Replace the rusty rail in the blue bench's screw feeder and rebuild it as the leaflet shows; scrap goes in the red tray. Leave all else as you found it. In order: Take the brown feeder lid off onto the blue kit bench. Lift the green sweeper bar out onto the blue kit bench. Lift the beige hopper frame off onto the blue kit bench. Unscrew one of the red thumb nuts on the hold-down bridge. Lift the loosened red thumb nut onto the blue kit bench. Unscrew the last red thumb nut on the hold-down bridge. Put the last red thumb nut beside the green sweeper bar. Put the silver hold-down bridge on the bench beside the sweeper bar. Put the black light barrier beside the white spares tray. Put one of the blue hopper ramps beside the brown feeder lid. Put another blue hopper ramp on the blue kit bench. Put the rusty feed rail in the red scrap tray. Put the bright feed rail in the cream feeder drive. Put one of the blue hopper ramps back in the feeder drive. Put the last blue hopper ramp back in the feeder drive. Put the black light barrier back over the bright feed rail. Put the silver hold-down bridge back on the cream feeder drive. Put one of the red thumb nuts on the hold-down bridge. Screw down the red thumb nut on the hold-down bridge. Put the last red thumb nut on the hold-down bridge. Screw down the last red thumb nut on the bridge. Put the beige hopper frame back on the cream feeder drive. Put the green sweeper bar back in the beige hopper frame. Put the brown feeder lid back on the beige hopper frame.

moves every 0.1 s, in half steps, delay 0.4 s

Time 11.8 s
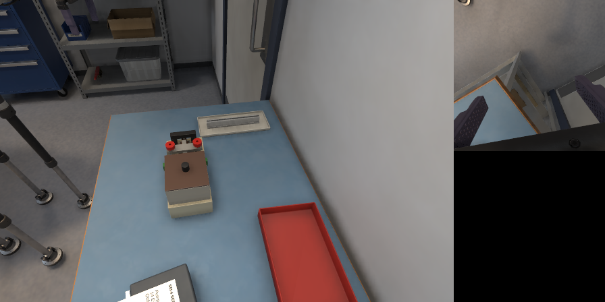C548 R382578455500600500513500599110e307557490

hold
B501499500
B505495501
B510491502
B515485504
B520481505
B525476506
B530472507
B534467508
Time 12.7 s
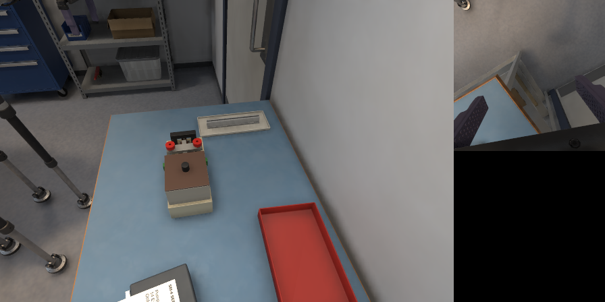C548 R383578454500600499513501599110e308557488

B538464508
B541461509
B543459510
B546457511
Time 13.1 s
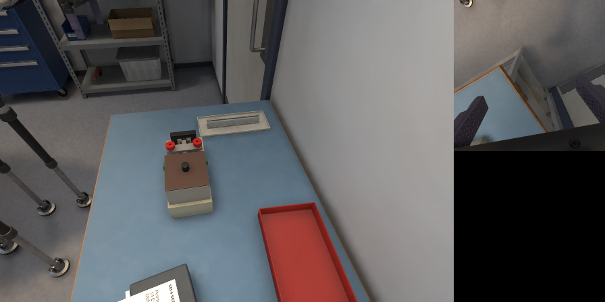C548 R390578446500600499511501599110e315557480

B547455511
B549454511
B549453511
B550453511
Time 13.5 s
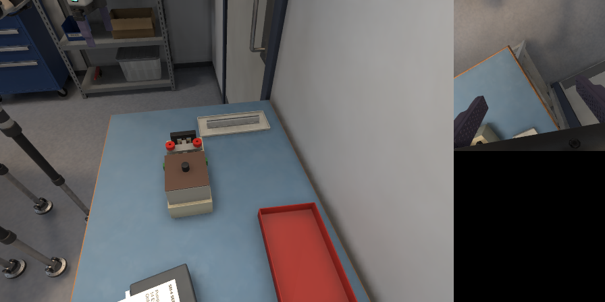C548 R403578433500600500509500600110e327557465

B549454511
B548455511
B546456511
B544458511
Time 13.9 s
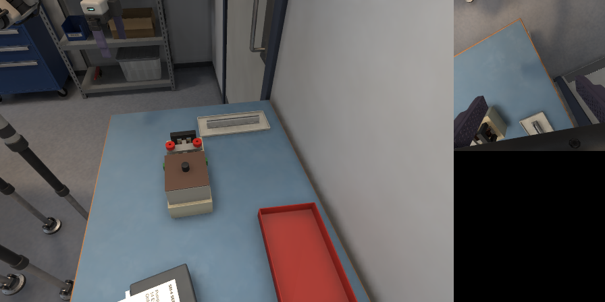C548 R420578418500600500506500600110e343557447

B541461510
B538464509
B534467508
B531471507
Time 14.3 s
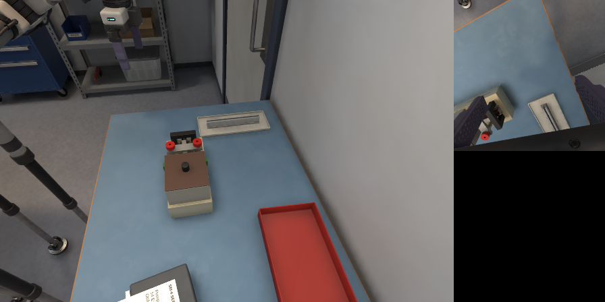C548 R436578403500600500503500600110e358557430

B526476506
B521480504
B516484503
B511489502
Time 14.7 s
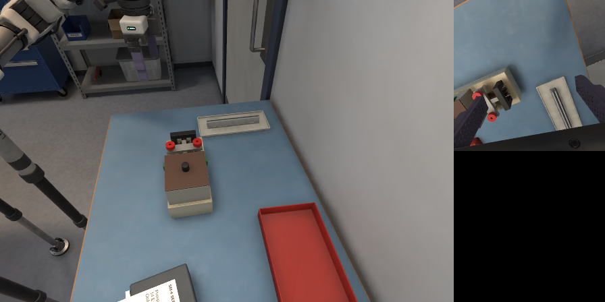C548 R450578392500600500500500600110e371557416

B506495502
hold
hold
hold
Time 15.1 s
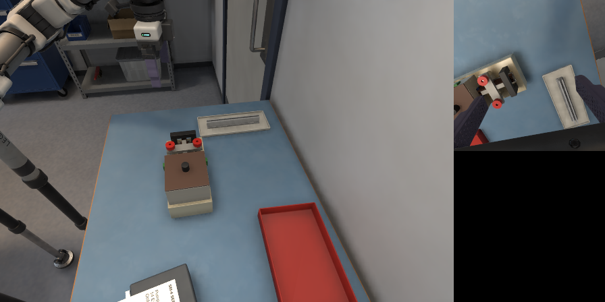C548 R458578385500600500499500600110e379557409

hold
hold
hold
R501500497500500500460
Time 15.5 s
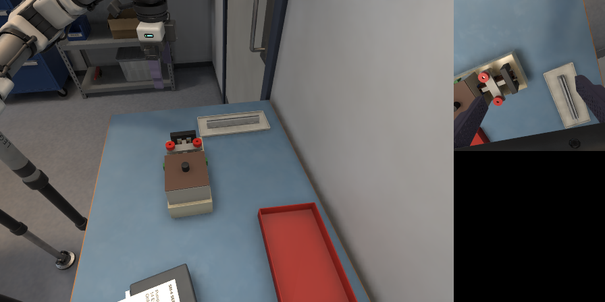C548 R459578384500600500498500600110e380557408

R506504484500498500460e503480496
R515508466500496500460e501456493
R526512443502494499500e508426485
R535514421500492500460e521412479
R542518407500490500460e543430479
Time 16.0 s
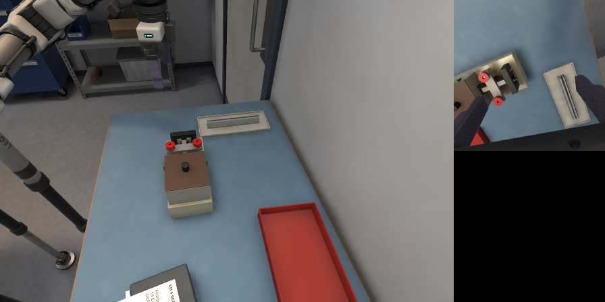C548 R459578384500600500498500600110e380557408

R543520401499488498460e562458481
R544522399499488498500e578490487
R543520401499488498500e584500486
R543520404499490498500
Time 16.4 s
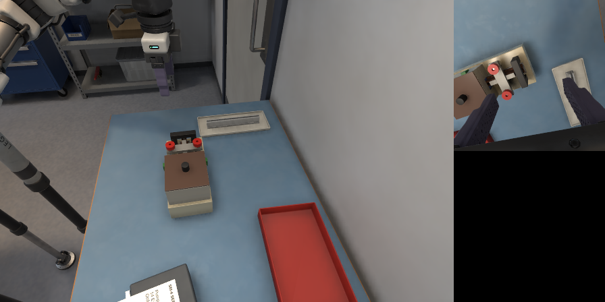C548 R464580374500600500495500600074e382544405

R539518410500490500500
R530514428500492500500
R520510450498494501500
R511506477
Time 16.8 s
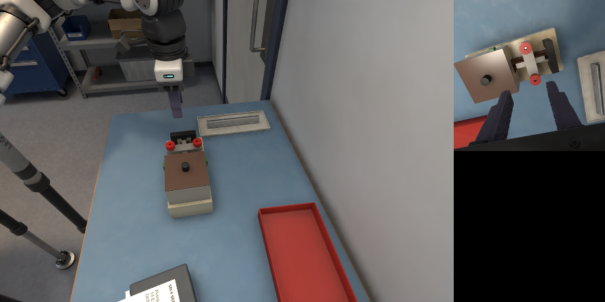C548 R473584354500600500486500599036e397539402

R505502491
R500500500499500498500
hold
hold
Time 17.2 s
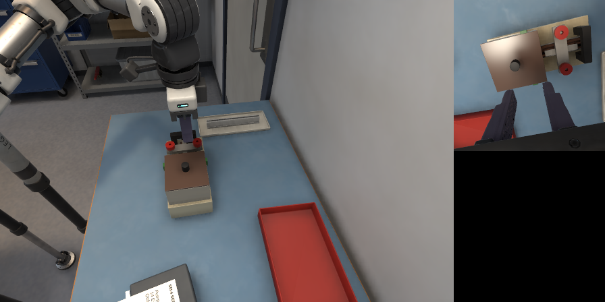C548 R479587339499600501481499598034e410537397

R496520495
R491542491
R486566485
R484576481500502500500
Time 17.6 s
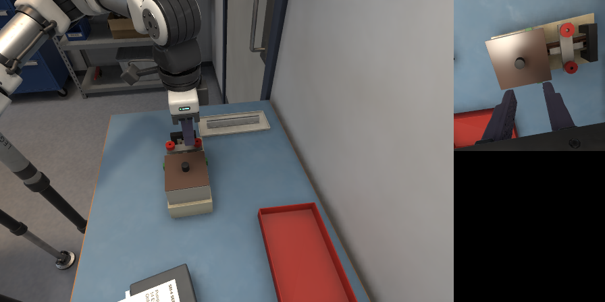C548 R479588338500600500480500598034e411538397

R485574483
R490560489
R496546495e504514503
R497538499e503508501
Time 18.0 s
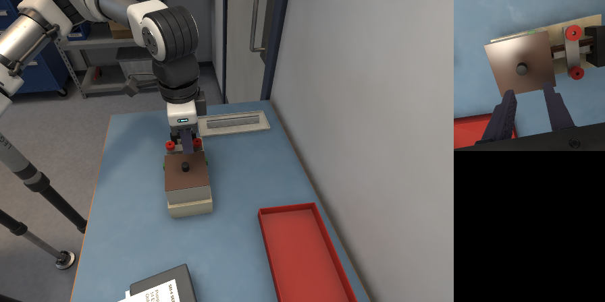C548 R478595337500600500480500598034e411541398

R500522500e499506503
hold
R500500500
hold
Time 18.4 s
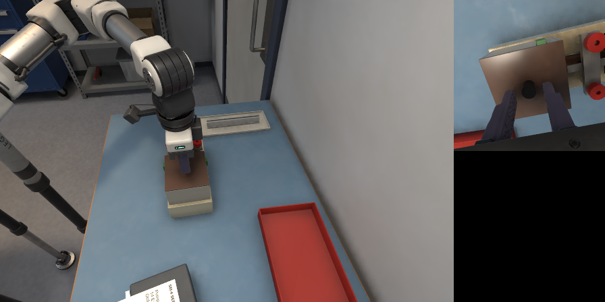C548 R476608334500600500481500598034e413546399

R500500500
R500500500502500499466
hold
hold
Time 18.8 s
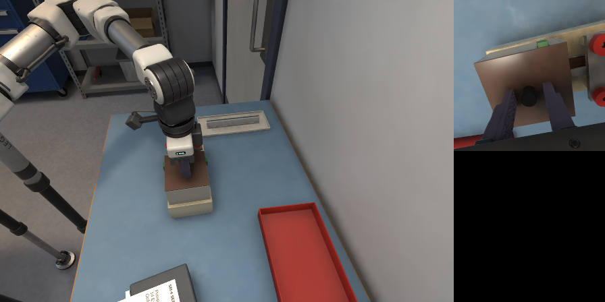C548 R475610334500600500481500598034e413547399

hold
hold
hold
R500490500
R500474500
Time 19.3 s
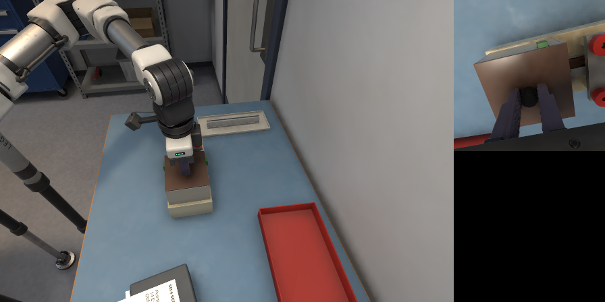C548 R475611334500600500481500598017e413546399

R509460491
R521458474
R541470451
R561490428
R573506416
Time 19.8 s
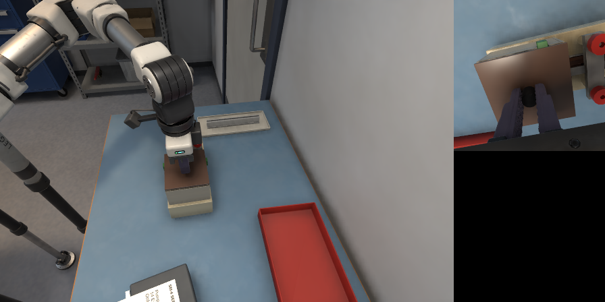C548 R475608334501600500481500598016e412545399

R575514411
R567524419
R559542429
R547568446
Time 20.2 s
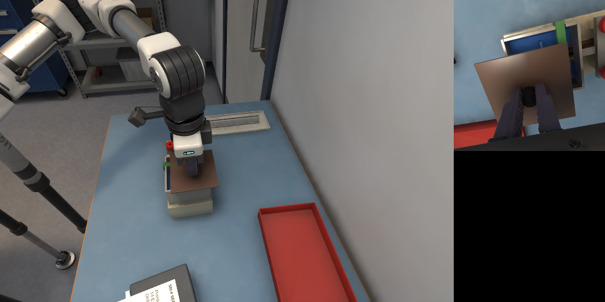C548 R483603326500600501481499598016e423542393

R537590462
R524604475
R515610484
R507598492
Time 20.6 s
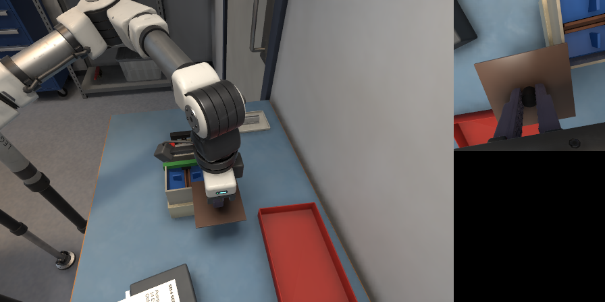C548 R496607309499600501481499598016e441544380

R504576498
R500550500
R498532501
R498518501
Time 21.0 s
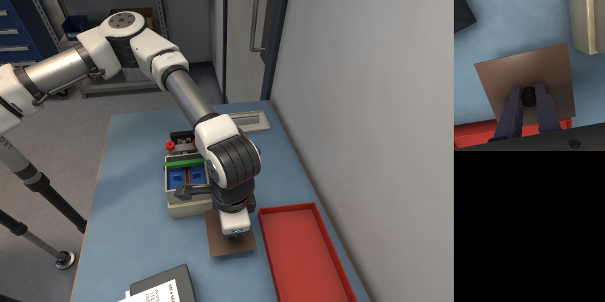C548 R502627303499600500481499598016e449554375

hold
hold
R501502502500502500515
R501500502500502500514
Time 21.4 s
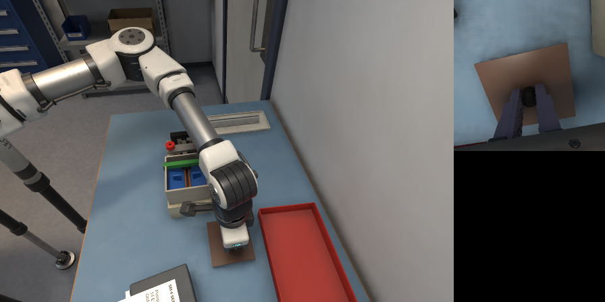C548 R502639303500600500481500598016e450561374

hold
R500500500
hold
R500496500
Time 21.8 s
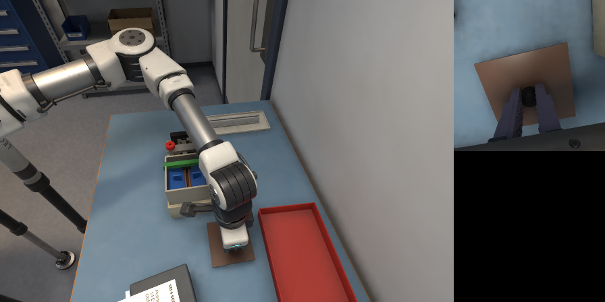C548 R502639303500600500482500598016e450561374

R500482500
R498462501
R497438504
R493420508
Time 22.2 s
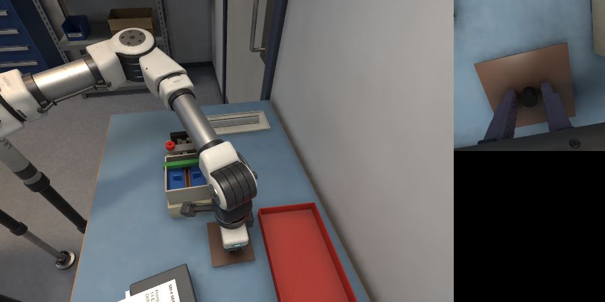C548 R502639303500600500482500598030e450561374

R482412522
R472414538
R463420551
R457428558
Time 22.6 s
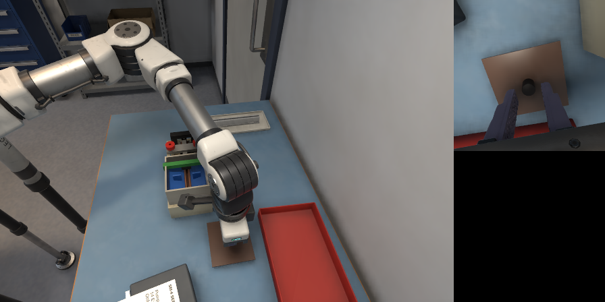C548 R502630303500600500482500598030e449557375

R452442566
R446456573
R443468579
R440474582
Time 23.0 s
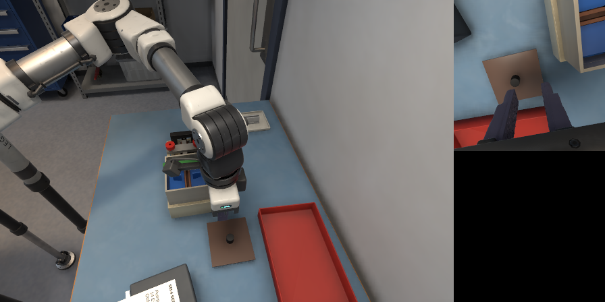C548 R496613311501600500482500598030e442548381

R441478580
R446480573
R459486558
R471490541
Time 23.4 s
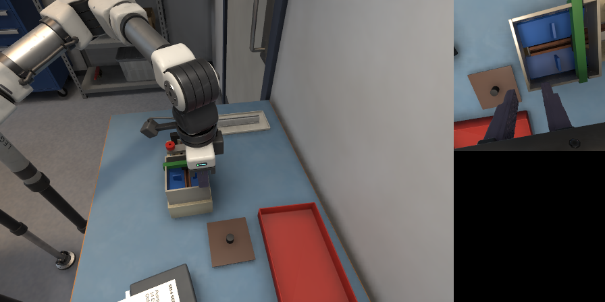C548 R485605326501600500482500598030e426543391

R485496520
R495498507
hold
R500500500500498500500
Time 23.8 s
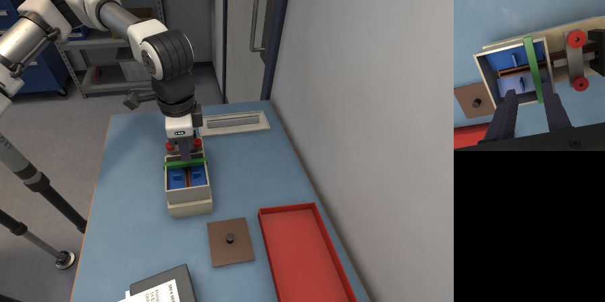C548 R475601339501600500482500598030e409542400

hold
hold
R500514500500500500487
R500528500
R500538500
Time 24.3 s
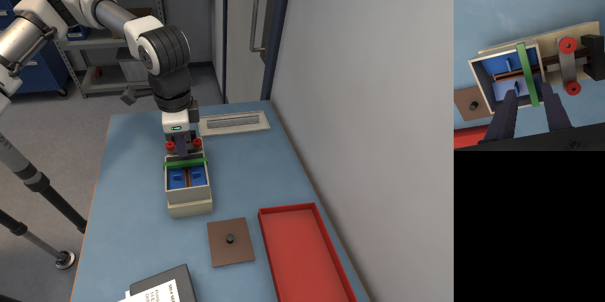C548 R474601341501600500482500598030e406542401

R502538499
R500540500
R500538500
R498536501
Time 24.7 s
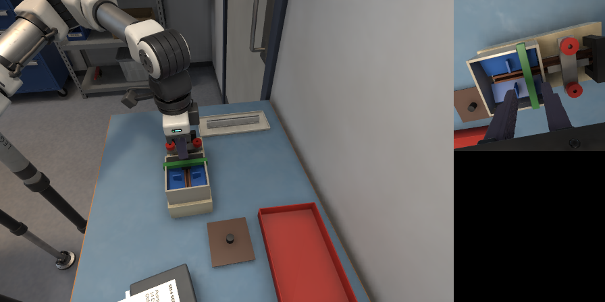C548 R474603341501600500481500598030e406544401

R500530500
R500520500498500501500
hold
hold
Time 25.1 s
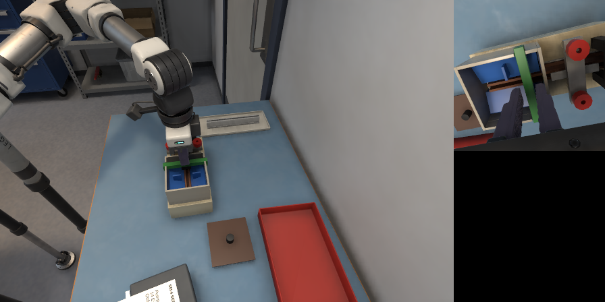C548 R474611341500600500481500598017e407547402

hold
R500500500500500500483
hold
hold
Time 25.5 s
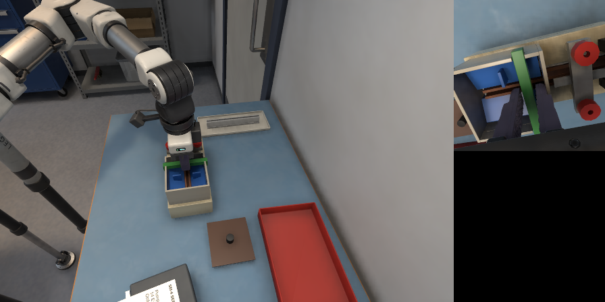C548 R474615341500600499481501598017e407550402

hold
hold
hold
R500492500
R500480500
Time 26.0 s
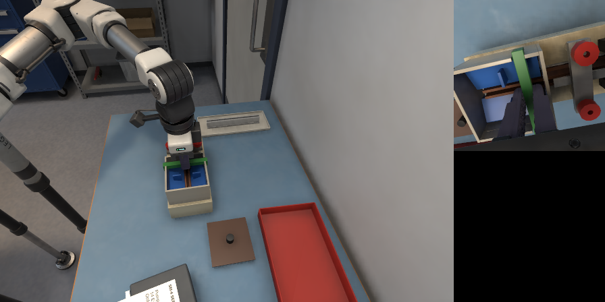C548 R474615341500600499481501598011e407550402

R500462500
R500448500
R512444507
R531450518
R556468533
R578490547
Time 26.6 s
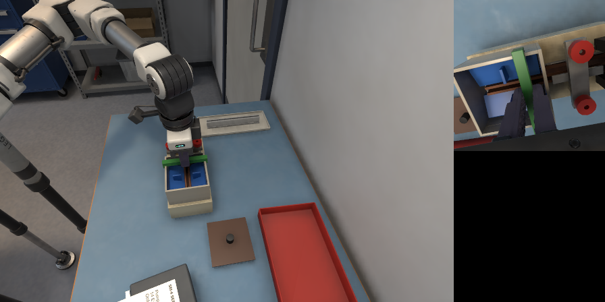C548 R474612341500600499481501598011e407548402

R590510554502500499500
R589524555
R579538549
R567554543502500499500
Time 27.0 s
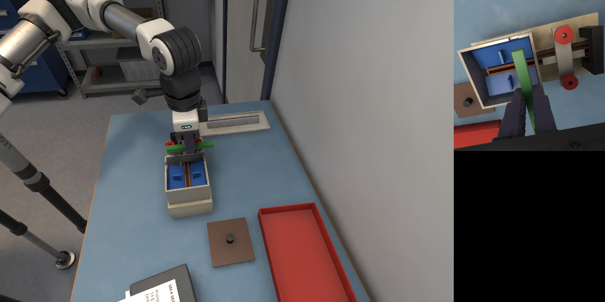C548 R480602344500600499481501598011e408544400

R557574535
R547590528
R537598522
R530600521
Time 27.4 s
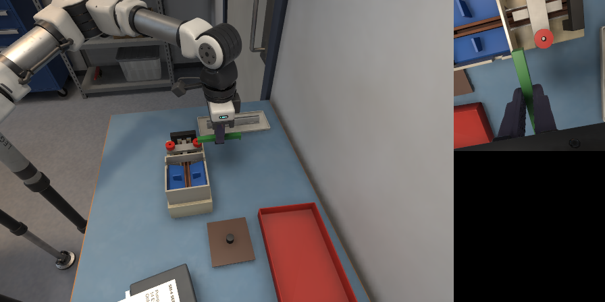C548 R497606355500600499481501598011e417548398

R520588515
R510568506
R503544501
R500528500
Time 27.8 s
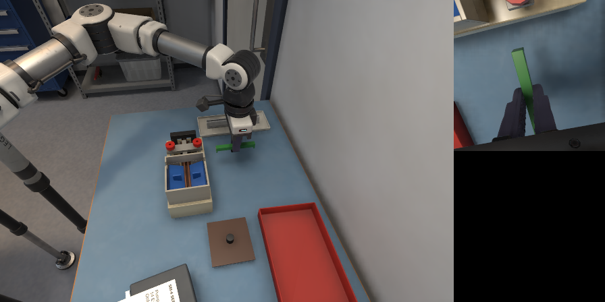C548 R507622361499600500481500598011e424557396

R500516500
hold
R500502500
hold
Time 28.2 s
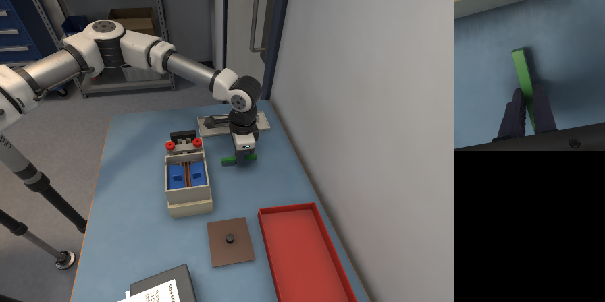C548 R510636362500600500481500598011e426565396

hold
R500500500500500500540
R501500502500500500540
R501500502500500500540
R500500500500500500540
R500498500500500500540
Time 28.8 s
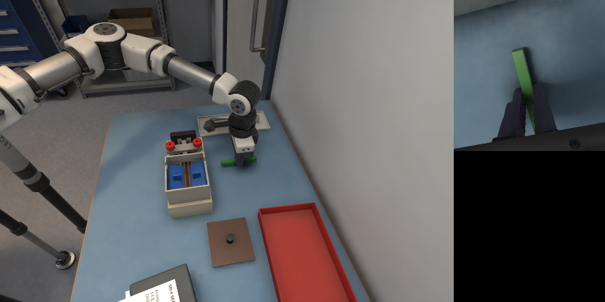C548 R510638362500600500481500598011e426566396

R500496500500500500540
R500478500500500500540
R498456496500496500540
R488430488500484500534
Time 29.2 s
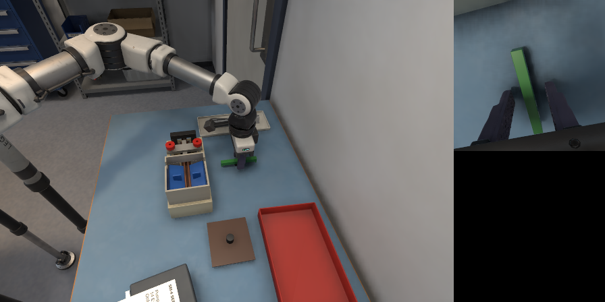C548 R510638362500600500481500598047e426566396

R476414478500468500500
R462406467500448500500
R451410457500434500500
R443426452500426500500
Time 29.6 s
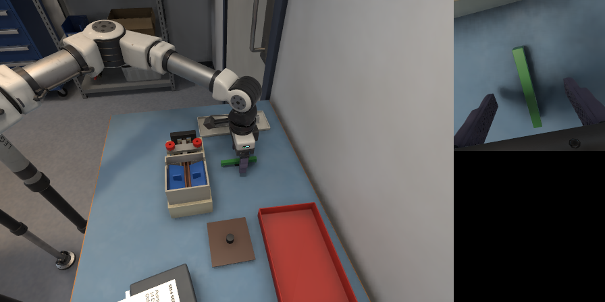C548 R510634362500600500480500598091e426564396

R442440453500424500500
R443460452497424499500
R443476450497422499500e473456500
R443486450498422501500
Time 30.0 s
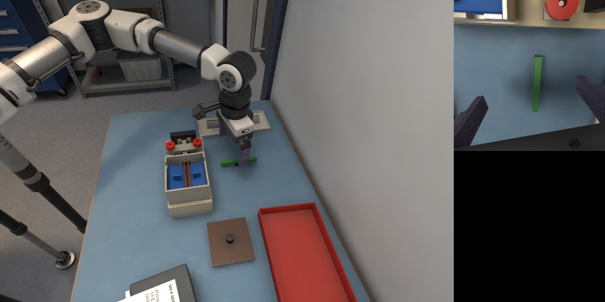C548 R503617356500600500451500587110e422553397

R441490451498422501500
R443492452498424501500e485496505
R445494455498428501500e487504506
R458496463498442501500e492496502
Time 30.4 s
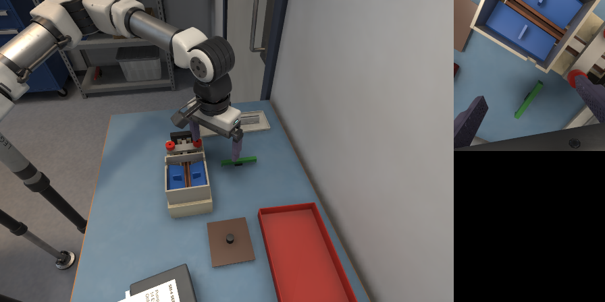C548 R491608347501600500413501550110e416544397

R470496475500460500500e492484497
R484496485500478500500
hold
hold
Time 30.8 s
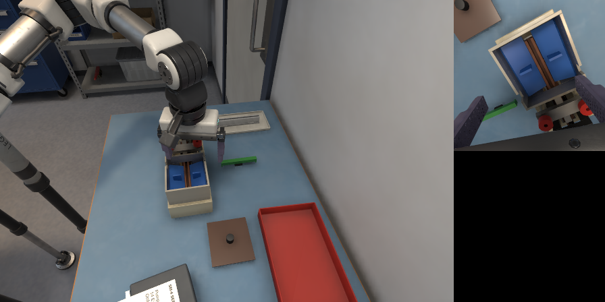C548 R480606337500600500400500500110e412540397

hold
R500520500
R501538502
R499548503500502500500
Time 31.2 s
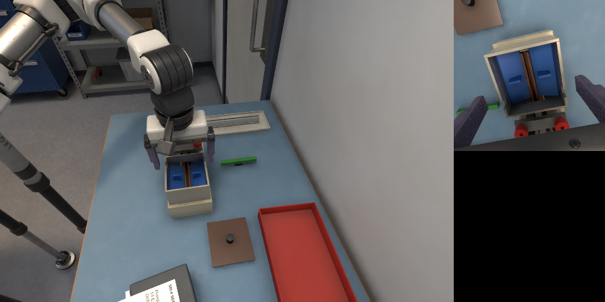C548 R475605334500600500402500481110e411538397

R498546501
R499542498
R500536500
R500524500
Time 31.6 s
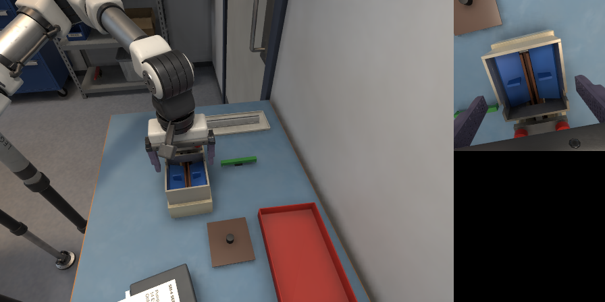C548 R476609334500600500402500481110e412539397

hold
hold
hold
R501500502500500500481
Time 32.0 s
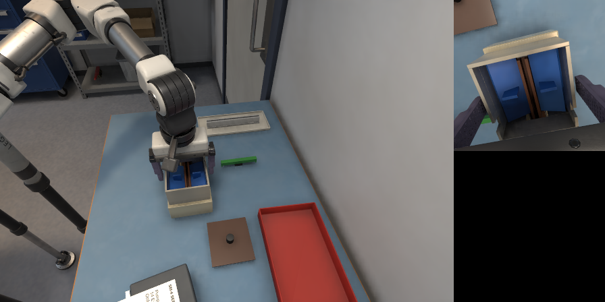C548 R475617334500600500402500482110e413543398

hold
R500500500
hold
hold
hold
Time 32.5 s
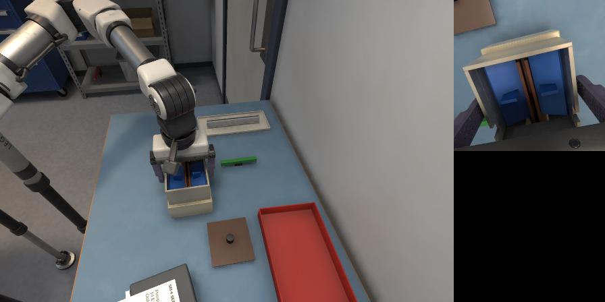C548 R476618334500600500402500482110e413544398

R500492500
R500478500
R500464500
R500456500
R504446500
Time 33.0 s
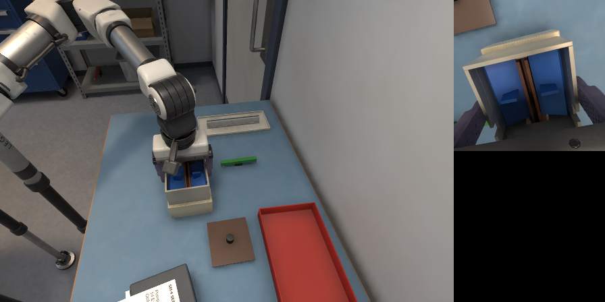C548 R475618334500600500402500482100e413544398

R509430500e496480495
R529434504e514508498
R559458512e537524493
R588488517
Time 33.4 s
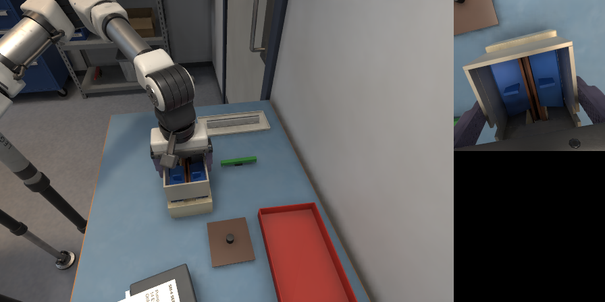C548 R475613334500600500402500482100e412541398

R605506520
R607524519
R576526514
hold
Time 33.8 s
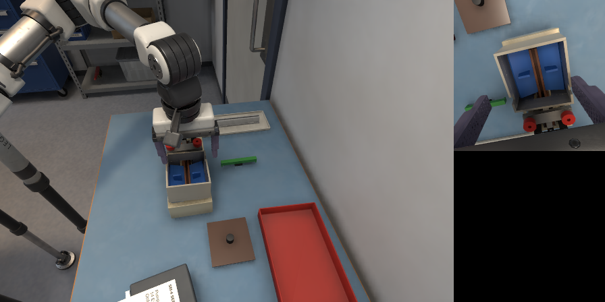C548 R481601335500600500402500482101e415541397

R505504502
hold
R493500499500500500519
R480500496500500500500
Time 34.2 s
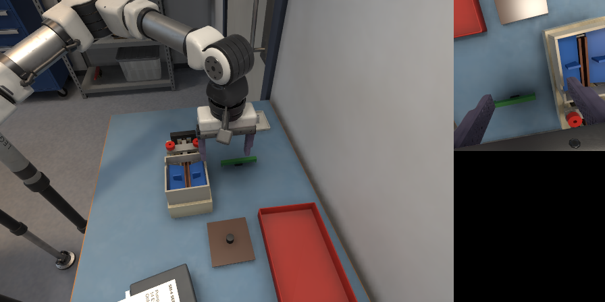C548 R500604339499600500402499482091e427545392

R456500492
R431502486
R414504484
R409504482
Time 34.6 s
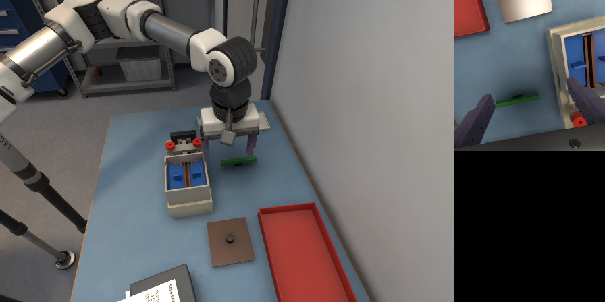C548 R501604339500600500402499482091e427545392

R419504484
R438502487
R463502493
hold
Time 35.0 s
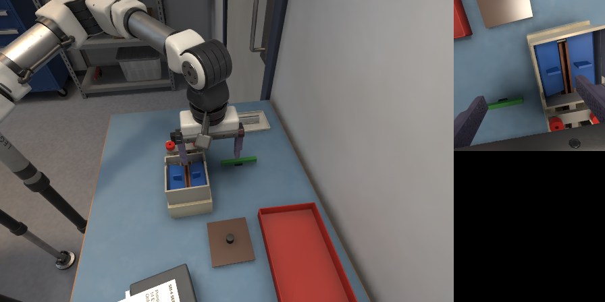C548 R489605337500600500402500482110e420544395

hold
R500500500
hold
R500504500
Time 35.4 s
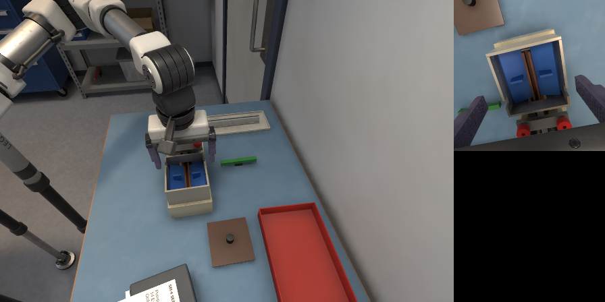C548 R476605334500600500402500482110e412543398

R499520498
R499536498
R499546498
R500546500
R500542500
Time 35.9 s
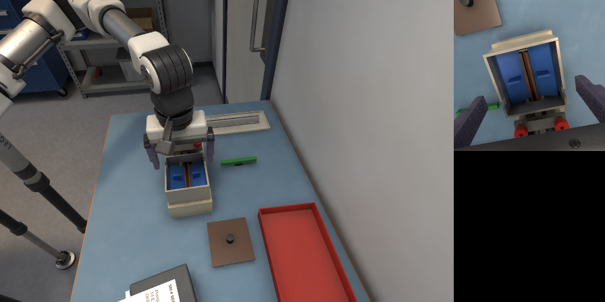C548 R475605334500600500402500482110e412543399

R500536500
R500522500
hold
hold
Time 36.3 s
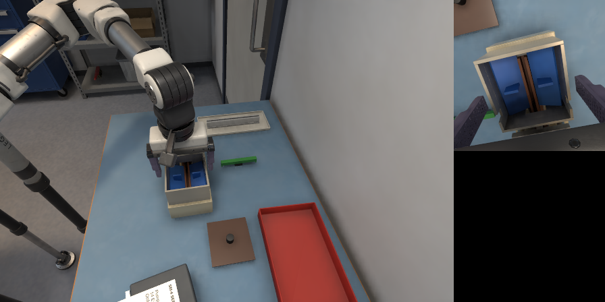C548 R475613334500600500402500482110e413546399

hold
R500500500500498500481
hold
hold
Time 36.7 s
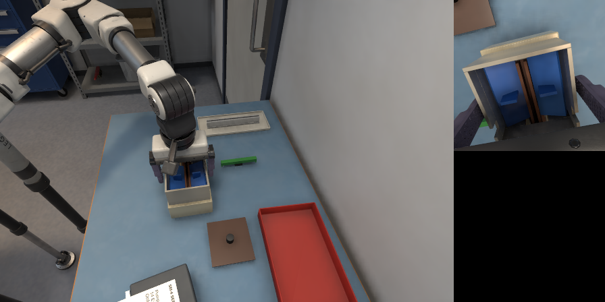C548 R475618334500600500402500482110e414549399

hold
hold
hold
R498494501
R498480501
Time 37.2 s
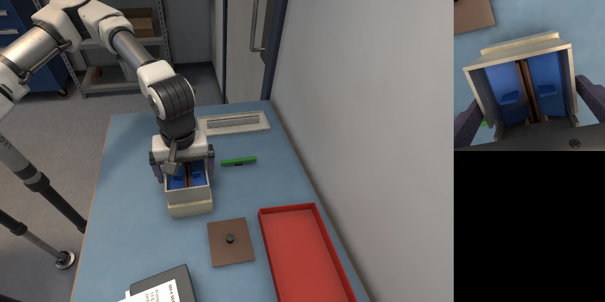C548 R475618334500600500402500481109e414549399

R497464499
R497456499
R503446501
R509430500
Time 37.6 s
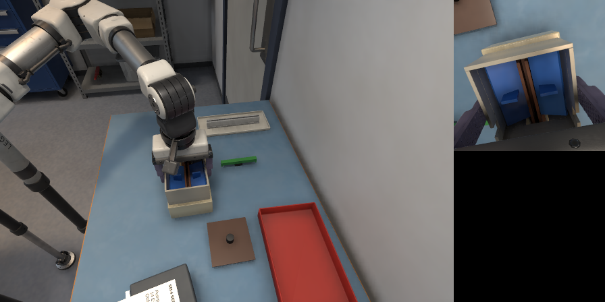C548 R475618334500600500402500481100e414548399

R529432504
R561458511
R589488519
R606506522
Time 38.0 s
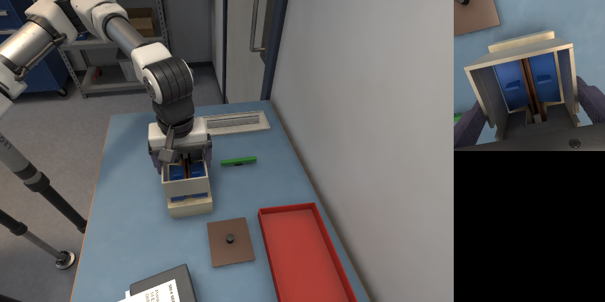C548 R475608334500600500402500481100e412545399

R608522521
R601540520
R587562520
R575582517
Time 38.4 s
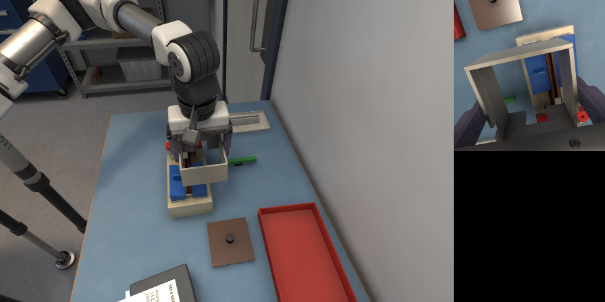C548 R488601337499600500402499481100e418542396

R564594513
R559596512
R545584510
R525568506501500497500
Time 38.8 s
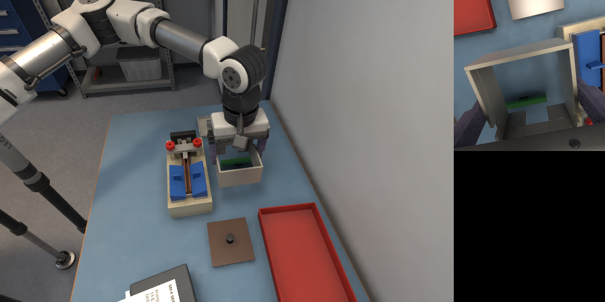C548 R507610340499600500402499481100e431547390

R508548503
R500532500
R499518498
hold
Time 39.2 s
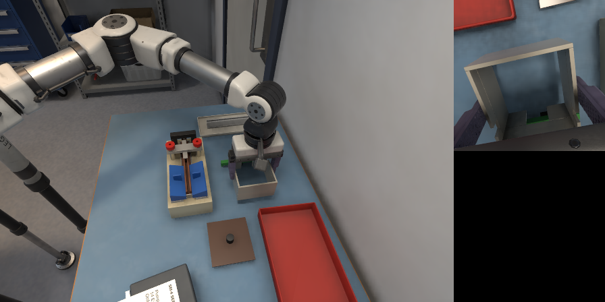C548 R518628342499600500402499481100e439558386

hold
R500502500500500500514
R501500502
hold
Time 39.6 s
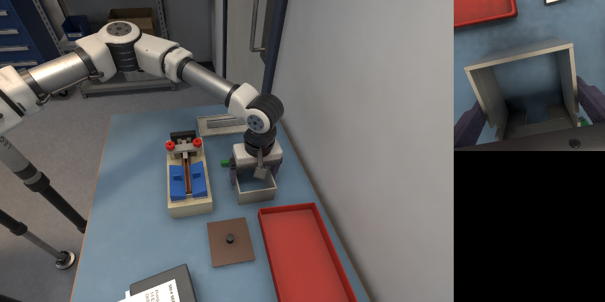C548 R518633342500600500402500481100e440561386

hold
hold
R500496500
R500480500
R497460499500502500500
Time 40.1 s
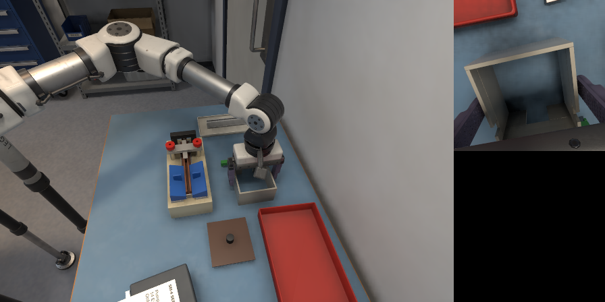C548 R518633342500600500402500481110e440561386

R492436502500508500500
R482422504500520500500
R462426509500540500500
R443438512500562500500
R430450516500576500500
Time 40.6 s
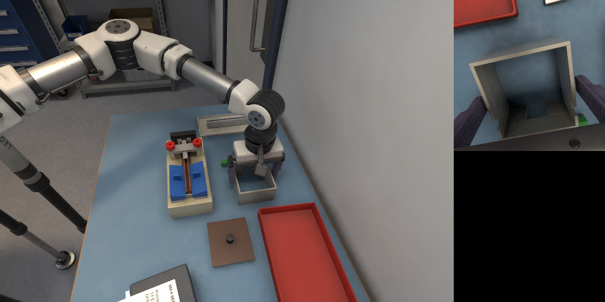C548 R518630342500600500402500481110e439560386

R426458518501582502500
R424470517501582502500
R424478517499582503500
R424486517499582503500
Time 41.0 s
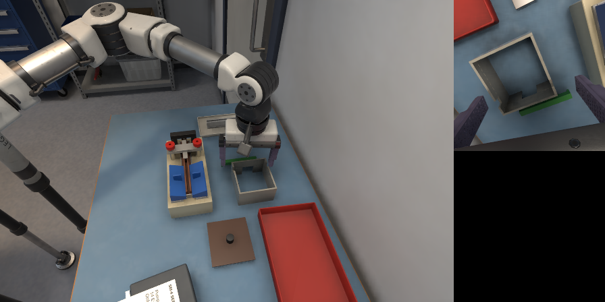C548 R511616344501600500400501507110e433552390

R425490519501584502500
R424496517501584502500
R424496517501582502500e435522527
R426496516499582503500
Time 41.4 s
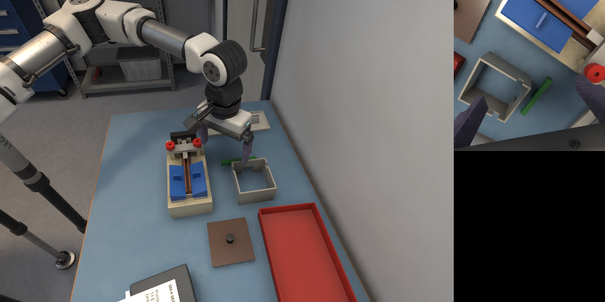C548 R496609347501600500420501559110e420550397

R426494518499582503500
R428494517501580502500
R432494515501574502500
R446496513501560502500
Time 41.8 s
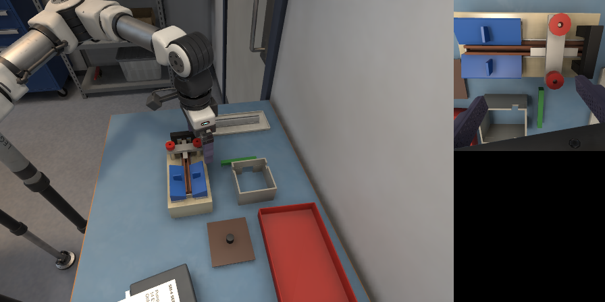C548 R481607351501600500465501594110e407553403

R462498509499542503500
R480500505500522500500
R494500501
R500500500500500500500
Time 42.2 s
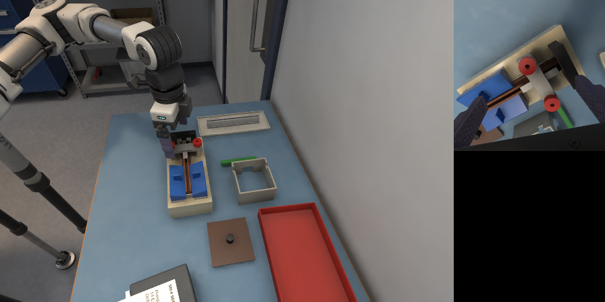C548 R467606354501600500519500598110e393557407

hold
hold
R502504499500500500460
R502506499500500500460
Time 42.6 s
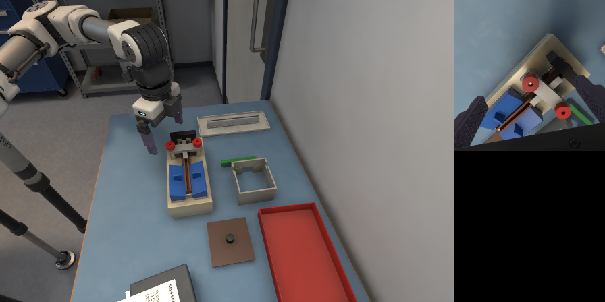C548 R462605356501600500538500592110e388558407

R502510499500500500460
R500510500500500500460
R500510500500500500460
R501508502500500500463
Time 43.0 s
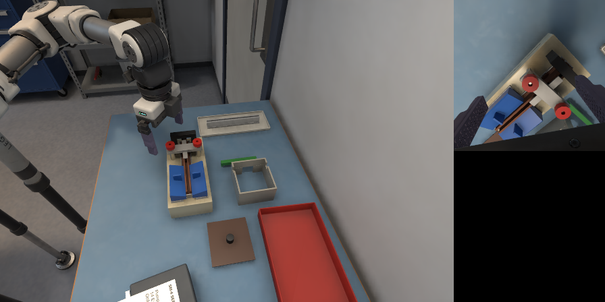C548 R462606356500600500538500592107e388558407

R503508501
R503510501
R500510500
R500510500
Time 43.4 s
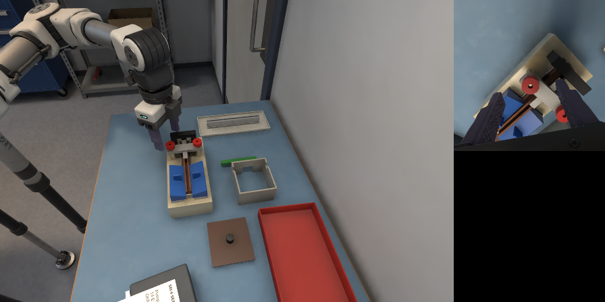C548 R462608356500600500538500592057e388559407

R500514500
R500520500
R500526500
R500528500
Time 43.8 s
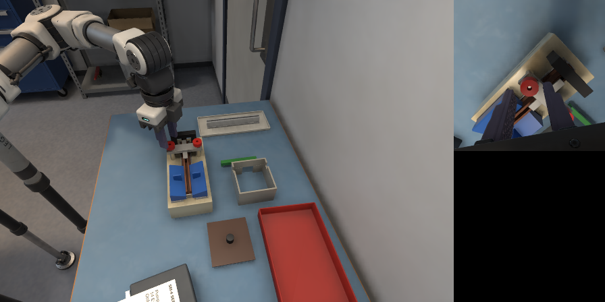C548 R462610356500600500538500592034e389560408

R500520500
hold
hold
hold
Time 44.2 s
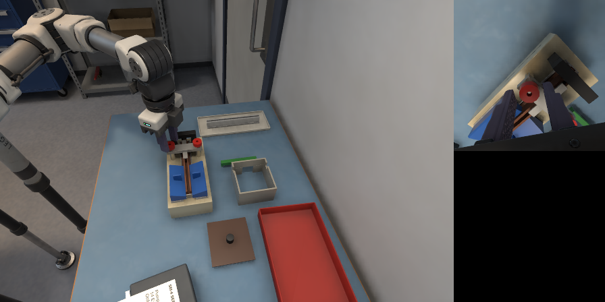C548 R462614356500600500538500592034e389562408

R500500500501500502481
hold
R500500500500500500500
hold
hold
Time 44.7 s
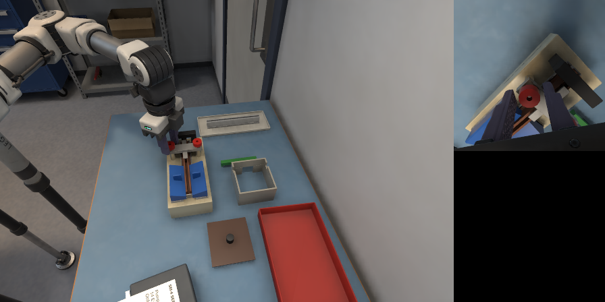C548 R462615356500600500538500592034e388564408

hold
R500500500500494500500
R500500500500484500500
R500500500500454500500
R500500500500414500500
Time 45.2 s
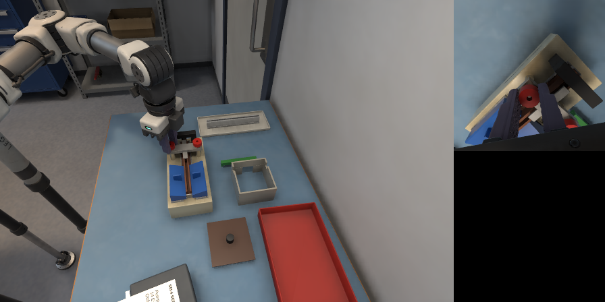C548 R463616356500600500538500593023e389563408

R500500500500386500500
R501500502500376500500
R501500502500374500500
R501500502502374499500
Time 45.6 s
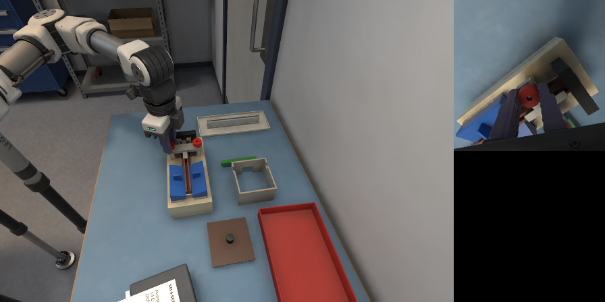C548 R463616356500600500518500598023e389563408

R501500502502374499500
R501500502502374499500
R501500502500374500500
R501500502502374499500
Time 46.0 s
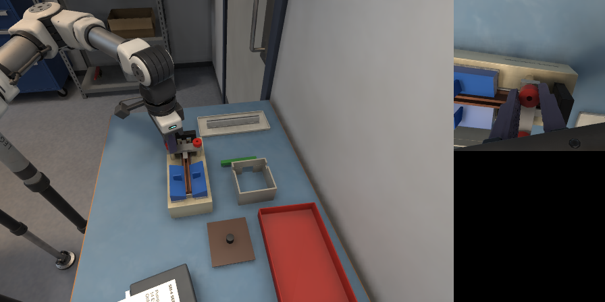C548 R463615356500600499438500578023e388559407

R501498502502374499500
R501498502502374499500
R501498502500374500500
R501498502500372500490e498480496
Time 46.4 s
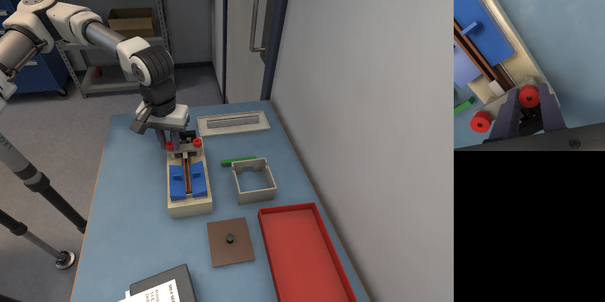C548 R463615355500600499400500503023e388554407

R501498502502372499500
R501498502502374499500
R501498502502374499500
R501498502502374499500
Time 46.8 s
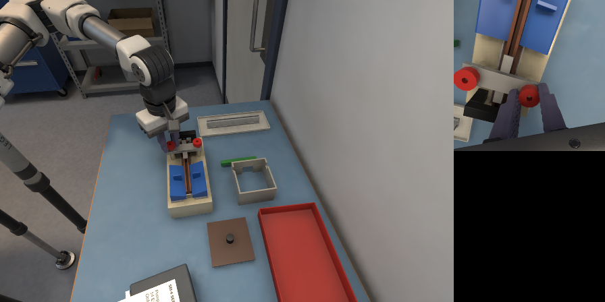C548 R463615355500600499433499426023e388549406

R501498502502374499500
R501498502502374499500e499494498
R501498502502374499500e498502501
R501498502502374499500
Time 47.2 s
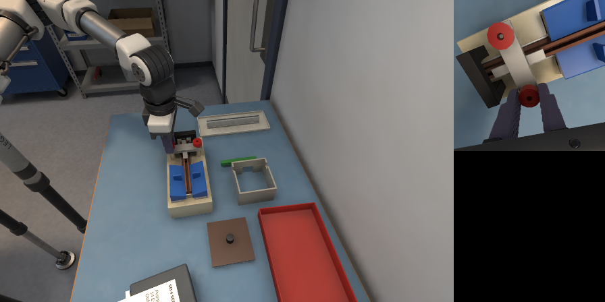C548 R463615355499600499514499401023e387544405

R501498502502374499500e501504502
R501498502502374499500
R501498502500374500500
R501498502500374500500e501466488
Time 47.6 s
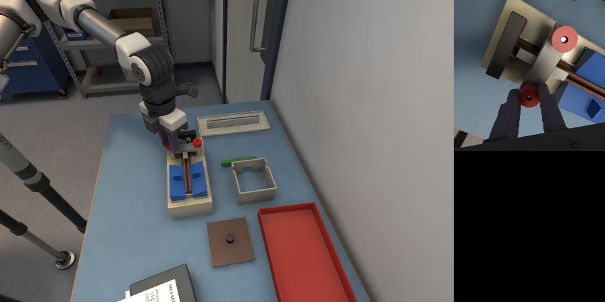C548 R462615355500600499585500447023e387541404

R501498502500400500500
R501498502500446500500
hold
hold
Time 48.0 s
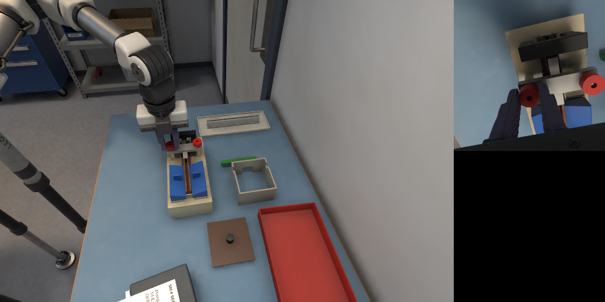C548 R462615355500600499595500530023e387540403

hold
R500500500500500500500
hold
hold
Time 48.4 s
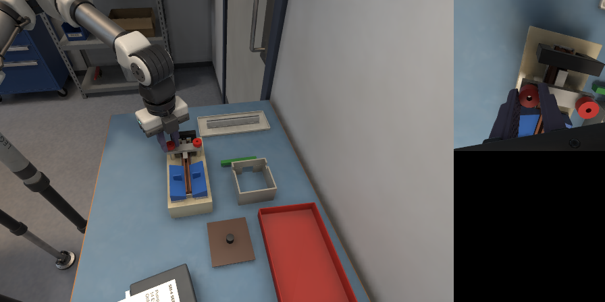C548 R462615355500600499579500561023e387536402

hold
R501498502500502500515
R501498502500504500511
R501498502500508500500
R501498502501520502500
R501498502501558502500
R500500500500598500500
R500500500500620500500
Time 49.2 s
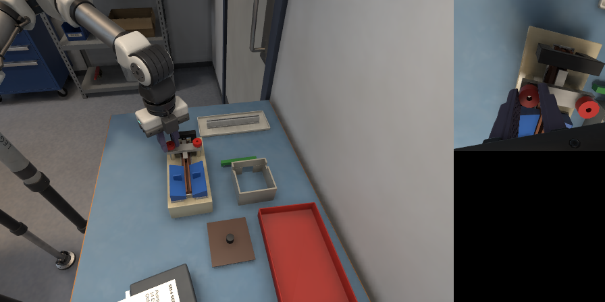C548 R462615355500600499580501560023e387536402

R500500500500626500500e500542513
R500500500500628500500
R499502498500628500500
R500500500500626500500
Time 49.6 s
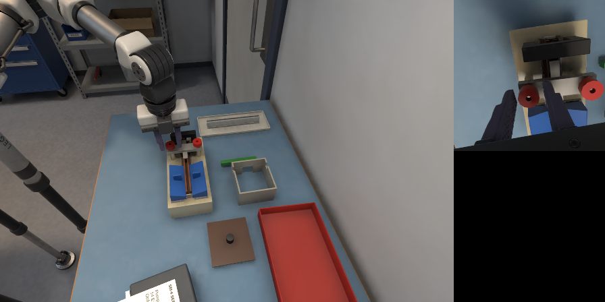C548 R463615356500600499598500517034e387539403

R499500498500626500500
R500500500500626500500
R500502500500628500500
R500500500501628502500e504528505
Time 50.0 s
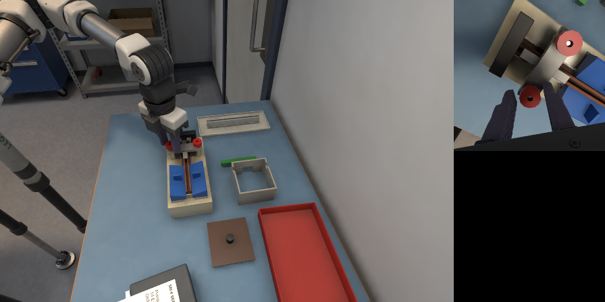C548 R463615356500600500576500435034e387546405

R499500498501628502500
R499500498500626500500
R500500500498626501500
R500500500498626501500
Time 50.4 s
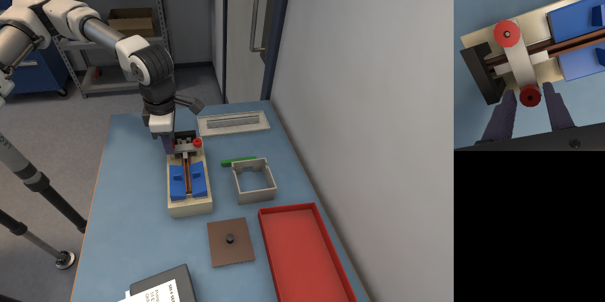C548 R463615356500600500499500400034e387551406

R500500500500628500500
R500502500500628500500
R500500500500628500500
R502500499500626500500e504526503
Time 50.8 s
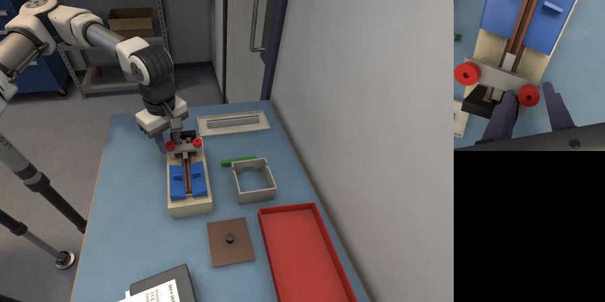C548 R462615356500600499423499436034e388556407

R500500500500626500500
R499500498500626500500
R499500498501628502500
R500500500501628502500
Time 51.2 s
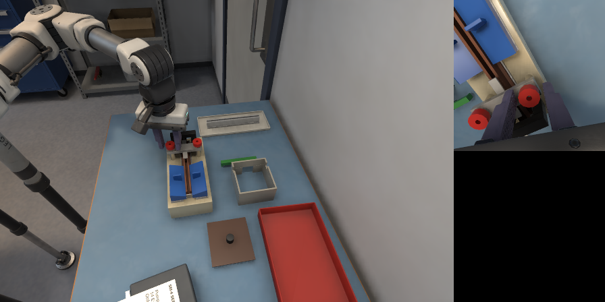C548 R463615356500600499402500519034e388560408

R500502500500628500500
R500500500500626500500
R500500500500618500500e504520500
R502500499500578500500
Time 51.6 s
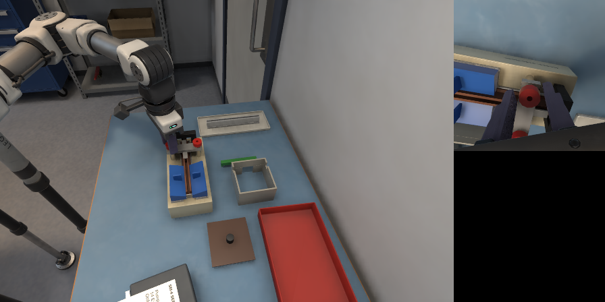C548 R462615355500600500452500588034e389564408

R500500500500534500500
hold
hold
hold
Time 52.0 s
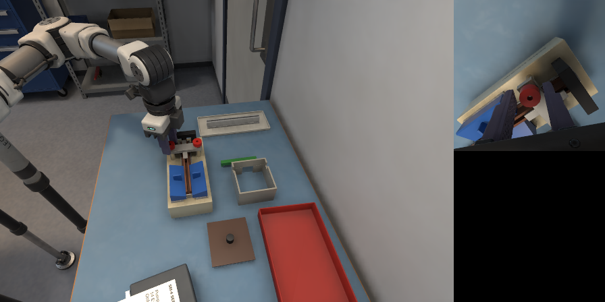C548 R463615355500600500532500595034e389567408

R500502500500498500481
R500502500500496500500
R500500500500492500500
R500500500500482500500
R500500500500444500500
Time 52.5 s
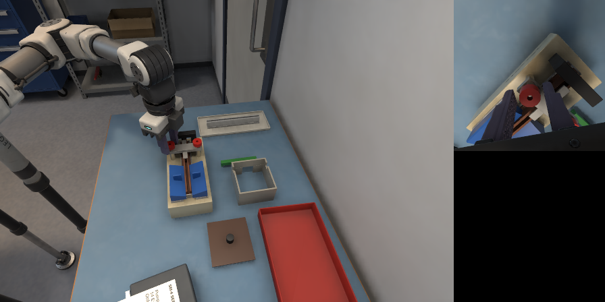C548 R462615356500600500538500592034e389568408

R499500498500402500500
R499500498500378500500
R499500498500374500500
R500500500500372500500
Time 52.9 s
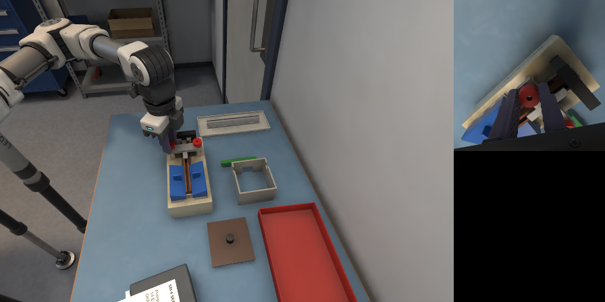C548 R463615356500600500529500596024e389568408

R500500500500372500500
R500500500500372500500
R500500500502374499500
R500500500502374499500
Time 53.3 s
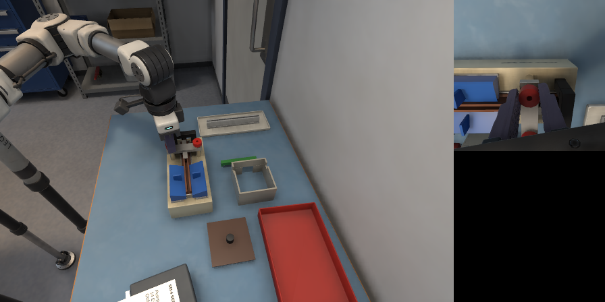C548 R463615356500600500450500587024e389565408

R500500500502374499500
R500500500500372500500e497486499
R500500500502372499500
R500500500502372499500
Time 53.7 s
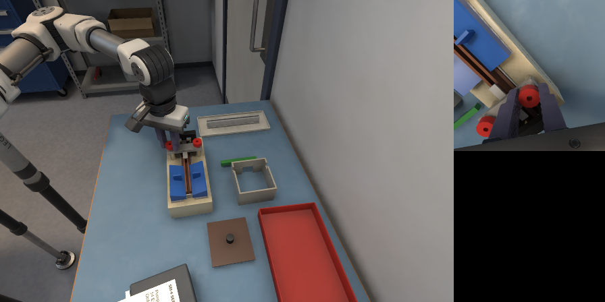C548 R463615356500600500401500517024e389561408

R500500500502374499500
R500500500502374499500
R500500500502372499500
R500500500502372499500
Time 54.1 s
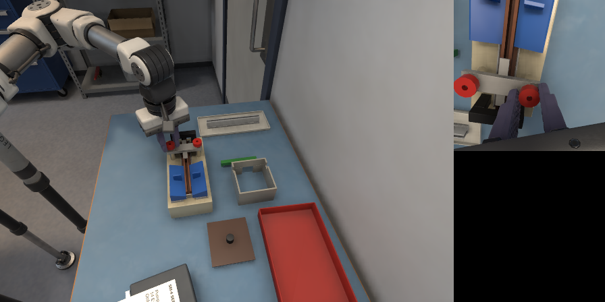C548 R463615356500600500424499435024e388558407

R500500500502372499500
R500500500502374499500
R500500500502374499500e499474494
R500500500502372499500
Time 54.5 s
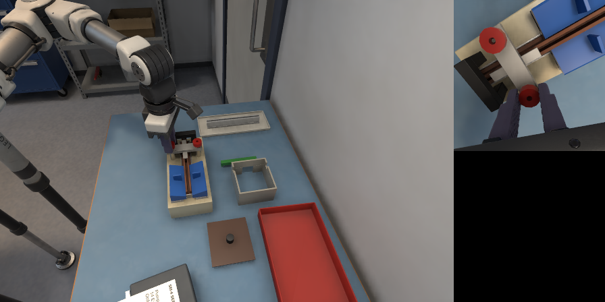C548 R463615355500600499502499400024e388553407

R500500500502372499500
R500500500500372500500
R500500500500374500500
R500500500500374500500e502470490
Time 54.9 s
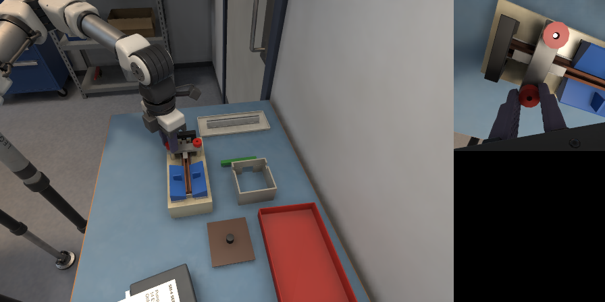C548 R463615355500600499578499437024e387547406

R500500500500382500500
R500500500500420500500
hold
hold
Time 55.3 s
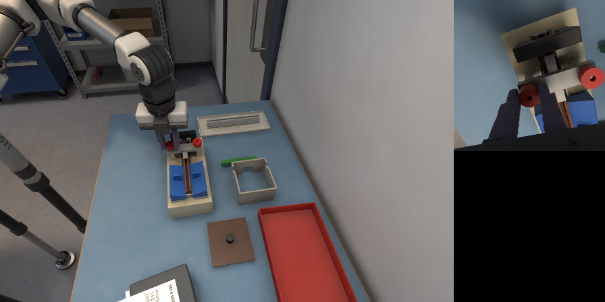C548 R462615355500600499598500519024e387541404

hold
R500500500500502500515
R500500500500502500510
R500500500500508500500
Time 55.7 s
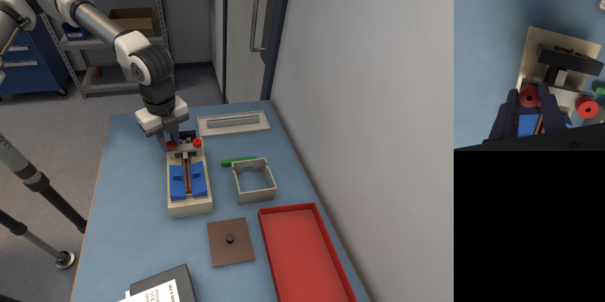C548 R462615355500600499579500561024e387536402

R500500500500520500500
R500500500500558500500
R500500500500596500500
R500500500500620500500
R500500500500626500500e501538511
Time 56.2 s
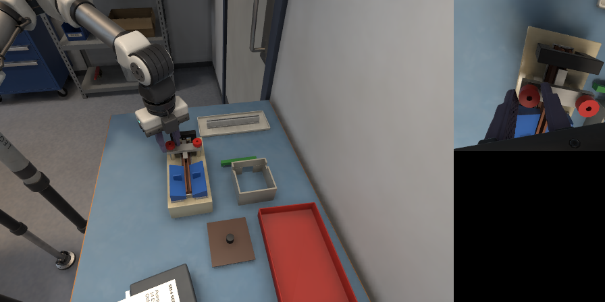C548 R462615355500600499582500558034e387537402

R500502500500628500500
R500502500500628500500
R500500500501628502500
R500500500500626500500
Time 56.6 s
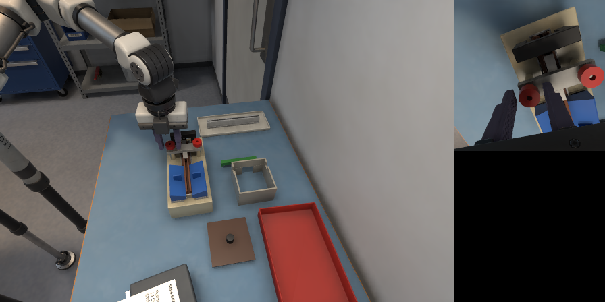C548 R462615355500600499600500496034e387541404

R500500500500626500500e503530505
R500500500500626500500
R500500500500628500500
R500500500500628500500
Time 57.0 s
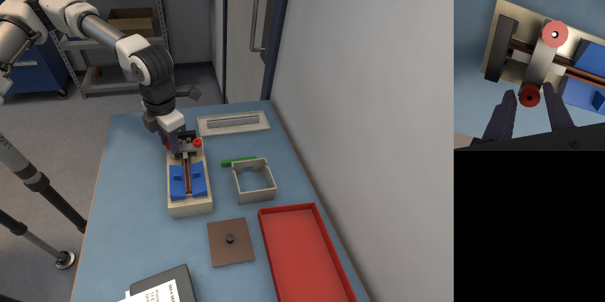C548 R462615355499600500560500420034e387547406

R500500500500628500500
R500500500500626500500e504526503
R500502500501626502500
R499502498501626502500
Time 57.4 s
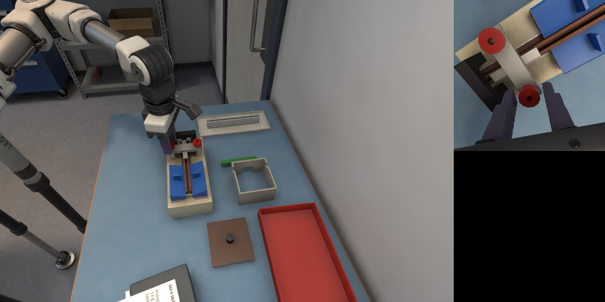C548 R462615356500600500478500403034e388553407

R500500500500628500500
R500500500498628501500
R500500500498628501500e503524501
R502500499500626500500
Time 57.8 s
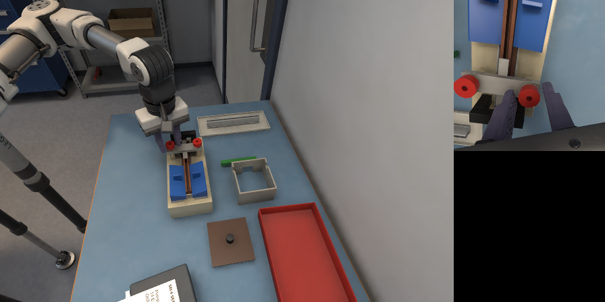C548 R462615356500600500411500455034e388558407

R502500499500626500500
R500500500500626500500
R500500500500628500500
R500500500500628500500
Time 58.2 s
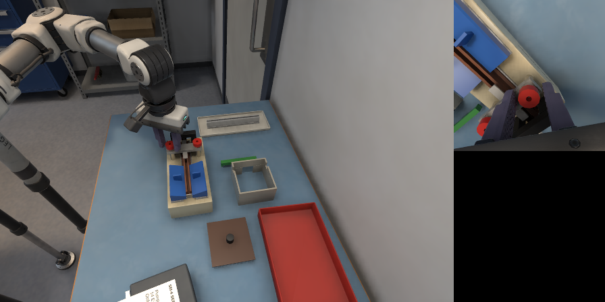C548 R462615356500600499408500540034e388562408

R499500498500628500500
R499500498500618500500
R500500500500578500500
hold
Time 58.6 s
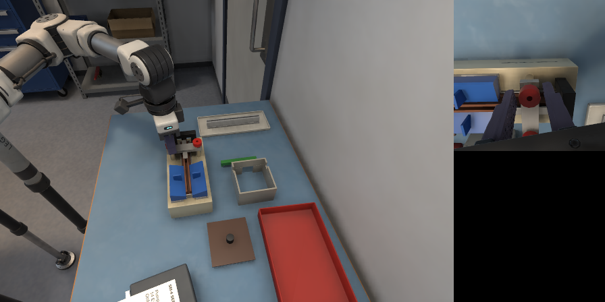C548 R463615356500600499472501596034e389565408

R500500500500506500500
hold
hold
R500500500500498500481
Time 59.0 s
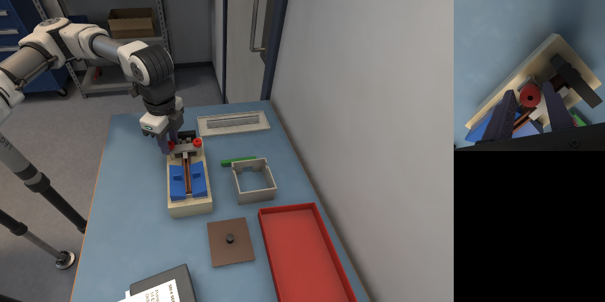C548 R463615355500600499538501593034e389568408

hold
R500500500501492502500
R500500500501480502500
R500500500500442500500e500498500
R499500498500402500500
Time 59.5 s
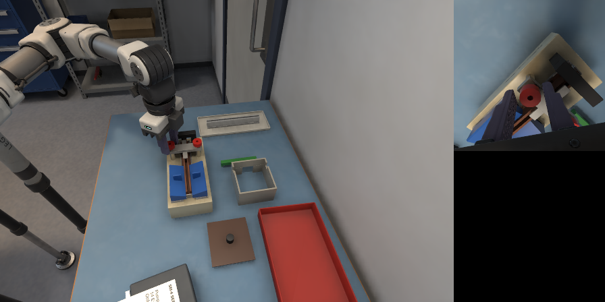C548 R463615355500600499538501593034e389568408

R499500498500378500500
R499500498500374500500
R499500498502374499500
R499500498502374499500
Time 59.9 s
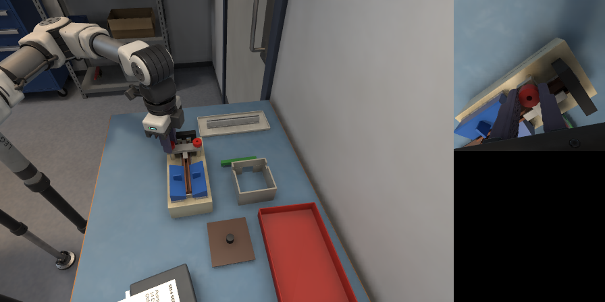C548 R463615356500600500512501599023e389567408

R499500498500372500500e499486498
R499500498500372500500
R499500498500372500500
R499500498500374500500
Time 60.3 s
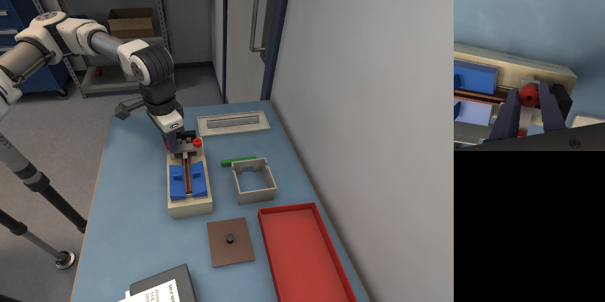C548 R463615356500600500432500574023e389564408

R499500498500374500500e497482499
R499500498500374500500
R500500500500372500500
R500500500500372500500
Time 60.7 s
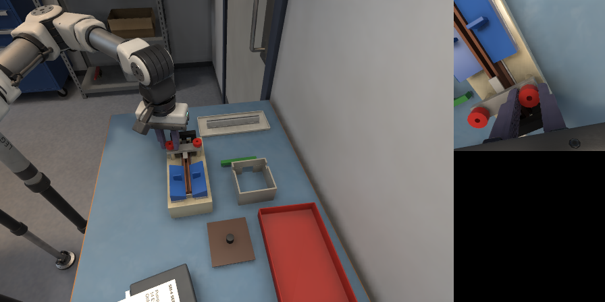C548 R463615356500600500400500495023e388561408

R500500500502372499500e499480498
R500500500502374499500
R500500500502374499500
R500500500502372499500
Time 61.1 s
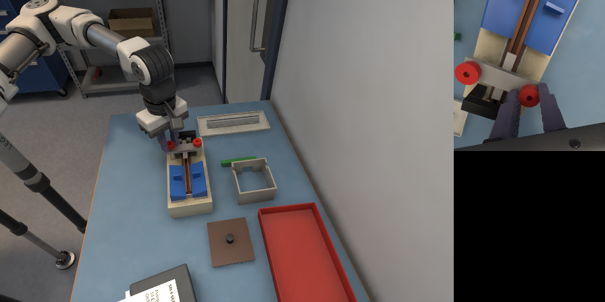C548 R462615356499600499440499420023e388556407

R500500500502372499500
R500500500502372499500
R500500500502374499500
R500498500500374500500
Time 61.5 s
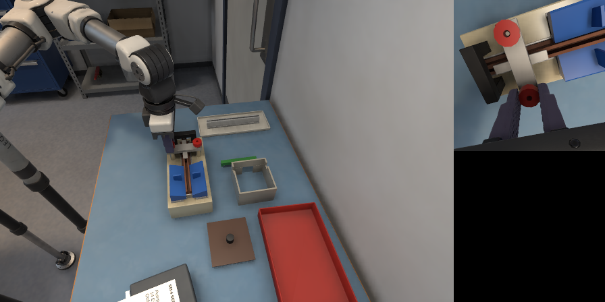C548 R462615355500600499523499403023e388552407

R500498500500372500500
R501498502500372500500
R501498502500372500500e499468489
R501498502500382500500
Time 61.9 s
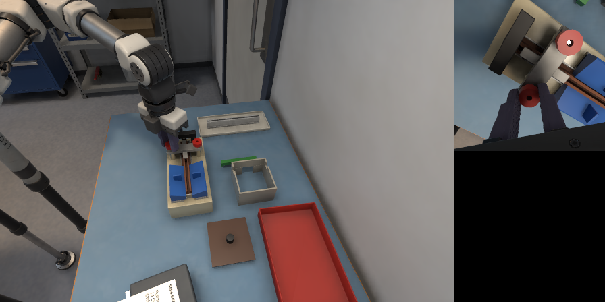C548 R462615355500600500589500455023e387546405

R501498502502422499500
R501498502502466499500
hold
hold
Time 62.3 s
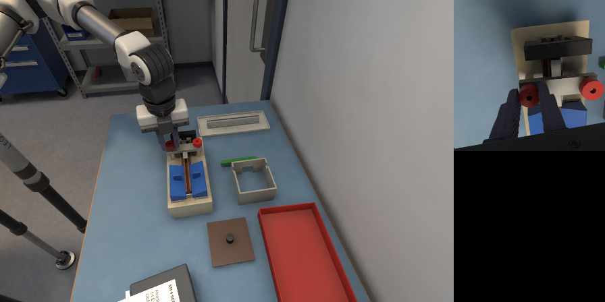C548 R462615355500600499592501540023e387539403

R501498502500502500514
R501498502500504500511
R501498502500508500500
R501498502502520499500
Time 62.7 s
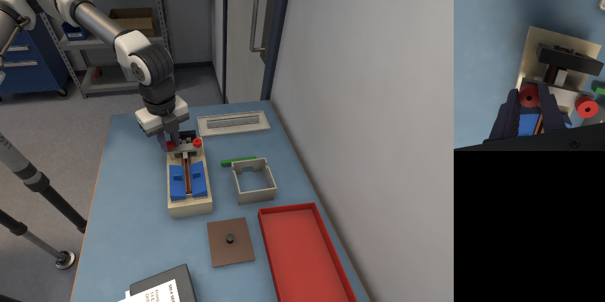C548 R462615355500600499579501561023e387536402

R500498500500558500500
R499500498500598500500
R500502500500622500500e500542513
R500502500500628500500
R500500500500628500500
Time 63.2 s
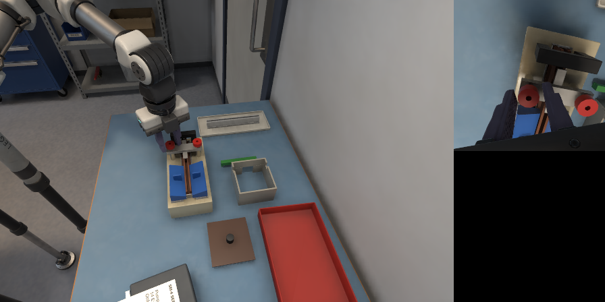C548 R463615356500600500582500557034e387536402

R500500500500626500500
R500502500500626500500
R499502498501628502500
R499500498500628500500e503530505
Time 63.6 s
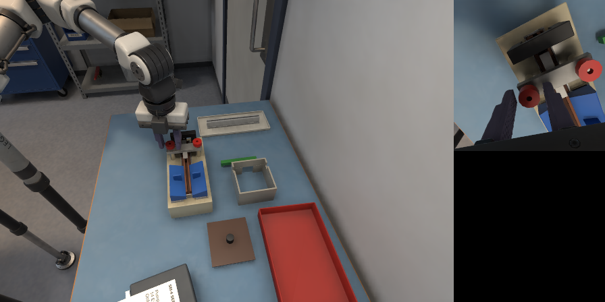C548 R463615356500600499599500485034e387543404

R500500500500628500500
R500500500500626500500
R500500500500626500500
R500500500500626500500e502528504
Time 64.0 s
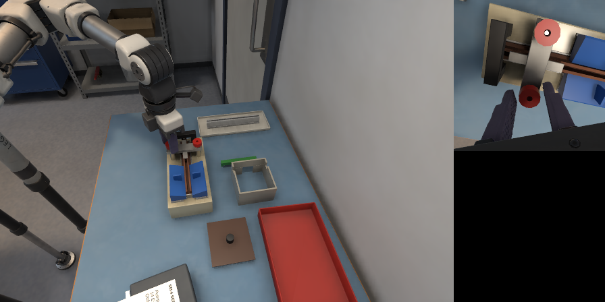C548 R463615356500600499552500414034e388549406

R500500500500628500500
R500500500501628502500
R500500500501626502500
R500500500500626500500
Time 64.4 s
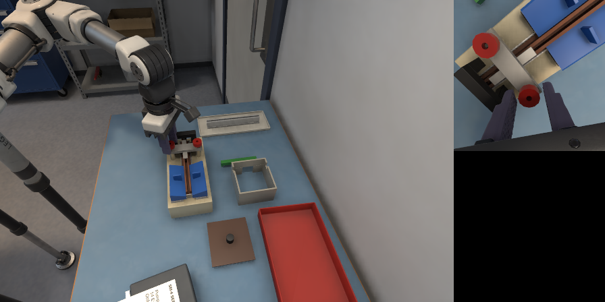C548 R463615355500600500467500406034e388554407

R500500500498628501500
R500500500498628501500
R500500500500626500500
R499502498500626500500e504522500
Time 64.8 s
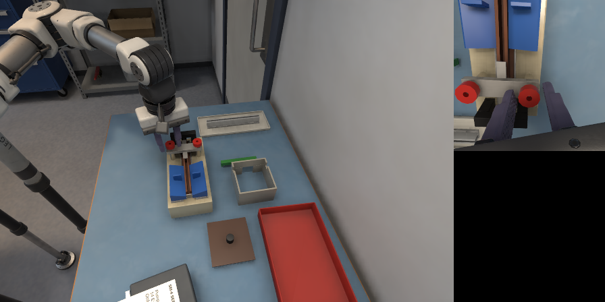C548 R463615356500600500406500465034e388559407

R499500498500628500500
R502500499500628500500
R501498502500626500500
R500502500501626502500
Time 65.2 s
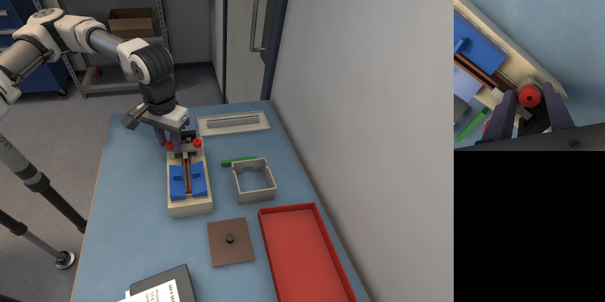C548 R463615356500600499413501549034e388563408

R500500500500620500500
R500500500500580500500
hold
hold
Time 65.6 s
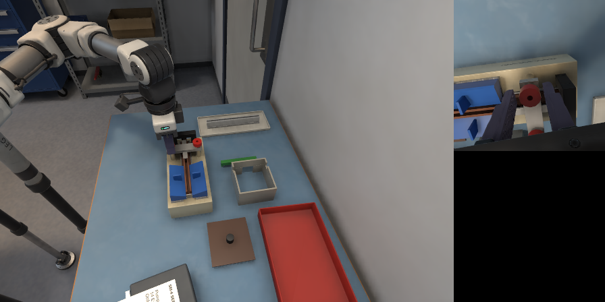C548 R463615356500600499483501598034e389567408

hold
R500500500500498500481
hold
R500500500500492500500
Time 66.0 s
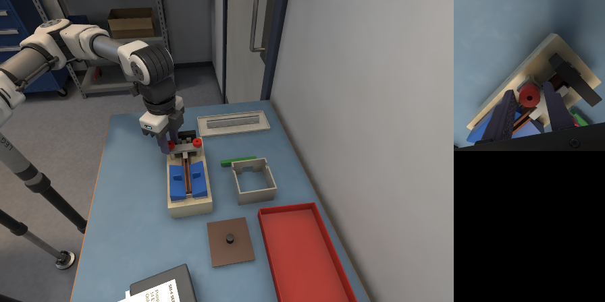C548 R463615356500600499539501592034e389568408

R500500500500480500500
R500500500500442500500
R499500498500404500500
R499500498500380500500
R499500498500374500500
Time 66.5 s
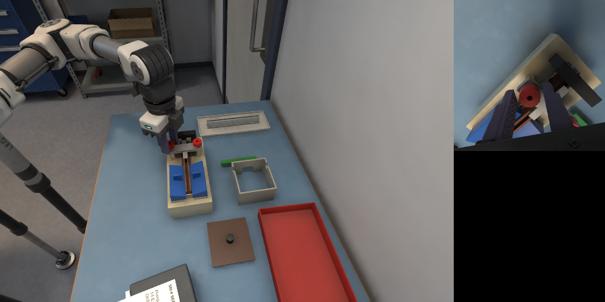C548 R463615356500600500536501593026e389568408

R499500498500372500490
R499500498500372500500
R499500498500372500500
R499500498500374500500
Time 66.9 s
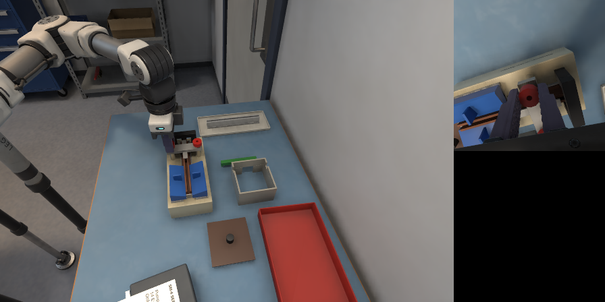C548 R463615356500600499481501598022e389566408

R499500498500374500500
R499500498500372500500
R499500498501372502500e501478497
R499500498501374502500
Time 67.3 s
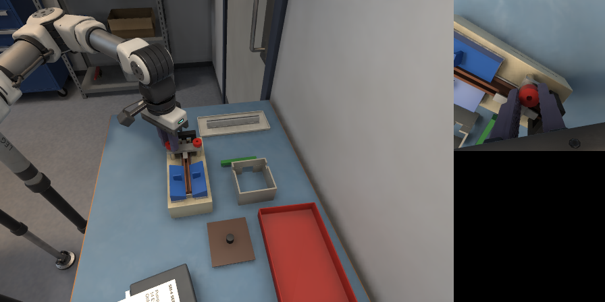C548 R463615356500600499412500548022e388562408

R499500498500374500500
R499500498500372500500
R499500498500372500500
R499500498500374500500
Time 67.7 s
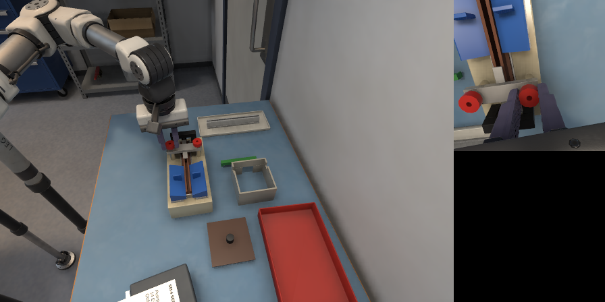C548 R463615356500600499407500463022e388557407

R499500498500374500500
R500500500500372500500
R500498500500372500500e500470491
R500498500500372500500
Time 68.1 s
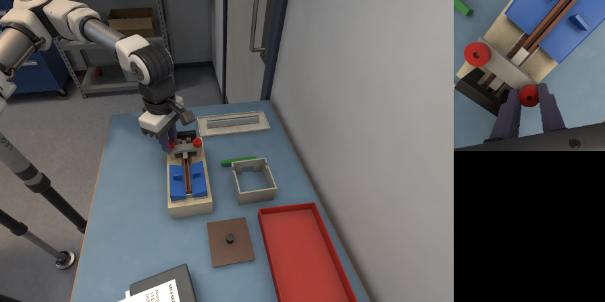C548 R462615356500600499469499405022e387551406

R500498500500374500500
R500498500500374500500e503494496
R500498500500372500500e503506501
R500498500500372500500
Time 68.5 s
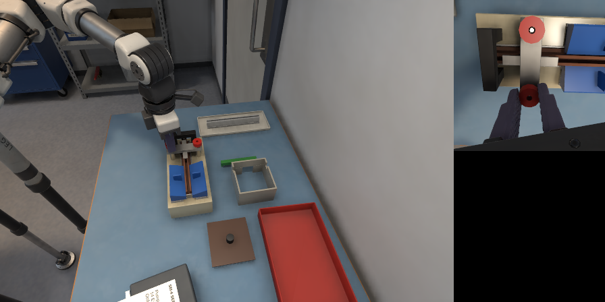C548 R462615355500600499553499415022e387545405

R500498500502374499500
R500498500502382499500
R500498500500422500500
R500498500500466500500
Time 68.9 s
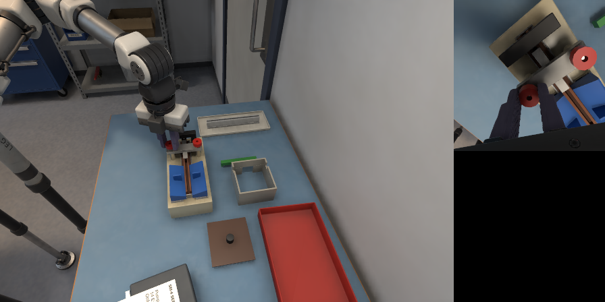C548 R462615355500600499599500487022e387543404

hold
hold
R500498500500502500514
R500498500500502500512
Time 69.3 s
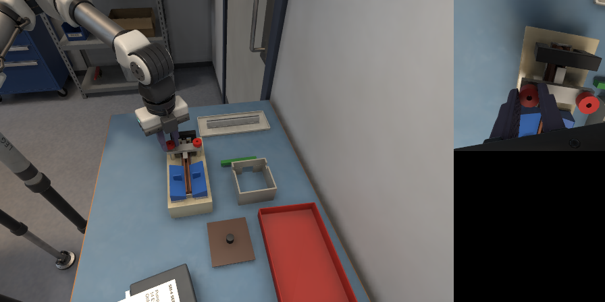C548 R462615355500600499581500558022e387536402

R500498500500508500500
R500500500500518500500
R500502500500554500500e500522509
R500500500500590500500
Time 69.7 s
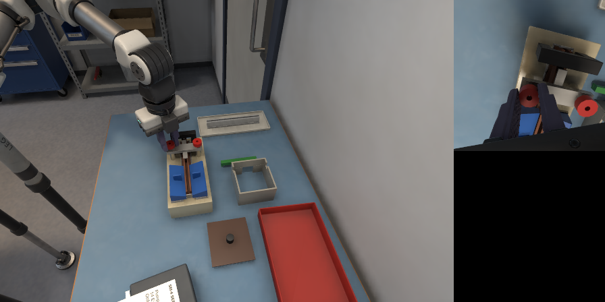C548 R462615355500600499580500560025e387536401

R499500498500610500500
R499500498500614500500
R500502500500616500500e503538510
R500502500500616500500
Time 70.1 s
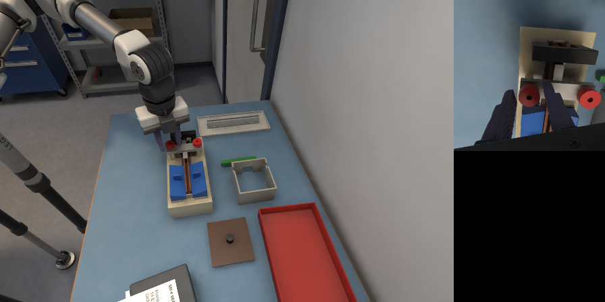C548 R463615355500600499592500539034e387537402

R500500500500616500500
R500498500500616500500
R500500500500616500500
R500502500501616502500e505530506
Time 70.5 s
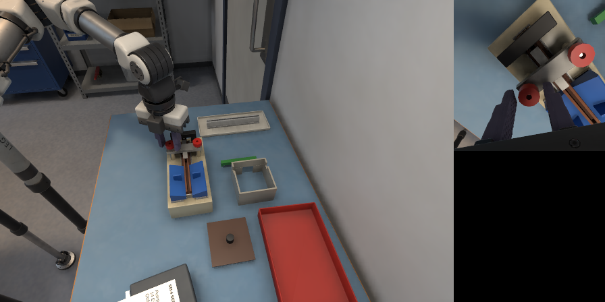C548 R462615355500600499593500462034e387544404

R499502498500616500500
R500500500500616500500
R500500500500616500500
R500500500500616500500
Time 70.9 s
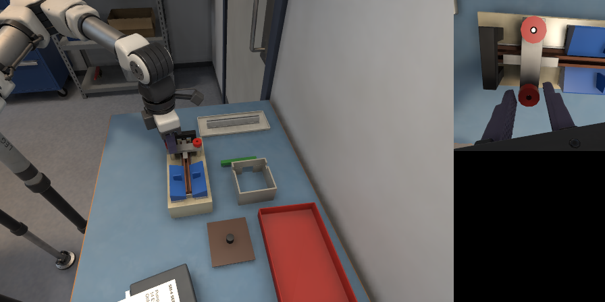C548 R462614355500600499537499407034e387550406

R502500499500616500500
R500500500500616500500
R500500500500616500500e505528502
R500500500500608500500
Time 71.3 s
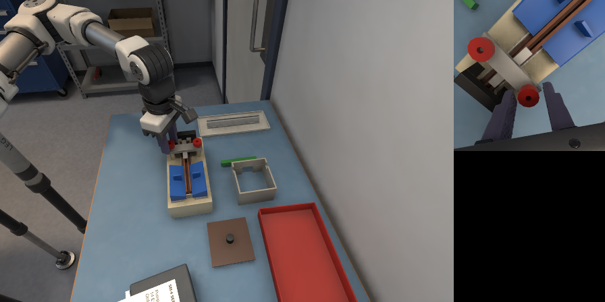C548 R462615355500600500459500409034e388555407

R500500500501572502500
hold
hold
hold
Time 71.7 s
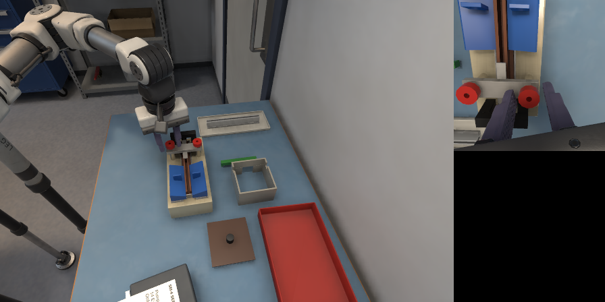C548 R462614355500600500406500466034e388560407

R500500500500498500481
hold
R500500500500492500500
R500500500500482500500
R500500500500446500500
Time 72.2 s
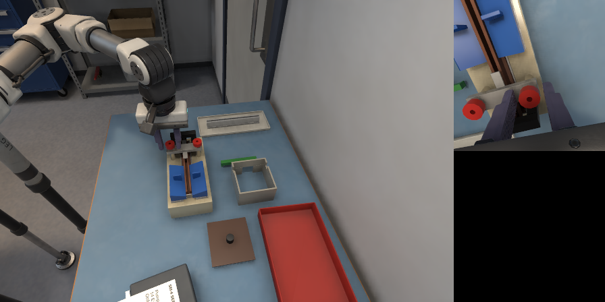C548 R463615355500600500401500487034e389562408

R500500500500408500500
R498500501500384500500
R498498501500380500500
R498498501502380499500
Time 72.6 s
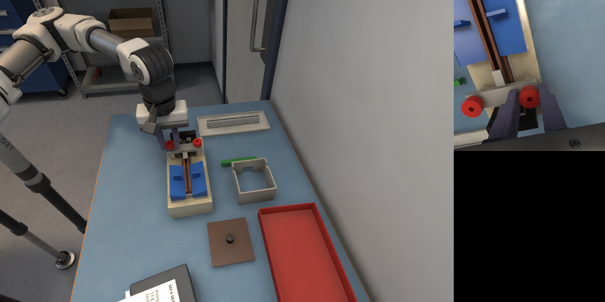C548 R463615355500600500402500478024e389562408

R497498499502380499500e496478497
R497498499502380499500
R497498499500378500500
R497498499500378500500
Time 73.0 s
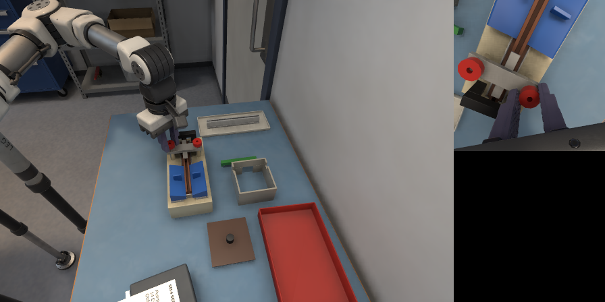C548 R463615355500600499446499416024e388557407

R497498499500380500500
R496496497500380500500
R496496497502380499500
R498496496502380499500e498466492
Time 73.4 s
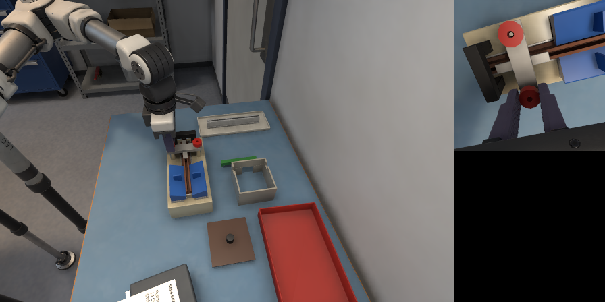C548 R463615356500600499526499404024e388553406

R499496498500388500500
R499500498498426501500
hold
R499500498500494500500
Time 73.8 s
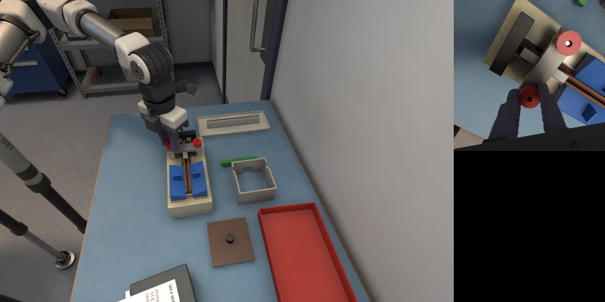C548 R463614356500600500589500454024e387546405

hold
hold
hold
R501484497
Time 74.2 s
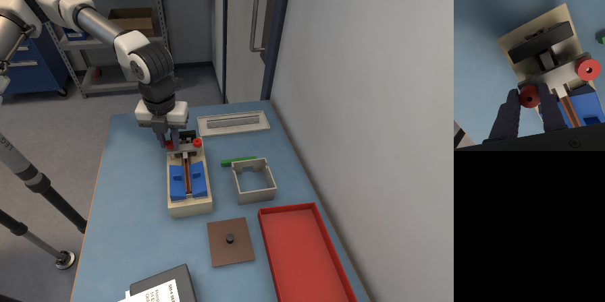C548 R462614356500600500600500496024e387542404

R500470500
R498460514
R495464536
R494484570
R491510597
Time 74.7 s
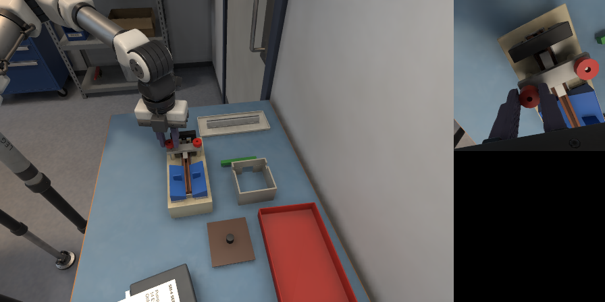C548 R463612355500600500600500496024e387541403

R490536605e452538512
R491554596
R494576579
R495592563
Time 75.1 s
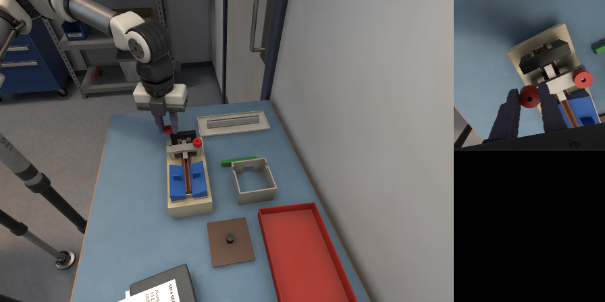C548 R462607365500600500600500496024e381540403

R495602545
R496600529
R498580514
R499560503
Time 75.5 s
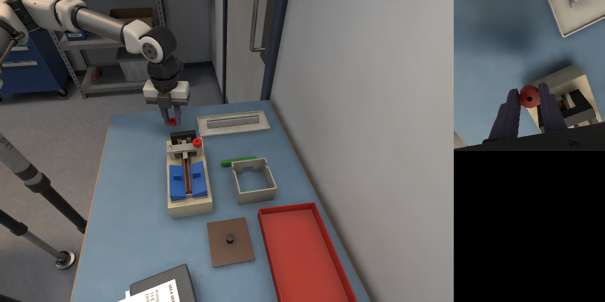C548 R460619383500600499600500496024e374548405

R500538500
R500524500
R500510500
hold
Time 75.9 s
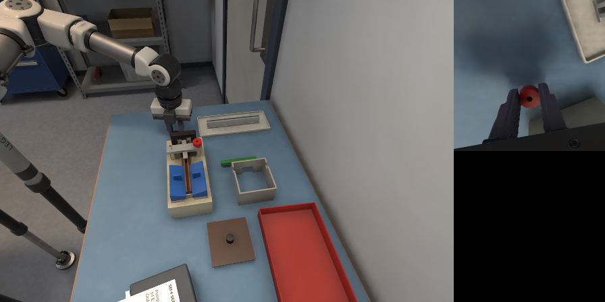C548 R460637388500600499600500496024e373557407

hold
R499504498501500502514
R497500499501500502512
hold
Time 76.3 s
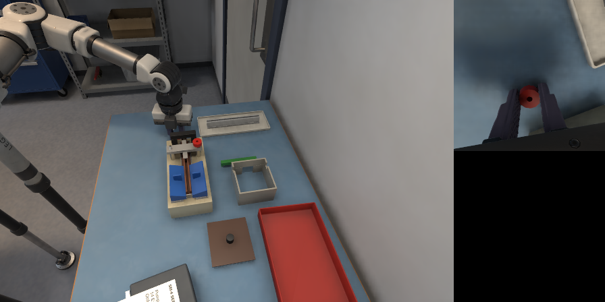C548 R460641388500600500600500496024e374560408

hold
hold
R500496500
R502478499
R502458499500502500500
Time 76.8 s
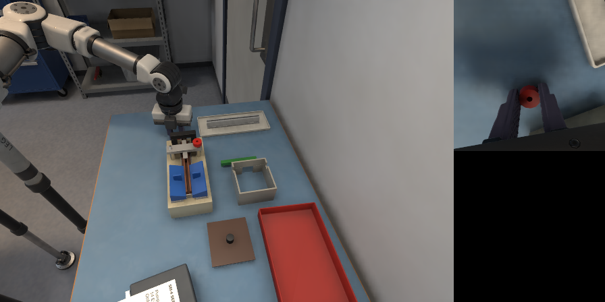C548 R460641387500600500600500496031e374559408

R503434496499514498500e491474495
R505420493500532500500e491470495
R509416487498562501500
R514424482498590501500
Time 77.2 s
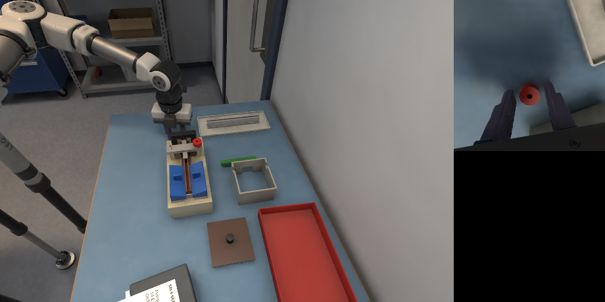C548 R460638387500600500600500496036e374559407

R516434479498606501500
R517442476500612500500
R517454476500614500500
R517466476500616500500
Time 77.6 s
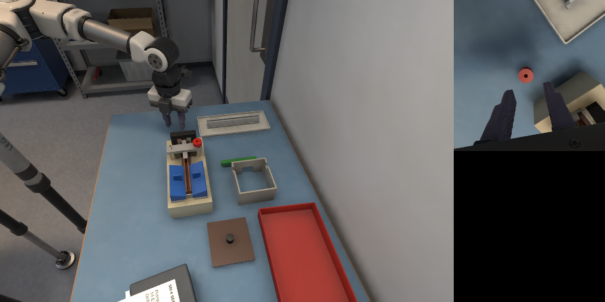C548 R461623386500600500594500467036e373553406

R517478476501616502500e527518505
R517486476501616502500
R517492476498616501500
R516496479498614501500
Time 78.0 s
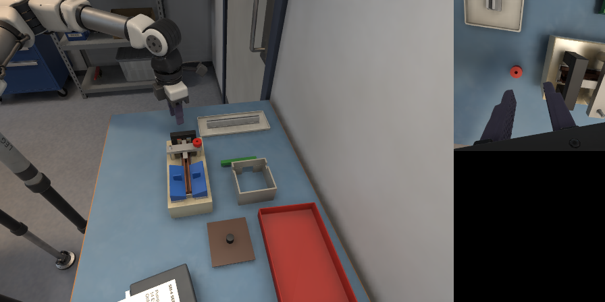C548 R464612381500600500544500410036e376550406

R518496478500614500500
R517496476500616500500
R517494476500616500500
R516494477500614500500
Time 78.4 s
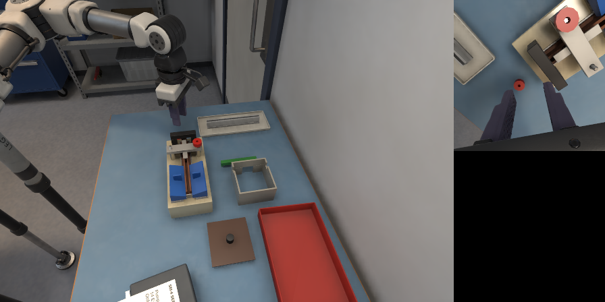C548 R467609377500600499466499406036e381554407

R516494477500614500500
R516496477501616502500
R517496476501616502500
R517494476500616500500e531518496
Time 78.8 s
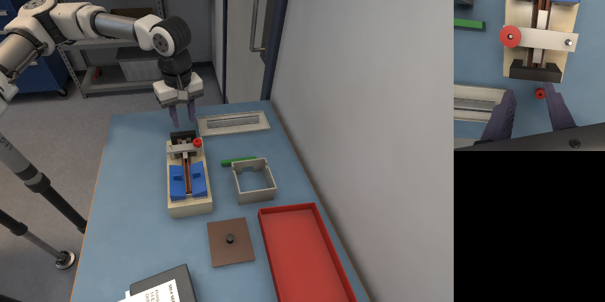C548 R471608372500600500409500458036e387557407

R517494476498614501500e528520498
R516494477498614501500e531520496
R516494479500616500500e523482493
R516496479500616500500e521474492
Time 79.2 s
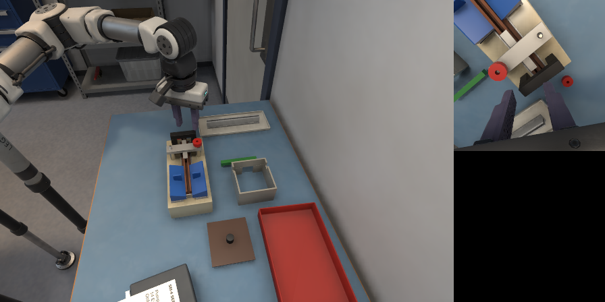C548 R474607367500600500407500536036e392559407

R516494479500610500500e523486493
R516494477500602500500e527510496
R512498483500582500500
R507500488500560500500
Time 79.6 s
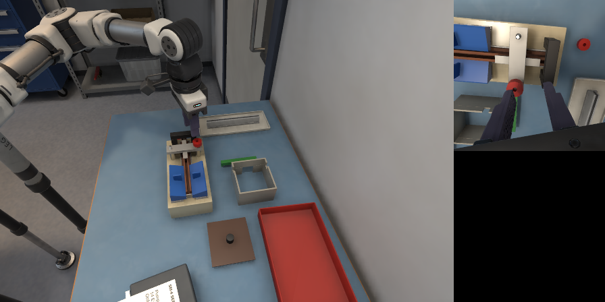C548 R477606363500600500461500592036e398561406

R504498494500532500500
hold
hold
hold
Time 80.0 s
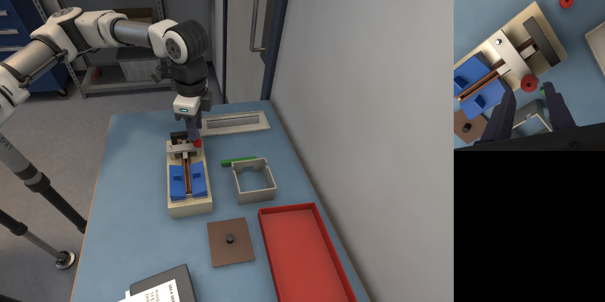C548 R480605359500600499524501597036e403561405

R501514502
R499528503
R499538503
R499538503
R501536502
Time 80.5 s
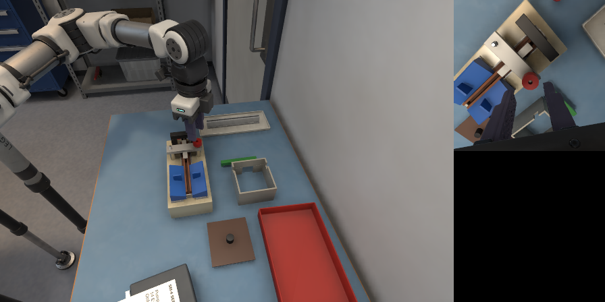C548 R480605359500600499533501594036e404561405

R500530500
R500518500
hold
R500500500
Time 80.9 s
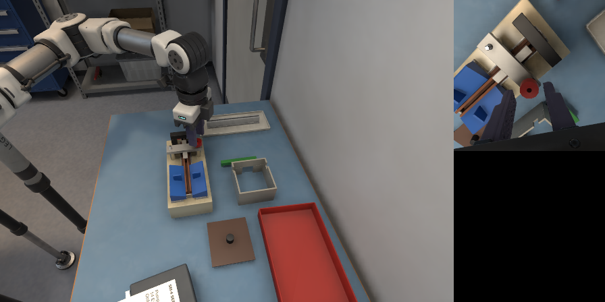C548 R480611359500600499533501595036e403564405

hold
hold
R500500500500500500479
hold
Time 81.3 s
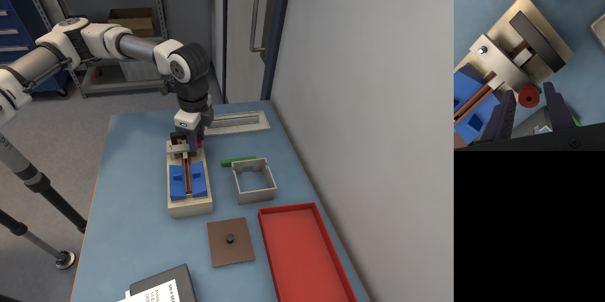C548 R480615359500600499533501595036e403566405

hold
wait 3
R500500500500494500500
R501500502500484500500
R501500502500454500500
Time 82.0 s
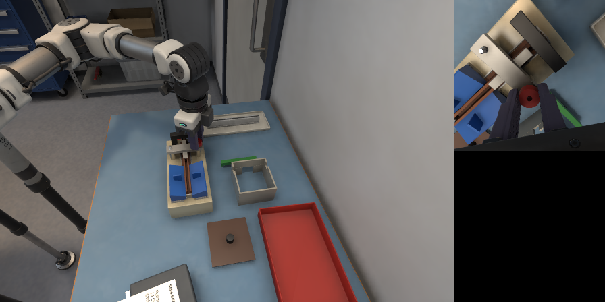C548 R480615359500600499533501595023e403566405

R501500502502414499500
R501500502502386499500
R501500502500374500500
R501500502500372500500
R501500502502372499500
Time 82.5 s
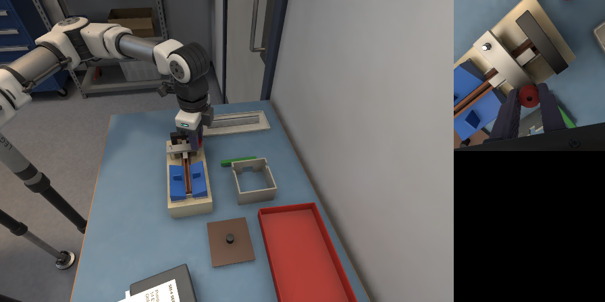C548 R480615359500600499520501598023e403566405

R501500502502374499500
R501500502502372499500
R499500503500372500490
R499500503500374500500
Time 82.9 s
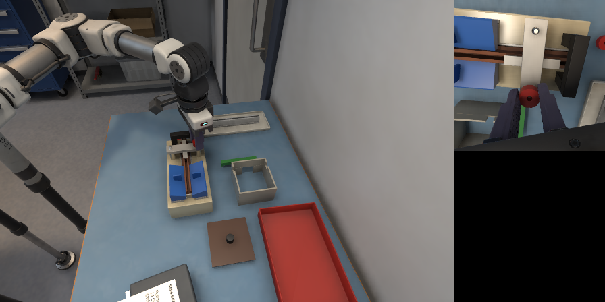C548 R480615359500600499442500582023e403563405

R499500503500374500500e497490499
R499500503502374499500
R499498503502374499500
R499498503502374499500
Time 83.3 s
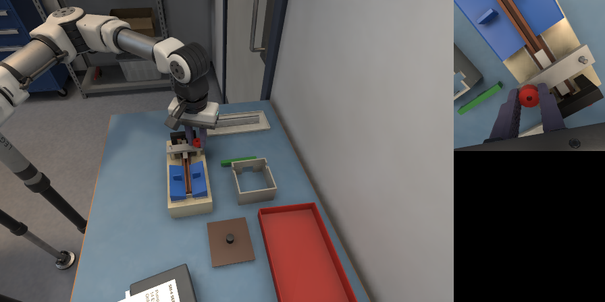C548 R480615359500600499400500508022e402560405

R499498503502374499500
R499498503502374499500
R499498503502374499500
R499498503502374499500
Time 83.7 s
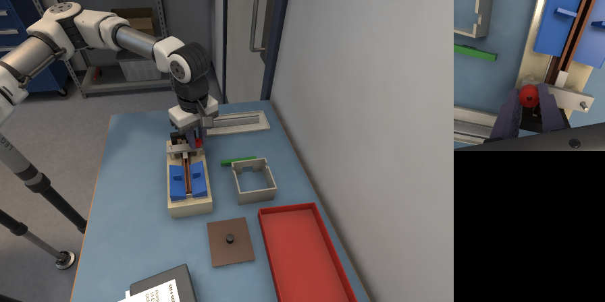C548 R480615359500600499429499429022e402557405

R499498503502374499500
R499498503502372499500e498480496
R499498503502372499500
R499498503502374499500
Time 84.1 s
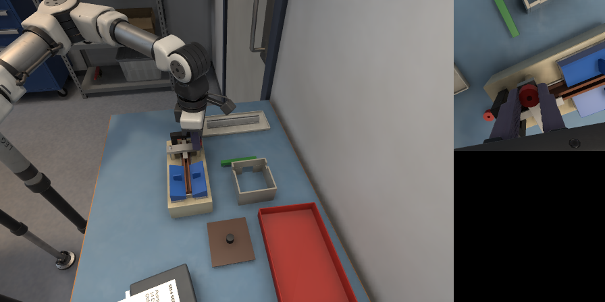C548 R480615359500600499508499400022e402553404

R499498503502374499500
R499498503502374499500
R500498504502374499500
R500498504500374500500
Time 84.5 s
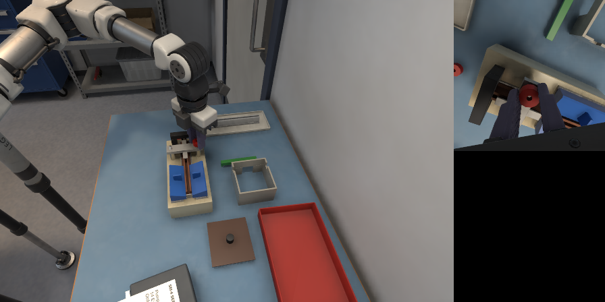C548 R480615359500600499582499443022e401549403

R500498504500400500500
R500498504500446500500
hold
hold
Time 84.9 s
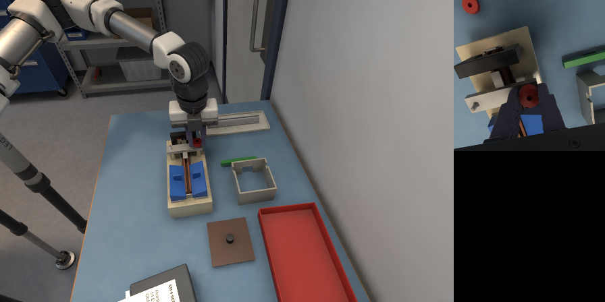C548 R480615359500600499597500525022e401543402

R500498504502500499500
hold
hold
R500500500500500500500
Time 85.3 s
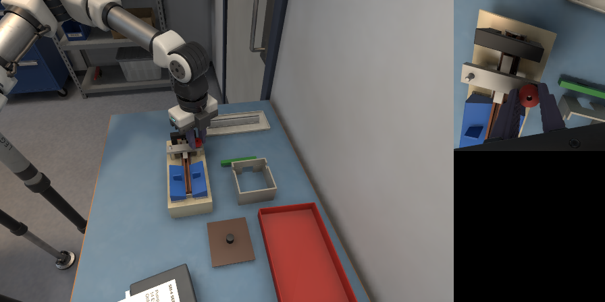C548 R480615359500600499576501565022e401539400

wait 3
R499498503502502499514
R500498504502504499512
R500498504502508499500
R500498504502520499500
R500500500501558502500
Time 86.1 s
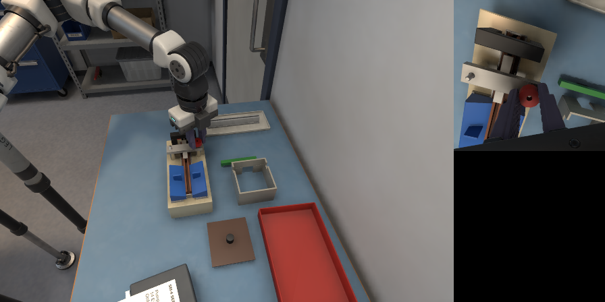C548 R480615359500600499575501566022e401539400

R501500497501598502500
R501500497500622500500
R500500500500626500500
R500500500500626500500e500532509
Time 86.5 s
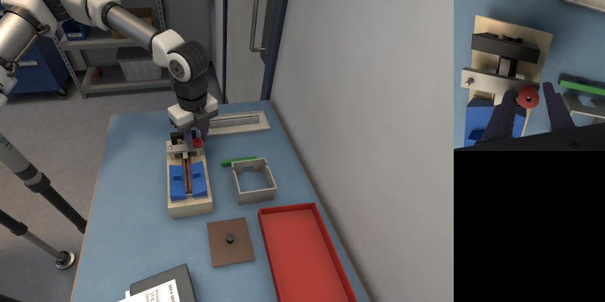C548 R480615359500600500582500558034e401539401

R500500500501626502500
R499502498500628500500
R500500500500628500500
R500500500500626500500
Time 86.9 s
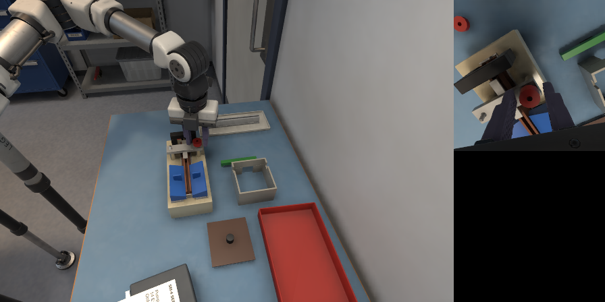C548 R480615359500600500598500480034e401544402

R500500500501626502500e503526505
R499502498501628502500
R499502498501628502500
R500500500500626500500
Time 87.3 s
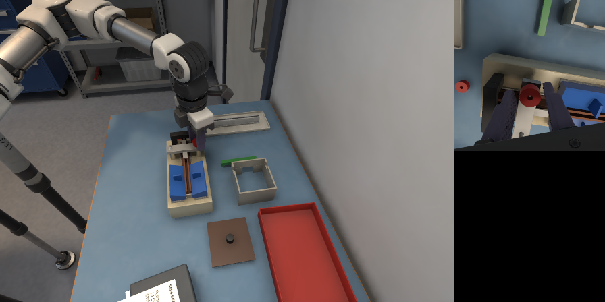C548 R480615359500600499547499412034e401550404

R500498500500626500500
R500500500498628501500
R499500498499628503500e504524503
R500500500500626500500
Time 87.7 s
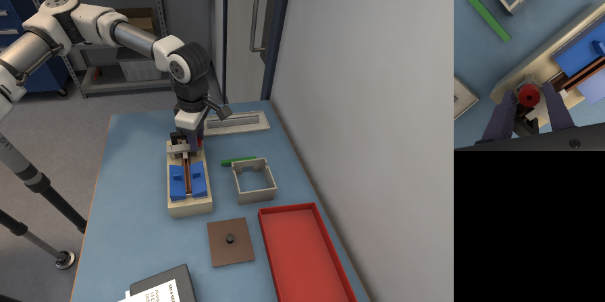C548 R480615359500600500462500407034e402554404

R502500499500626500500
R500500500500626500500
R499502498501628502500
R500502500500628500500
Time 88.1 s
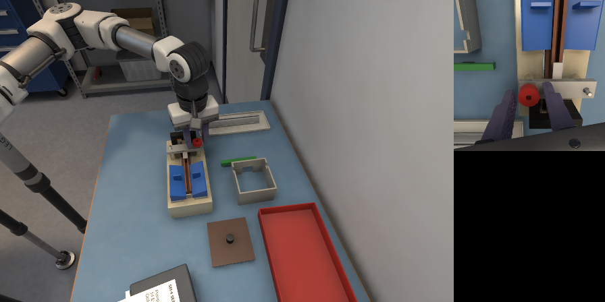C548 R480615359500600499405499470034e402558405

R502500499500628500500
R500500500500626500500
R500500500501626502500
R500500500501626502500e504518500
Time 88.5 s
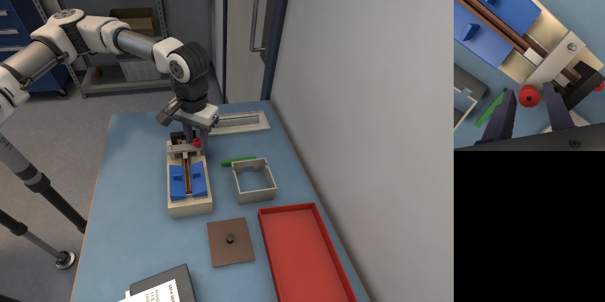C548 R480615359500600500416500554034e402562405

R502500499500620500500
R499500498500578500500
R500500500500534500500
hold
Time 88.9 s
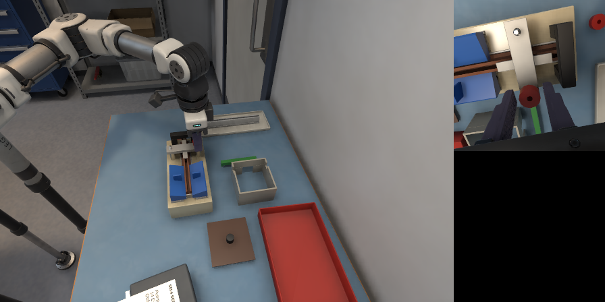C548 R480615359500600500488500599034e403564405

R500500500
hold
R500500500500498500481
R500500500
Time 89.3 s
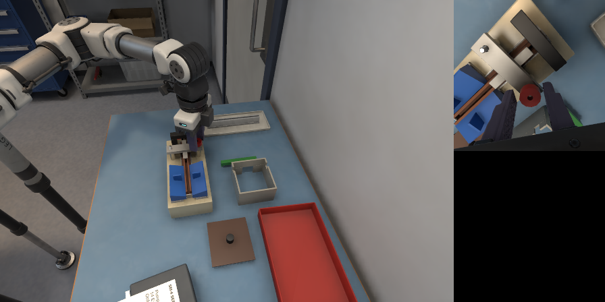C548 R480615359500600500533500594034e403566405

R500500500500494500500
R500500500500490500500
R499500498500464500500
R499500498500422500500
R499500498500388500500
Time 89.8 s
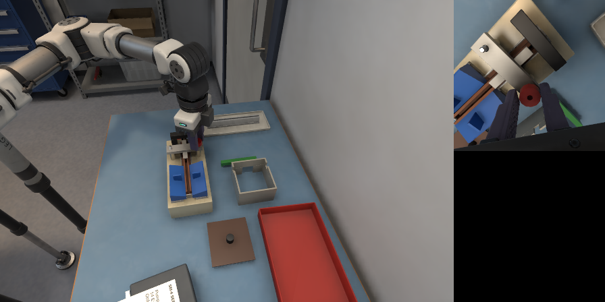C548 R480615359500600500532500595024e403566405

R499500498500374500500
R499500498500372500500
R499500498500372500500
R499500498500372500500
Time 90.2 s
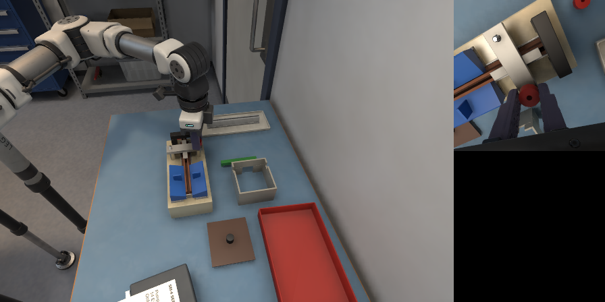C548 R480615359500600500497500600024e403565405

R499500498502372499500
R499500498502372499500e497488499
R499500498500372500500
R499500498499372498500
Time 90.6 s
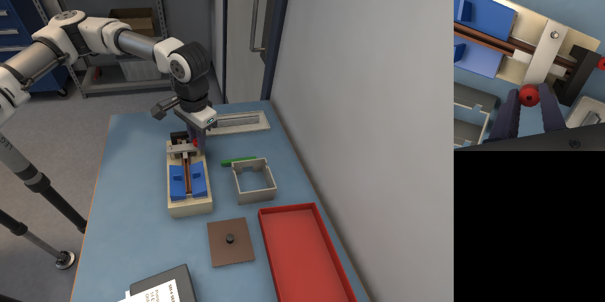C548 R480615359500600499421500562024e403562405

R499500498499372498500
R499500498499372498500
R499500498499372498500e499486498
R500500500500372500500
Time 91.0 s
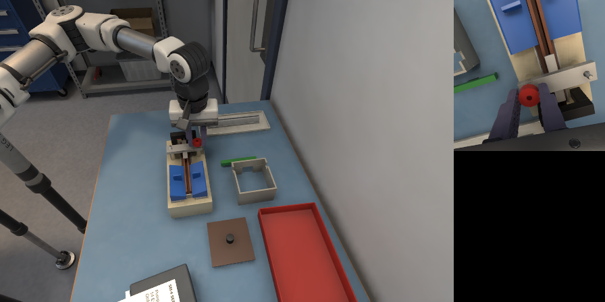C548 R480615359500600500402500479024e402560405

R500500500502372499500
R500500500502372499500
R500500500502372499500
R500500500502374499500
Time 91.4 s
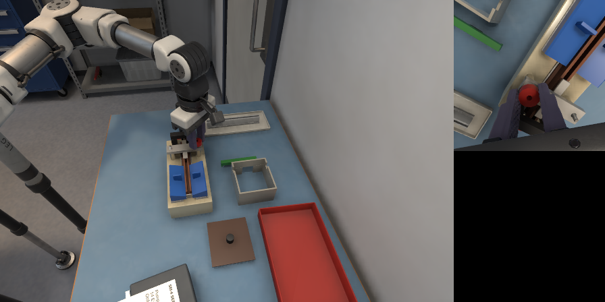C548 R480615359500600499454499411024e402556405

R500500500502374499500e498480496
R500500500502372499500
R500500500502372499500
R500500500502374499500
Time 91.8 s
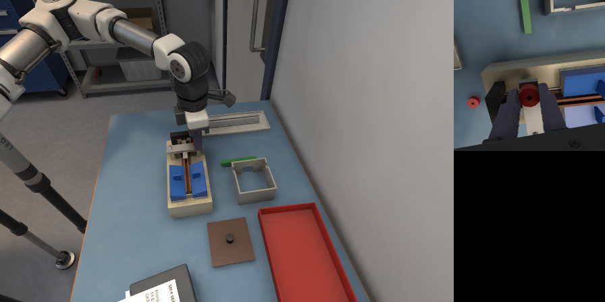C548 R480615359500600499539499408024e402552404

R500500500500374500500
R500500500500372500500
R500500500500372500500
R501500502500398500500e499478494
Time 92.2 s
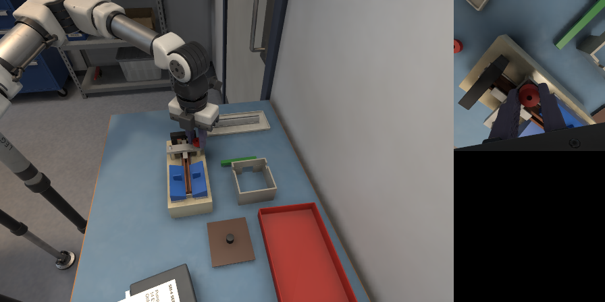C548 R480615359500600499596500471024e401547403

R501500502502446499500
hold
hold
hold
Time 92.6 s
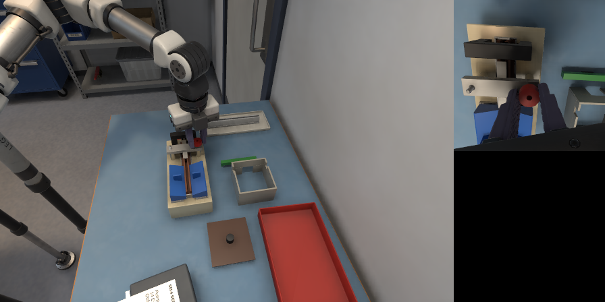C548 R480615359500600499584501554024e402540401

R500500500500500500515
R500500500500502500510
R500500500500508500500
R500500500500520500500
R500500500500558500500
R500500500500598500500
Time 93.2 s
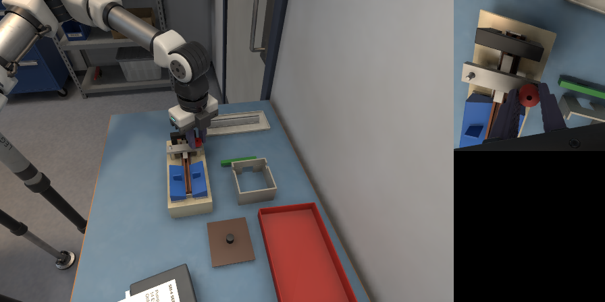C548 R480615359499600499576501565024e402539400

R500500500500622500500
R500500500500626500500
R500502500500626500500e500532509
R500502500500626500500
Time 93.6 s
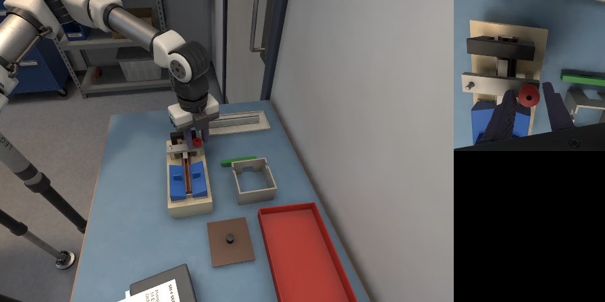C548 R480615359500600499590501543034e402540401

R500500500500628500500
R500500500500628500500
R500500500501626502500
R500500500500626500500e503530505
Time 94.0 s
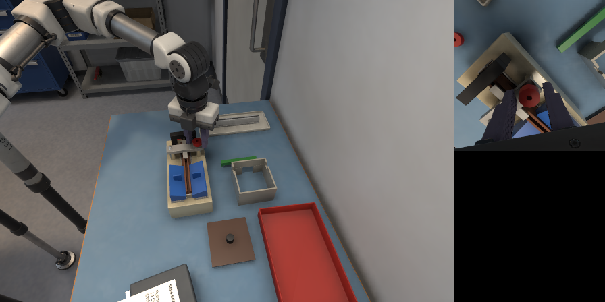C548 R480615359500600499591500459034e401546403

R500500500500628500500
R497502499500628500500
R500500500500626500500
R500500500501626502500
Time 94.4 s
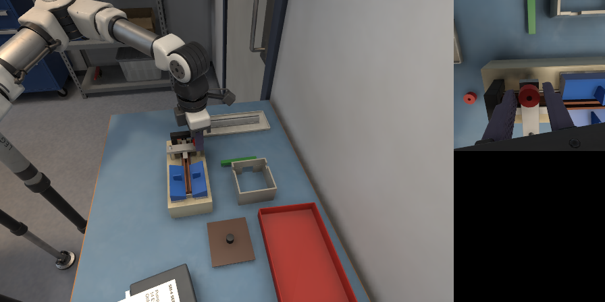C548 R480615359500600500527500404034e402551404

R500500500501628502500
R499500498500628500500
R500500500500626500500e501522502
R500500500500626500500
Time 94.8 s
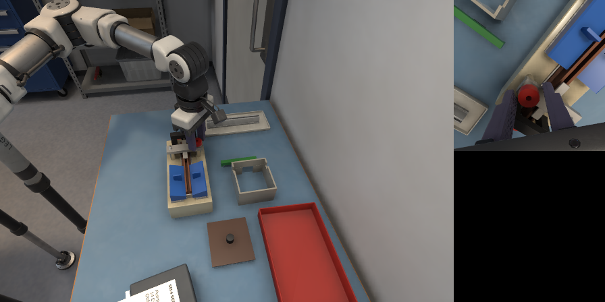C548 R480615359500600499443500418034e402556405

R502500499501628502500
R500500500501628502500
R500502500500626500500
R500500500498626501500
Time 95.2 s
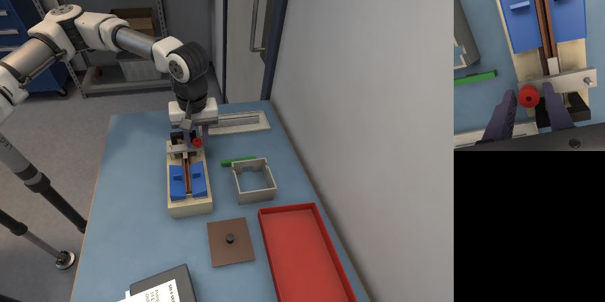C548 R480615359500600500400500491034e402559405

R500500500501626502500
R500500500501628502500
R500500500500628500500e501520502
R500500500500620500500
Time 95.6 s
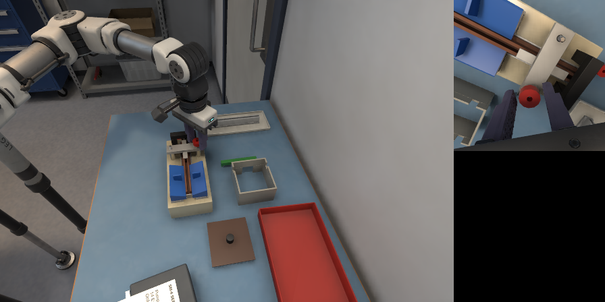C548 R480615359500600499429501571034e402562405

R499500498500578500500
R499504498
R502500499500506500500
hold
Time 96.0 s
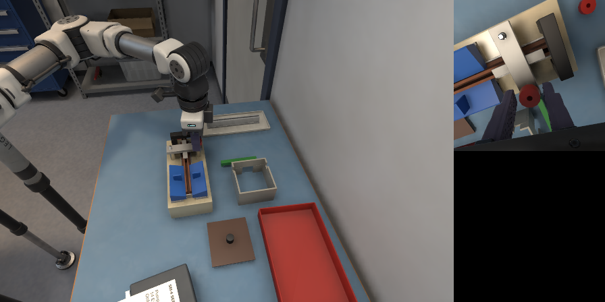C548 R480615359500600499510501600034e403565405

hold
hold
R500500500500498500481
R500500500500496500500
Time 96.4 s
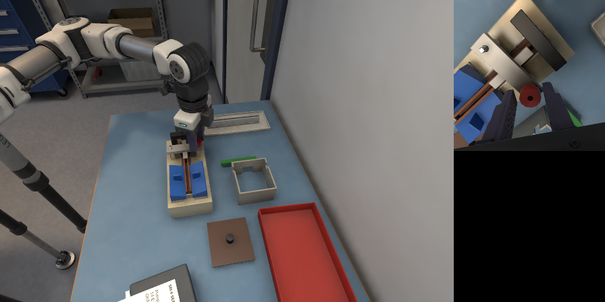C548 R480615359500600500533500594034e403566405

R500500500500492500500
R500500500500482500500
R500500500500444500500
R499500498500402500500
R499500498500378500500
R499500498500372500500
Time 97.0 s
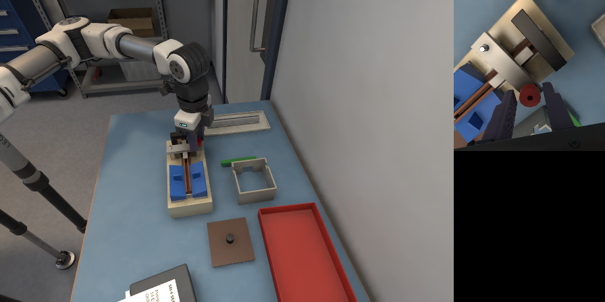C548 R480615359500600500531500595034e403566405

R499500498500372500500
R499500498500372500500
R499500498500374500500e500498500
R499500498502374499500
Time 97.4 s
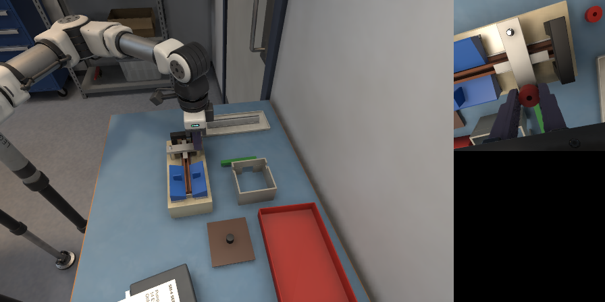C548 R480615359500600500475500597024e403565405

R499500498502372499500
R499500498500372500500
R499498498499372498500
R499498498499374498500
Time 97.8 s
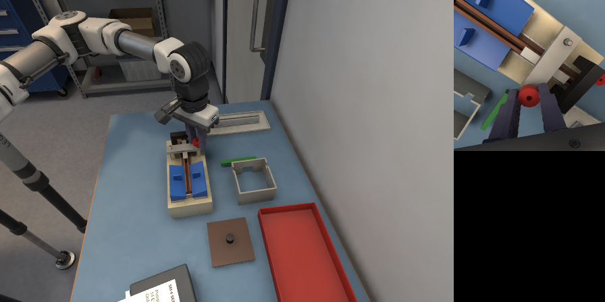C548 R480615359500600499410500543024e403563405

R501498497499374498500
R501498497502372499500
R501498497502372499500
R502498499501372497500e499488498
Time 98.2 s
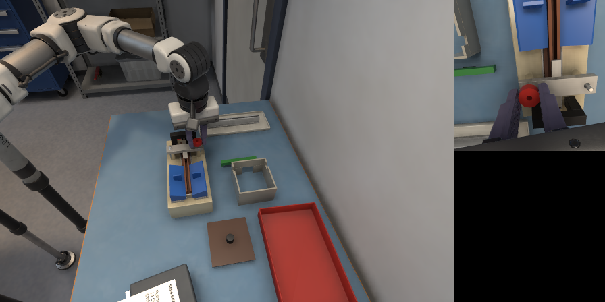C548 R480615359500600500409499458024e402561405

R502498499501374497500
R502498499501374497500
R502498499502374499500
R500498500502372499500
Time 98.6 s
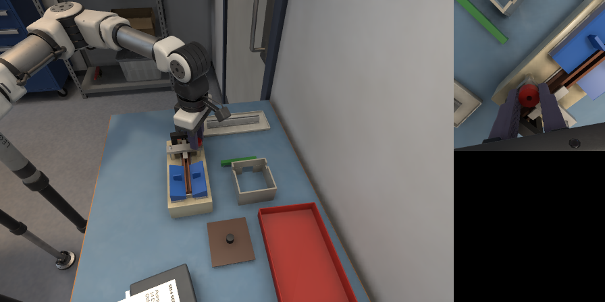C548 R480615359499600499475499403024e402557405

R500498500502372499500
R500498500502372499500e499484498
R500498500502372499500
R500498500500374500500
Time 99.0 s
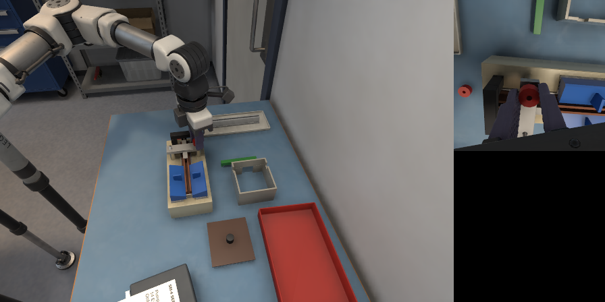C548 R480615359500600499558500418024e402555405

R500498500500374500500
R500498500502380499500
R500498500502420499500
hold
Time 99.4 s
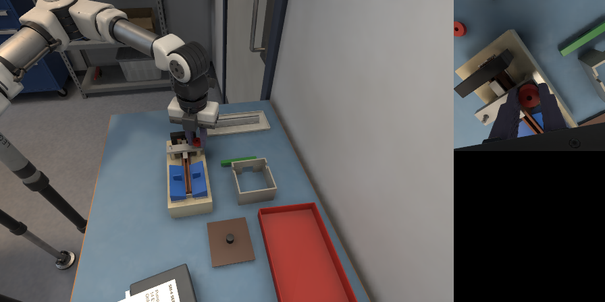C548 R480615359500600499600500493024e402551404

hold
R498498501500500500500
hold
hold
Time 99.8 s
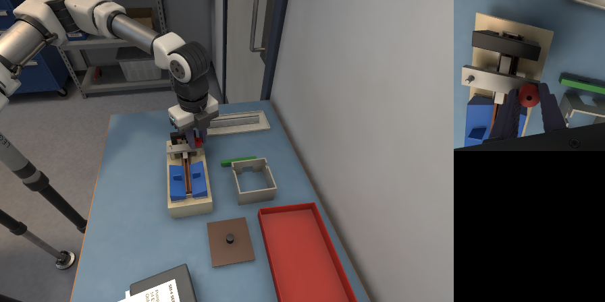C548 R480615359500600499577501564024e402546403

R500498500500500500515
R500498500500502500510
R500498500500508500500
R498498501500520500500
R500500500500558500500
R500500500500598500500
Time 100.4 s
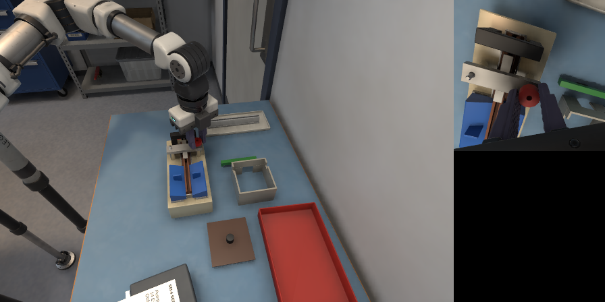C548 R480615359500600499576501565026e402546403

R500502500500622500500e501530506
R500502500500626500500
R500502500500626500500
R500500500500626500500
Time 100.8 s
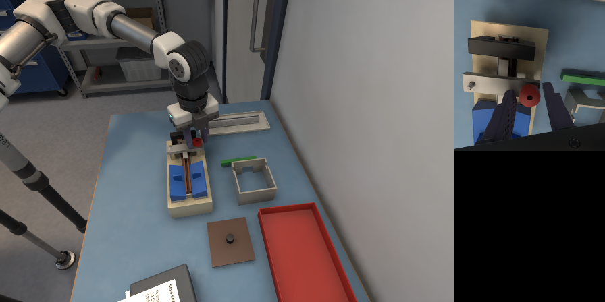C548 R480615359500600499590501543034e402547403

R500500500500628500500
R500500500500628500500
R500500500500626500500e501520502
R500500500500626500500
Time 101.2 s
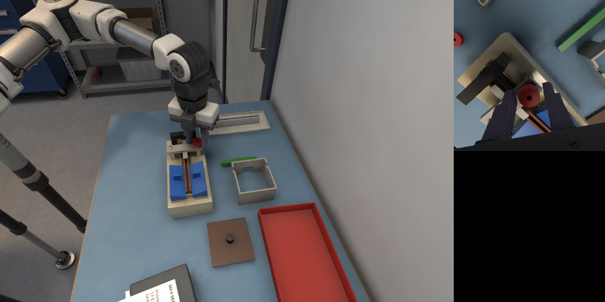C548 R480615359500600499591500459034e402552404

R500500500500628500500
R500500500500628500500
R500500500501626502500
R500500500501626502500e504516500
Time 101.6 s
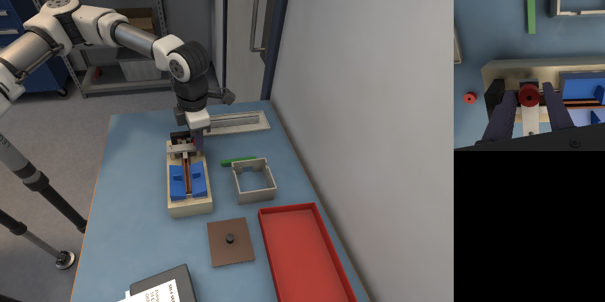C548 R480615359500600499527499404034e402555405

R500500500500628500500
R499500498500628500500
R500500500500626500500
R500500500500626500500
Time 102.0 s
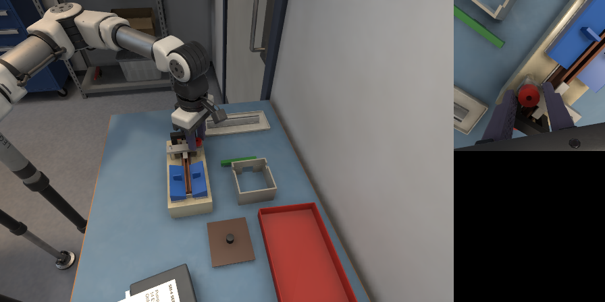C548 R480615359500600500443500418034e402558405

R500500500500626500500
R500500500501628502500
R500500500501628502500
R502500499501628502500
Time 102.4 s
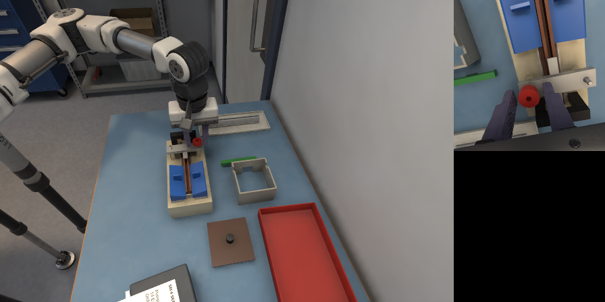C548 R480615359500600500400500491034e402561405

R500500500500626500500
R500500500500626500500e503516501
R500500500498626501500
R499500498501620502500
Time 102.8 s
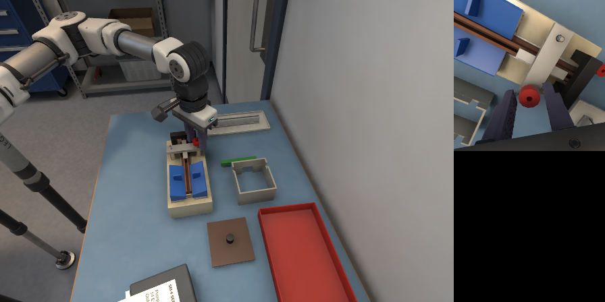C548 R480615359500600500430500571034e403563405

R500504500500580500500
hold
hold
hold
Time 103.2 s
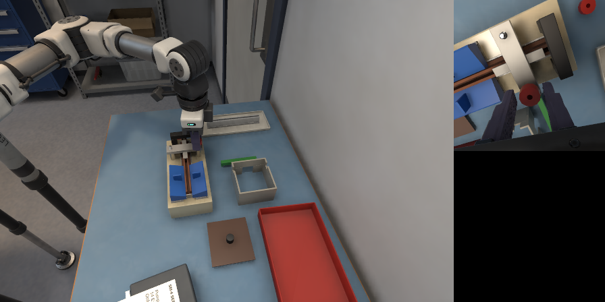C548 R480615359500600499509501600034e403565405

R500500500500498500481
hold
R500500500500492500500
R500500500500480500500
R500500500500442500500
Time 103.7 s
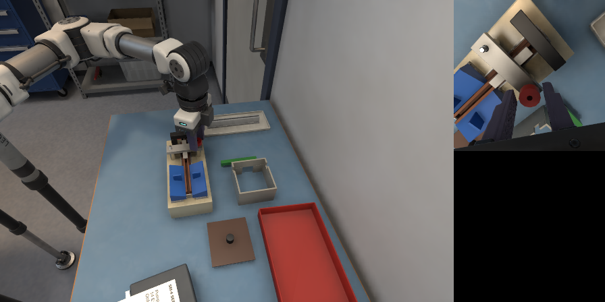C548 R480615359500600499533501594034e403566405

R499500498500404500500
R499500498500380500500
R499500498500374500500
R499500498500372500490
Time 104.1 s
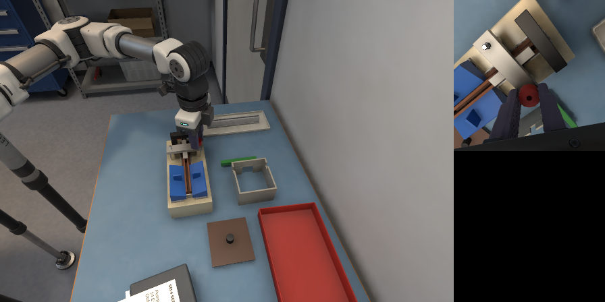C548 R480615359500600499523501597023e403566405

R499500498500372500500e504496498
R499500498500372500500
R499500498500374500500
R499500498500374500500
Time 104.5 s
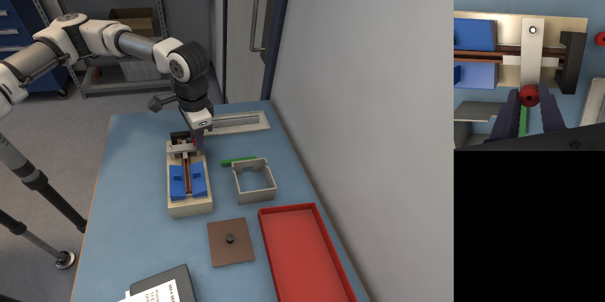C548 R480615359500600500445500584023e403564405

R499500498499372498500
R499500498499372498500
R500500500500374500500e496498502
R499500498500374500500
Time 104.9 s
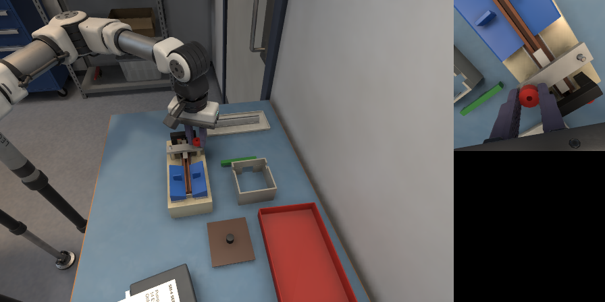C548 R480615359500600500401500512022e403563405

R499498498502372499500
R499498498502372499500
R499498498502372499500
R500498500502374499500
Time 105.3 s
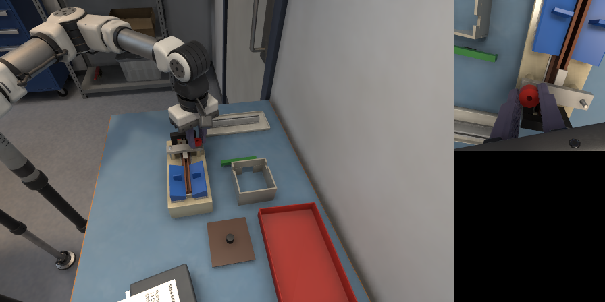C548 R480615359500600499427499431022e403561405

R500498500502374499500
R500498500500372500500e499488498
R499498498500372500500
R499498498500372500500
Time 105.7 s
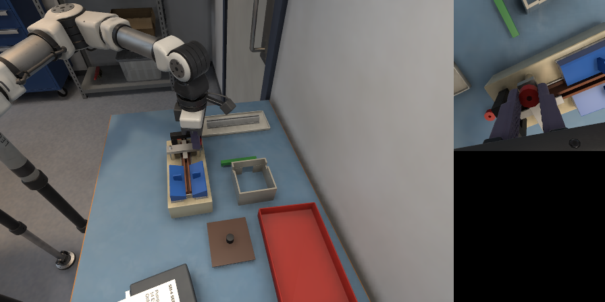C548 R480615359500600499507499400022e402559405

R499498498500374500500e500488500
R500498500500374500500
R500498500500372500500
R500498500502372499500
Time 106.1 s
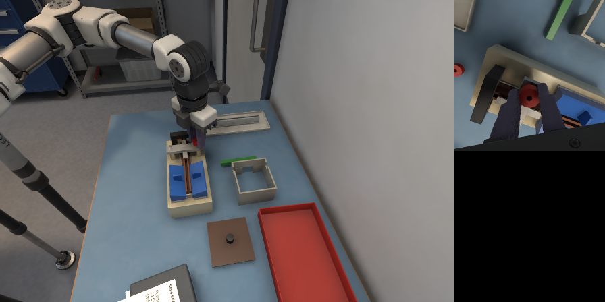C548 R480615359500600499581500442022e402556405

R500498500502380499500
R500498500500422500500
R500498500500466500500
hold
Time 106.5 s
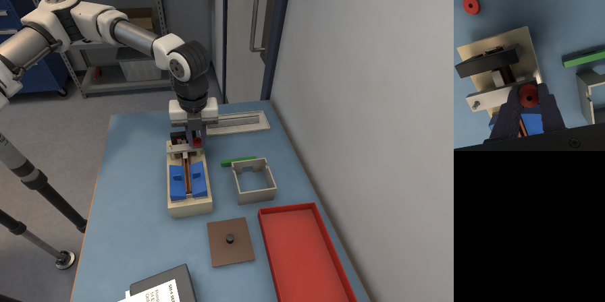C548 R480615359500600499597500525022e402553405

hold
hold
hold
hold
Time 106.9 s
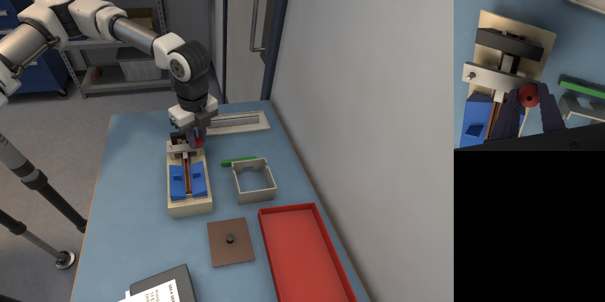C548 R480615359500600499575501566022e402550404

R500496500
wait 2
R500496500502502499514
R500496500502504499512
R500496500500508500500
R500496500500518500500
R500498500500552500500
R500502500500590500500e499518503
R500502500500610500500
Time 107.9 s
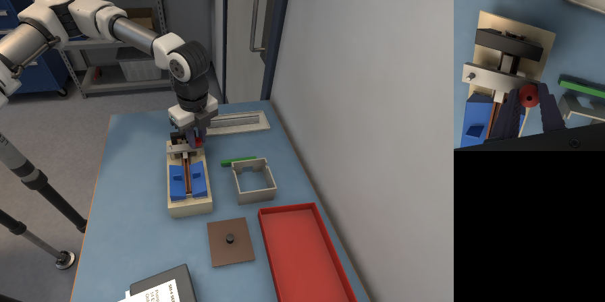C548 R480615359500600500577500564022e402550404

R500500500500616500500
R500498500500616500500
R498500501500616500500e501518502
R498502501500616500500
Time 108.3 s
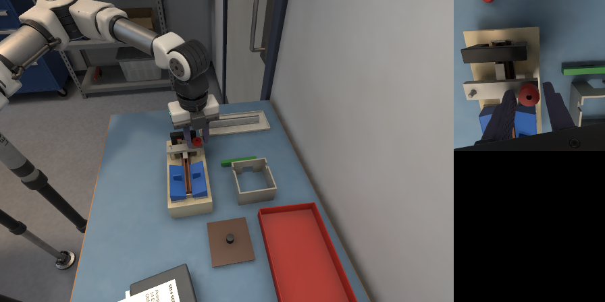C548 R480614359500600499596500526034e402551405

R500502500500616500500
R500500500500616500500
R499500498500616500500
R500500500500616500500e501518502
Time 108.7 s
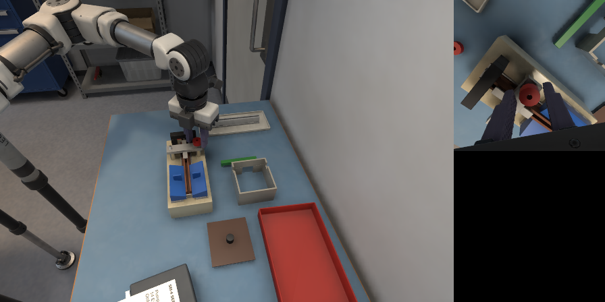C548 R480614359500600499586500449034e402555405

R500500500500616500500
R500500500500616500500
R500500500501616502500
R500500500500616500500
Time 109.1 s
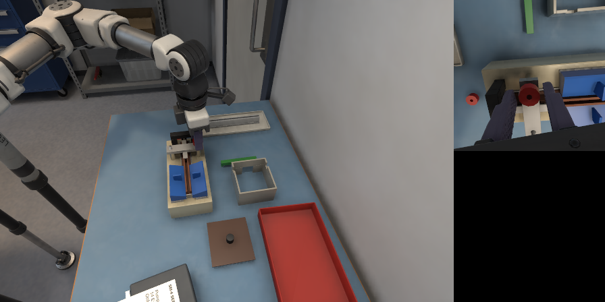C548 R480614359500600499523499403034e402557405

R500500500500616500500e500512500
R500500500500616500500
R500500500500608500500
R500500500500570500500
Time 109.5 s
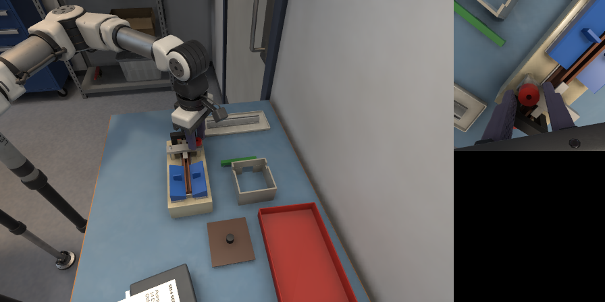C548 R480614359500600500446500416034e402560405

R498500501500530500500
R500500500
hold
hold
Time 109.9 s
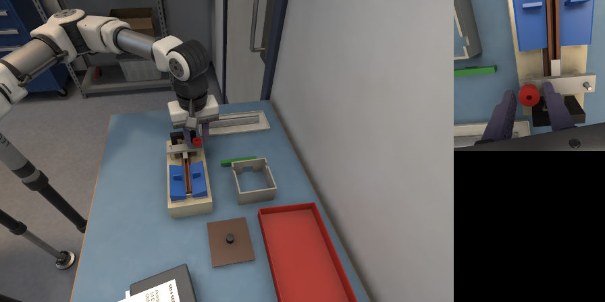C548 R480614359500600499403500476034e402562405

hold
hold
R500502500
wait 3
R500500500500498500481
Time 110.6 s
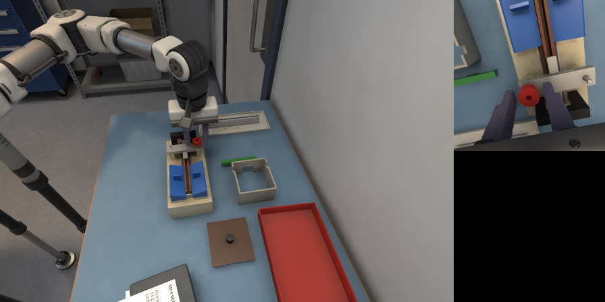C548 R480614359500600499402500481034e402562405

hold
R500500500500492500500
R500500500500482500500
R500500500500446500500
R500500500500408500500e504496498
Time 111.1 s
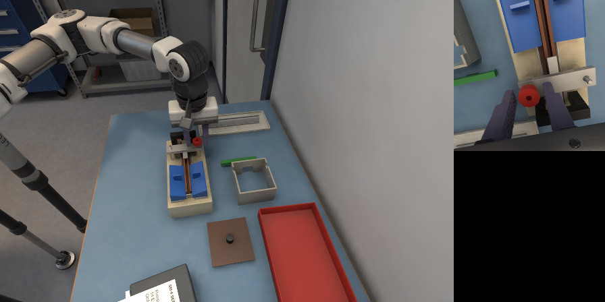C548 R480614359500600499402500480034e402562405

R500500500500384500500
R500498500500380500500
R500498500500380500500
R500498500500380500500
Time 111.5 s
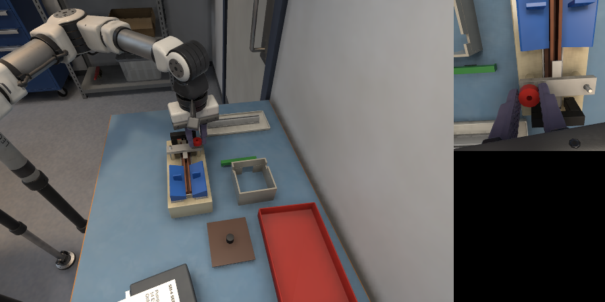C548 R480614359500600500410500457024e402561405

R500498500500380500500e500494500
R500498500500380500500
R500498500500380500500
R500498500500378500500
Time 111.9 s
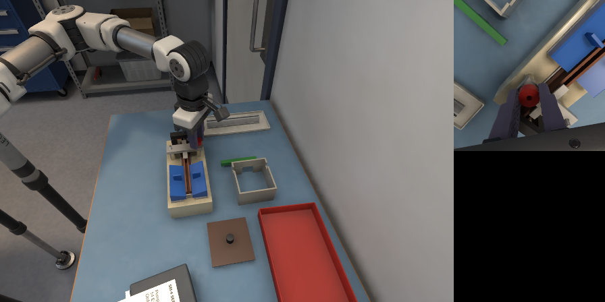C548 R480614359500600500470500405024e402560405

R500496500502378499500
R500496500502380499500
R500496500500380500500
R500498500500388500500
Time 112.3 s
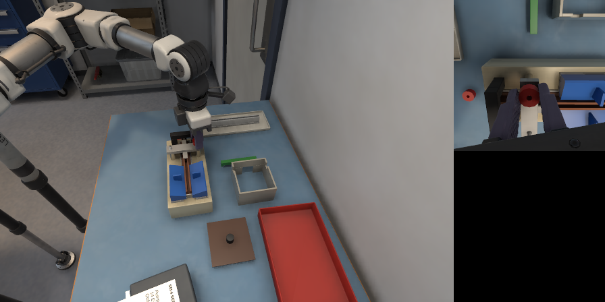C548 R480614359500600499550500413024e402558405

R500500500500426500500
R500500500500468500500
hold
hold
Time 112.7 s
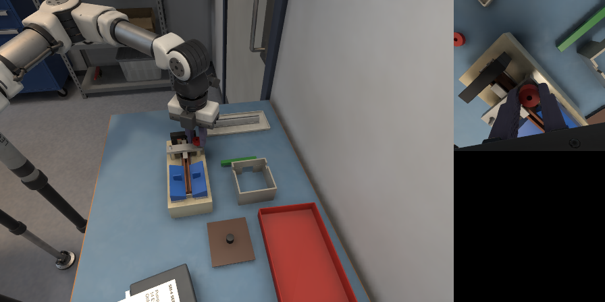C548 R480614359500600499598500479024e402554405

R500486500e497502499
R501472502
R508460507
R522462518
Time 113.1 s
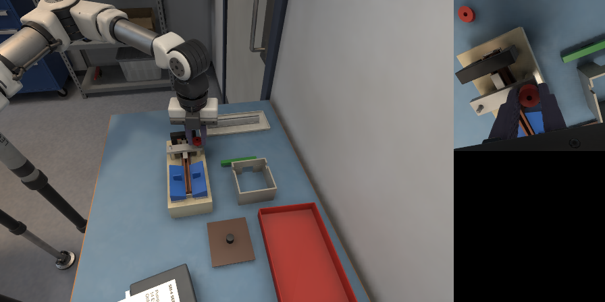C548 R480614359500600499600500502024e402552405

R547490537
R568520554
R573552558
R566570555
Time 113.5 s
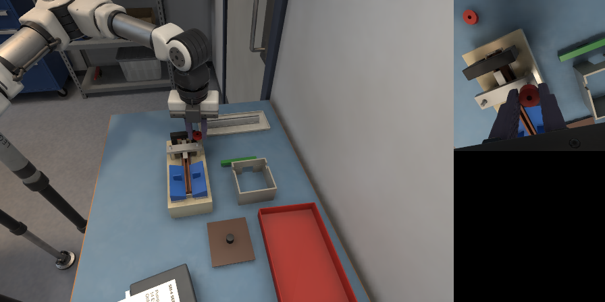C548 R481608360500600499600500502024e402551404

R557582550
R553586545
R539590535
R525590519
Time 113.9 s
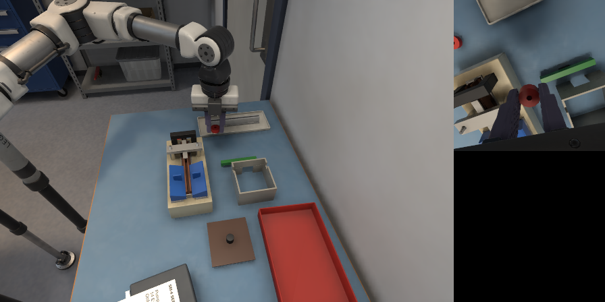C548 R494613370499600499600501502024e409553403

R509576509504500498500
R504556503
R500536500
R500524500
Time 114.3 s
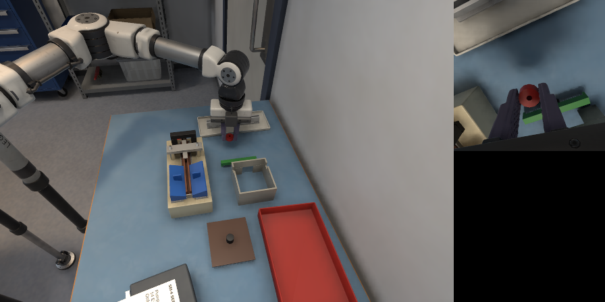C548 R503630378499600499600501502024e416562401

hold
R500506500
hold
hold
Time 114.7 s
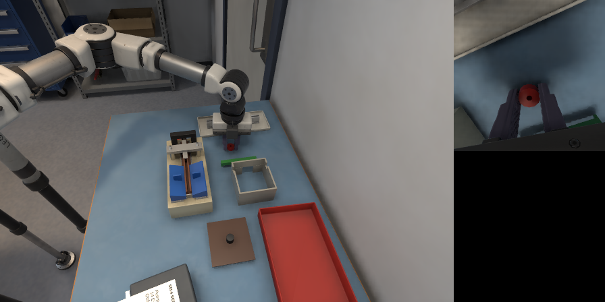C548 R504641378500600500600500502024e417568400

R500504500500500500514
R498502501500500500512
hold
R500500500
hold
R500494500
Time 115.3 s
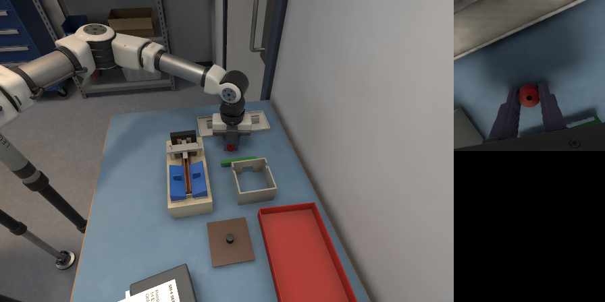C548 R504641378500600500600500502024e417568400

R500480500
R499458498500502500500
R496430495500508500500e488472503
R487414491500516500500
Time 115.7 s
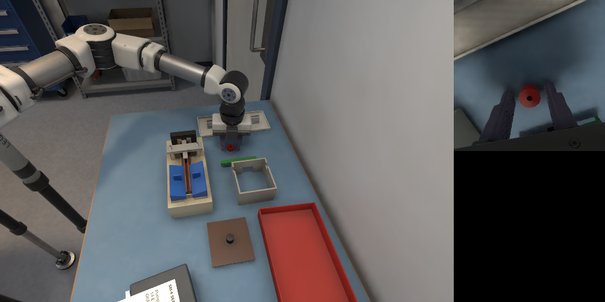C548 R504641378500600500600500502038e417568400

R471410481498534501500
R457414472498554501500
R445426464498566501500
R443436461500572500500
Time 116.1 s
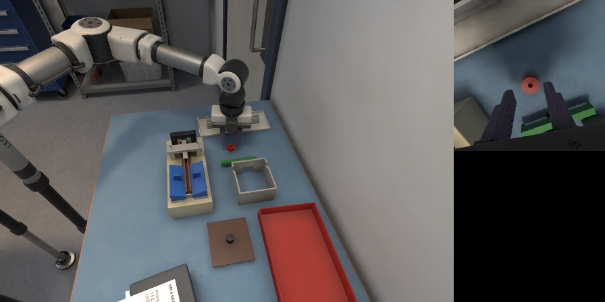C548 R503632378500600500600500498036e416565401

R441454460501574502500
R441470460499574503500
R442484462499574503500
R442490462498572501500
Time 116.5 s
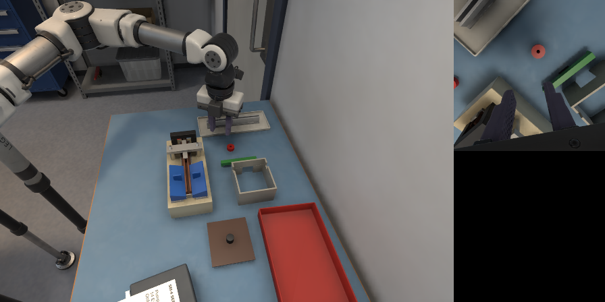C548 R494615372500600500593499462036e410557402

R442494462498570501500
R445494464498566501500e474512510
R457494472501552502500e482514509
R473496480500536500500e488504503
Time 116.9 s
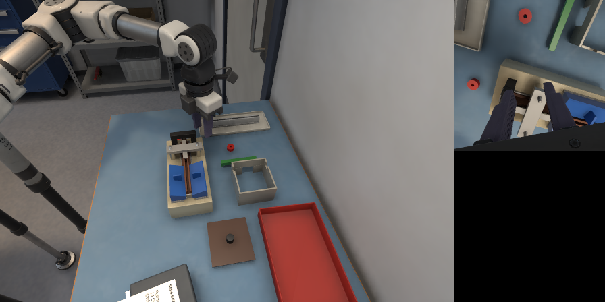C548 R482609364500600500562500421036e402554404

R484502490499520503500e494502501
Re498500501
hold
hold
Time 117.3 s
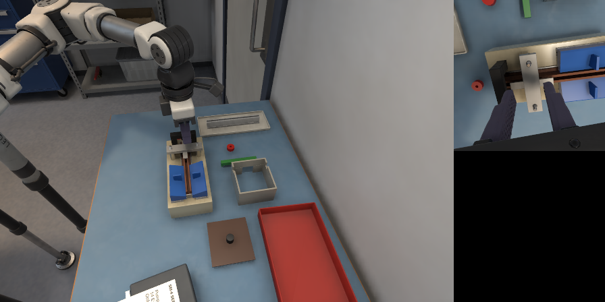C548 R472608358500600500525500403036e396555406

hold
R500512500
R500526500
R500538500
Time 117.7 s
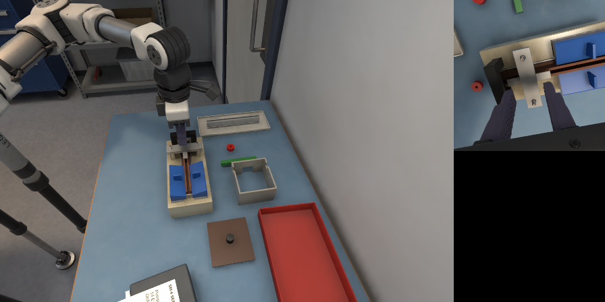C548 R471608357500600499519500402036e396556406

R501542502
R500538500
R500530500
R500516500
hold
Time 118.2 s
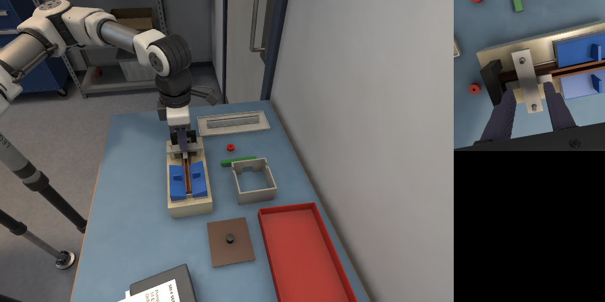C548 R471612357499600499519500402036e396558406

hold
hold
R500500500499500498479
hold
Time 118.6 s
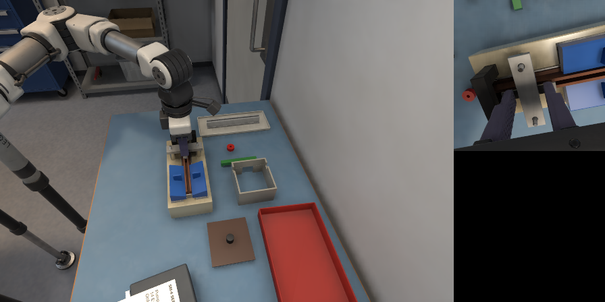C548 R471618357499600499519499402036e396561407

hold
hold
hold
hold
R500492500
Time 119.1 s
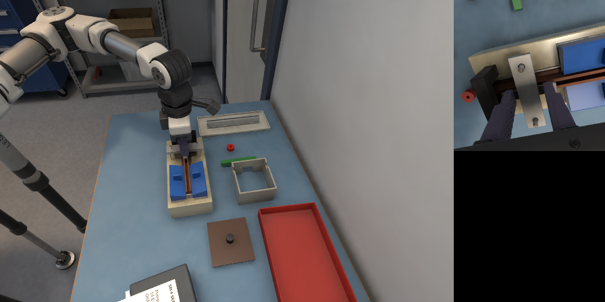C548 R471618357500600499519499402036e395561407

R500478500
R501460502
R503444501
R520446510
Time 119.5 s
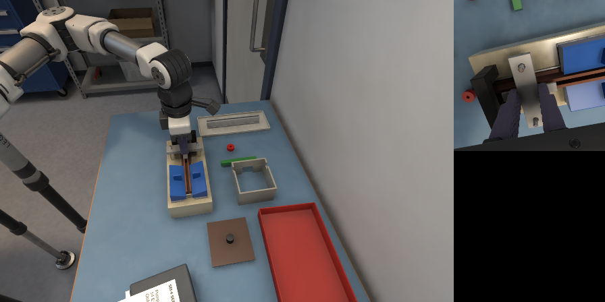C548 R471618357500600499519499402023e395561407

R552464526
R582490541
R599510548502500499500
R602524551
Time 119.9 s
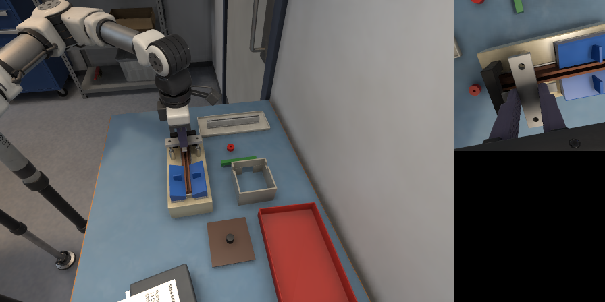C548 R472610357500600499519499402023e395557407

R600534552
R595546550
R592556549
R591564545502502499500
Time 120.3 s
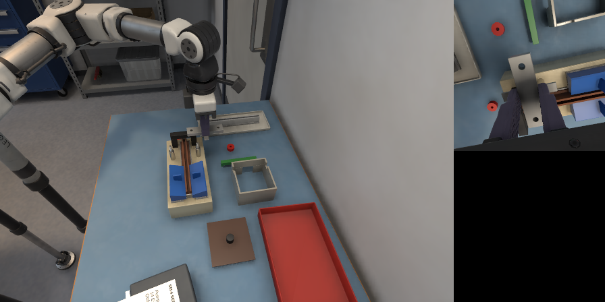C548 R488608365500600499519499402023e404555404

R591566545
R583570542
R567576537
R545576525
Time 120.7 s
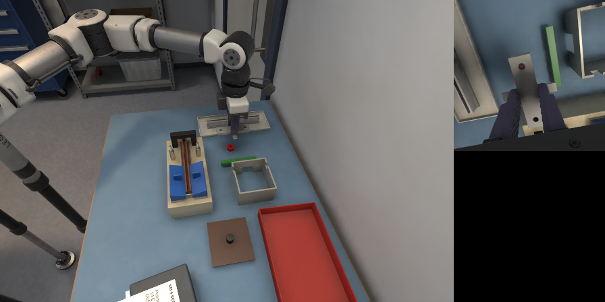C548 R507617375500600499519499402023e418560400

R521568512
R506552504
R500534500502500499500
R500518500
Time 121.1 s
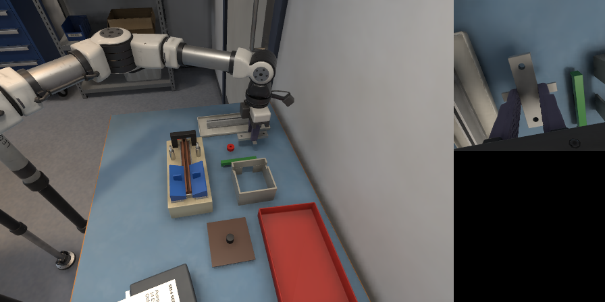C548 R522632382499600499519499402023e431567393

R499510498
hold
hold
R500500500500500500514
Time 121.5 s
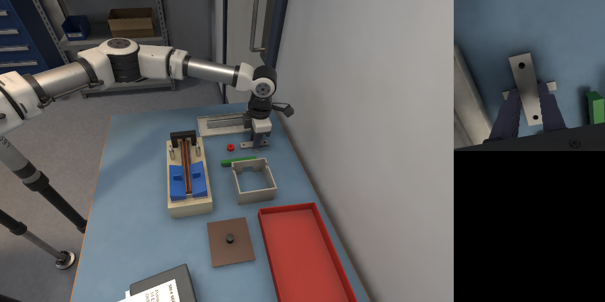C548 R524641383500600500519500402023e434572390

R500500500500500500513
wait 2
R501498502
R501496502
R500480500
R495464498e492490506
R482444495
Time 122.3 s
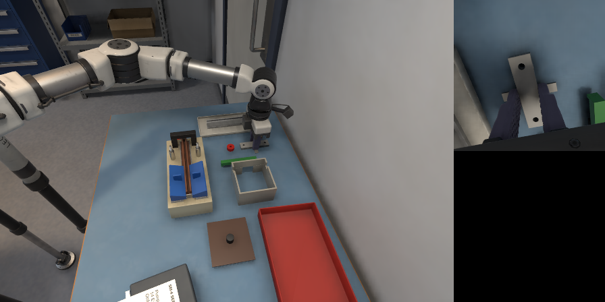C548 R524642383500600499519499402023e434573390

R463436489
R439436485
R421444478
R411448476
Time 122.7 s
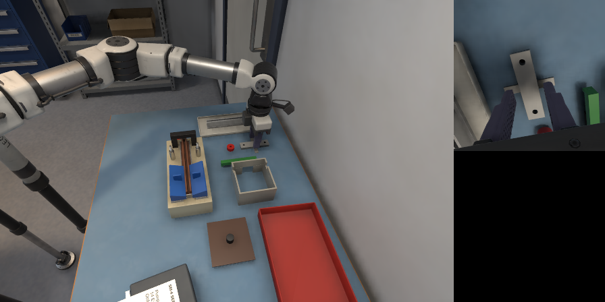C548 R523637383500600500519500402036e433571391

R408446475
R408448475
R408448475
R406454475
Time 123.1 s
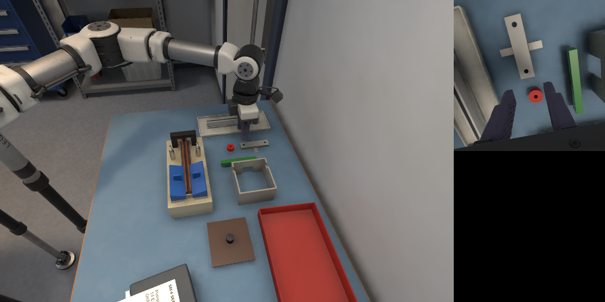C548 R510624380501600500519500402036e423566397

R403460474
R406472475
R413480475496500502500e428496512
R429488481e442500508
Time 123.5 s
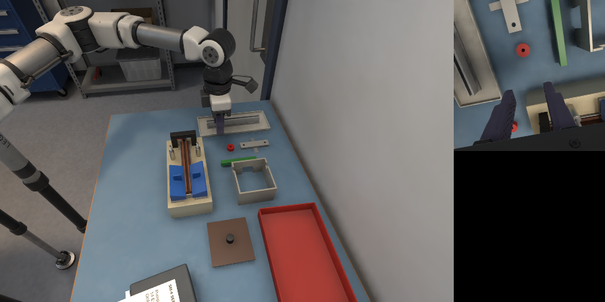C548 R492614375501600501519500402036e408559404

R448494485e462506505
R474496492e481504502
R492500497e494500501
Re502500499
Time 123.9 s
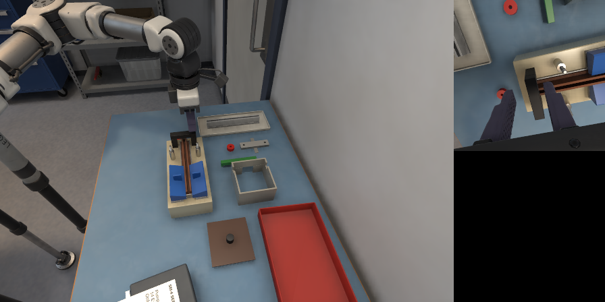C548 R474608370501600500519500402036e393556407

R500500500
hold
R500508500500500500494
R500522500
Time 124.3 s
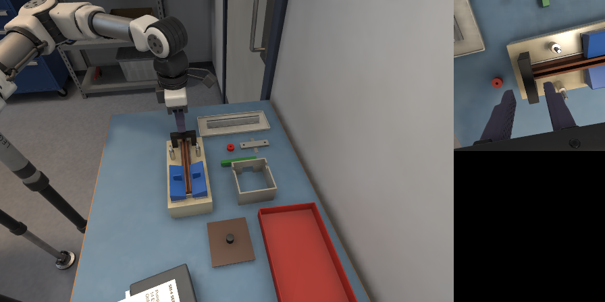C548 R469608369500600499519499402036e387557407

R500534500
R500538500
R500536500
R500532500
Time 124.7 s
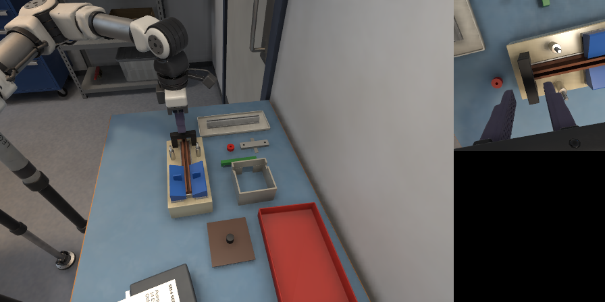C548 R469609369500600499519499402036e387557407

R500524500
R500512500
hold
hold
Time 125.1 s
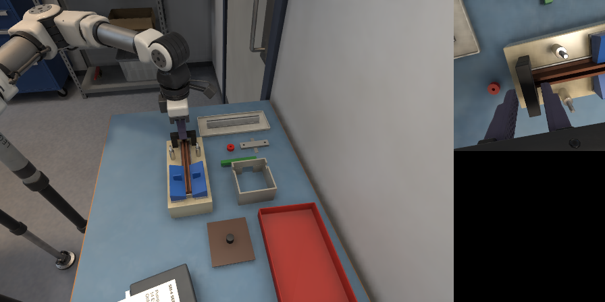C548 R469616369500600499519499402030e387560408

R500500500500500500470
hold
hold
hold
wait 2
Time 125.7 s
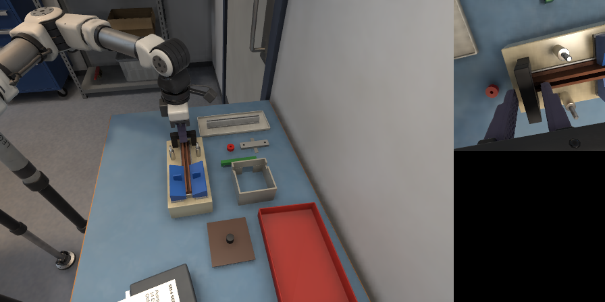C548 R469618369500600499519499402030e387562408

R499498498
R500484500
R500466500
R506444504
R514434511
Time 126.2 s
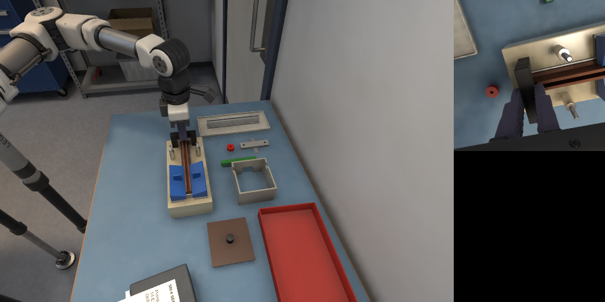C548 R469618369500600499519499402015e387562408

R540454527
R563486547
R581514558
R586530563
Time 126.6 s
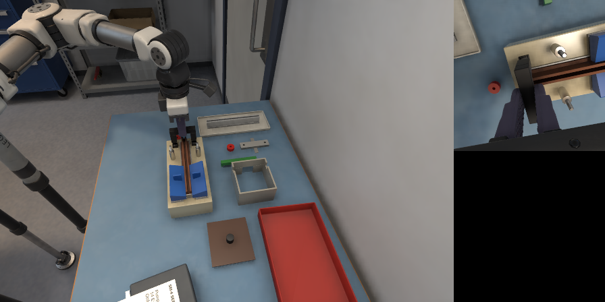C548 R469612369500600499519499402015e387559408

R576548557502500499500
R560564546
R539584530
R519594517
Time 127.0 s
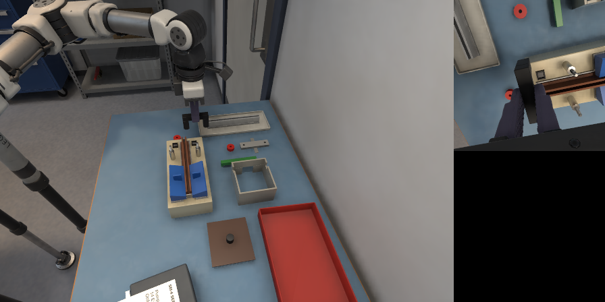C548 R480607377500600499519499402015e395556406

R505582506
R501560502502500499500
R500538500
R500524500
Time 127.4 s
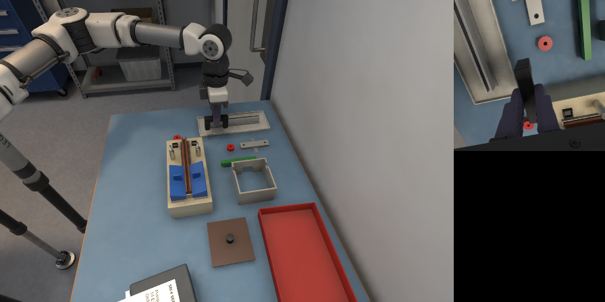C548 R493619386499600499519499402015e404562405

R500512500
Re500508500
hold
hold
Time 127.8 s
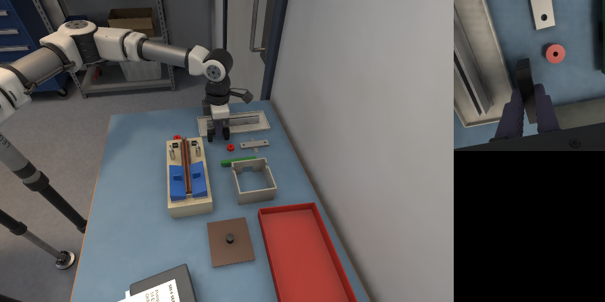C548 R494632387500600500519500402015e405568405

hold
R500502500500500500514
R500500500500500500513
hold
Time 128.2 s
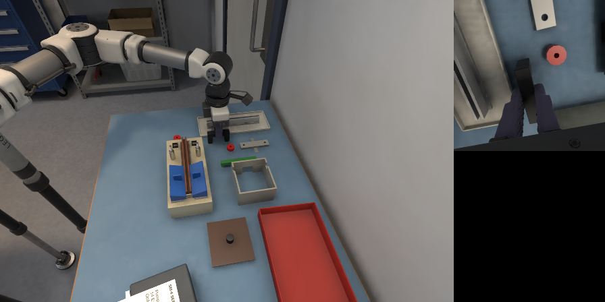C548 R494633387500600500519500402015e405569405

hold
hold
R500496500
R500480500
R498460496
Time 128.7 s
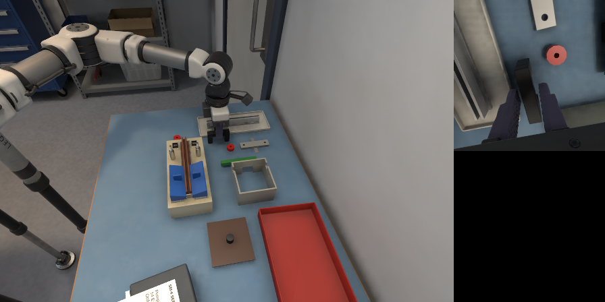C548 R494633387500600499519499402029e405569405

R493438486
R485426469
R479424448
R471434430
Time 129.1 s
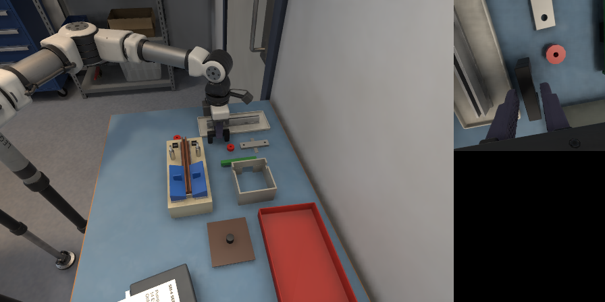C548 R494631387500600500519500402028e405569405

R465448415
R461458410e497480499
R460474404498500501500e504490498
R458486400
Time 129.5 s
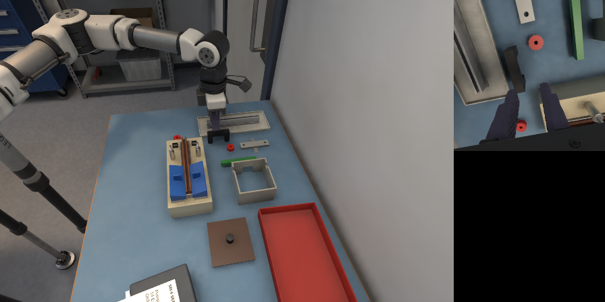C548 R490617380500600500519500402028e403562405

R457496397
R457498397
R458498400
R462498407
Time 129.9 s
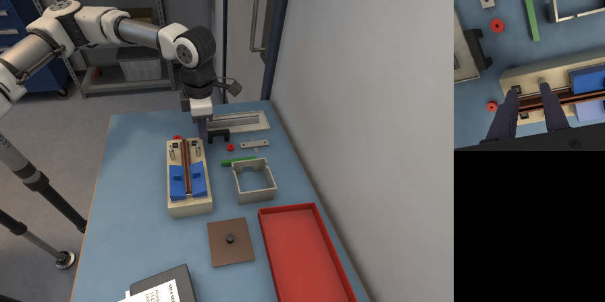C548 R483609361500600500519500402028e403557405

R470498428
R477498449
R488500475
hold
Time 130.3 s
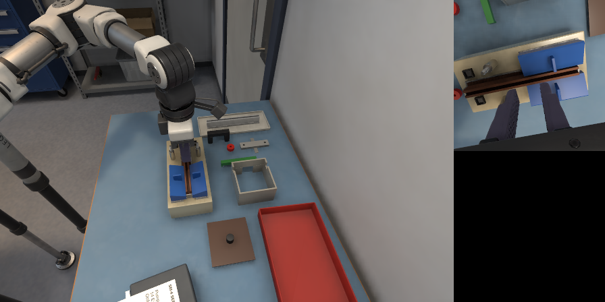C548 R474609341500600500519500402028e407555403

hold
hold
R501514502500500500494
R501528502
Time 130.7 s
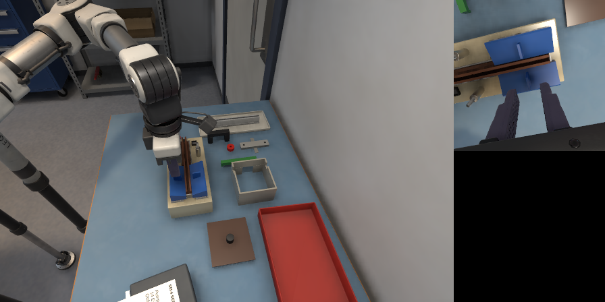C548 R470609333500600500519500402028e411553402

R501538502
R500538500
R500534500
R498528501e501522502
R500518500
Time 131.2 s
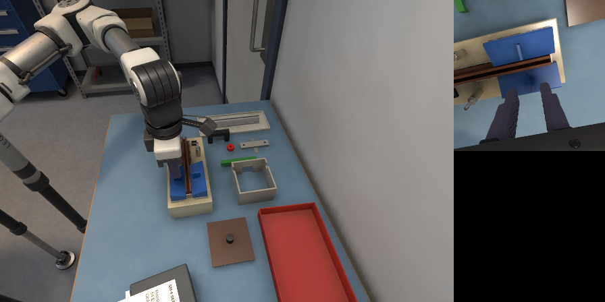C548 R470611333500600500519500402028e411554402

hold
hold
hold
R500500500498500501478
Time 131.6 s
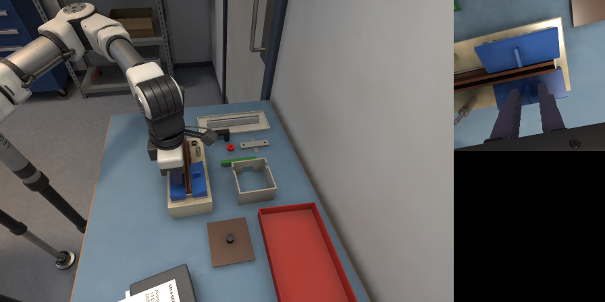C548 R470618333500600500519500402022e412558402

hold
R501500502500500500500
hold
hold
hold
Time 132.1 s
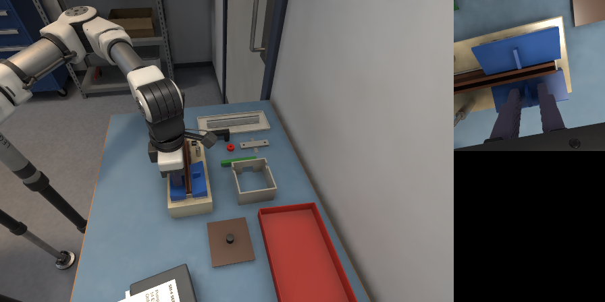C548 R470619333500600499519499402022e412559402

R500492500
R500478500
R500458500
R500440500
R503430492
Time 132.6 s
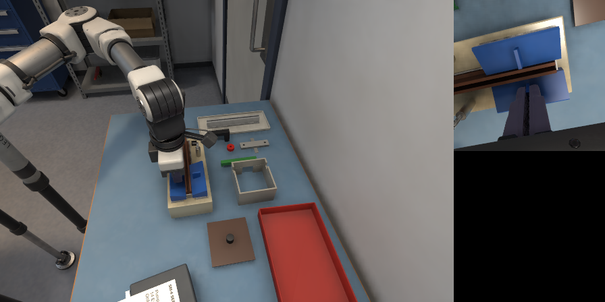C548 R470619333500600499519499402003e411559402

R508426476
R517444447
R527476418
R534506399
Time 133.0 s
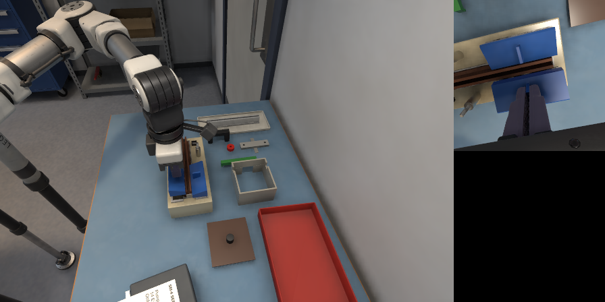C548 R470612333500600499519500402003e411555402

R534524395
R527546414
R519578438e559536465
R514602460e541554480
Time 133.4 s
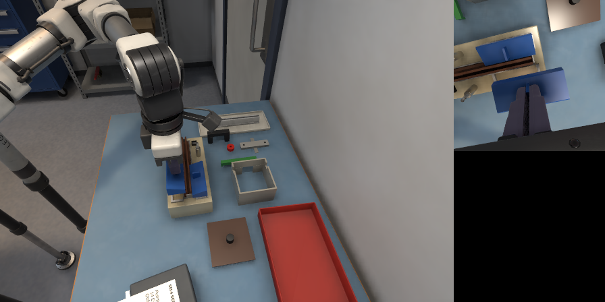C548 R473601324500600500519500402003e420548397

R509610473
R507598481499500498500
R502576490
R499552498
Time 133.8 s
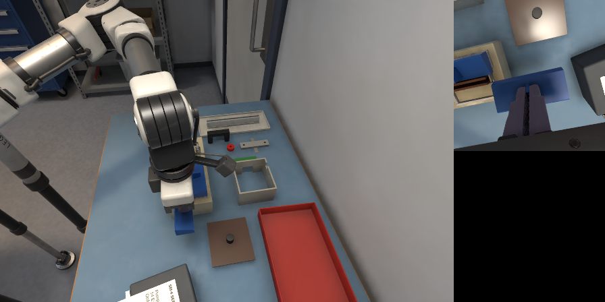C548 R479610306499600500519500402003e437550386

R499534503
R501518502
R500506500
hold
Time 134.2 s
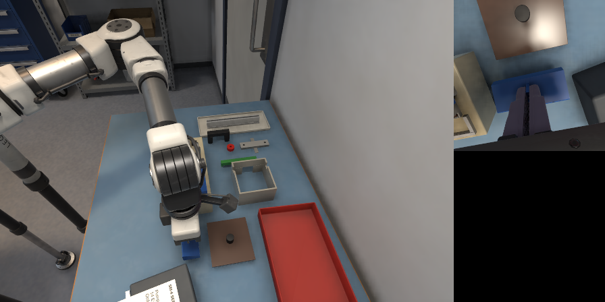C548 R480630302500600499519499402003e442560384

hold
R500500500500500500519
R503498501
hold
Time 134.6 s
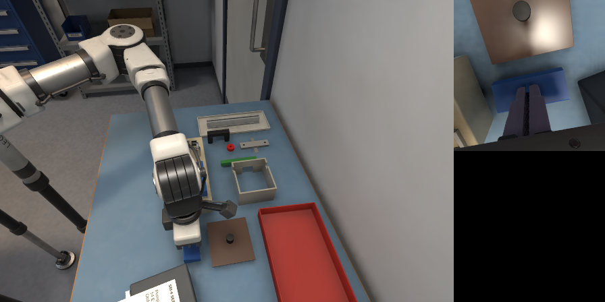C548 R480634302500600499519499402003e442562384

hold
hold
R500496500
R500482500
R499464503
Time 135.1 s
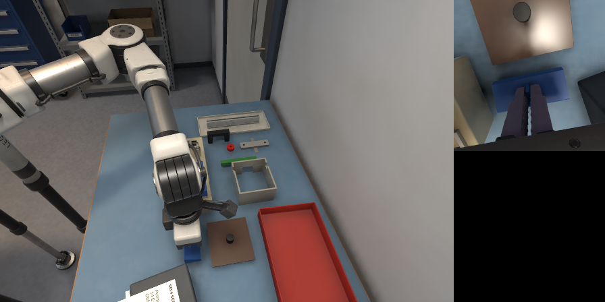C548 R480634302500600499519499402013e442562384

R501440511
R500424522
R501420544
R502428564
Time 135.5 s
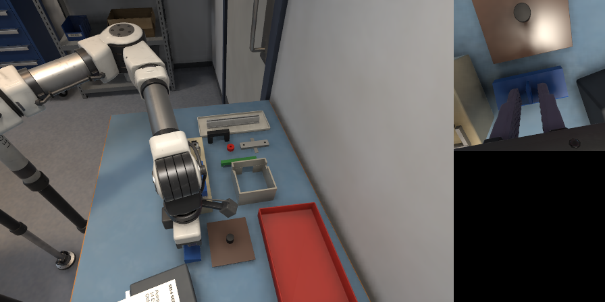C548 R480632302500600499519499402022e442561384

R504444582e439484543
R504458591e433494546
R504474596e435500540
R504484591
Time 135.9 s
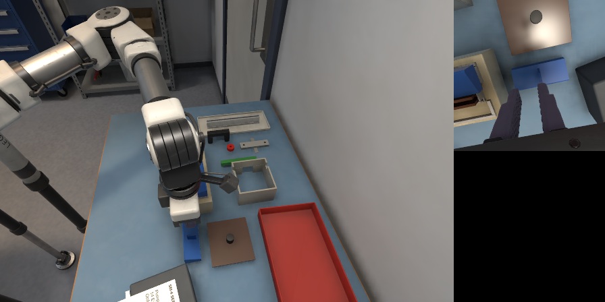C548 R480617308500600499519499402022e437554387

R503492574
R503494552
R501498526
R500500509
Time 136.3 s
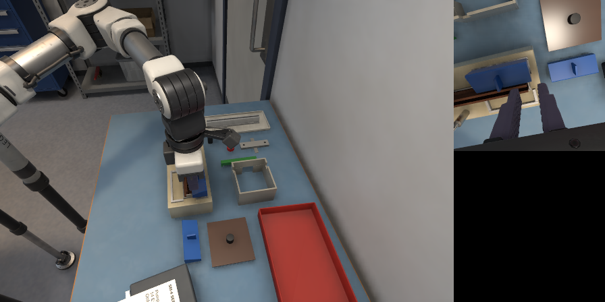C548 R481609326500600499519499402022e424552395

hold
hold
hold
R500514500
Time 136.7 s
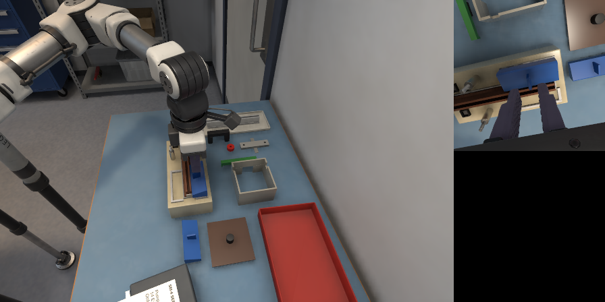C548 R482608335500600499519499402022e417552399

R500528500
R499538498
R499538498
R500534500
R498530501
R500518500
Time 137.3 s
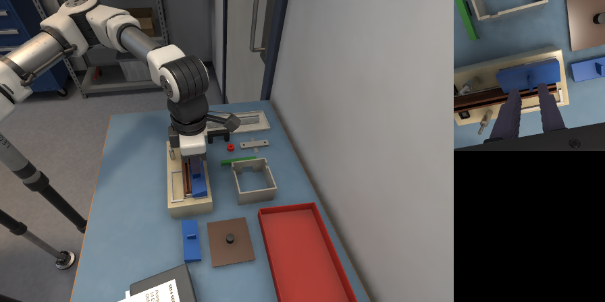C548 R482611335500600499519499402022e417553399

hold
hold
R500500500
hold
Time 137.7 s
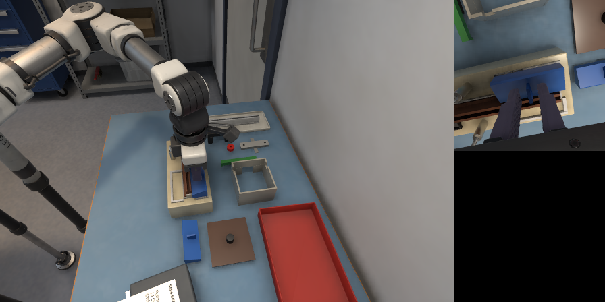C548 R481618335500600499519499402022e417556400

R500500500500500500478
hold
hold
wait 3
R500492500
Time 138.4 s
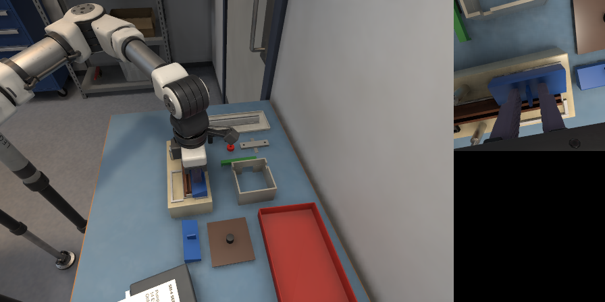C548 R481619335500600499519499402015e417557400

R500480500
R500462500
R500448500
R505444487
R515454462
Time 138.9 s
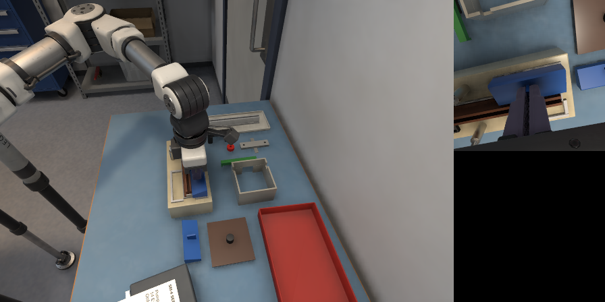C548 R481619335500600499519499402003e417557400

R525474432
R535496412
R538514399e588508444
R539522397e588512438
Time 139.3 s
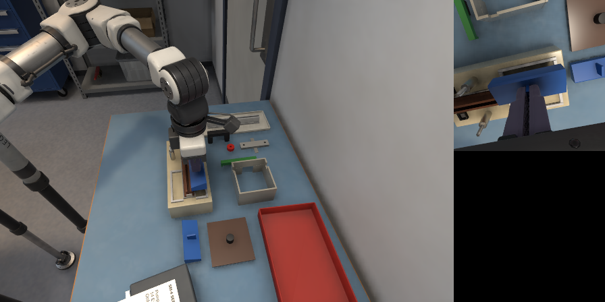C548 R482610335500600499519499402003e417552399

R539528397
R538532399
R538536399
R538536399
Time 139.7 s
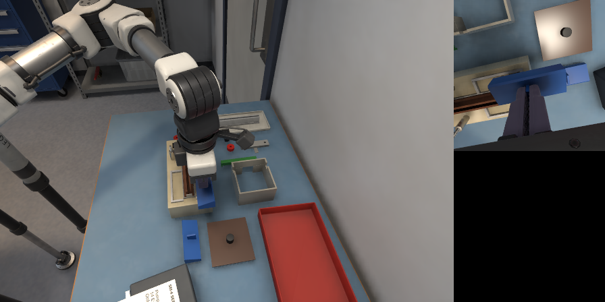C548 R488608319500600500519500402003e432550390

R539536401
R539538401
R534544410
R530554423
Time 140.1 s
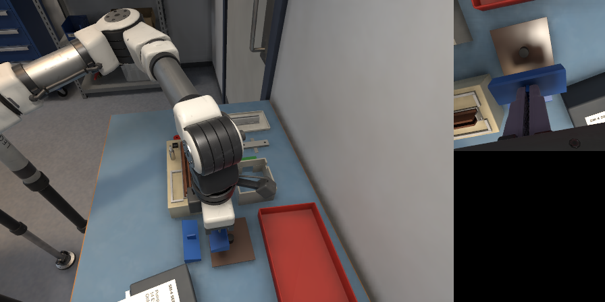C548 R495614298499600500519500402003e448553376

R521556448
R510552475
R502540495
R500528500
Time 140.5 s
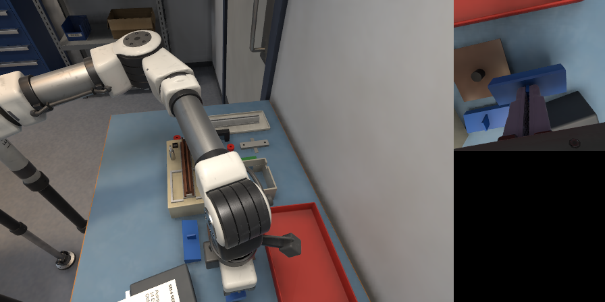C548 R503622279499600500519500402003e460557359

R500516500
R500508500502500499500
hold
hold
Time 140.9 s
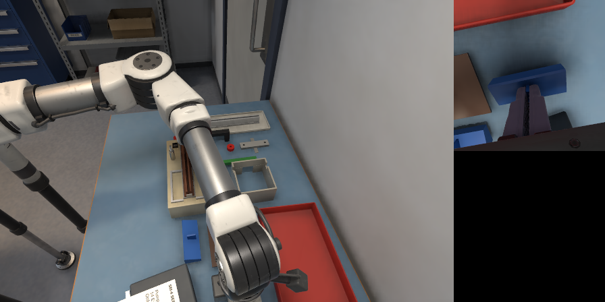C548 R505632272499600499519500402003e464562352

R501502502500500500527
R503500501
hold
hold
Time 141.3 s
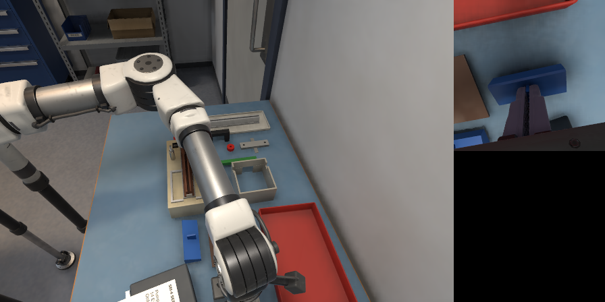C548 R505634272500600500519500402003e464563352

R500498500
R500496500
R500480500
R497464504
R492448515500508500500
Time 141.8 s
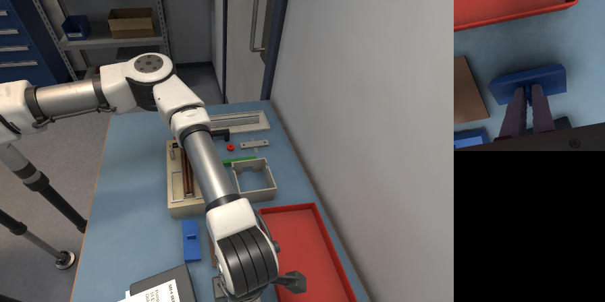C548 R506634272500600500519500402016e464563352

R485444534500520500500
R475456559501536502500
R464472582501548502500e457492581
R457484596501556502500
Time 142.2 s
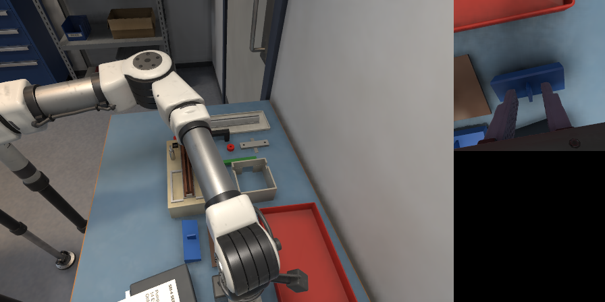C548 R506631272500600500519500402030e464561352

R457486600498558501500
R457486600501560502500
R457488599501558502500
R457488599501558502500
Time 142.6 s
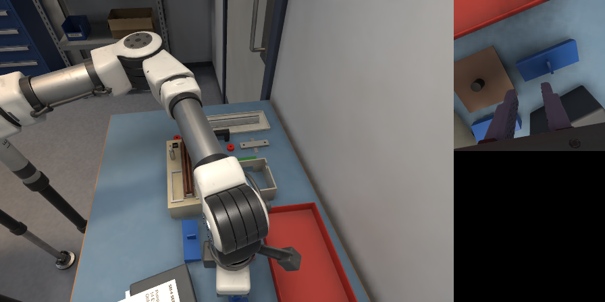C548 R501622283500600500497500400030e458557362

R457488600501558502500
R457488600501560502500
R457488599501560502500e411512565
R455490600499560503500
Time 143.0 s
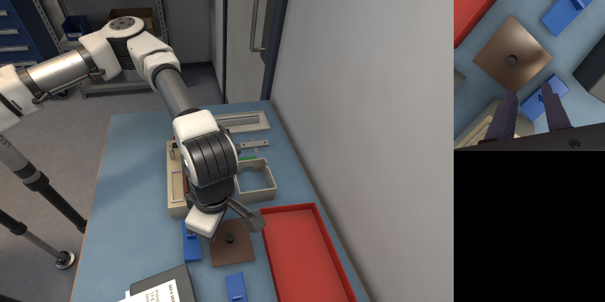C548 R493619302500600499457500410030e445556380

R457490599498558501500
R457492596500556500500
R463492589502552499500
R469494570501542502500
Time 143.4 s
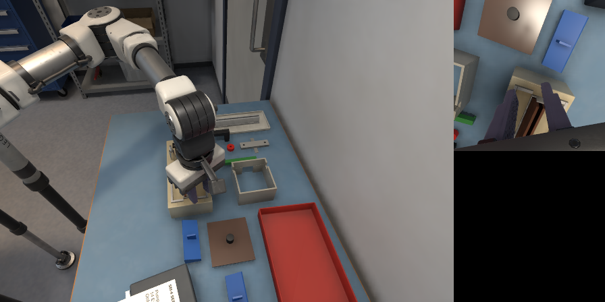C548 R484616322500600499425500434030e428557394

R479496548501530502500
R490500525501516502500
hold
hold
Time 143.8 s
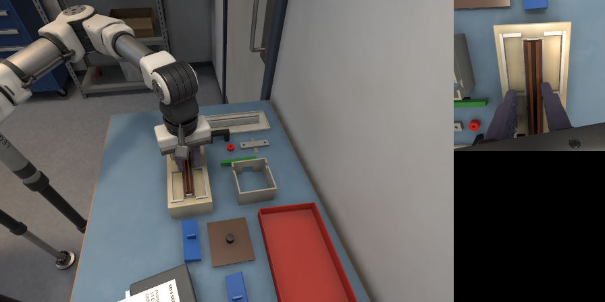C548 R476614341501600499405500467030e409559403

R500500500
hold
R500506500
R500522500
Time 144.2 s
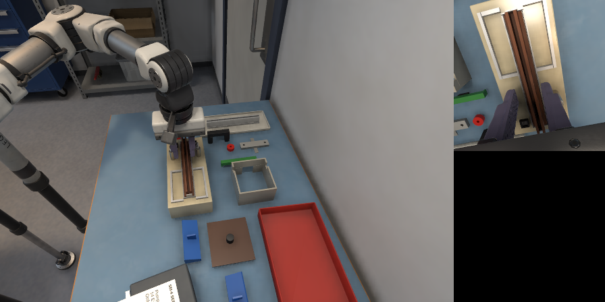C548 R473614348500600499402499481030e402559405

R500534500
R500538500
R500534500
R499532498
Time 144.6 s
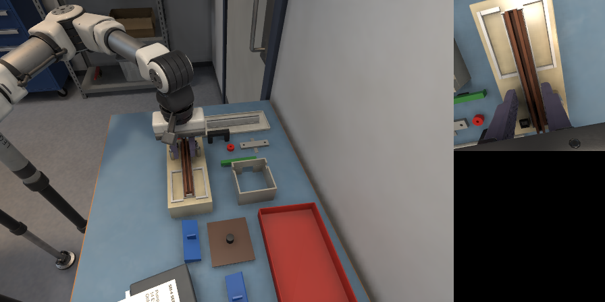C548 R473615348500600499402499481030e403559405

R498524501
hold
R500504500
hold
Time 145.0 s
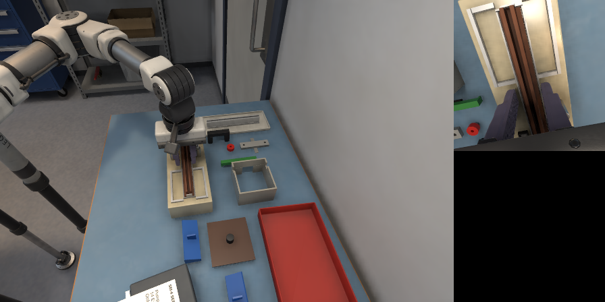C548 R473622348499600499402499481030e403563405

hold
R500500500500500500470
hold
hold
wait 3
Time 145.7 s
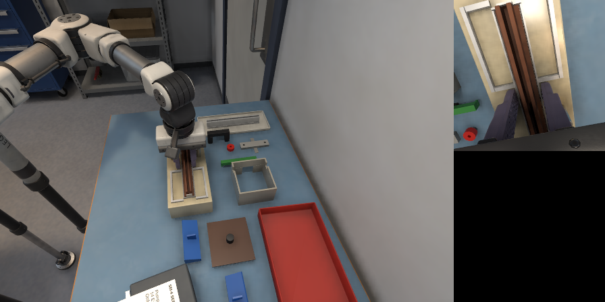C548 R473625348500600499402499481030e403564405

R500496500
R500486500
R500470500
R500446500
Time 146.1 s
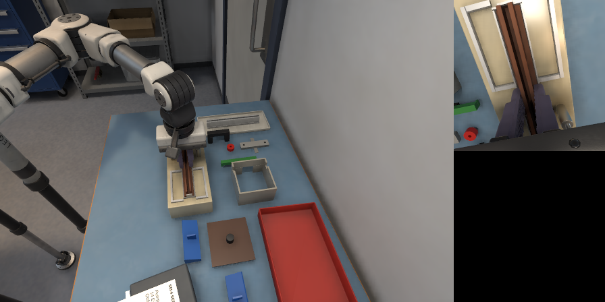C548 R473624348500600499402499481014e403564405

R502426499
R507416492
R520418481
R544442463500502500500
R568470447
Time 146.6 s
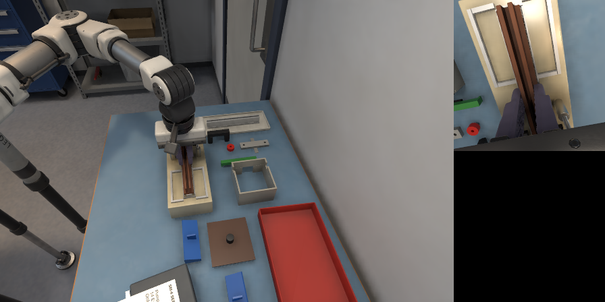C548 R473620348499600499402499481014e403562405

R581494434
R586504430501502497500
R585512428
R586518430
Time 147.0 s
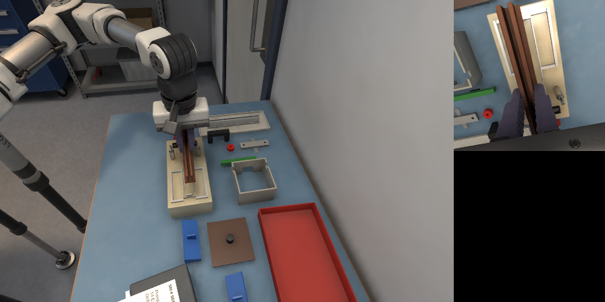C548 R477605345499600499402499481014e408554403

R586524430499502498500
R586528430
R586530430501502497500
R585530432502502499500
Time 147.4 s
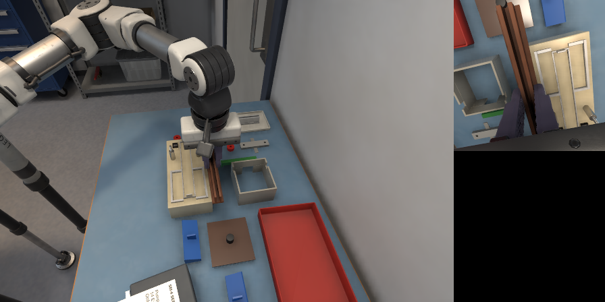C548 R494605331499600500402499482014e428552393

R585528432
R585530432
R583528433501502497500
R577526438
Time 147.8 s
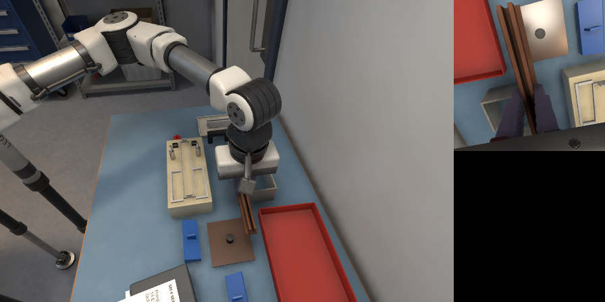C548 R511611317499600499401499483014e445555380

R562520453
R542514468
R522506485
R509500496499502498500
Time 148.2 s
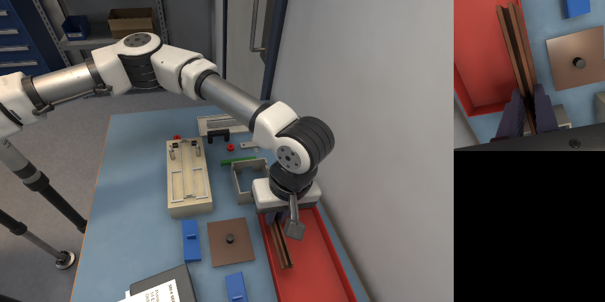C548 R527617303499600500401499484014e459559362

hold
hold
hold
R499514498
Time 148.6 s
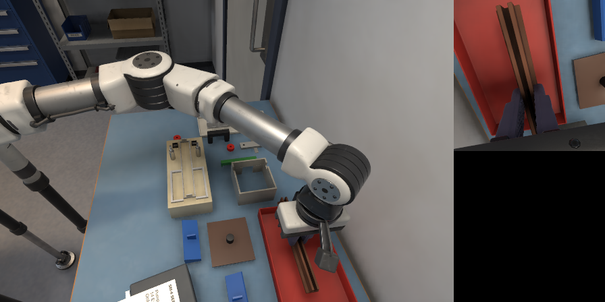C548 R537621296499600500401499485014e464561350

R498534496
R498556496500502500500
R499562498
R497556499
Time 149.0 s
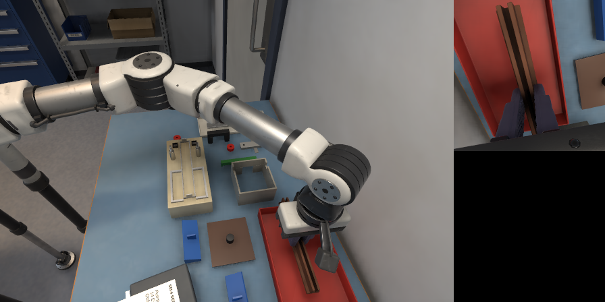C548 R537621296500600500401500486014e464561350

R497544499
R500528500
R501520502
hold
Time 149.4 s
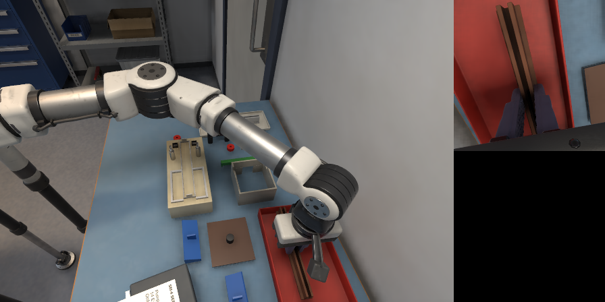C548 R537633295500600500401500486014e465566350

R500500500
hold
hold
R498500501
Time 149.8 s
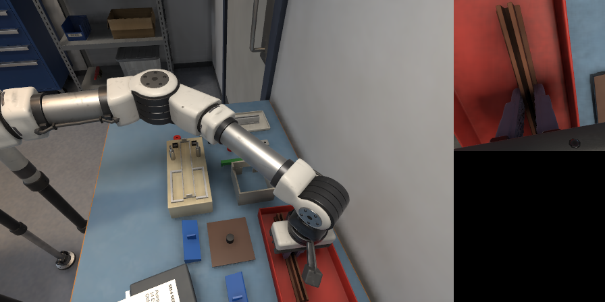C548 R537639295500600500401500486014e465570349

R498504501
R498508501
R500496500
hold
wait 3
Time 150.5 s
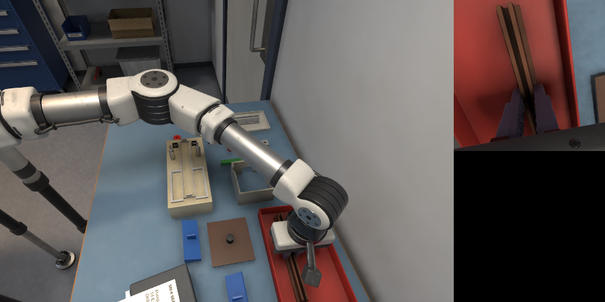C548 R537639295500600499401500486014e465570350

hold
R500500500500500500516
hold
hold
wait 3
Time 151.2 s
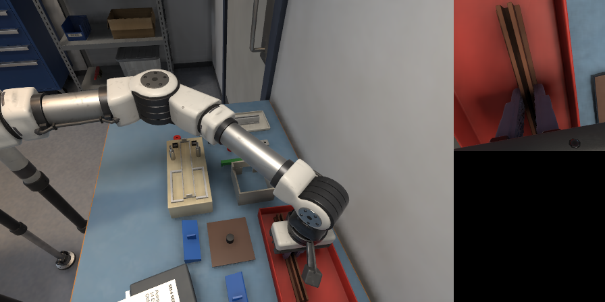C548 R537639295500600499401500486014e465570349

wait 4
R500492500
R500474500
R498452505
R494436516500498500500
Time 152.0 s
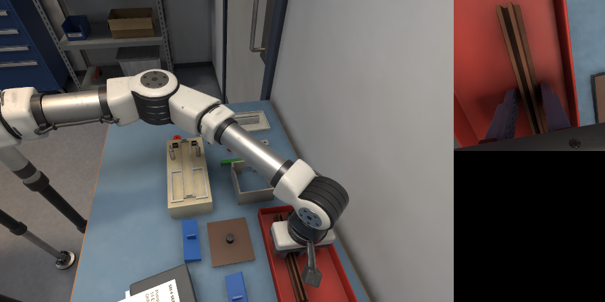C548 R537639295500600500401500486030e465570349

R489438537500496500500
R481454567500494500500
R474474593501490502500
R472486607501488502500
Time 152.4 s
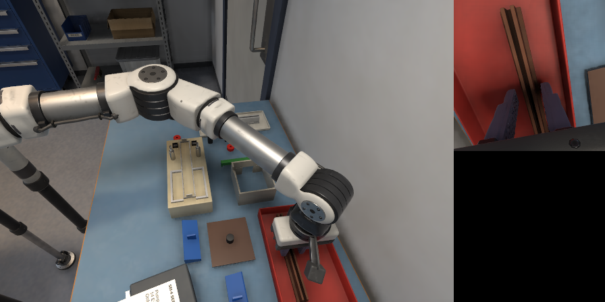C548 R537633296500600500401500486030e465568350

R470492608500488500500
R471494610500490500500
R471494610498490501500
R469496610499490503500
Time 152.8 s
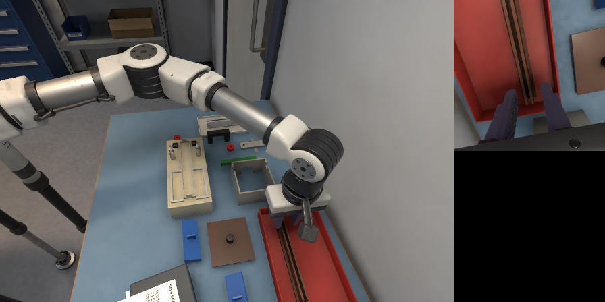C548 R533624310500600500402500481030e460562360

R469500610501488502500
R468500609501488502500
R471500610500488500500
R469502610500490500500
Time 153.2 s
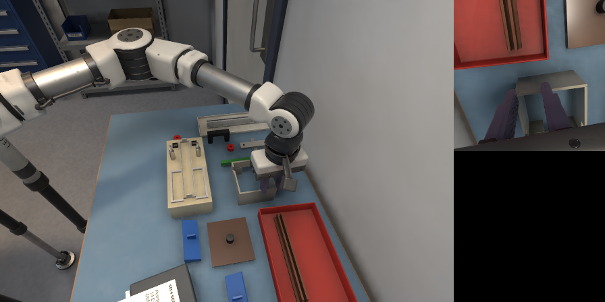C548 R527623332500600499404500474030e450561375

R469504610500490500500
R469504610501488502500
R471506610501488502500
R471508610500488500500e450510531
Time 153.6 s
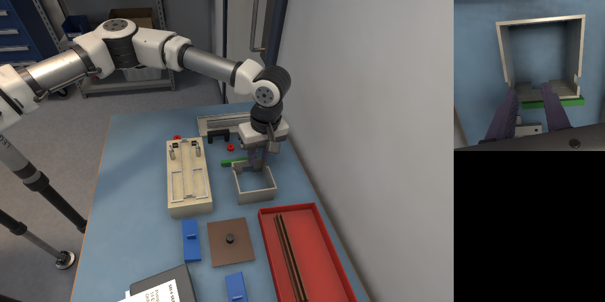C548 R521623353500600499406500466030e438560387

R468510609500490500500e451512528
R469510610500490500500e456508524
R470510608503490501500e467510518
R472514602503488501500e469508515
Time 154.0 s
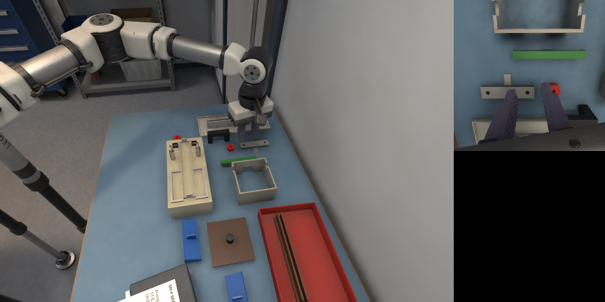C548 R515624375500600499409499459030e428560394

R475518590500490500500
R480516569500492500500
R487512546
R494506520
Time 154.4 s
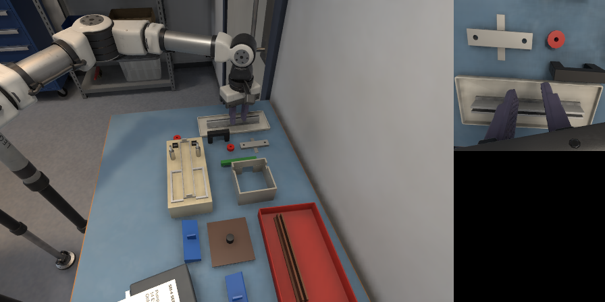C548 R509626397500600500412500452030e419563399

hold
R500500500
hold
R500500500500498500503
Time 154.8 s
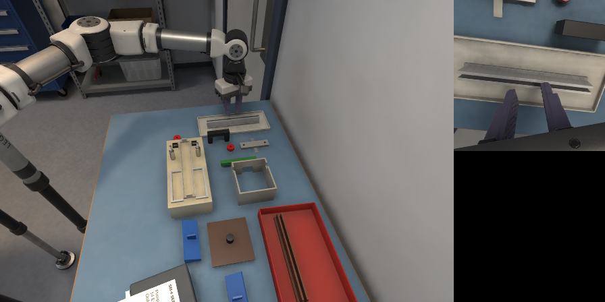C548 R505629410500600499414499448030e416564401

R502500499500482500500
R502502499500460500500
R504504498500432500500
R504506498499412498500
R503506496499400498500
R503506496500396500500
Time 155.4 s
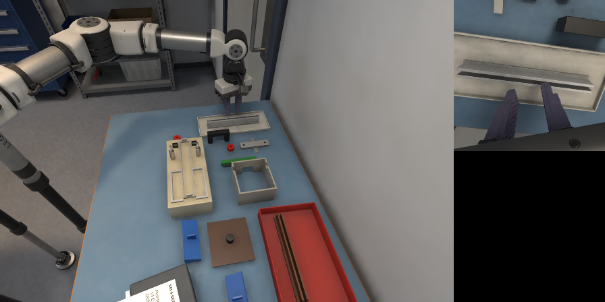C548 R505629410500600499417500445030e415564401

R504506498500404500500
R504510498500416500500
R502520499501442497500
R501528497500470500500
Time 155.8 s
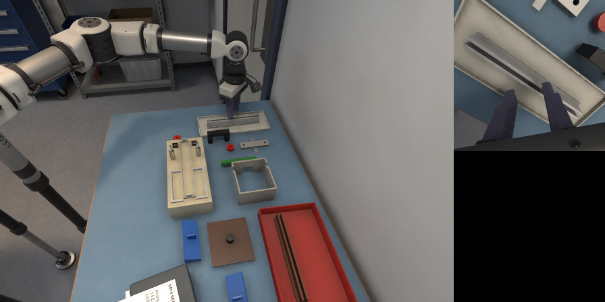C548 R506630410500600499458499409033e416565401

R500534500500490500500
R500536500
R500528500
hold
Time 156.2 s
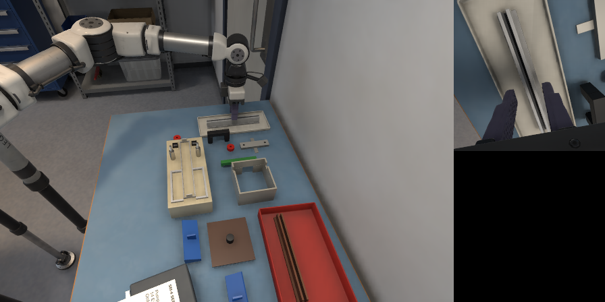C548 R507632409500600499514499401033e417565401

hold
hold
R500500500500500500467
hold
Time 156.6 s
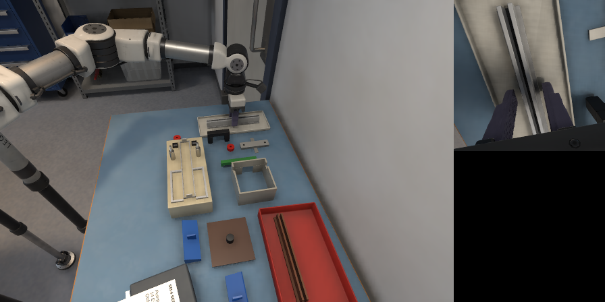C548 R507639409500600499519499402033e417568400

hold
hold
hold
hold
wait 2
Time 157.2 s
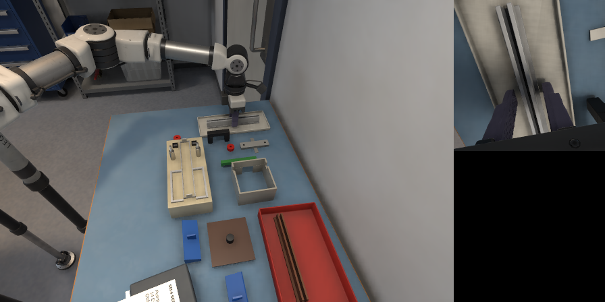C548 R507639409500600499519499402026e417568400

R500492500
R500472500
R496450491500506500500
R485430474500518500500
R472426451500536500500
R462430430500552500500
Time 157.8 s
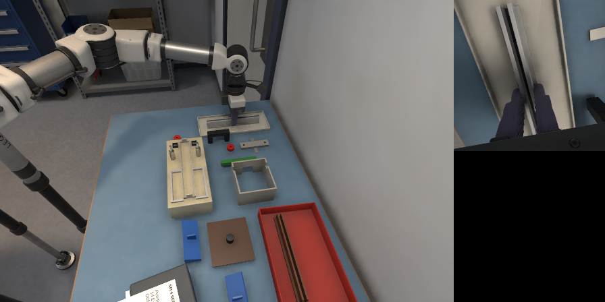C548 R507639409500600499519499402014e417568400

R454440413500564500500e458472514
R450446406498568501500
R449446404498568501500
R449446404498568501500
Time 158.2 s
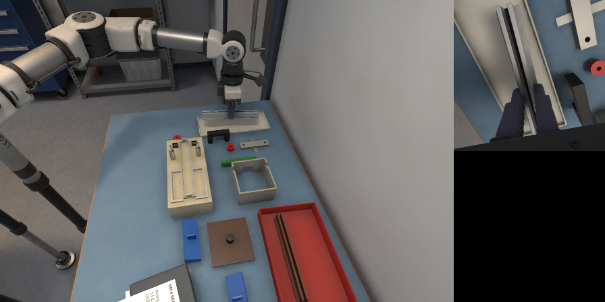C548 R503626402500600499502499400014e413562402

R449448404500570500500
R448454405501570502500
R449462403499570503500
R449472403498570501500
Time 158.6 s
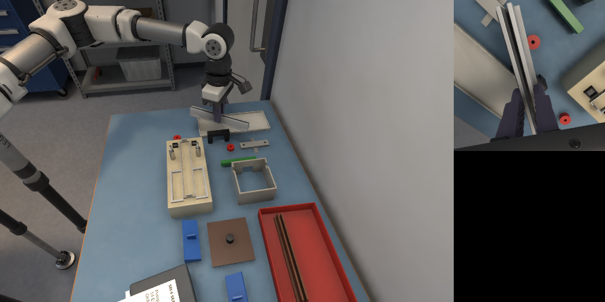C548 R493615384501600499457500410014e405556404

R449480404498570501500
R449492409498566501500
R459510424498556501500
R475542452500534500500
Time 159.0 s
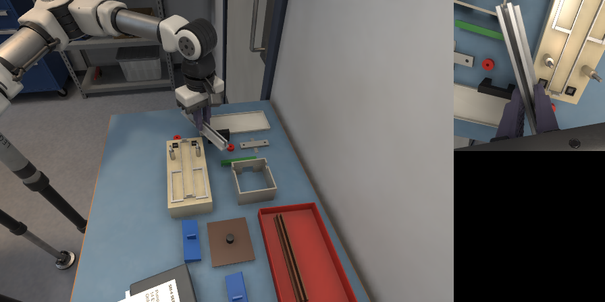C548 R483607365500600500420500440014e401552404

R490560480500514500500
R497558495
R500538500
R500516500
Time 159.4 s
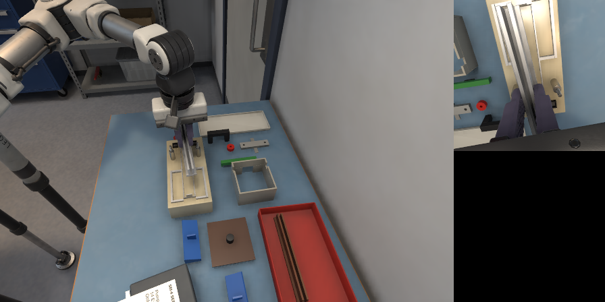C548 R474607349500600500402500478014e401552404

R500502500
hold
hold
R500498500
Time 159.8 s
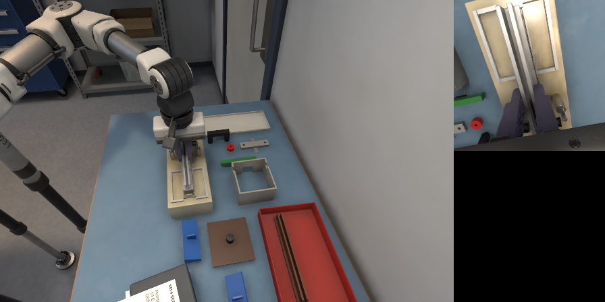C548 R473618348500600499402500481014e402557405

R500504500
R502508499
R500510500
R500508500
R500510500
R500510500
R499510498
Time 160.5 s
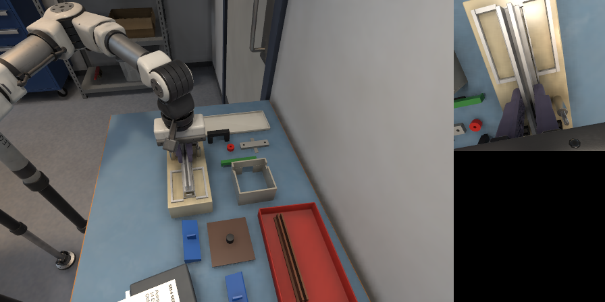C548 R473619348500600499402500481014e402558405

R499508498
R500508500
R500510500e499516503
R500510500e499516503
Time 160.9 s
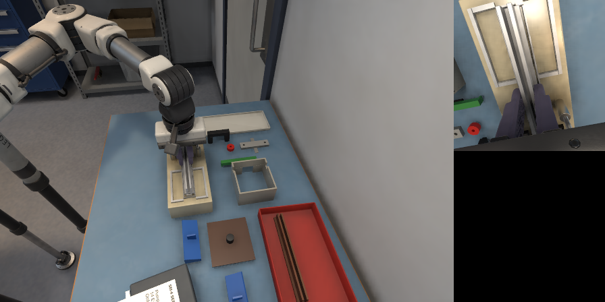C548 R473622348500600499402500481014e403559405

R500508500e504504498
Re500502500
R500498500
hold
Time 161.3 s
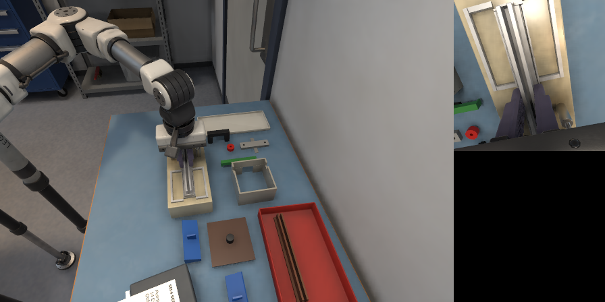C548 R473624348500600499402500481014e403561405

hold
hold
hold
hold
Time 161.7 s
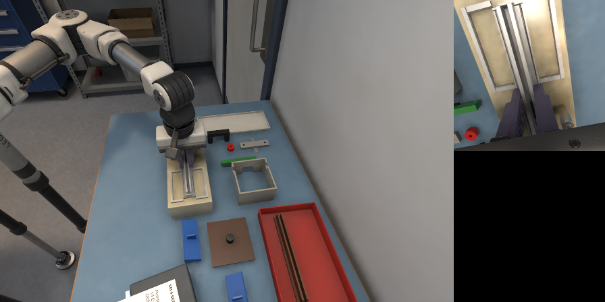C548 R473625348500600499402500481014e403562405

R500500500500500500516
hold
hold
hold
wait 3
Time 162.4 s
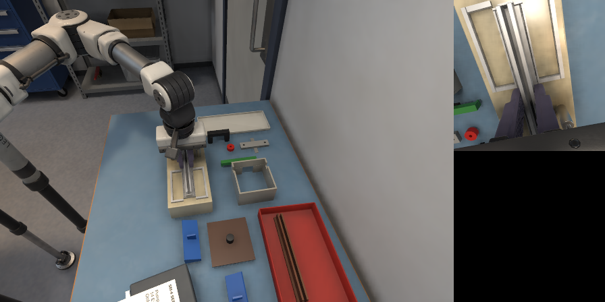C548 R473625348500600499402500481022e403562405

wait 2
R500486500
R500468500
R504452489500494500500
R510446475500486500500
R522462449500472500500
R532484424500456500500
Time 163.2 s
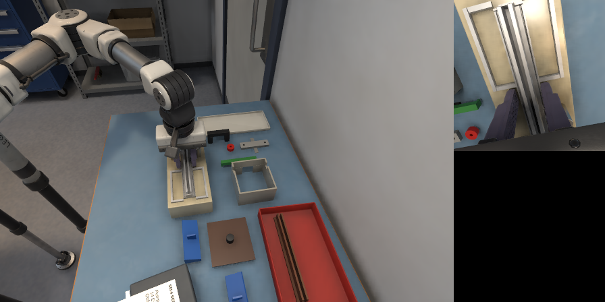C548 R473623348500600499402500481030e403562405

R540504408500446500500
R543510401500442500500
R543514400500440500500
R542514398500440500500
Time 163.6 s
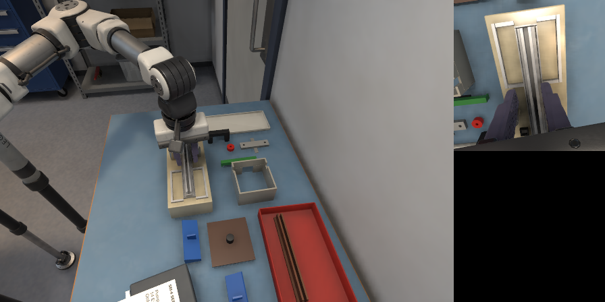C548 R476614341500600499405500468030e407556404

R543514400499440498500
R544514399499440498500
R544514399499440498500
R543514400499440498500
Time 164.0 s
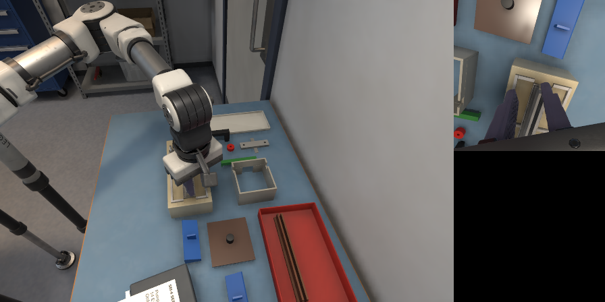C548 R484616322499600500426500433030e426554394

R543514400499440498500
R543514401499442498500
R542514402499444498500
R540514408499446498500e549514418
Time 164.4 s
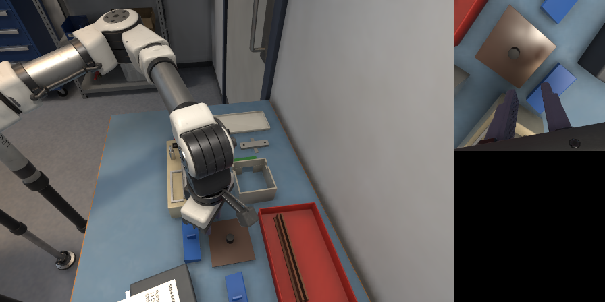C548 R493619301499600500459500409030e444553380

R532512424499454498500
R524508444499466498500
R514504469499480498500
hold
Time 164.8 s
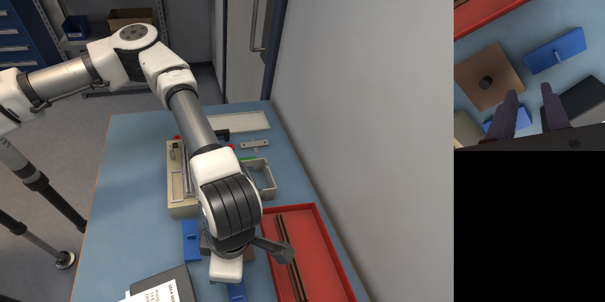C548 R501622282499600500498500400030e457554363

hold
hold
R500500500
R500504500500500500494e501512497
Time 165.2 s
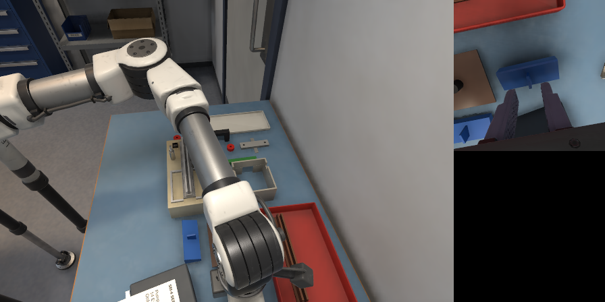C548 R505624272500600500519500402030e463556352

R500518500e501514497
R500530500e503520496
R500534500500502500500
R500538500
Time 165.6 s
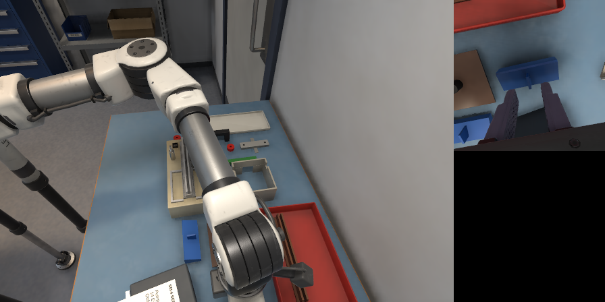C548 R505624272500600500519499402030e463556352

R501536502
R500528500
R500516500
hold
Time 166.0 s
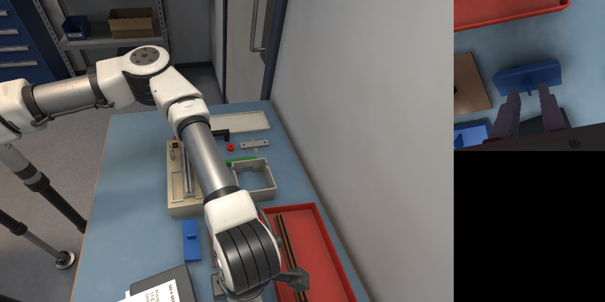C548 R505630272500600500518500402024e464559352

hold
R500500500500500500476
hold
hold
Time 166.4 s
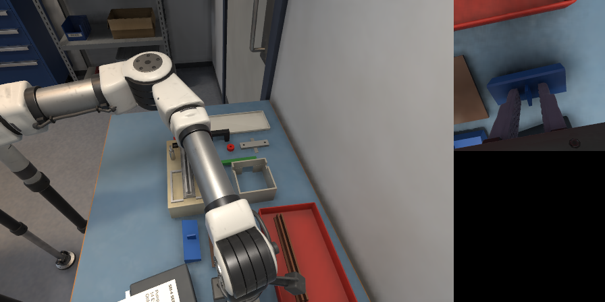C548 R506634272500600500518500402024e464562351

hold
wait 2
R500498500
R500484500
R500464500
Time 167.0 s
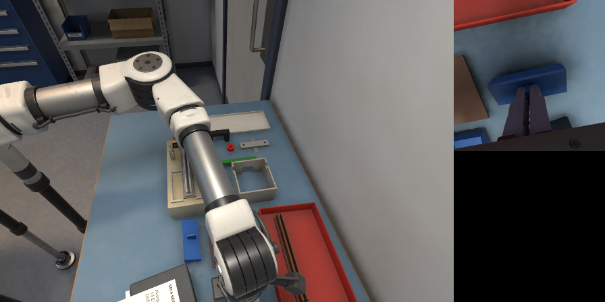C548 R506634272500600500518500402004e464562351

R494444516
R483434539
R473436568
R465448588
R462458601
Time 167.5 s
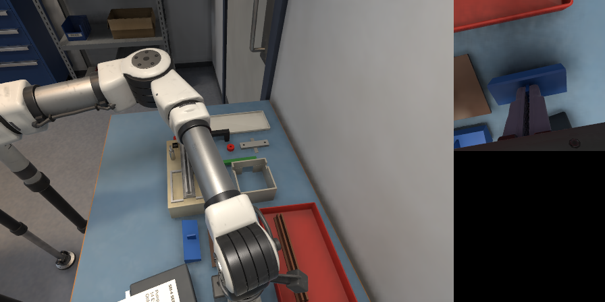C548 R506630272500600500518500402003e464561352

R461462603
R461462603
R461462603501498502500e428486577
R461466603
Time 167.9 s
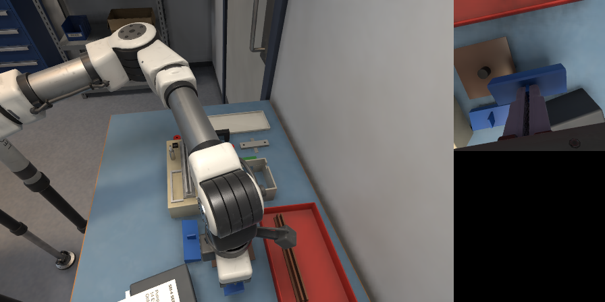C548 R500618286501600499518499402003e457554363

R459470604
R460476606499500503500
R460482606
R465494593
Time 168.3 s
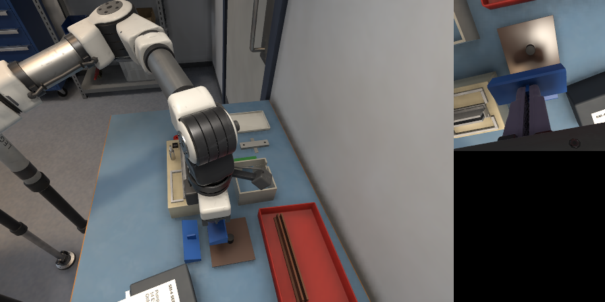C548 R492611306501600500519499402003e443549380

R470510572
R483524544
R493532519
R500526504
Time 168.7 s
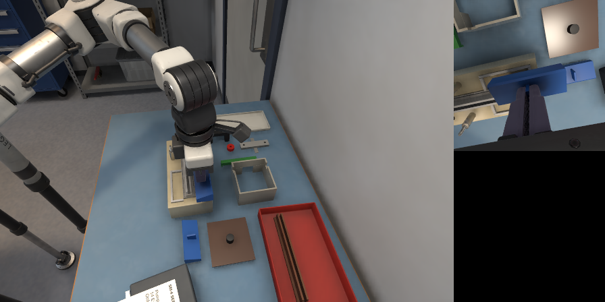C548 R484606327500600499519499402003e426548393

R500514500
hold
hold
hold
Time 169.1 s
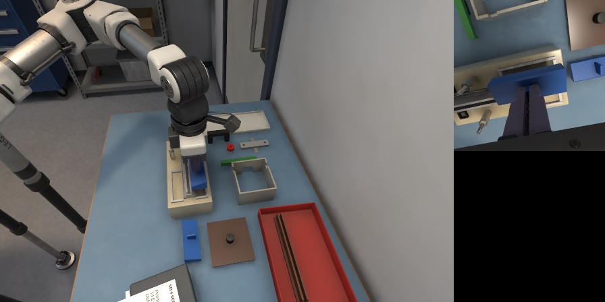C548 R481611335500600499519499402003e417550399

hold
R500504500
R500508500
R500510500
R500510500
R500510500
R500510500
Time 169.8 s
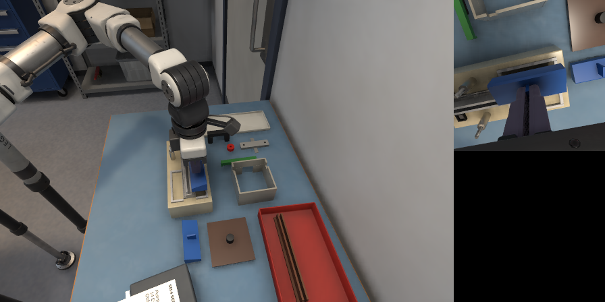C548 R481612335500600499519499402003e417551399

R500510500
R500510500
R498510501
R498510501
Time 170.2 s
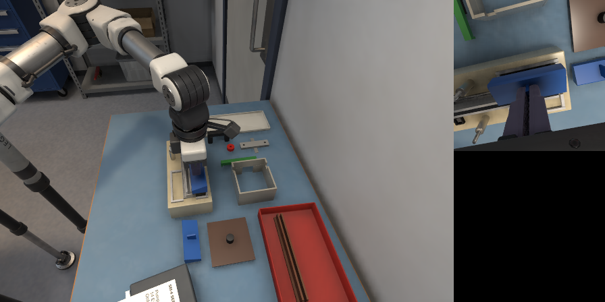C548 R481615335500600499519499402003e417552399

R500510500
R500510500
R500510500
R500510500
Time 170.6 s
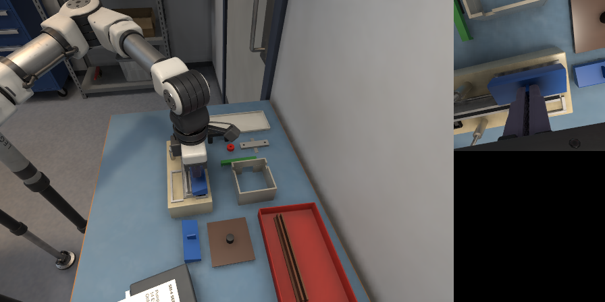C548 R481617335500600499519499402003e417553399

hold
hold
R500502500500500500521
R500500500
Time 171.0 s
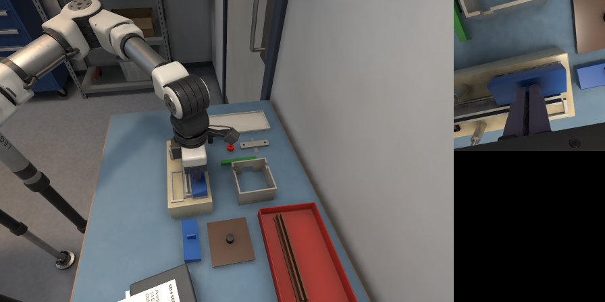C548 R481619335500600499519499402003e417554399

hold
hold
hold
R500496500
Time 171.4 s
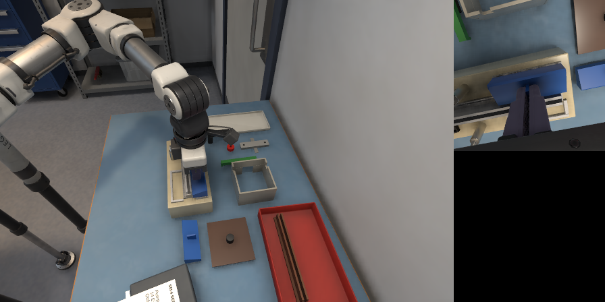C548 R481619335500600499519499402004e417554399

R500480500e498498501
R501464497
R500452482
R499452465
R498470436
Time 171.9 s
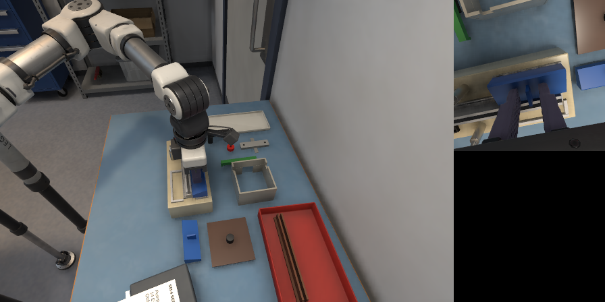C548 R481619335500600499519499402024e417554399

R498496412
R496520400
R496534404
R497546415
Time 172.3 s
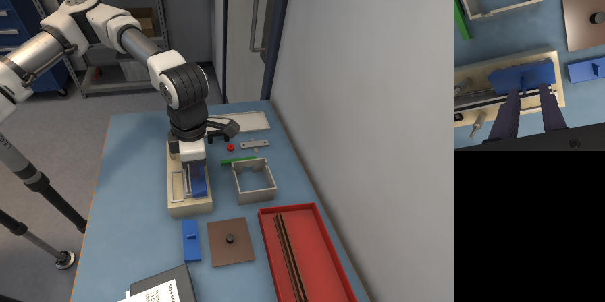C548 R481611332500600499519499402024e419551398

R497556428
R498550445
R499538465
R500520482
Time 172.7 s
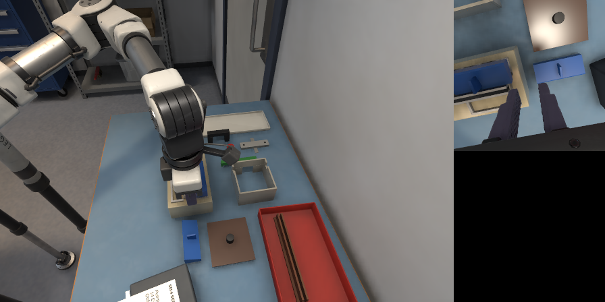C548 R481613314500600500519500402024e431549390

hold
hold
hold
R500514500
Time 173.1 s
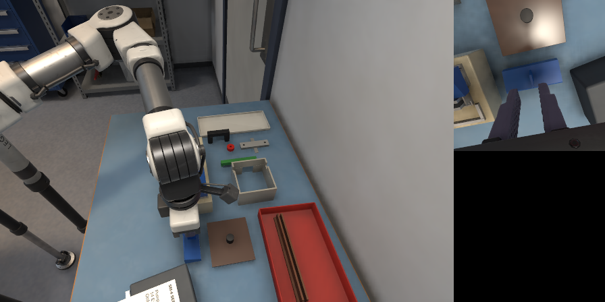C548 R480622302499600500519500402024e441553383

R501530502
R501540502
R501538502
R498534501
R498530501
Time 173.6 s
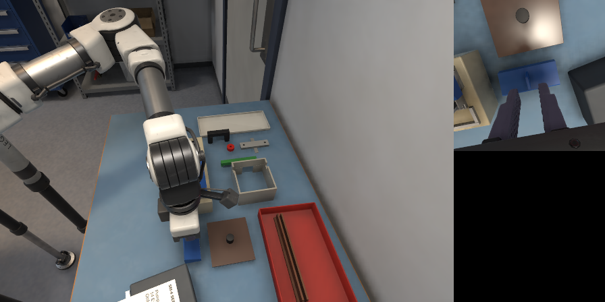C548 R480624302500600499519499402024e441554383

R499518498
hold
R500500500
hold
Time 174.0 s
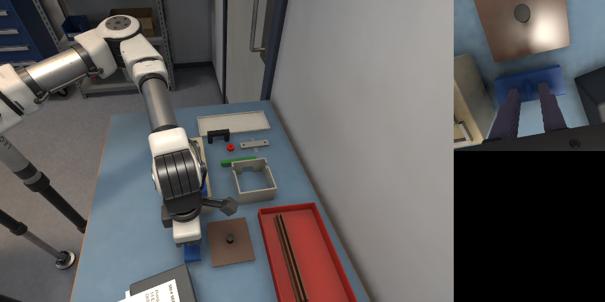C548 R480632302500600499519499402024e442558383

hold
R500500500500502500476
hold
hold
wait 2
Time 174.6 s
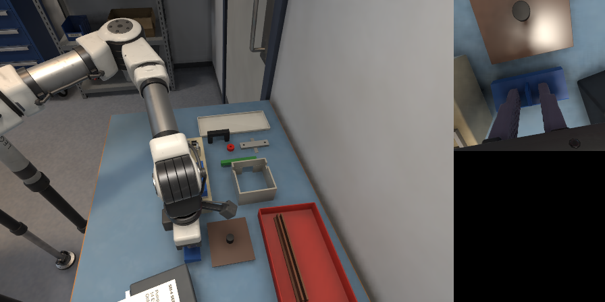C548 R480634302500600499519499402024e442559383

hold
R500490500
R500472500
R499444503e491478504
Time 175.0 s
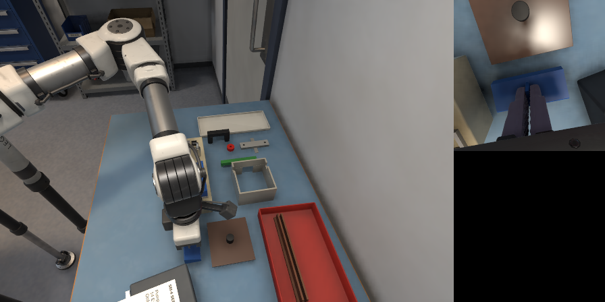C548 R480634302500600499518499402004e442559383

R497420508
R496402515
R493394521
R488400530
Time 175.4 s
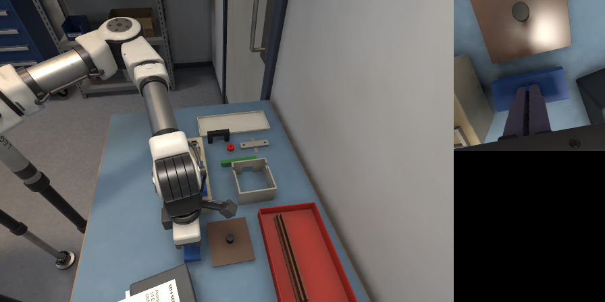C548 R480632302500600499518499402003e442558383

R484416545
R478442566500498500500
R473468586e420502554
R467490598
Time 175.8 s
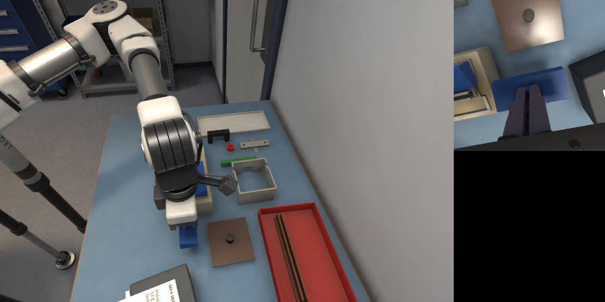C548 R479614305500600499518499402003e437549385

R465502599
R474518579
R485542547
R495556518
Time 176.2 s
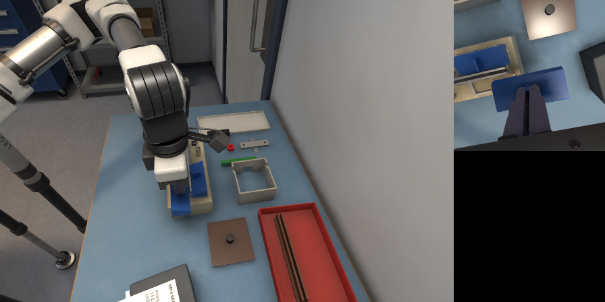C548 R475601317501600499519499402003e425545393

R499552503
R500532500
R500514500
hold
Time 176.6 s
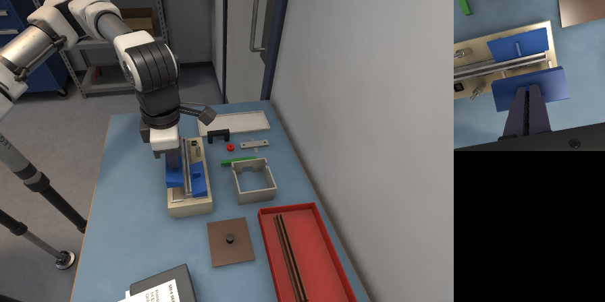C548 R470605333501600499519499402003e410549401

hold
R500500500
R500504500
R497508499
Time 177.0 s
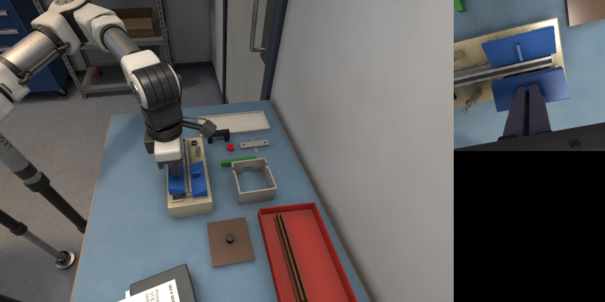C548 R470612333500600499519499402003e410552402

R497510499
R498510501
R500510500
R500510500
R500510500
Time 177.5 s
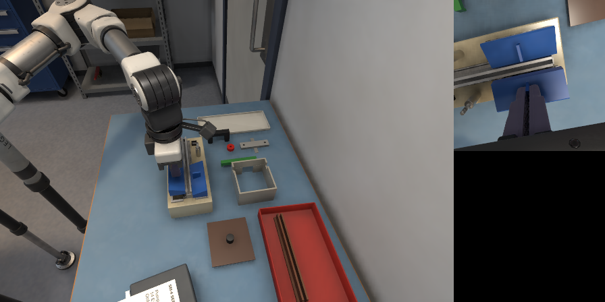C548 R470613333500600499519499402003e410553402

R500510500
R500510500
R500510500
R500510500
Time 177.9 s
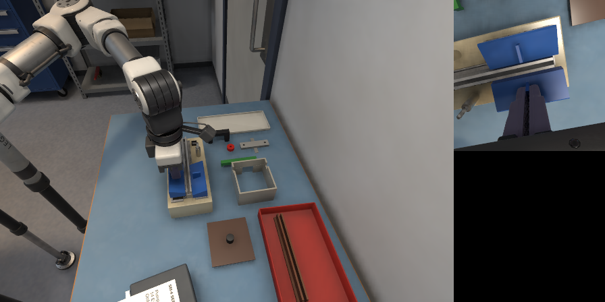C548 R470616333500600499519499402003e410554402

R500510500
R500500500
hold
hold
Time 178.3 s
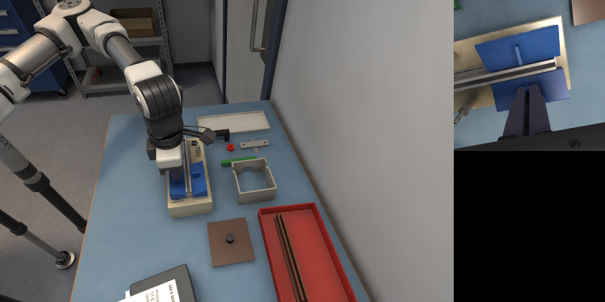C548 R470618333500600499519499402003e410555402

hold
hold
R500498500
hold
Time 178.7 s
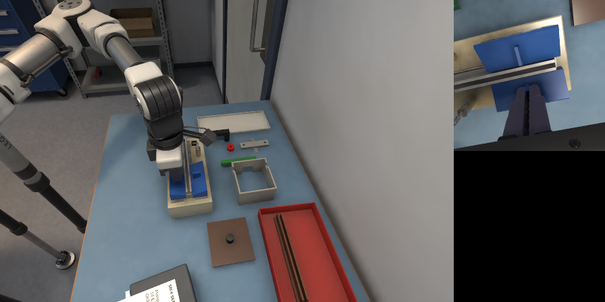C548 R470618333500600499519499402003e410555402

hold
R500496500
R500496500501500497500
hold
R500498500500500496500
R500498500500500496500
R500500500502500495500
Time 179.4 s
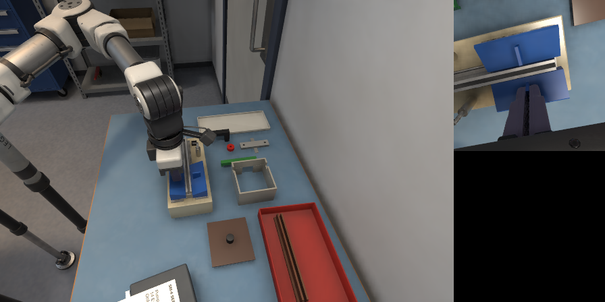C548 R470618333500600499519499402003e410555402

hold
R500500500501500497500
R500500500500500496500
R500502500
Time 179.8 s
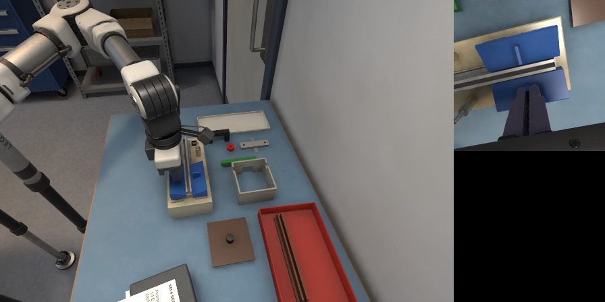C548 R470617333503600500519499402003e409555402

R500506500
R500510500
R500510500
R500512500
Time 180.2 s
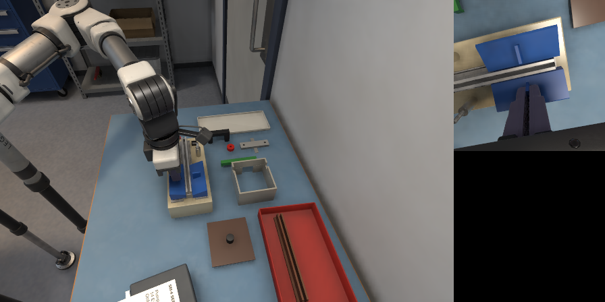C548 R469617333506600501519499402003e409554402

R500500500
hold
hold
hold
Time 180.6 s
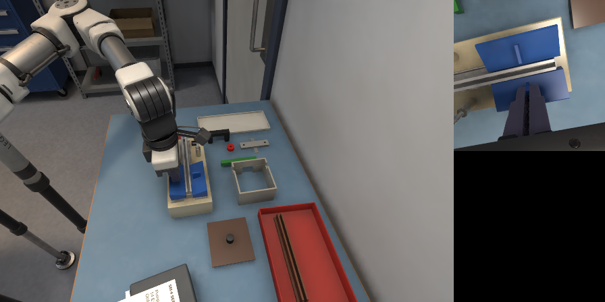C548 R469618333507600501519499402003e408555403

hold
hold
R500496500
R500492500
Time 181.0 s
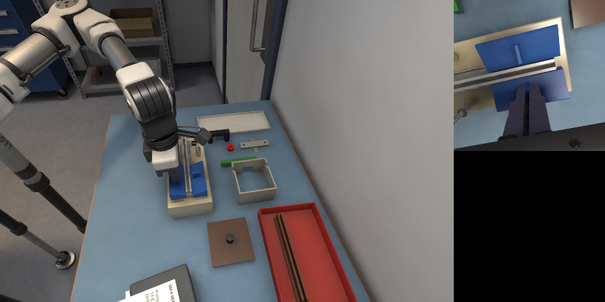C548 R469618333506600500519499402003e408555403

hold
hold
hold
hold
hold
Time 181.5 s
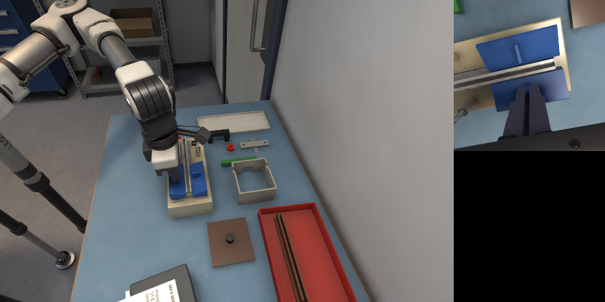C548 R469617333506600500519499402003e408554403

R500500500499500503500
hold
R502500499500500504500
R500498500500500504500
R500498500500500504500
R500498500499500503500
R500500500499500503500
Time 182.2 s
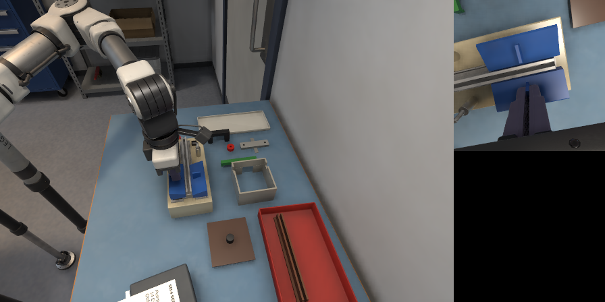C548 R469617333505600500519499402003e409554403

R500500500500500504500
R500500500500500504500
R500500500498500505500
R500500500
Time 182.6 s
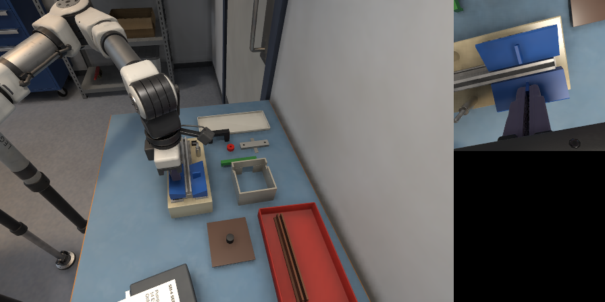C548 R469617333502600500519500402003e410554402

R500498500500500504500
R500498500500500504500
hold
R500500500499500503500
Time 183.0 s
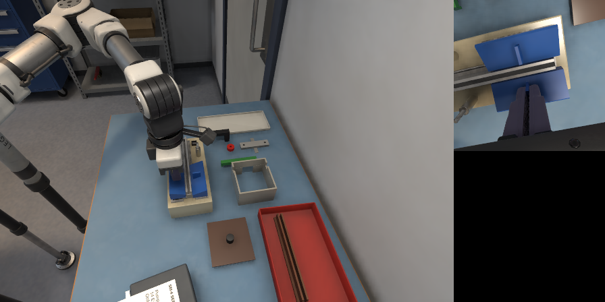C548 R470617333499600499519499402003e411554402

R500500500500500504500
R500500500498500505500
hold
R500500500499500503500
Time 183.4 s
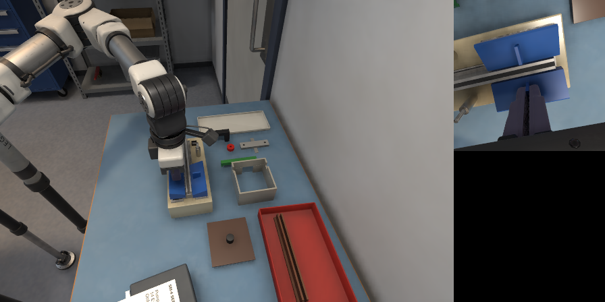C548 R470617333497600499519500402003e412554401

R500500500500500504500
R500502500
R500506500
R500510500
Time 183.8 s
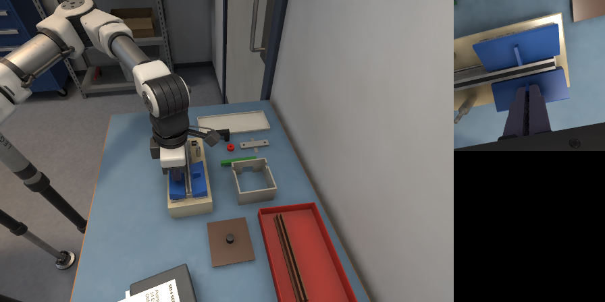C548 R470617333494600498519499402003e412555401

R500512500
R500512500
R500500500
hold
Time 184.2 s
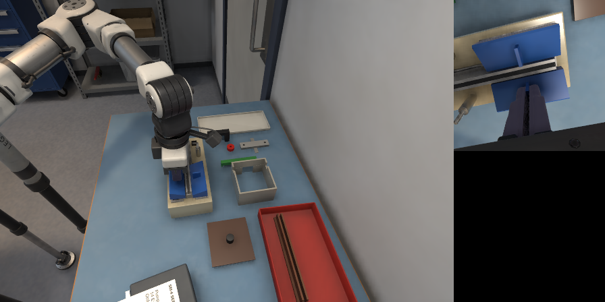C548 R470618333492600498519500402003e413555401

hold
hold
hold
hold
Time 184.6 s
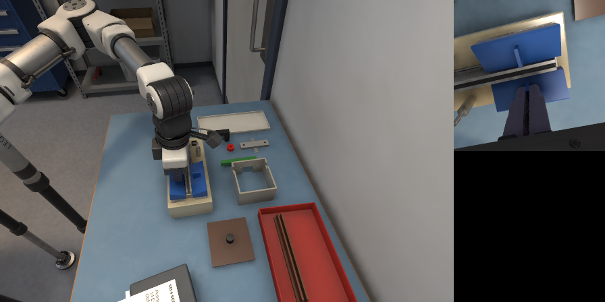C548 R470618333492600498519499402003e413555401

hold
R500502500
hold
R500504500
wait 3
R499504498
hold
R498502501
R499504503
hold
R503504501
hold
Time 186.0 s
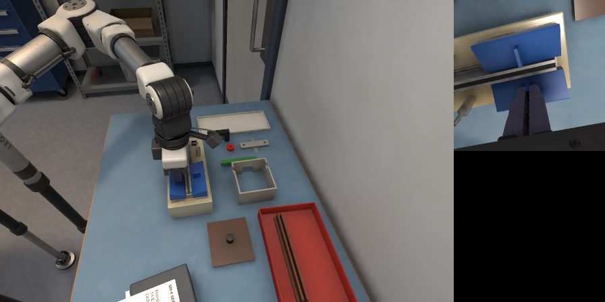C548 R470618333492600498519499402003e413555401

hold
R502504499
R503504496
R500504496
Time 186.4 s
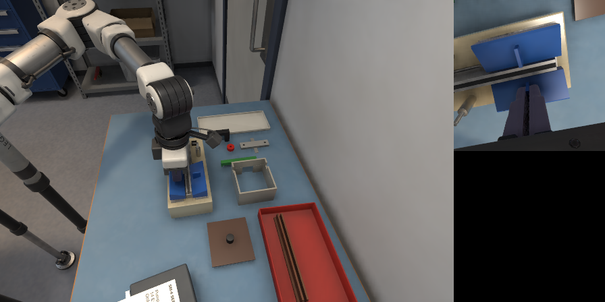C548 R470618333492600498519499402003e413555401

R498502496
R497500499
R498500501
R500502500
R500504500500500500500
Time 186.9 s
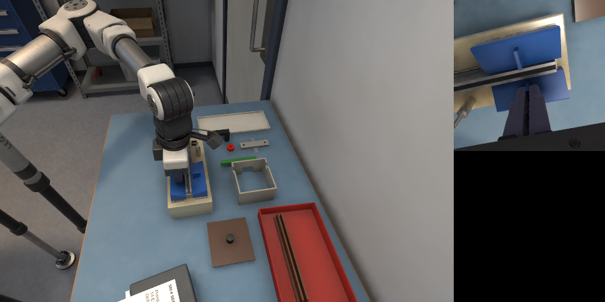C548 R470619333492600498519500402003e414555401

R500506500502500499500
hold
R500508500
R500506500500500500500
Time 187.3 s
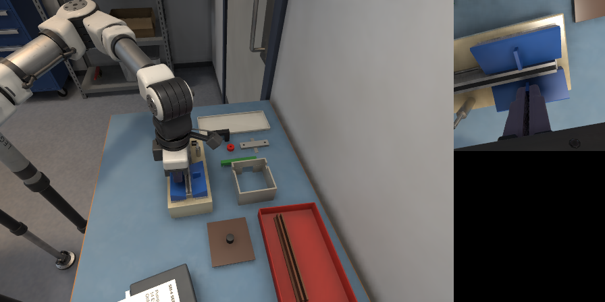C548 R470619333492600498519499402003e413555401

hold
R500504500
R500504500500500500500
hold
R502504499
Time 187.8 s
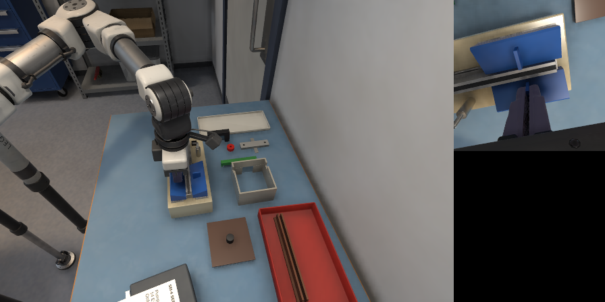C548 R470619333493600498519500402003e413555401

R500502500
hold
R498504501
R501504502
hold
R504504503
R503504501
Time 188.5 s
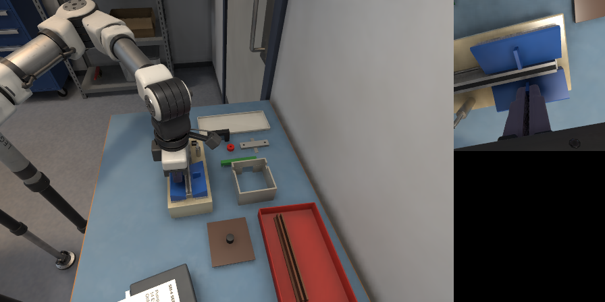C548 R470619333494600498519500402003e413555401

R504504498
hold
R501504497
R501504497499500498500
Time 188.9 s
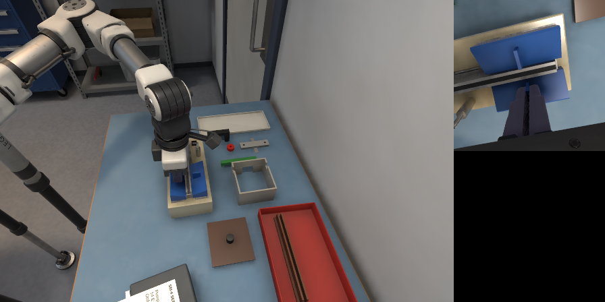C548 R470619333494600498519500402003e413555401

R500504496
hold
R497502495
hold
R496504497
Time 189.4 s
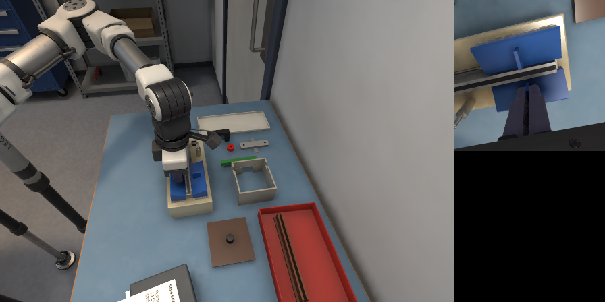C548 R470619333494600498519500402003e413555401

R496504497
hold
R496502500
R496504502
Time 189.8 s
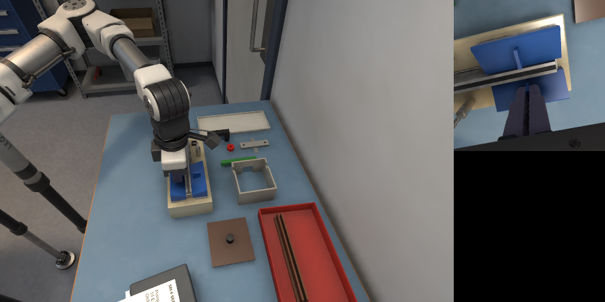C548 R470619333495600499519500402003e413555401

R498504501
R499504503
R500504504
R503504505
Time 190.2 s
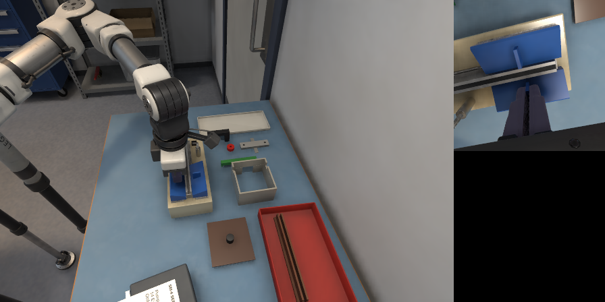C548 R470619333495600498519499402003e412555401

R504504503
R505504502
hold
R507504501
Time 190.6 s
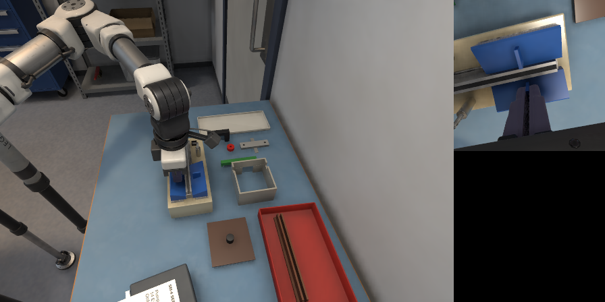C548 R470619333494600498519499402003e412555401

R508504498
hold
R507504497
R505504497
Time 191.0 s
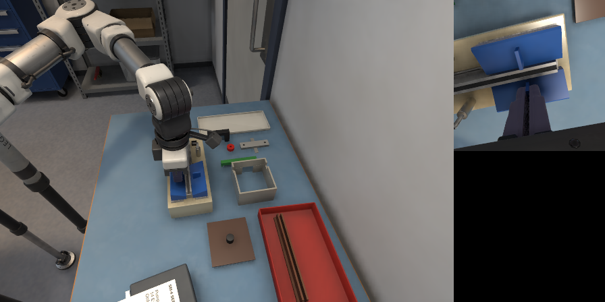C548 R470619333493600498519499402003e413555401

R504504498
R500504500501502497500
R498504501
R496502502
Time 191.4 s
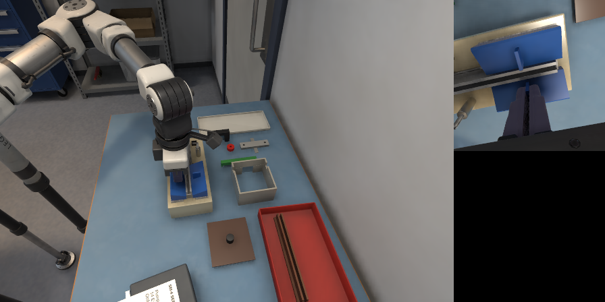C548 R470619333493600498519499402003e413555401

hold
R498504501499498503500
hold
R497504499
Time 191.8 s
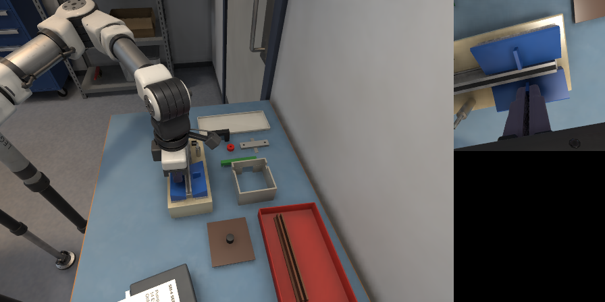C548 R470619333494600498518499402003e413555401

R497504499500498500500
R495504498
hold
R494502496
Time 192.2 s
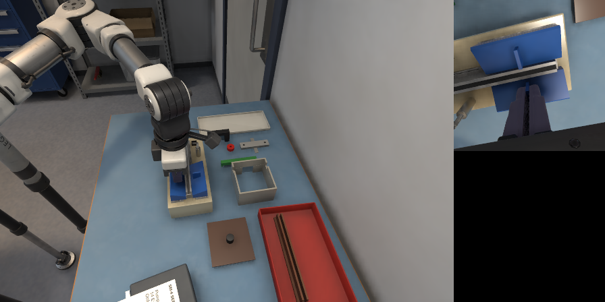C548 R470619333494600498519499402003e413555401

hold
R491504495
R488504497
hold
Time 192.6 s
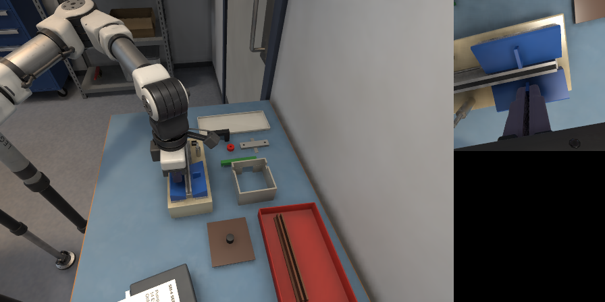C548 R470619333495600498519499402003e412555401

R500498500501500502500
hold
R500498500499500503500
hold
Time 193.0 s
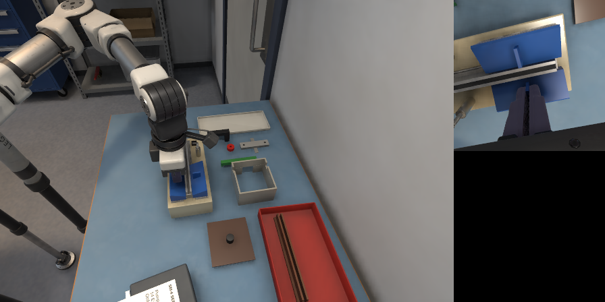C548 R470619333497600499519499402003e412555401

hold
R499498498499500503500
R497496499498500505500
R497494499499500507500
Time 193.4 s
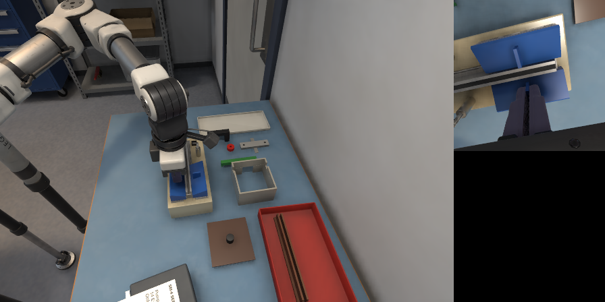C548 R470619333496600499519500402003e412554401

R497494499499500507500
R495494498
hold
hold
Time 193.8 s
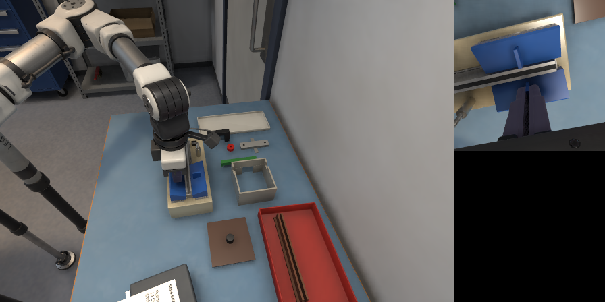C548 R470619333494600498519499402003e412555401

hold
hold
R503500501499500498500
hold
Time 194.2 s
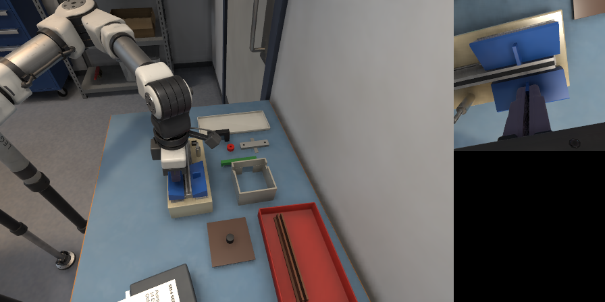C548 R469618333492600498519499402003e413554401

R500500500500500496500
R500498500502500495500
R500498500502500495500
R500500500500500496500
R500500500500500496500
R500500500500500496500
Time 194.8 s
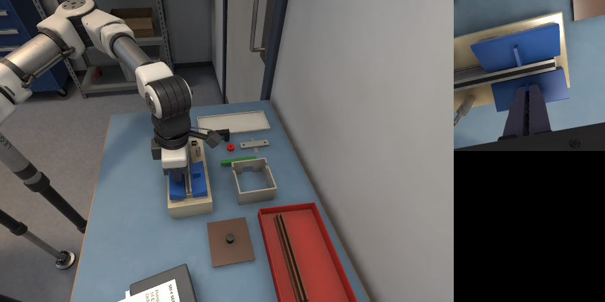C548 R469618333493600498519499402003e413554401

hold
R500500500501500497500
R500498500502500495500
hold
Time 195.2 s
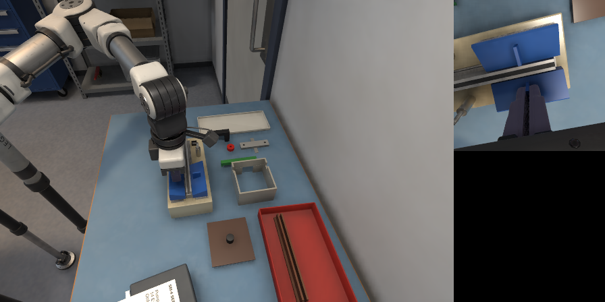C548 R469618333497600498519499402003e412554401

R498498501500500496500
R500500500500500496500
R500500500500500496500
R500500500500500496500
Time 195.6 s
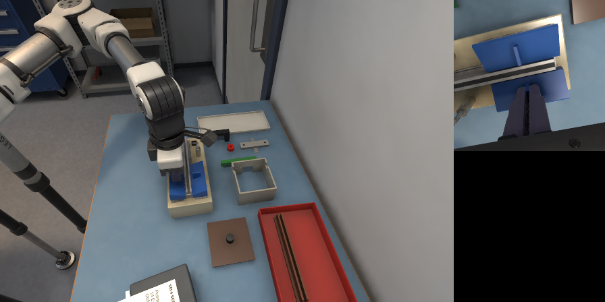C548 R469618333499600499519499402003e411554402

R501500502500500496500
R500500500502500495500
hold
R501498502502500495500
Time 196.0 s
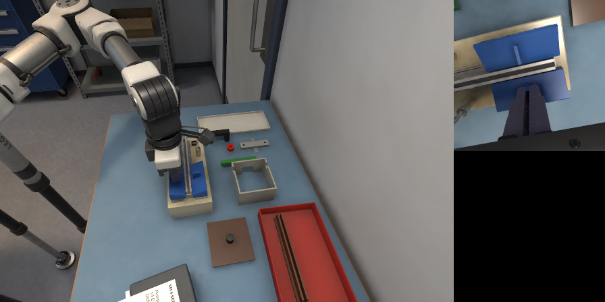C548 R469618333502600499519499402003e410554402

hold
R501498502502500495500
R500500500502500495500
hold
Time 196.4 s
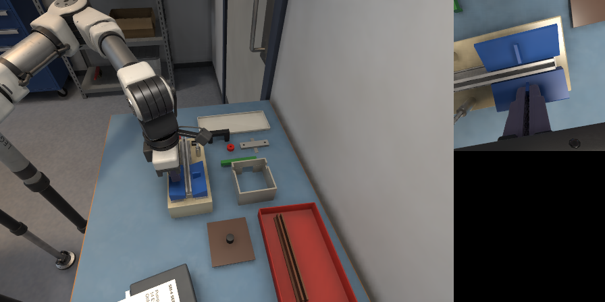C548 R469618333505600500519499402003e409554402

R502500499500500496500
R503500501500500496500
R503500501500500496500
R501500502500500496500
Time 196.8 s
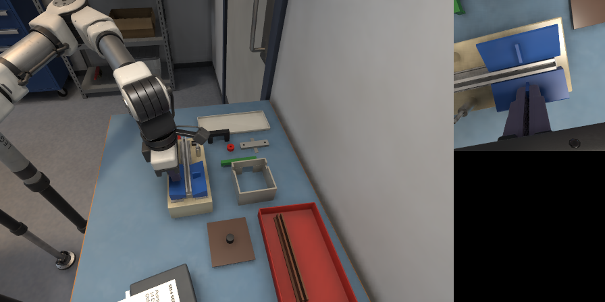C548 R469618333508600501519499402003e408553403

R503500501502500495500
R503502501502500495500
R503506501
R503510501
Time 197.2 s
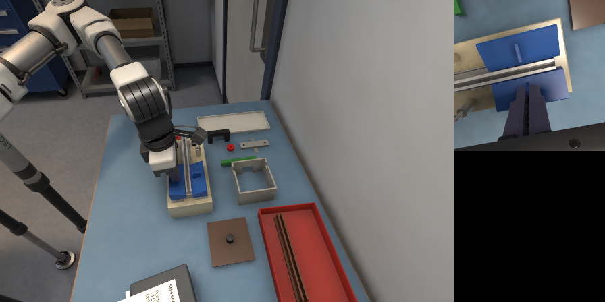C548 R469618333510599501518499402003e407553403

hold
R503500501
hold
hold
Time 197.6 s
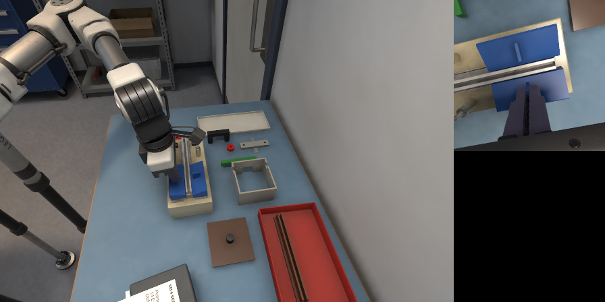C548 R469618333513599502518499402003e406553403

hold
hold
hold
R503496501
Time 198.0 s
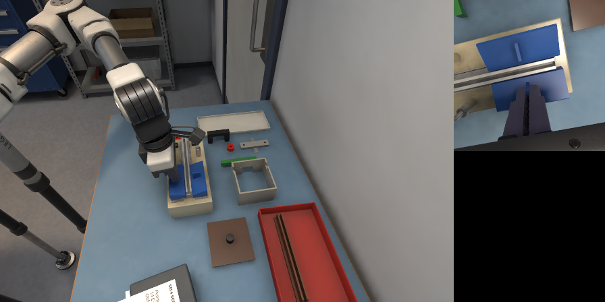C548 R469618333513599502518499402003e406553403

R503492501
hold
hold
hold
hold
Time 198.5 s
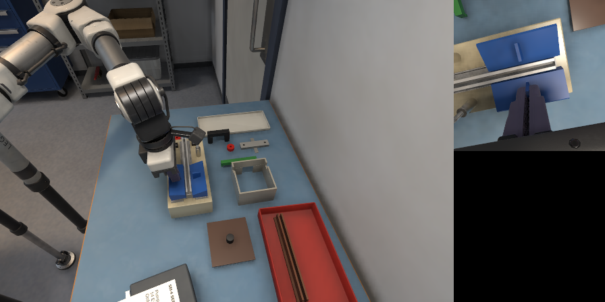C548 R469618333513599502518499402003e406553403

R504504503501500497500
R504508503
R504512503
R505514502
R503500501
hold
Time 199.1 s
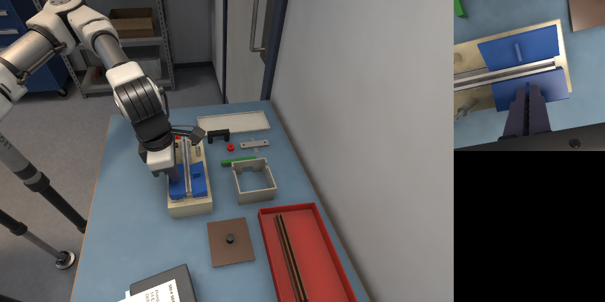C548 R469618333513599502519499402003e406553403

hold
hold
hold
R503500501500500500500
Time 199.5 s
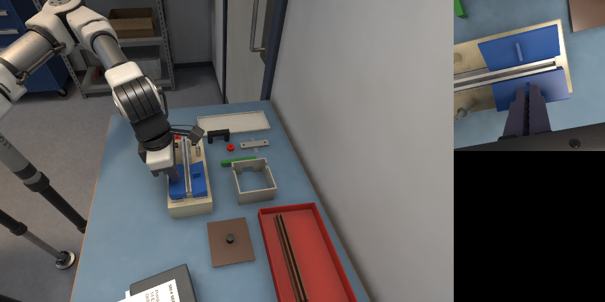C548 R469618333514599501519499402003e405554404

R504500500
R504496503
R504494503
R503494501501500497500
hold
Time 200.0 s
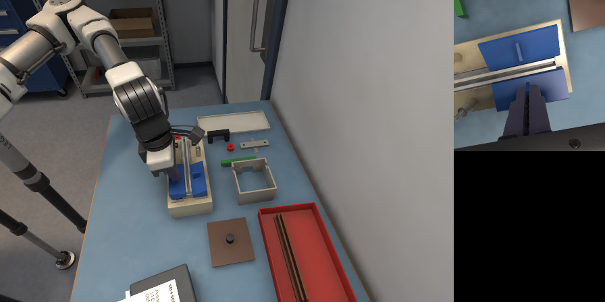C548 R469618333513599502519499402003e406553403

hold
hold
R503500501
R504504500
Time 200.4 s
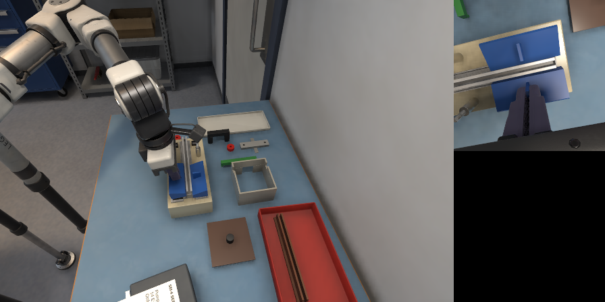C548 R469617333513599501519499402003e406553403

R504508500
R504510500
R504510500
R503500501500500500500
hold
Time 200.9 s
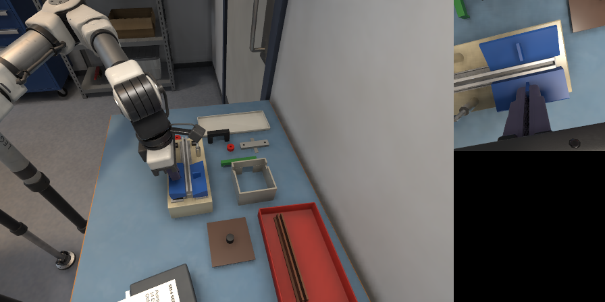C548 R469617333513599502519499402003e406553403

hold
hold
hold
hold
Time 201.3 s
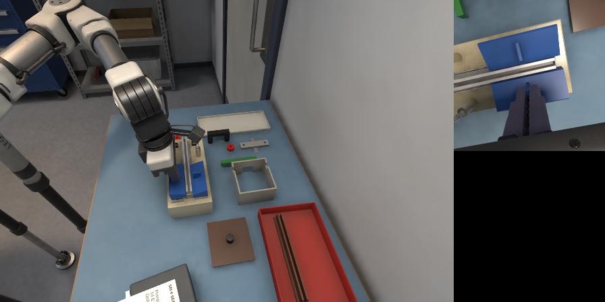C548 R469618333514599501519499402003e406553403

R506500499
R506500499500500500500
R506500499499500503500
R504500500499500503500
R504500500499500503500
R504500500499498503500
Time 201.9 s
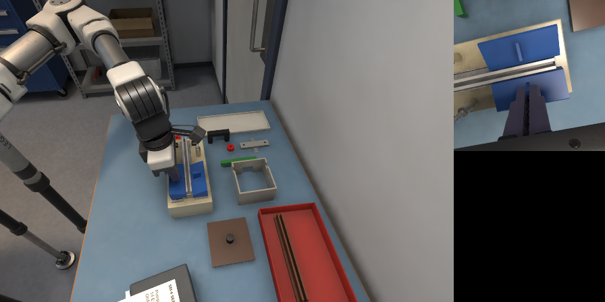C548 R469618333512599501519499402003e406553403

R504500500499498503500
R504500500499500503500
R504500500499500503500
R504500500500500504500
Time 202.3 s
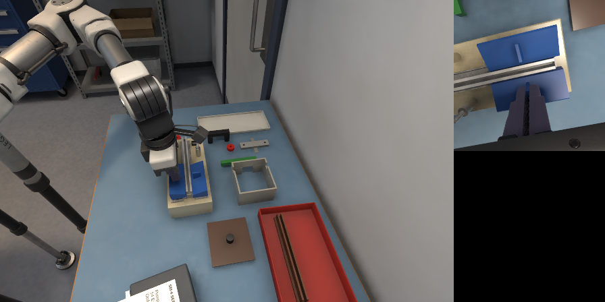C548 R469617333509600501519499402003e407553403

R504500500500498504500
R504500500499498503500
R504500500499500503500
R504500500499500503500
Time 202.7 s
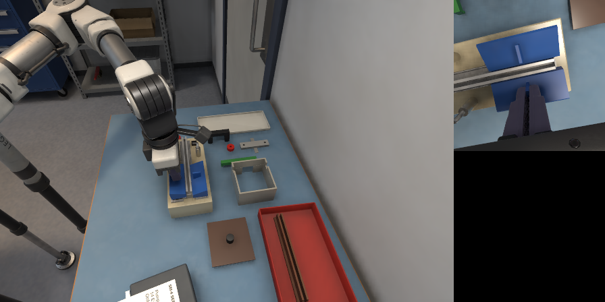C548 R470617333506600500519499402003e408553402

hold
hold
R499502498
hold
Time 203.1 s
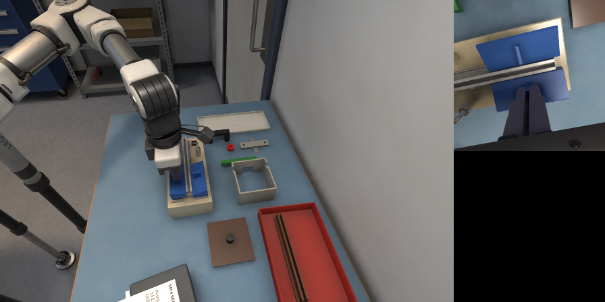C548 R470617333503600499519499402003e409553402

R497504499
hold
hold
R498502501
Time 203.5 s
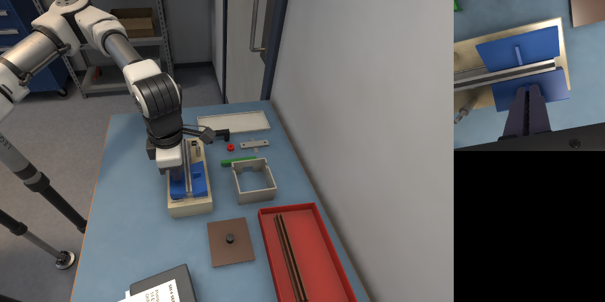C548 R470617333502600499519499402003e410553402

R497500499
hold
hold
R498500501
hold
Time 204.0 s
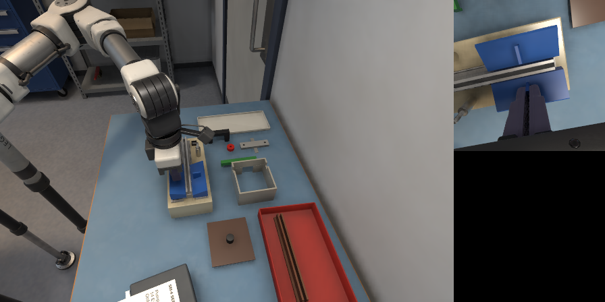C548 R470617333503600499519498402003e409553402

hold
R500500500
R501504502
R501506502
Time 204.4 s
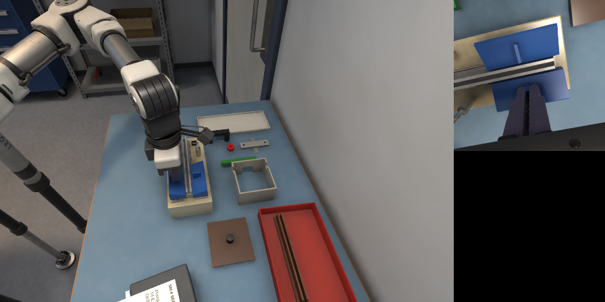C548 R469617333502600499519499402003e409553402

R501508502
R500508500
R500508500
R500506500
hold
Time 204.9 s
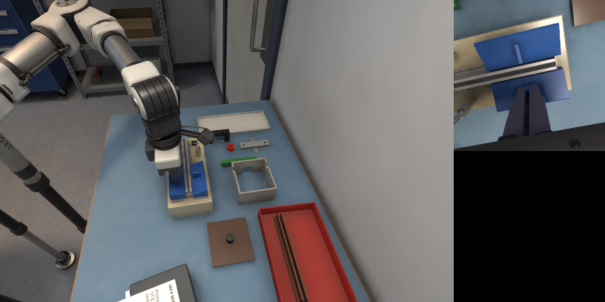C548 R469618333502600499519499402003e409553402

R500500500
hold
hold
hold
hold
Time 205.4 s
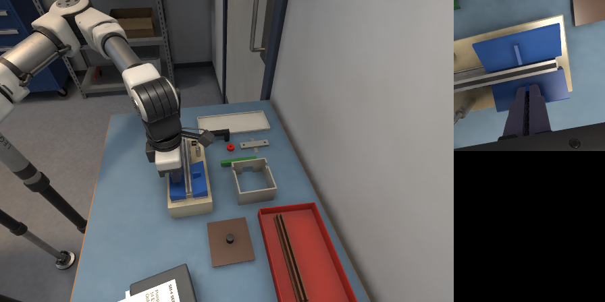C548 R469619333502600499519499402003e410554402

hold
R500500500500500500529
hold
hold
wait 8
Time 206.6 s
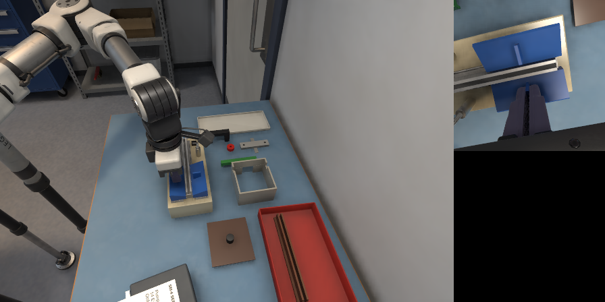C548 R469619333502600499519499402003e410554402

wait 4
R500488500
R500470500499500503500
R503454512
R510446526500500504500
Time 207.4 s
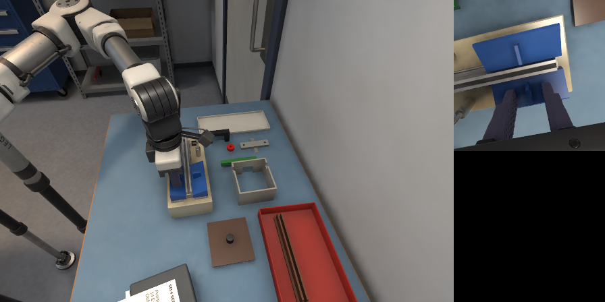C548 R469619333502600499519499402032e409554402

R523458553
R535480577
R542498595
R545504603
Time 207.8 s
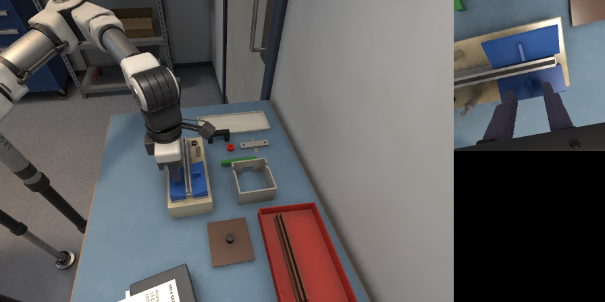C548 R470613334501600499519499402032e409551402

R545508603
R544514601
R542522597
R543532593
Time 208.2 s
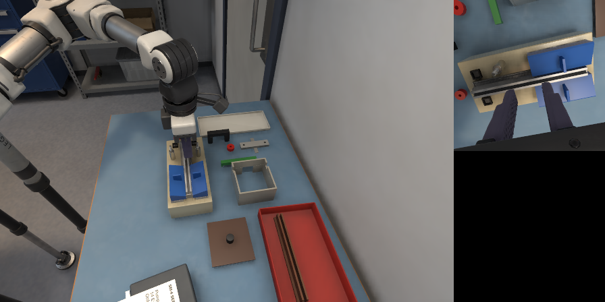C548 R477609350500600499519499402032e404550403

R539542586
R536550580
R529548566
R522538550
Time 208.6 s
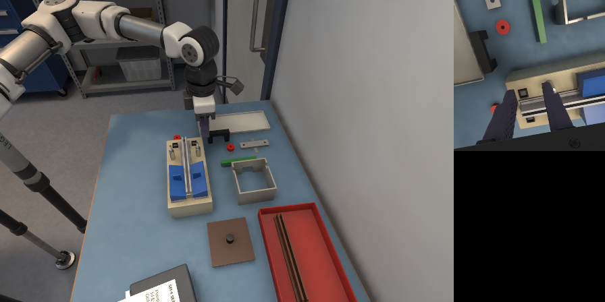C548 R486612370500600499519499402032e402553404

R513522527
R505510511
hold
hold
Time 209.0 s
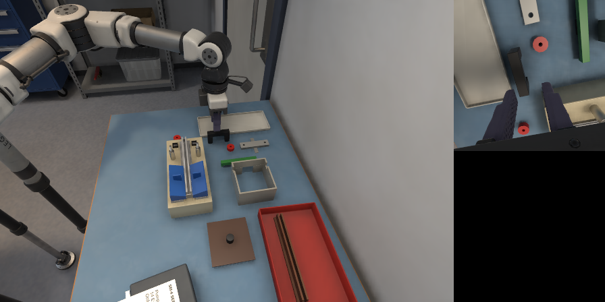C548 R492621384499600498519498402032e404559405

R500502500
R500514500501502502500
R502528499e504520500
R502536499
R502536499502500499500
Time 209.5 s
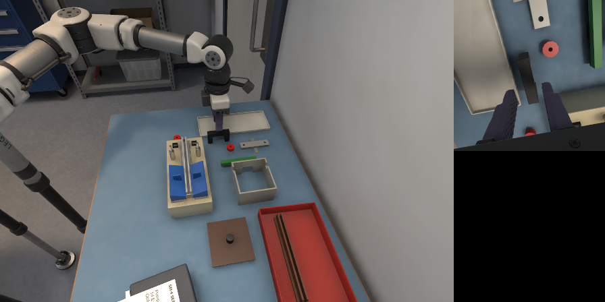C548 R494623387500600499519499402032e405561405

R500532500
R500528500
R500518500
hold
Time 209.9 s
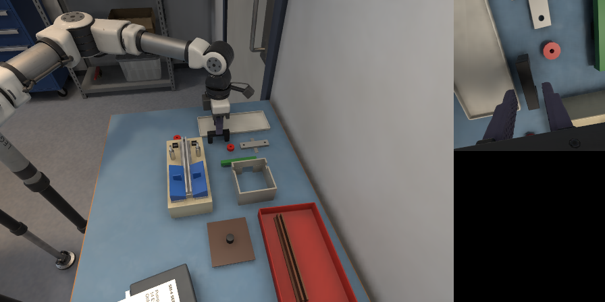C548 R494628387499600499518499402032e405564405

hold
hold
R500500500500500500468
hold
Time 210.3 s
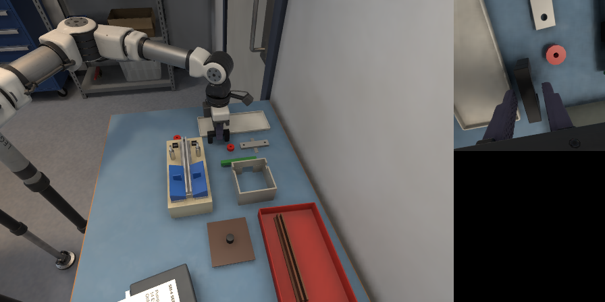C548 R494633387499600500518500402032e406566405

hold
hold
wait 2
R500488500
R500470500
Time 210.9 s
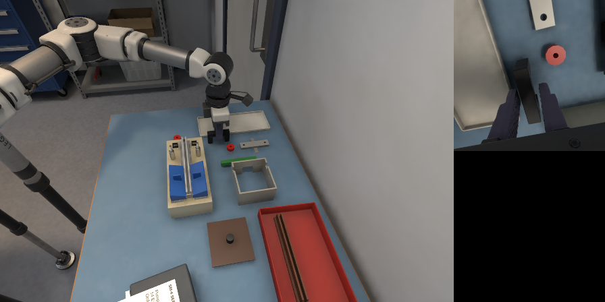C548 R494634387499600500518500402018e406566405

R499444498
R496418497499500498500
R486406489
R470410479
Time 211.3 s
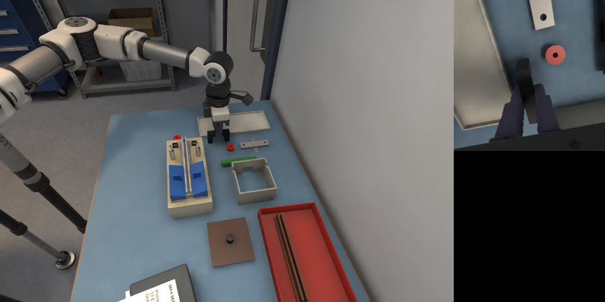C548 R494632387499600500518500402015e406566405

R449428463
R431448449
R419466439
R413478435
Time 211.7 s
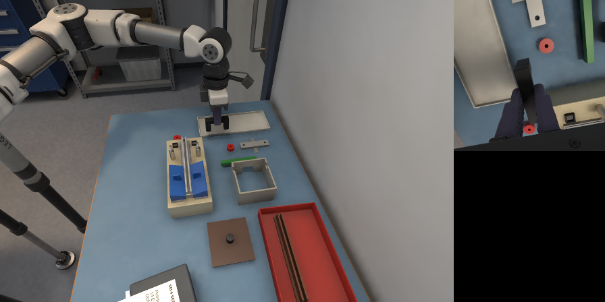C548 R492616385500600500518500402015e404559405

R427498444e450498506
R452526465e468516507
R477546484e489526505
R493548495
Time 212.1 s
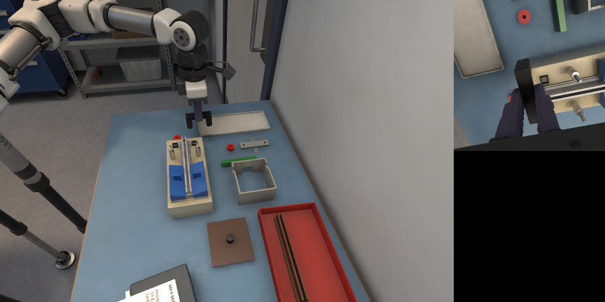C548 R478606375501600500518500402015e394551406

R499534498
hold
hold
hold
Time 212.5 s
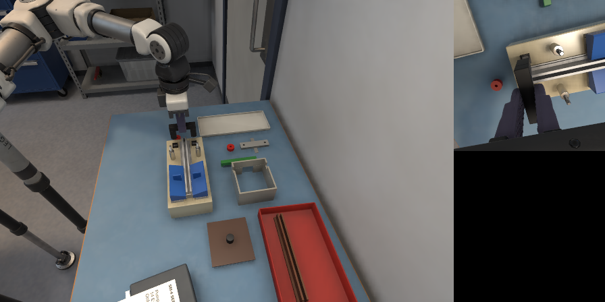C548 R469611369500600500518500402015e387553407

R498500501
R499504503
R499508503498500501500
R500512500
R500512500
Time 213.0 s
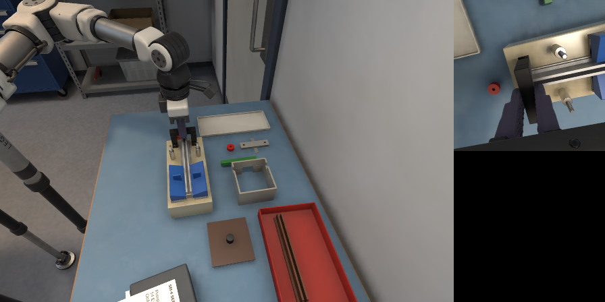C548 R469615369500600500518500402015e387555407

R500512500
R500510500
R500510500
R500510500
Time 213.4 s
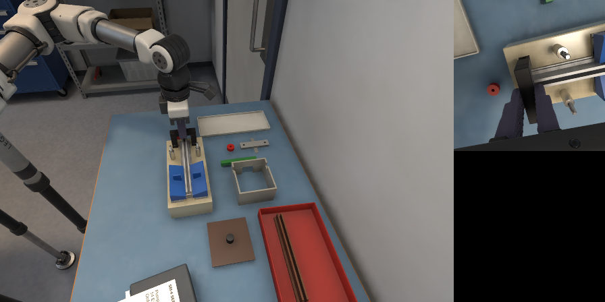C548 R469616369500600499518499402015e387556407

R500510500
hold
hold
R500504500500500500523
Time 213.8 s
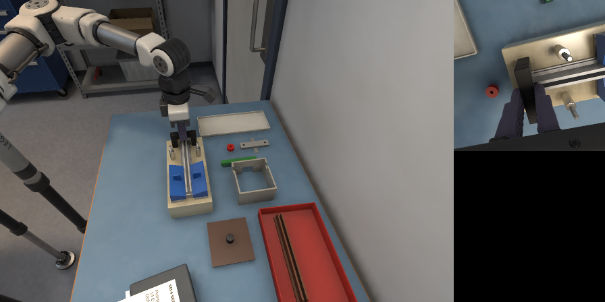C548 R469618369500600499518499402015e387557407

R500500500
hold
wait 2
R500496500
R500480500
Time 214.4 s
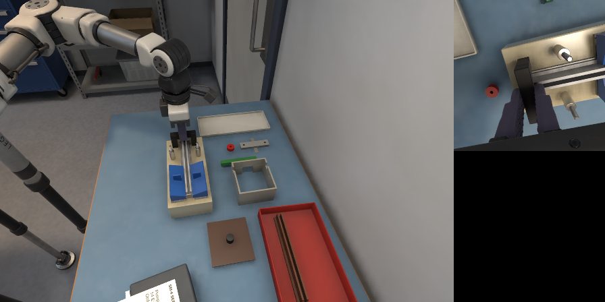C548 R469618369500600499518499402015e387557407

R503462501
R515448504
R532450507
R561472515
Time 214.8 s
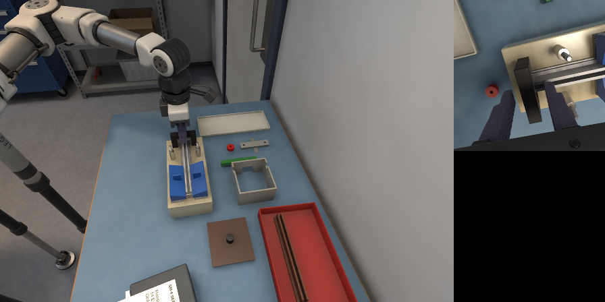C548 R469618369500600499518499402038e387557407

R584500522
R597524526
R599538526502500499500
R597546526
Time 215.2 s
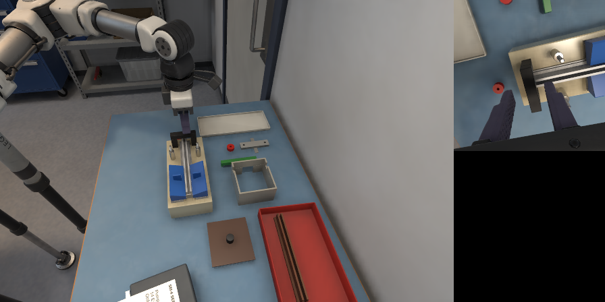C548 R473608370500600499518499402038e389552406

R596552525
R595554527
R594554525
R592552525
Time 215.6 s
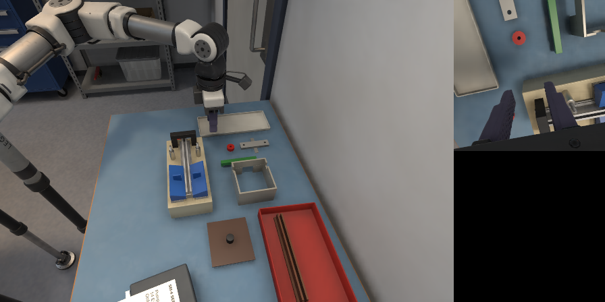C548 R492613375499600499518499402038e404554404

R584548522
R567538519
R546528513
R526514508
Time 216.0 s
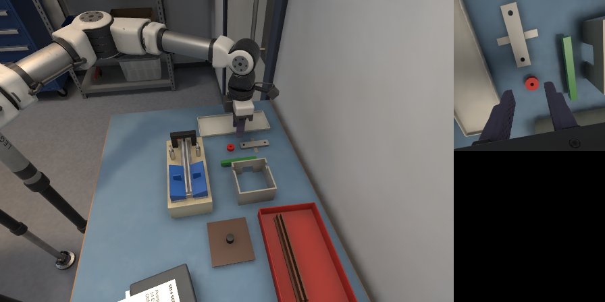C548 R511624380499600499518499402038e421560398

hold
hold
R500502500502500499500
hold
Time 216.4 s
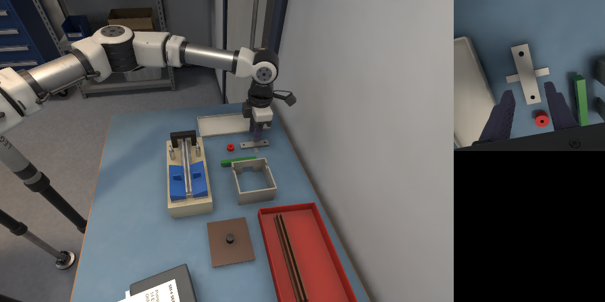C548 R523631383499600499518499402038e433565391

R500500500
R500506500
R498520501
R498534501
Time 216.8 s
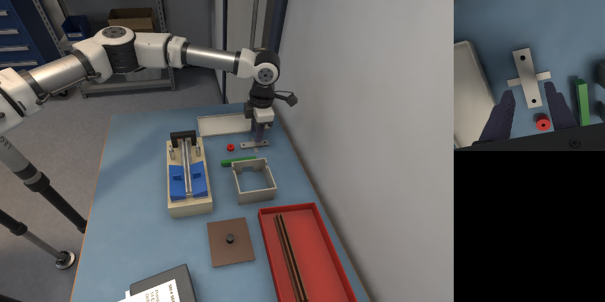C548 R524631383500600499518500402038e434566391

R500542500
R500540500
R500534500
R500524500
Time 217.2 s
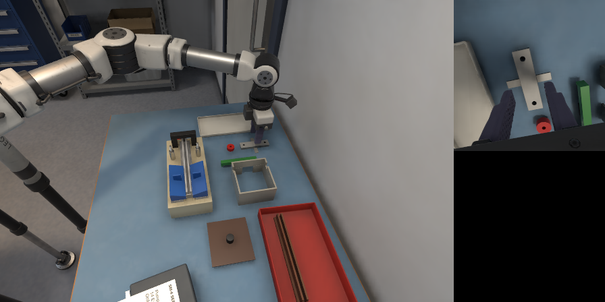C548 R524633383500600500518500402038e434566391

hold
hold
hold
R500500500500500500477
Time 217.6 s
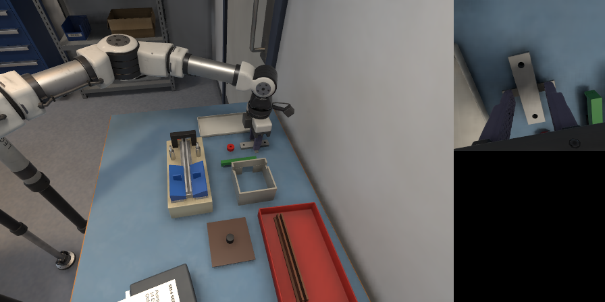C548 R524641383500600500518500402038e434570390

hold
hold
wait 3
R500490500
R500472500
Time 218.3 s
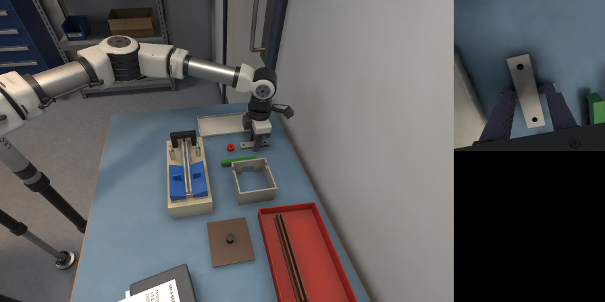C548 R524642383500600500518500402031e434571390

R495448498
R483428493
R464422482e467466523
R443426470e450466531
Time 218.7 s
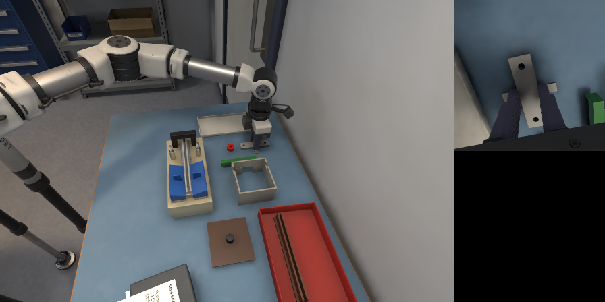C548 R524641383500600499518500402023e434571390

R426436462
R418440459
R416442459
R415446457498498501500
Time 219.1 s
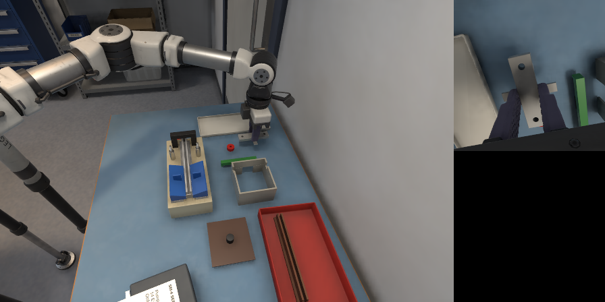C548 R520629381500600500518500402023e430564393

R411454454
R409462453
R405472450
R403480451
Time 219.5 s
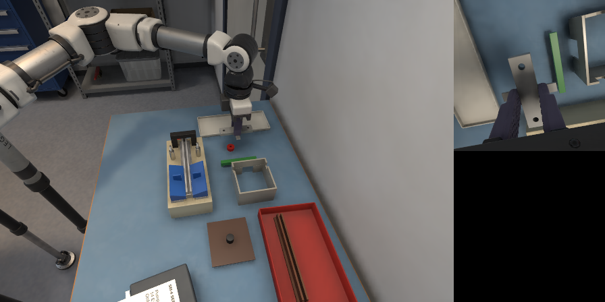C548 R505616374501600500518500402023e418557399

R411490454
R426504462
R452516474
R479530488
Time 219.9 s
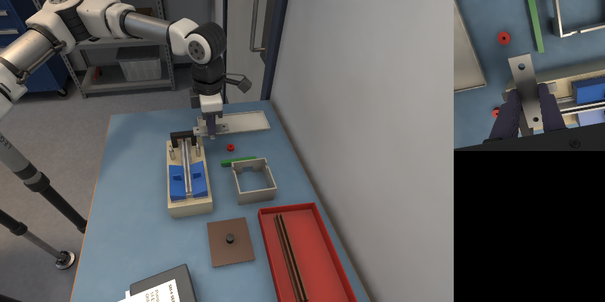C548 R487608365501600500519500402023e405552403

R495528498498500501500
R500516500
R500504500
hold
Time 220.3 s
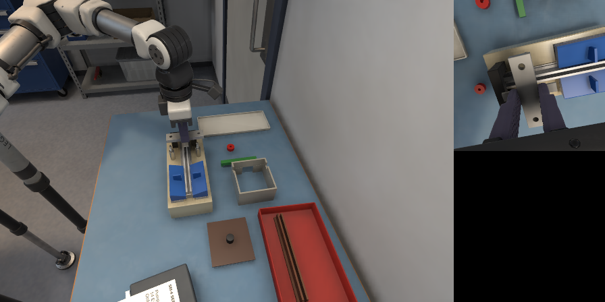C548 R472608357501600500519500402023e395550405

hold
hold
R500504500
R500508500
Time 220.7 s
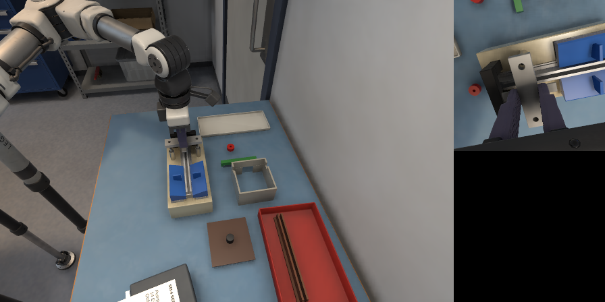C548 R471612357500600500519500402023e394552406

R500512500
R500512500
R500512500
R500510500
R500510500
R500512500
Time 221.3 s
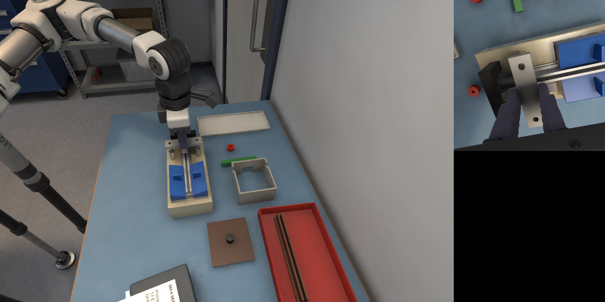C548 R471613357500600500519500402023e395553406

R500512500
R500512500
R500512500
R500510500
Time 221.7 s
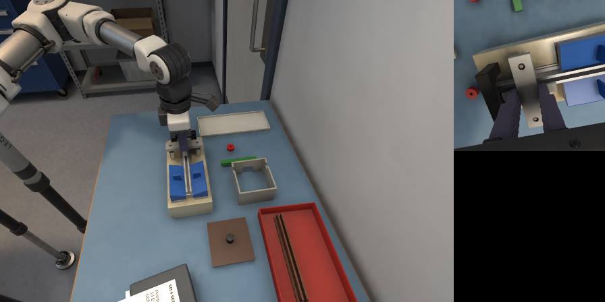C548 R471615357500600500519500402023e395554406

R500506500
R500500500
hold
hold
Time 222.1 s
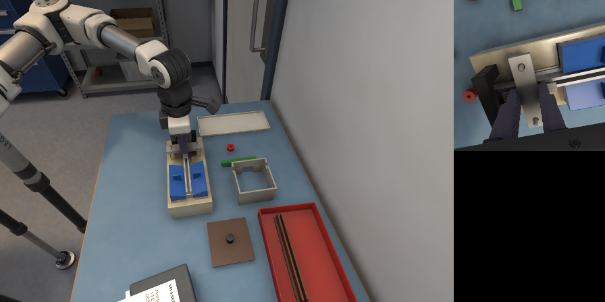C548 R471618357500600500519499402023e395555406

hold
hold
hold
R500500500500500500515
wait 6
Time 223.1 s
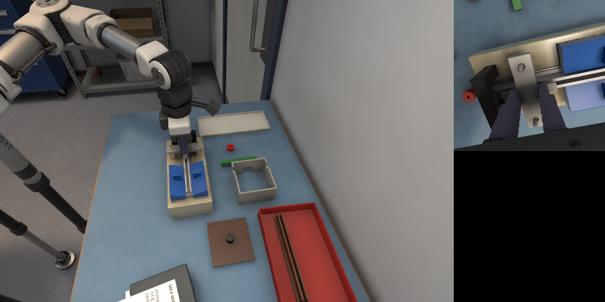C548 R471618357500600500519499402023e395555406

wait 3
R500494500
R500476500
R504458503500498500500
R510446506500488500500
R522452514500474500500
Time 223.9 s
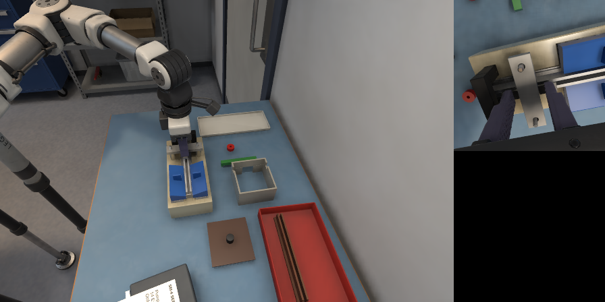C548 R471618357500600500519499402038e395555406

R538472524500454500500
R551496531498438501500
R556510537500430500500
R558514538500428500500
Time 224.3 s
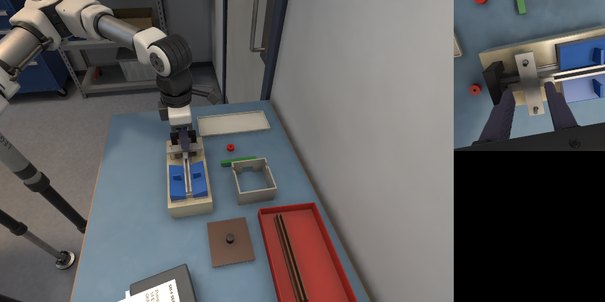C548 R472610358500600500524500403038e395552406

R558516538502428499500
R558524538502430499500
R558546538502430499500
R556564537502430499500
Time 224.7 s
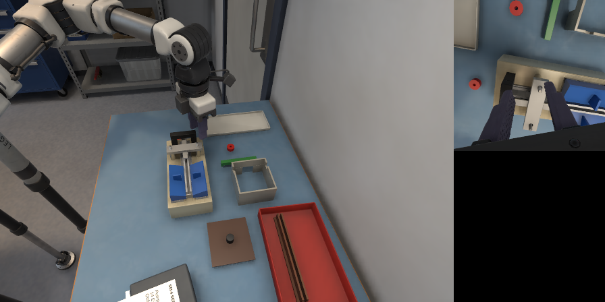C548 R482609364500600499562500421038e400548404

R553578537501434497500
R547576533501440497500
R536562525499454498500
R526540516500470500500
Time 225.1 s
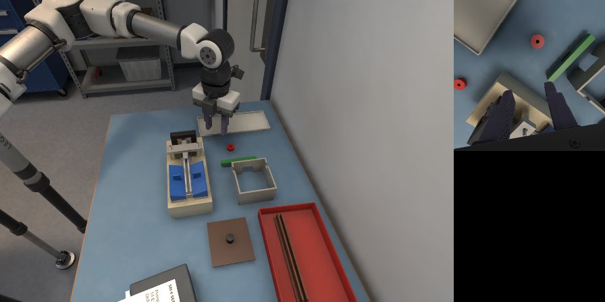C548 R494616372499600499592500460038e408549402

R512518507502486499500
hold
R500500500
R500500500500500500500
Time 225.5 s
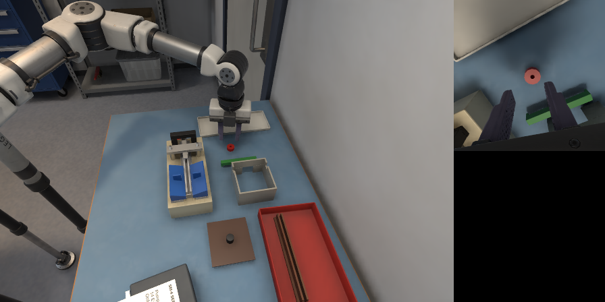C548 R503629377500600499600500497038e416556400

hold
R500510500
R500524500
R501536502
R501538502
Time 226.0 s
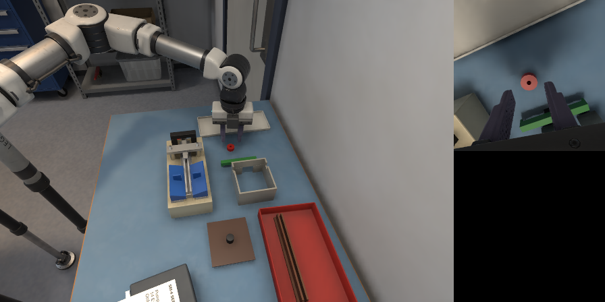C548 R504631378500600500600500501038e417557400

R498536501
R497532499
R500522500e501522502
Re496514502
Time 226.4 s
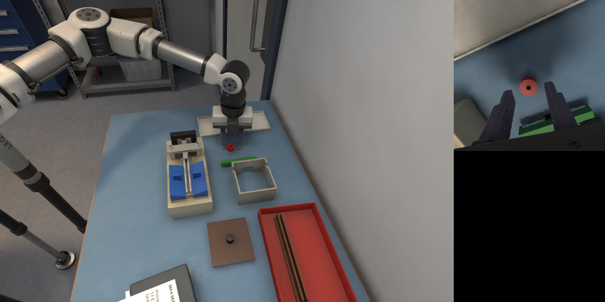C548 R504636378500600500600500501038e418559400

R500502500
hold
hold
hold
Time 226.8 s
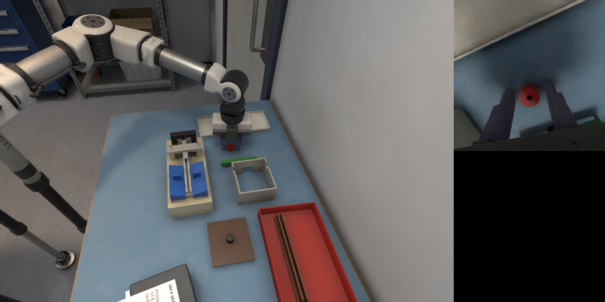C548 R504641378500600499600500501038e418563400

R500500500500500500477
hold
hold
hold
hold
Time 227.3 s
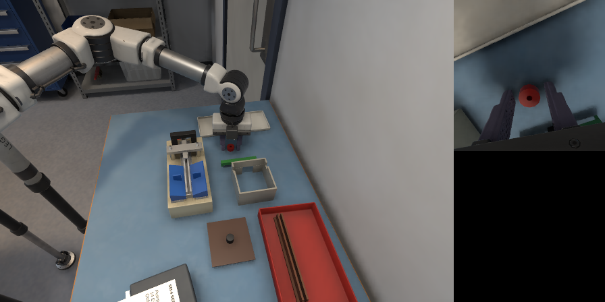C548 R504641378500600500600500501038e418564400

hold
hold
R500488500
R500470500
R498442496
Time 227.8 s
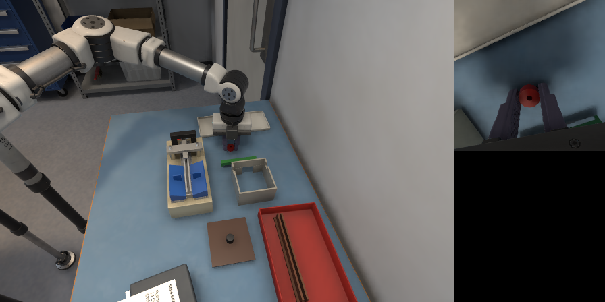C548 R504641378500600500600500501024e418564400

R493422495
R481412483
R466416470498500501500
R453420458
R445422455
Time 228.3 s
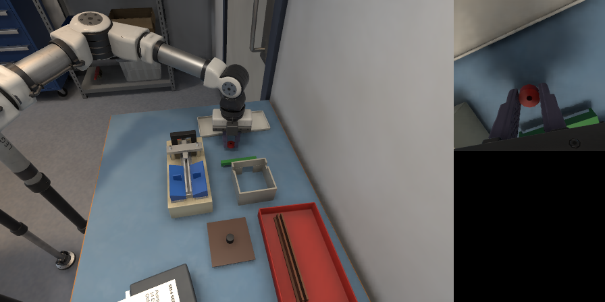C548 R504636378500600500600500501024e417561400

R437432448
R430448443
R434470445
R447490455
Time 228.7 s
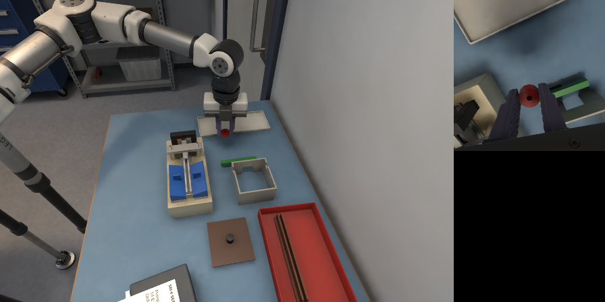C548 R498619373500600499600500501024e412551401

R466510472
R485526487
R496524497e500520509
Re501514506
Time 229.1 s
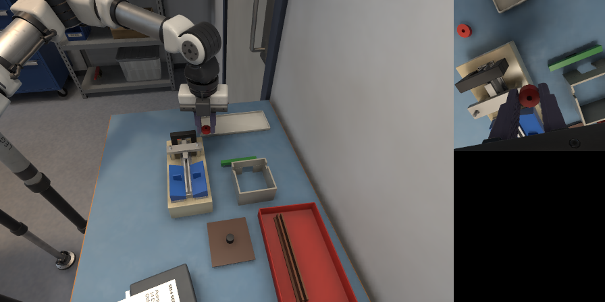C548 R485607362500600500600500501024e403542401

R502502499
hold
hold
R500502500
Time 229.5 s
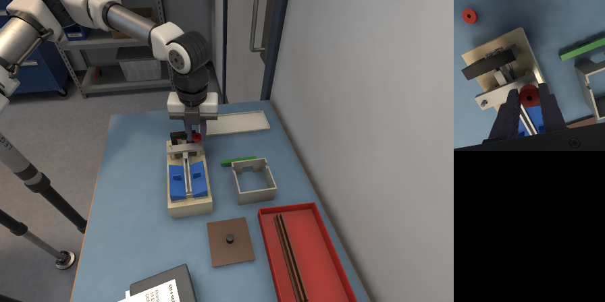C548 R480611359500600499600500501024e401543402

R498504501
R498508501
R499510503
R500510500
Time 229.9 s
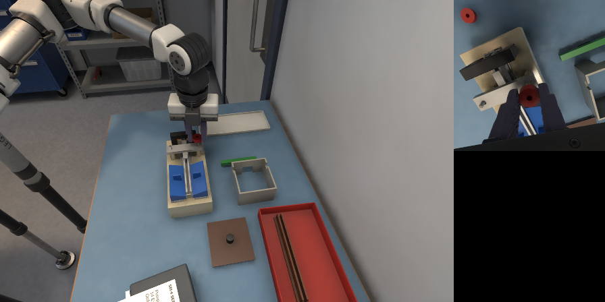C548 R481611359500600499600500501024e401544402

R500510500
R500510500
R500512500
R500510500
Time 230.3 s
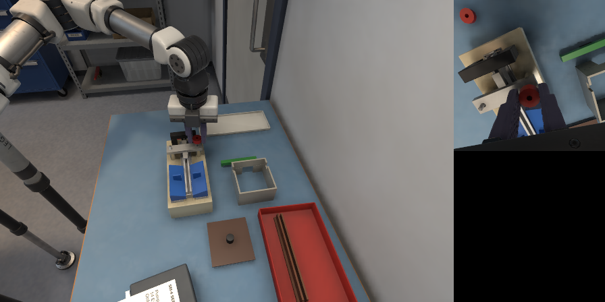C548 R480613359500600499600500501024e401545403

hold
hold
R500506500499514498500
R500506500499536498500
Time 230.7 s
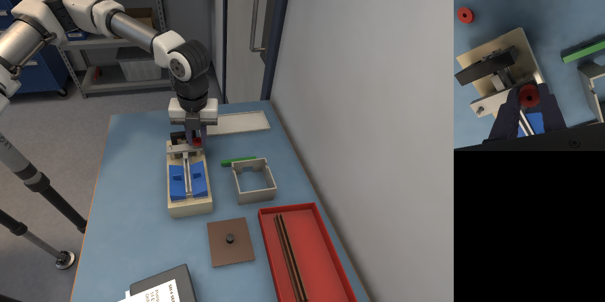C548 R480614359500600499600500501024e402546403

R500506500500570500500
R500506500500600500500
R500504500500618500500
R500504500500622500500
R500504500500622500500
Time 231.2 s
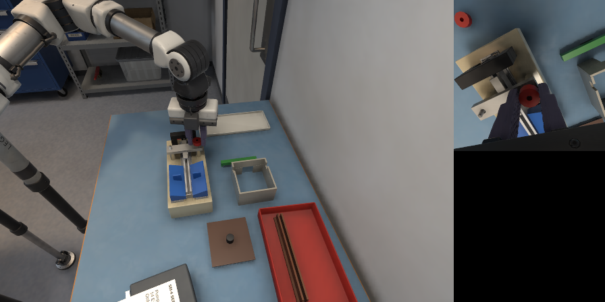C548 R480614359500600499600500491024e401546403

R500504500500622500500
R500504500500624500500e503532505
R500504500500624500500
R500504500500622500500
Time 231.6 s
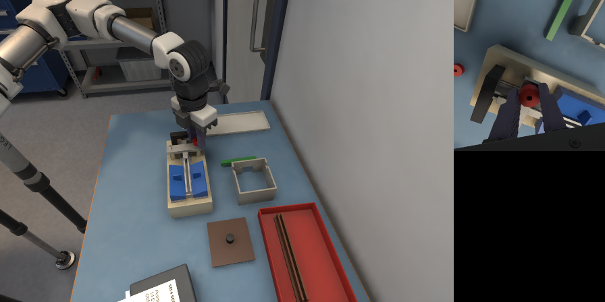C548 R480614359500600499567499426024e401550404

R500504500500622500500
R500504500500622500500
R500504500500622500500
R500504500500622500500
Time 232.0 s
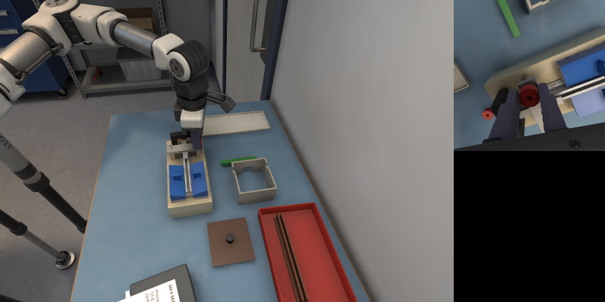C548 R480614359500600499490499401024e402555405

R500504500500624500500
R500504500500624500500
R500504500500622500500e503522501
R500504500500622500500
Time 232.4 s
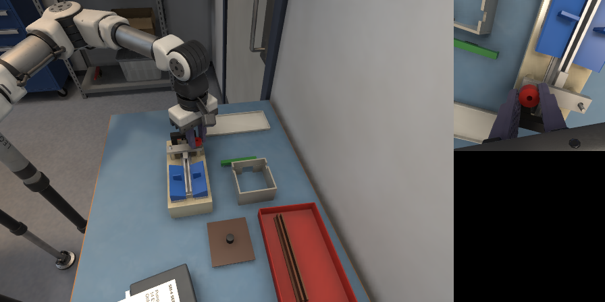C548 R480614359500600499420499440024e402558405

R500504500500622500500
R500504500500622500500
R500504500500622500500
R500502500500624500500
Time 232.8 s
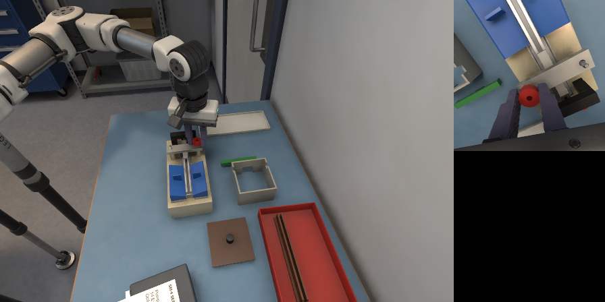C548 R480614359500600499402500520024e402561405

R502502499500624500500
R502502499500622500500
R502502499499614498500e502516499
R502502499499576498500
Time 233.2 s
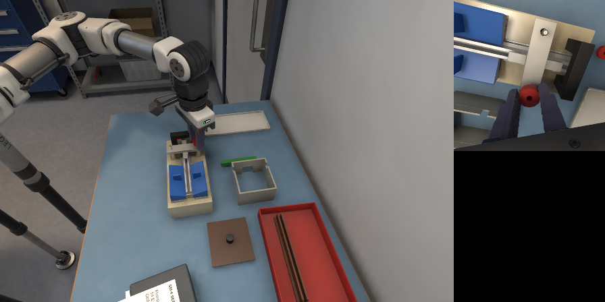C548 R480615359500600499449501586024e403563405

R502502499500532500500
R502502499500506500500
hold
hold
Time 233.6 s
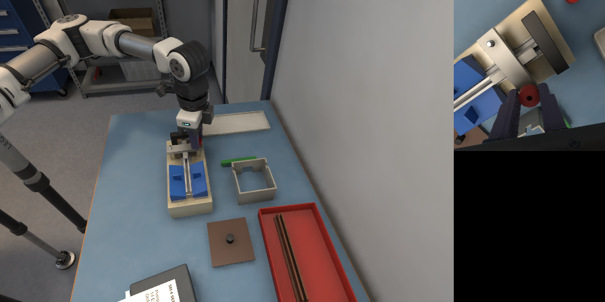C548 R480615359500600499529501596024e403565405

R502502499500500500514
R502502499500498500510
R502502499500492500500
R502502499499480498500
R500500500500442500500
R498500501500402500500
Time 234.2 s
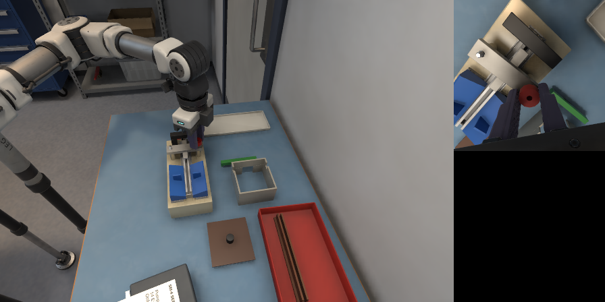C548 R480615359500600500542500591024e403566405

R500500500500378500500
R500500500500374500500
R500500500500372500500
R500500500500372500500
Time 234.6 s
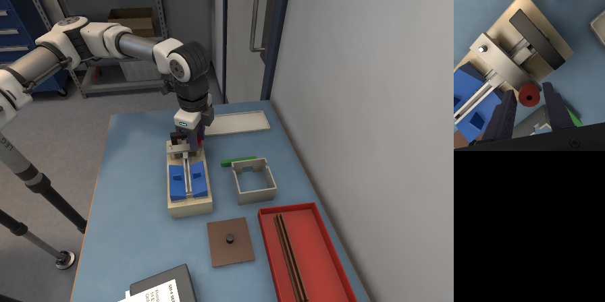C548 R480615359500600499526501597034e403566405

R500500500500372500500
R500498500500374500500
R500500500499374498500
R499500503499374498500
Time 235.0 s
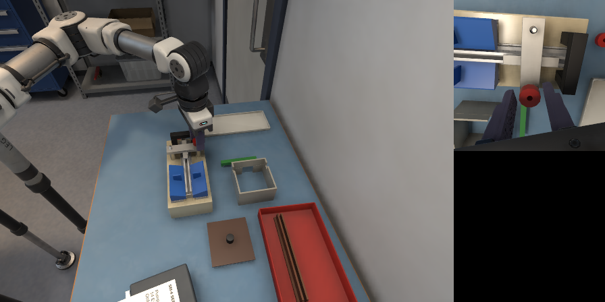C548 R480615359500600499444500583034e403562405

R499500503500372500500
R500498500498372501500e499486498
R500498500500372500500
R500500500500374500500
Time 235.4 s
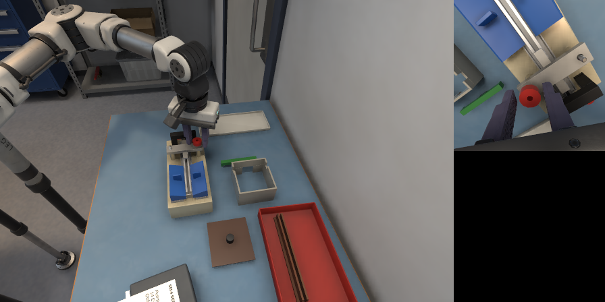C548 R480615359500600499401500510034e402559405

R500500500500374500500
R500500500500374500500
R501498502500372500500
R501500502500372500500
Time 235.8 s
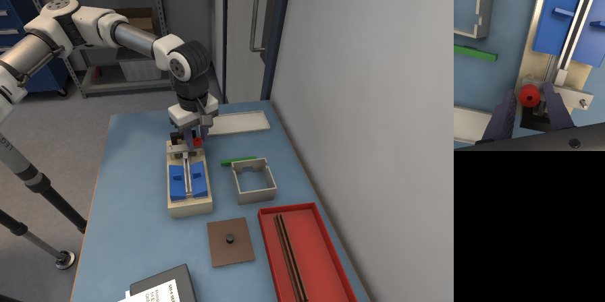C548 R480615359500600499429499430034e402555405

R500500500500372500500
R500500500500374500500e497478495
R500498500500374500500
R500500500500374500500
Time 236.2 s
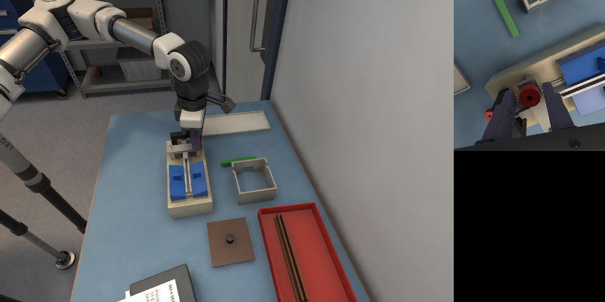C548 R480615359500600499508499400034e401550404

R500498500500372500500
R500500500500372500500e498486496
R500500500500374500500e499504503
R501500502500382500500
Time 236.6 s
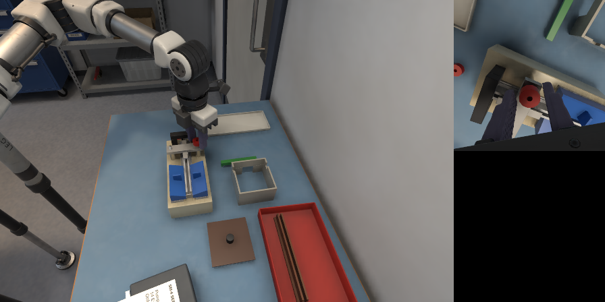C548 R480615359500600499582500443034e401545402

R500500500500422500500
R500500500500466500500
hold
hold
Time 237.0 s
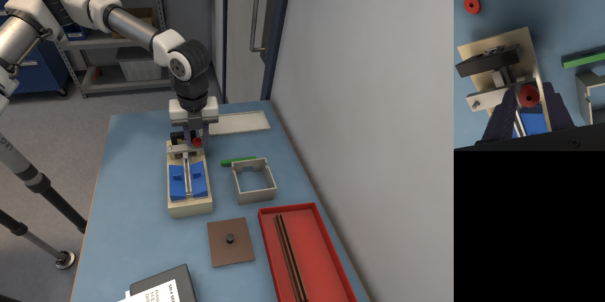C548 R480615359500600499596500526034e401542401

hold
R500500500500502500481
R500500500500504500500
R500500500500508500500
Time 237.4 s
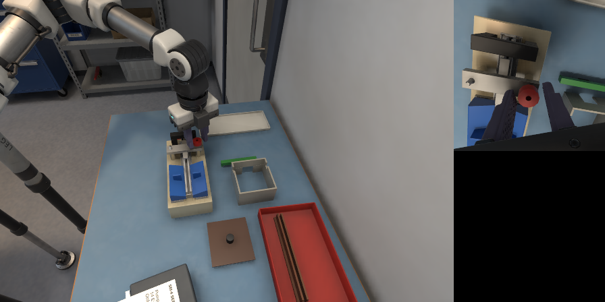C548 R480615359500600499581501558034e401540401

R500500500500518500500
R500500500500556500500
R501500502502598499500e500530509
R501500502502622499500
R501500502500628500500
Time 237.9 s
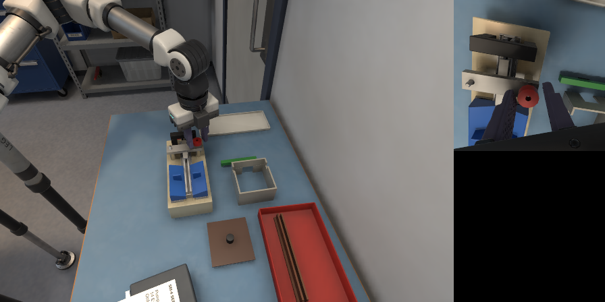C548 R480615359500600499583501556030e401541401

R500500500500626500500
R500500500500626500500
R500500500500626500500
R500500500500628500500
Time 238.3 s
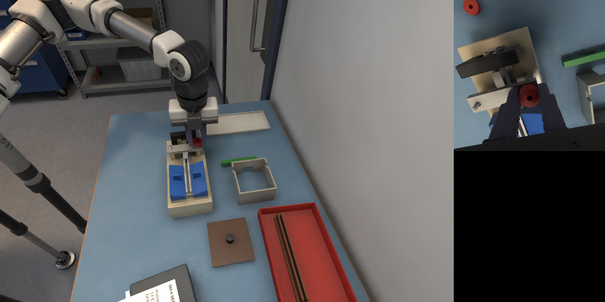C548 R480615359500600499600500503023e401545402

R498500501500628500500e499532507
R498500501500626500500
R498500501500626500500
R498502501500626500500
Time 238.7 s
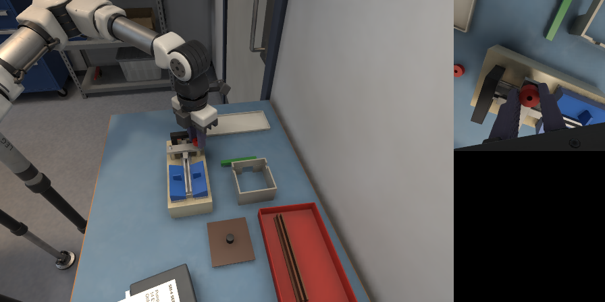C548 R480615359500600499566500425023e401550404

R499502503500628500500
R499502503500628500500
R499502503500626500500
R499502503500626500500
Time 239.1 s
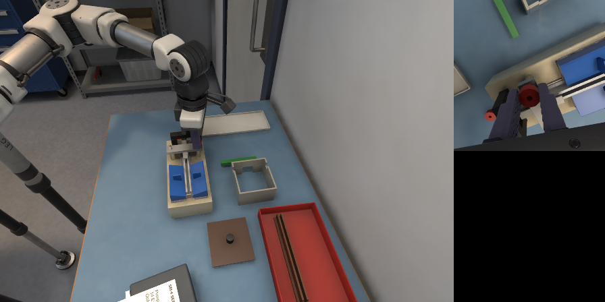C548 R480615359500600499485499401023e402556405

R499502503500626500500
R499502503500626500500e503522501
R499502503500626500500
R501502502500628500500
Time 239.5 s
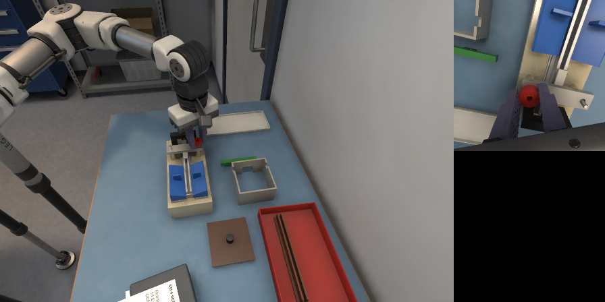C548 R480615359500600499414500448023e402559405

R501502502500628500500
R501502502500626500500
R501502502500626500500
R501502502500626500500
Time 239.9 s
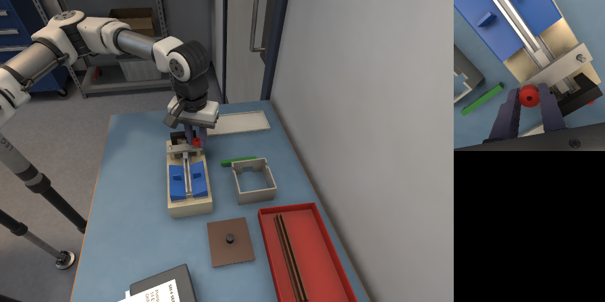C548 R480615359500600499405500532023e402563405

R501502502500628500500
R503502501500620500500
R503502501500578500500
R503502501499532498500
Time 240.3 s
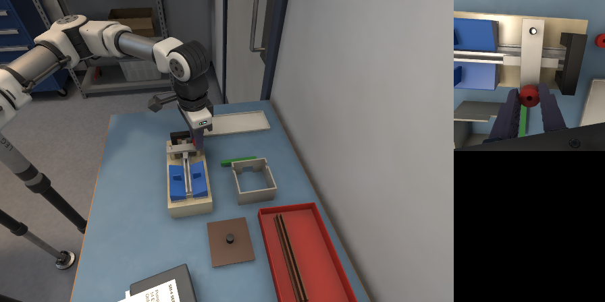C548 R480615359500600499464501593023e403565405

hold
R503502501500500500500
hold
hold
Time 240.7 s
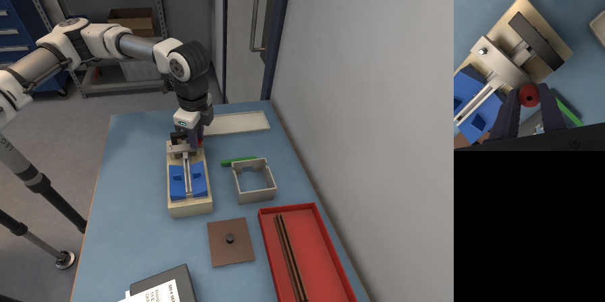C548 R480615359500600499538501592023e403567405

R500500500500500500500
hold
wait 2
R502502499500498500515
R503502501500496500511
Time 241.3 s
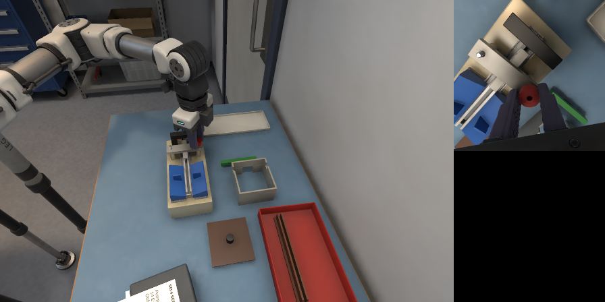C548 R480615359500600499541501591023e403567405

R503502501500492500500
R503502501500480500500
R500502500500442500500
R499500498500402500500
R499498498500378500500
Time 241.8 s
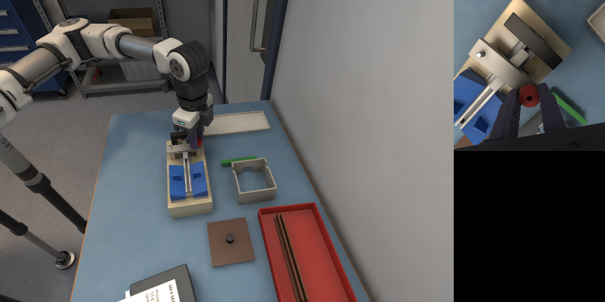C548 R480615359500600499540501592023e403567405

R500500500500374500500
R501500502500374500500
R500500500500372500500
R500500500500372500500
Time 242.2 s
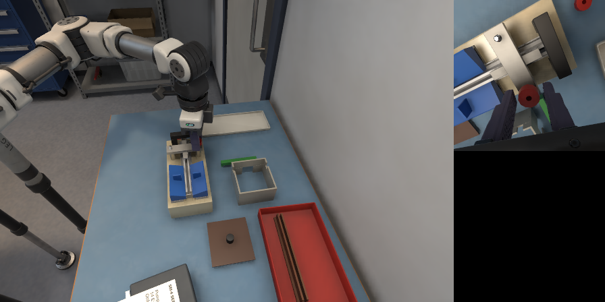C548 R480615359500600499494501600034e403566405

R500500500500374500500e496494502
R500500500500374500500
R500500500499372498500
R500500500500372500500
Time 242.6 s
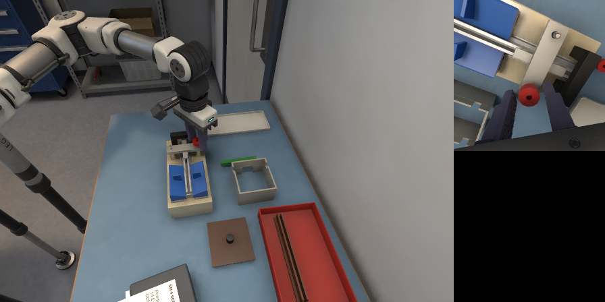C548 R480615359500600499419500559034e403563405

R500500500500374500500
R500500500500374500500
R500500500500372500500
R500498500500372500500
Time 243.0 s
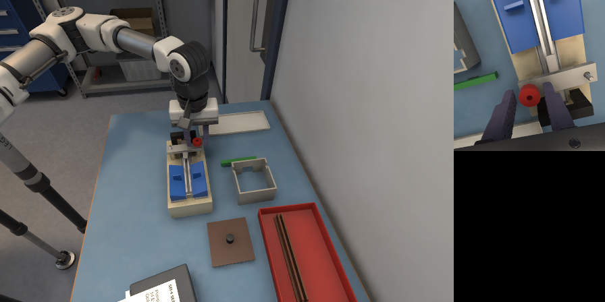C548 R480615359500600499403500476034e402560405

R501500502500374500500
R501500502500374500500
R498500501500372500500
R500498500500372500500
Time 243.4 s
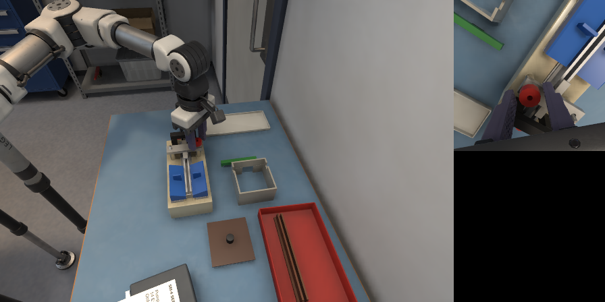C548 R480615359500600499457499410034e402556405

R500500500500374500500
R501500502500374500500
R500500500500374500500
R500498500500372500500
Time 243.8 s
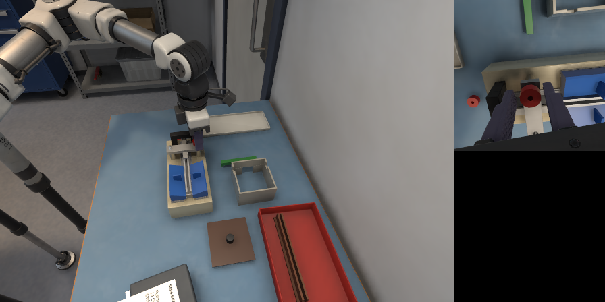C548 R480615359500600499541499409034e402552404

R500498500500372500500
R500500500500372500500
R500500500500382500500
R500500500500422500500
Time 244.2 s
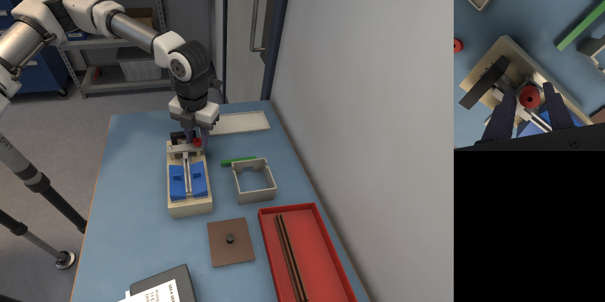C548 R480615359500600499596500473034e401546403

hold
R500500500500494500500
hold
hold
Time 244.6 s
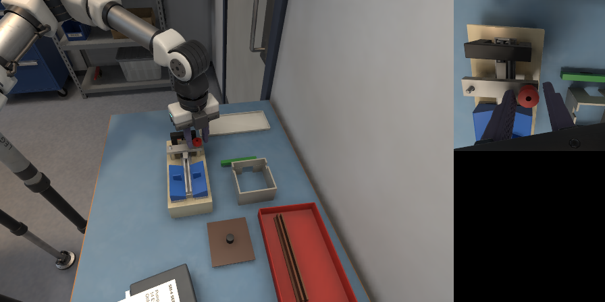C548 R480615359500600499584501554034e401539401

R500500500500502500481
R500500500500504500500
R500500500500508500500
R500500500500518500500
R500500500500556500500
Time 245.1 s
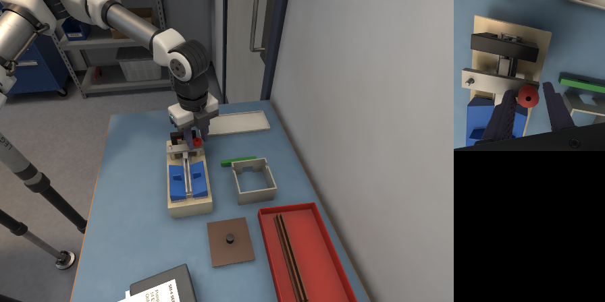C548 R480615359500600499581501559034e401538400

R501500502500598500500e498534510
R501500502500622500500
R501500502500626500500
R500500500500626500490
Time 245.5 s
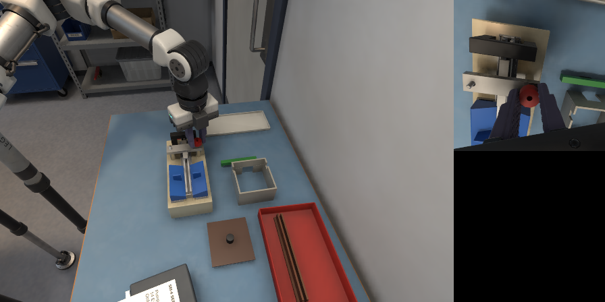C548 R480615359500600499586501551022e401538400

R500500500500628500500
R500502500500628500500
R498502501500628500500
R498502501500626500500
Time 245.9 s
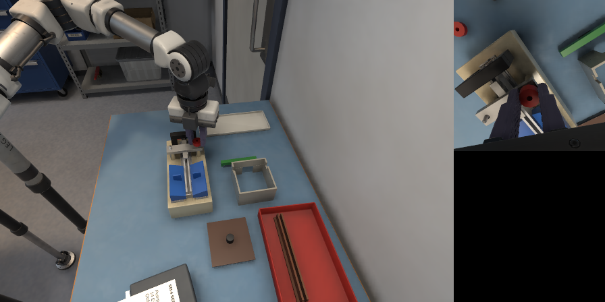C548 R480615359500600499596500472022e401545402

R498502501500626500500
R498502501500626500500e499532507
R498502501500628500500
R498502501500628500500
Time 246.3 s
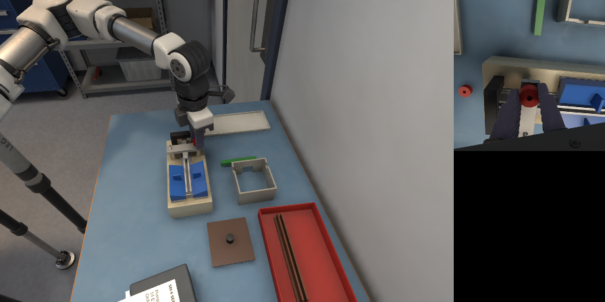C548 R480615359500600499539499408022e402550403

R499502503500628500500
R499502503500626500500
R499502503500626500500
R499502503500626500500
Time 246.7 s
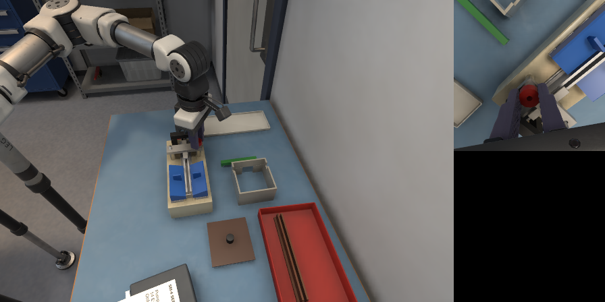C548 R480615359500600499455499411022e402555404

R499502503500626500500
R499502503500628500500e501524502
R499502503500628500500
R499502503500626500500
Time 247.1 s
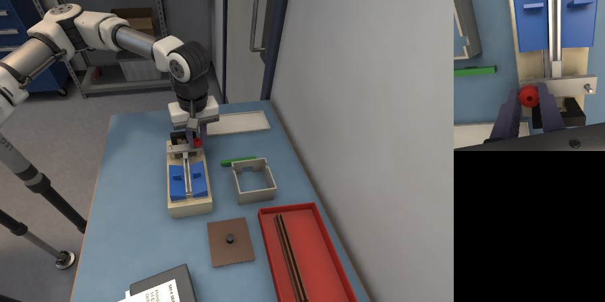C548 R480615359500600499403500478022e402559405

R501502502500626500500
R501502502500626500500
R501502502500628500500
R501502502500628500500
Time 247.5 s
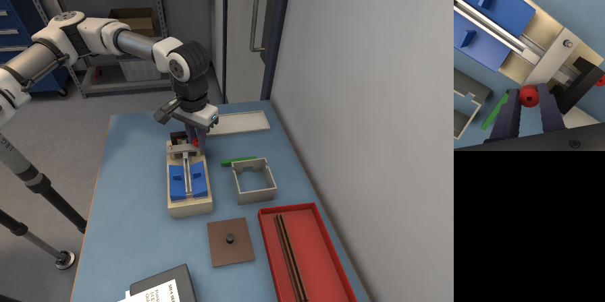C548 R480615359500600499421501561022e402563405

R501502502500620500500
R501502502500578500500
R500502500500532500500
hold
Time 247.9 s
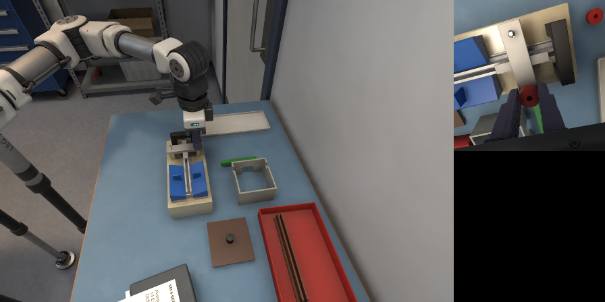C548 R480615359500600499496501600022e402565405

hold
R500502500500500500514
R500502500500498500512
R500502500500492500500
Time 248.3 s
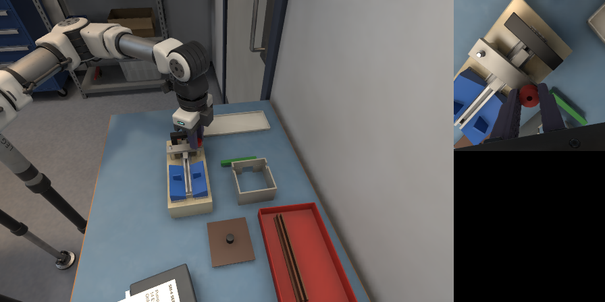C548 R480615359500600499540501592022e403566405

R502502499500480500500
R502500499500442500500
R500500500500402500500e498498501
R498500501500378500500
R500500500500374500500
R500500500500374500500
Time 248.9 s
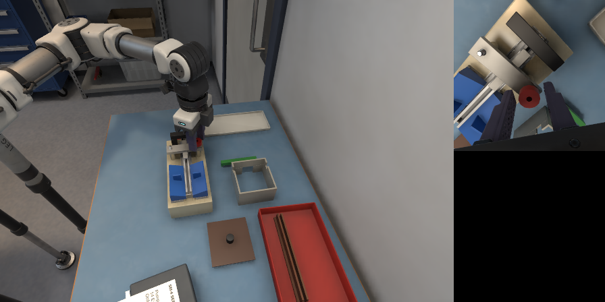C548 R480615359500600499535501594035e403566405

R500500500500374500500
R500500500500372500500
R500500500500372500500
R500500500500372500500
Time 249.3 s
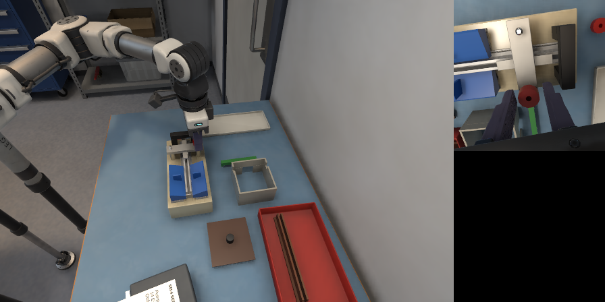C548 R480615359500600499462501592034e402565405

R500500500500374500500
R500500500500374500500
R500500500500374500500
R501498502500372500500
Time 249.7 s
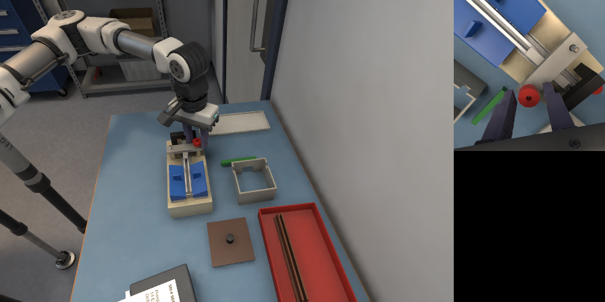C548 R480615359500600499404500529034e402562405

R500498500500372500500
R500500500500372500500
R500500500499374498500
R500500500499374498500e495486498
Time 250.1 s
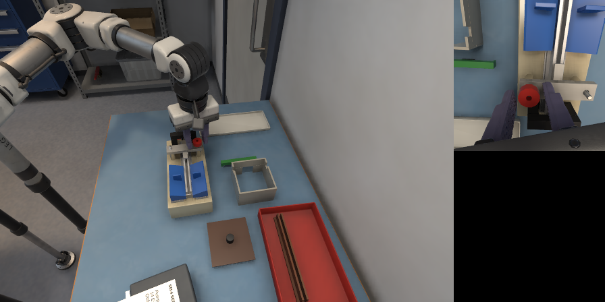C548 R480615359500600499416500446034e402558405

R498500501500374500500
R500500500500372500500
R501500502500372500500
R500500500500372500500
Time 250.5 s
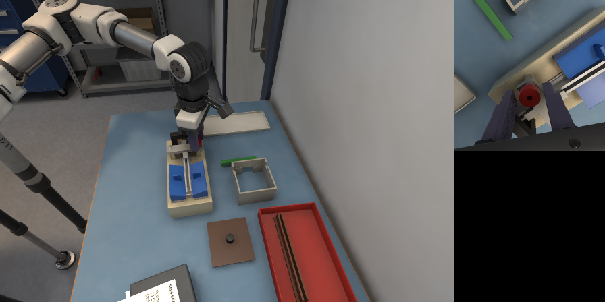C548 R480615359500600499488499401034e402554404

R500500500500374500500
R500498500500374500500
R500498500500374500500
R500500500500372500500
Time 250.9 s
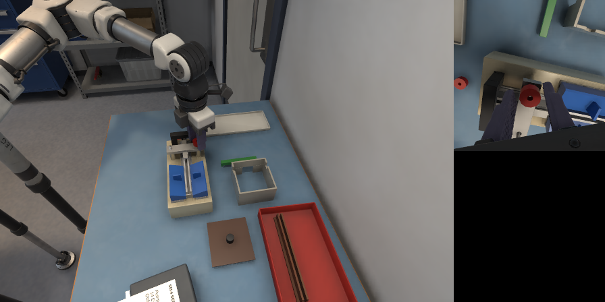C548 R480615359500600499569499428034e401549403

R501500502500380500500e500476491
R500500500500422500500
R500500500499468498500
R500500500
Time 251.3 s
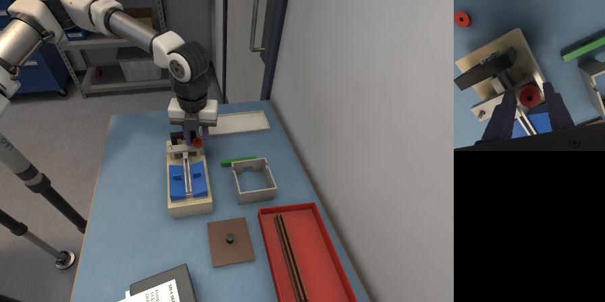C548 R480615359500600499600500506034e401543402

R500500500500500500500
R500500500
R500500500500500500481
R500500500500502500500
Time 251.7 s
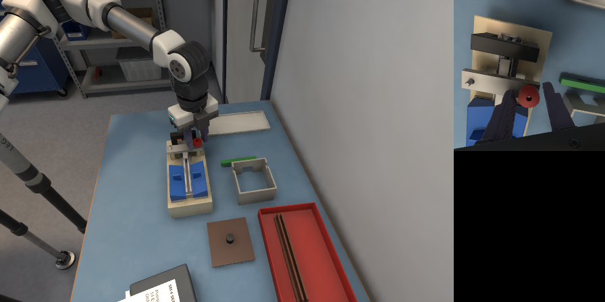C548 R480615359500600499581500559034e401540400

R500500500500506500500
R500500500500510500500
R501500502500536500500
R501500502500578500500
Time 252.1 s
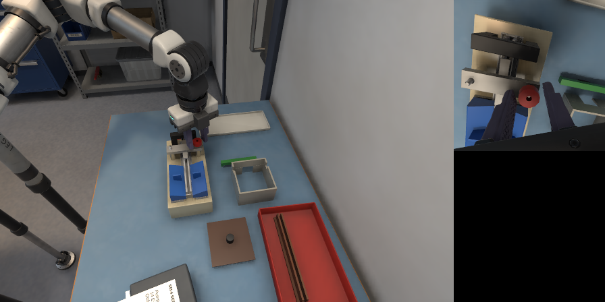C548 R480615359500600499580500559034e401540400

R501500502500612500500
R500500500500626500500
R500502500500628500500
R500502500500628500500
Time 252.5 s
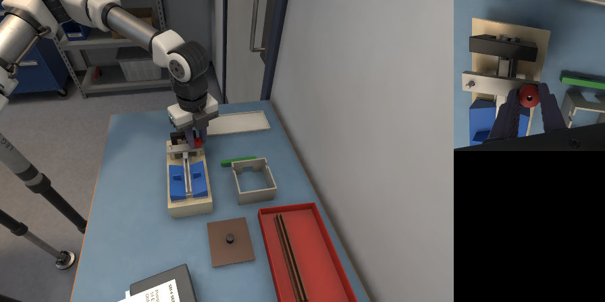C548 R480615359500600499586500551024e401540401

R500502500500626500500e502532508
R498502501500626500500
R498502501500626500500
R498502501500628500500
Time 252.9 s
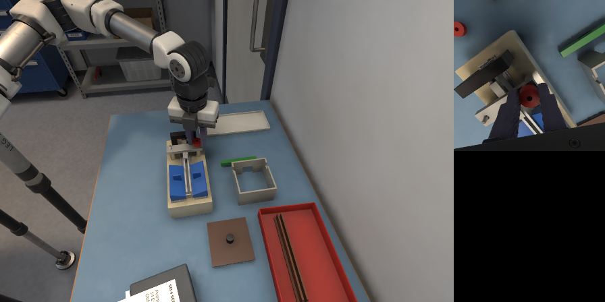C548 R480615359500600499596500472024e401546402

R498502501500628500500
R498502501500628500500
R498502501502626499500
R498502501500626500500e500526504
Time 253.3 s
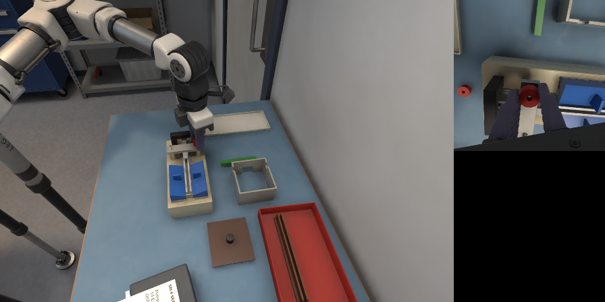C548 R480615359500600499540499408024e401552404

R496502502500626500500
R497502504500628500500
R499502503500628500500
R499502503500628500500
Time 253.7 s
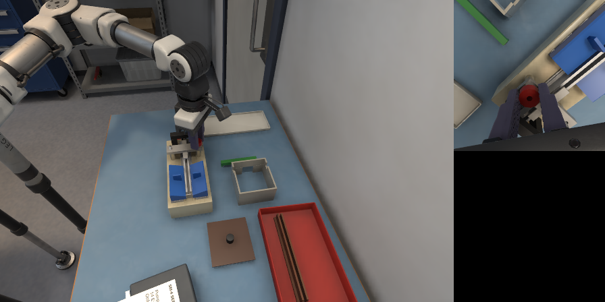C548 R480615359500600499455499411024e402556404

R499502503502626499500
R499502503502626499500
R499502503502626499500
R499502503500628500500
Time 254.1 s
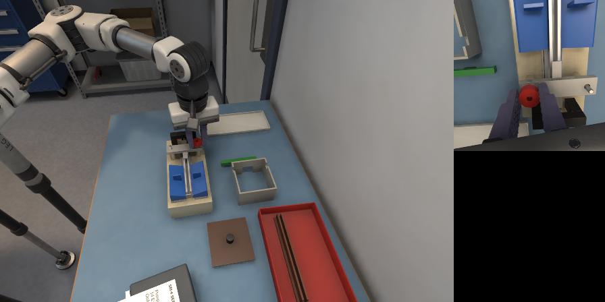C548 R480615359500600499403500477024e402560405

R501502502500628500500e501520502
R501502502500628500500
R501502502500626500500
R501502502500626500500
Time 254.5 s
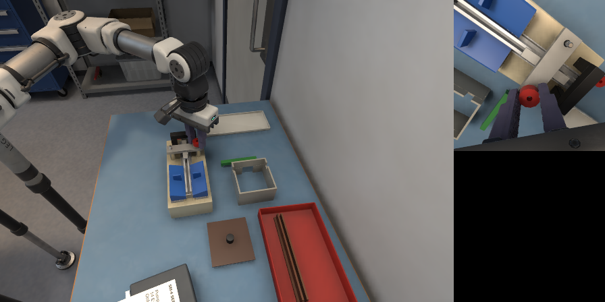C548 R480615359500600499420501560024e402563405

R501502502500602500500
R500502500500556500500
hold
hold
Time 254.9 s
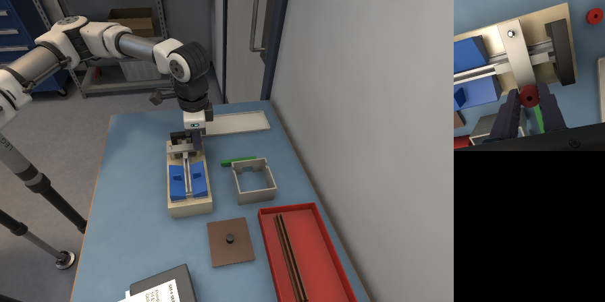C548 R480615359500600499495501600024e403566405

hold
R500502500500498500514
R500502500500496500510
R500502500500492500500
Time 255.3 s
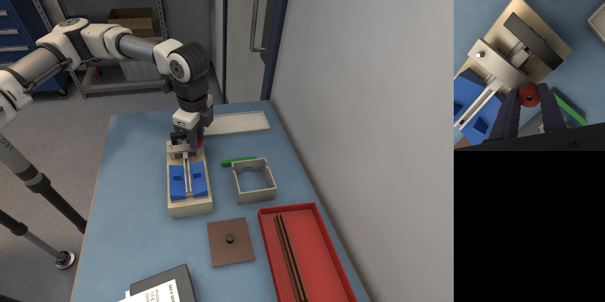C548 R480615359500600499540501591024e403567405

R500502500500480500500
R500502500500442500500
R502502499499404498500
R500500500500380500500
R500500500500376500500e500496500
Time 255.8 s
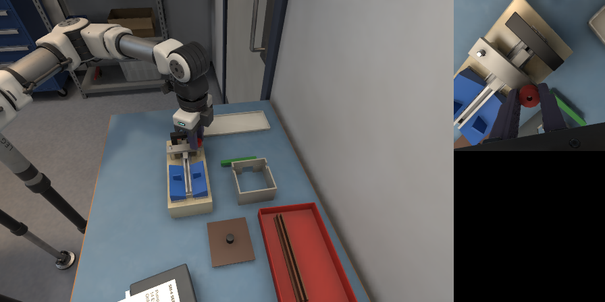C548 R480615359500600499537501593029e403567405

R500500500500376500500
R500500500500376500500
R500500500500374500500
R500498500500374500500
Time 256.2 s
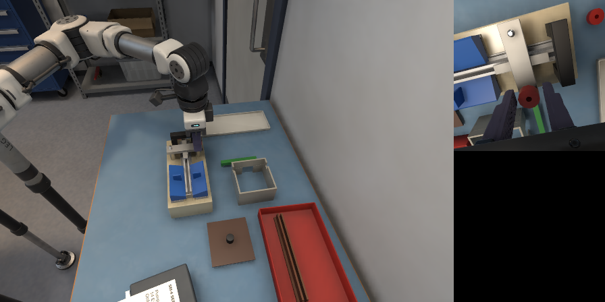C548 R480615359500600499473501596034e402565405

R500500500500376500500
R500500500500376500500
R500500500500374500500
R500500500500374500500
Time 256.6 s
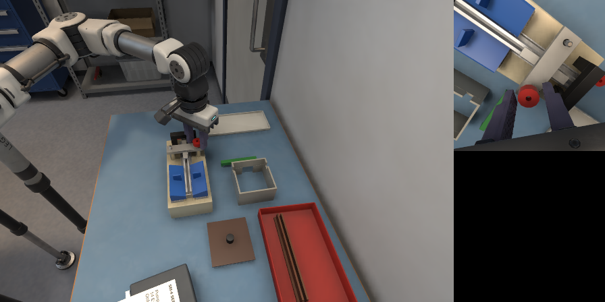C548 R480615359500600499409500542034e402563405

R500500500500376500500
R501500502499376498500
R500500500499376498500
R500500500500374500500
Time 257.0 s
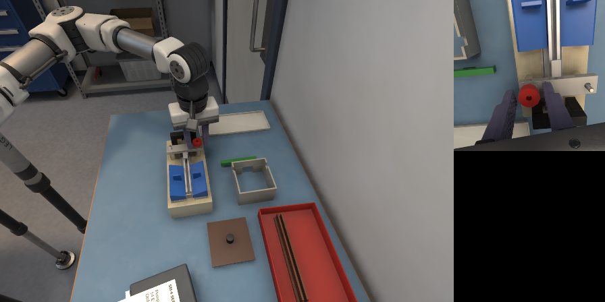C548 R480615359500600499409499458034e402560405

R500500500500374500500
R501498502500374500500
R500500500500376500500
R500500500500376500500
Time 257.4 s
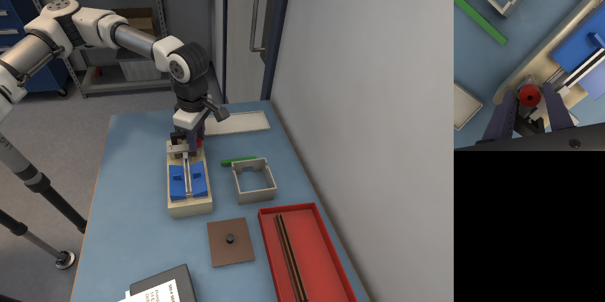C548 R480616359500600499472499404034e401557405

R500500500500376500500
R500498500500374500500
R500500500500374500500
R500500500500384500500
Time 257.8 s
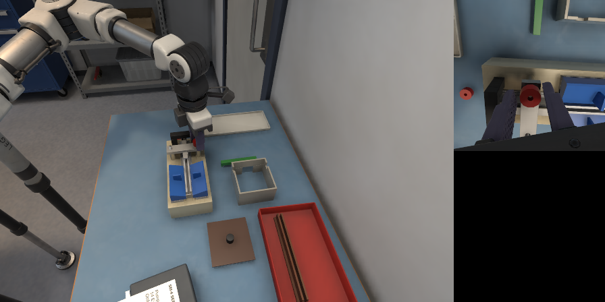C548 R480616359500600499555499417034e401552404

R500500500500424500500
R500500500500468500500
hold
hold
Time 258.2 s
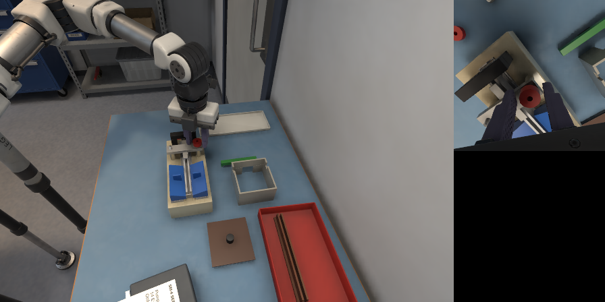C548 R480616359500600499599500488034e401546403

hold
R500500500500500500481
R500500500500502500500
R500500500500508500500
R500500500500518500500e497514504
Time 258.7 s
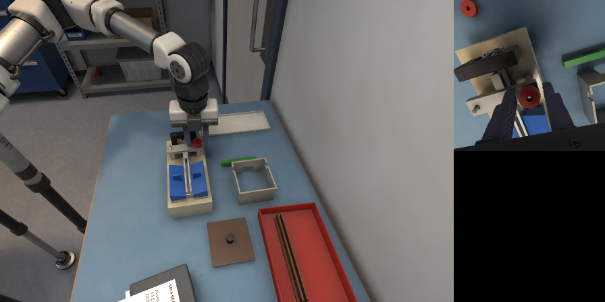C548 R480616359500600499599500511034e401543402

R500500500500552500500
R500500500500586500500
R500500500500606500500
R500500500500610500490
R498500501500612500500
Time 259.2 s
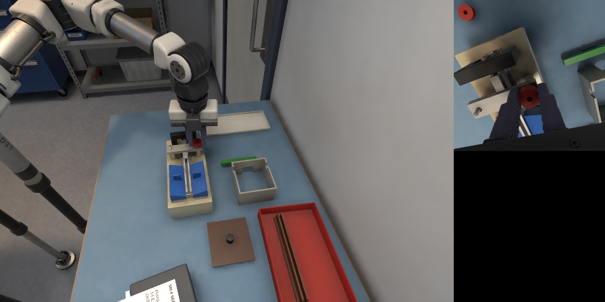C548 R480616359500600499600500502022e401544402

R498500501500612500500
R498500501500612500500
R498500501500610500500e500524504
R498500501500610500500
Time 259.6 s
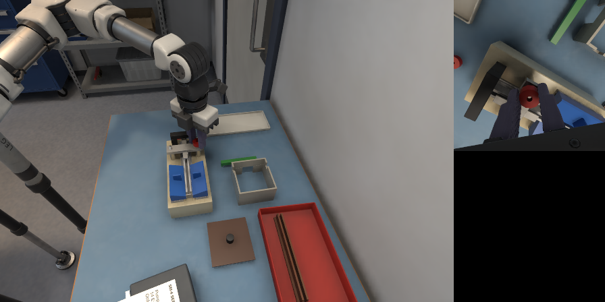C548 R480616359500600499577499436022e401549403

R498500501500610500500
R498500501500612500500
R496500502502608499500
R496500502502586499500
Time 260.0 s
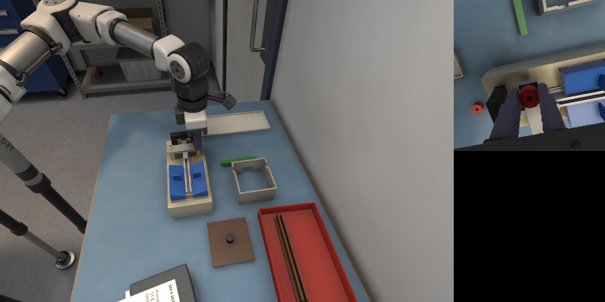C548 R480616359500600499510499401022e401553404

R497500504502560499500
R497500504502546499500
R497500504502542499500e501514502
R499500503502542499500
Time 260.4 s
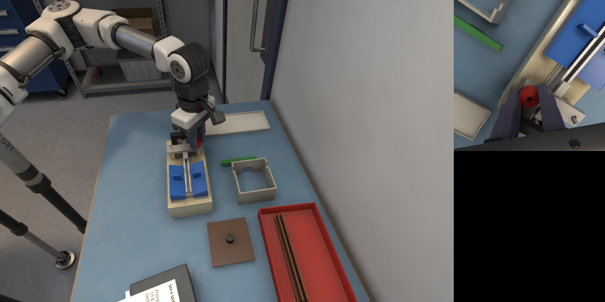C548 R480616359500600499440499420022e402557405

R499500503502542499500
R499500503502542499500
R499500503502542499500
R499500503500542500500
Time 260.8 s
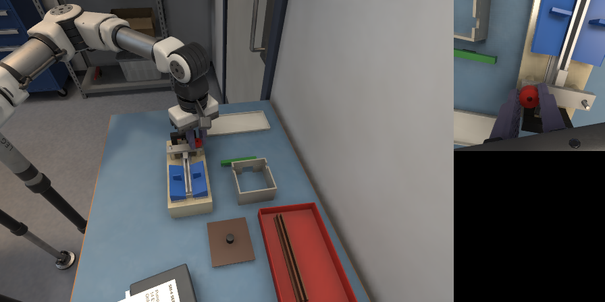C548 R480616359500600499417499444022e402559405

R499500503500542500500
R499500503502544499500
R499500503502542499500
R499500503502532499500
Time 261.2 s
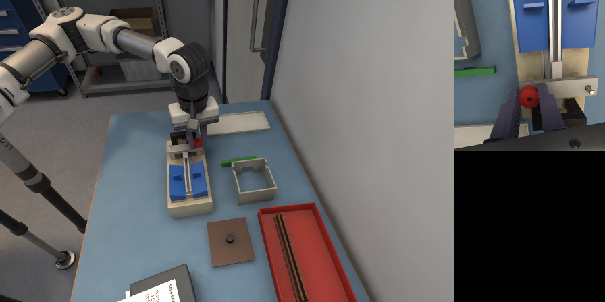C548 R480616359500600499404500470022e402561405

R499500503502522499500
R500500500500496500500
hold
hold
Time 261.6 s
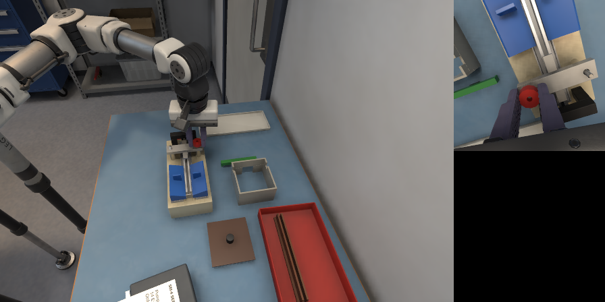C548 R480616359500600499400500498022e402561405

hold
hold
R500500500500498500514
R500500500500498500512
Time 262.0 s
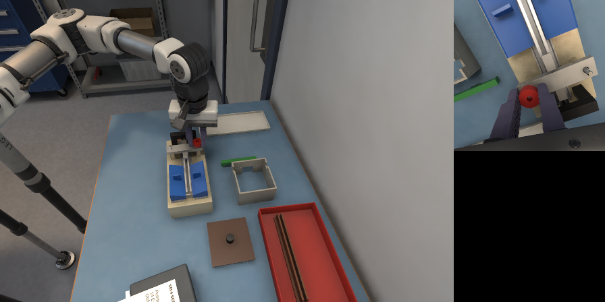C548 R480616359500600499400500499022e402561405

hold
hold
hold
hold
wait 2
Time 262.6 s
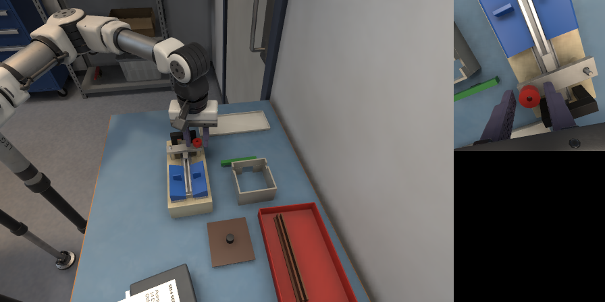C548 R480616359500600499400500498036e402561405

R500494500
R500476500
R499458503500494500500
R494452510500472500500
R488458517500448500500
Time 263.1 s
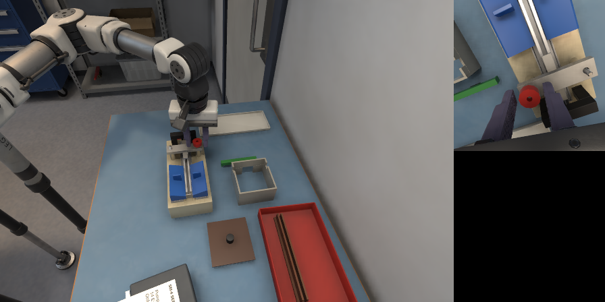C548 R480616359500600499400500498034e402561405

R480476527502418499500
R475496532500396500500
R471508536501386502500
R474510537500384500500
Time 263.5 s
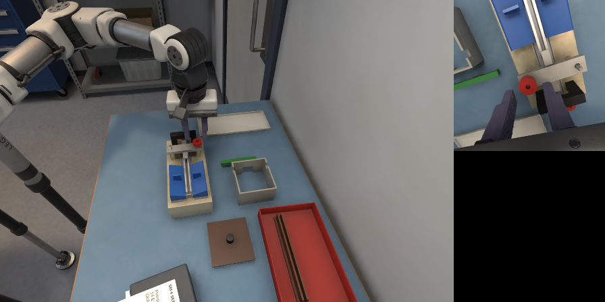C548 R479608360500600499401500486034e402558405

R474508537500384500500
R472510538500382500500
R472510538500382500500
R474510537500384500500
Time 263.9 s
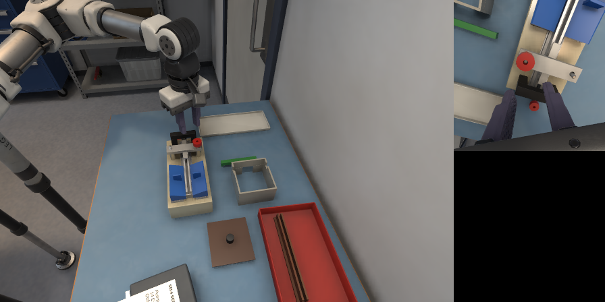C548 R475607366500600499433499426034e394553406

R474510537500384500500
R474516537500386500500e463488498
R472534538500386500500e466498499
R473552535500390500500
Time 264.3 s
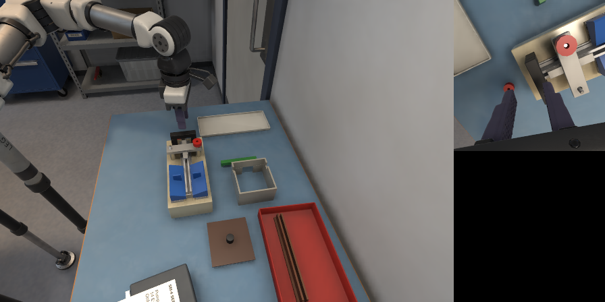C548 R469609374500600499508499400034e385549406

R474572535501396502500
R477580531503406501500
R482572522502426499500
R487552515500450500500
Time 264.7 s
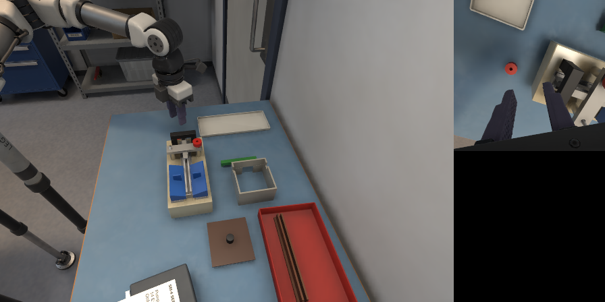C548 R464614381500600499577499436034e378546405

R493526508500474500500
hold
R500500500
hold
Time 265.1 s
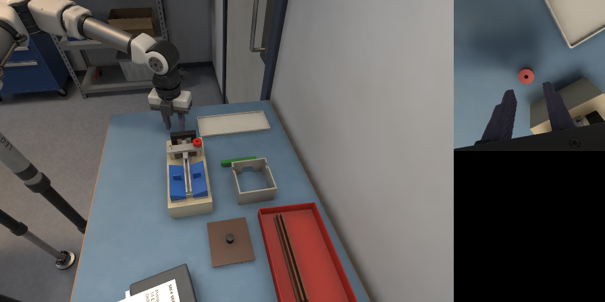C548 R460628386500600499599500490034e374549406

R500500500500502500504
R501508502
R501522502
R501534502
R500540500500502500500
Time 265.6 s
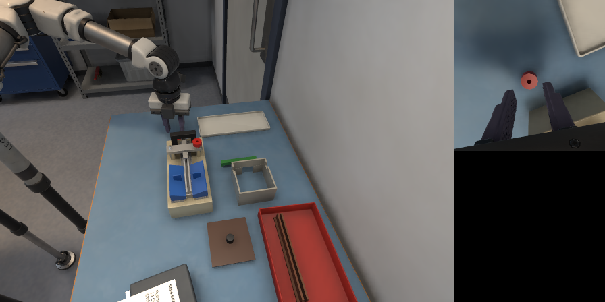C548 R459630387500600499600500497034e373550406

R500538500
R500532500
R500522500
hold
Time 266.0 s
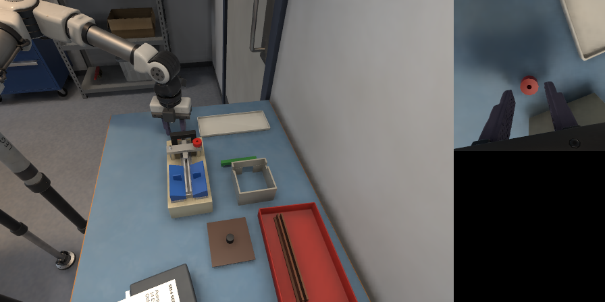C548 R460635387500600499600500496038e374552406

hold
hold
R500500500500500500477
hold
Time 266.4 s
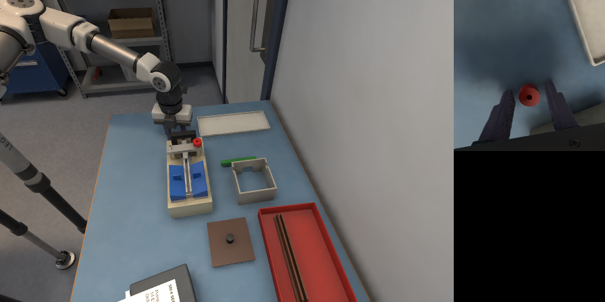C548 R460641387500600499600500495038e375555407

hold
hold
hold
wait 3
R500496500
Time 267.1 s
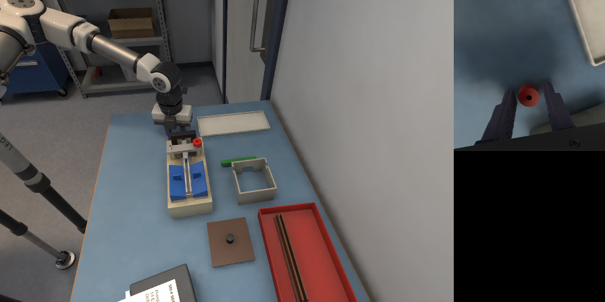C548 R460641387500600499600500495027e375556407

R501478502
R502456499
R501430493502500499500
R501412484e491460491
R503402470
R507402454
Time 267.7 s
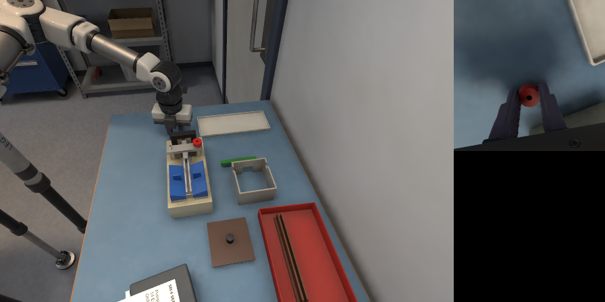C548 R460639387500600499600500495024e375555407

R507414437
R507430423498500501500e522468491
R508454407e534500501
R511472399e548508503
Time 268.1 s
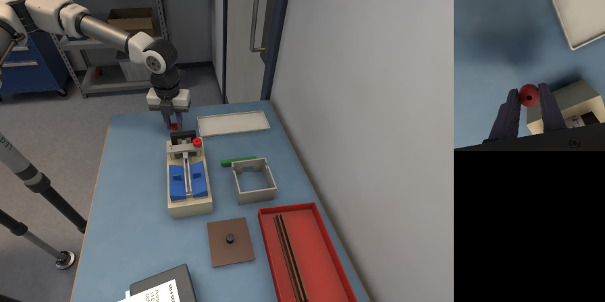C548 R460623384500600500600500495024e373547405

R509490409e551502500
R508502429
R504518462
R502528486
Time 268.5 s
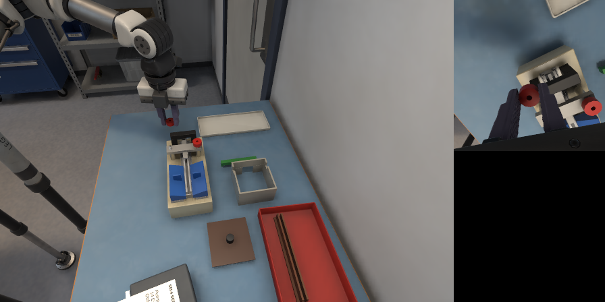C548 R461609370500600500600500495024e378540403

R500522500
hold
hold
hold
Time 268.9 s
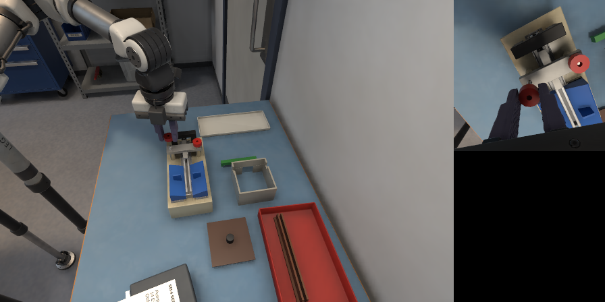C548 R463608355500600500600500495024e387540403

R500502500
R500506500
R499508498
R499510498
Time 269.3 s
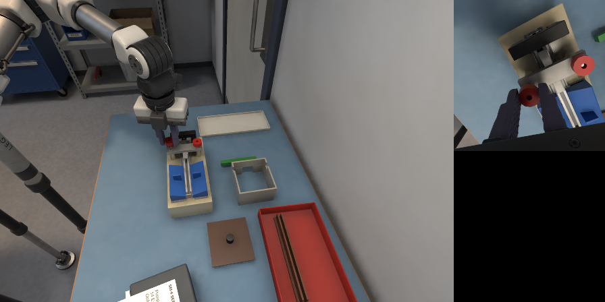C548 R463611355500600500600500495024e387542404

R500510500
R498510501
R500512500
R500510500
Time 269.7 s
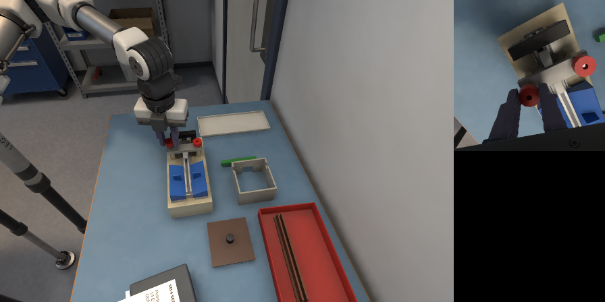C548 R463612355500600500600500495024e387542404

R500506500
hold
hold
R500506500499516498500
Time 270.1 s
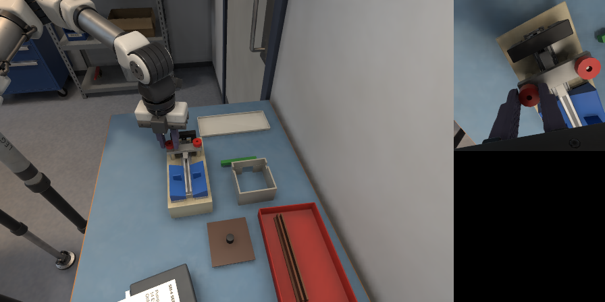C548 R462614355500600500600500495024e387543404

R500506500499536498500
R500504500500570500500
R499504498500600500500
R499504498500618500500e502536508
R499504498500622500500
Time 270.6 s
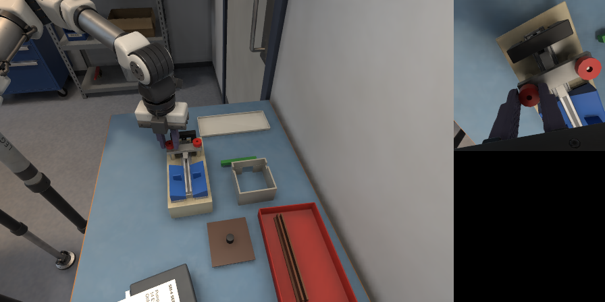C548 R462614355500600500600500492024e387543404

R499504498500624500500
R499504498501624502500
R501504497501624502500
R501504497501622502500
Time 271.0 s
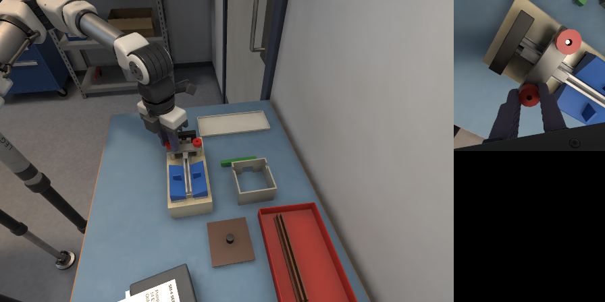C548 R462614355500600500578500437024e387548405

R501504497501622502500e505534506
R501504497501624502500
R501504497500624500500
R501504497500624500500
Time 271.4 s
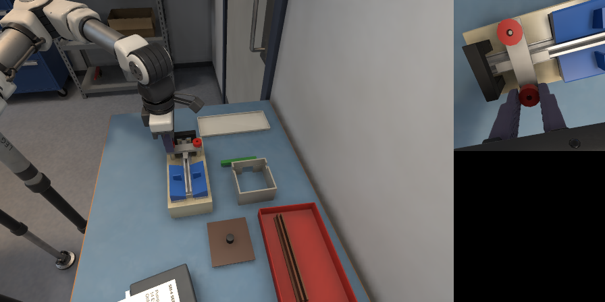C548 R462614356501600500505500400024e387553406

R501504497500622500500
R500504496500624500500
R500504496501624502500
R500504496501624502500
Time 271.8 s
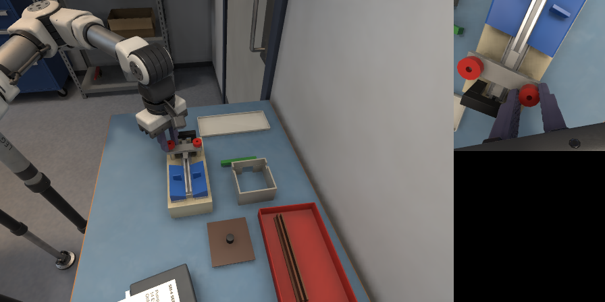C548 R462614356500600500429500430024e388559407

R500504496499622503500e507524501
R500502496498624501500
R498502496498624501500
R498502496499624503500
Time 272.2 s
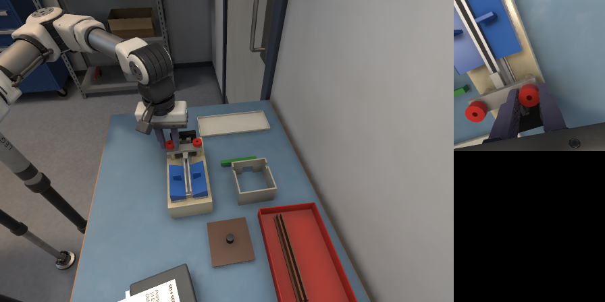C548 R463614356501600500400501506024e388562408

R498502496501622502500
R498502496501624502500
R498502496501624502500
R498502496501616502500e504522500
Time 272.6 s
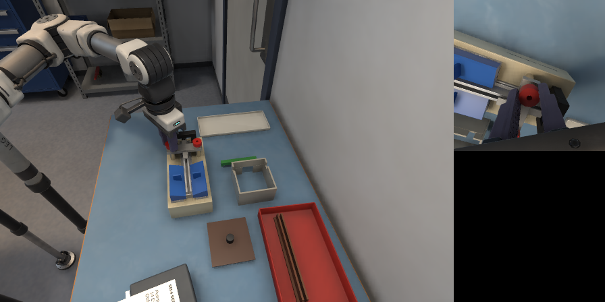C548 R463615356501600500438501578023e389566408

R498502496501576502500
R498502496500534500500
hold
hold
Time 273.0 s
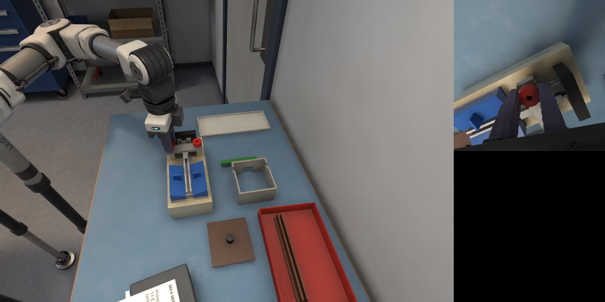C548 R463615356501600500516500599023e389569408

R500500500500500500500
hold
hold
hold
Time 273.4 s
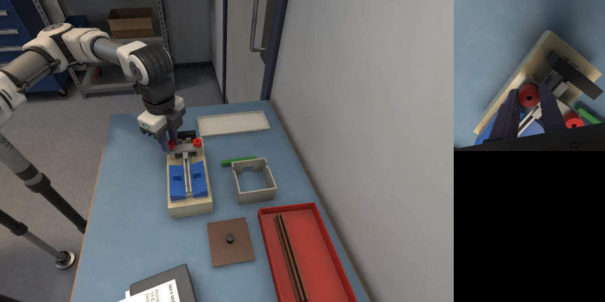C548 R463615356501600500548500588023e390571408

R499500498500500500514
R498502496500498500511
R498502496499492503500
R498502496499480503500
R500500500500442500500
R501500502502402499500
R501500502502380499500
R500498500500374500500
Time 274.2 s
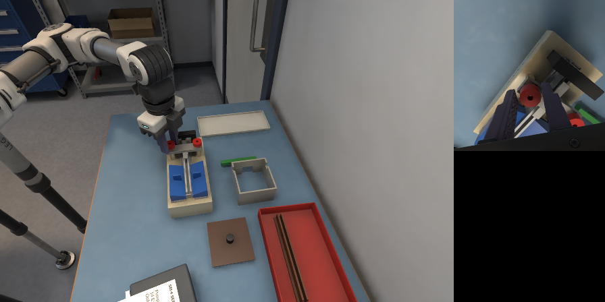C548 R462615355500600500547500589037e390571408

R500498500499372498500
R500500500499372498500
R500500500500374500500
R500500500500374500500e498490501
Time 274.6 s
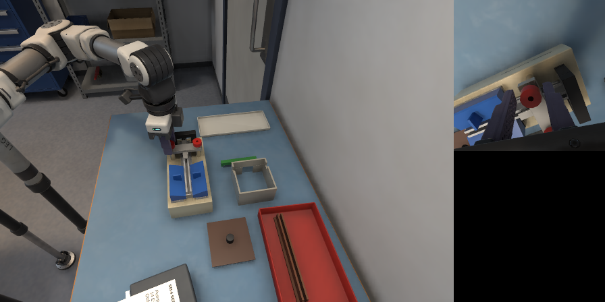C548 R462615355500600500492500600034e390568408

R501500502500372500500
R500500500499372498500
R500500500499374498500
R500498500500374500500
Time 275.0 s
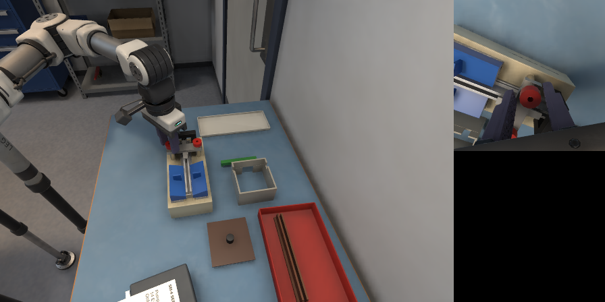C548 R462615355500600500418500557034e389565408

R501500502500372500500
R501500502500372500500
R500500500499374498500
R500498500499374498500
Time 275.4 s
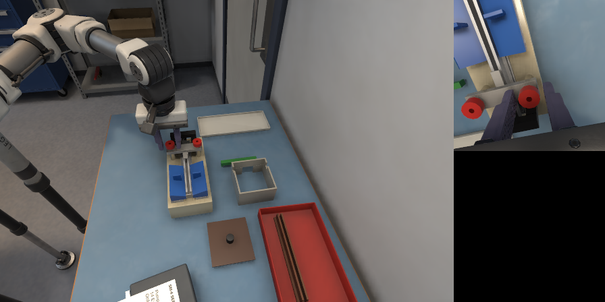C548 R462615355500600500404500474034e388562408

R500500500500374500500
R500500500500372500500
R500500500500372500500
R500498500499372498500
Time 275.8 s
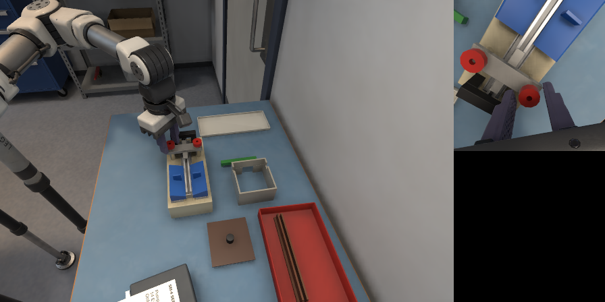C548 R463615355500600500459500409034e388557407

R501498502500374500500
R501500502500374500500
R500500500500374500500
R500500500499372498500
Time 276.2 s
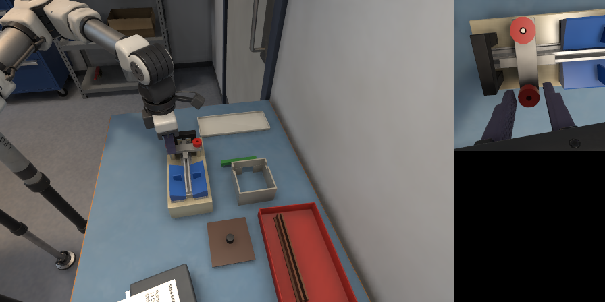C548 R463615355500600500544500410034e388551406

R500498500499372498500
R498500501500380500500
R500500500500422500500
R500500500500468500500
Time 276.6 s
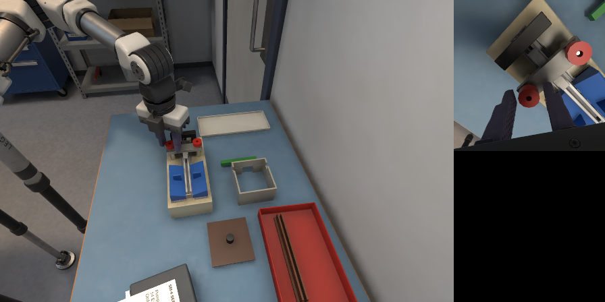C548 R463615356500600500597500476034e387544405

hold
hold
hold
R500500500500502500481
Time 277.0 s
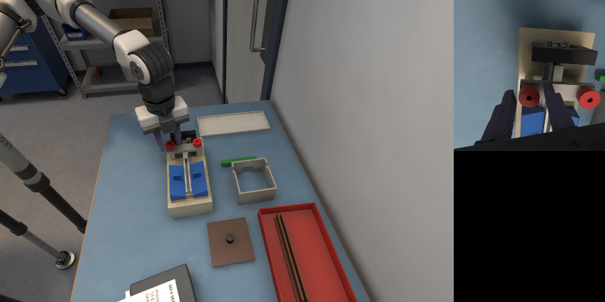C548 R463615356500600500587500550034e387538402

hold
R500500500500508500500
R500500500500520500500
R502500499500558500500
R500500500500596500500e500536509
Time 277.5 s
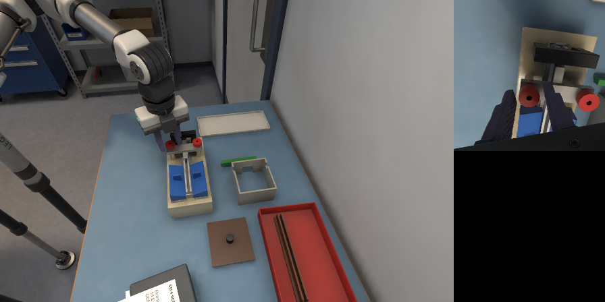C548 R462614356500600500586500551034e387537402

R500500500500620500500
R500500500501626502500
R500500500501628502500
R500500500500628500500
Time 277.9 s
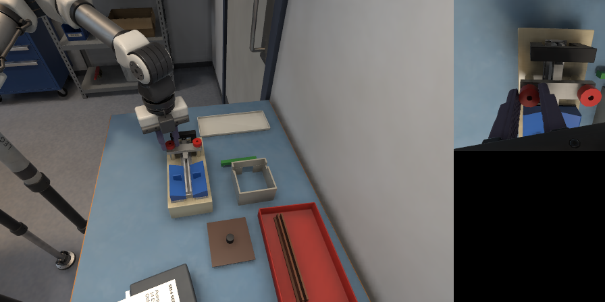C548 R462614356500600500593500536024e387539403

R500500500500628500500
R500500500501626502500e504538509
R500502500501626502500
R500502500500626500500
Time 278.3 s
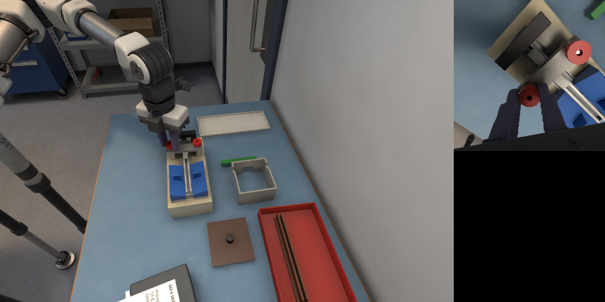C548 R463614356500600500589500454024e387546405

R500502500500628500500
R498502501501628502500
R498502501500628500500
R498502501500626500500
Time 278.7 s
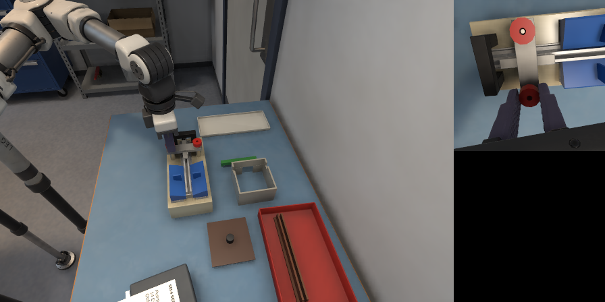C548 R463614356500600499521499402024e387553407

R500502500502626499500
R500502500502626499500
R500502500502628499500e504528503
R500502500500628500500
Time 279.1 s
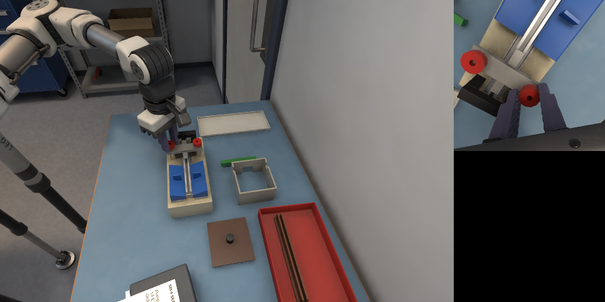C548 R463614355500600499438499421024e388558407

R500502500500628500500
R500502500500626500500
R500502500500626500500
R500502500500628500500e504520498
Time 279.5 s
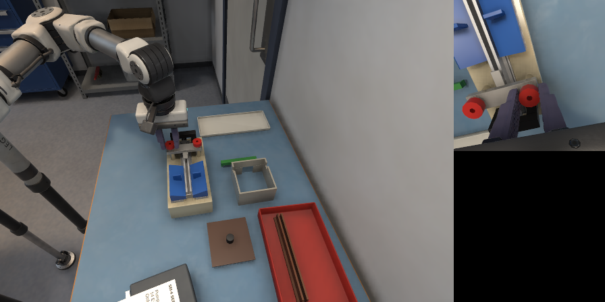C548 R463614355500600499400500497024e388563408

R500502500500628500500
R502502499500628500500
R502502499500626500500
R502502499500618500500
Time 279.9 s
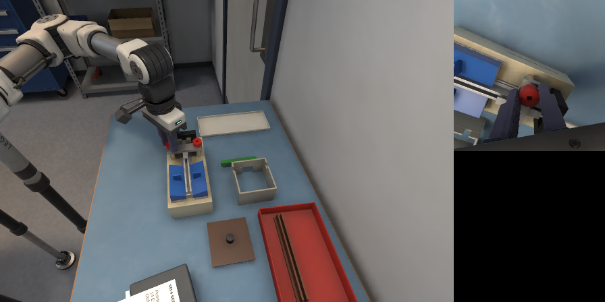C548 R462614356500600499433501574024e389566408

R502502499500578500500
R502502499500534500500
hold
hold
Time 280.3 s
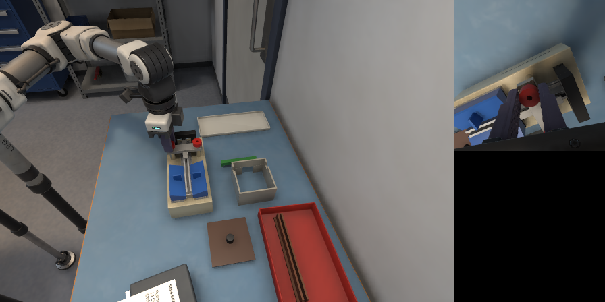C548 R462615356500600499515501599024e390570408

R502502499500498500515
R502502499500496500510
R502502499502492499500
R500502500502480499500
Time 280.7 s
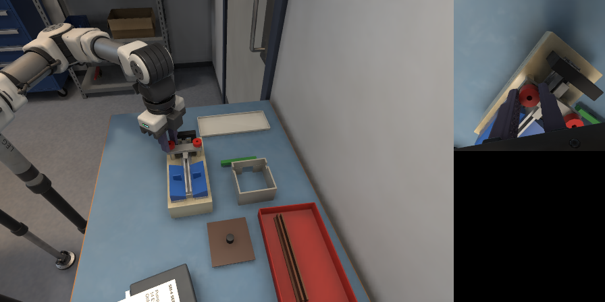C548 R462615356500600499548501588024e390571408

R500500500500442500500
R500500500500402500500
R500500500500378500500
R500500500499374498500
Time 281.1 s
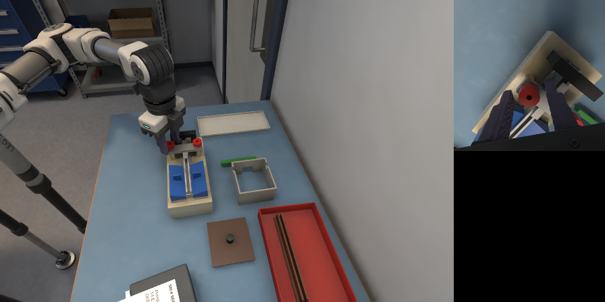C548 R463615356500600500545500589034e390571408

R498498501499372498500
R500498500500372500500
R500500500500372500500
R500500500500374500500
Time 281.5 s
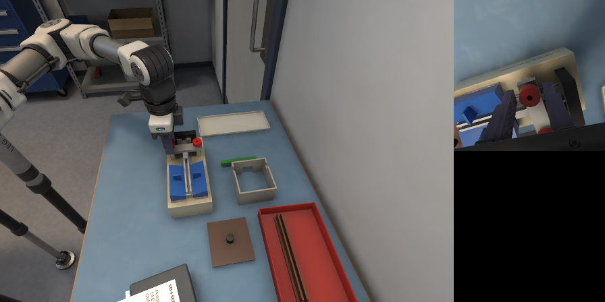C548 R463615356500600500480500598034e390568408

R500500500499374498500
R500500500499374498500
R500500500500372500500
R500500500500372500500e497484499
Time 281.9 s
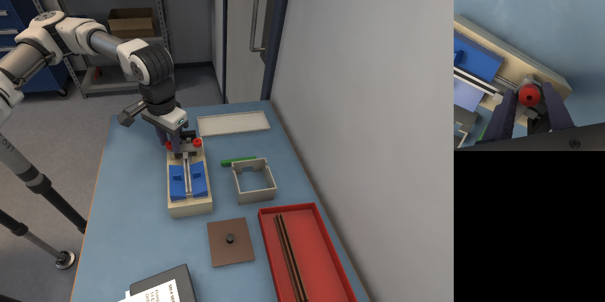C548 R463615356500600500412500547034e389564408

R500500500500372500500
R500500500499374498500
R499500503499374498500
R498500501499374498500
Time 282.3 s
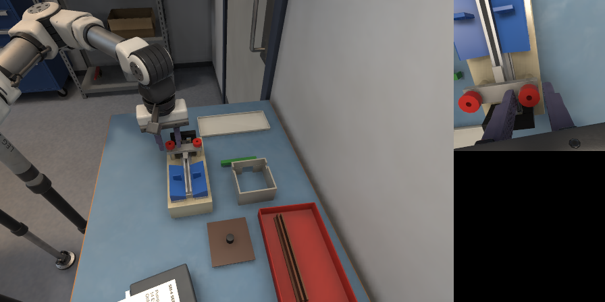C548 R462615356500600500407500462034e388559407

R500500500500372500500
R500500500500372500500
R501500502500374500500
R501498502499374498500
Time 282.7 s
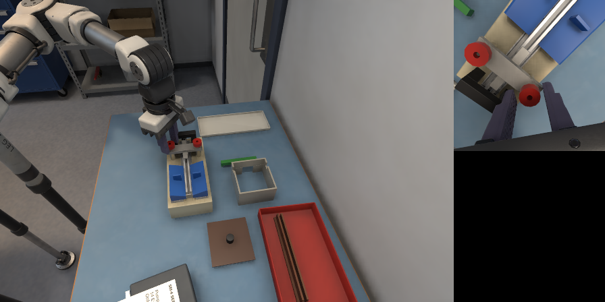C548 R462615356500600500469500405034e387555407

R500498500499374498500
R500500500500372500500
R500500500500372500500e502496499
R500500500500372500500e501506502
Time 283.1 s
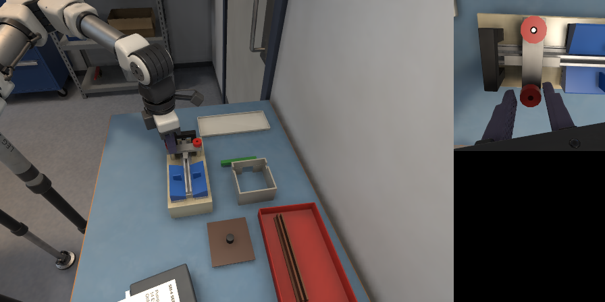C548 R462615356500600500553500415034e387548405

R500500500499374498500
R500500500500382500500
R500500500500422500500
R500500500500466500500
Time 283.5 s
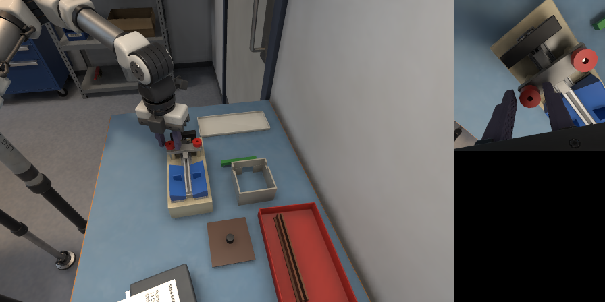C548 R462615356500600500599500487034e386542403

hold
hold
hold
R500500500500502500481
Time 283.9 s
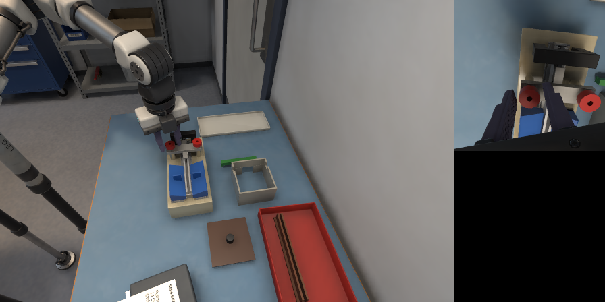C548 R462615356500600500586500552034e386539402

R500500500500504500500
R500500500500508500500
R500500500500518500500
R500500500500558500500
R500500500500598500500
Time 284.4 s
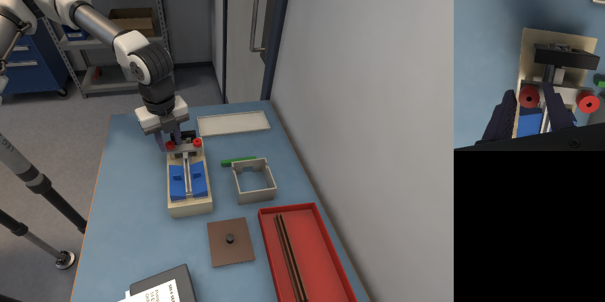C548 R462615356500600500585500552034e386539402

R500502500500622500500e502540513
R500502500501626502490
R500502500501626502500
R497502499501626502500e503538510
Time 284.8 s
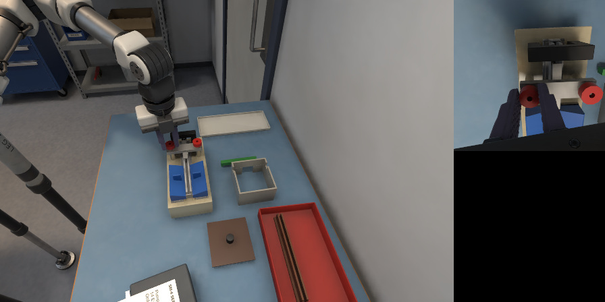C548 R462615356500600500596500528022e386540403

R497502499501628502500
R497502499501628502500
R496502500501628502500
R496502500501626502500
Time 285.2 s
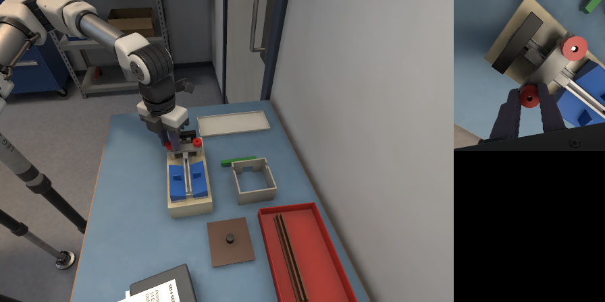C548 R463615356501600500584499445022e387547405

R496502502501626502500
R496502502503626501500
R496502502503628501500e503530505
R496502502503628501500
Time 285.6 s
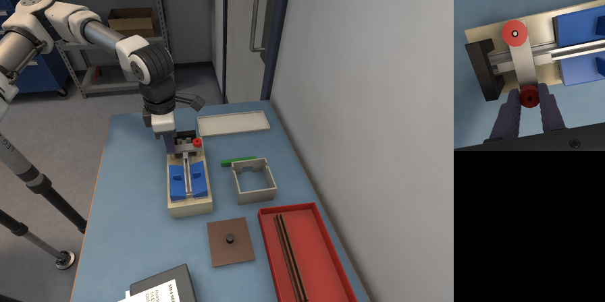C548 R463615356501600499511499401022e387554406

R497502504501626502500
R497502504501626502500
R497502504501626502500
R497502504502628499500
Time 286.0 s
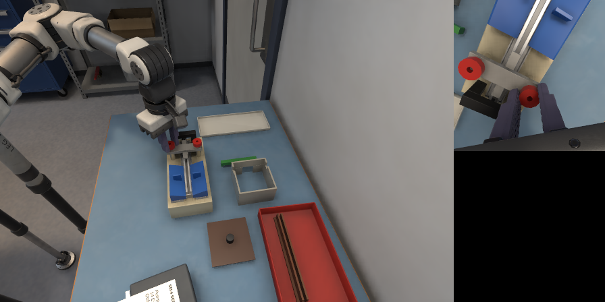C548 R463615355500600499430500428022e388560407

R498502505502628499500
R500502504503626501500e504522500
R500502504501626502500
R500502504500626500500
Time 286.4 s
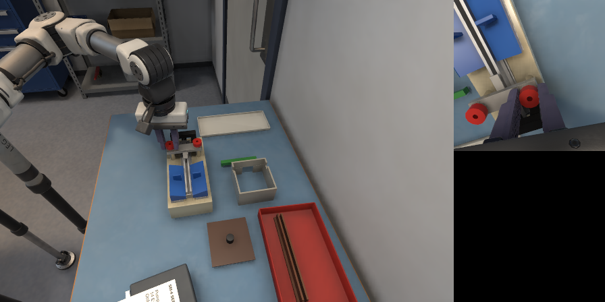C548 R462615355500600499400500507022e389564408

R502502504502628499500e498488501
R502502504502626499500e497474499
R501502502502626499500
R501502502500618500500
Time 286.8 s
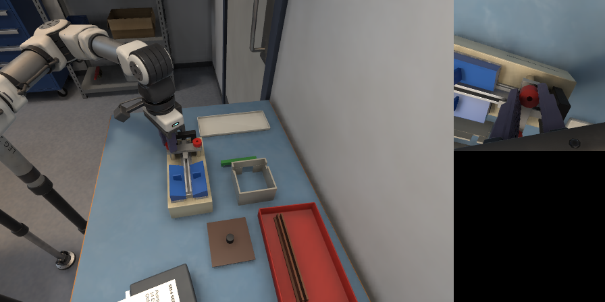C548 R462615355500600499442501581022e389569408

R501502502500580500500
hold
hold
hold
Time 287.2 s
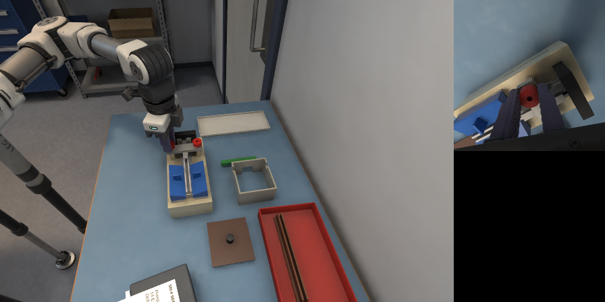C548 R462615356500600499524501597022e389567408

R502502499502498499515
R502502499502498499512
R502502499500492500500
R502502499500480500500
R500502500500442500500
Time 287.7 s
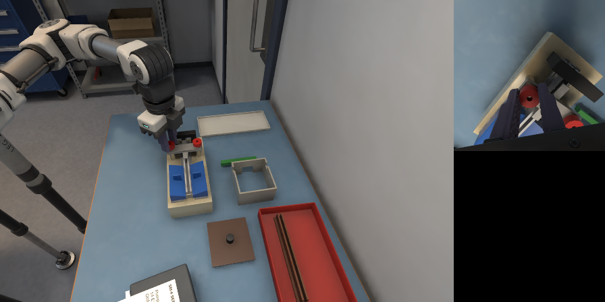C548 R462615356500600499547501588022e389569408

R498500501502402499500
R498500501500378500500
R500498500499374498500
R501500502500374500500
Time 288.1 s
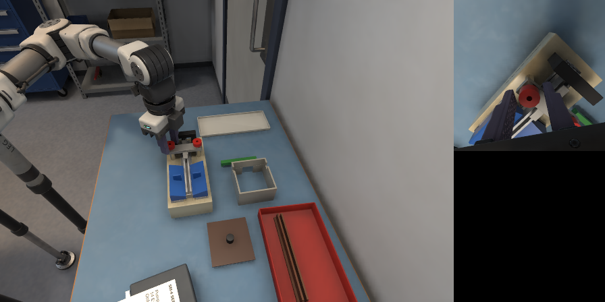C548 R462615356500600500538500592034e389568408

R500500500500374500500
R500500500500372500500
R500500500499372498500
R500500500499372498500
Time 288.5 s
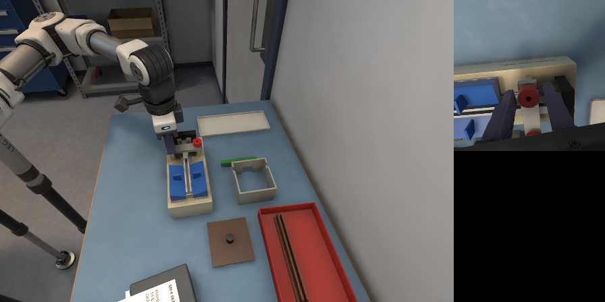C548 R462615356500600500459500591034e388565408

R498500501500374500500e497484499
R498500501500374500500
R500500500500374500500
R500500500499372498500
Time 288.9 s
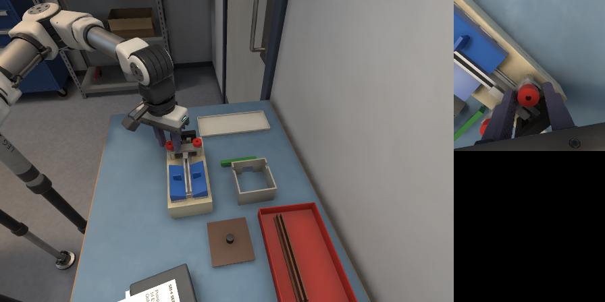C548 R462615356500600500404500526034e388559407

R500498500499372498500
R501500502500372500500
R500500500500374500500
R500500500499374498500
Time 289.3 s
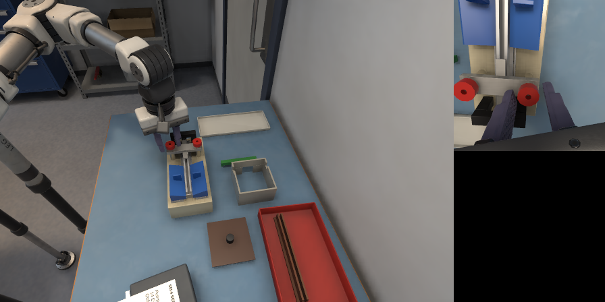C548 R462615356500600500418500443034e387555407

R498498501499374498500
R500500500500372500500
R500500500500372500500e501482493
R500500500500374500500e499498498
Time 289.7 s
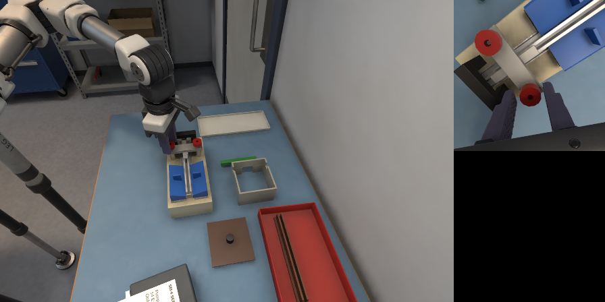C548 R462615356500600500491500400034e387549405

R500500500499374498500
R500498500500374500500e501502502
R500500500500372500500e501504502
R500500500500372500500
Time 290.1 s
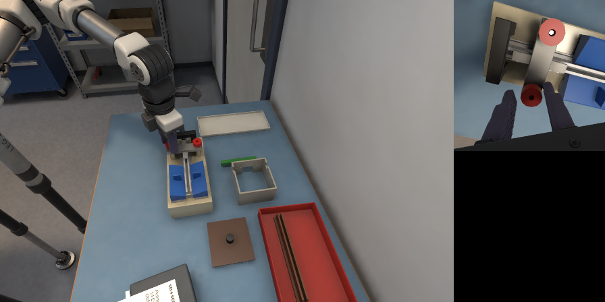C548 R462615356500600500571500430034e386543404

R501500502500380500500
R500500500500422500500
R500500500500468500500
hold
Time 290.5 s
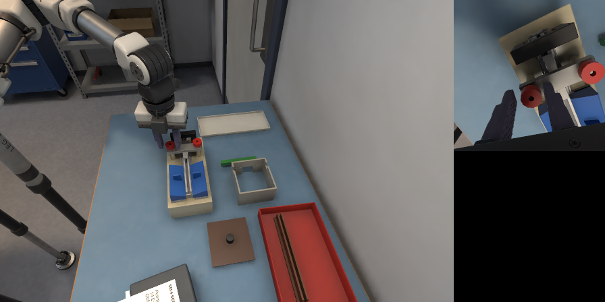C548 R462615356500600500600500510034e386544404

hold
hold
R500500500500500500481
R500500500500502500500
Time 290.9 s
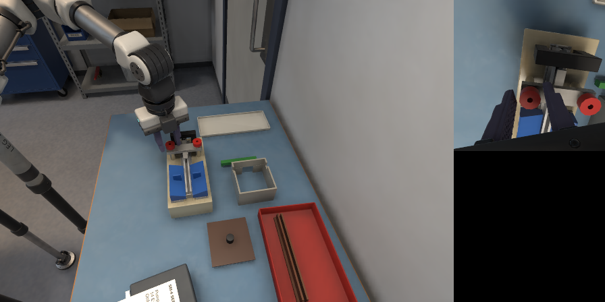C548 R462615356500600500585500553034e386539402

R500500500500508500500
R500500500500520500500
R500500500500558500500e498524510
R499502498500598500500
R499502498500620500500
R497502499500626500500
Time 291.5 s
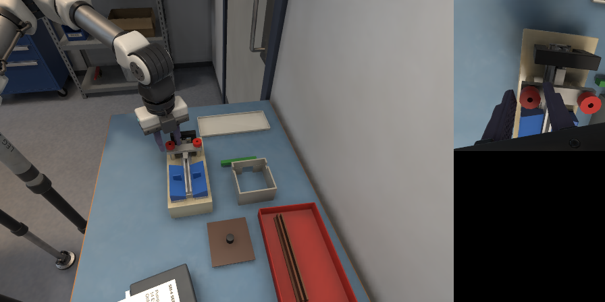C548 R462615356500600500587500550030e386539402

R496502497500628500490e501540511
R495502498501628502500
R495502498501628502500
R493502499501628502500
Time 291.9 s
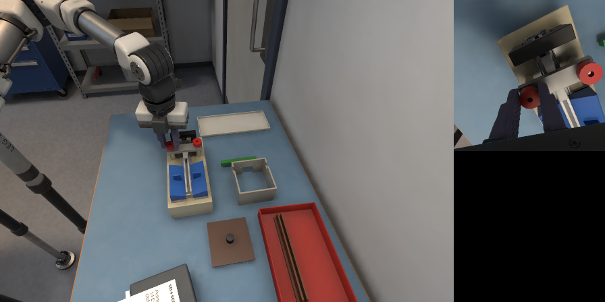C548 R463615356500600500599500487023e386544404

R493502499499628503500
R491502500502628504500e502538508
R492502502502628504500e503534505
R493502503501628502500e502532504
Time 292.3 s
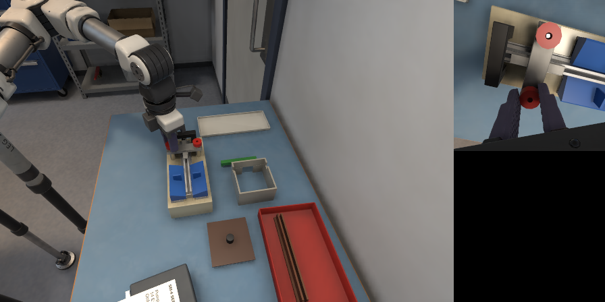C548 R463615356501600500553499415023e387551406

R493502503502628504500
R493502503502628504500
R494502505502626504500
R494502505503626501500
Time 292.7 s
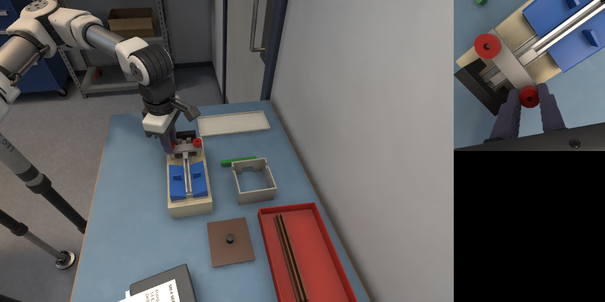C548 R463615355501600499469500405022e387558407

R494502505503626501500
R495502504503628501500
R496502506503628501500e506524499
R496502506503628501500
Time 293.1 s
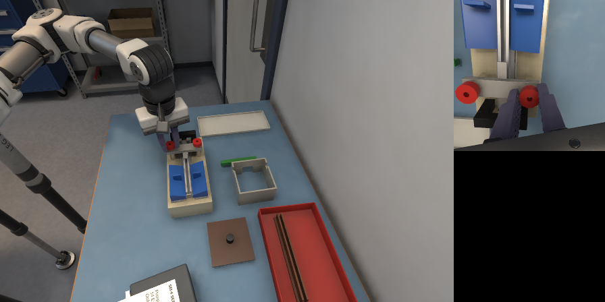C548 R463615355501600499407500463022e388563408

R498502505503626501500
R498502505502626499500
R498502505502628499500
R498502505502628499500e494484501
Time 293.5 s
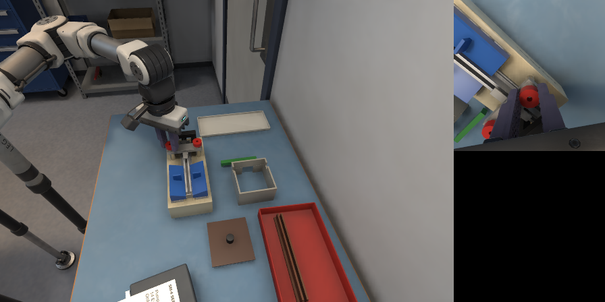C548 R462615355500600498412501548022e388567408

R499502503502628499500
R499502503502618499500
R499502503502578499500
R499502503502534499500
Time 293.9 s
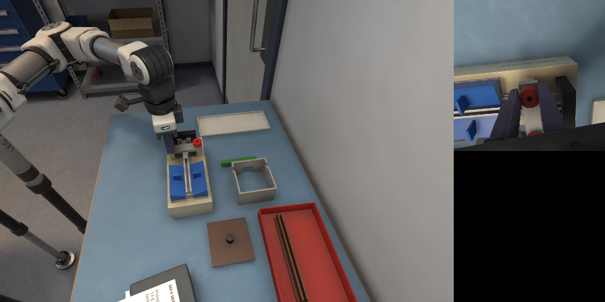C548 R462615356500600499481501598022e389570408

hold
hold
R500500500500500500500
hold
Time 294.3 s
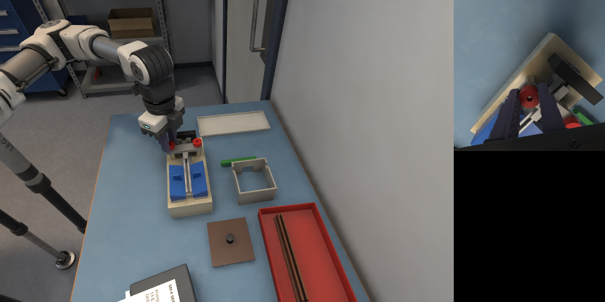C548 R462615356500600499545501589022e389569408

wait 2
R500502500500498500514
R498502501500496500512
R498502501502492499500
R500502500502482499500
R500500500500444500500
R500500500500406500500
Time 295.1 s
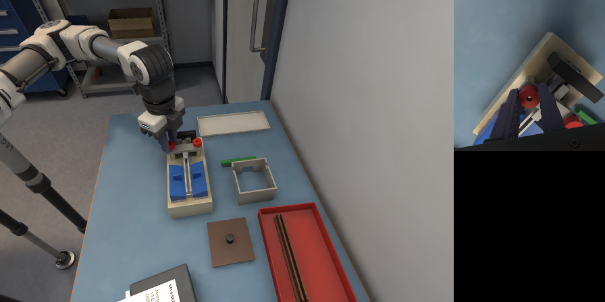C548 R462615356500600499546501589022e389569408

R501500502500384500500
R500500500500378500500
R500500500499376498500
R500500500500378500500
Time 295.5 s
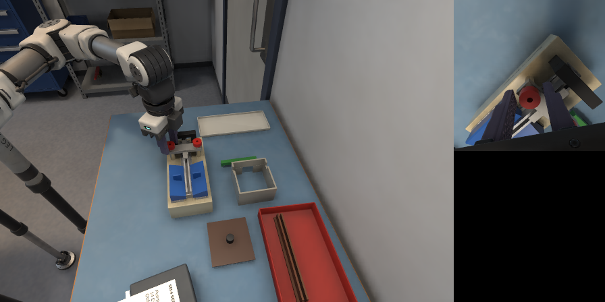C548 R462615356500600500531500595034e389568408

R500500500500378500500
R500500500500378500500
R500500500499378498500
R500500500499378498500
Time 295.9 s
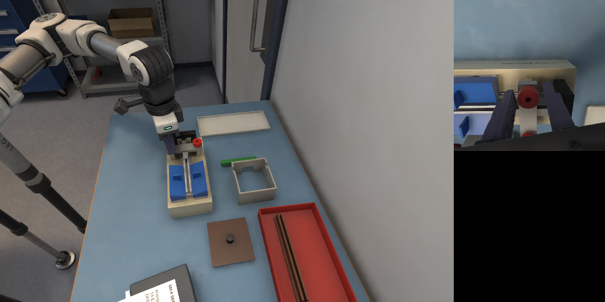C548 R462615356500600500451500587034e388565408

R498500501500376500500
R500500500500376500500e497484499
R501500502500378500500
R501500502499378498500
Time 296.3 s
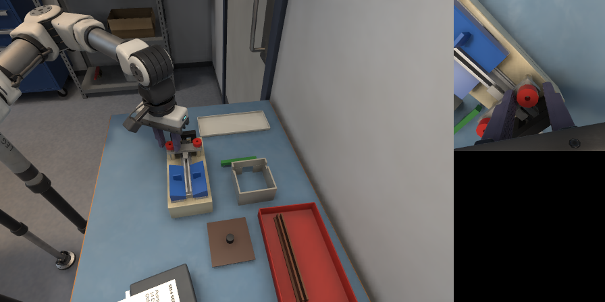C548 R462615356500600500402500522034e388560407

R500498500499378498500
R499498498500378500500
R500500500500378500500
R501500502500378500500
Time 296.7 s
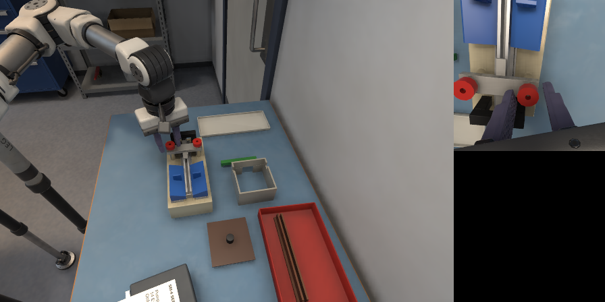C548 R462616356500600500419500441034e387556407

R500500500499378498500
R500500500500378500500
R500500500500378500500
R500498500500384500500
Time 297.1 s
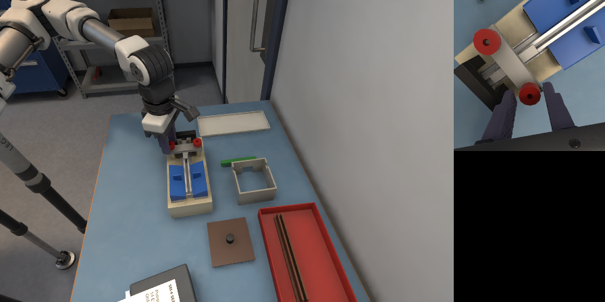C548 R462615356500600500491500400034e387551406

R500500500500424500500
R500500500500468500500
hold
hold
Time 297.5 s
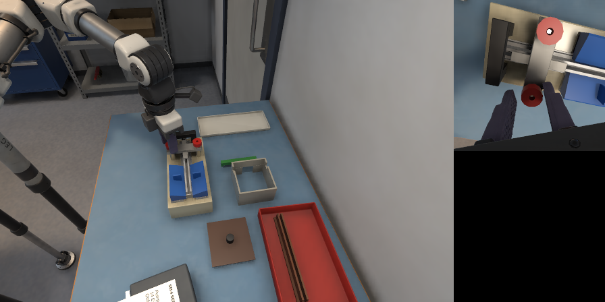C548 R462615356500600500568500427034e386544404

R500500500500502500481
R500500500500504500500
R500500500500508500500
R500500500500518500500
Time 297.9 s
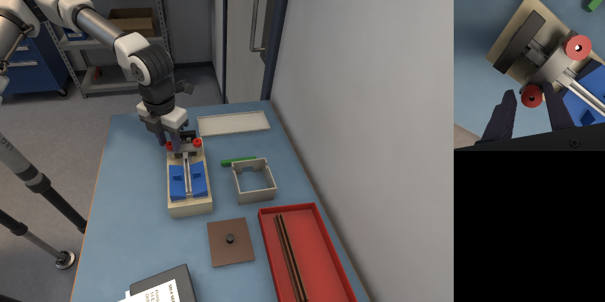C548 R462615356500600499589500454034e386541403

R500500500500550500500
R496500502501586502500
R496500502501606502500e499536512
R496500502501612502500
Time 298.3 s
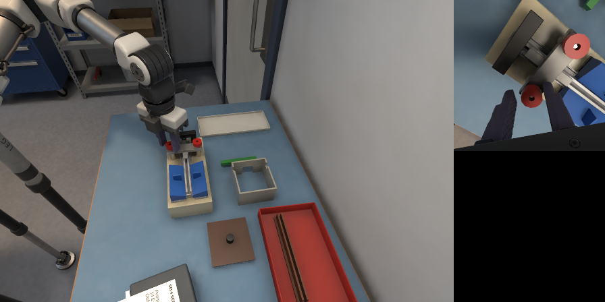C548 R462615356500600499587500451030e386541403

R495500503503612501500
R495500503503612501490
R495500503501612502500
R495500503501612502500
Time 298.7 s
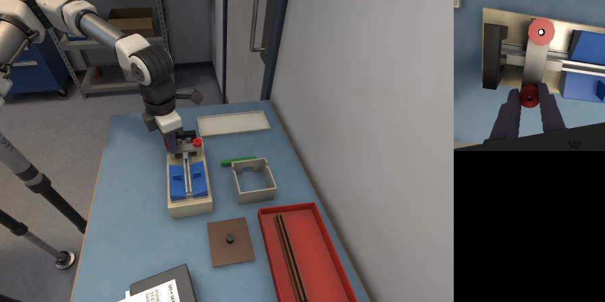C548 R463615356500600499546499411022e387546405

R495500503501612502500
R495500504503610501500
R495500504503610501500
R495500504503606501500
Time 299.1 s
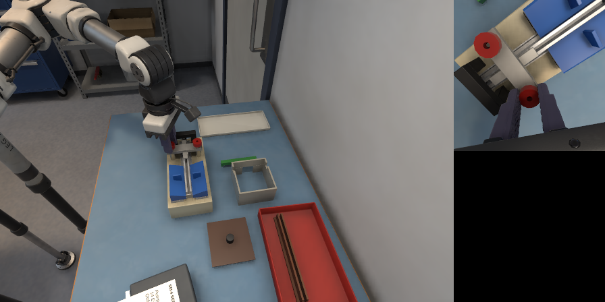C548 R463615355501600499471499404022e387552406

R495500504503586501500
R495500504503562501500
R495500504503548501500
R495500504502544499500e498512501
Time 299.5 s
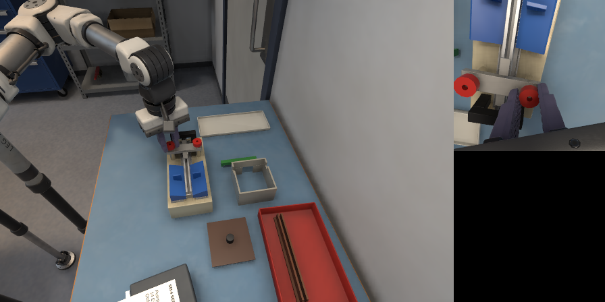C548 R463615355500600499413500450022e387556407

R495500504502544499500
R495500504502542499500
R495500504502542499500
R495500504503544501500
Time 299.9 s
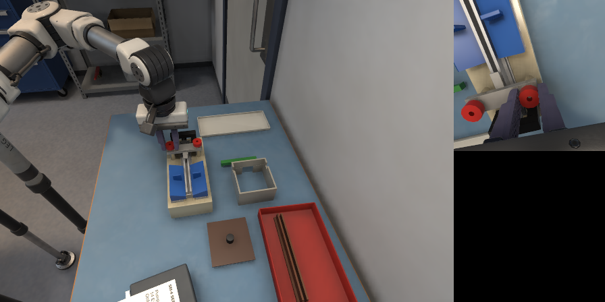C548 R463615355500600499400500491022e388559407

R495500504503544501500
R495500504502544499500
R497500504503544501500
R497500504503544501500
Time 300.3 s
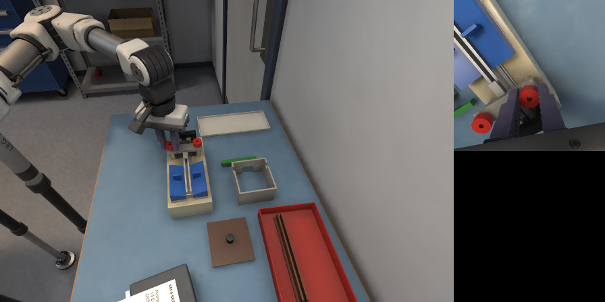C548 R462615355500600499402501520022e388561407

R497500504502544499500
R497500504503542501500
R497500504503534501500
R497500504501524502500
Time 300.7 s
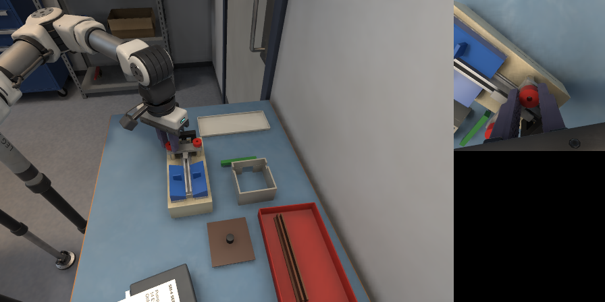C548 R462615355500600499412501548022e388562408

R500500500500492500500
hold
hold
hold
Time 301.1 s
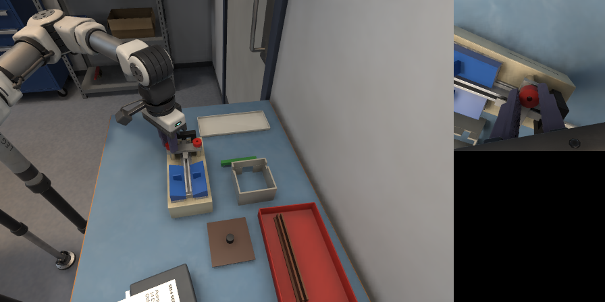C548 R462615355500600499427501568022e388563408

hold
R500500500500498500514
R500500500500498500512
hold
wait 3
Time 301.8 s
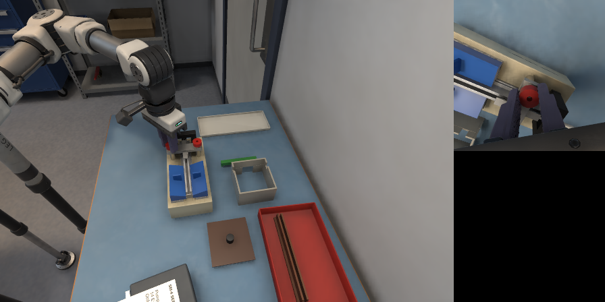C548 R462615355500600499423501564022e388563408

hold
hold
hold
hold
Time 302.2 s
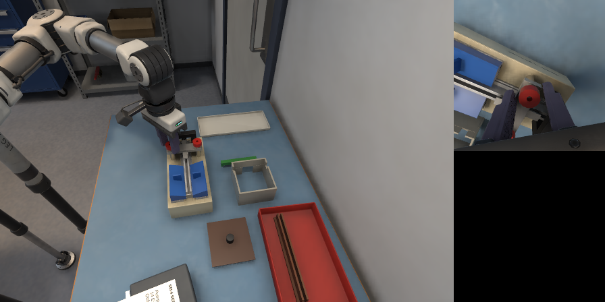C548 R462615355500600499423501564034e388563408

R500490500
R500474500
R506458499500498500500
R518452496501492502500
R540460490501482502500
R562482486500472500500
R576500483500466500500
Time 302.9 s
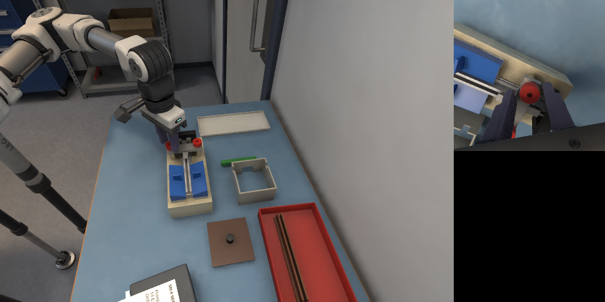C548 R462612355501600499423501564034e388562408

R583508482500462500500
R584510482502462499500
R584514482501462497500
R583518482501462497500
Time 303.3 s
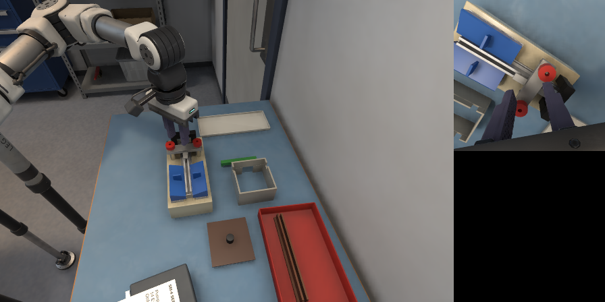C548 R471606353500600499415500552034e396556406

R584522482499462498500
R584526482499462498500
R584532482500462500500
R583534482502462499500
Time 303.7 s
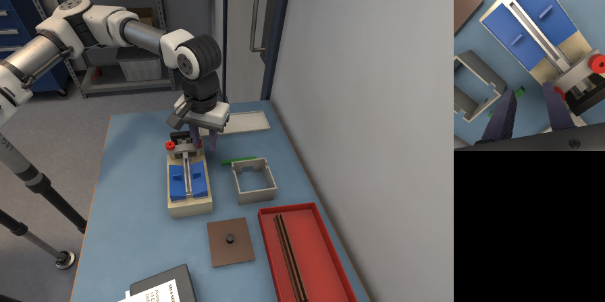C548 R488608350500600500404500528034e412555401

R578534482501464497500
R566532486501470497500
R550524489499476498500
R532516493499484498500
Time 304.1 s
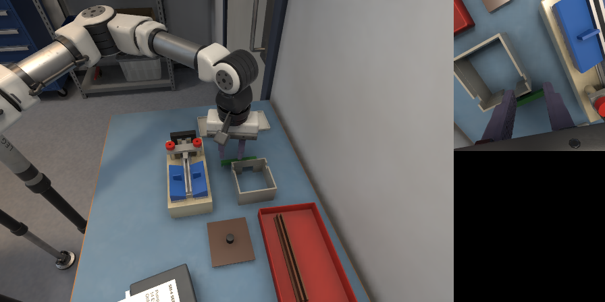C548 R505614346499600499400499502034e426556395

R516508497
hold
hold
hold
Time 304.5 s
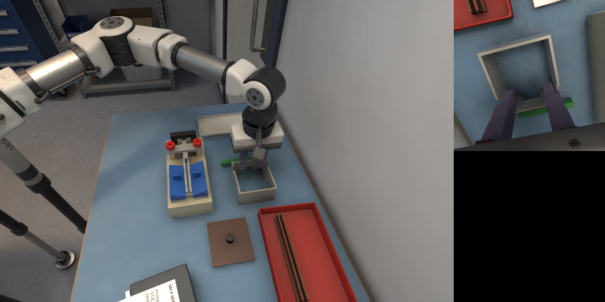C548 R517620343499600499402499482034e437559387

R498502501500500500540
R500506500500500500540
R499510498500502500540
R499512498502502499540
R497510499502500499540
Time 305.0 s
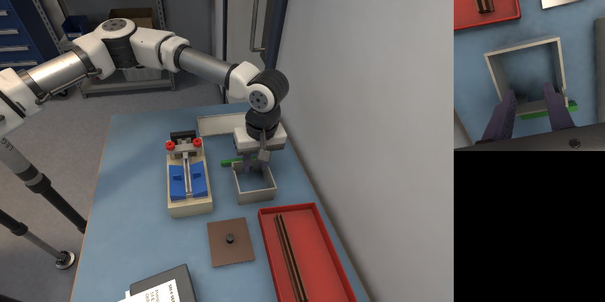C548 R518620343500600499402500480034e438560386

R500510500500500500540
R500510500500500500540
R500510500500500500536
R500510500
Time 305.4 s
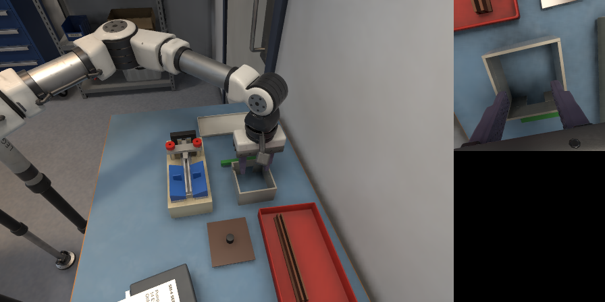C548 R518622343500600500402500481060e438561386

R500512500
R500522500500502500500
R499534498
R500540500
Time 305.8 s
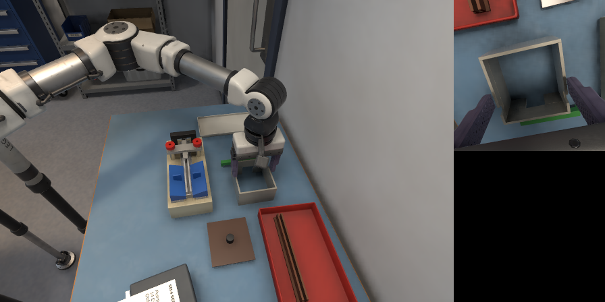C548 R518624342500600500402500481098e438561386

R500536500
R500522500
hold
hold
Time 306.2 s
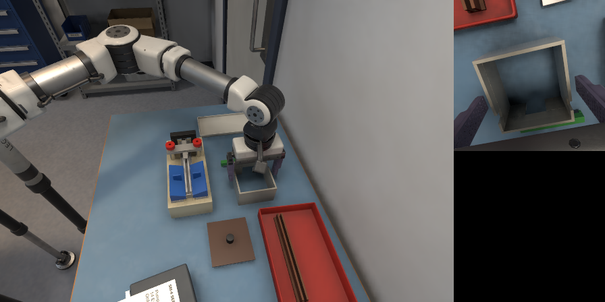C548 R518629342500600500402500482110e439564387

hold
R501500502500500500481
hold
hold
hold
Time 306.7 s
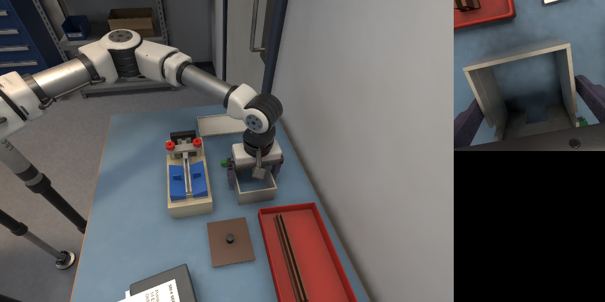C548 R518633342500600500402500481110e439566386

hold
hold
R499490498
R497472499
R490446498
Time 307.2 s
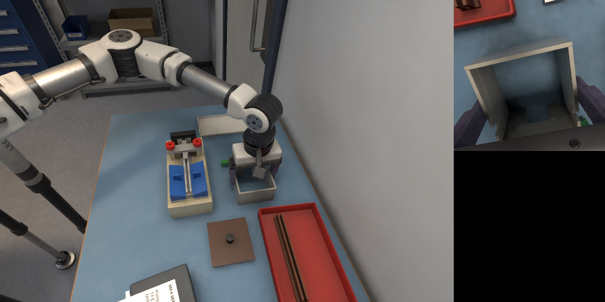C548 R518633342500600500402500481100e439566387

R476424496
R460412490
R447408488
R438412486
R430416485
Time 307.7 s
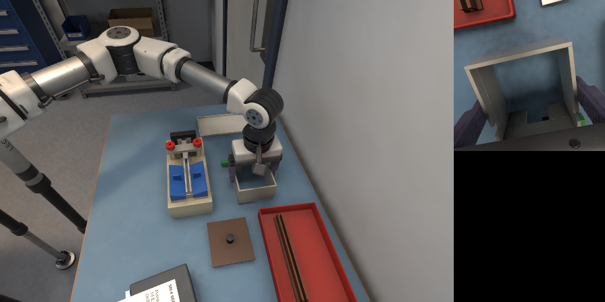C548 R517628342500600500402500481100e438563387

R421434483
R406460481499498503500e447480528
R395482480e441492530
R391488477
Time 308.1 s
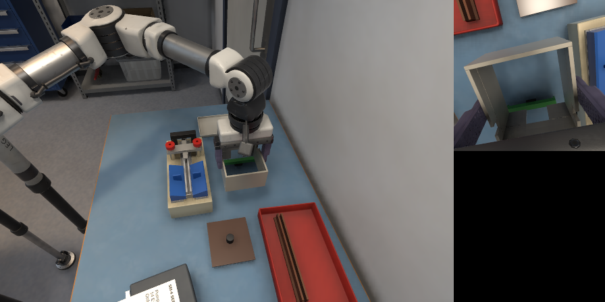C548 R508611340501600500402501482100e432554390

R406500481
R435522485
R465540492
R488544497
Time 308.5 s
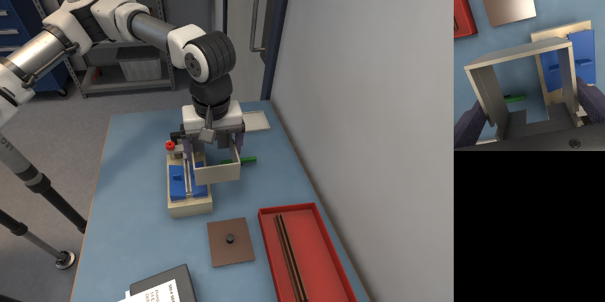C548 R490601337500600500402500481100e421548396

R497532499
hold
hold
hold
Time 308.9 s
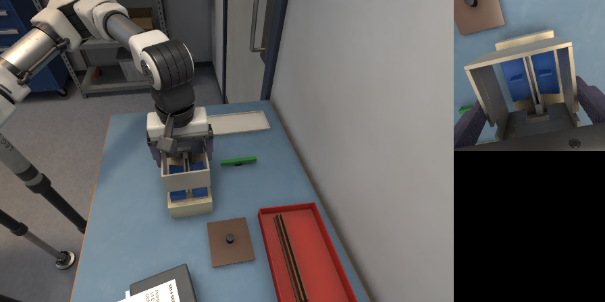C548 R476604334500600500402500481100e413549399

R501502502
R502506504
R502510504
R501510502
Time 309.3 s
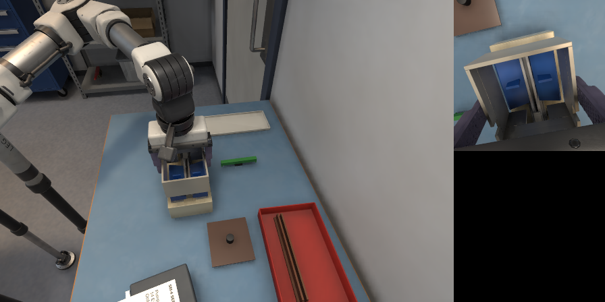C548 R475609334500600500402500481100e413551400

R500512500
R500512500
R500512500
R500510500
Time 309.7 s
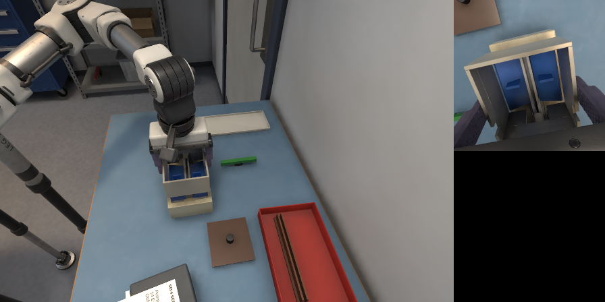C548 R476610334500600500402500481100e413552400

R500510500
R500512500
R500512500
R500512500
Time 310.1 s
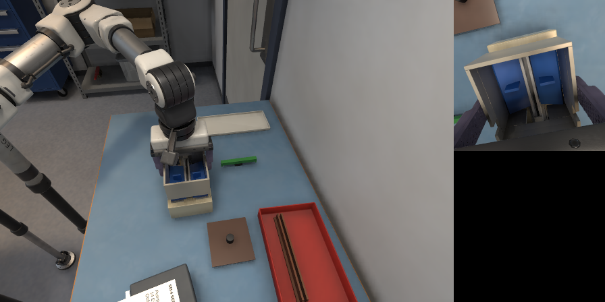C548 R476612334500600500402500481100e413553400

R500510500
R500512500
R500510500
hold
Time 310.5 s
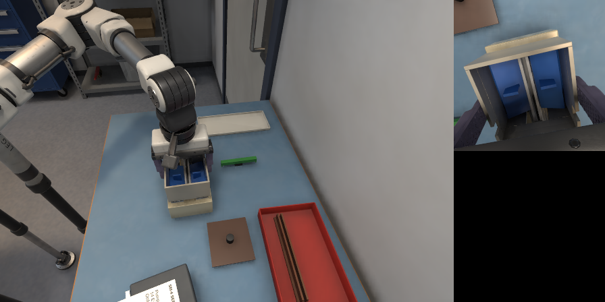C548 R476615334500600500402500481100e413554400

hold
R501500502
R499500503
hold
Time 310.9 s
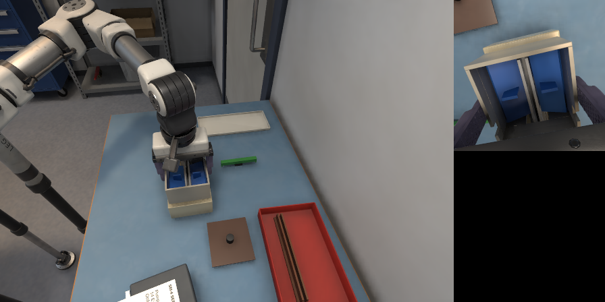C548 R476617334500600500402500481100e414555400

R498500501
R497500499
R499500498
hold
R502500499
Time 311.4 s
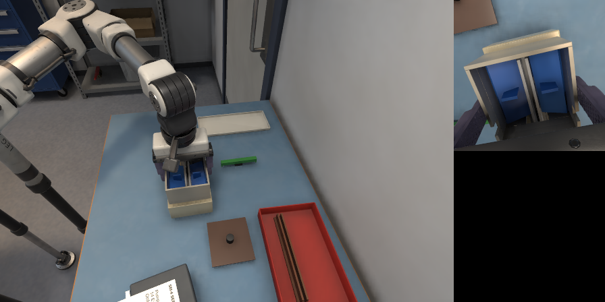C548 R476617334500600499402500481100e413555401

R500502500
R501504502
R499506503
R500508500
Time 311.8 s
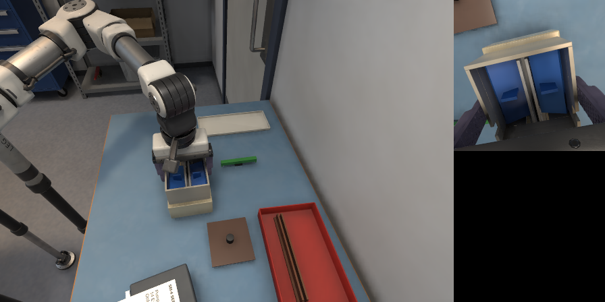C548 R476617334500600500402500481100e414555400

hold
hold
hold
R500502500
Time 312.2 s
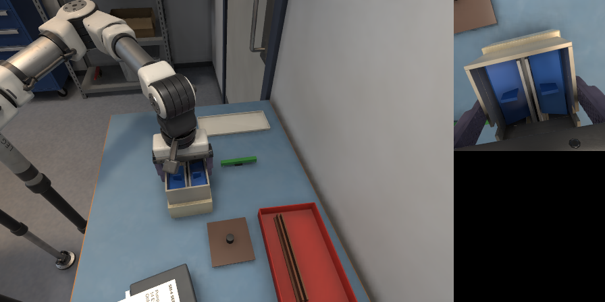C548 R476618334501600500402501481100e414555400

R500500500
R500496500
R500492500
hold
R503498501
R501502502
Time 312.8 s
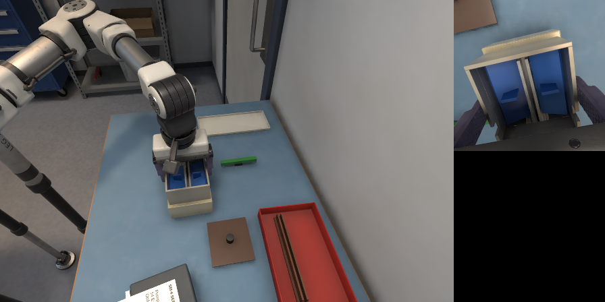C548 R476618334500600500402500481100e414555400

hold
R499500503
R498500501
hold
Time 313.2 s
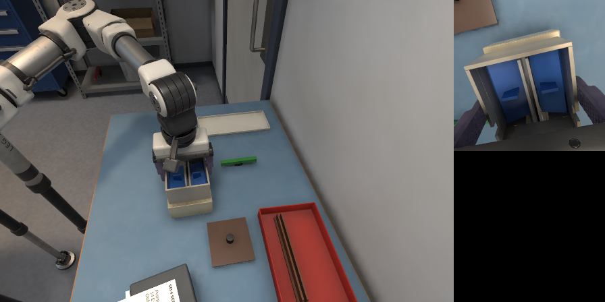C548 R476617334500600500402500481100e414555400

R497500499
R499500498
R502500499
hold
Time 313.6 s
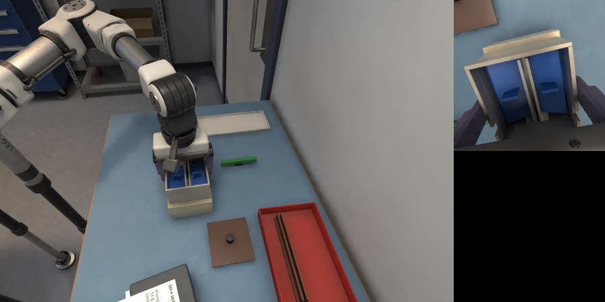C548 R476617334500600499402500481100e413555401

R501502502
R498506501
R498508501
hold
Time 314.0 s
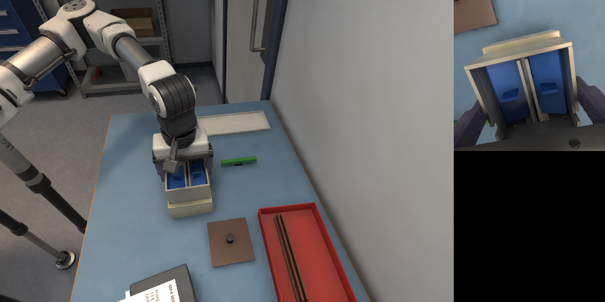C548 R476617334500600500402500481100e414555400

hold
R500500500e501494502
R500492500
hold
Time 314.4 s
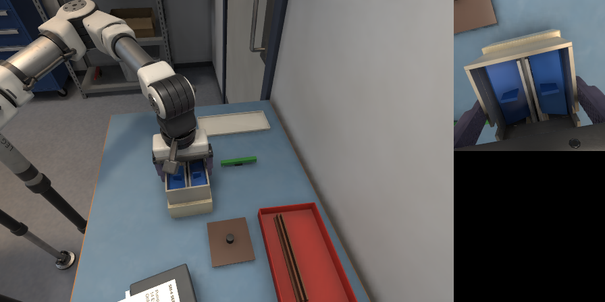C548 R476618334501600500402501481100e414555400

R498496501
hold
hold
hold
R500500500
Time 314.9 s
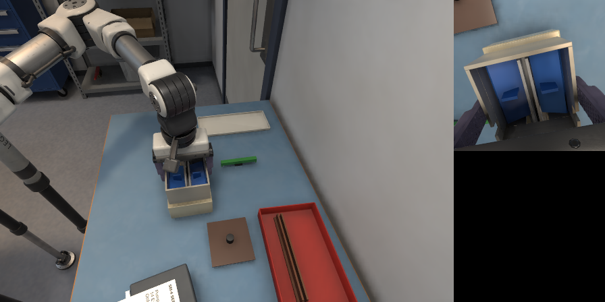C548 R476617334500600500402500481100e414554401

R500502500
hold
R500498500
hold
R503498501
R501500502
hold
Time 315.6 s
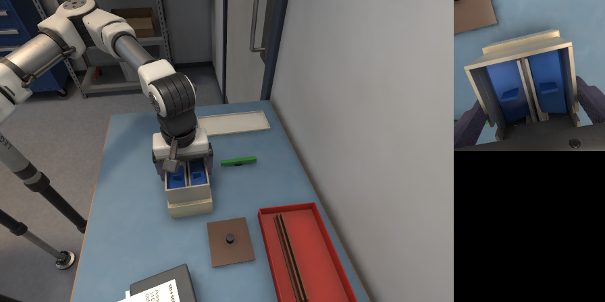C548 R476617334500600500402500481100e414554401

R499500503
R498500501
hold
R497500499
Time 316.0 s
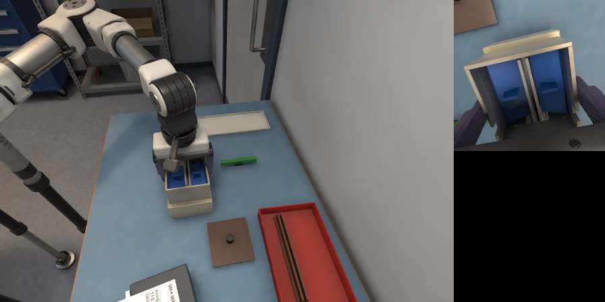C548 R476617334500600500402500481100e414554401

R499500498
hold
R500502500
R501502502
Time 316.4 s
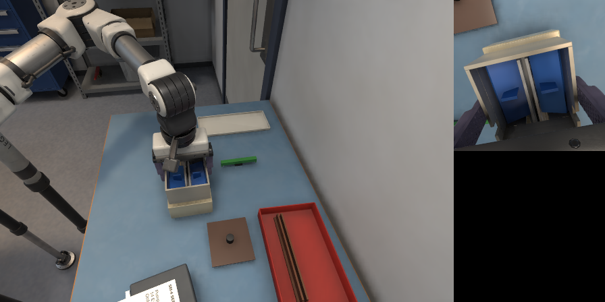C548 R476617334500600499402500481100e414554401

R501506502
R501508502
hold
hold
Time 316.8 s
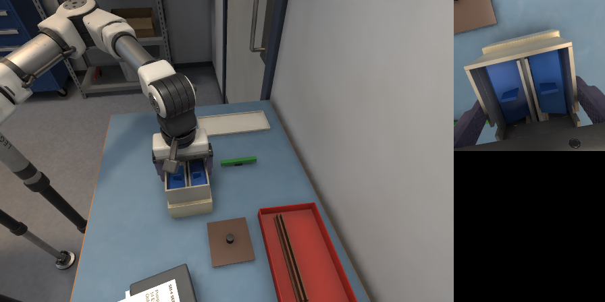C548 R476618334500600500402500481100e414554401

R498504501499500503514
R498500501
hold
hold
R500500500500500500500
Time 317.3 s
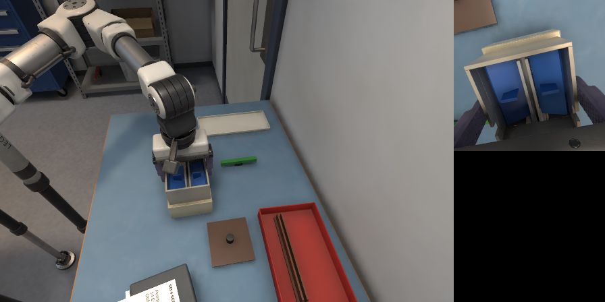C548 R476618334501600500402501481100e414554401

R500496500
R500482500
R500464500500502500500
R505444502500506500500
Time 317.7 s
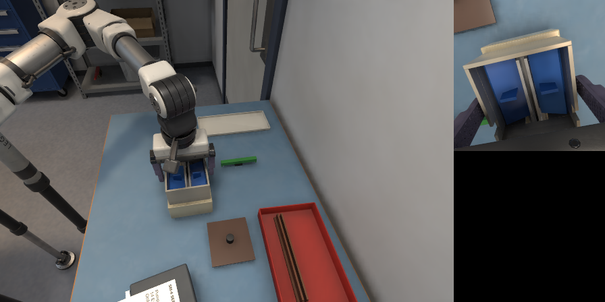C548 R475618335500600500402500481110e414554401

R513438509500516500500
R527454520500534500500
R540478532500550500500
R548496539501562502500
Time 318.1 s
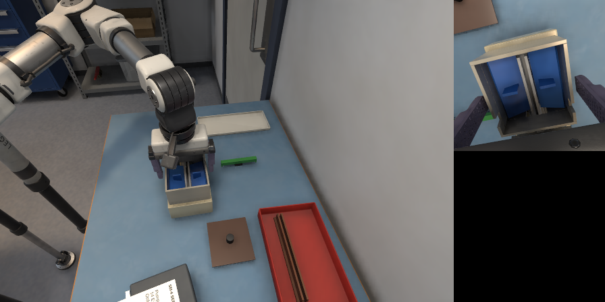C548 R475613335500600500402500482110e413553400

R552504544501568502500
R552506544500572500500
R553506545500572500500
R553508545500572500500
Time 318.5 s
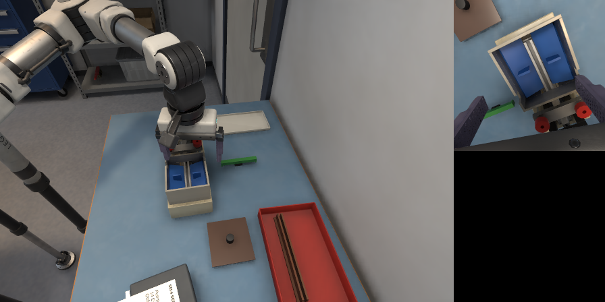C548 R481605339500600500400500508110e414550400

R553514545500570500500
R554534543502570499500
R552554544502570499500
R551566542502568499500
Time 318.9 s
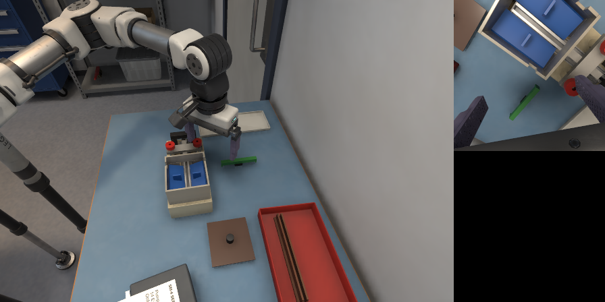C548 R492606348499600500416500554110e417555399

R548564539500564500500
R537552531500550500500
R526536521502534499500
R512518512502518499500
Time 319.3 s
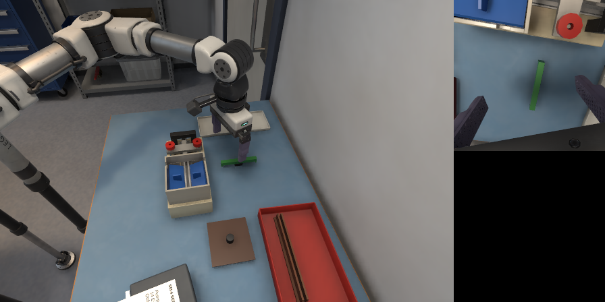C548 R503614357499600500451500587110e422560398

R504506505
hold
hold
R500518500500500500460
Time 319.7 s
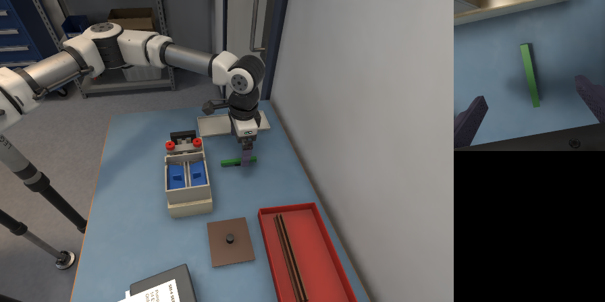C548 R510624362499600500480500598110e426566396

R500538500500500500460
R500556500500500500460
R500558500
R500550500499500498460
R500538500500500500460
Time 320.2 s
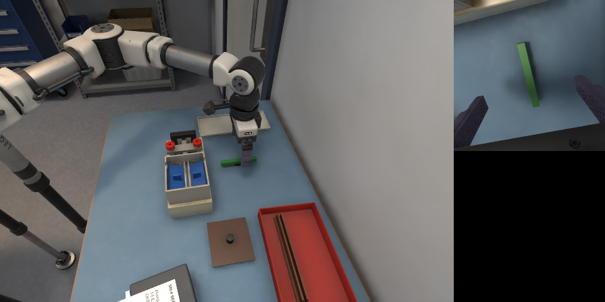C548 R510625362500600500481500598110e426566396

R500522500500500500460
R500510500500500500460
hold
hold
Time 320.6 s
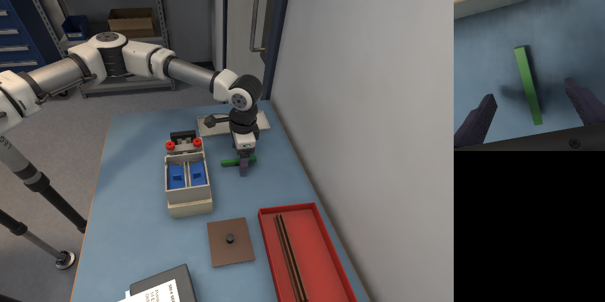C548 R510636362500600500481500598078e426572396

hold
hold
hold
R500498500500500500470
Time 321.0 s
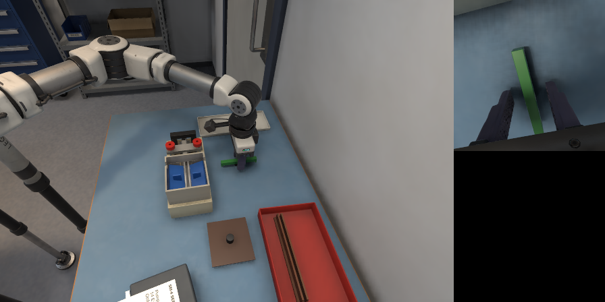C548 R510639362500600500481500598034e426573396

hold
R500500500
hold
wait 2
R500490500
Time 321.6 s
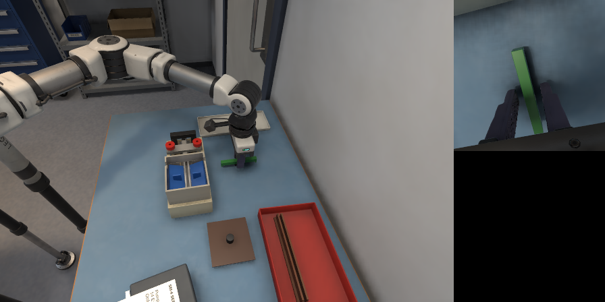C548 R510638362500600500481500598022e426573396

R499470498
R496442495e495476504
R486418489e490468507
R475402485
R468394480
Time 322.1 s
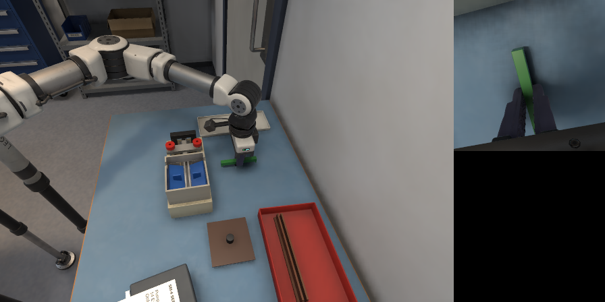C548 R510638362500600500481500598011e426573396

R458406473
R449416467
R436436460
R424454452
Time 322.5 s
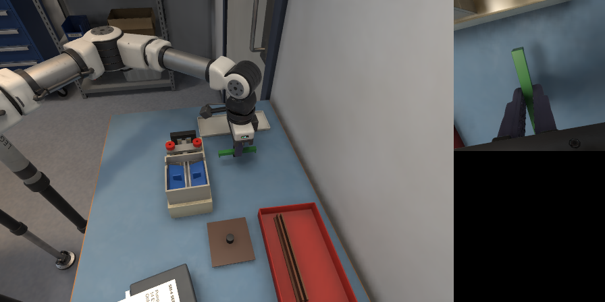C548 R507623361500600500481500598011e424566397

R414472446498500501500
R406484443
R414498446
R433514457
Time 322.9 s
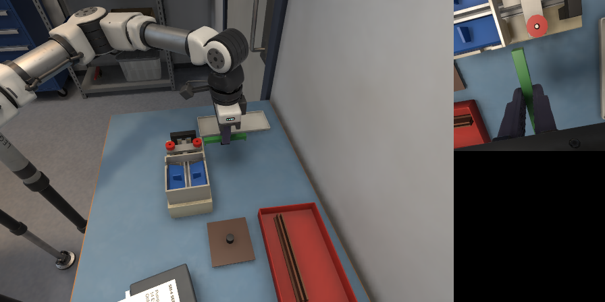C548 R497606355500600500481500598011e419557399

R458528473
R481538489
R495532498
R500518500
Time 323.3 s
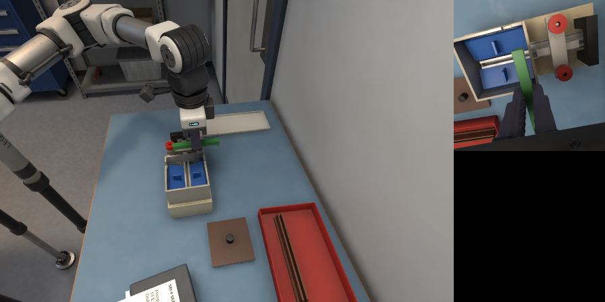C548 R480602344501600500481500598011e411555402

hold
hold
hold
R500502500
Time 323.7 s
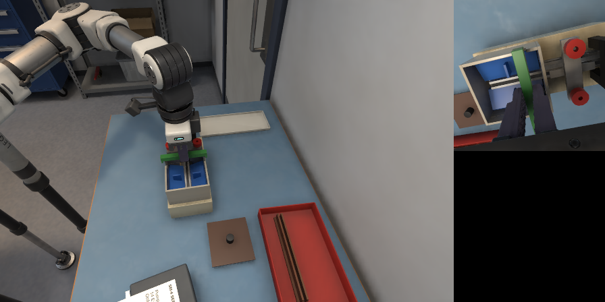C548 R474608341500600500481500598011e409558403

R500506500
R501508502
R501510502
R499510503
R498510501
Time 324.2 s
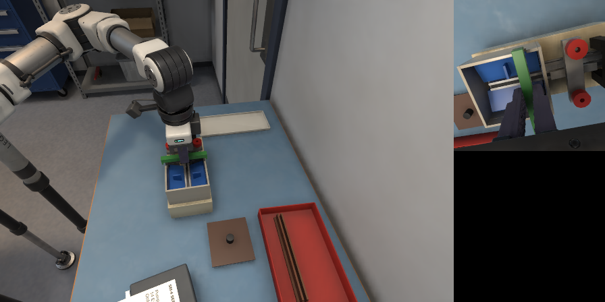C548 R474609341500600500481500598011e409558403

R500508500
R500506500
hold
R501502497
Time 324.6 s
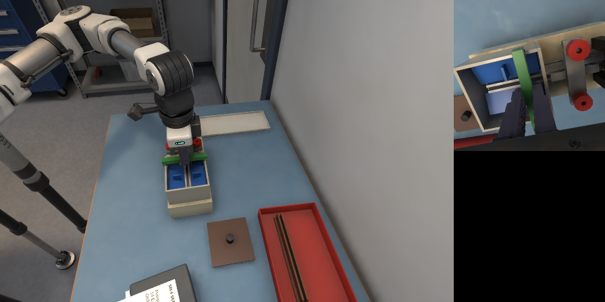C548 R474611341500600500481500598011e409559403

R501504497
R501506497
R500506500
R498508501
R499510503
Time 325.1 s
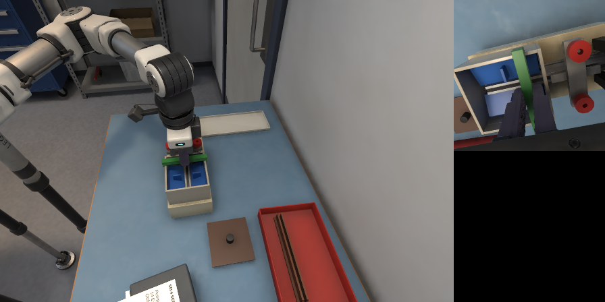C548 R474612341500600500481500598011e409560403

R501512502
R500510500
R500510500
R500506500
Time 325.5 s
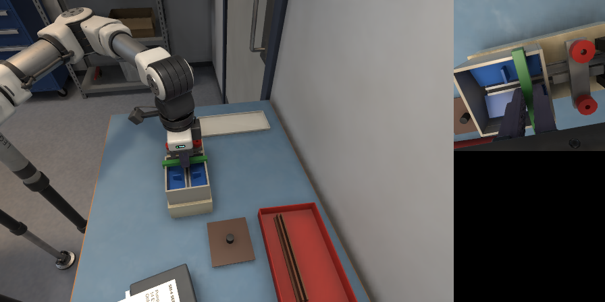C548 R474613341500600500481500598011e409560403

R500504500
hold
hold
R500502500500500500514
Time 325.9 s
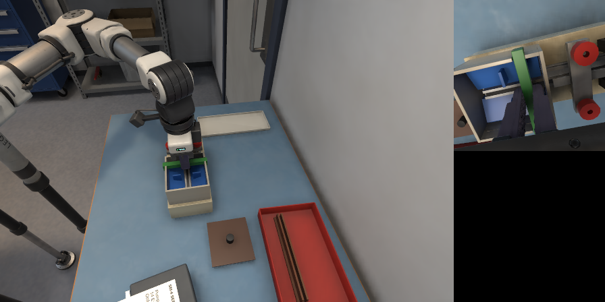C548 R474615341500600500481500598011e409561403

R500500500500500500507
hold
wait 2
R500496500
R499478498
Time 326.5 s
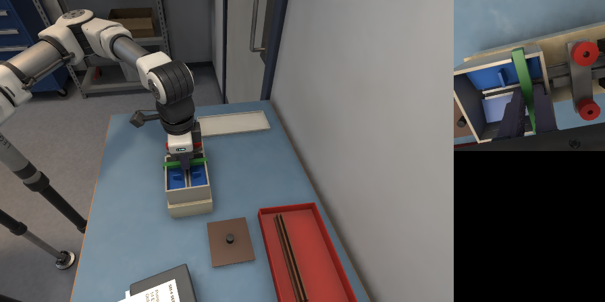C548 R474615341500600500481500598019e409561403

R502460495
R515450480
R528456462
R547476437
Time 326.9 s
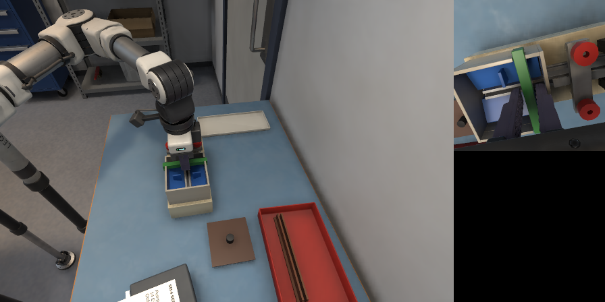C548 R474615341500600500481500598018e409561403

R561498419
R567516410
R566526411
R562538417
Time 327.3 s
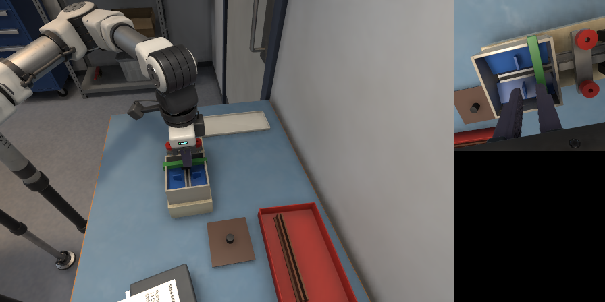C548 R478606336500600500481500598018e413556401

R557550424
R549564432
R543570442
R532562456
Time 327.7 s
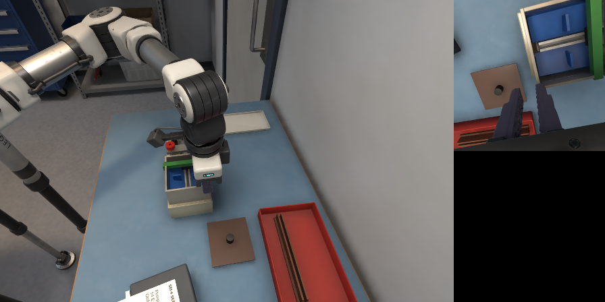C548 R491609318499600500481500598018e432555391

R524546471
R513526485
R505510496499500498500
hold
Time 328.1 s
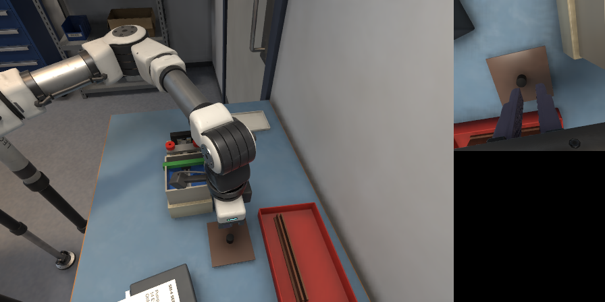C548 R500621305499600500481500598018e446561379

hold
hold
R500510500500500500518
R501522502
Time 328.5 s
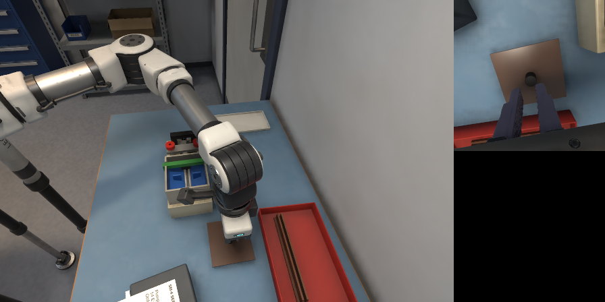C548 R502626302500600500481500598018e449564376

R501530502
R501530502
R500532500
R498534501
R498536501
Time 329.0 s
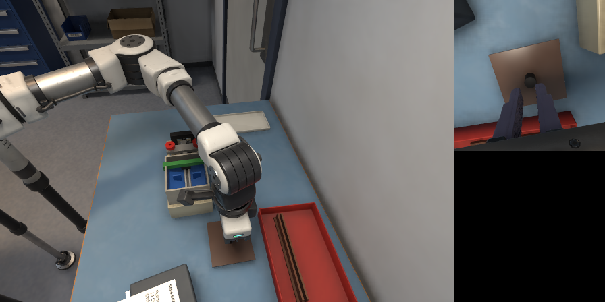C548 R502628303500600500481500598018e449565376

R500532500
R501522502
hold
hold
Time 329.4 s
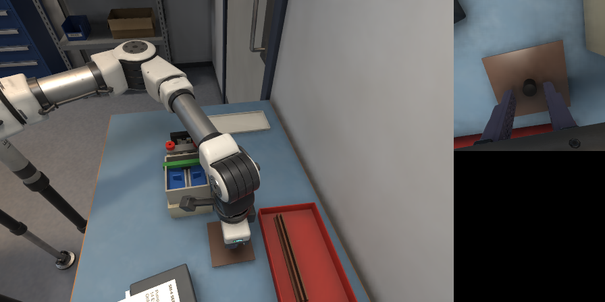C548 R502634303500600500481500598036e449568376

hold
R500500500500502500464
hold
hold
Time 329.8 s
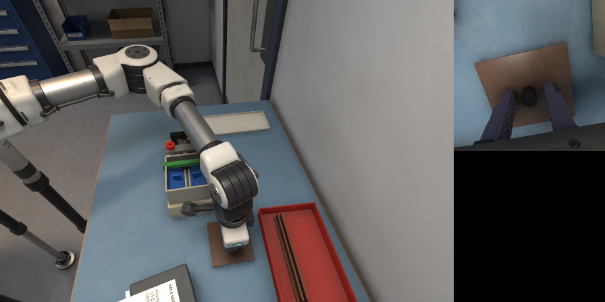C548 R502639303500600500481500598036e449570376

hold
hold
hold
hold
hold
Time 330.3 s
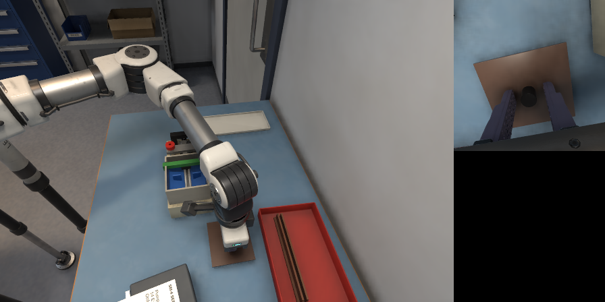C548 R502639303500600500482500598036e449570376

R500496500
R499480498
R499456498
R498426501e495466504
R495404507502498499500e494460505
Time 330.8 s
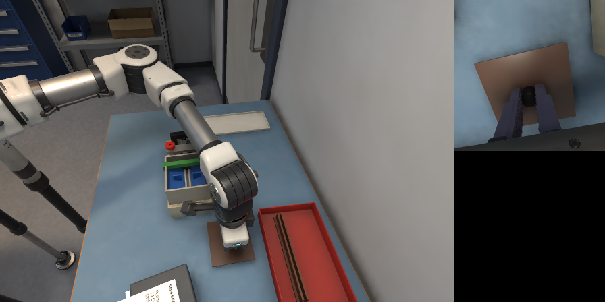C548 R502639303500600499482500598016e449570376

R489392514e487454511
R482392522500500500500e476446520
R469408533
R458426547
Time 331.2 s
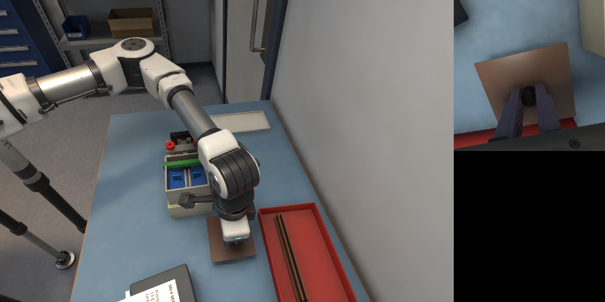C548 R502629303500600500482500598016e449566376

R444452563
R435472576
R427486584
R428490586
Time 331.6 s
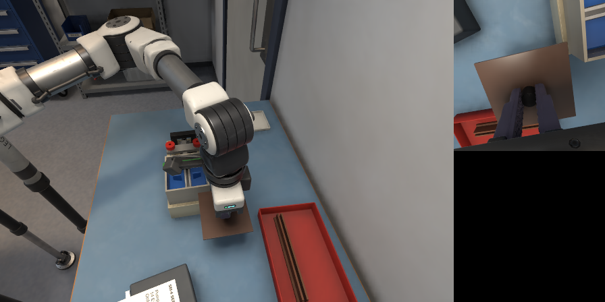C548 R498609308501600500482500598016e445556380

R435498576
R445506562
R468520535
R489530514
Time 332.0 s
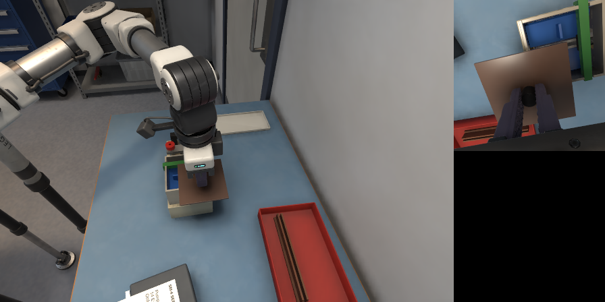C548 R484603324501600500482500598016e430553392

R500524500
R500510500
R500500500500498500500
hold
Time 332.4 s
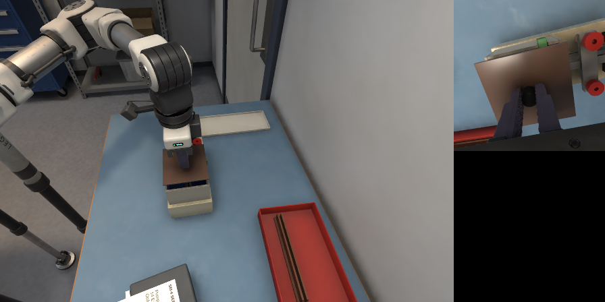C548 R475605334501600500482500598016e415555400

hold
R500504500
R501508502
R501512502
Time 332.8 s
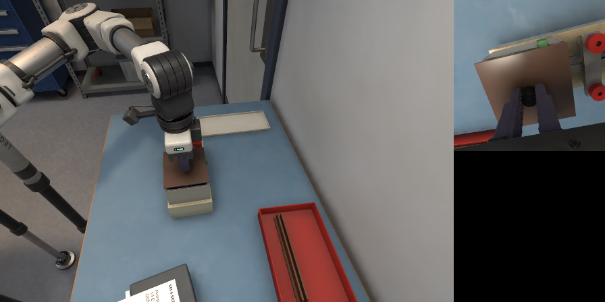C548 R475607334500600500481500598016e415557401

R500514500
hold
hold
hold
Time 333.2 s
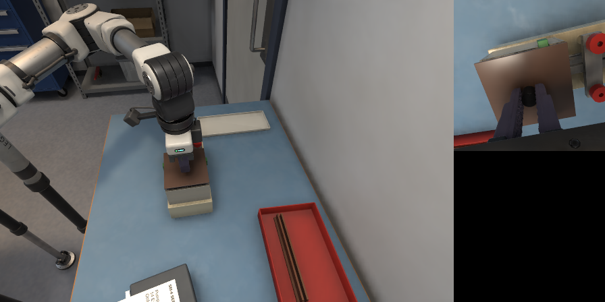C548 R476608334500600500481500598016e415557401

R501504502
R501502502
hold
R499502503
hold
R498502501
R499500498
R501500497
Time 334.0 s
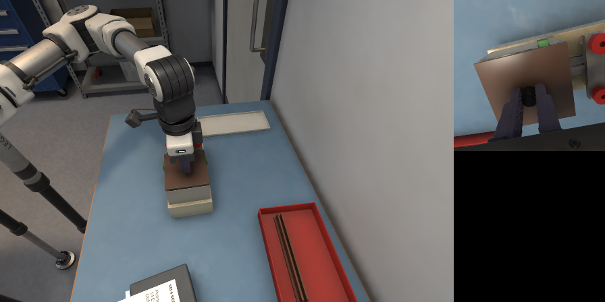C548 R476609334500600499481501598016e414558401

hold
R501502502
hold
hold
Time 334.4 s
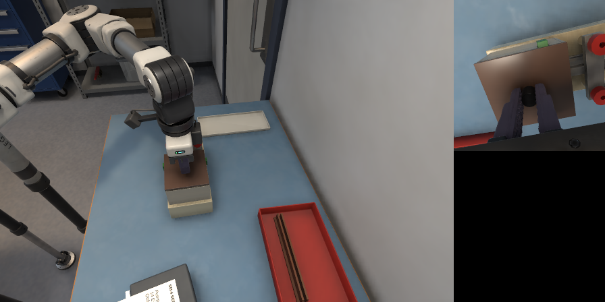C548 R475609334500600500481500598016e414558401

hold
R500504500
R500508500
hold
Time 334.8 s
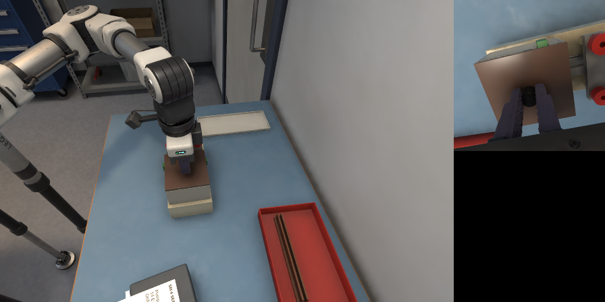C548 R476610334500600500481500598016e414558401

R500504500
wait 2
R500502500500500500540
R500500500500500500540
R500500500500500500540
R500500500500500500540
R500500500500500500528
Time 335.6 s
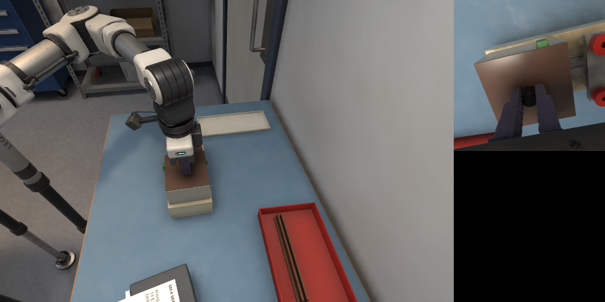C548 R476610334501600500481500598016e414558401

R500496500
R500482500
R499464498
R492444497
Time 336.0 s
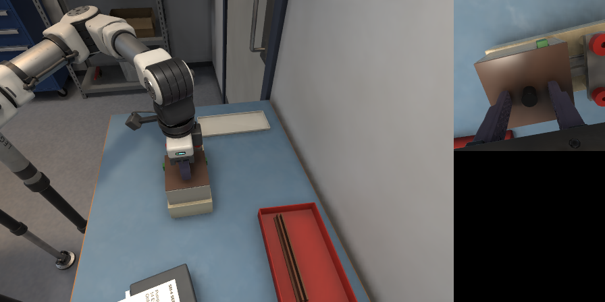C548 R476610334501600500481500598054e414558401

R480430494
R456426492
R438430487
R430438487e451444504
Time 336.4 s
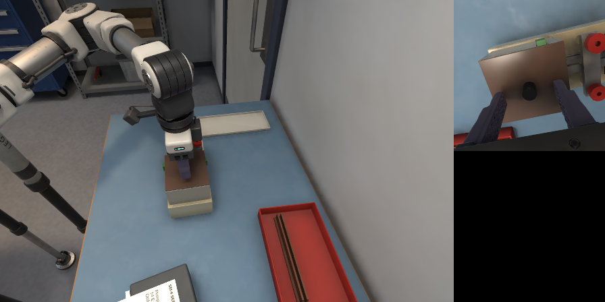C548 R475606334501600500481500598060e414557401

R432444488e447438501
R445456491499500503500e458456500
R461470492e474480501
R480486496
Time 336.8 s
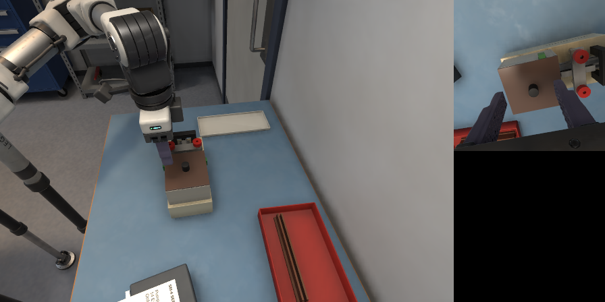C548 R466592333501600500481500598060e410550401

hold
hold
hold
hold
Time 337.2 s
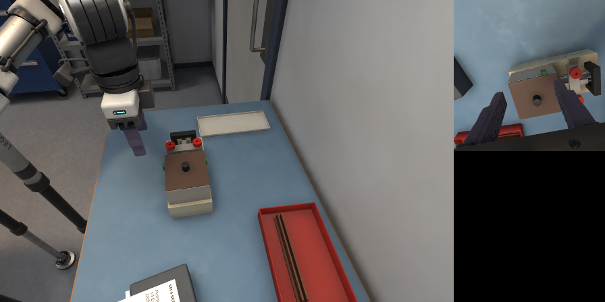C548 R456584331500600500481500598060e402541401

hold
hold
hold
hold
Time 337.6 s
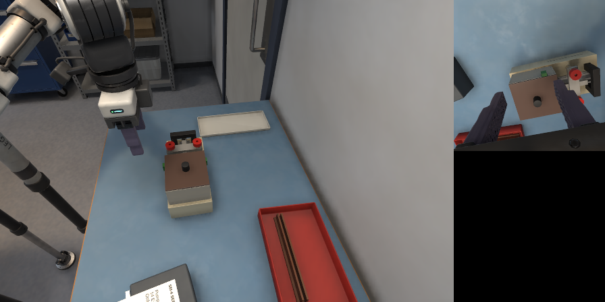C548 R456583331500600500481500598060e401540401

hold
hold
hold
hold
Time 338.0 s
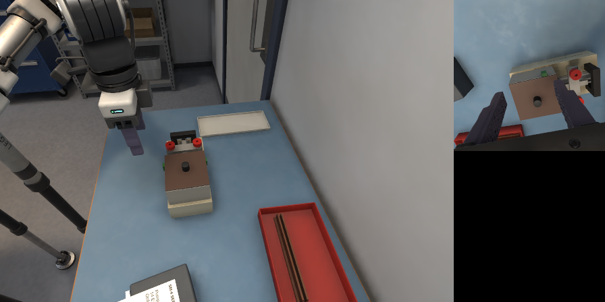C548 R456583331500600500481500598060e401540401

done
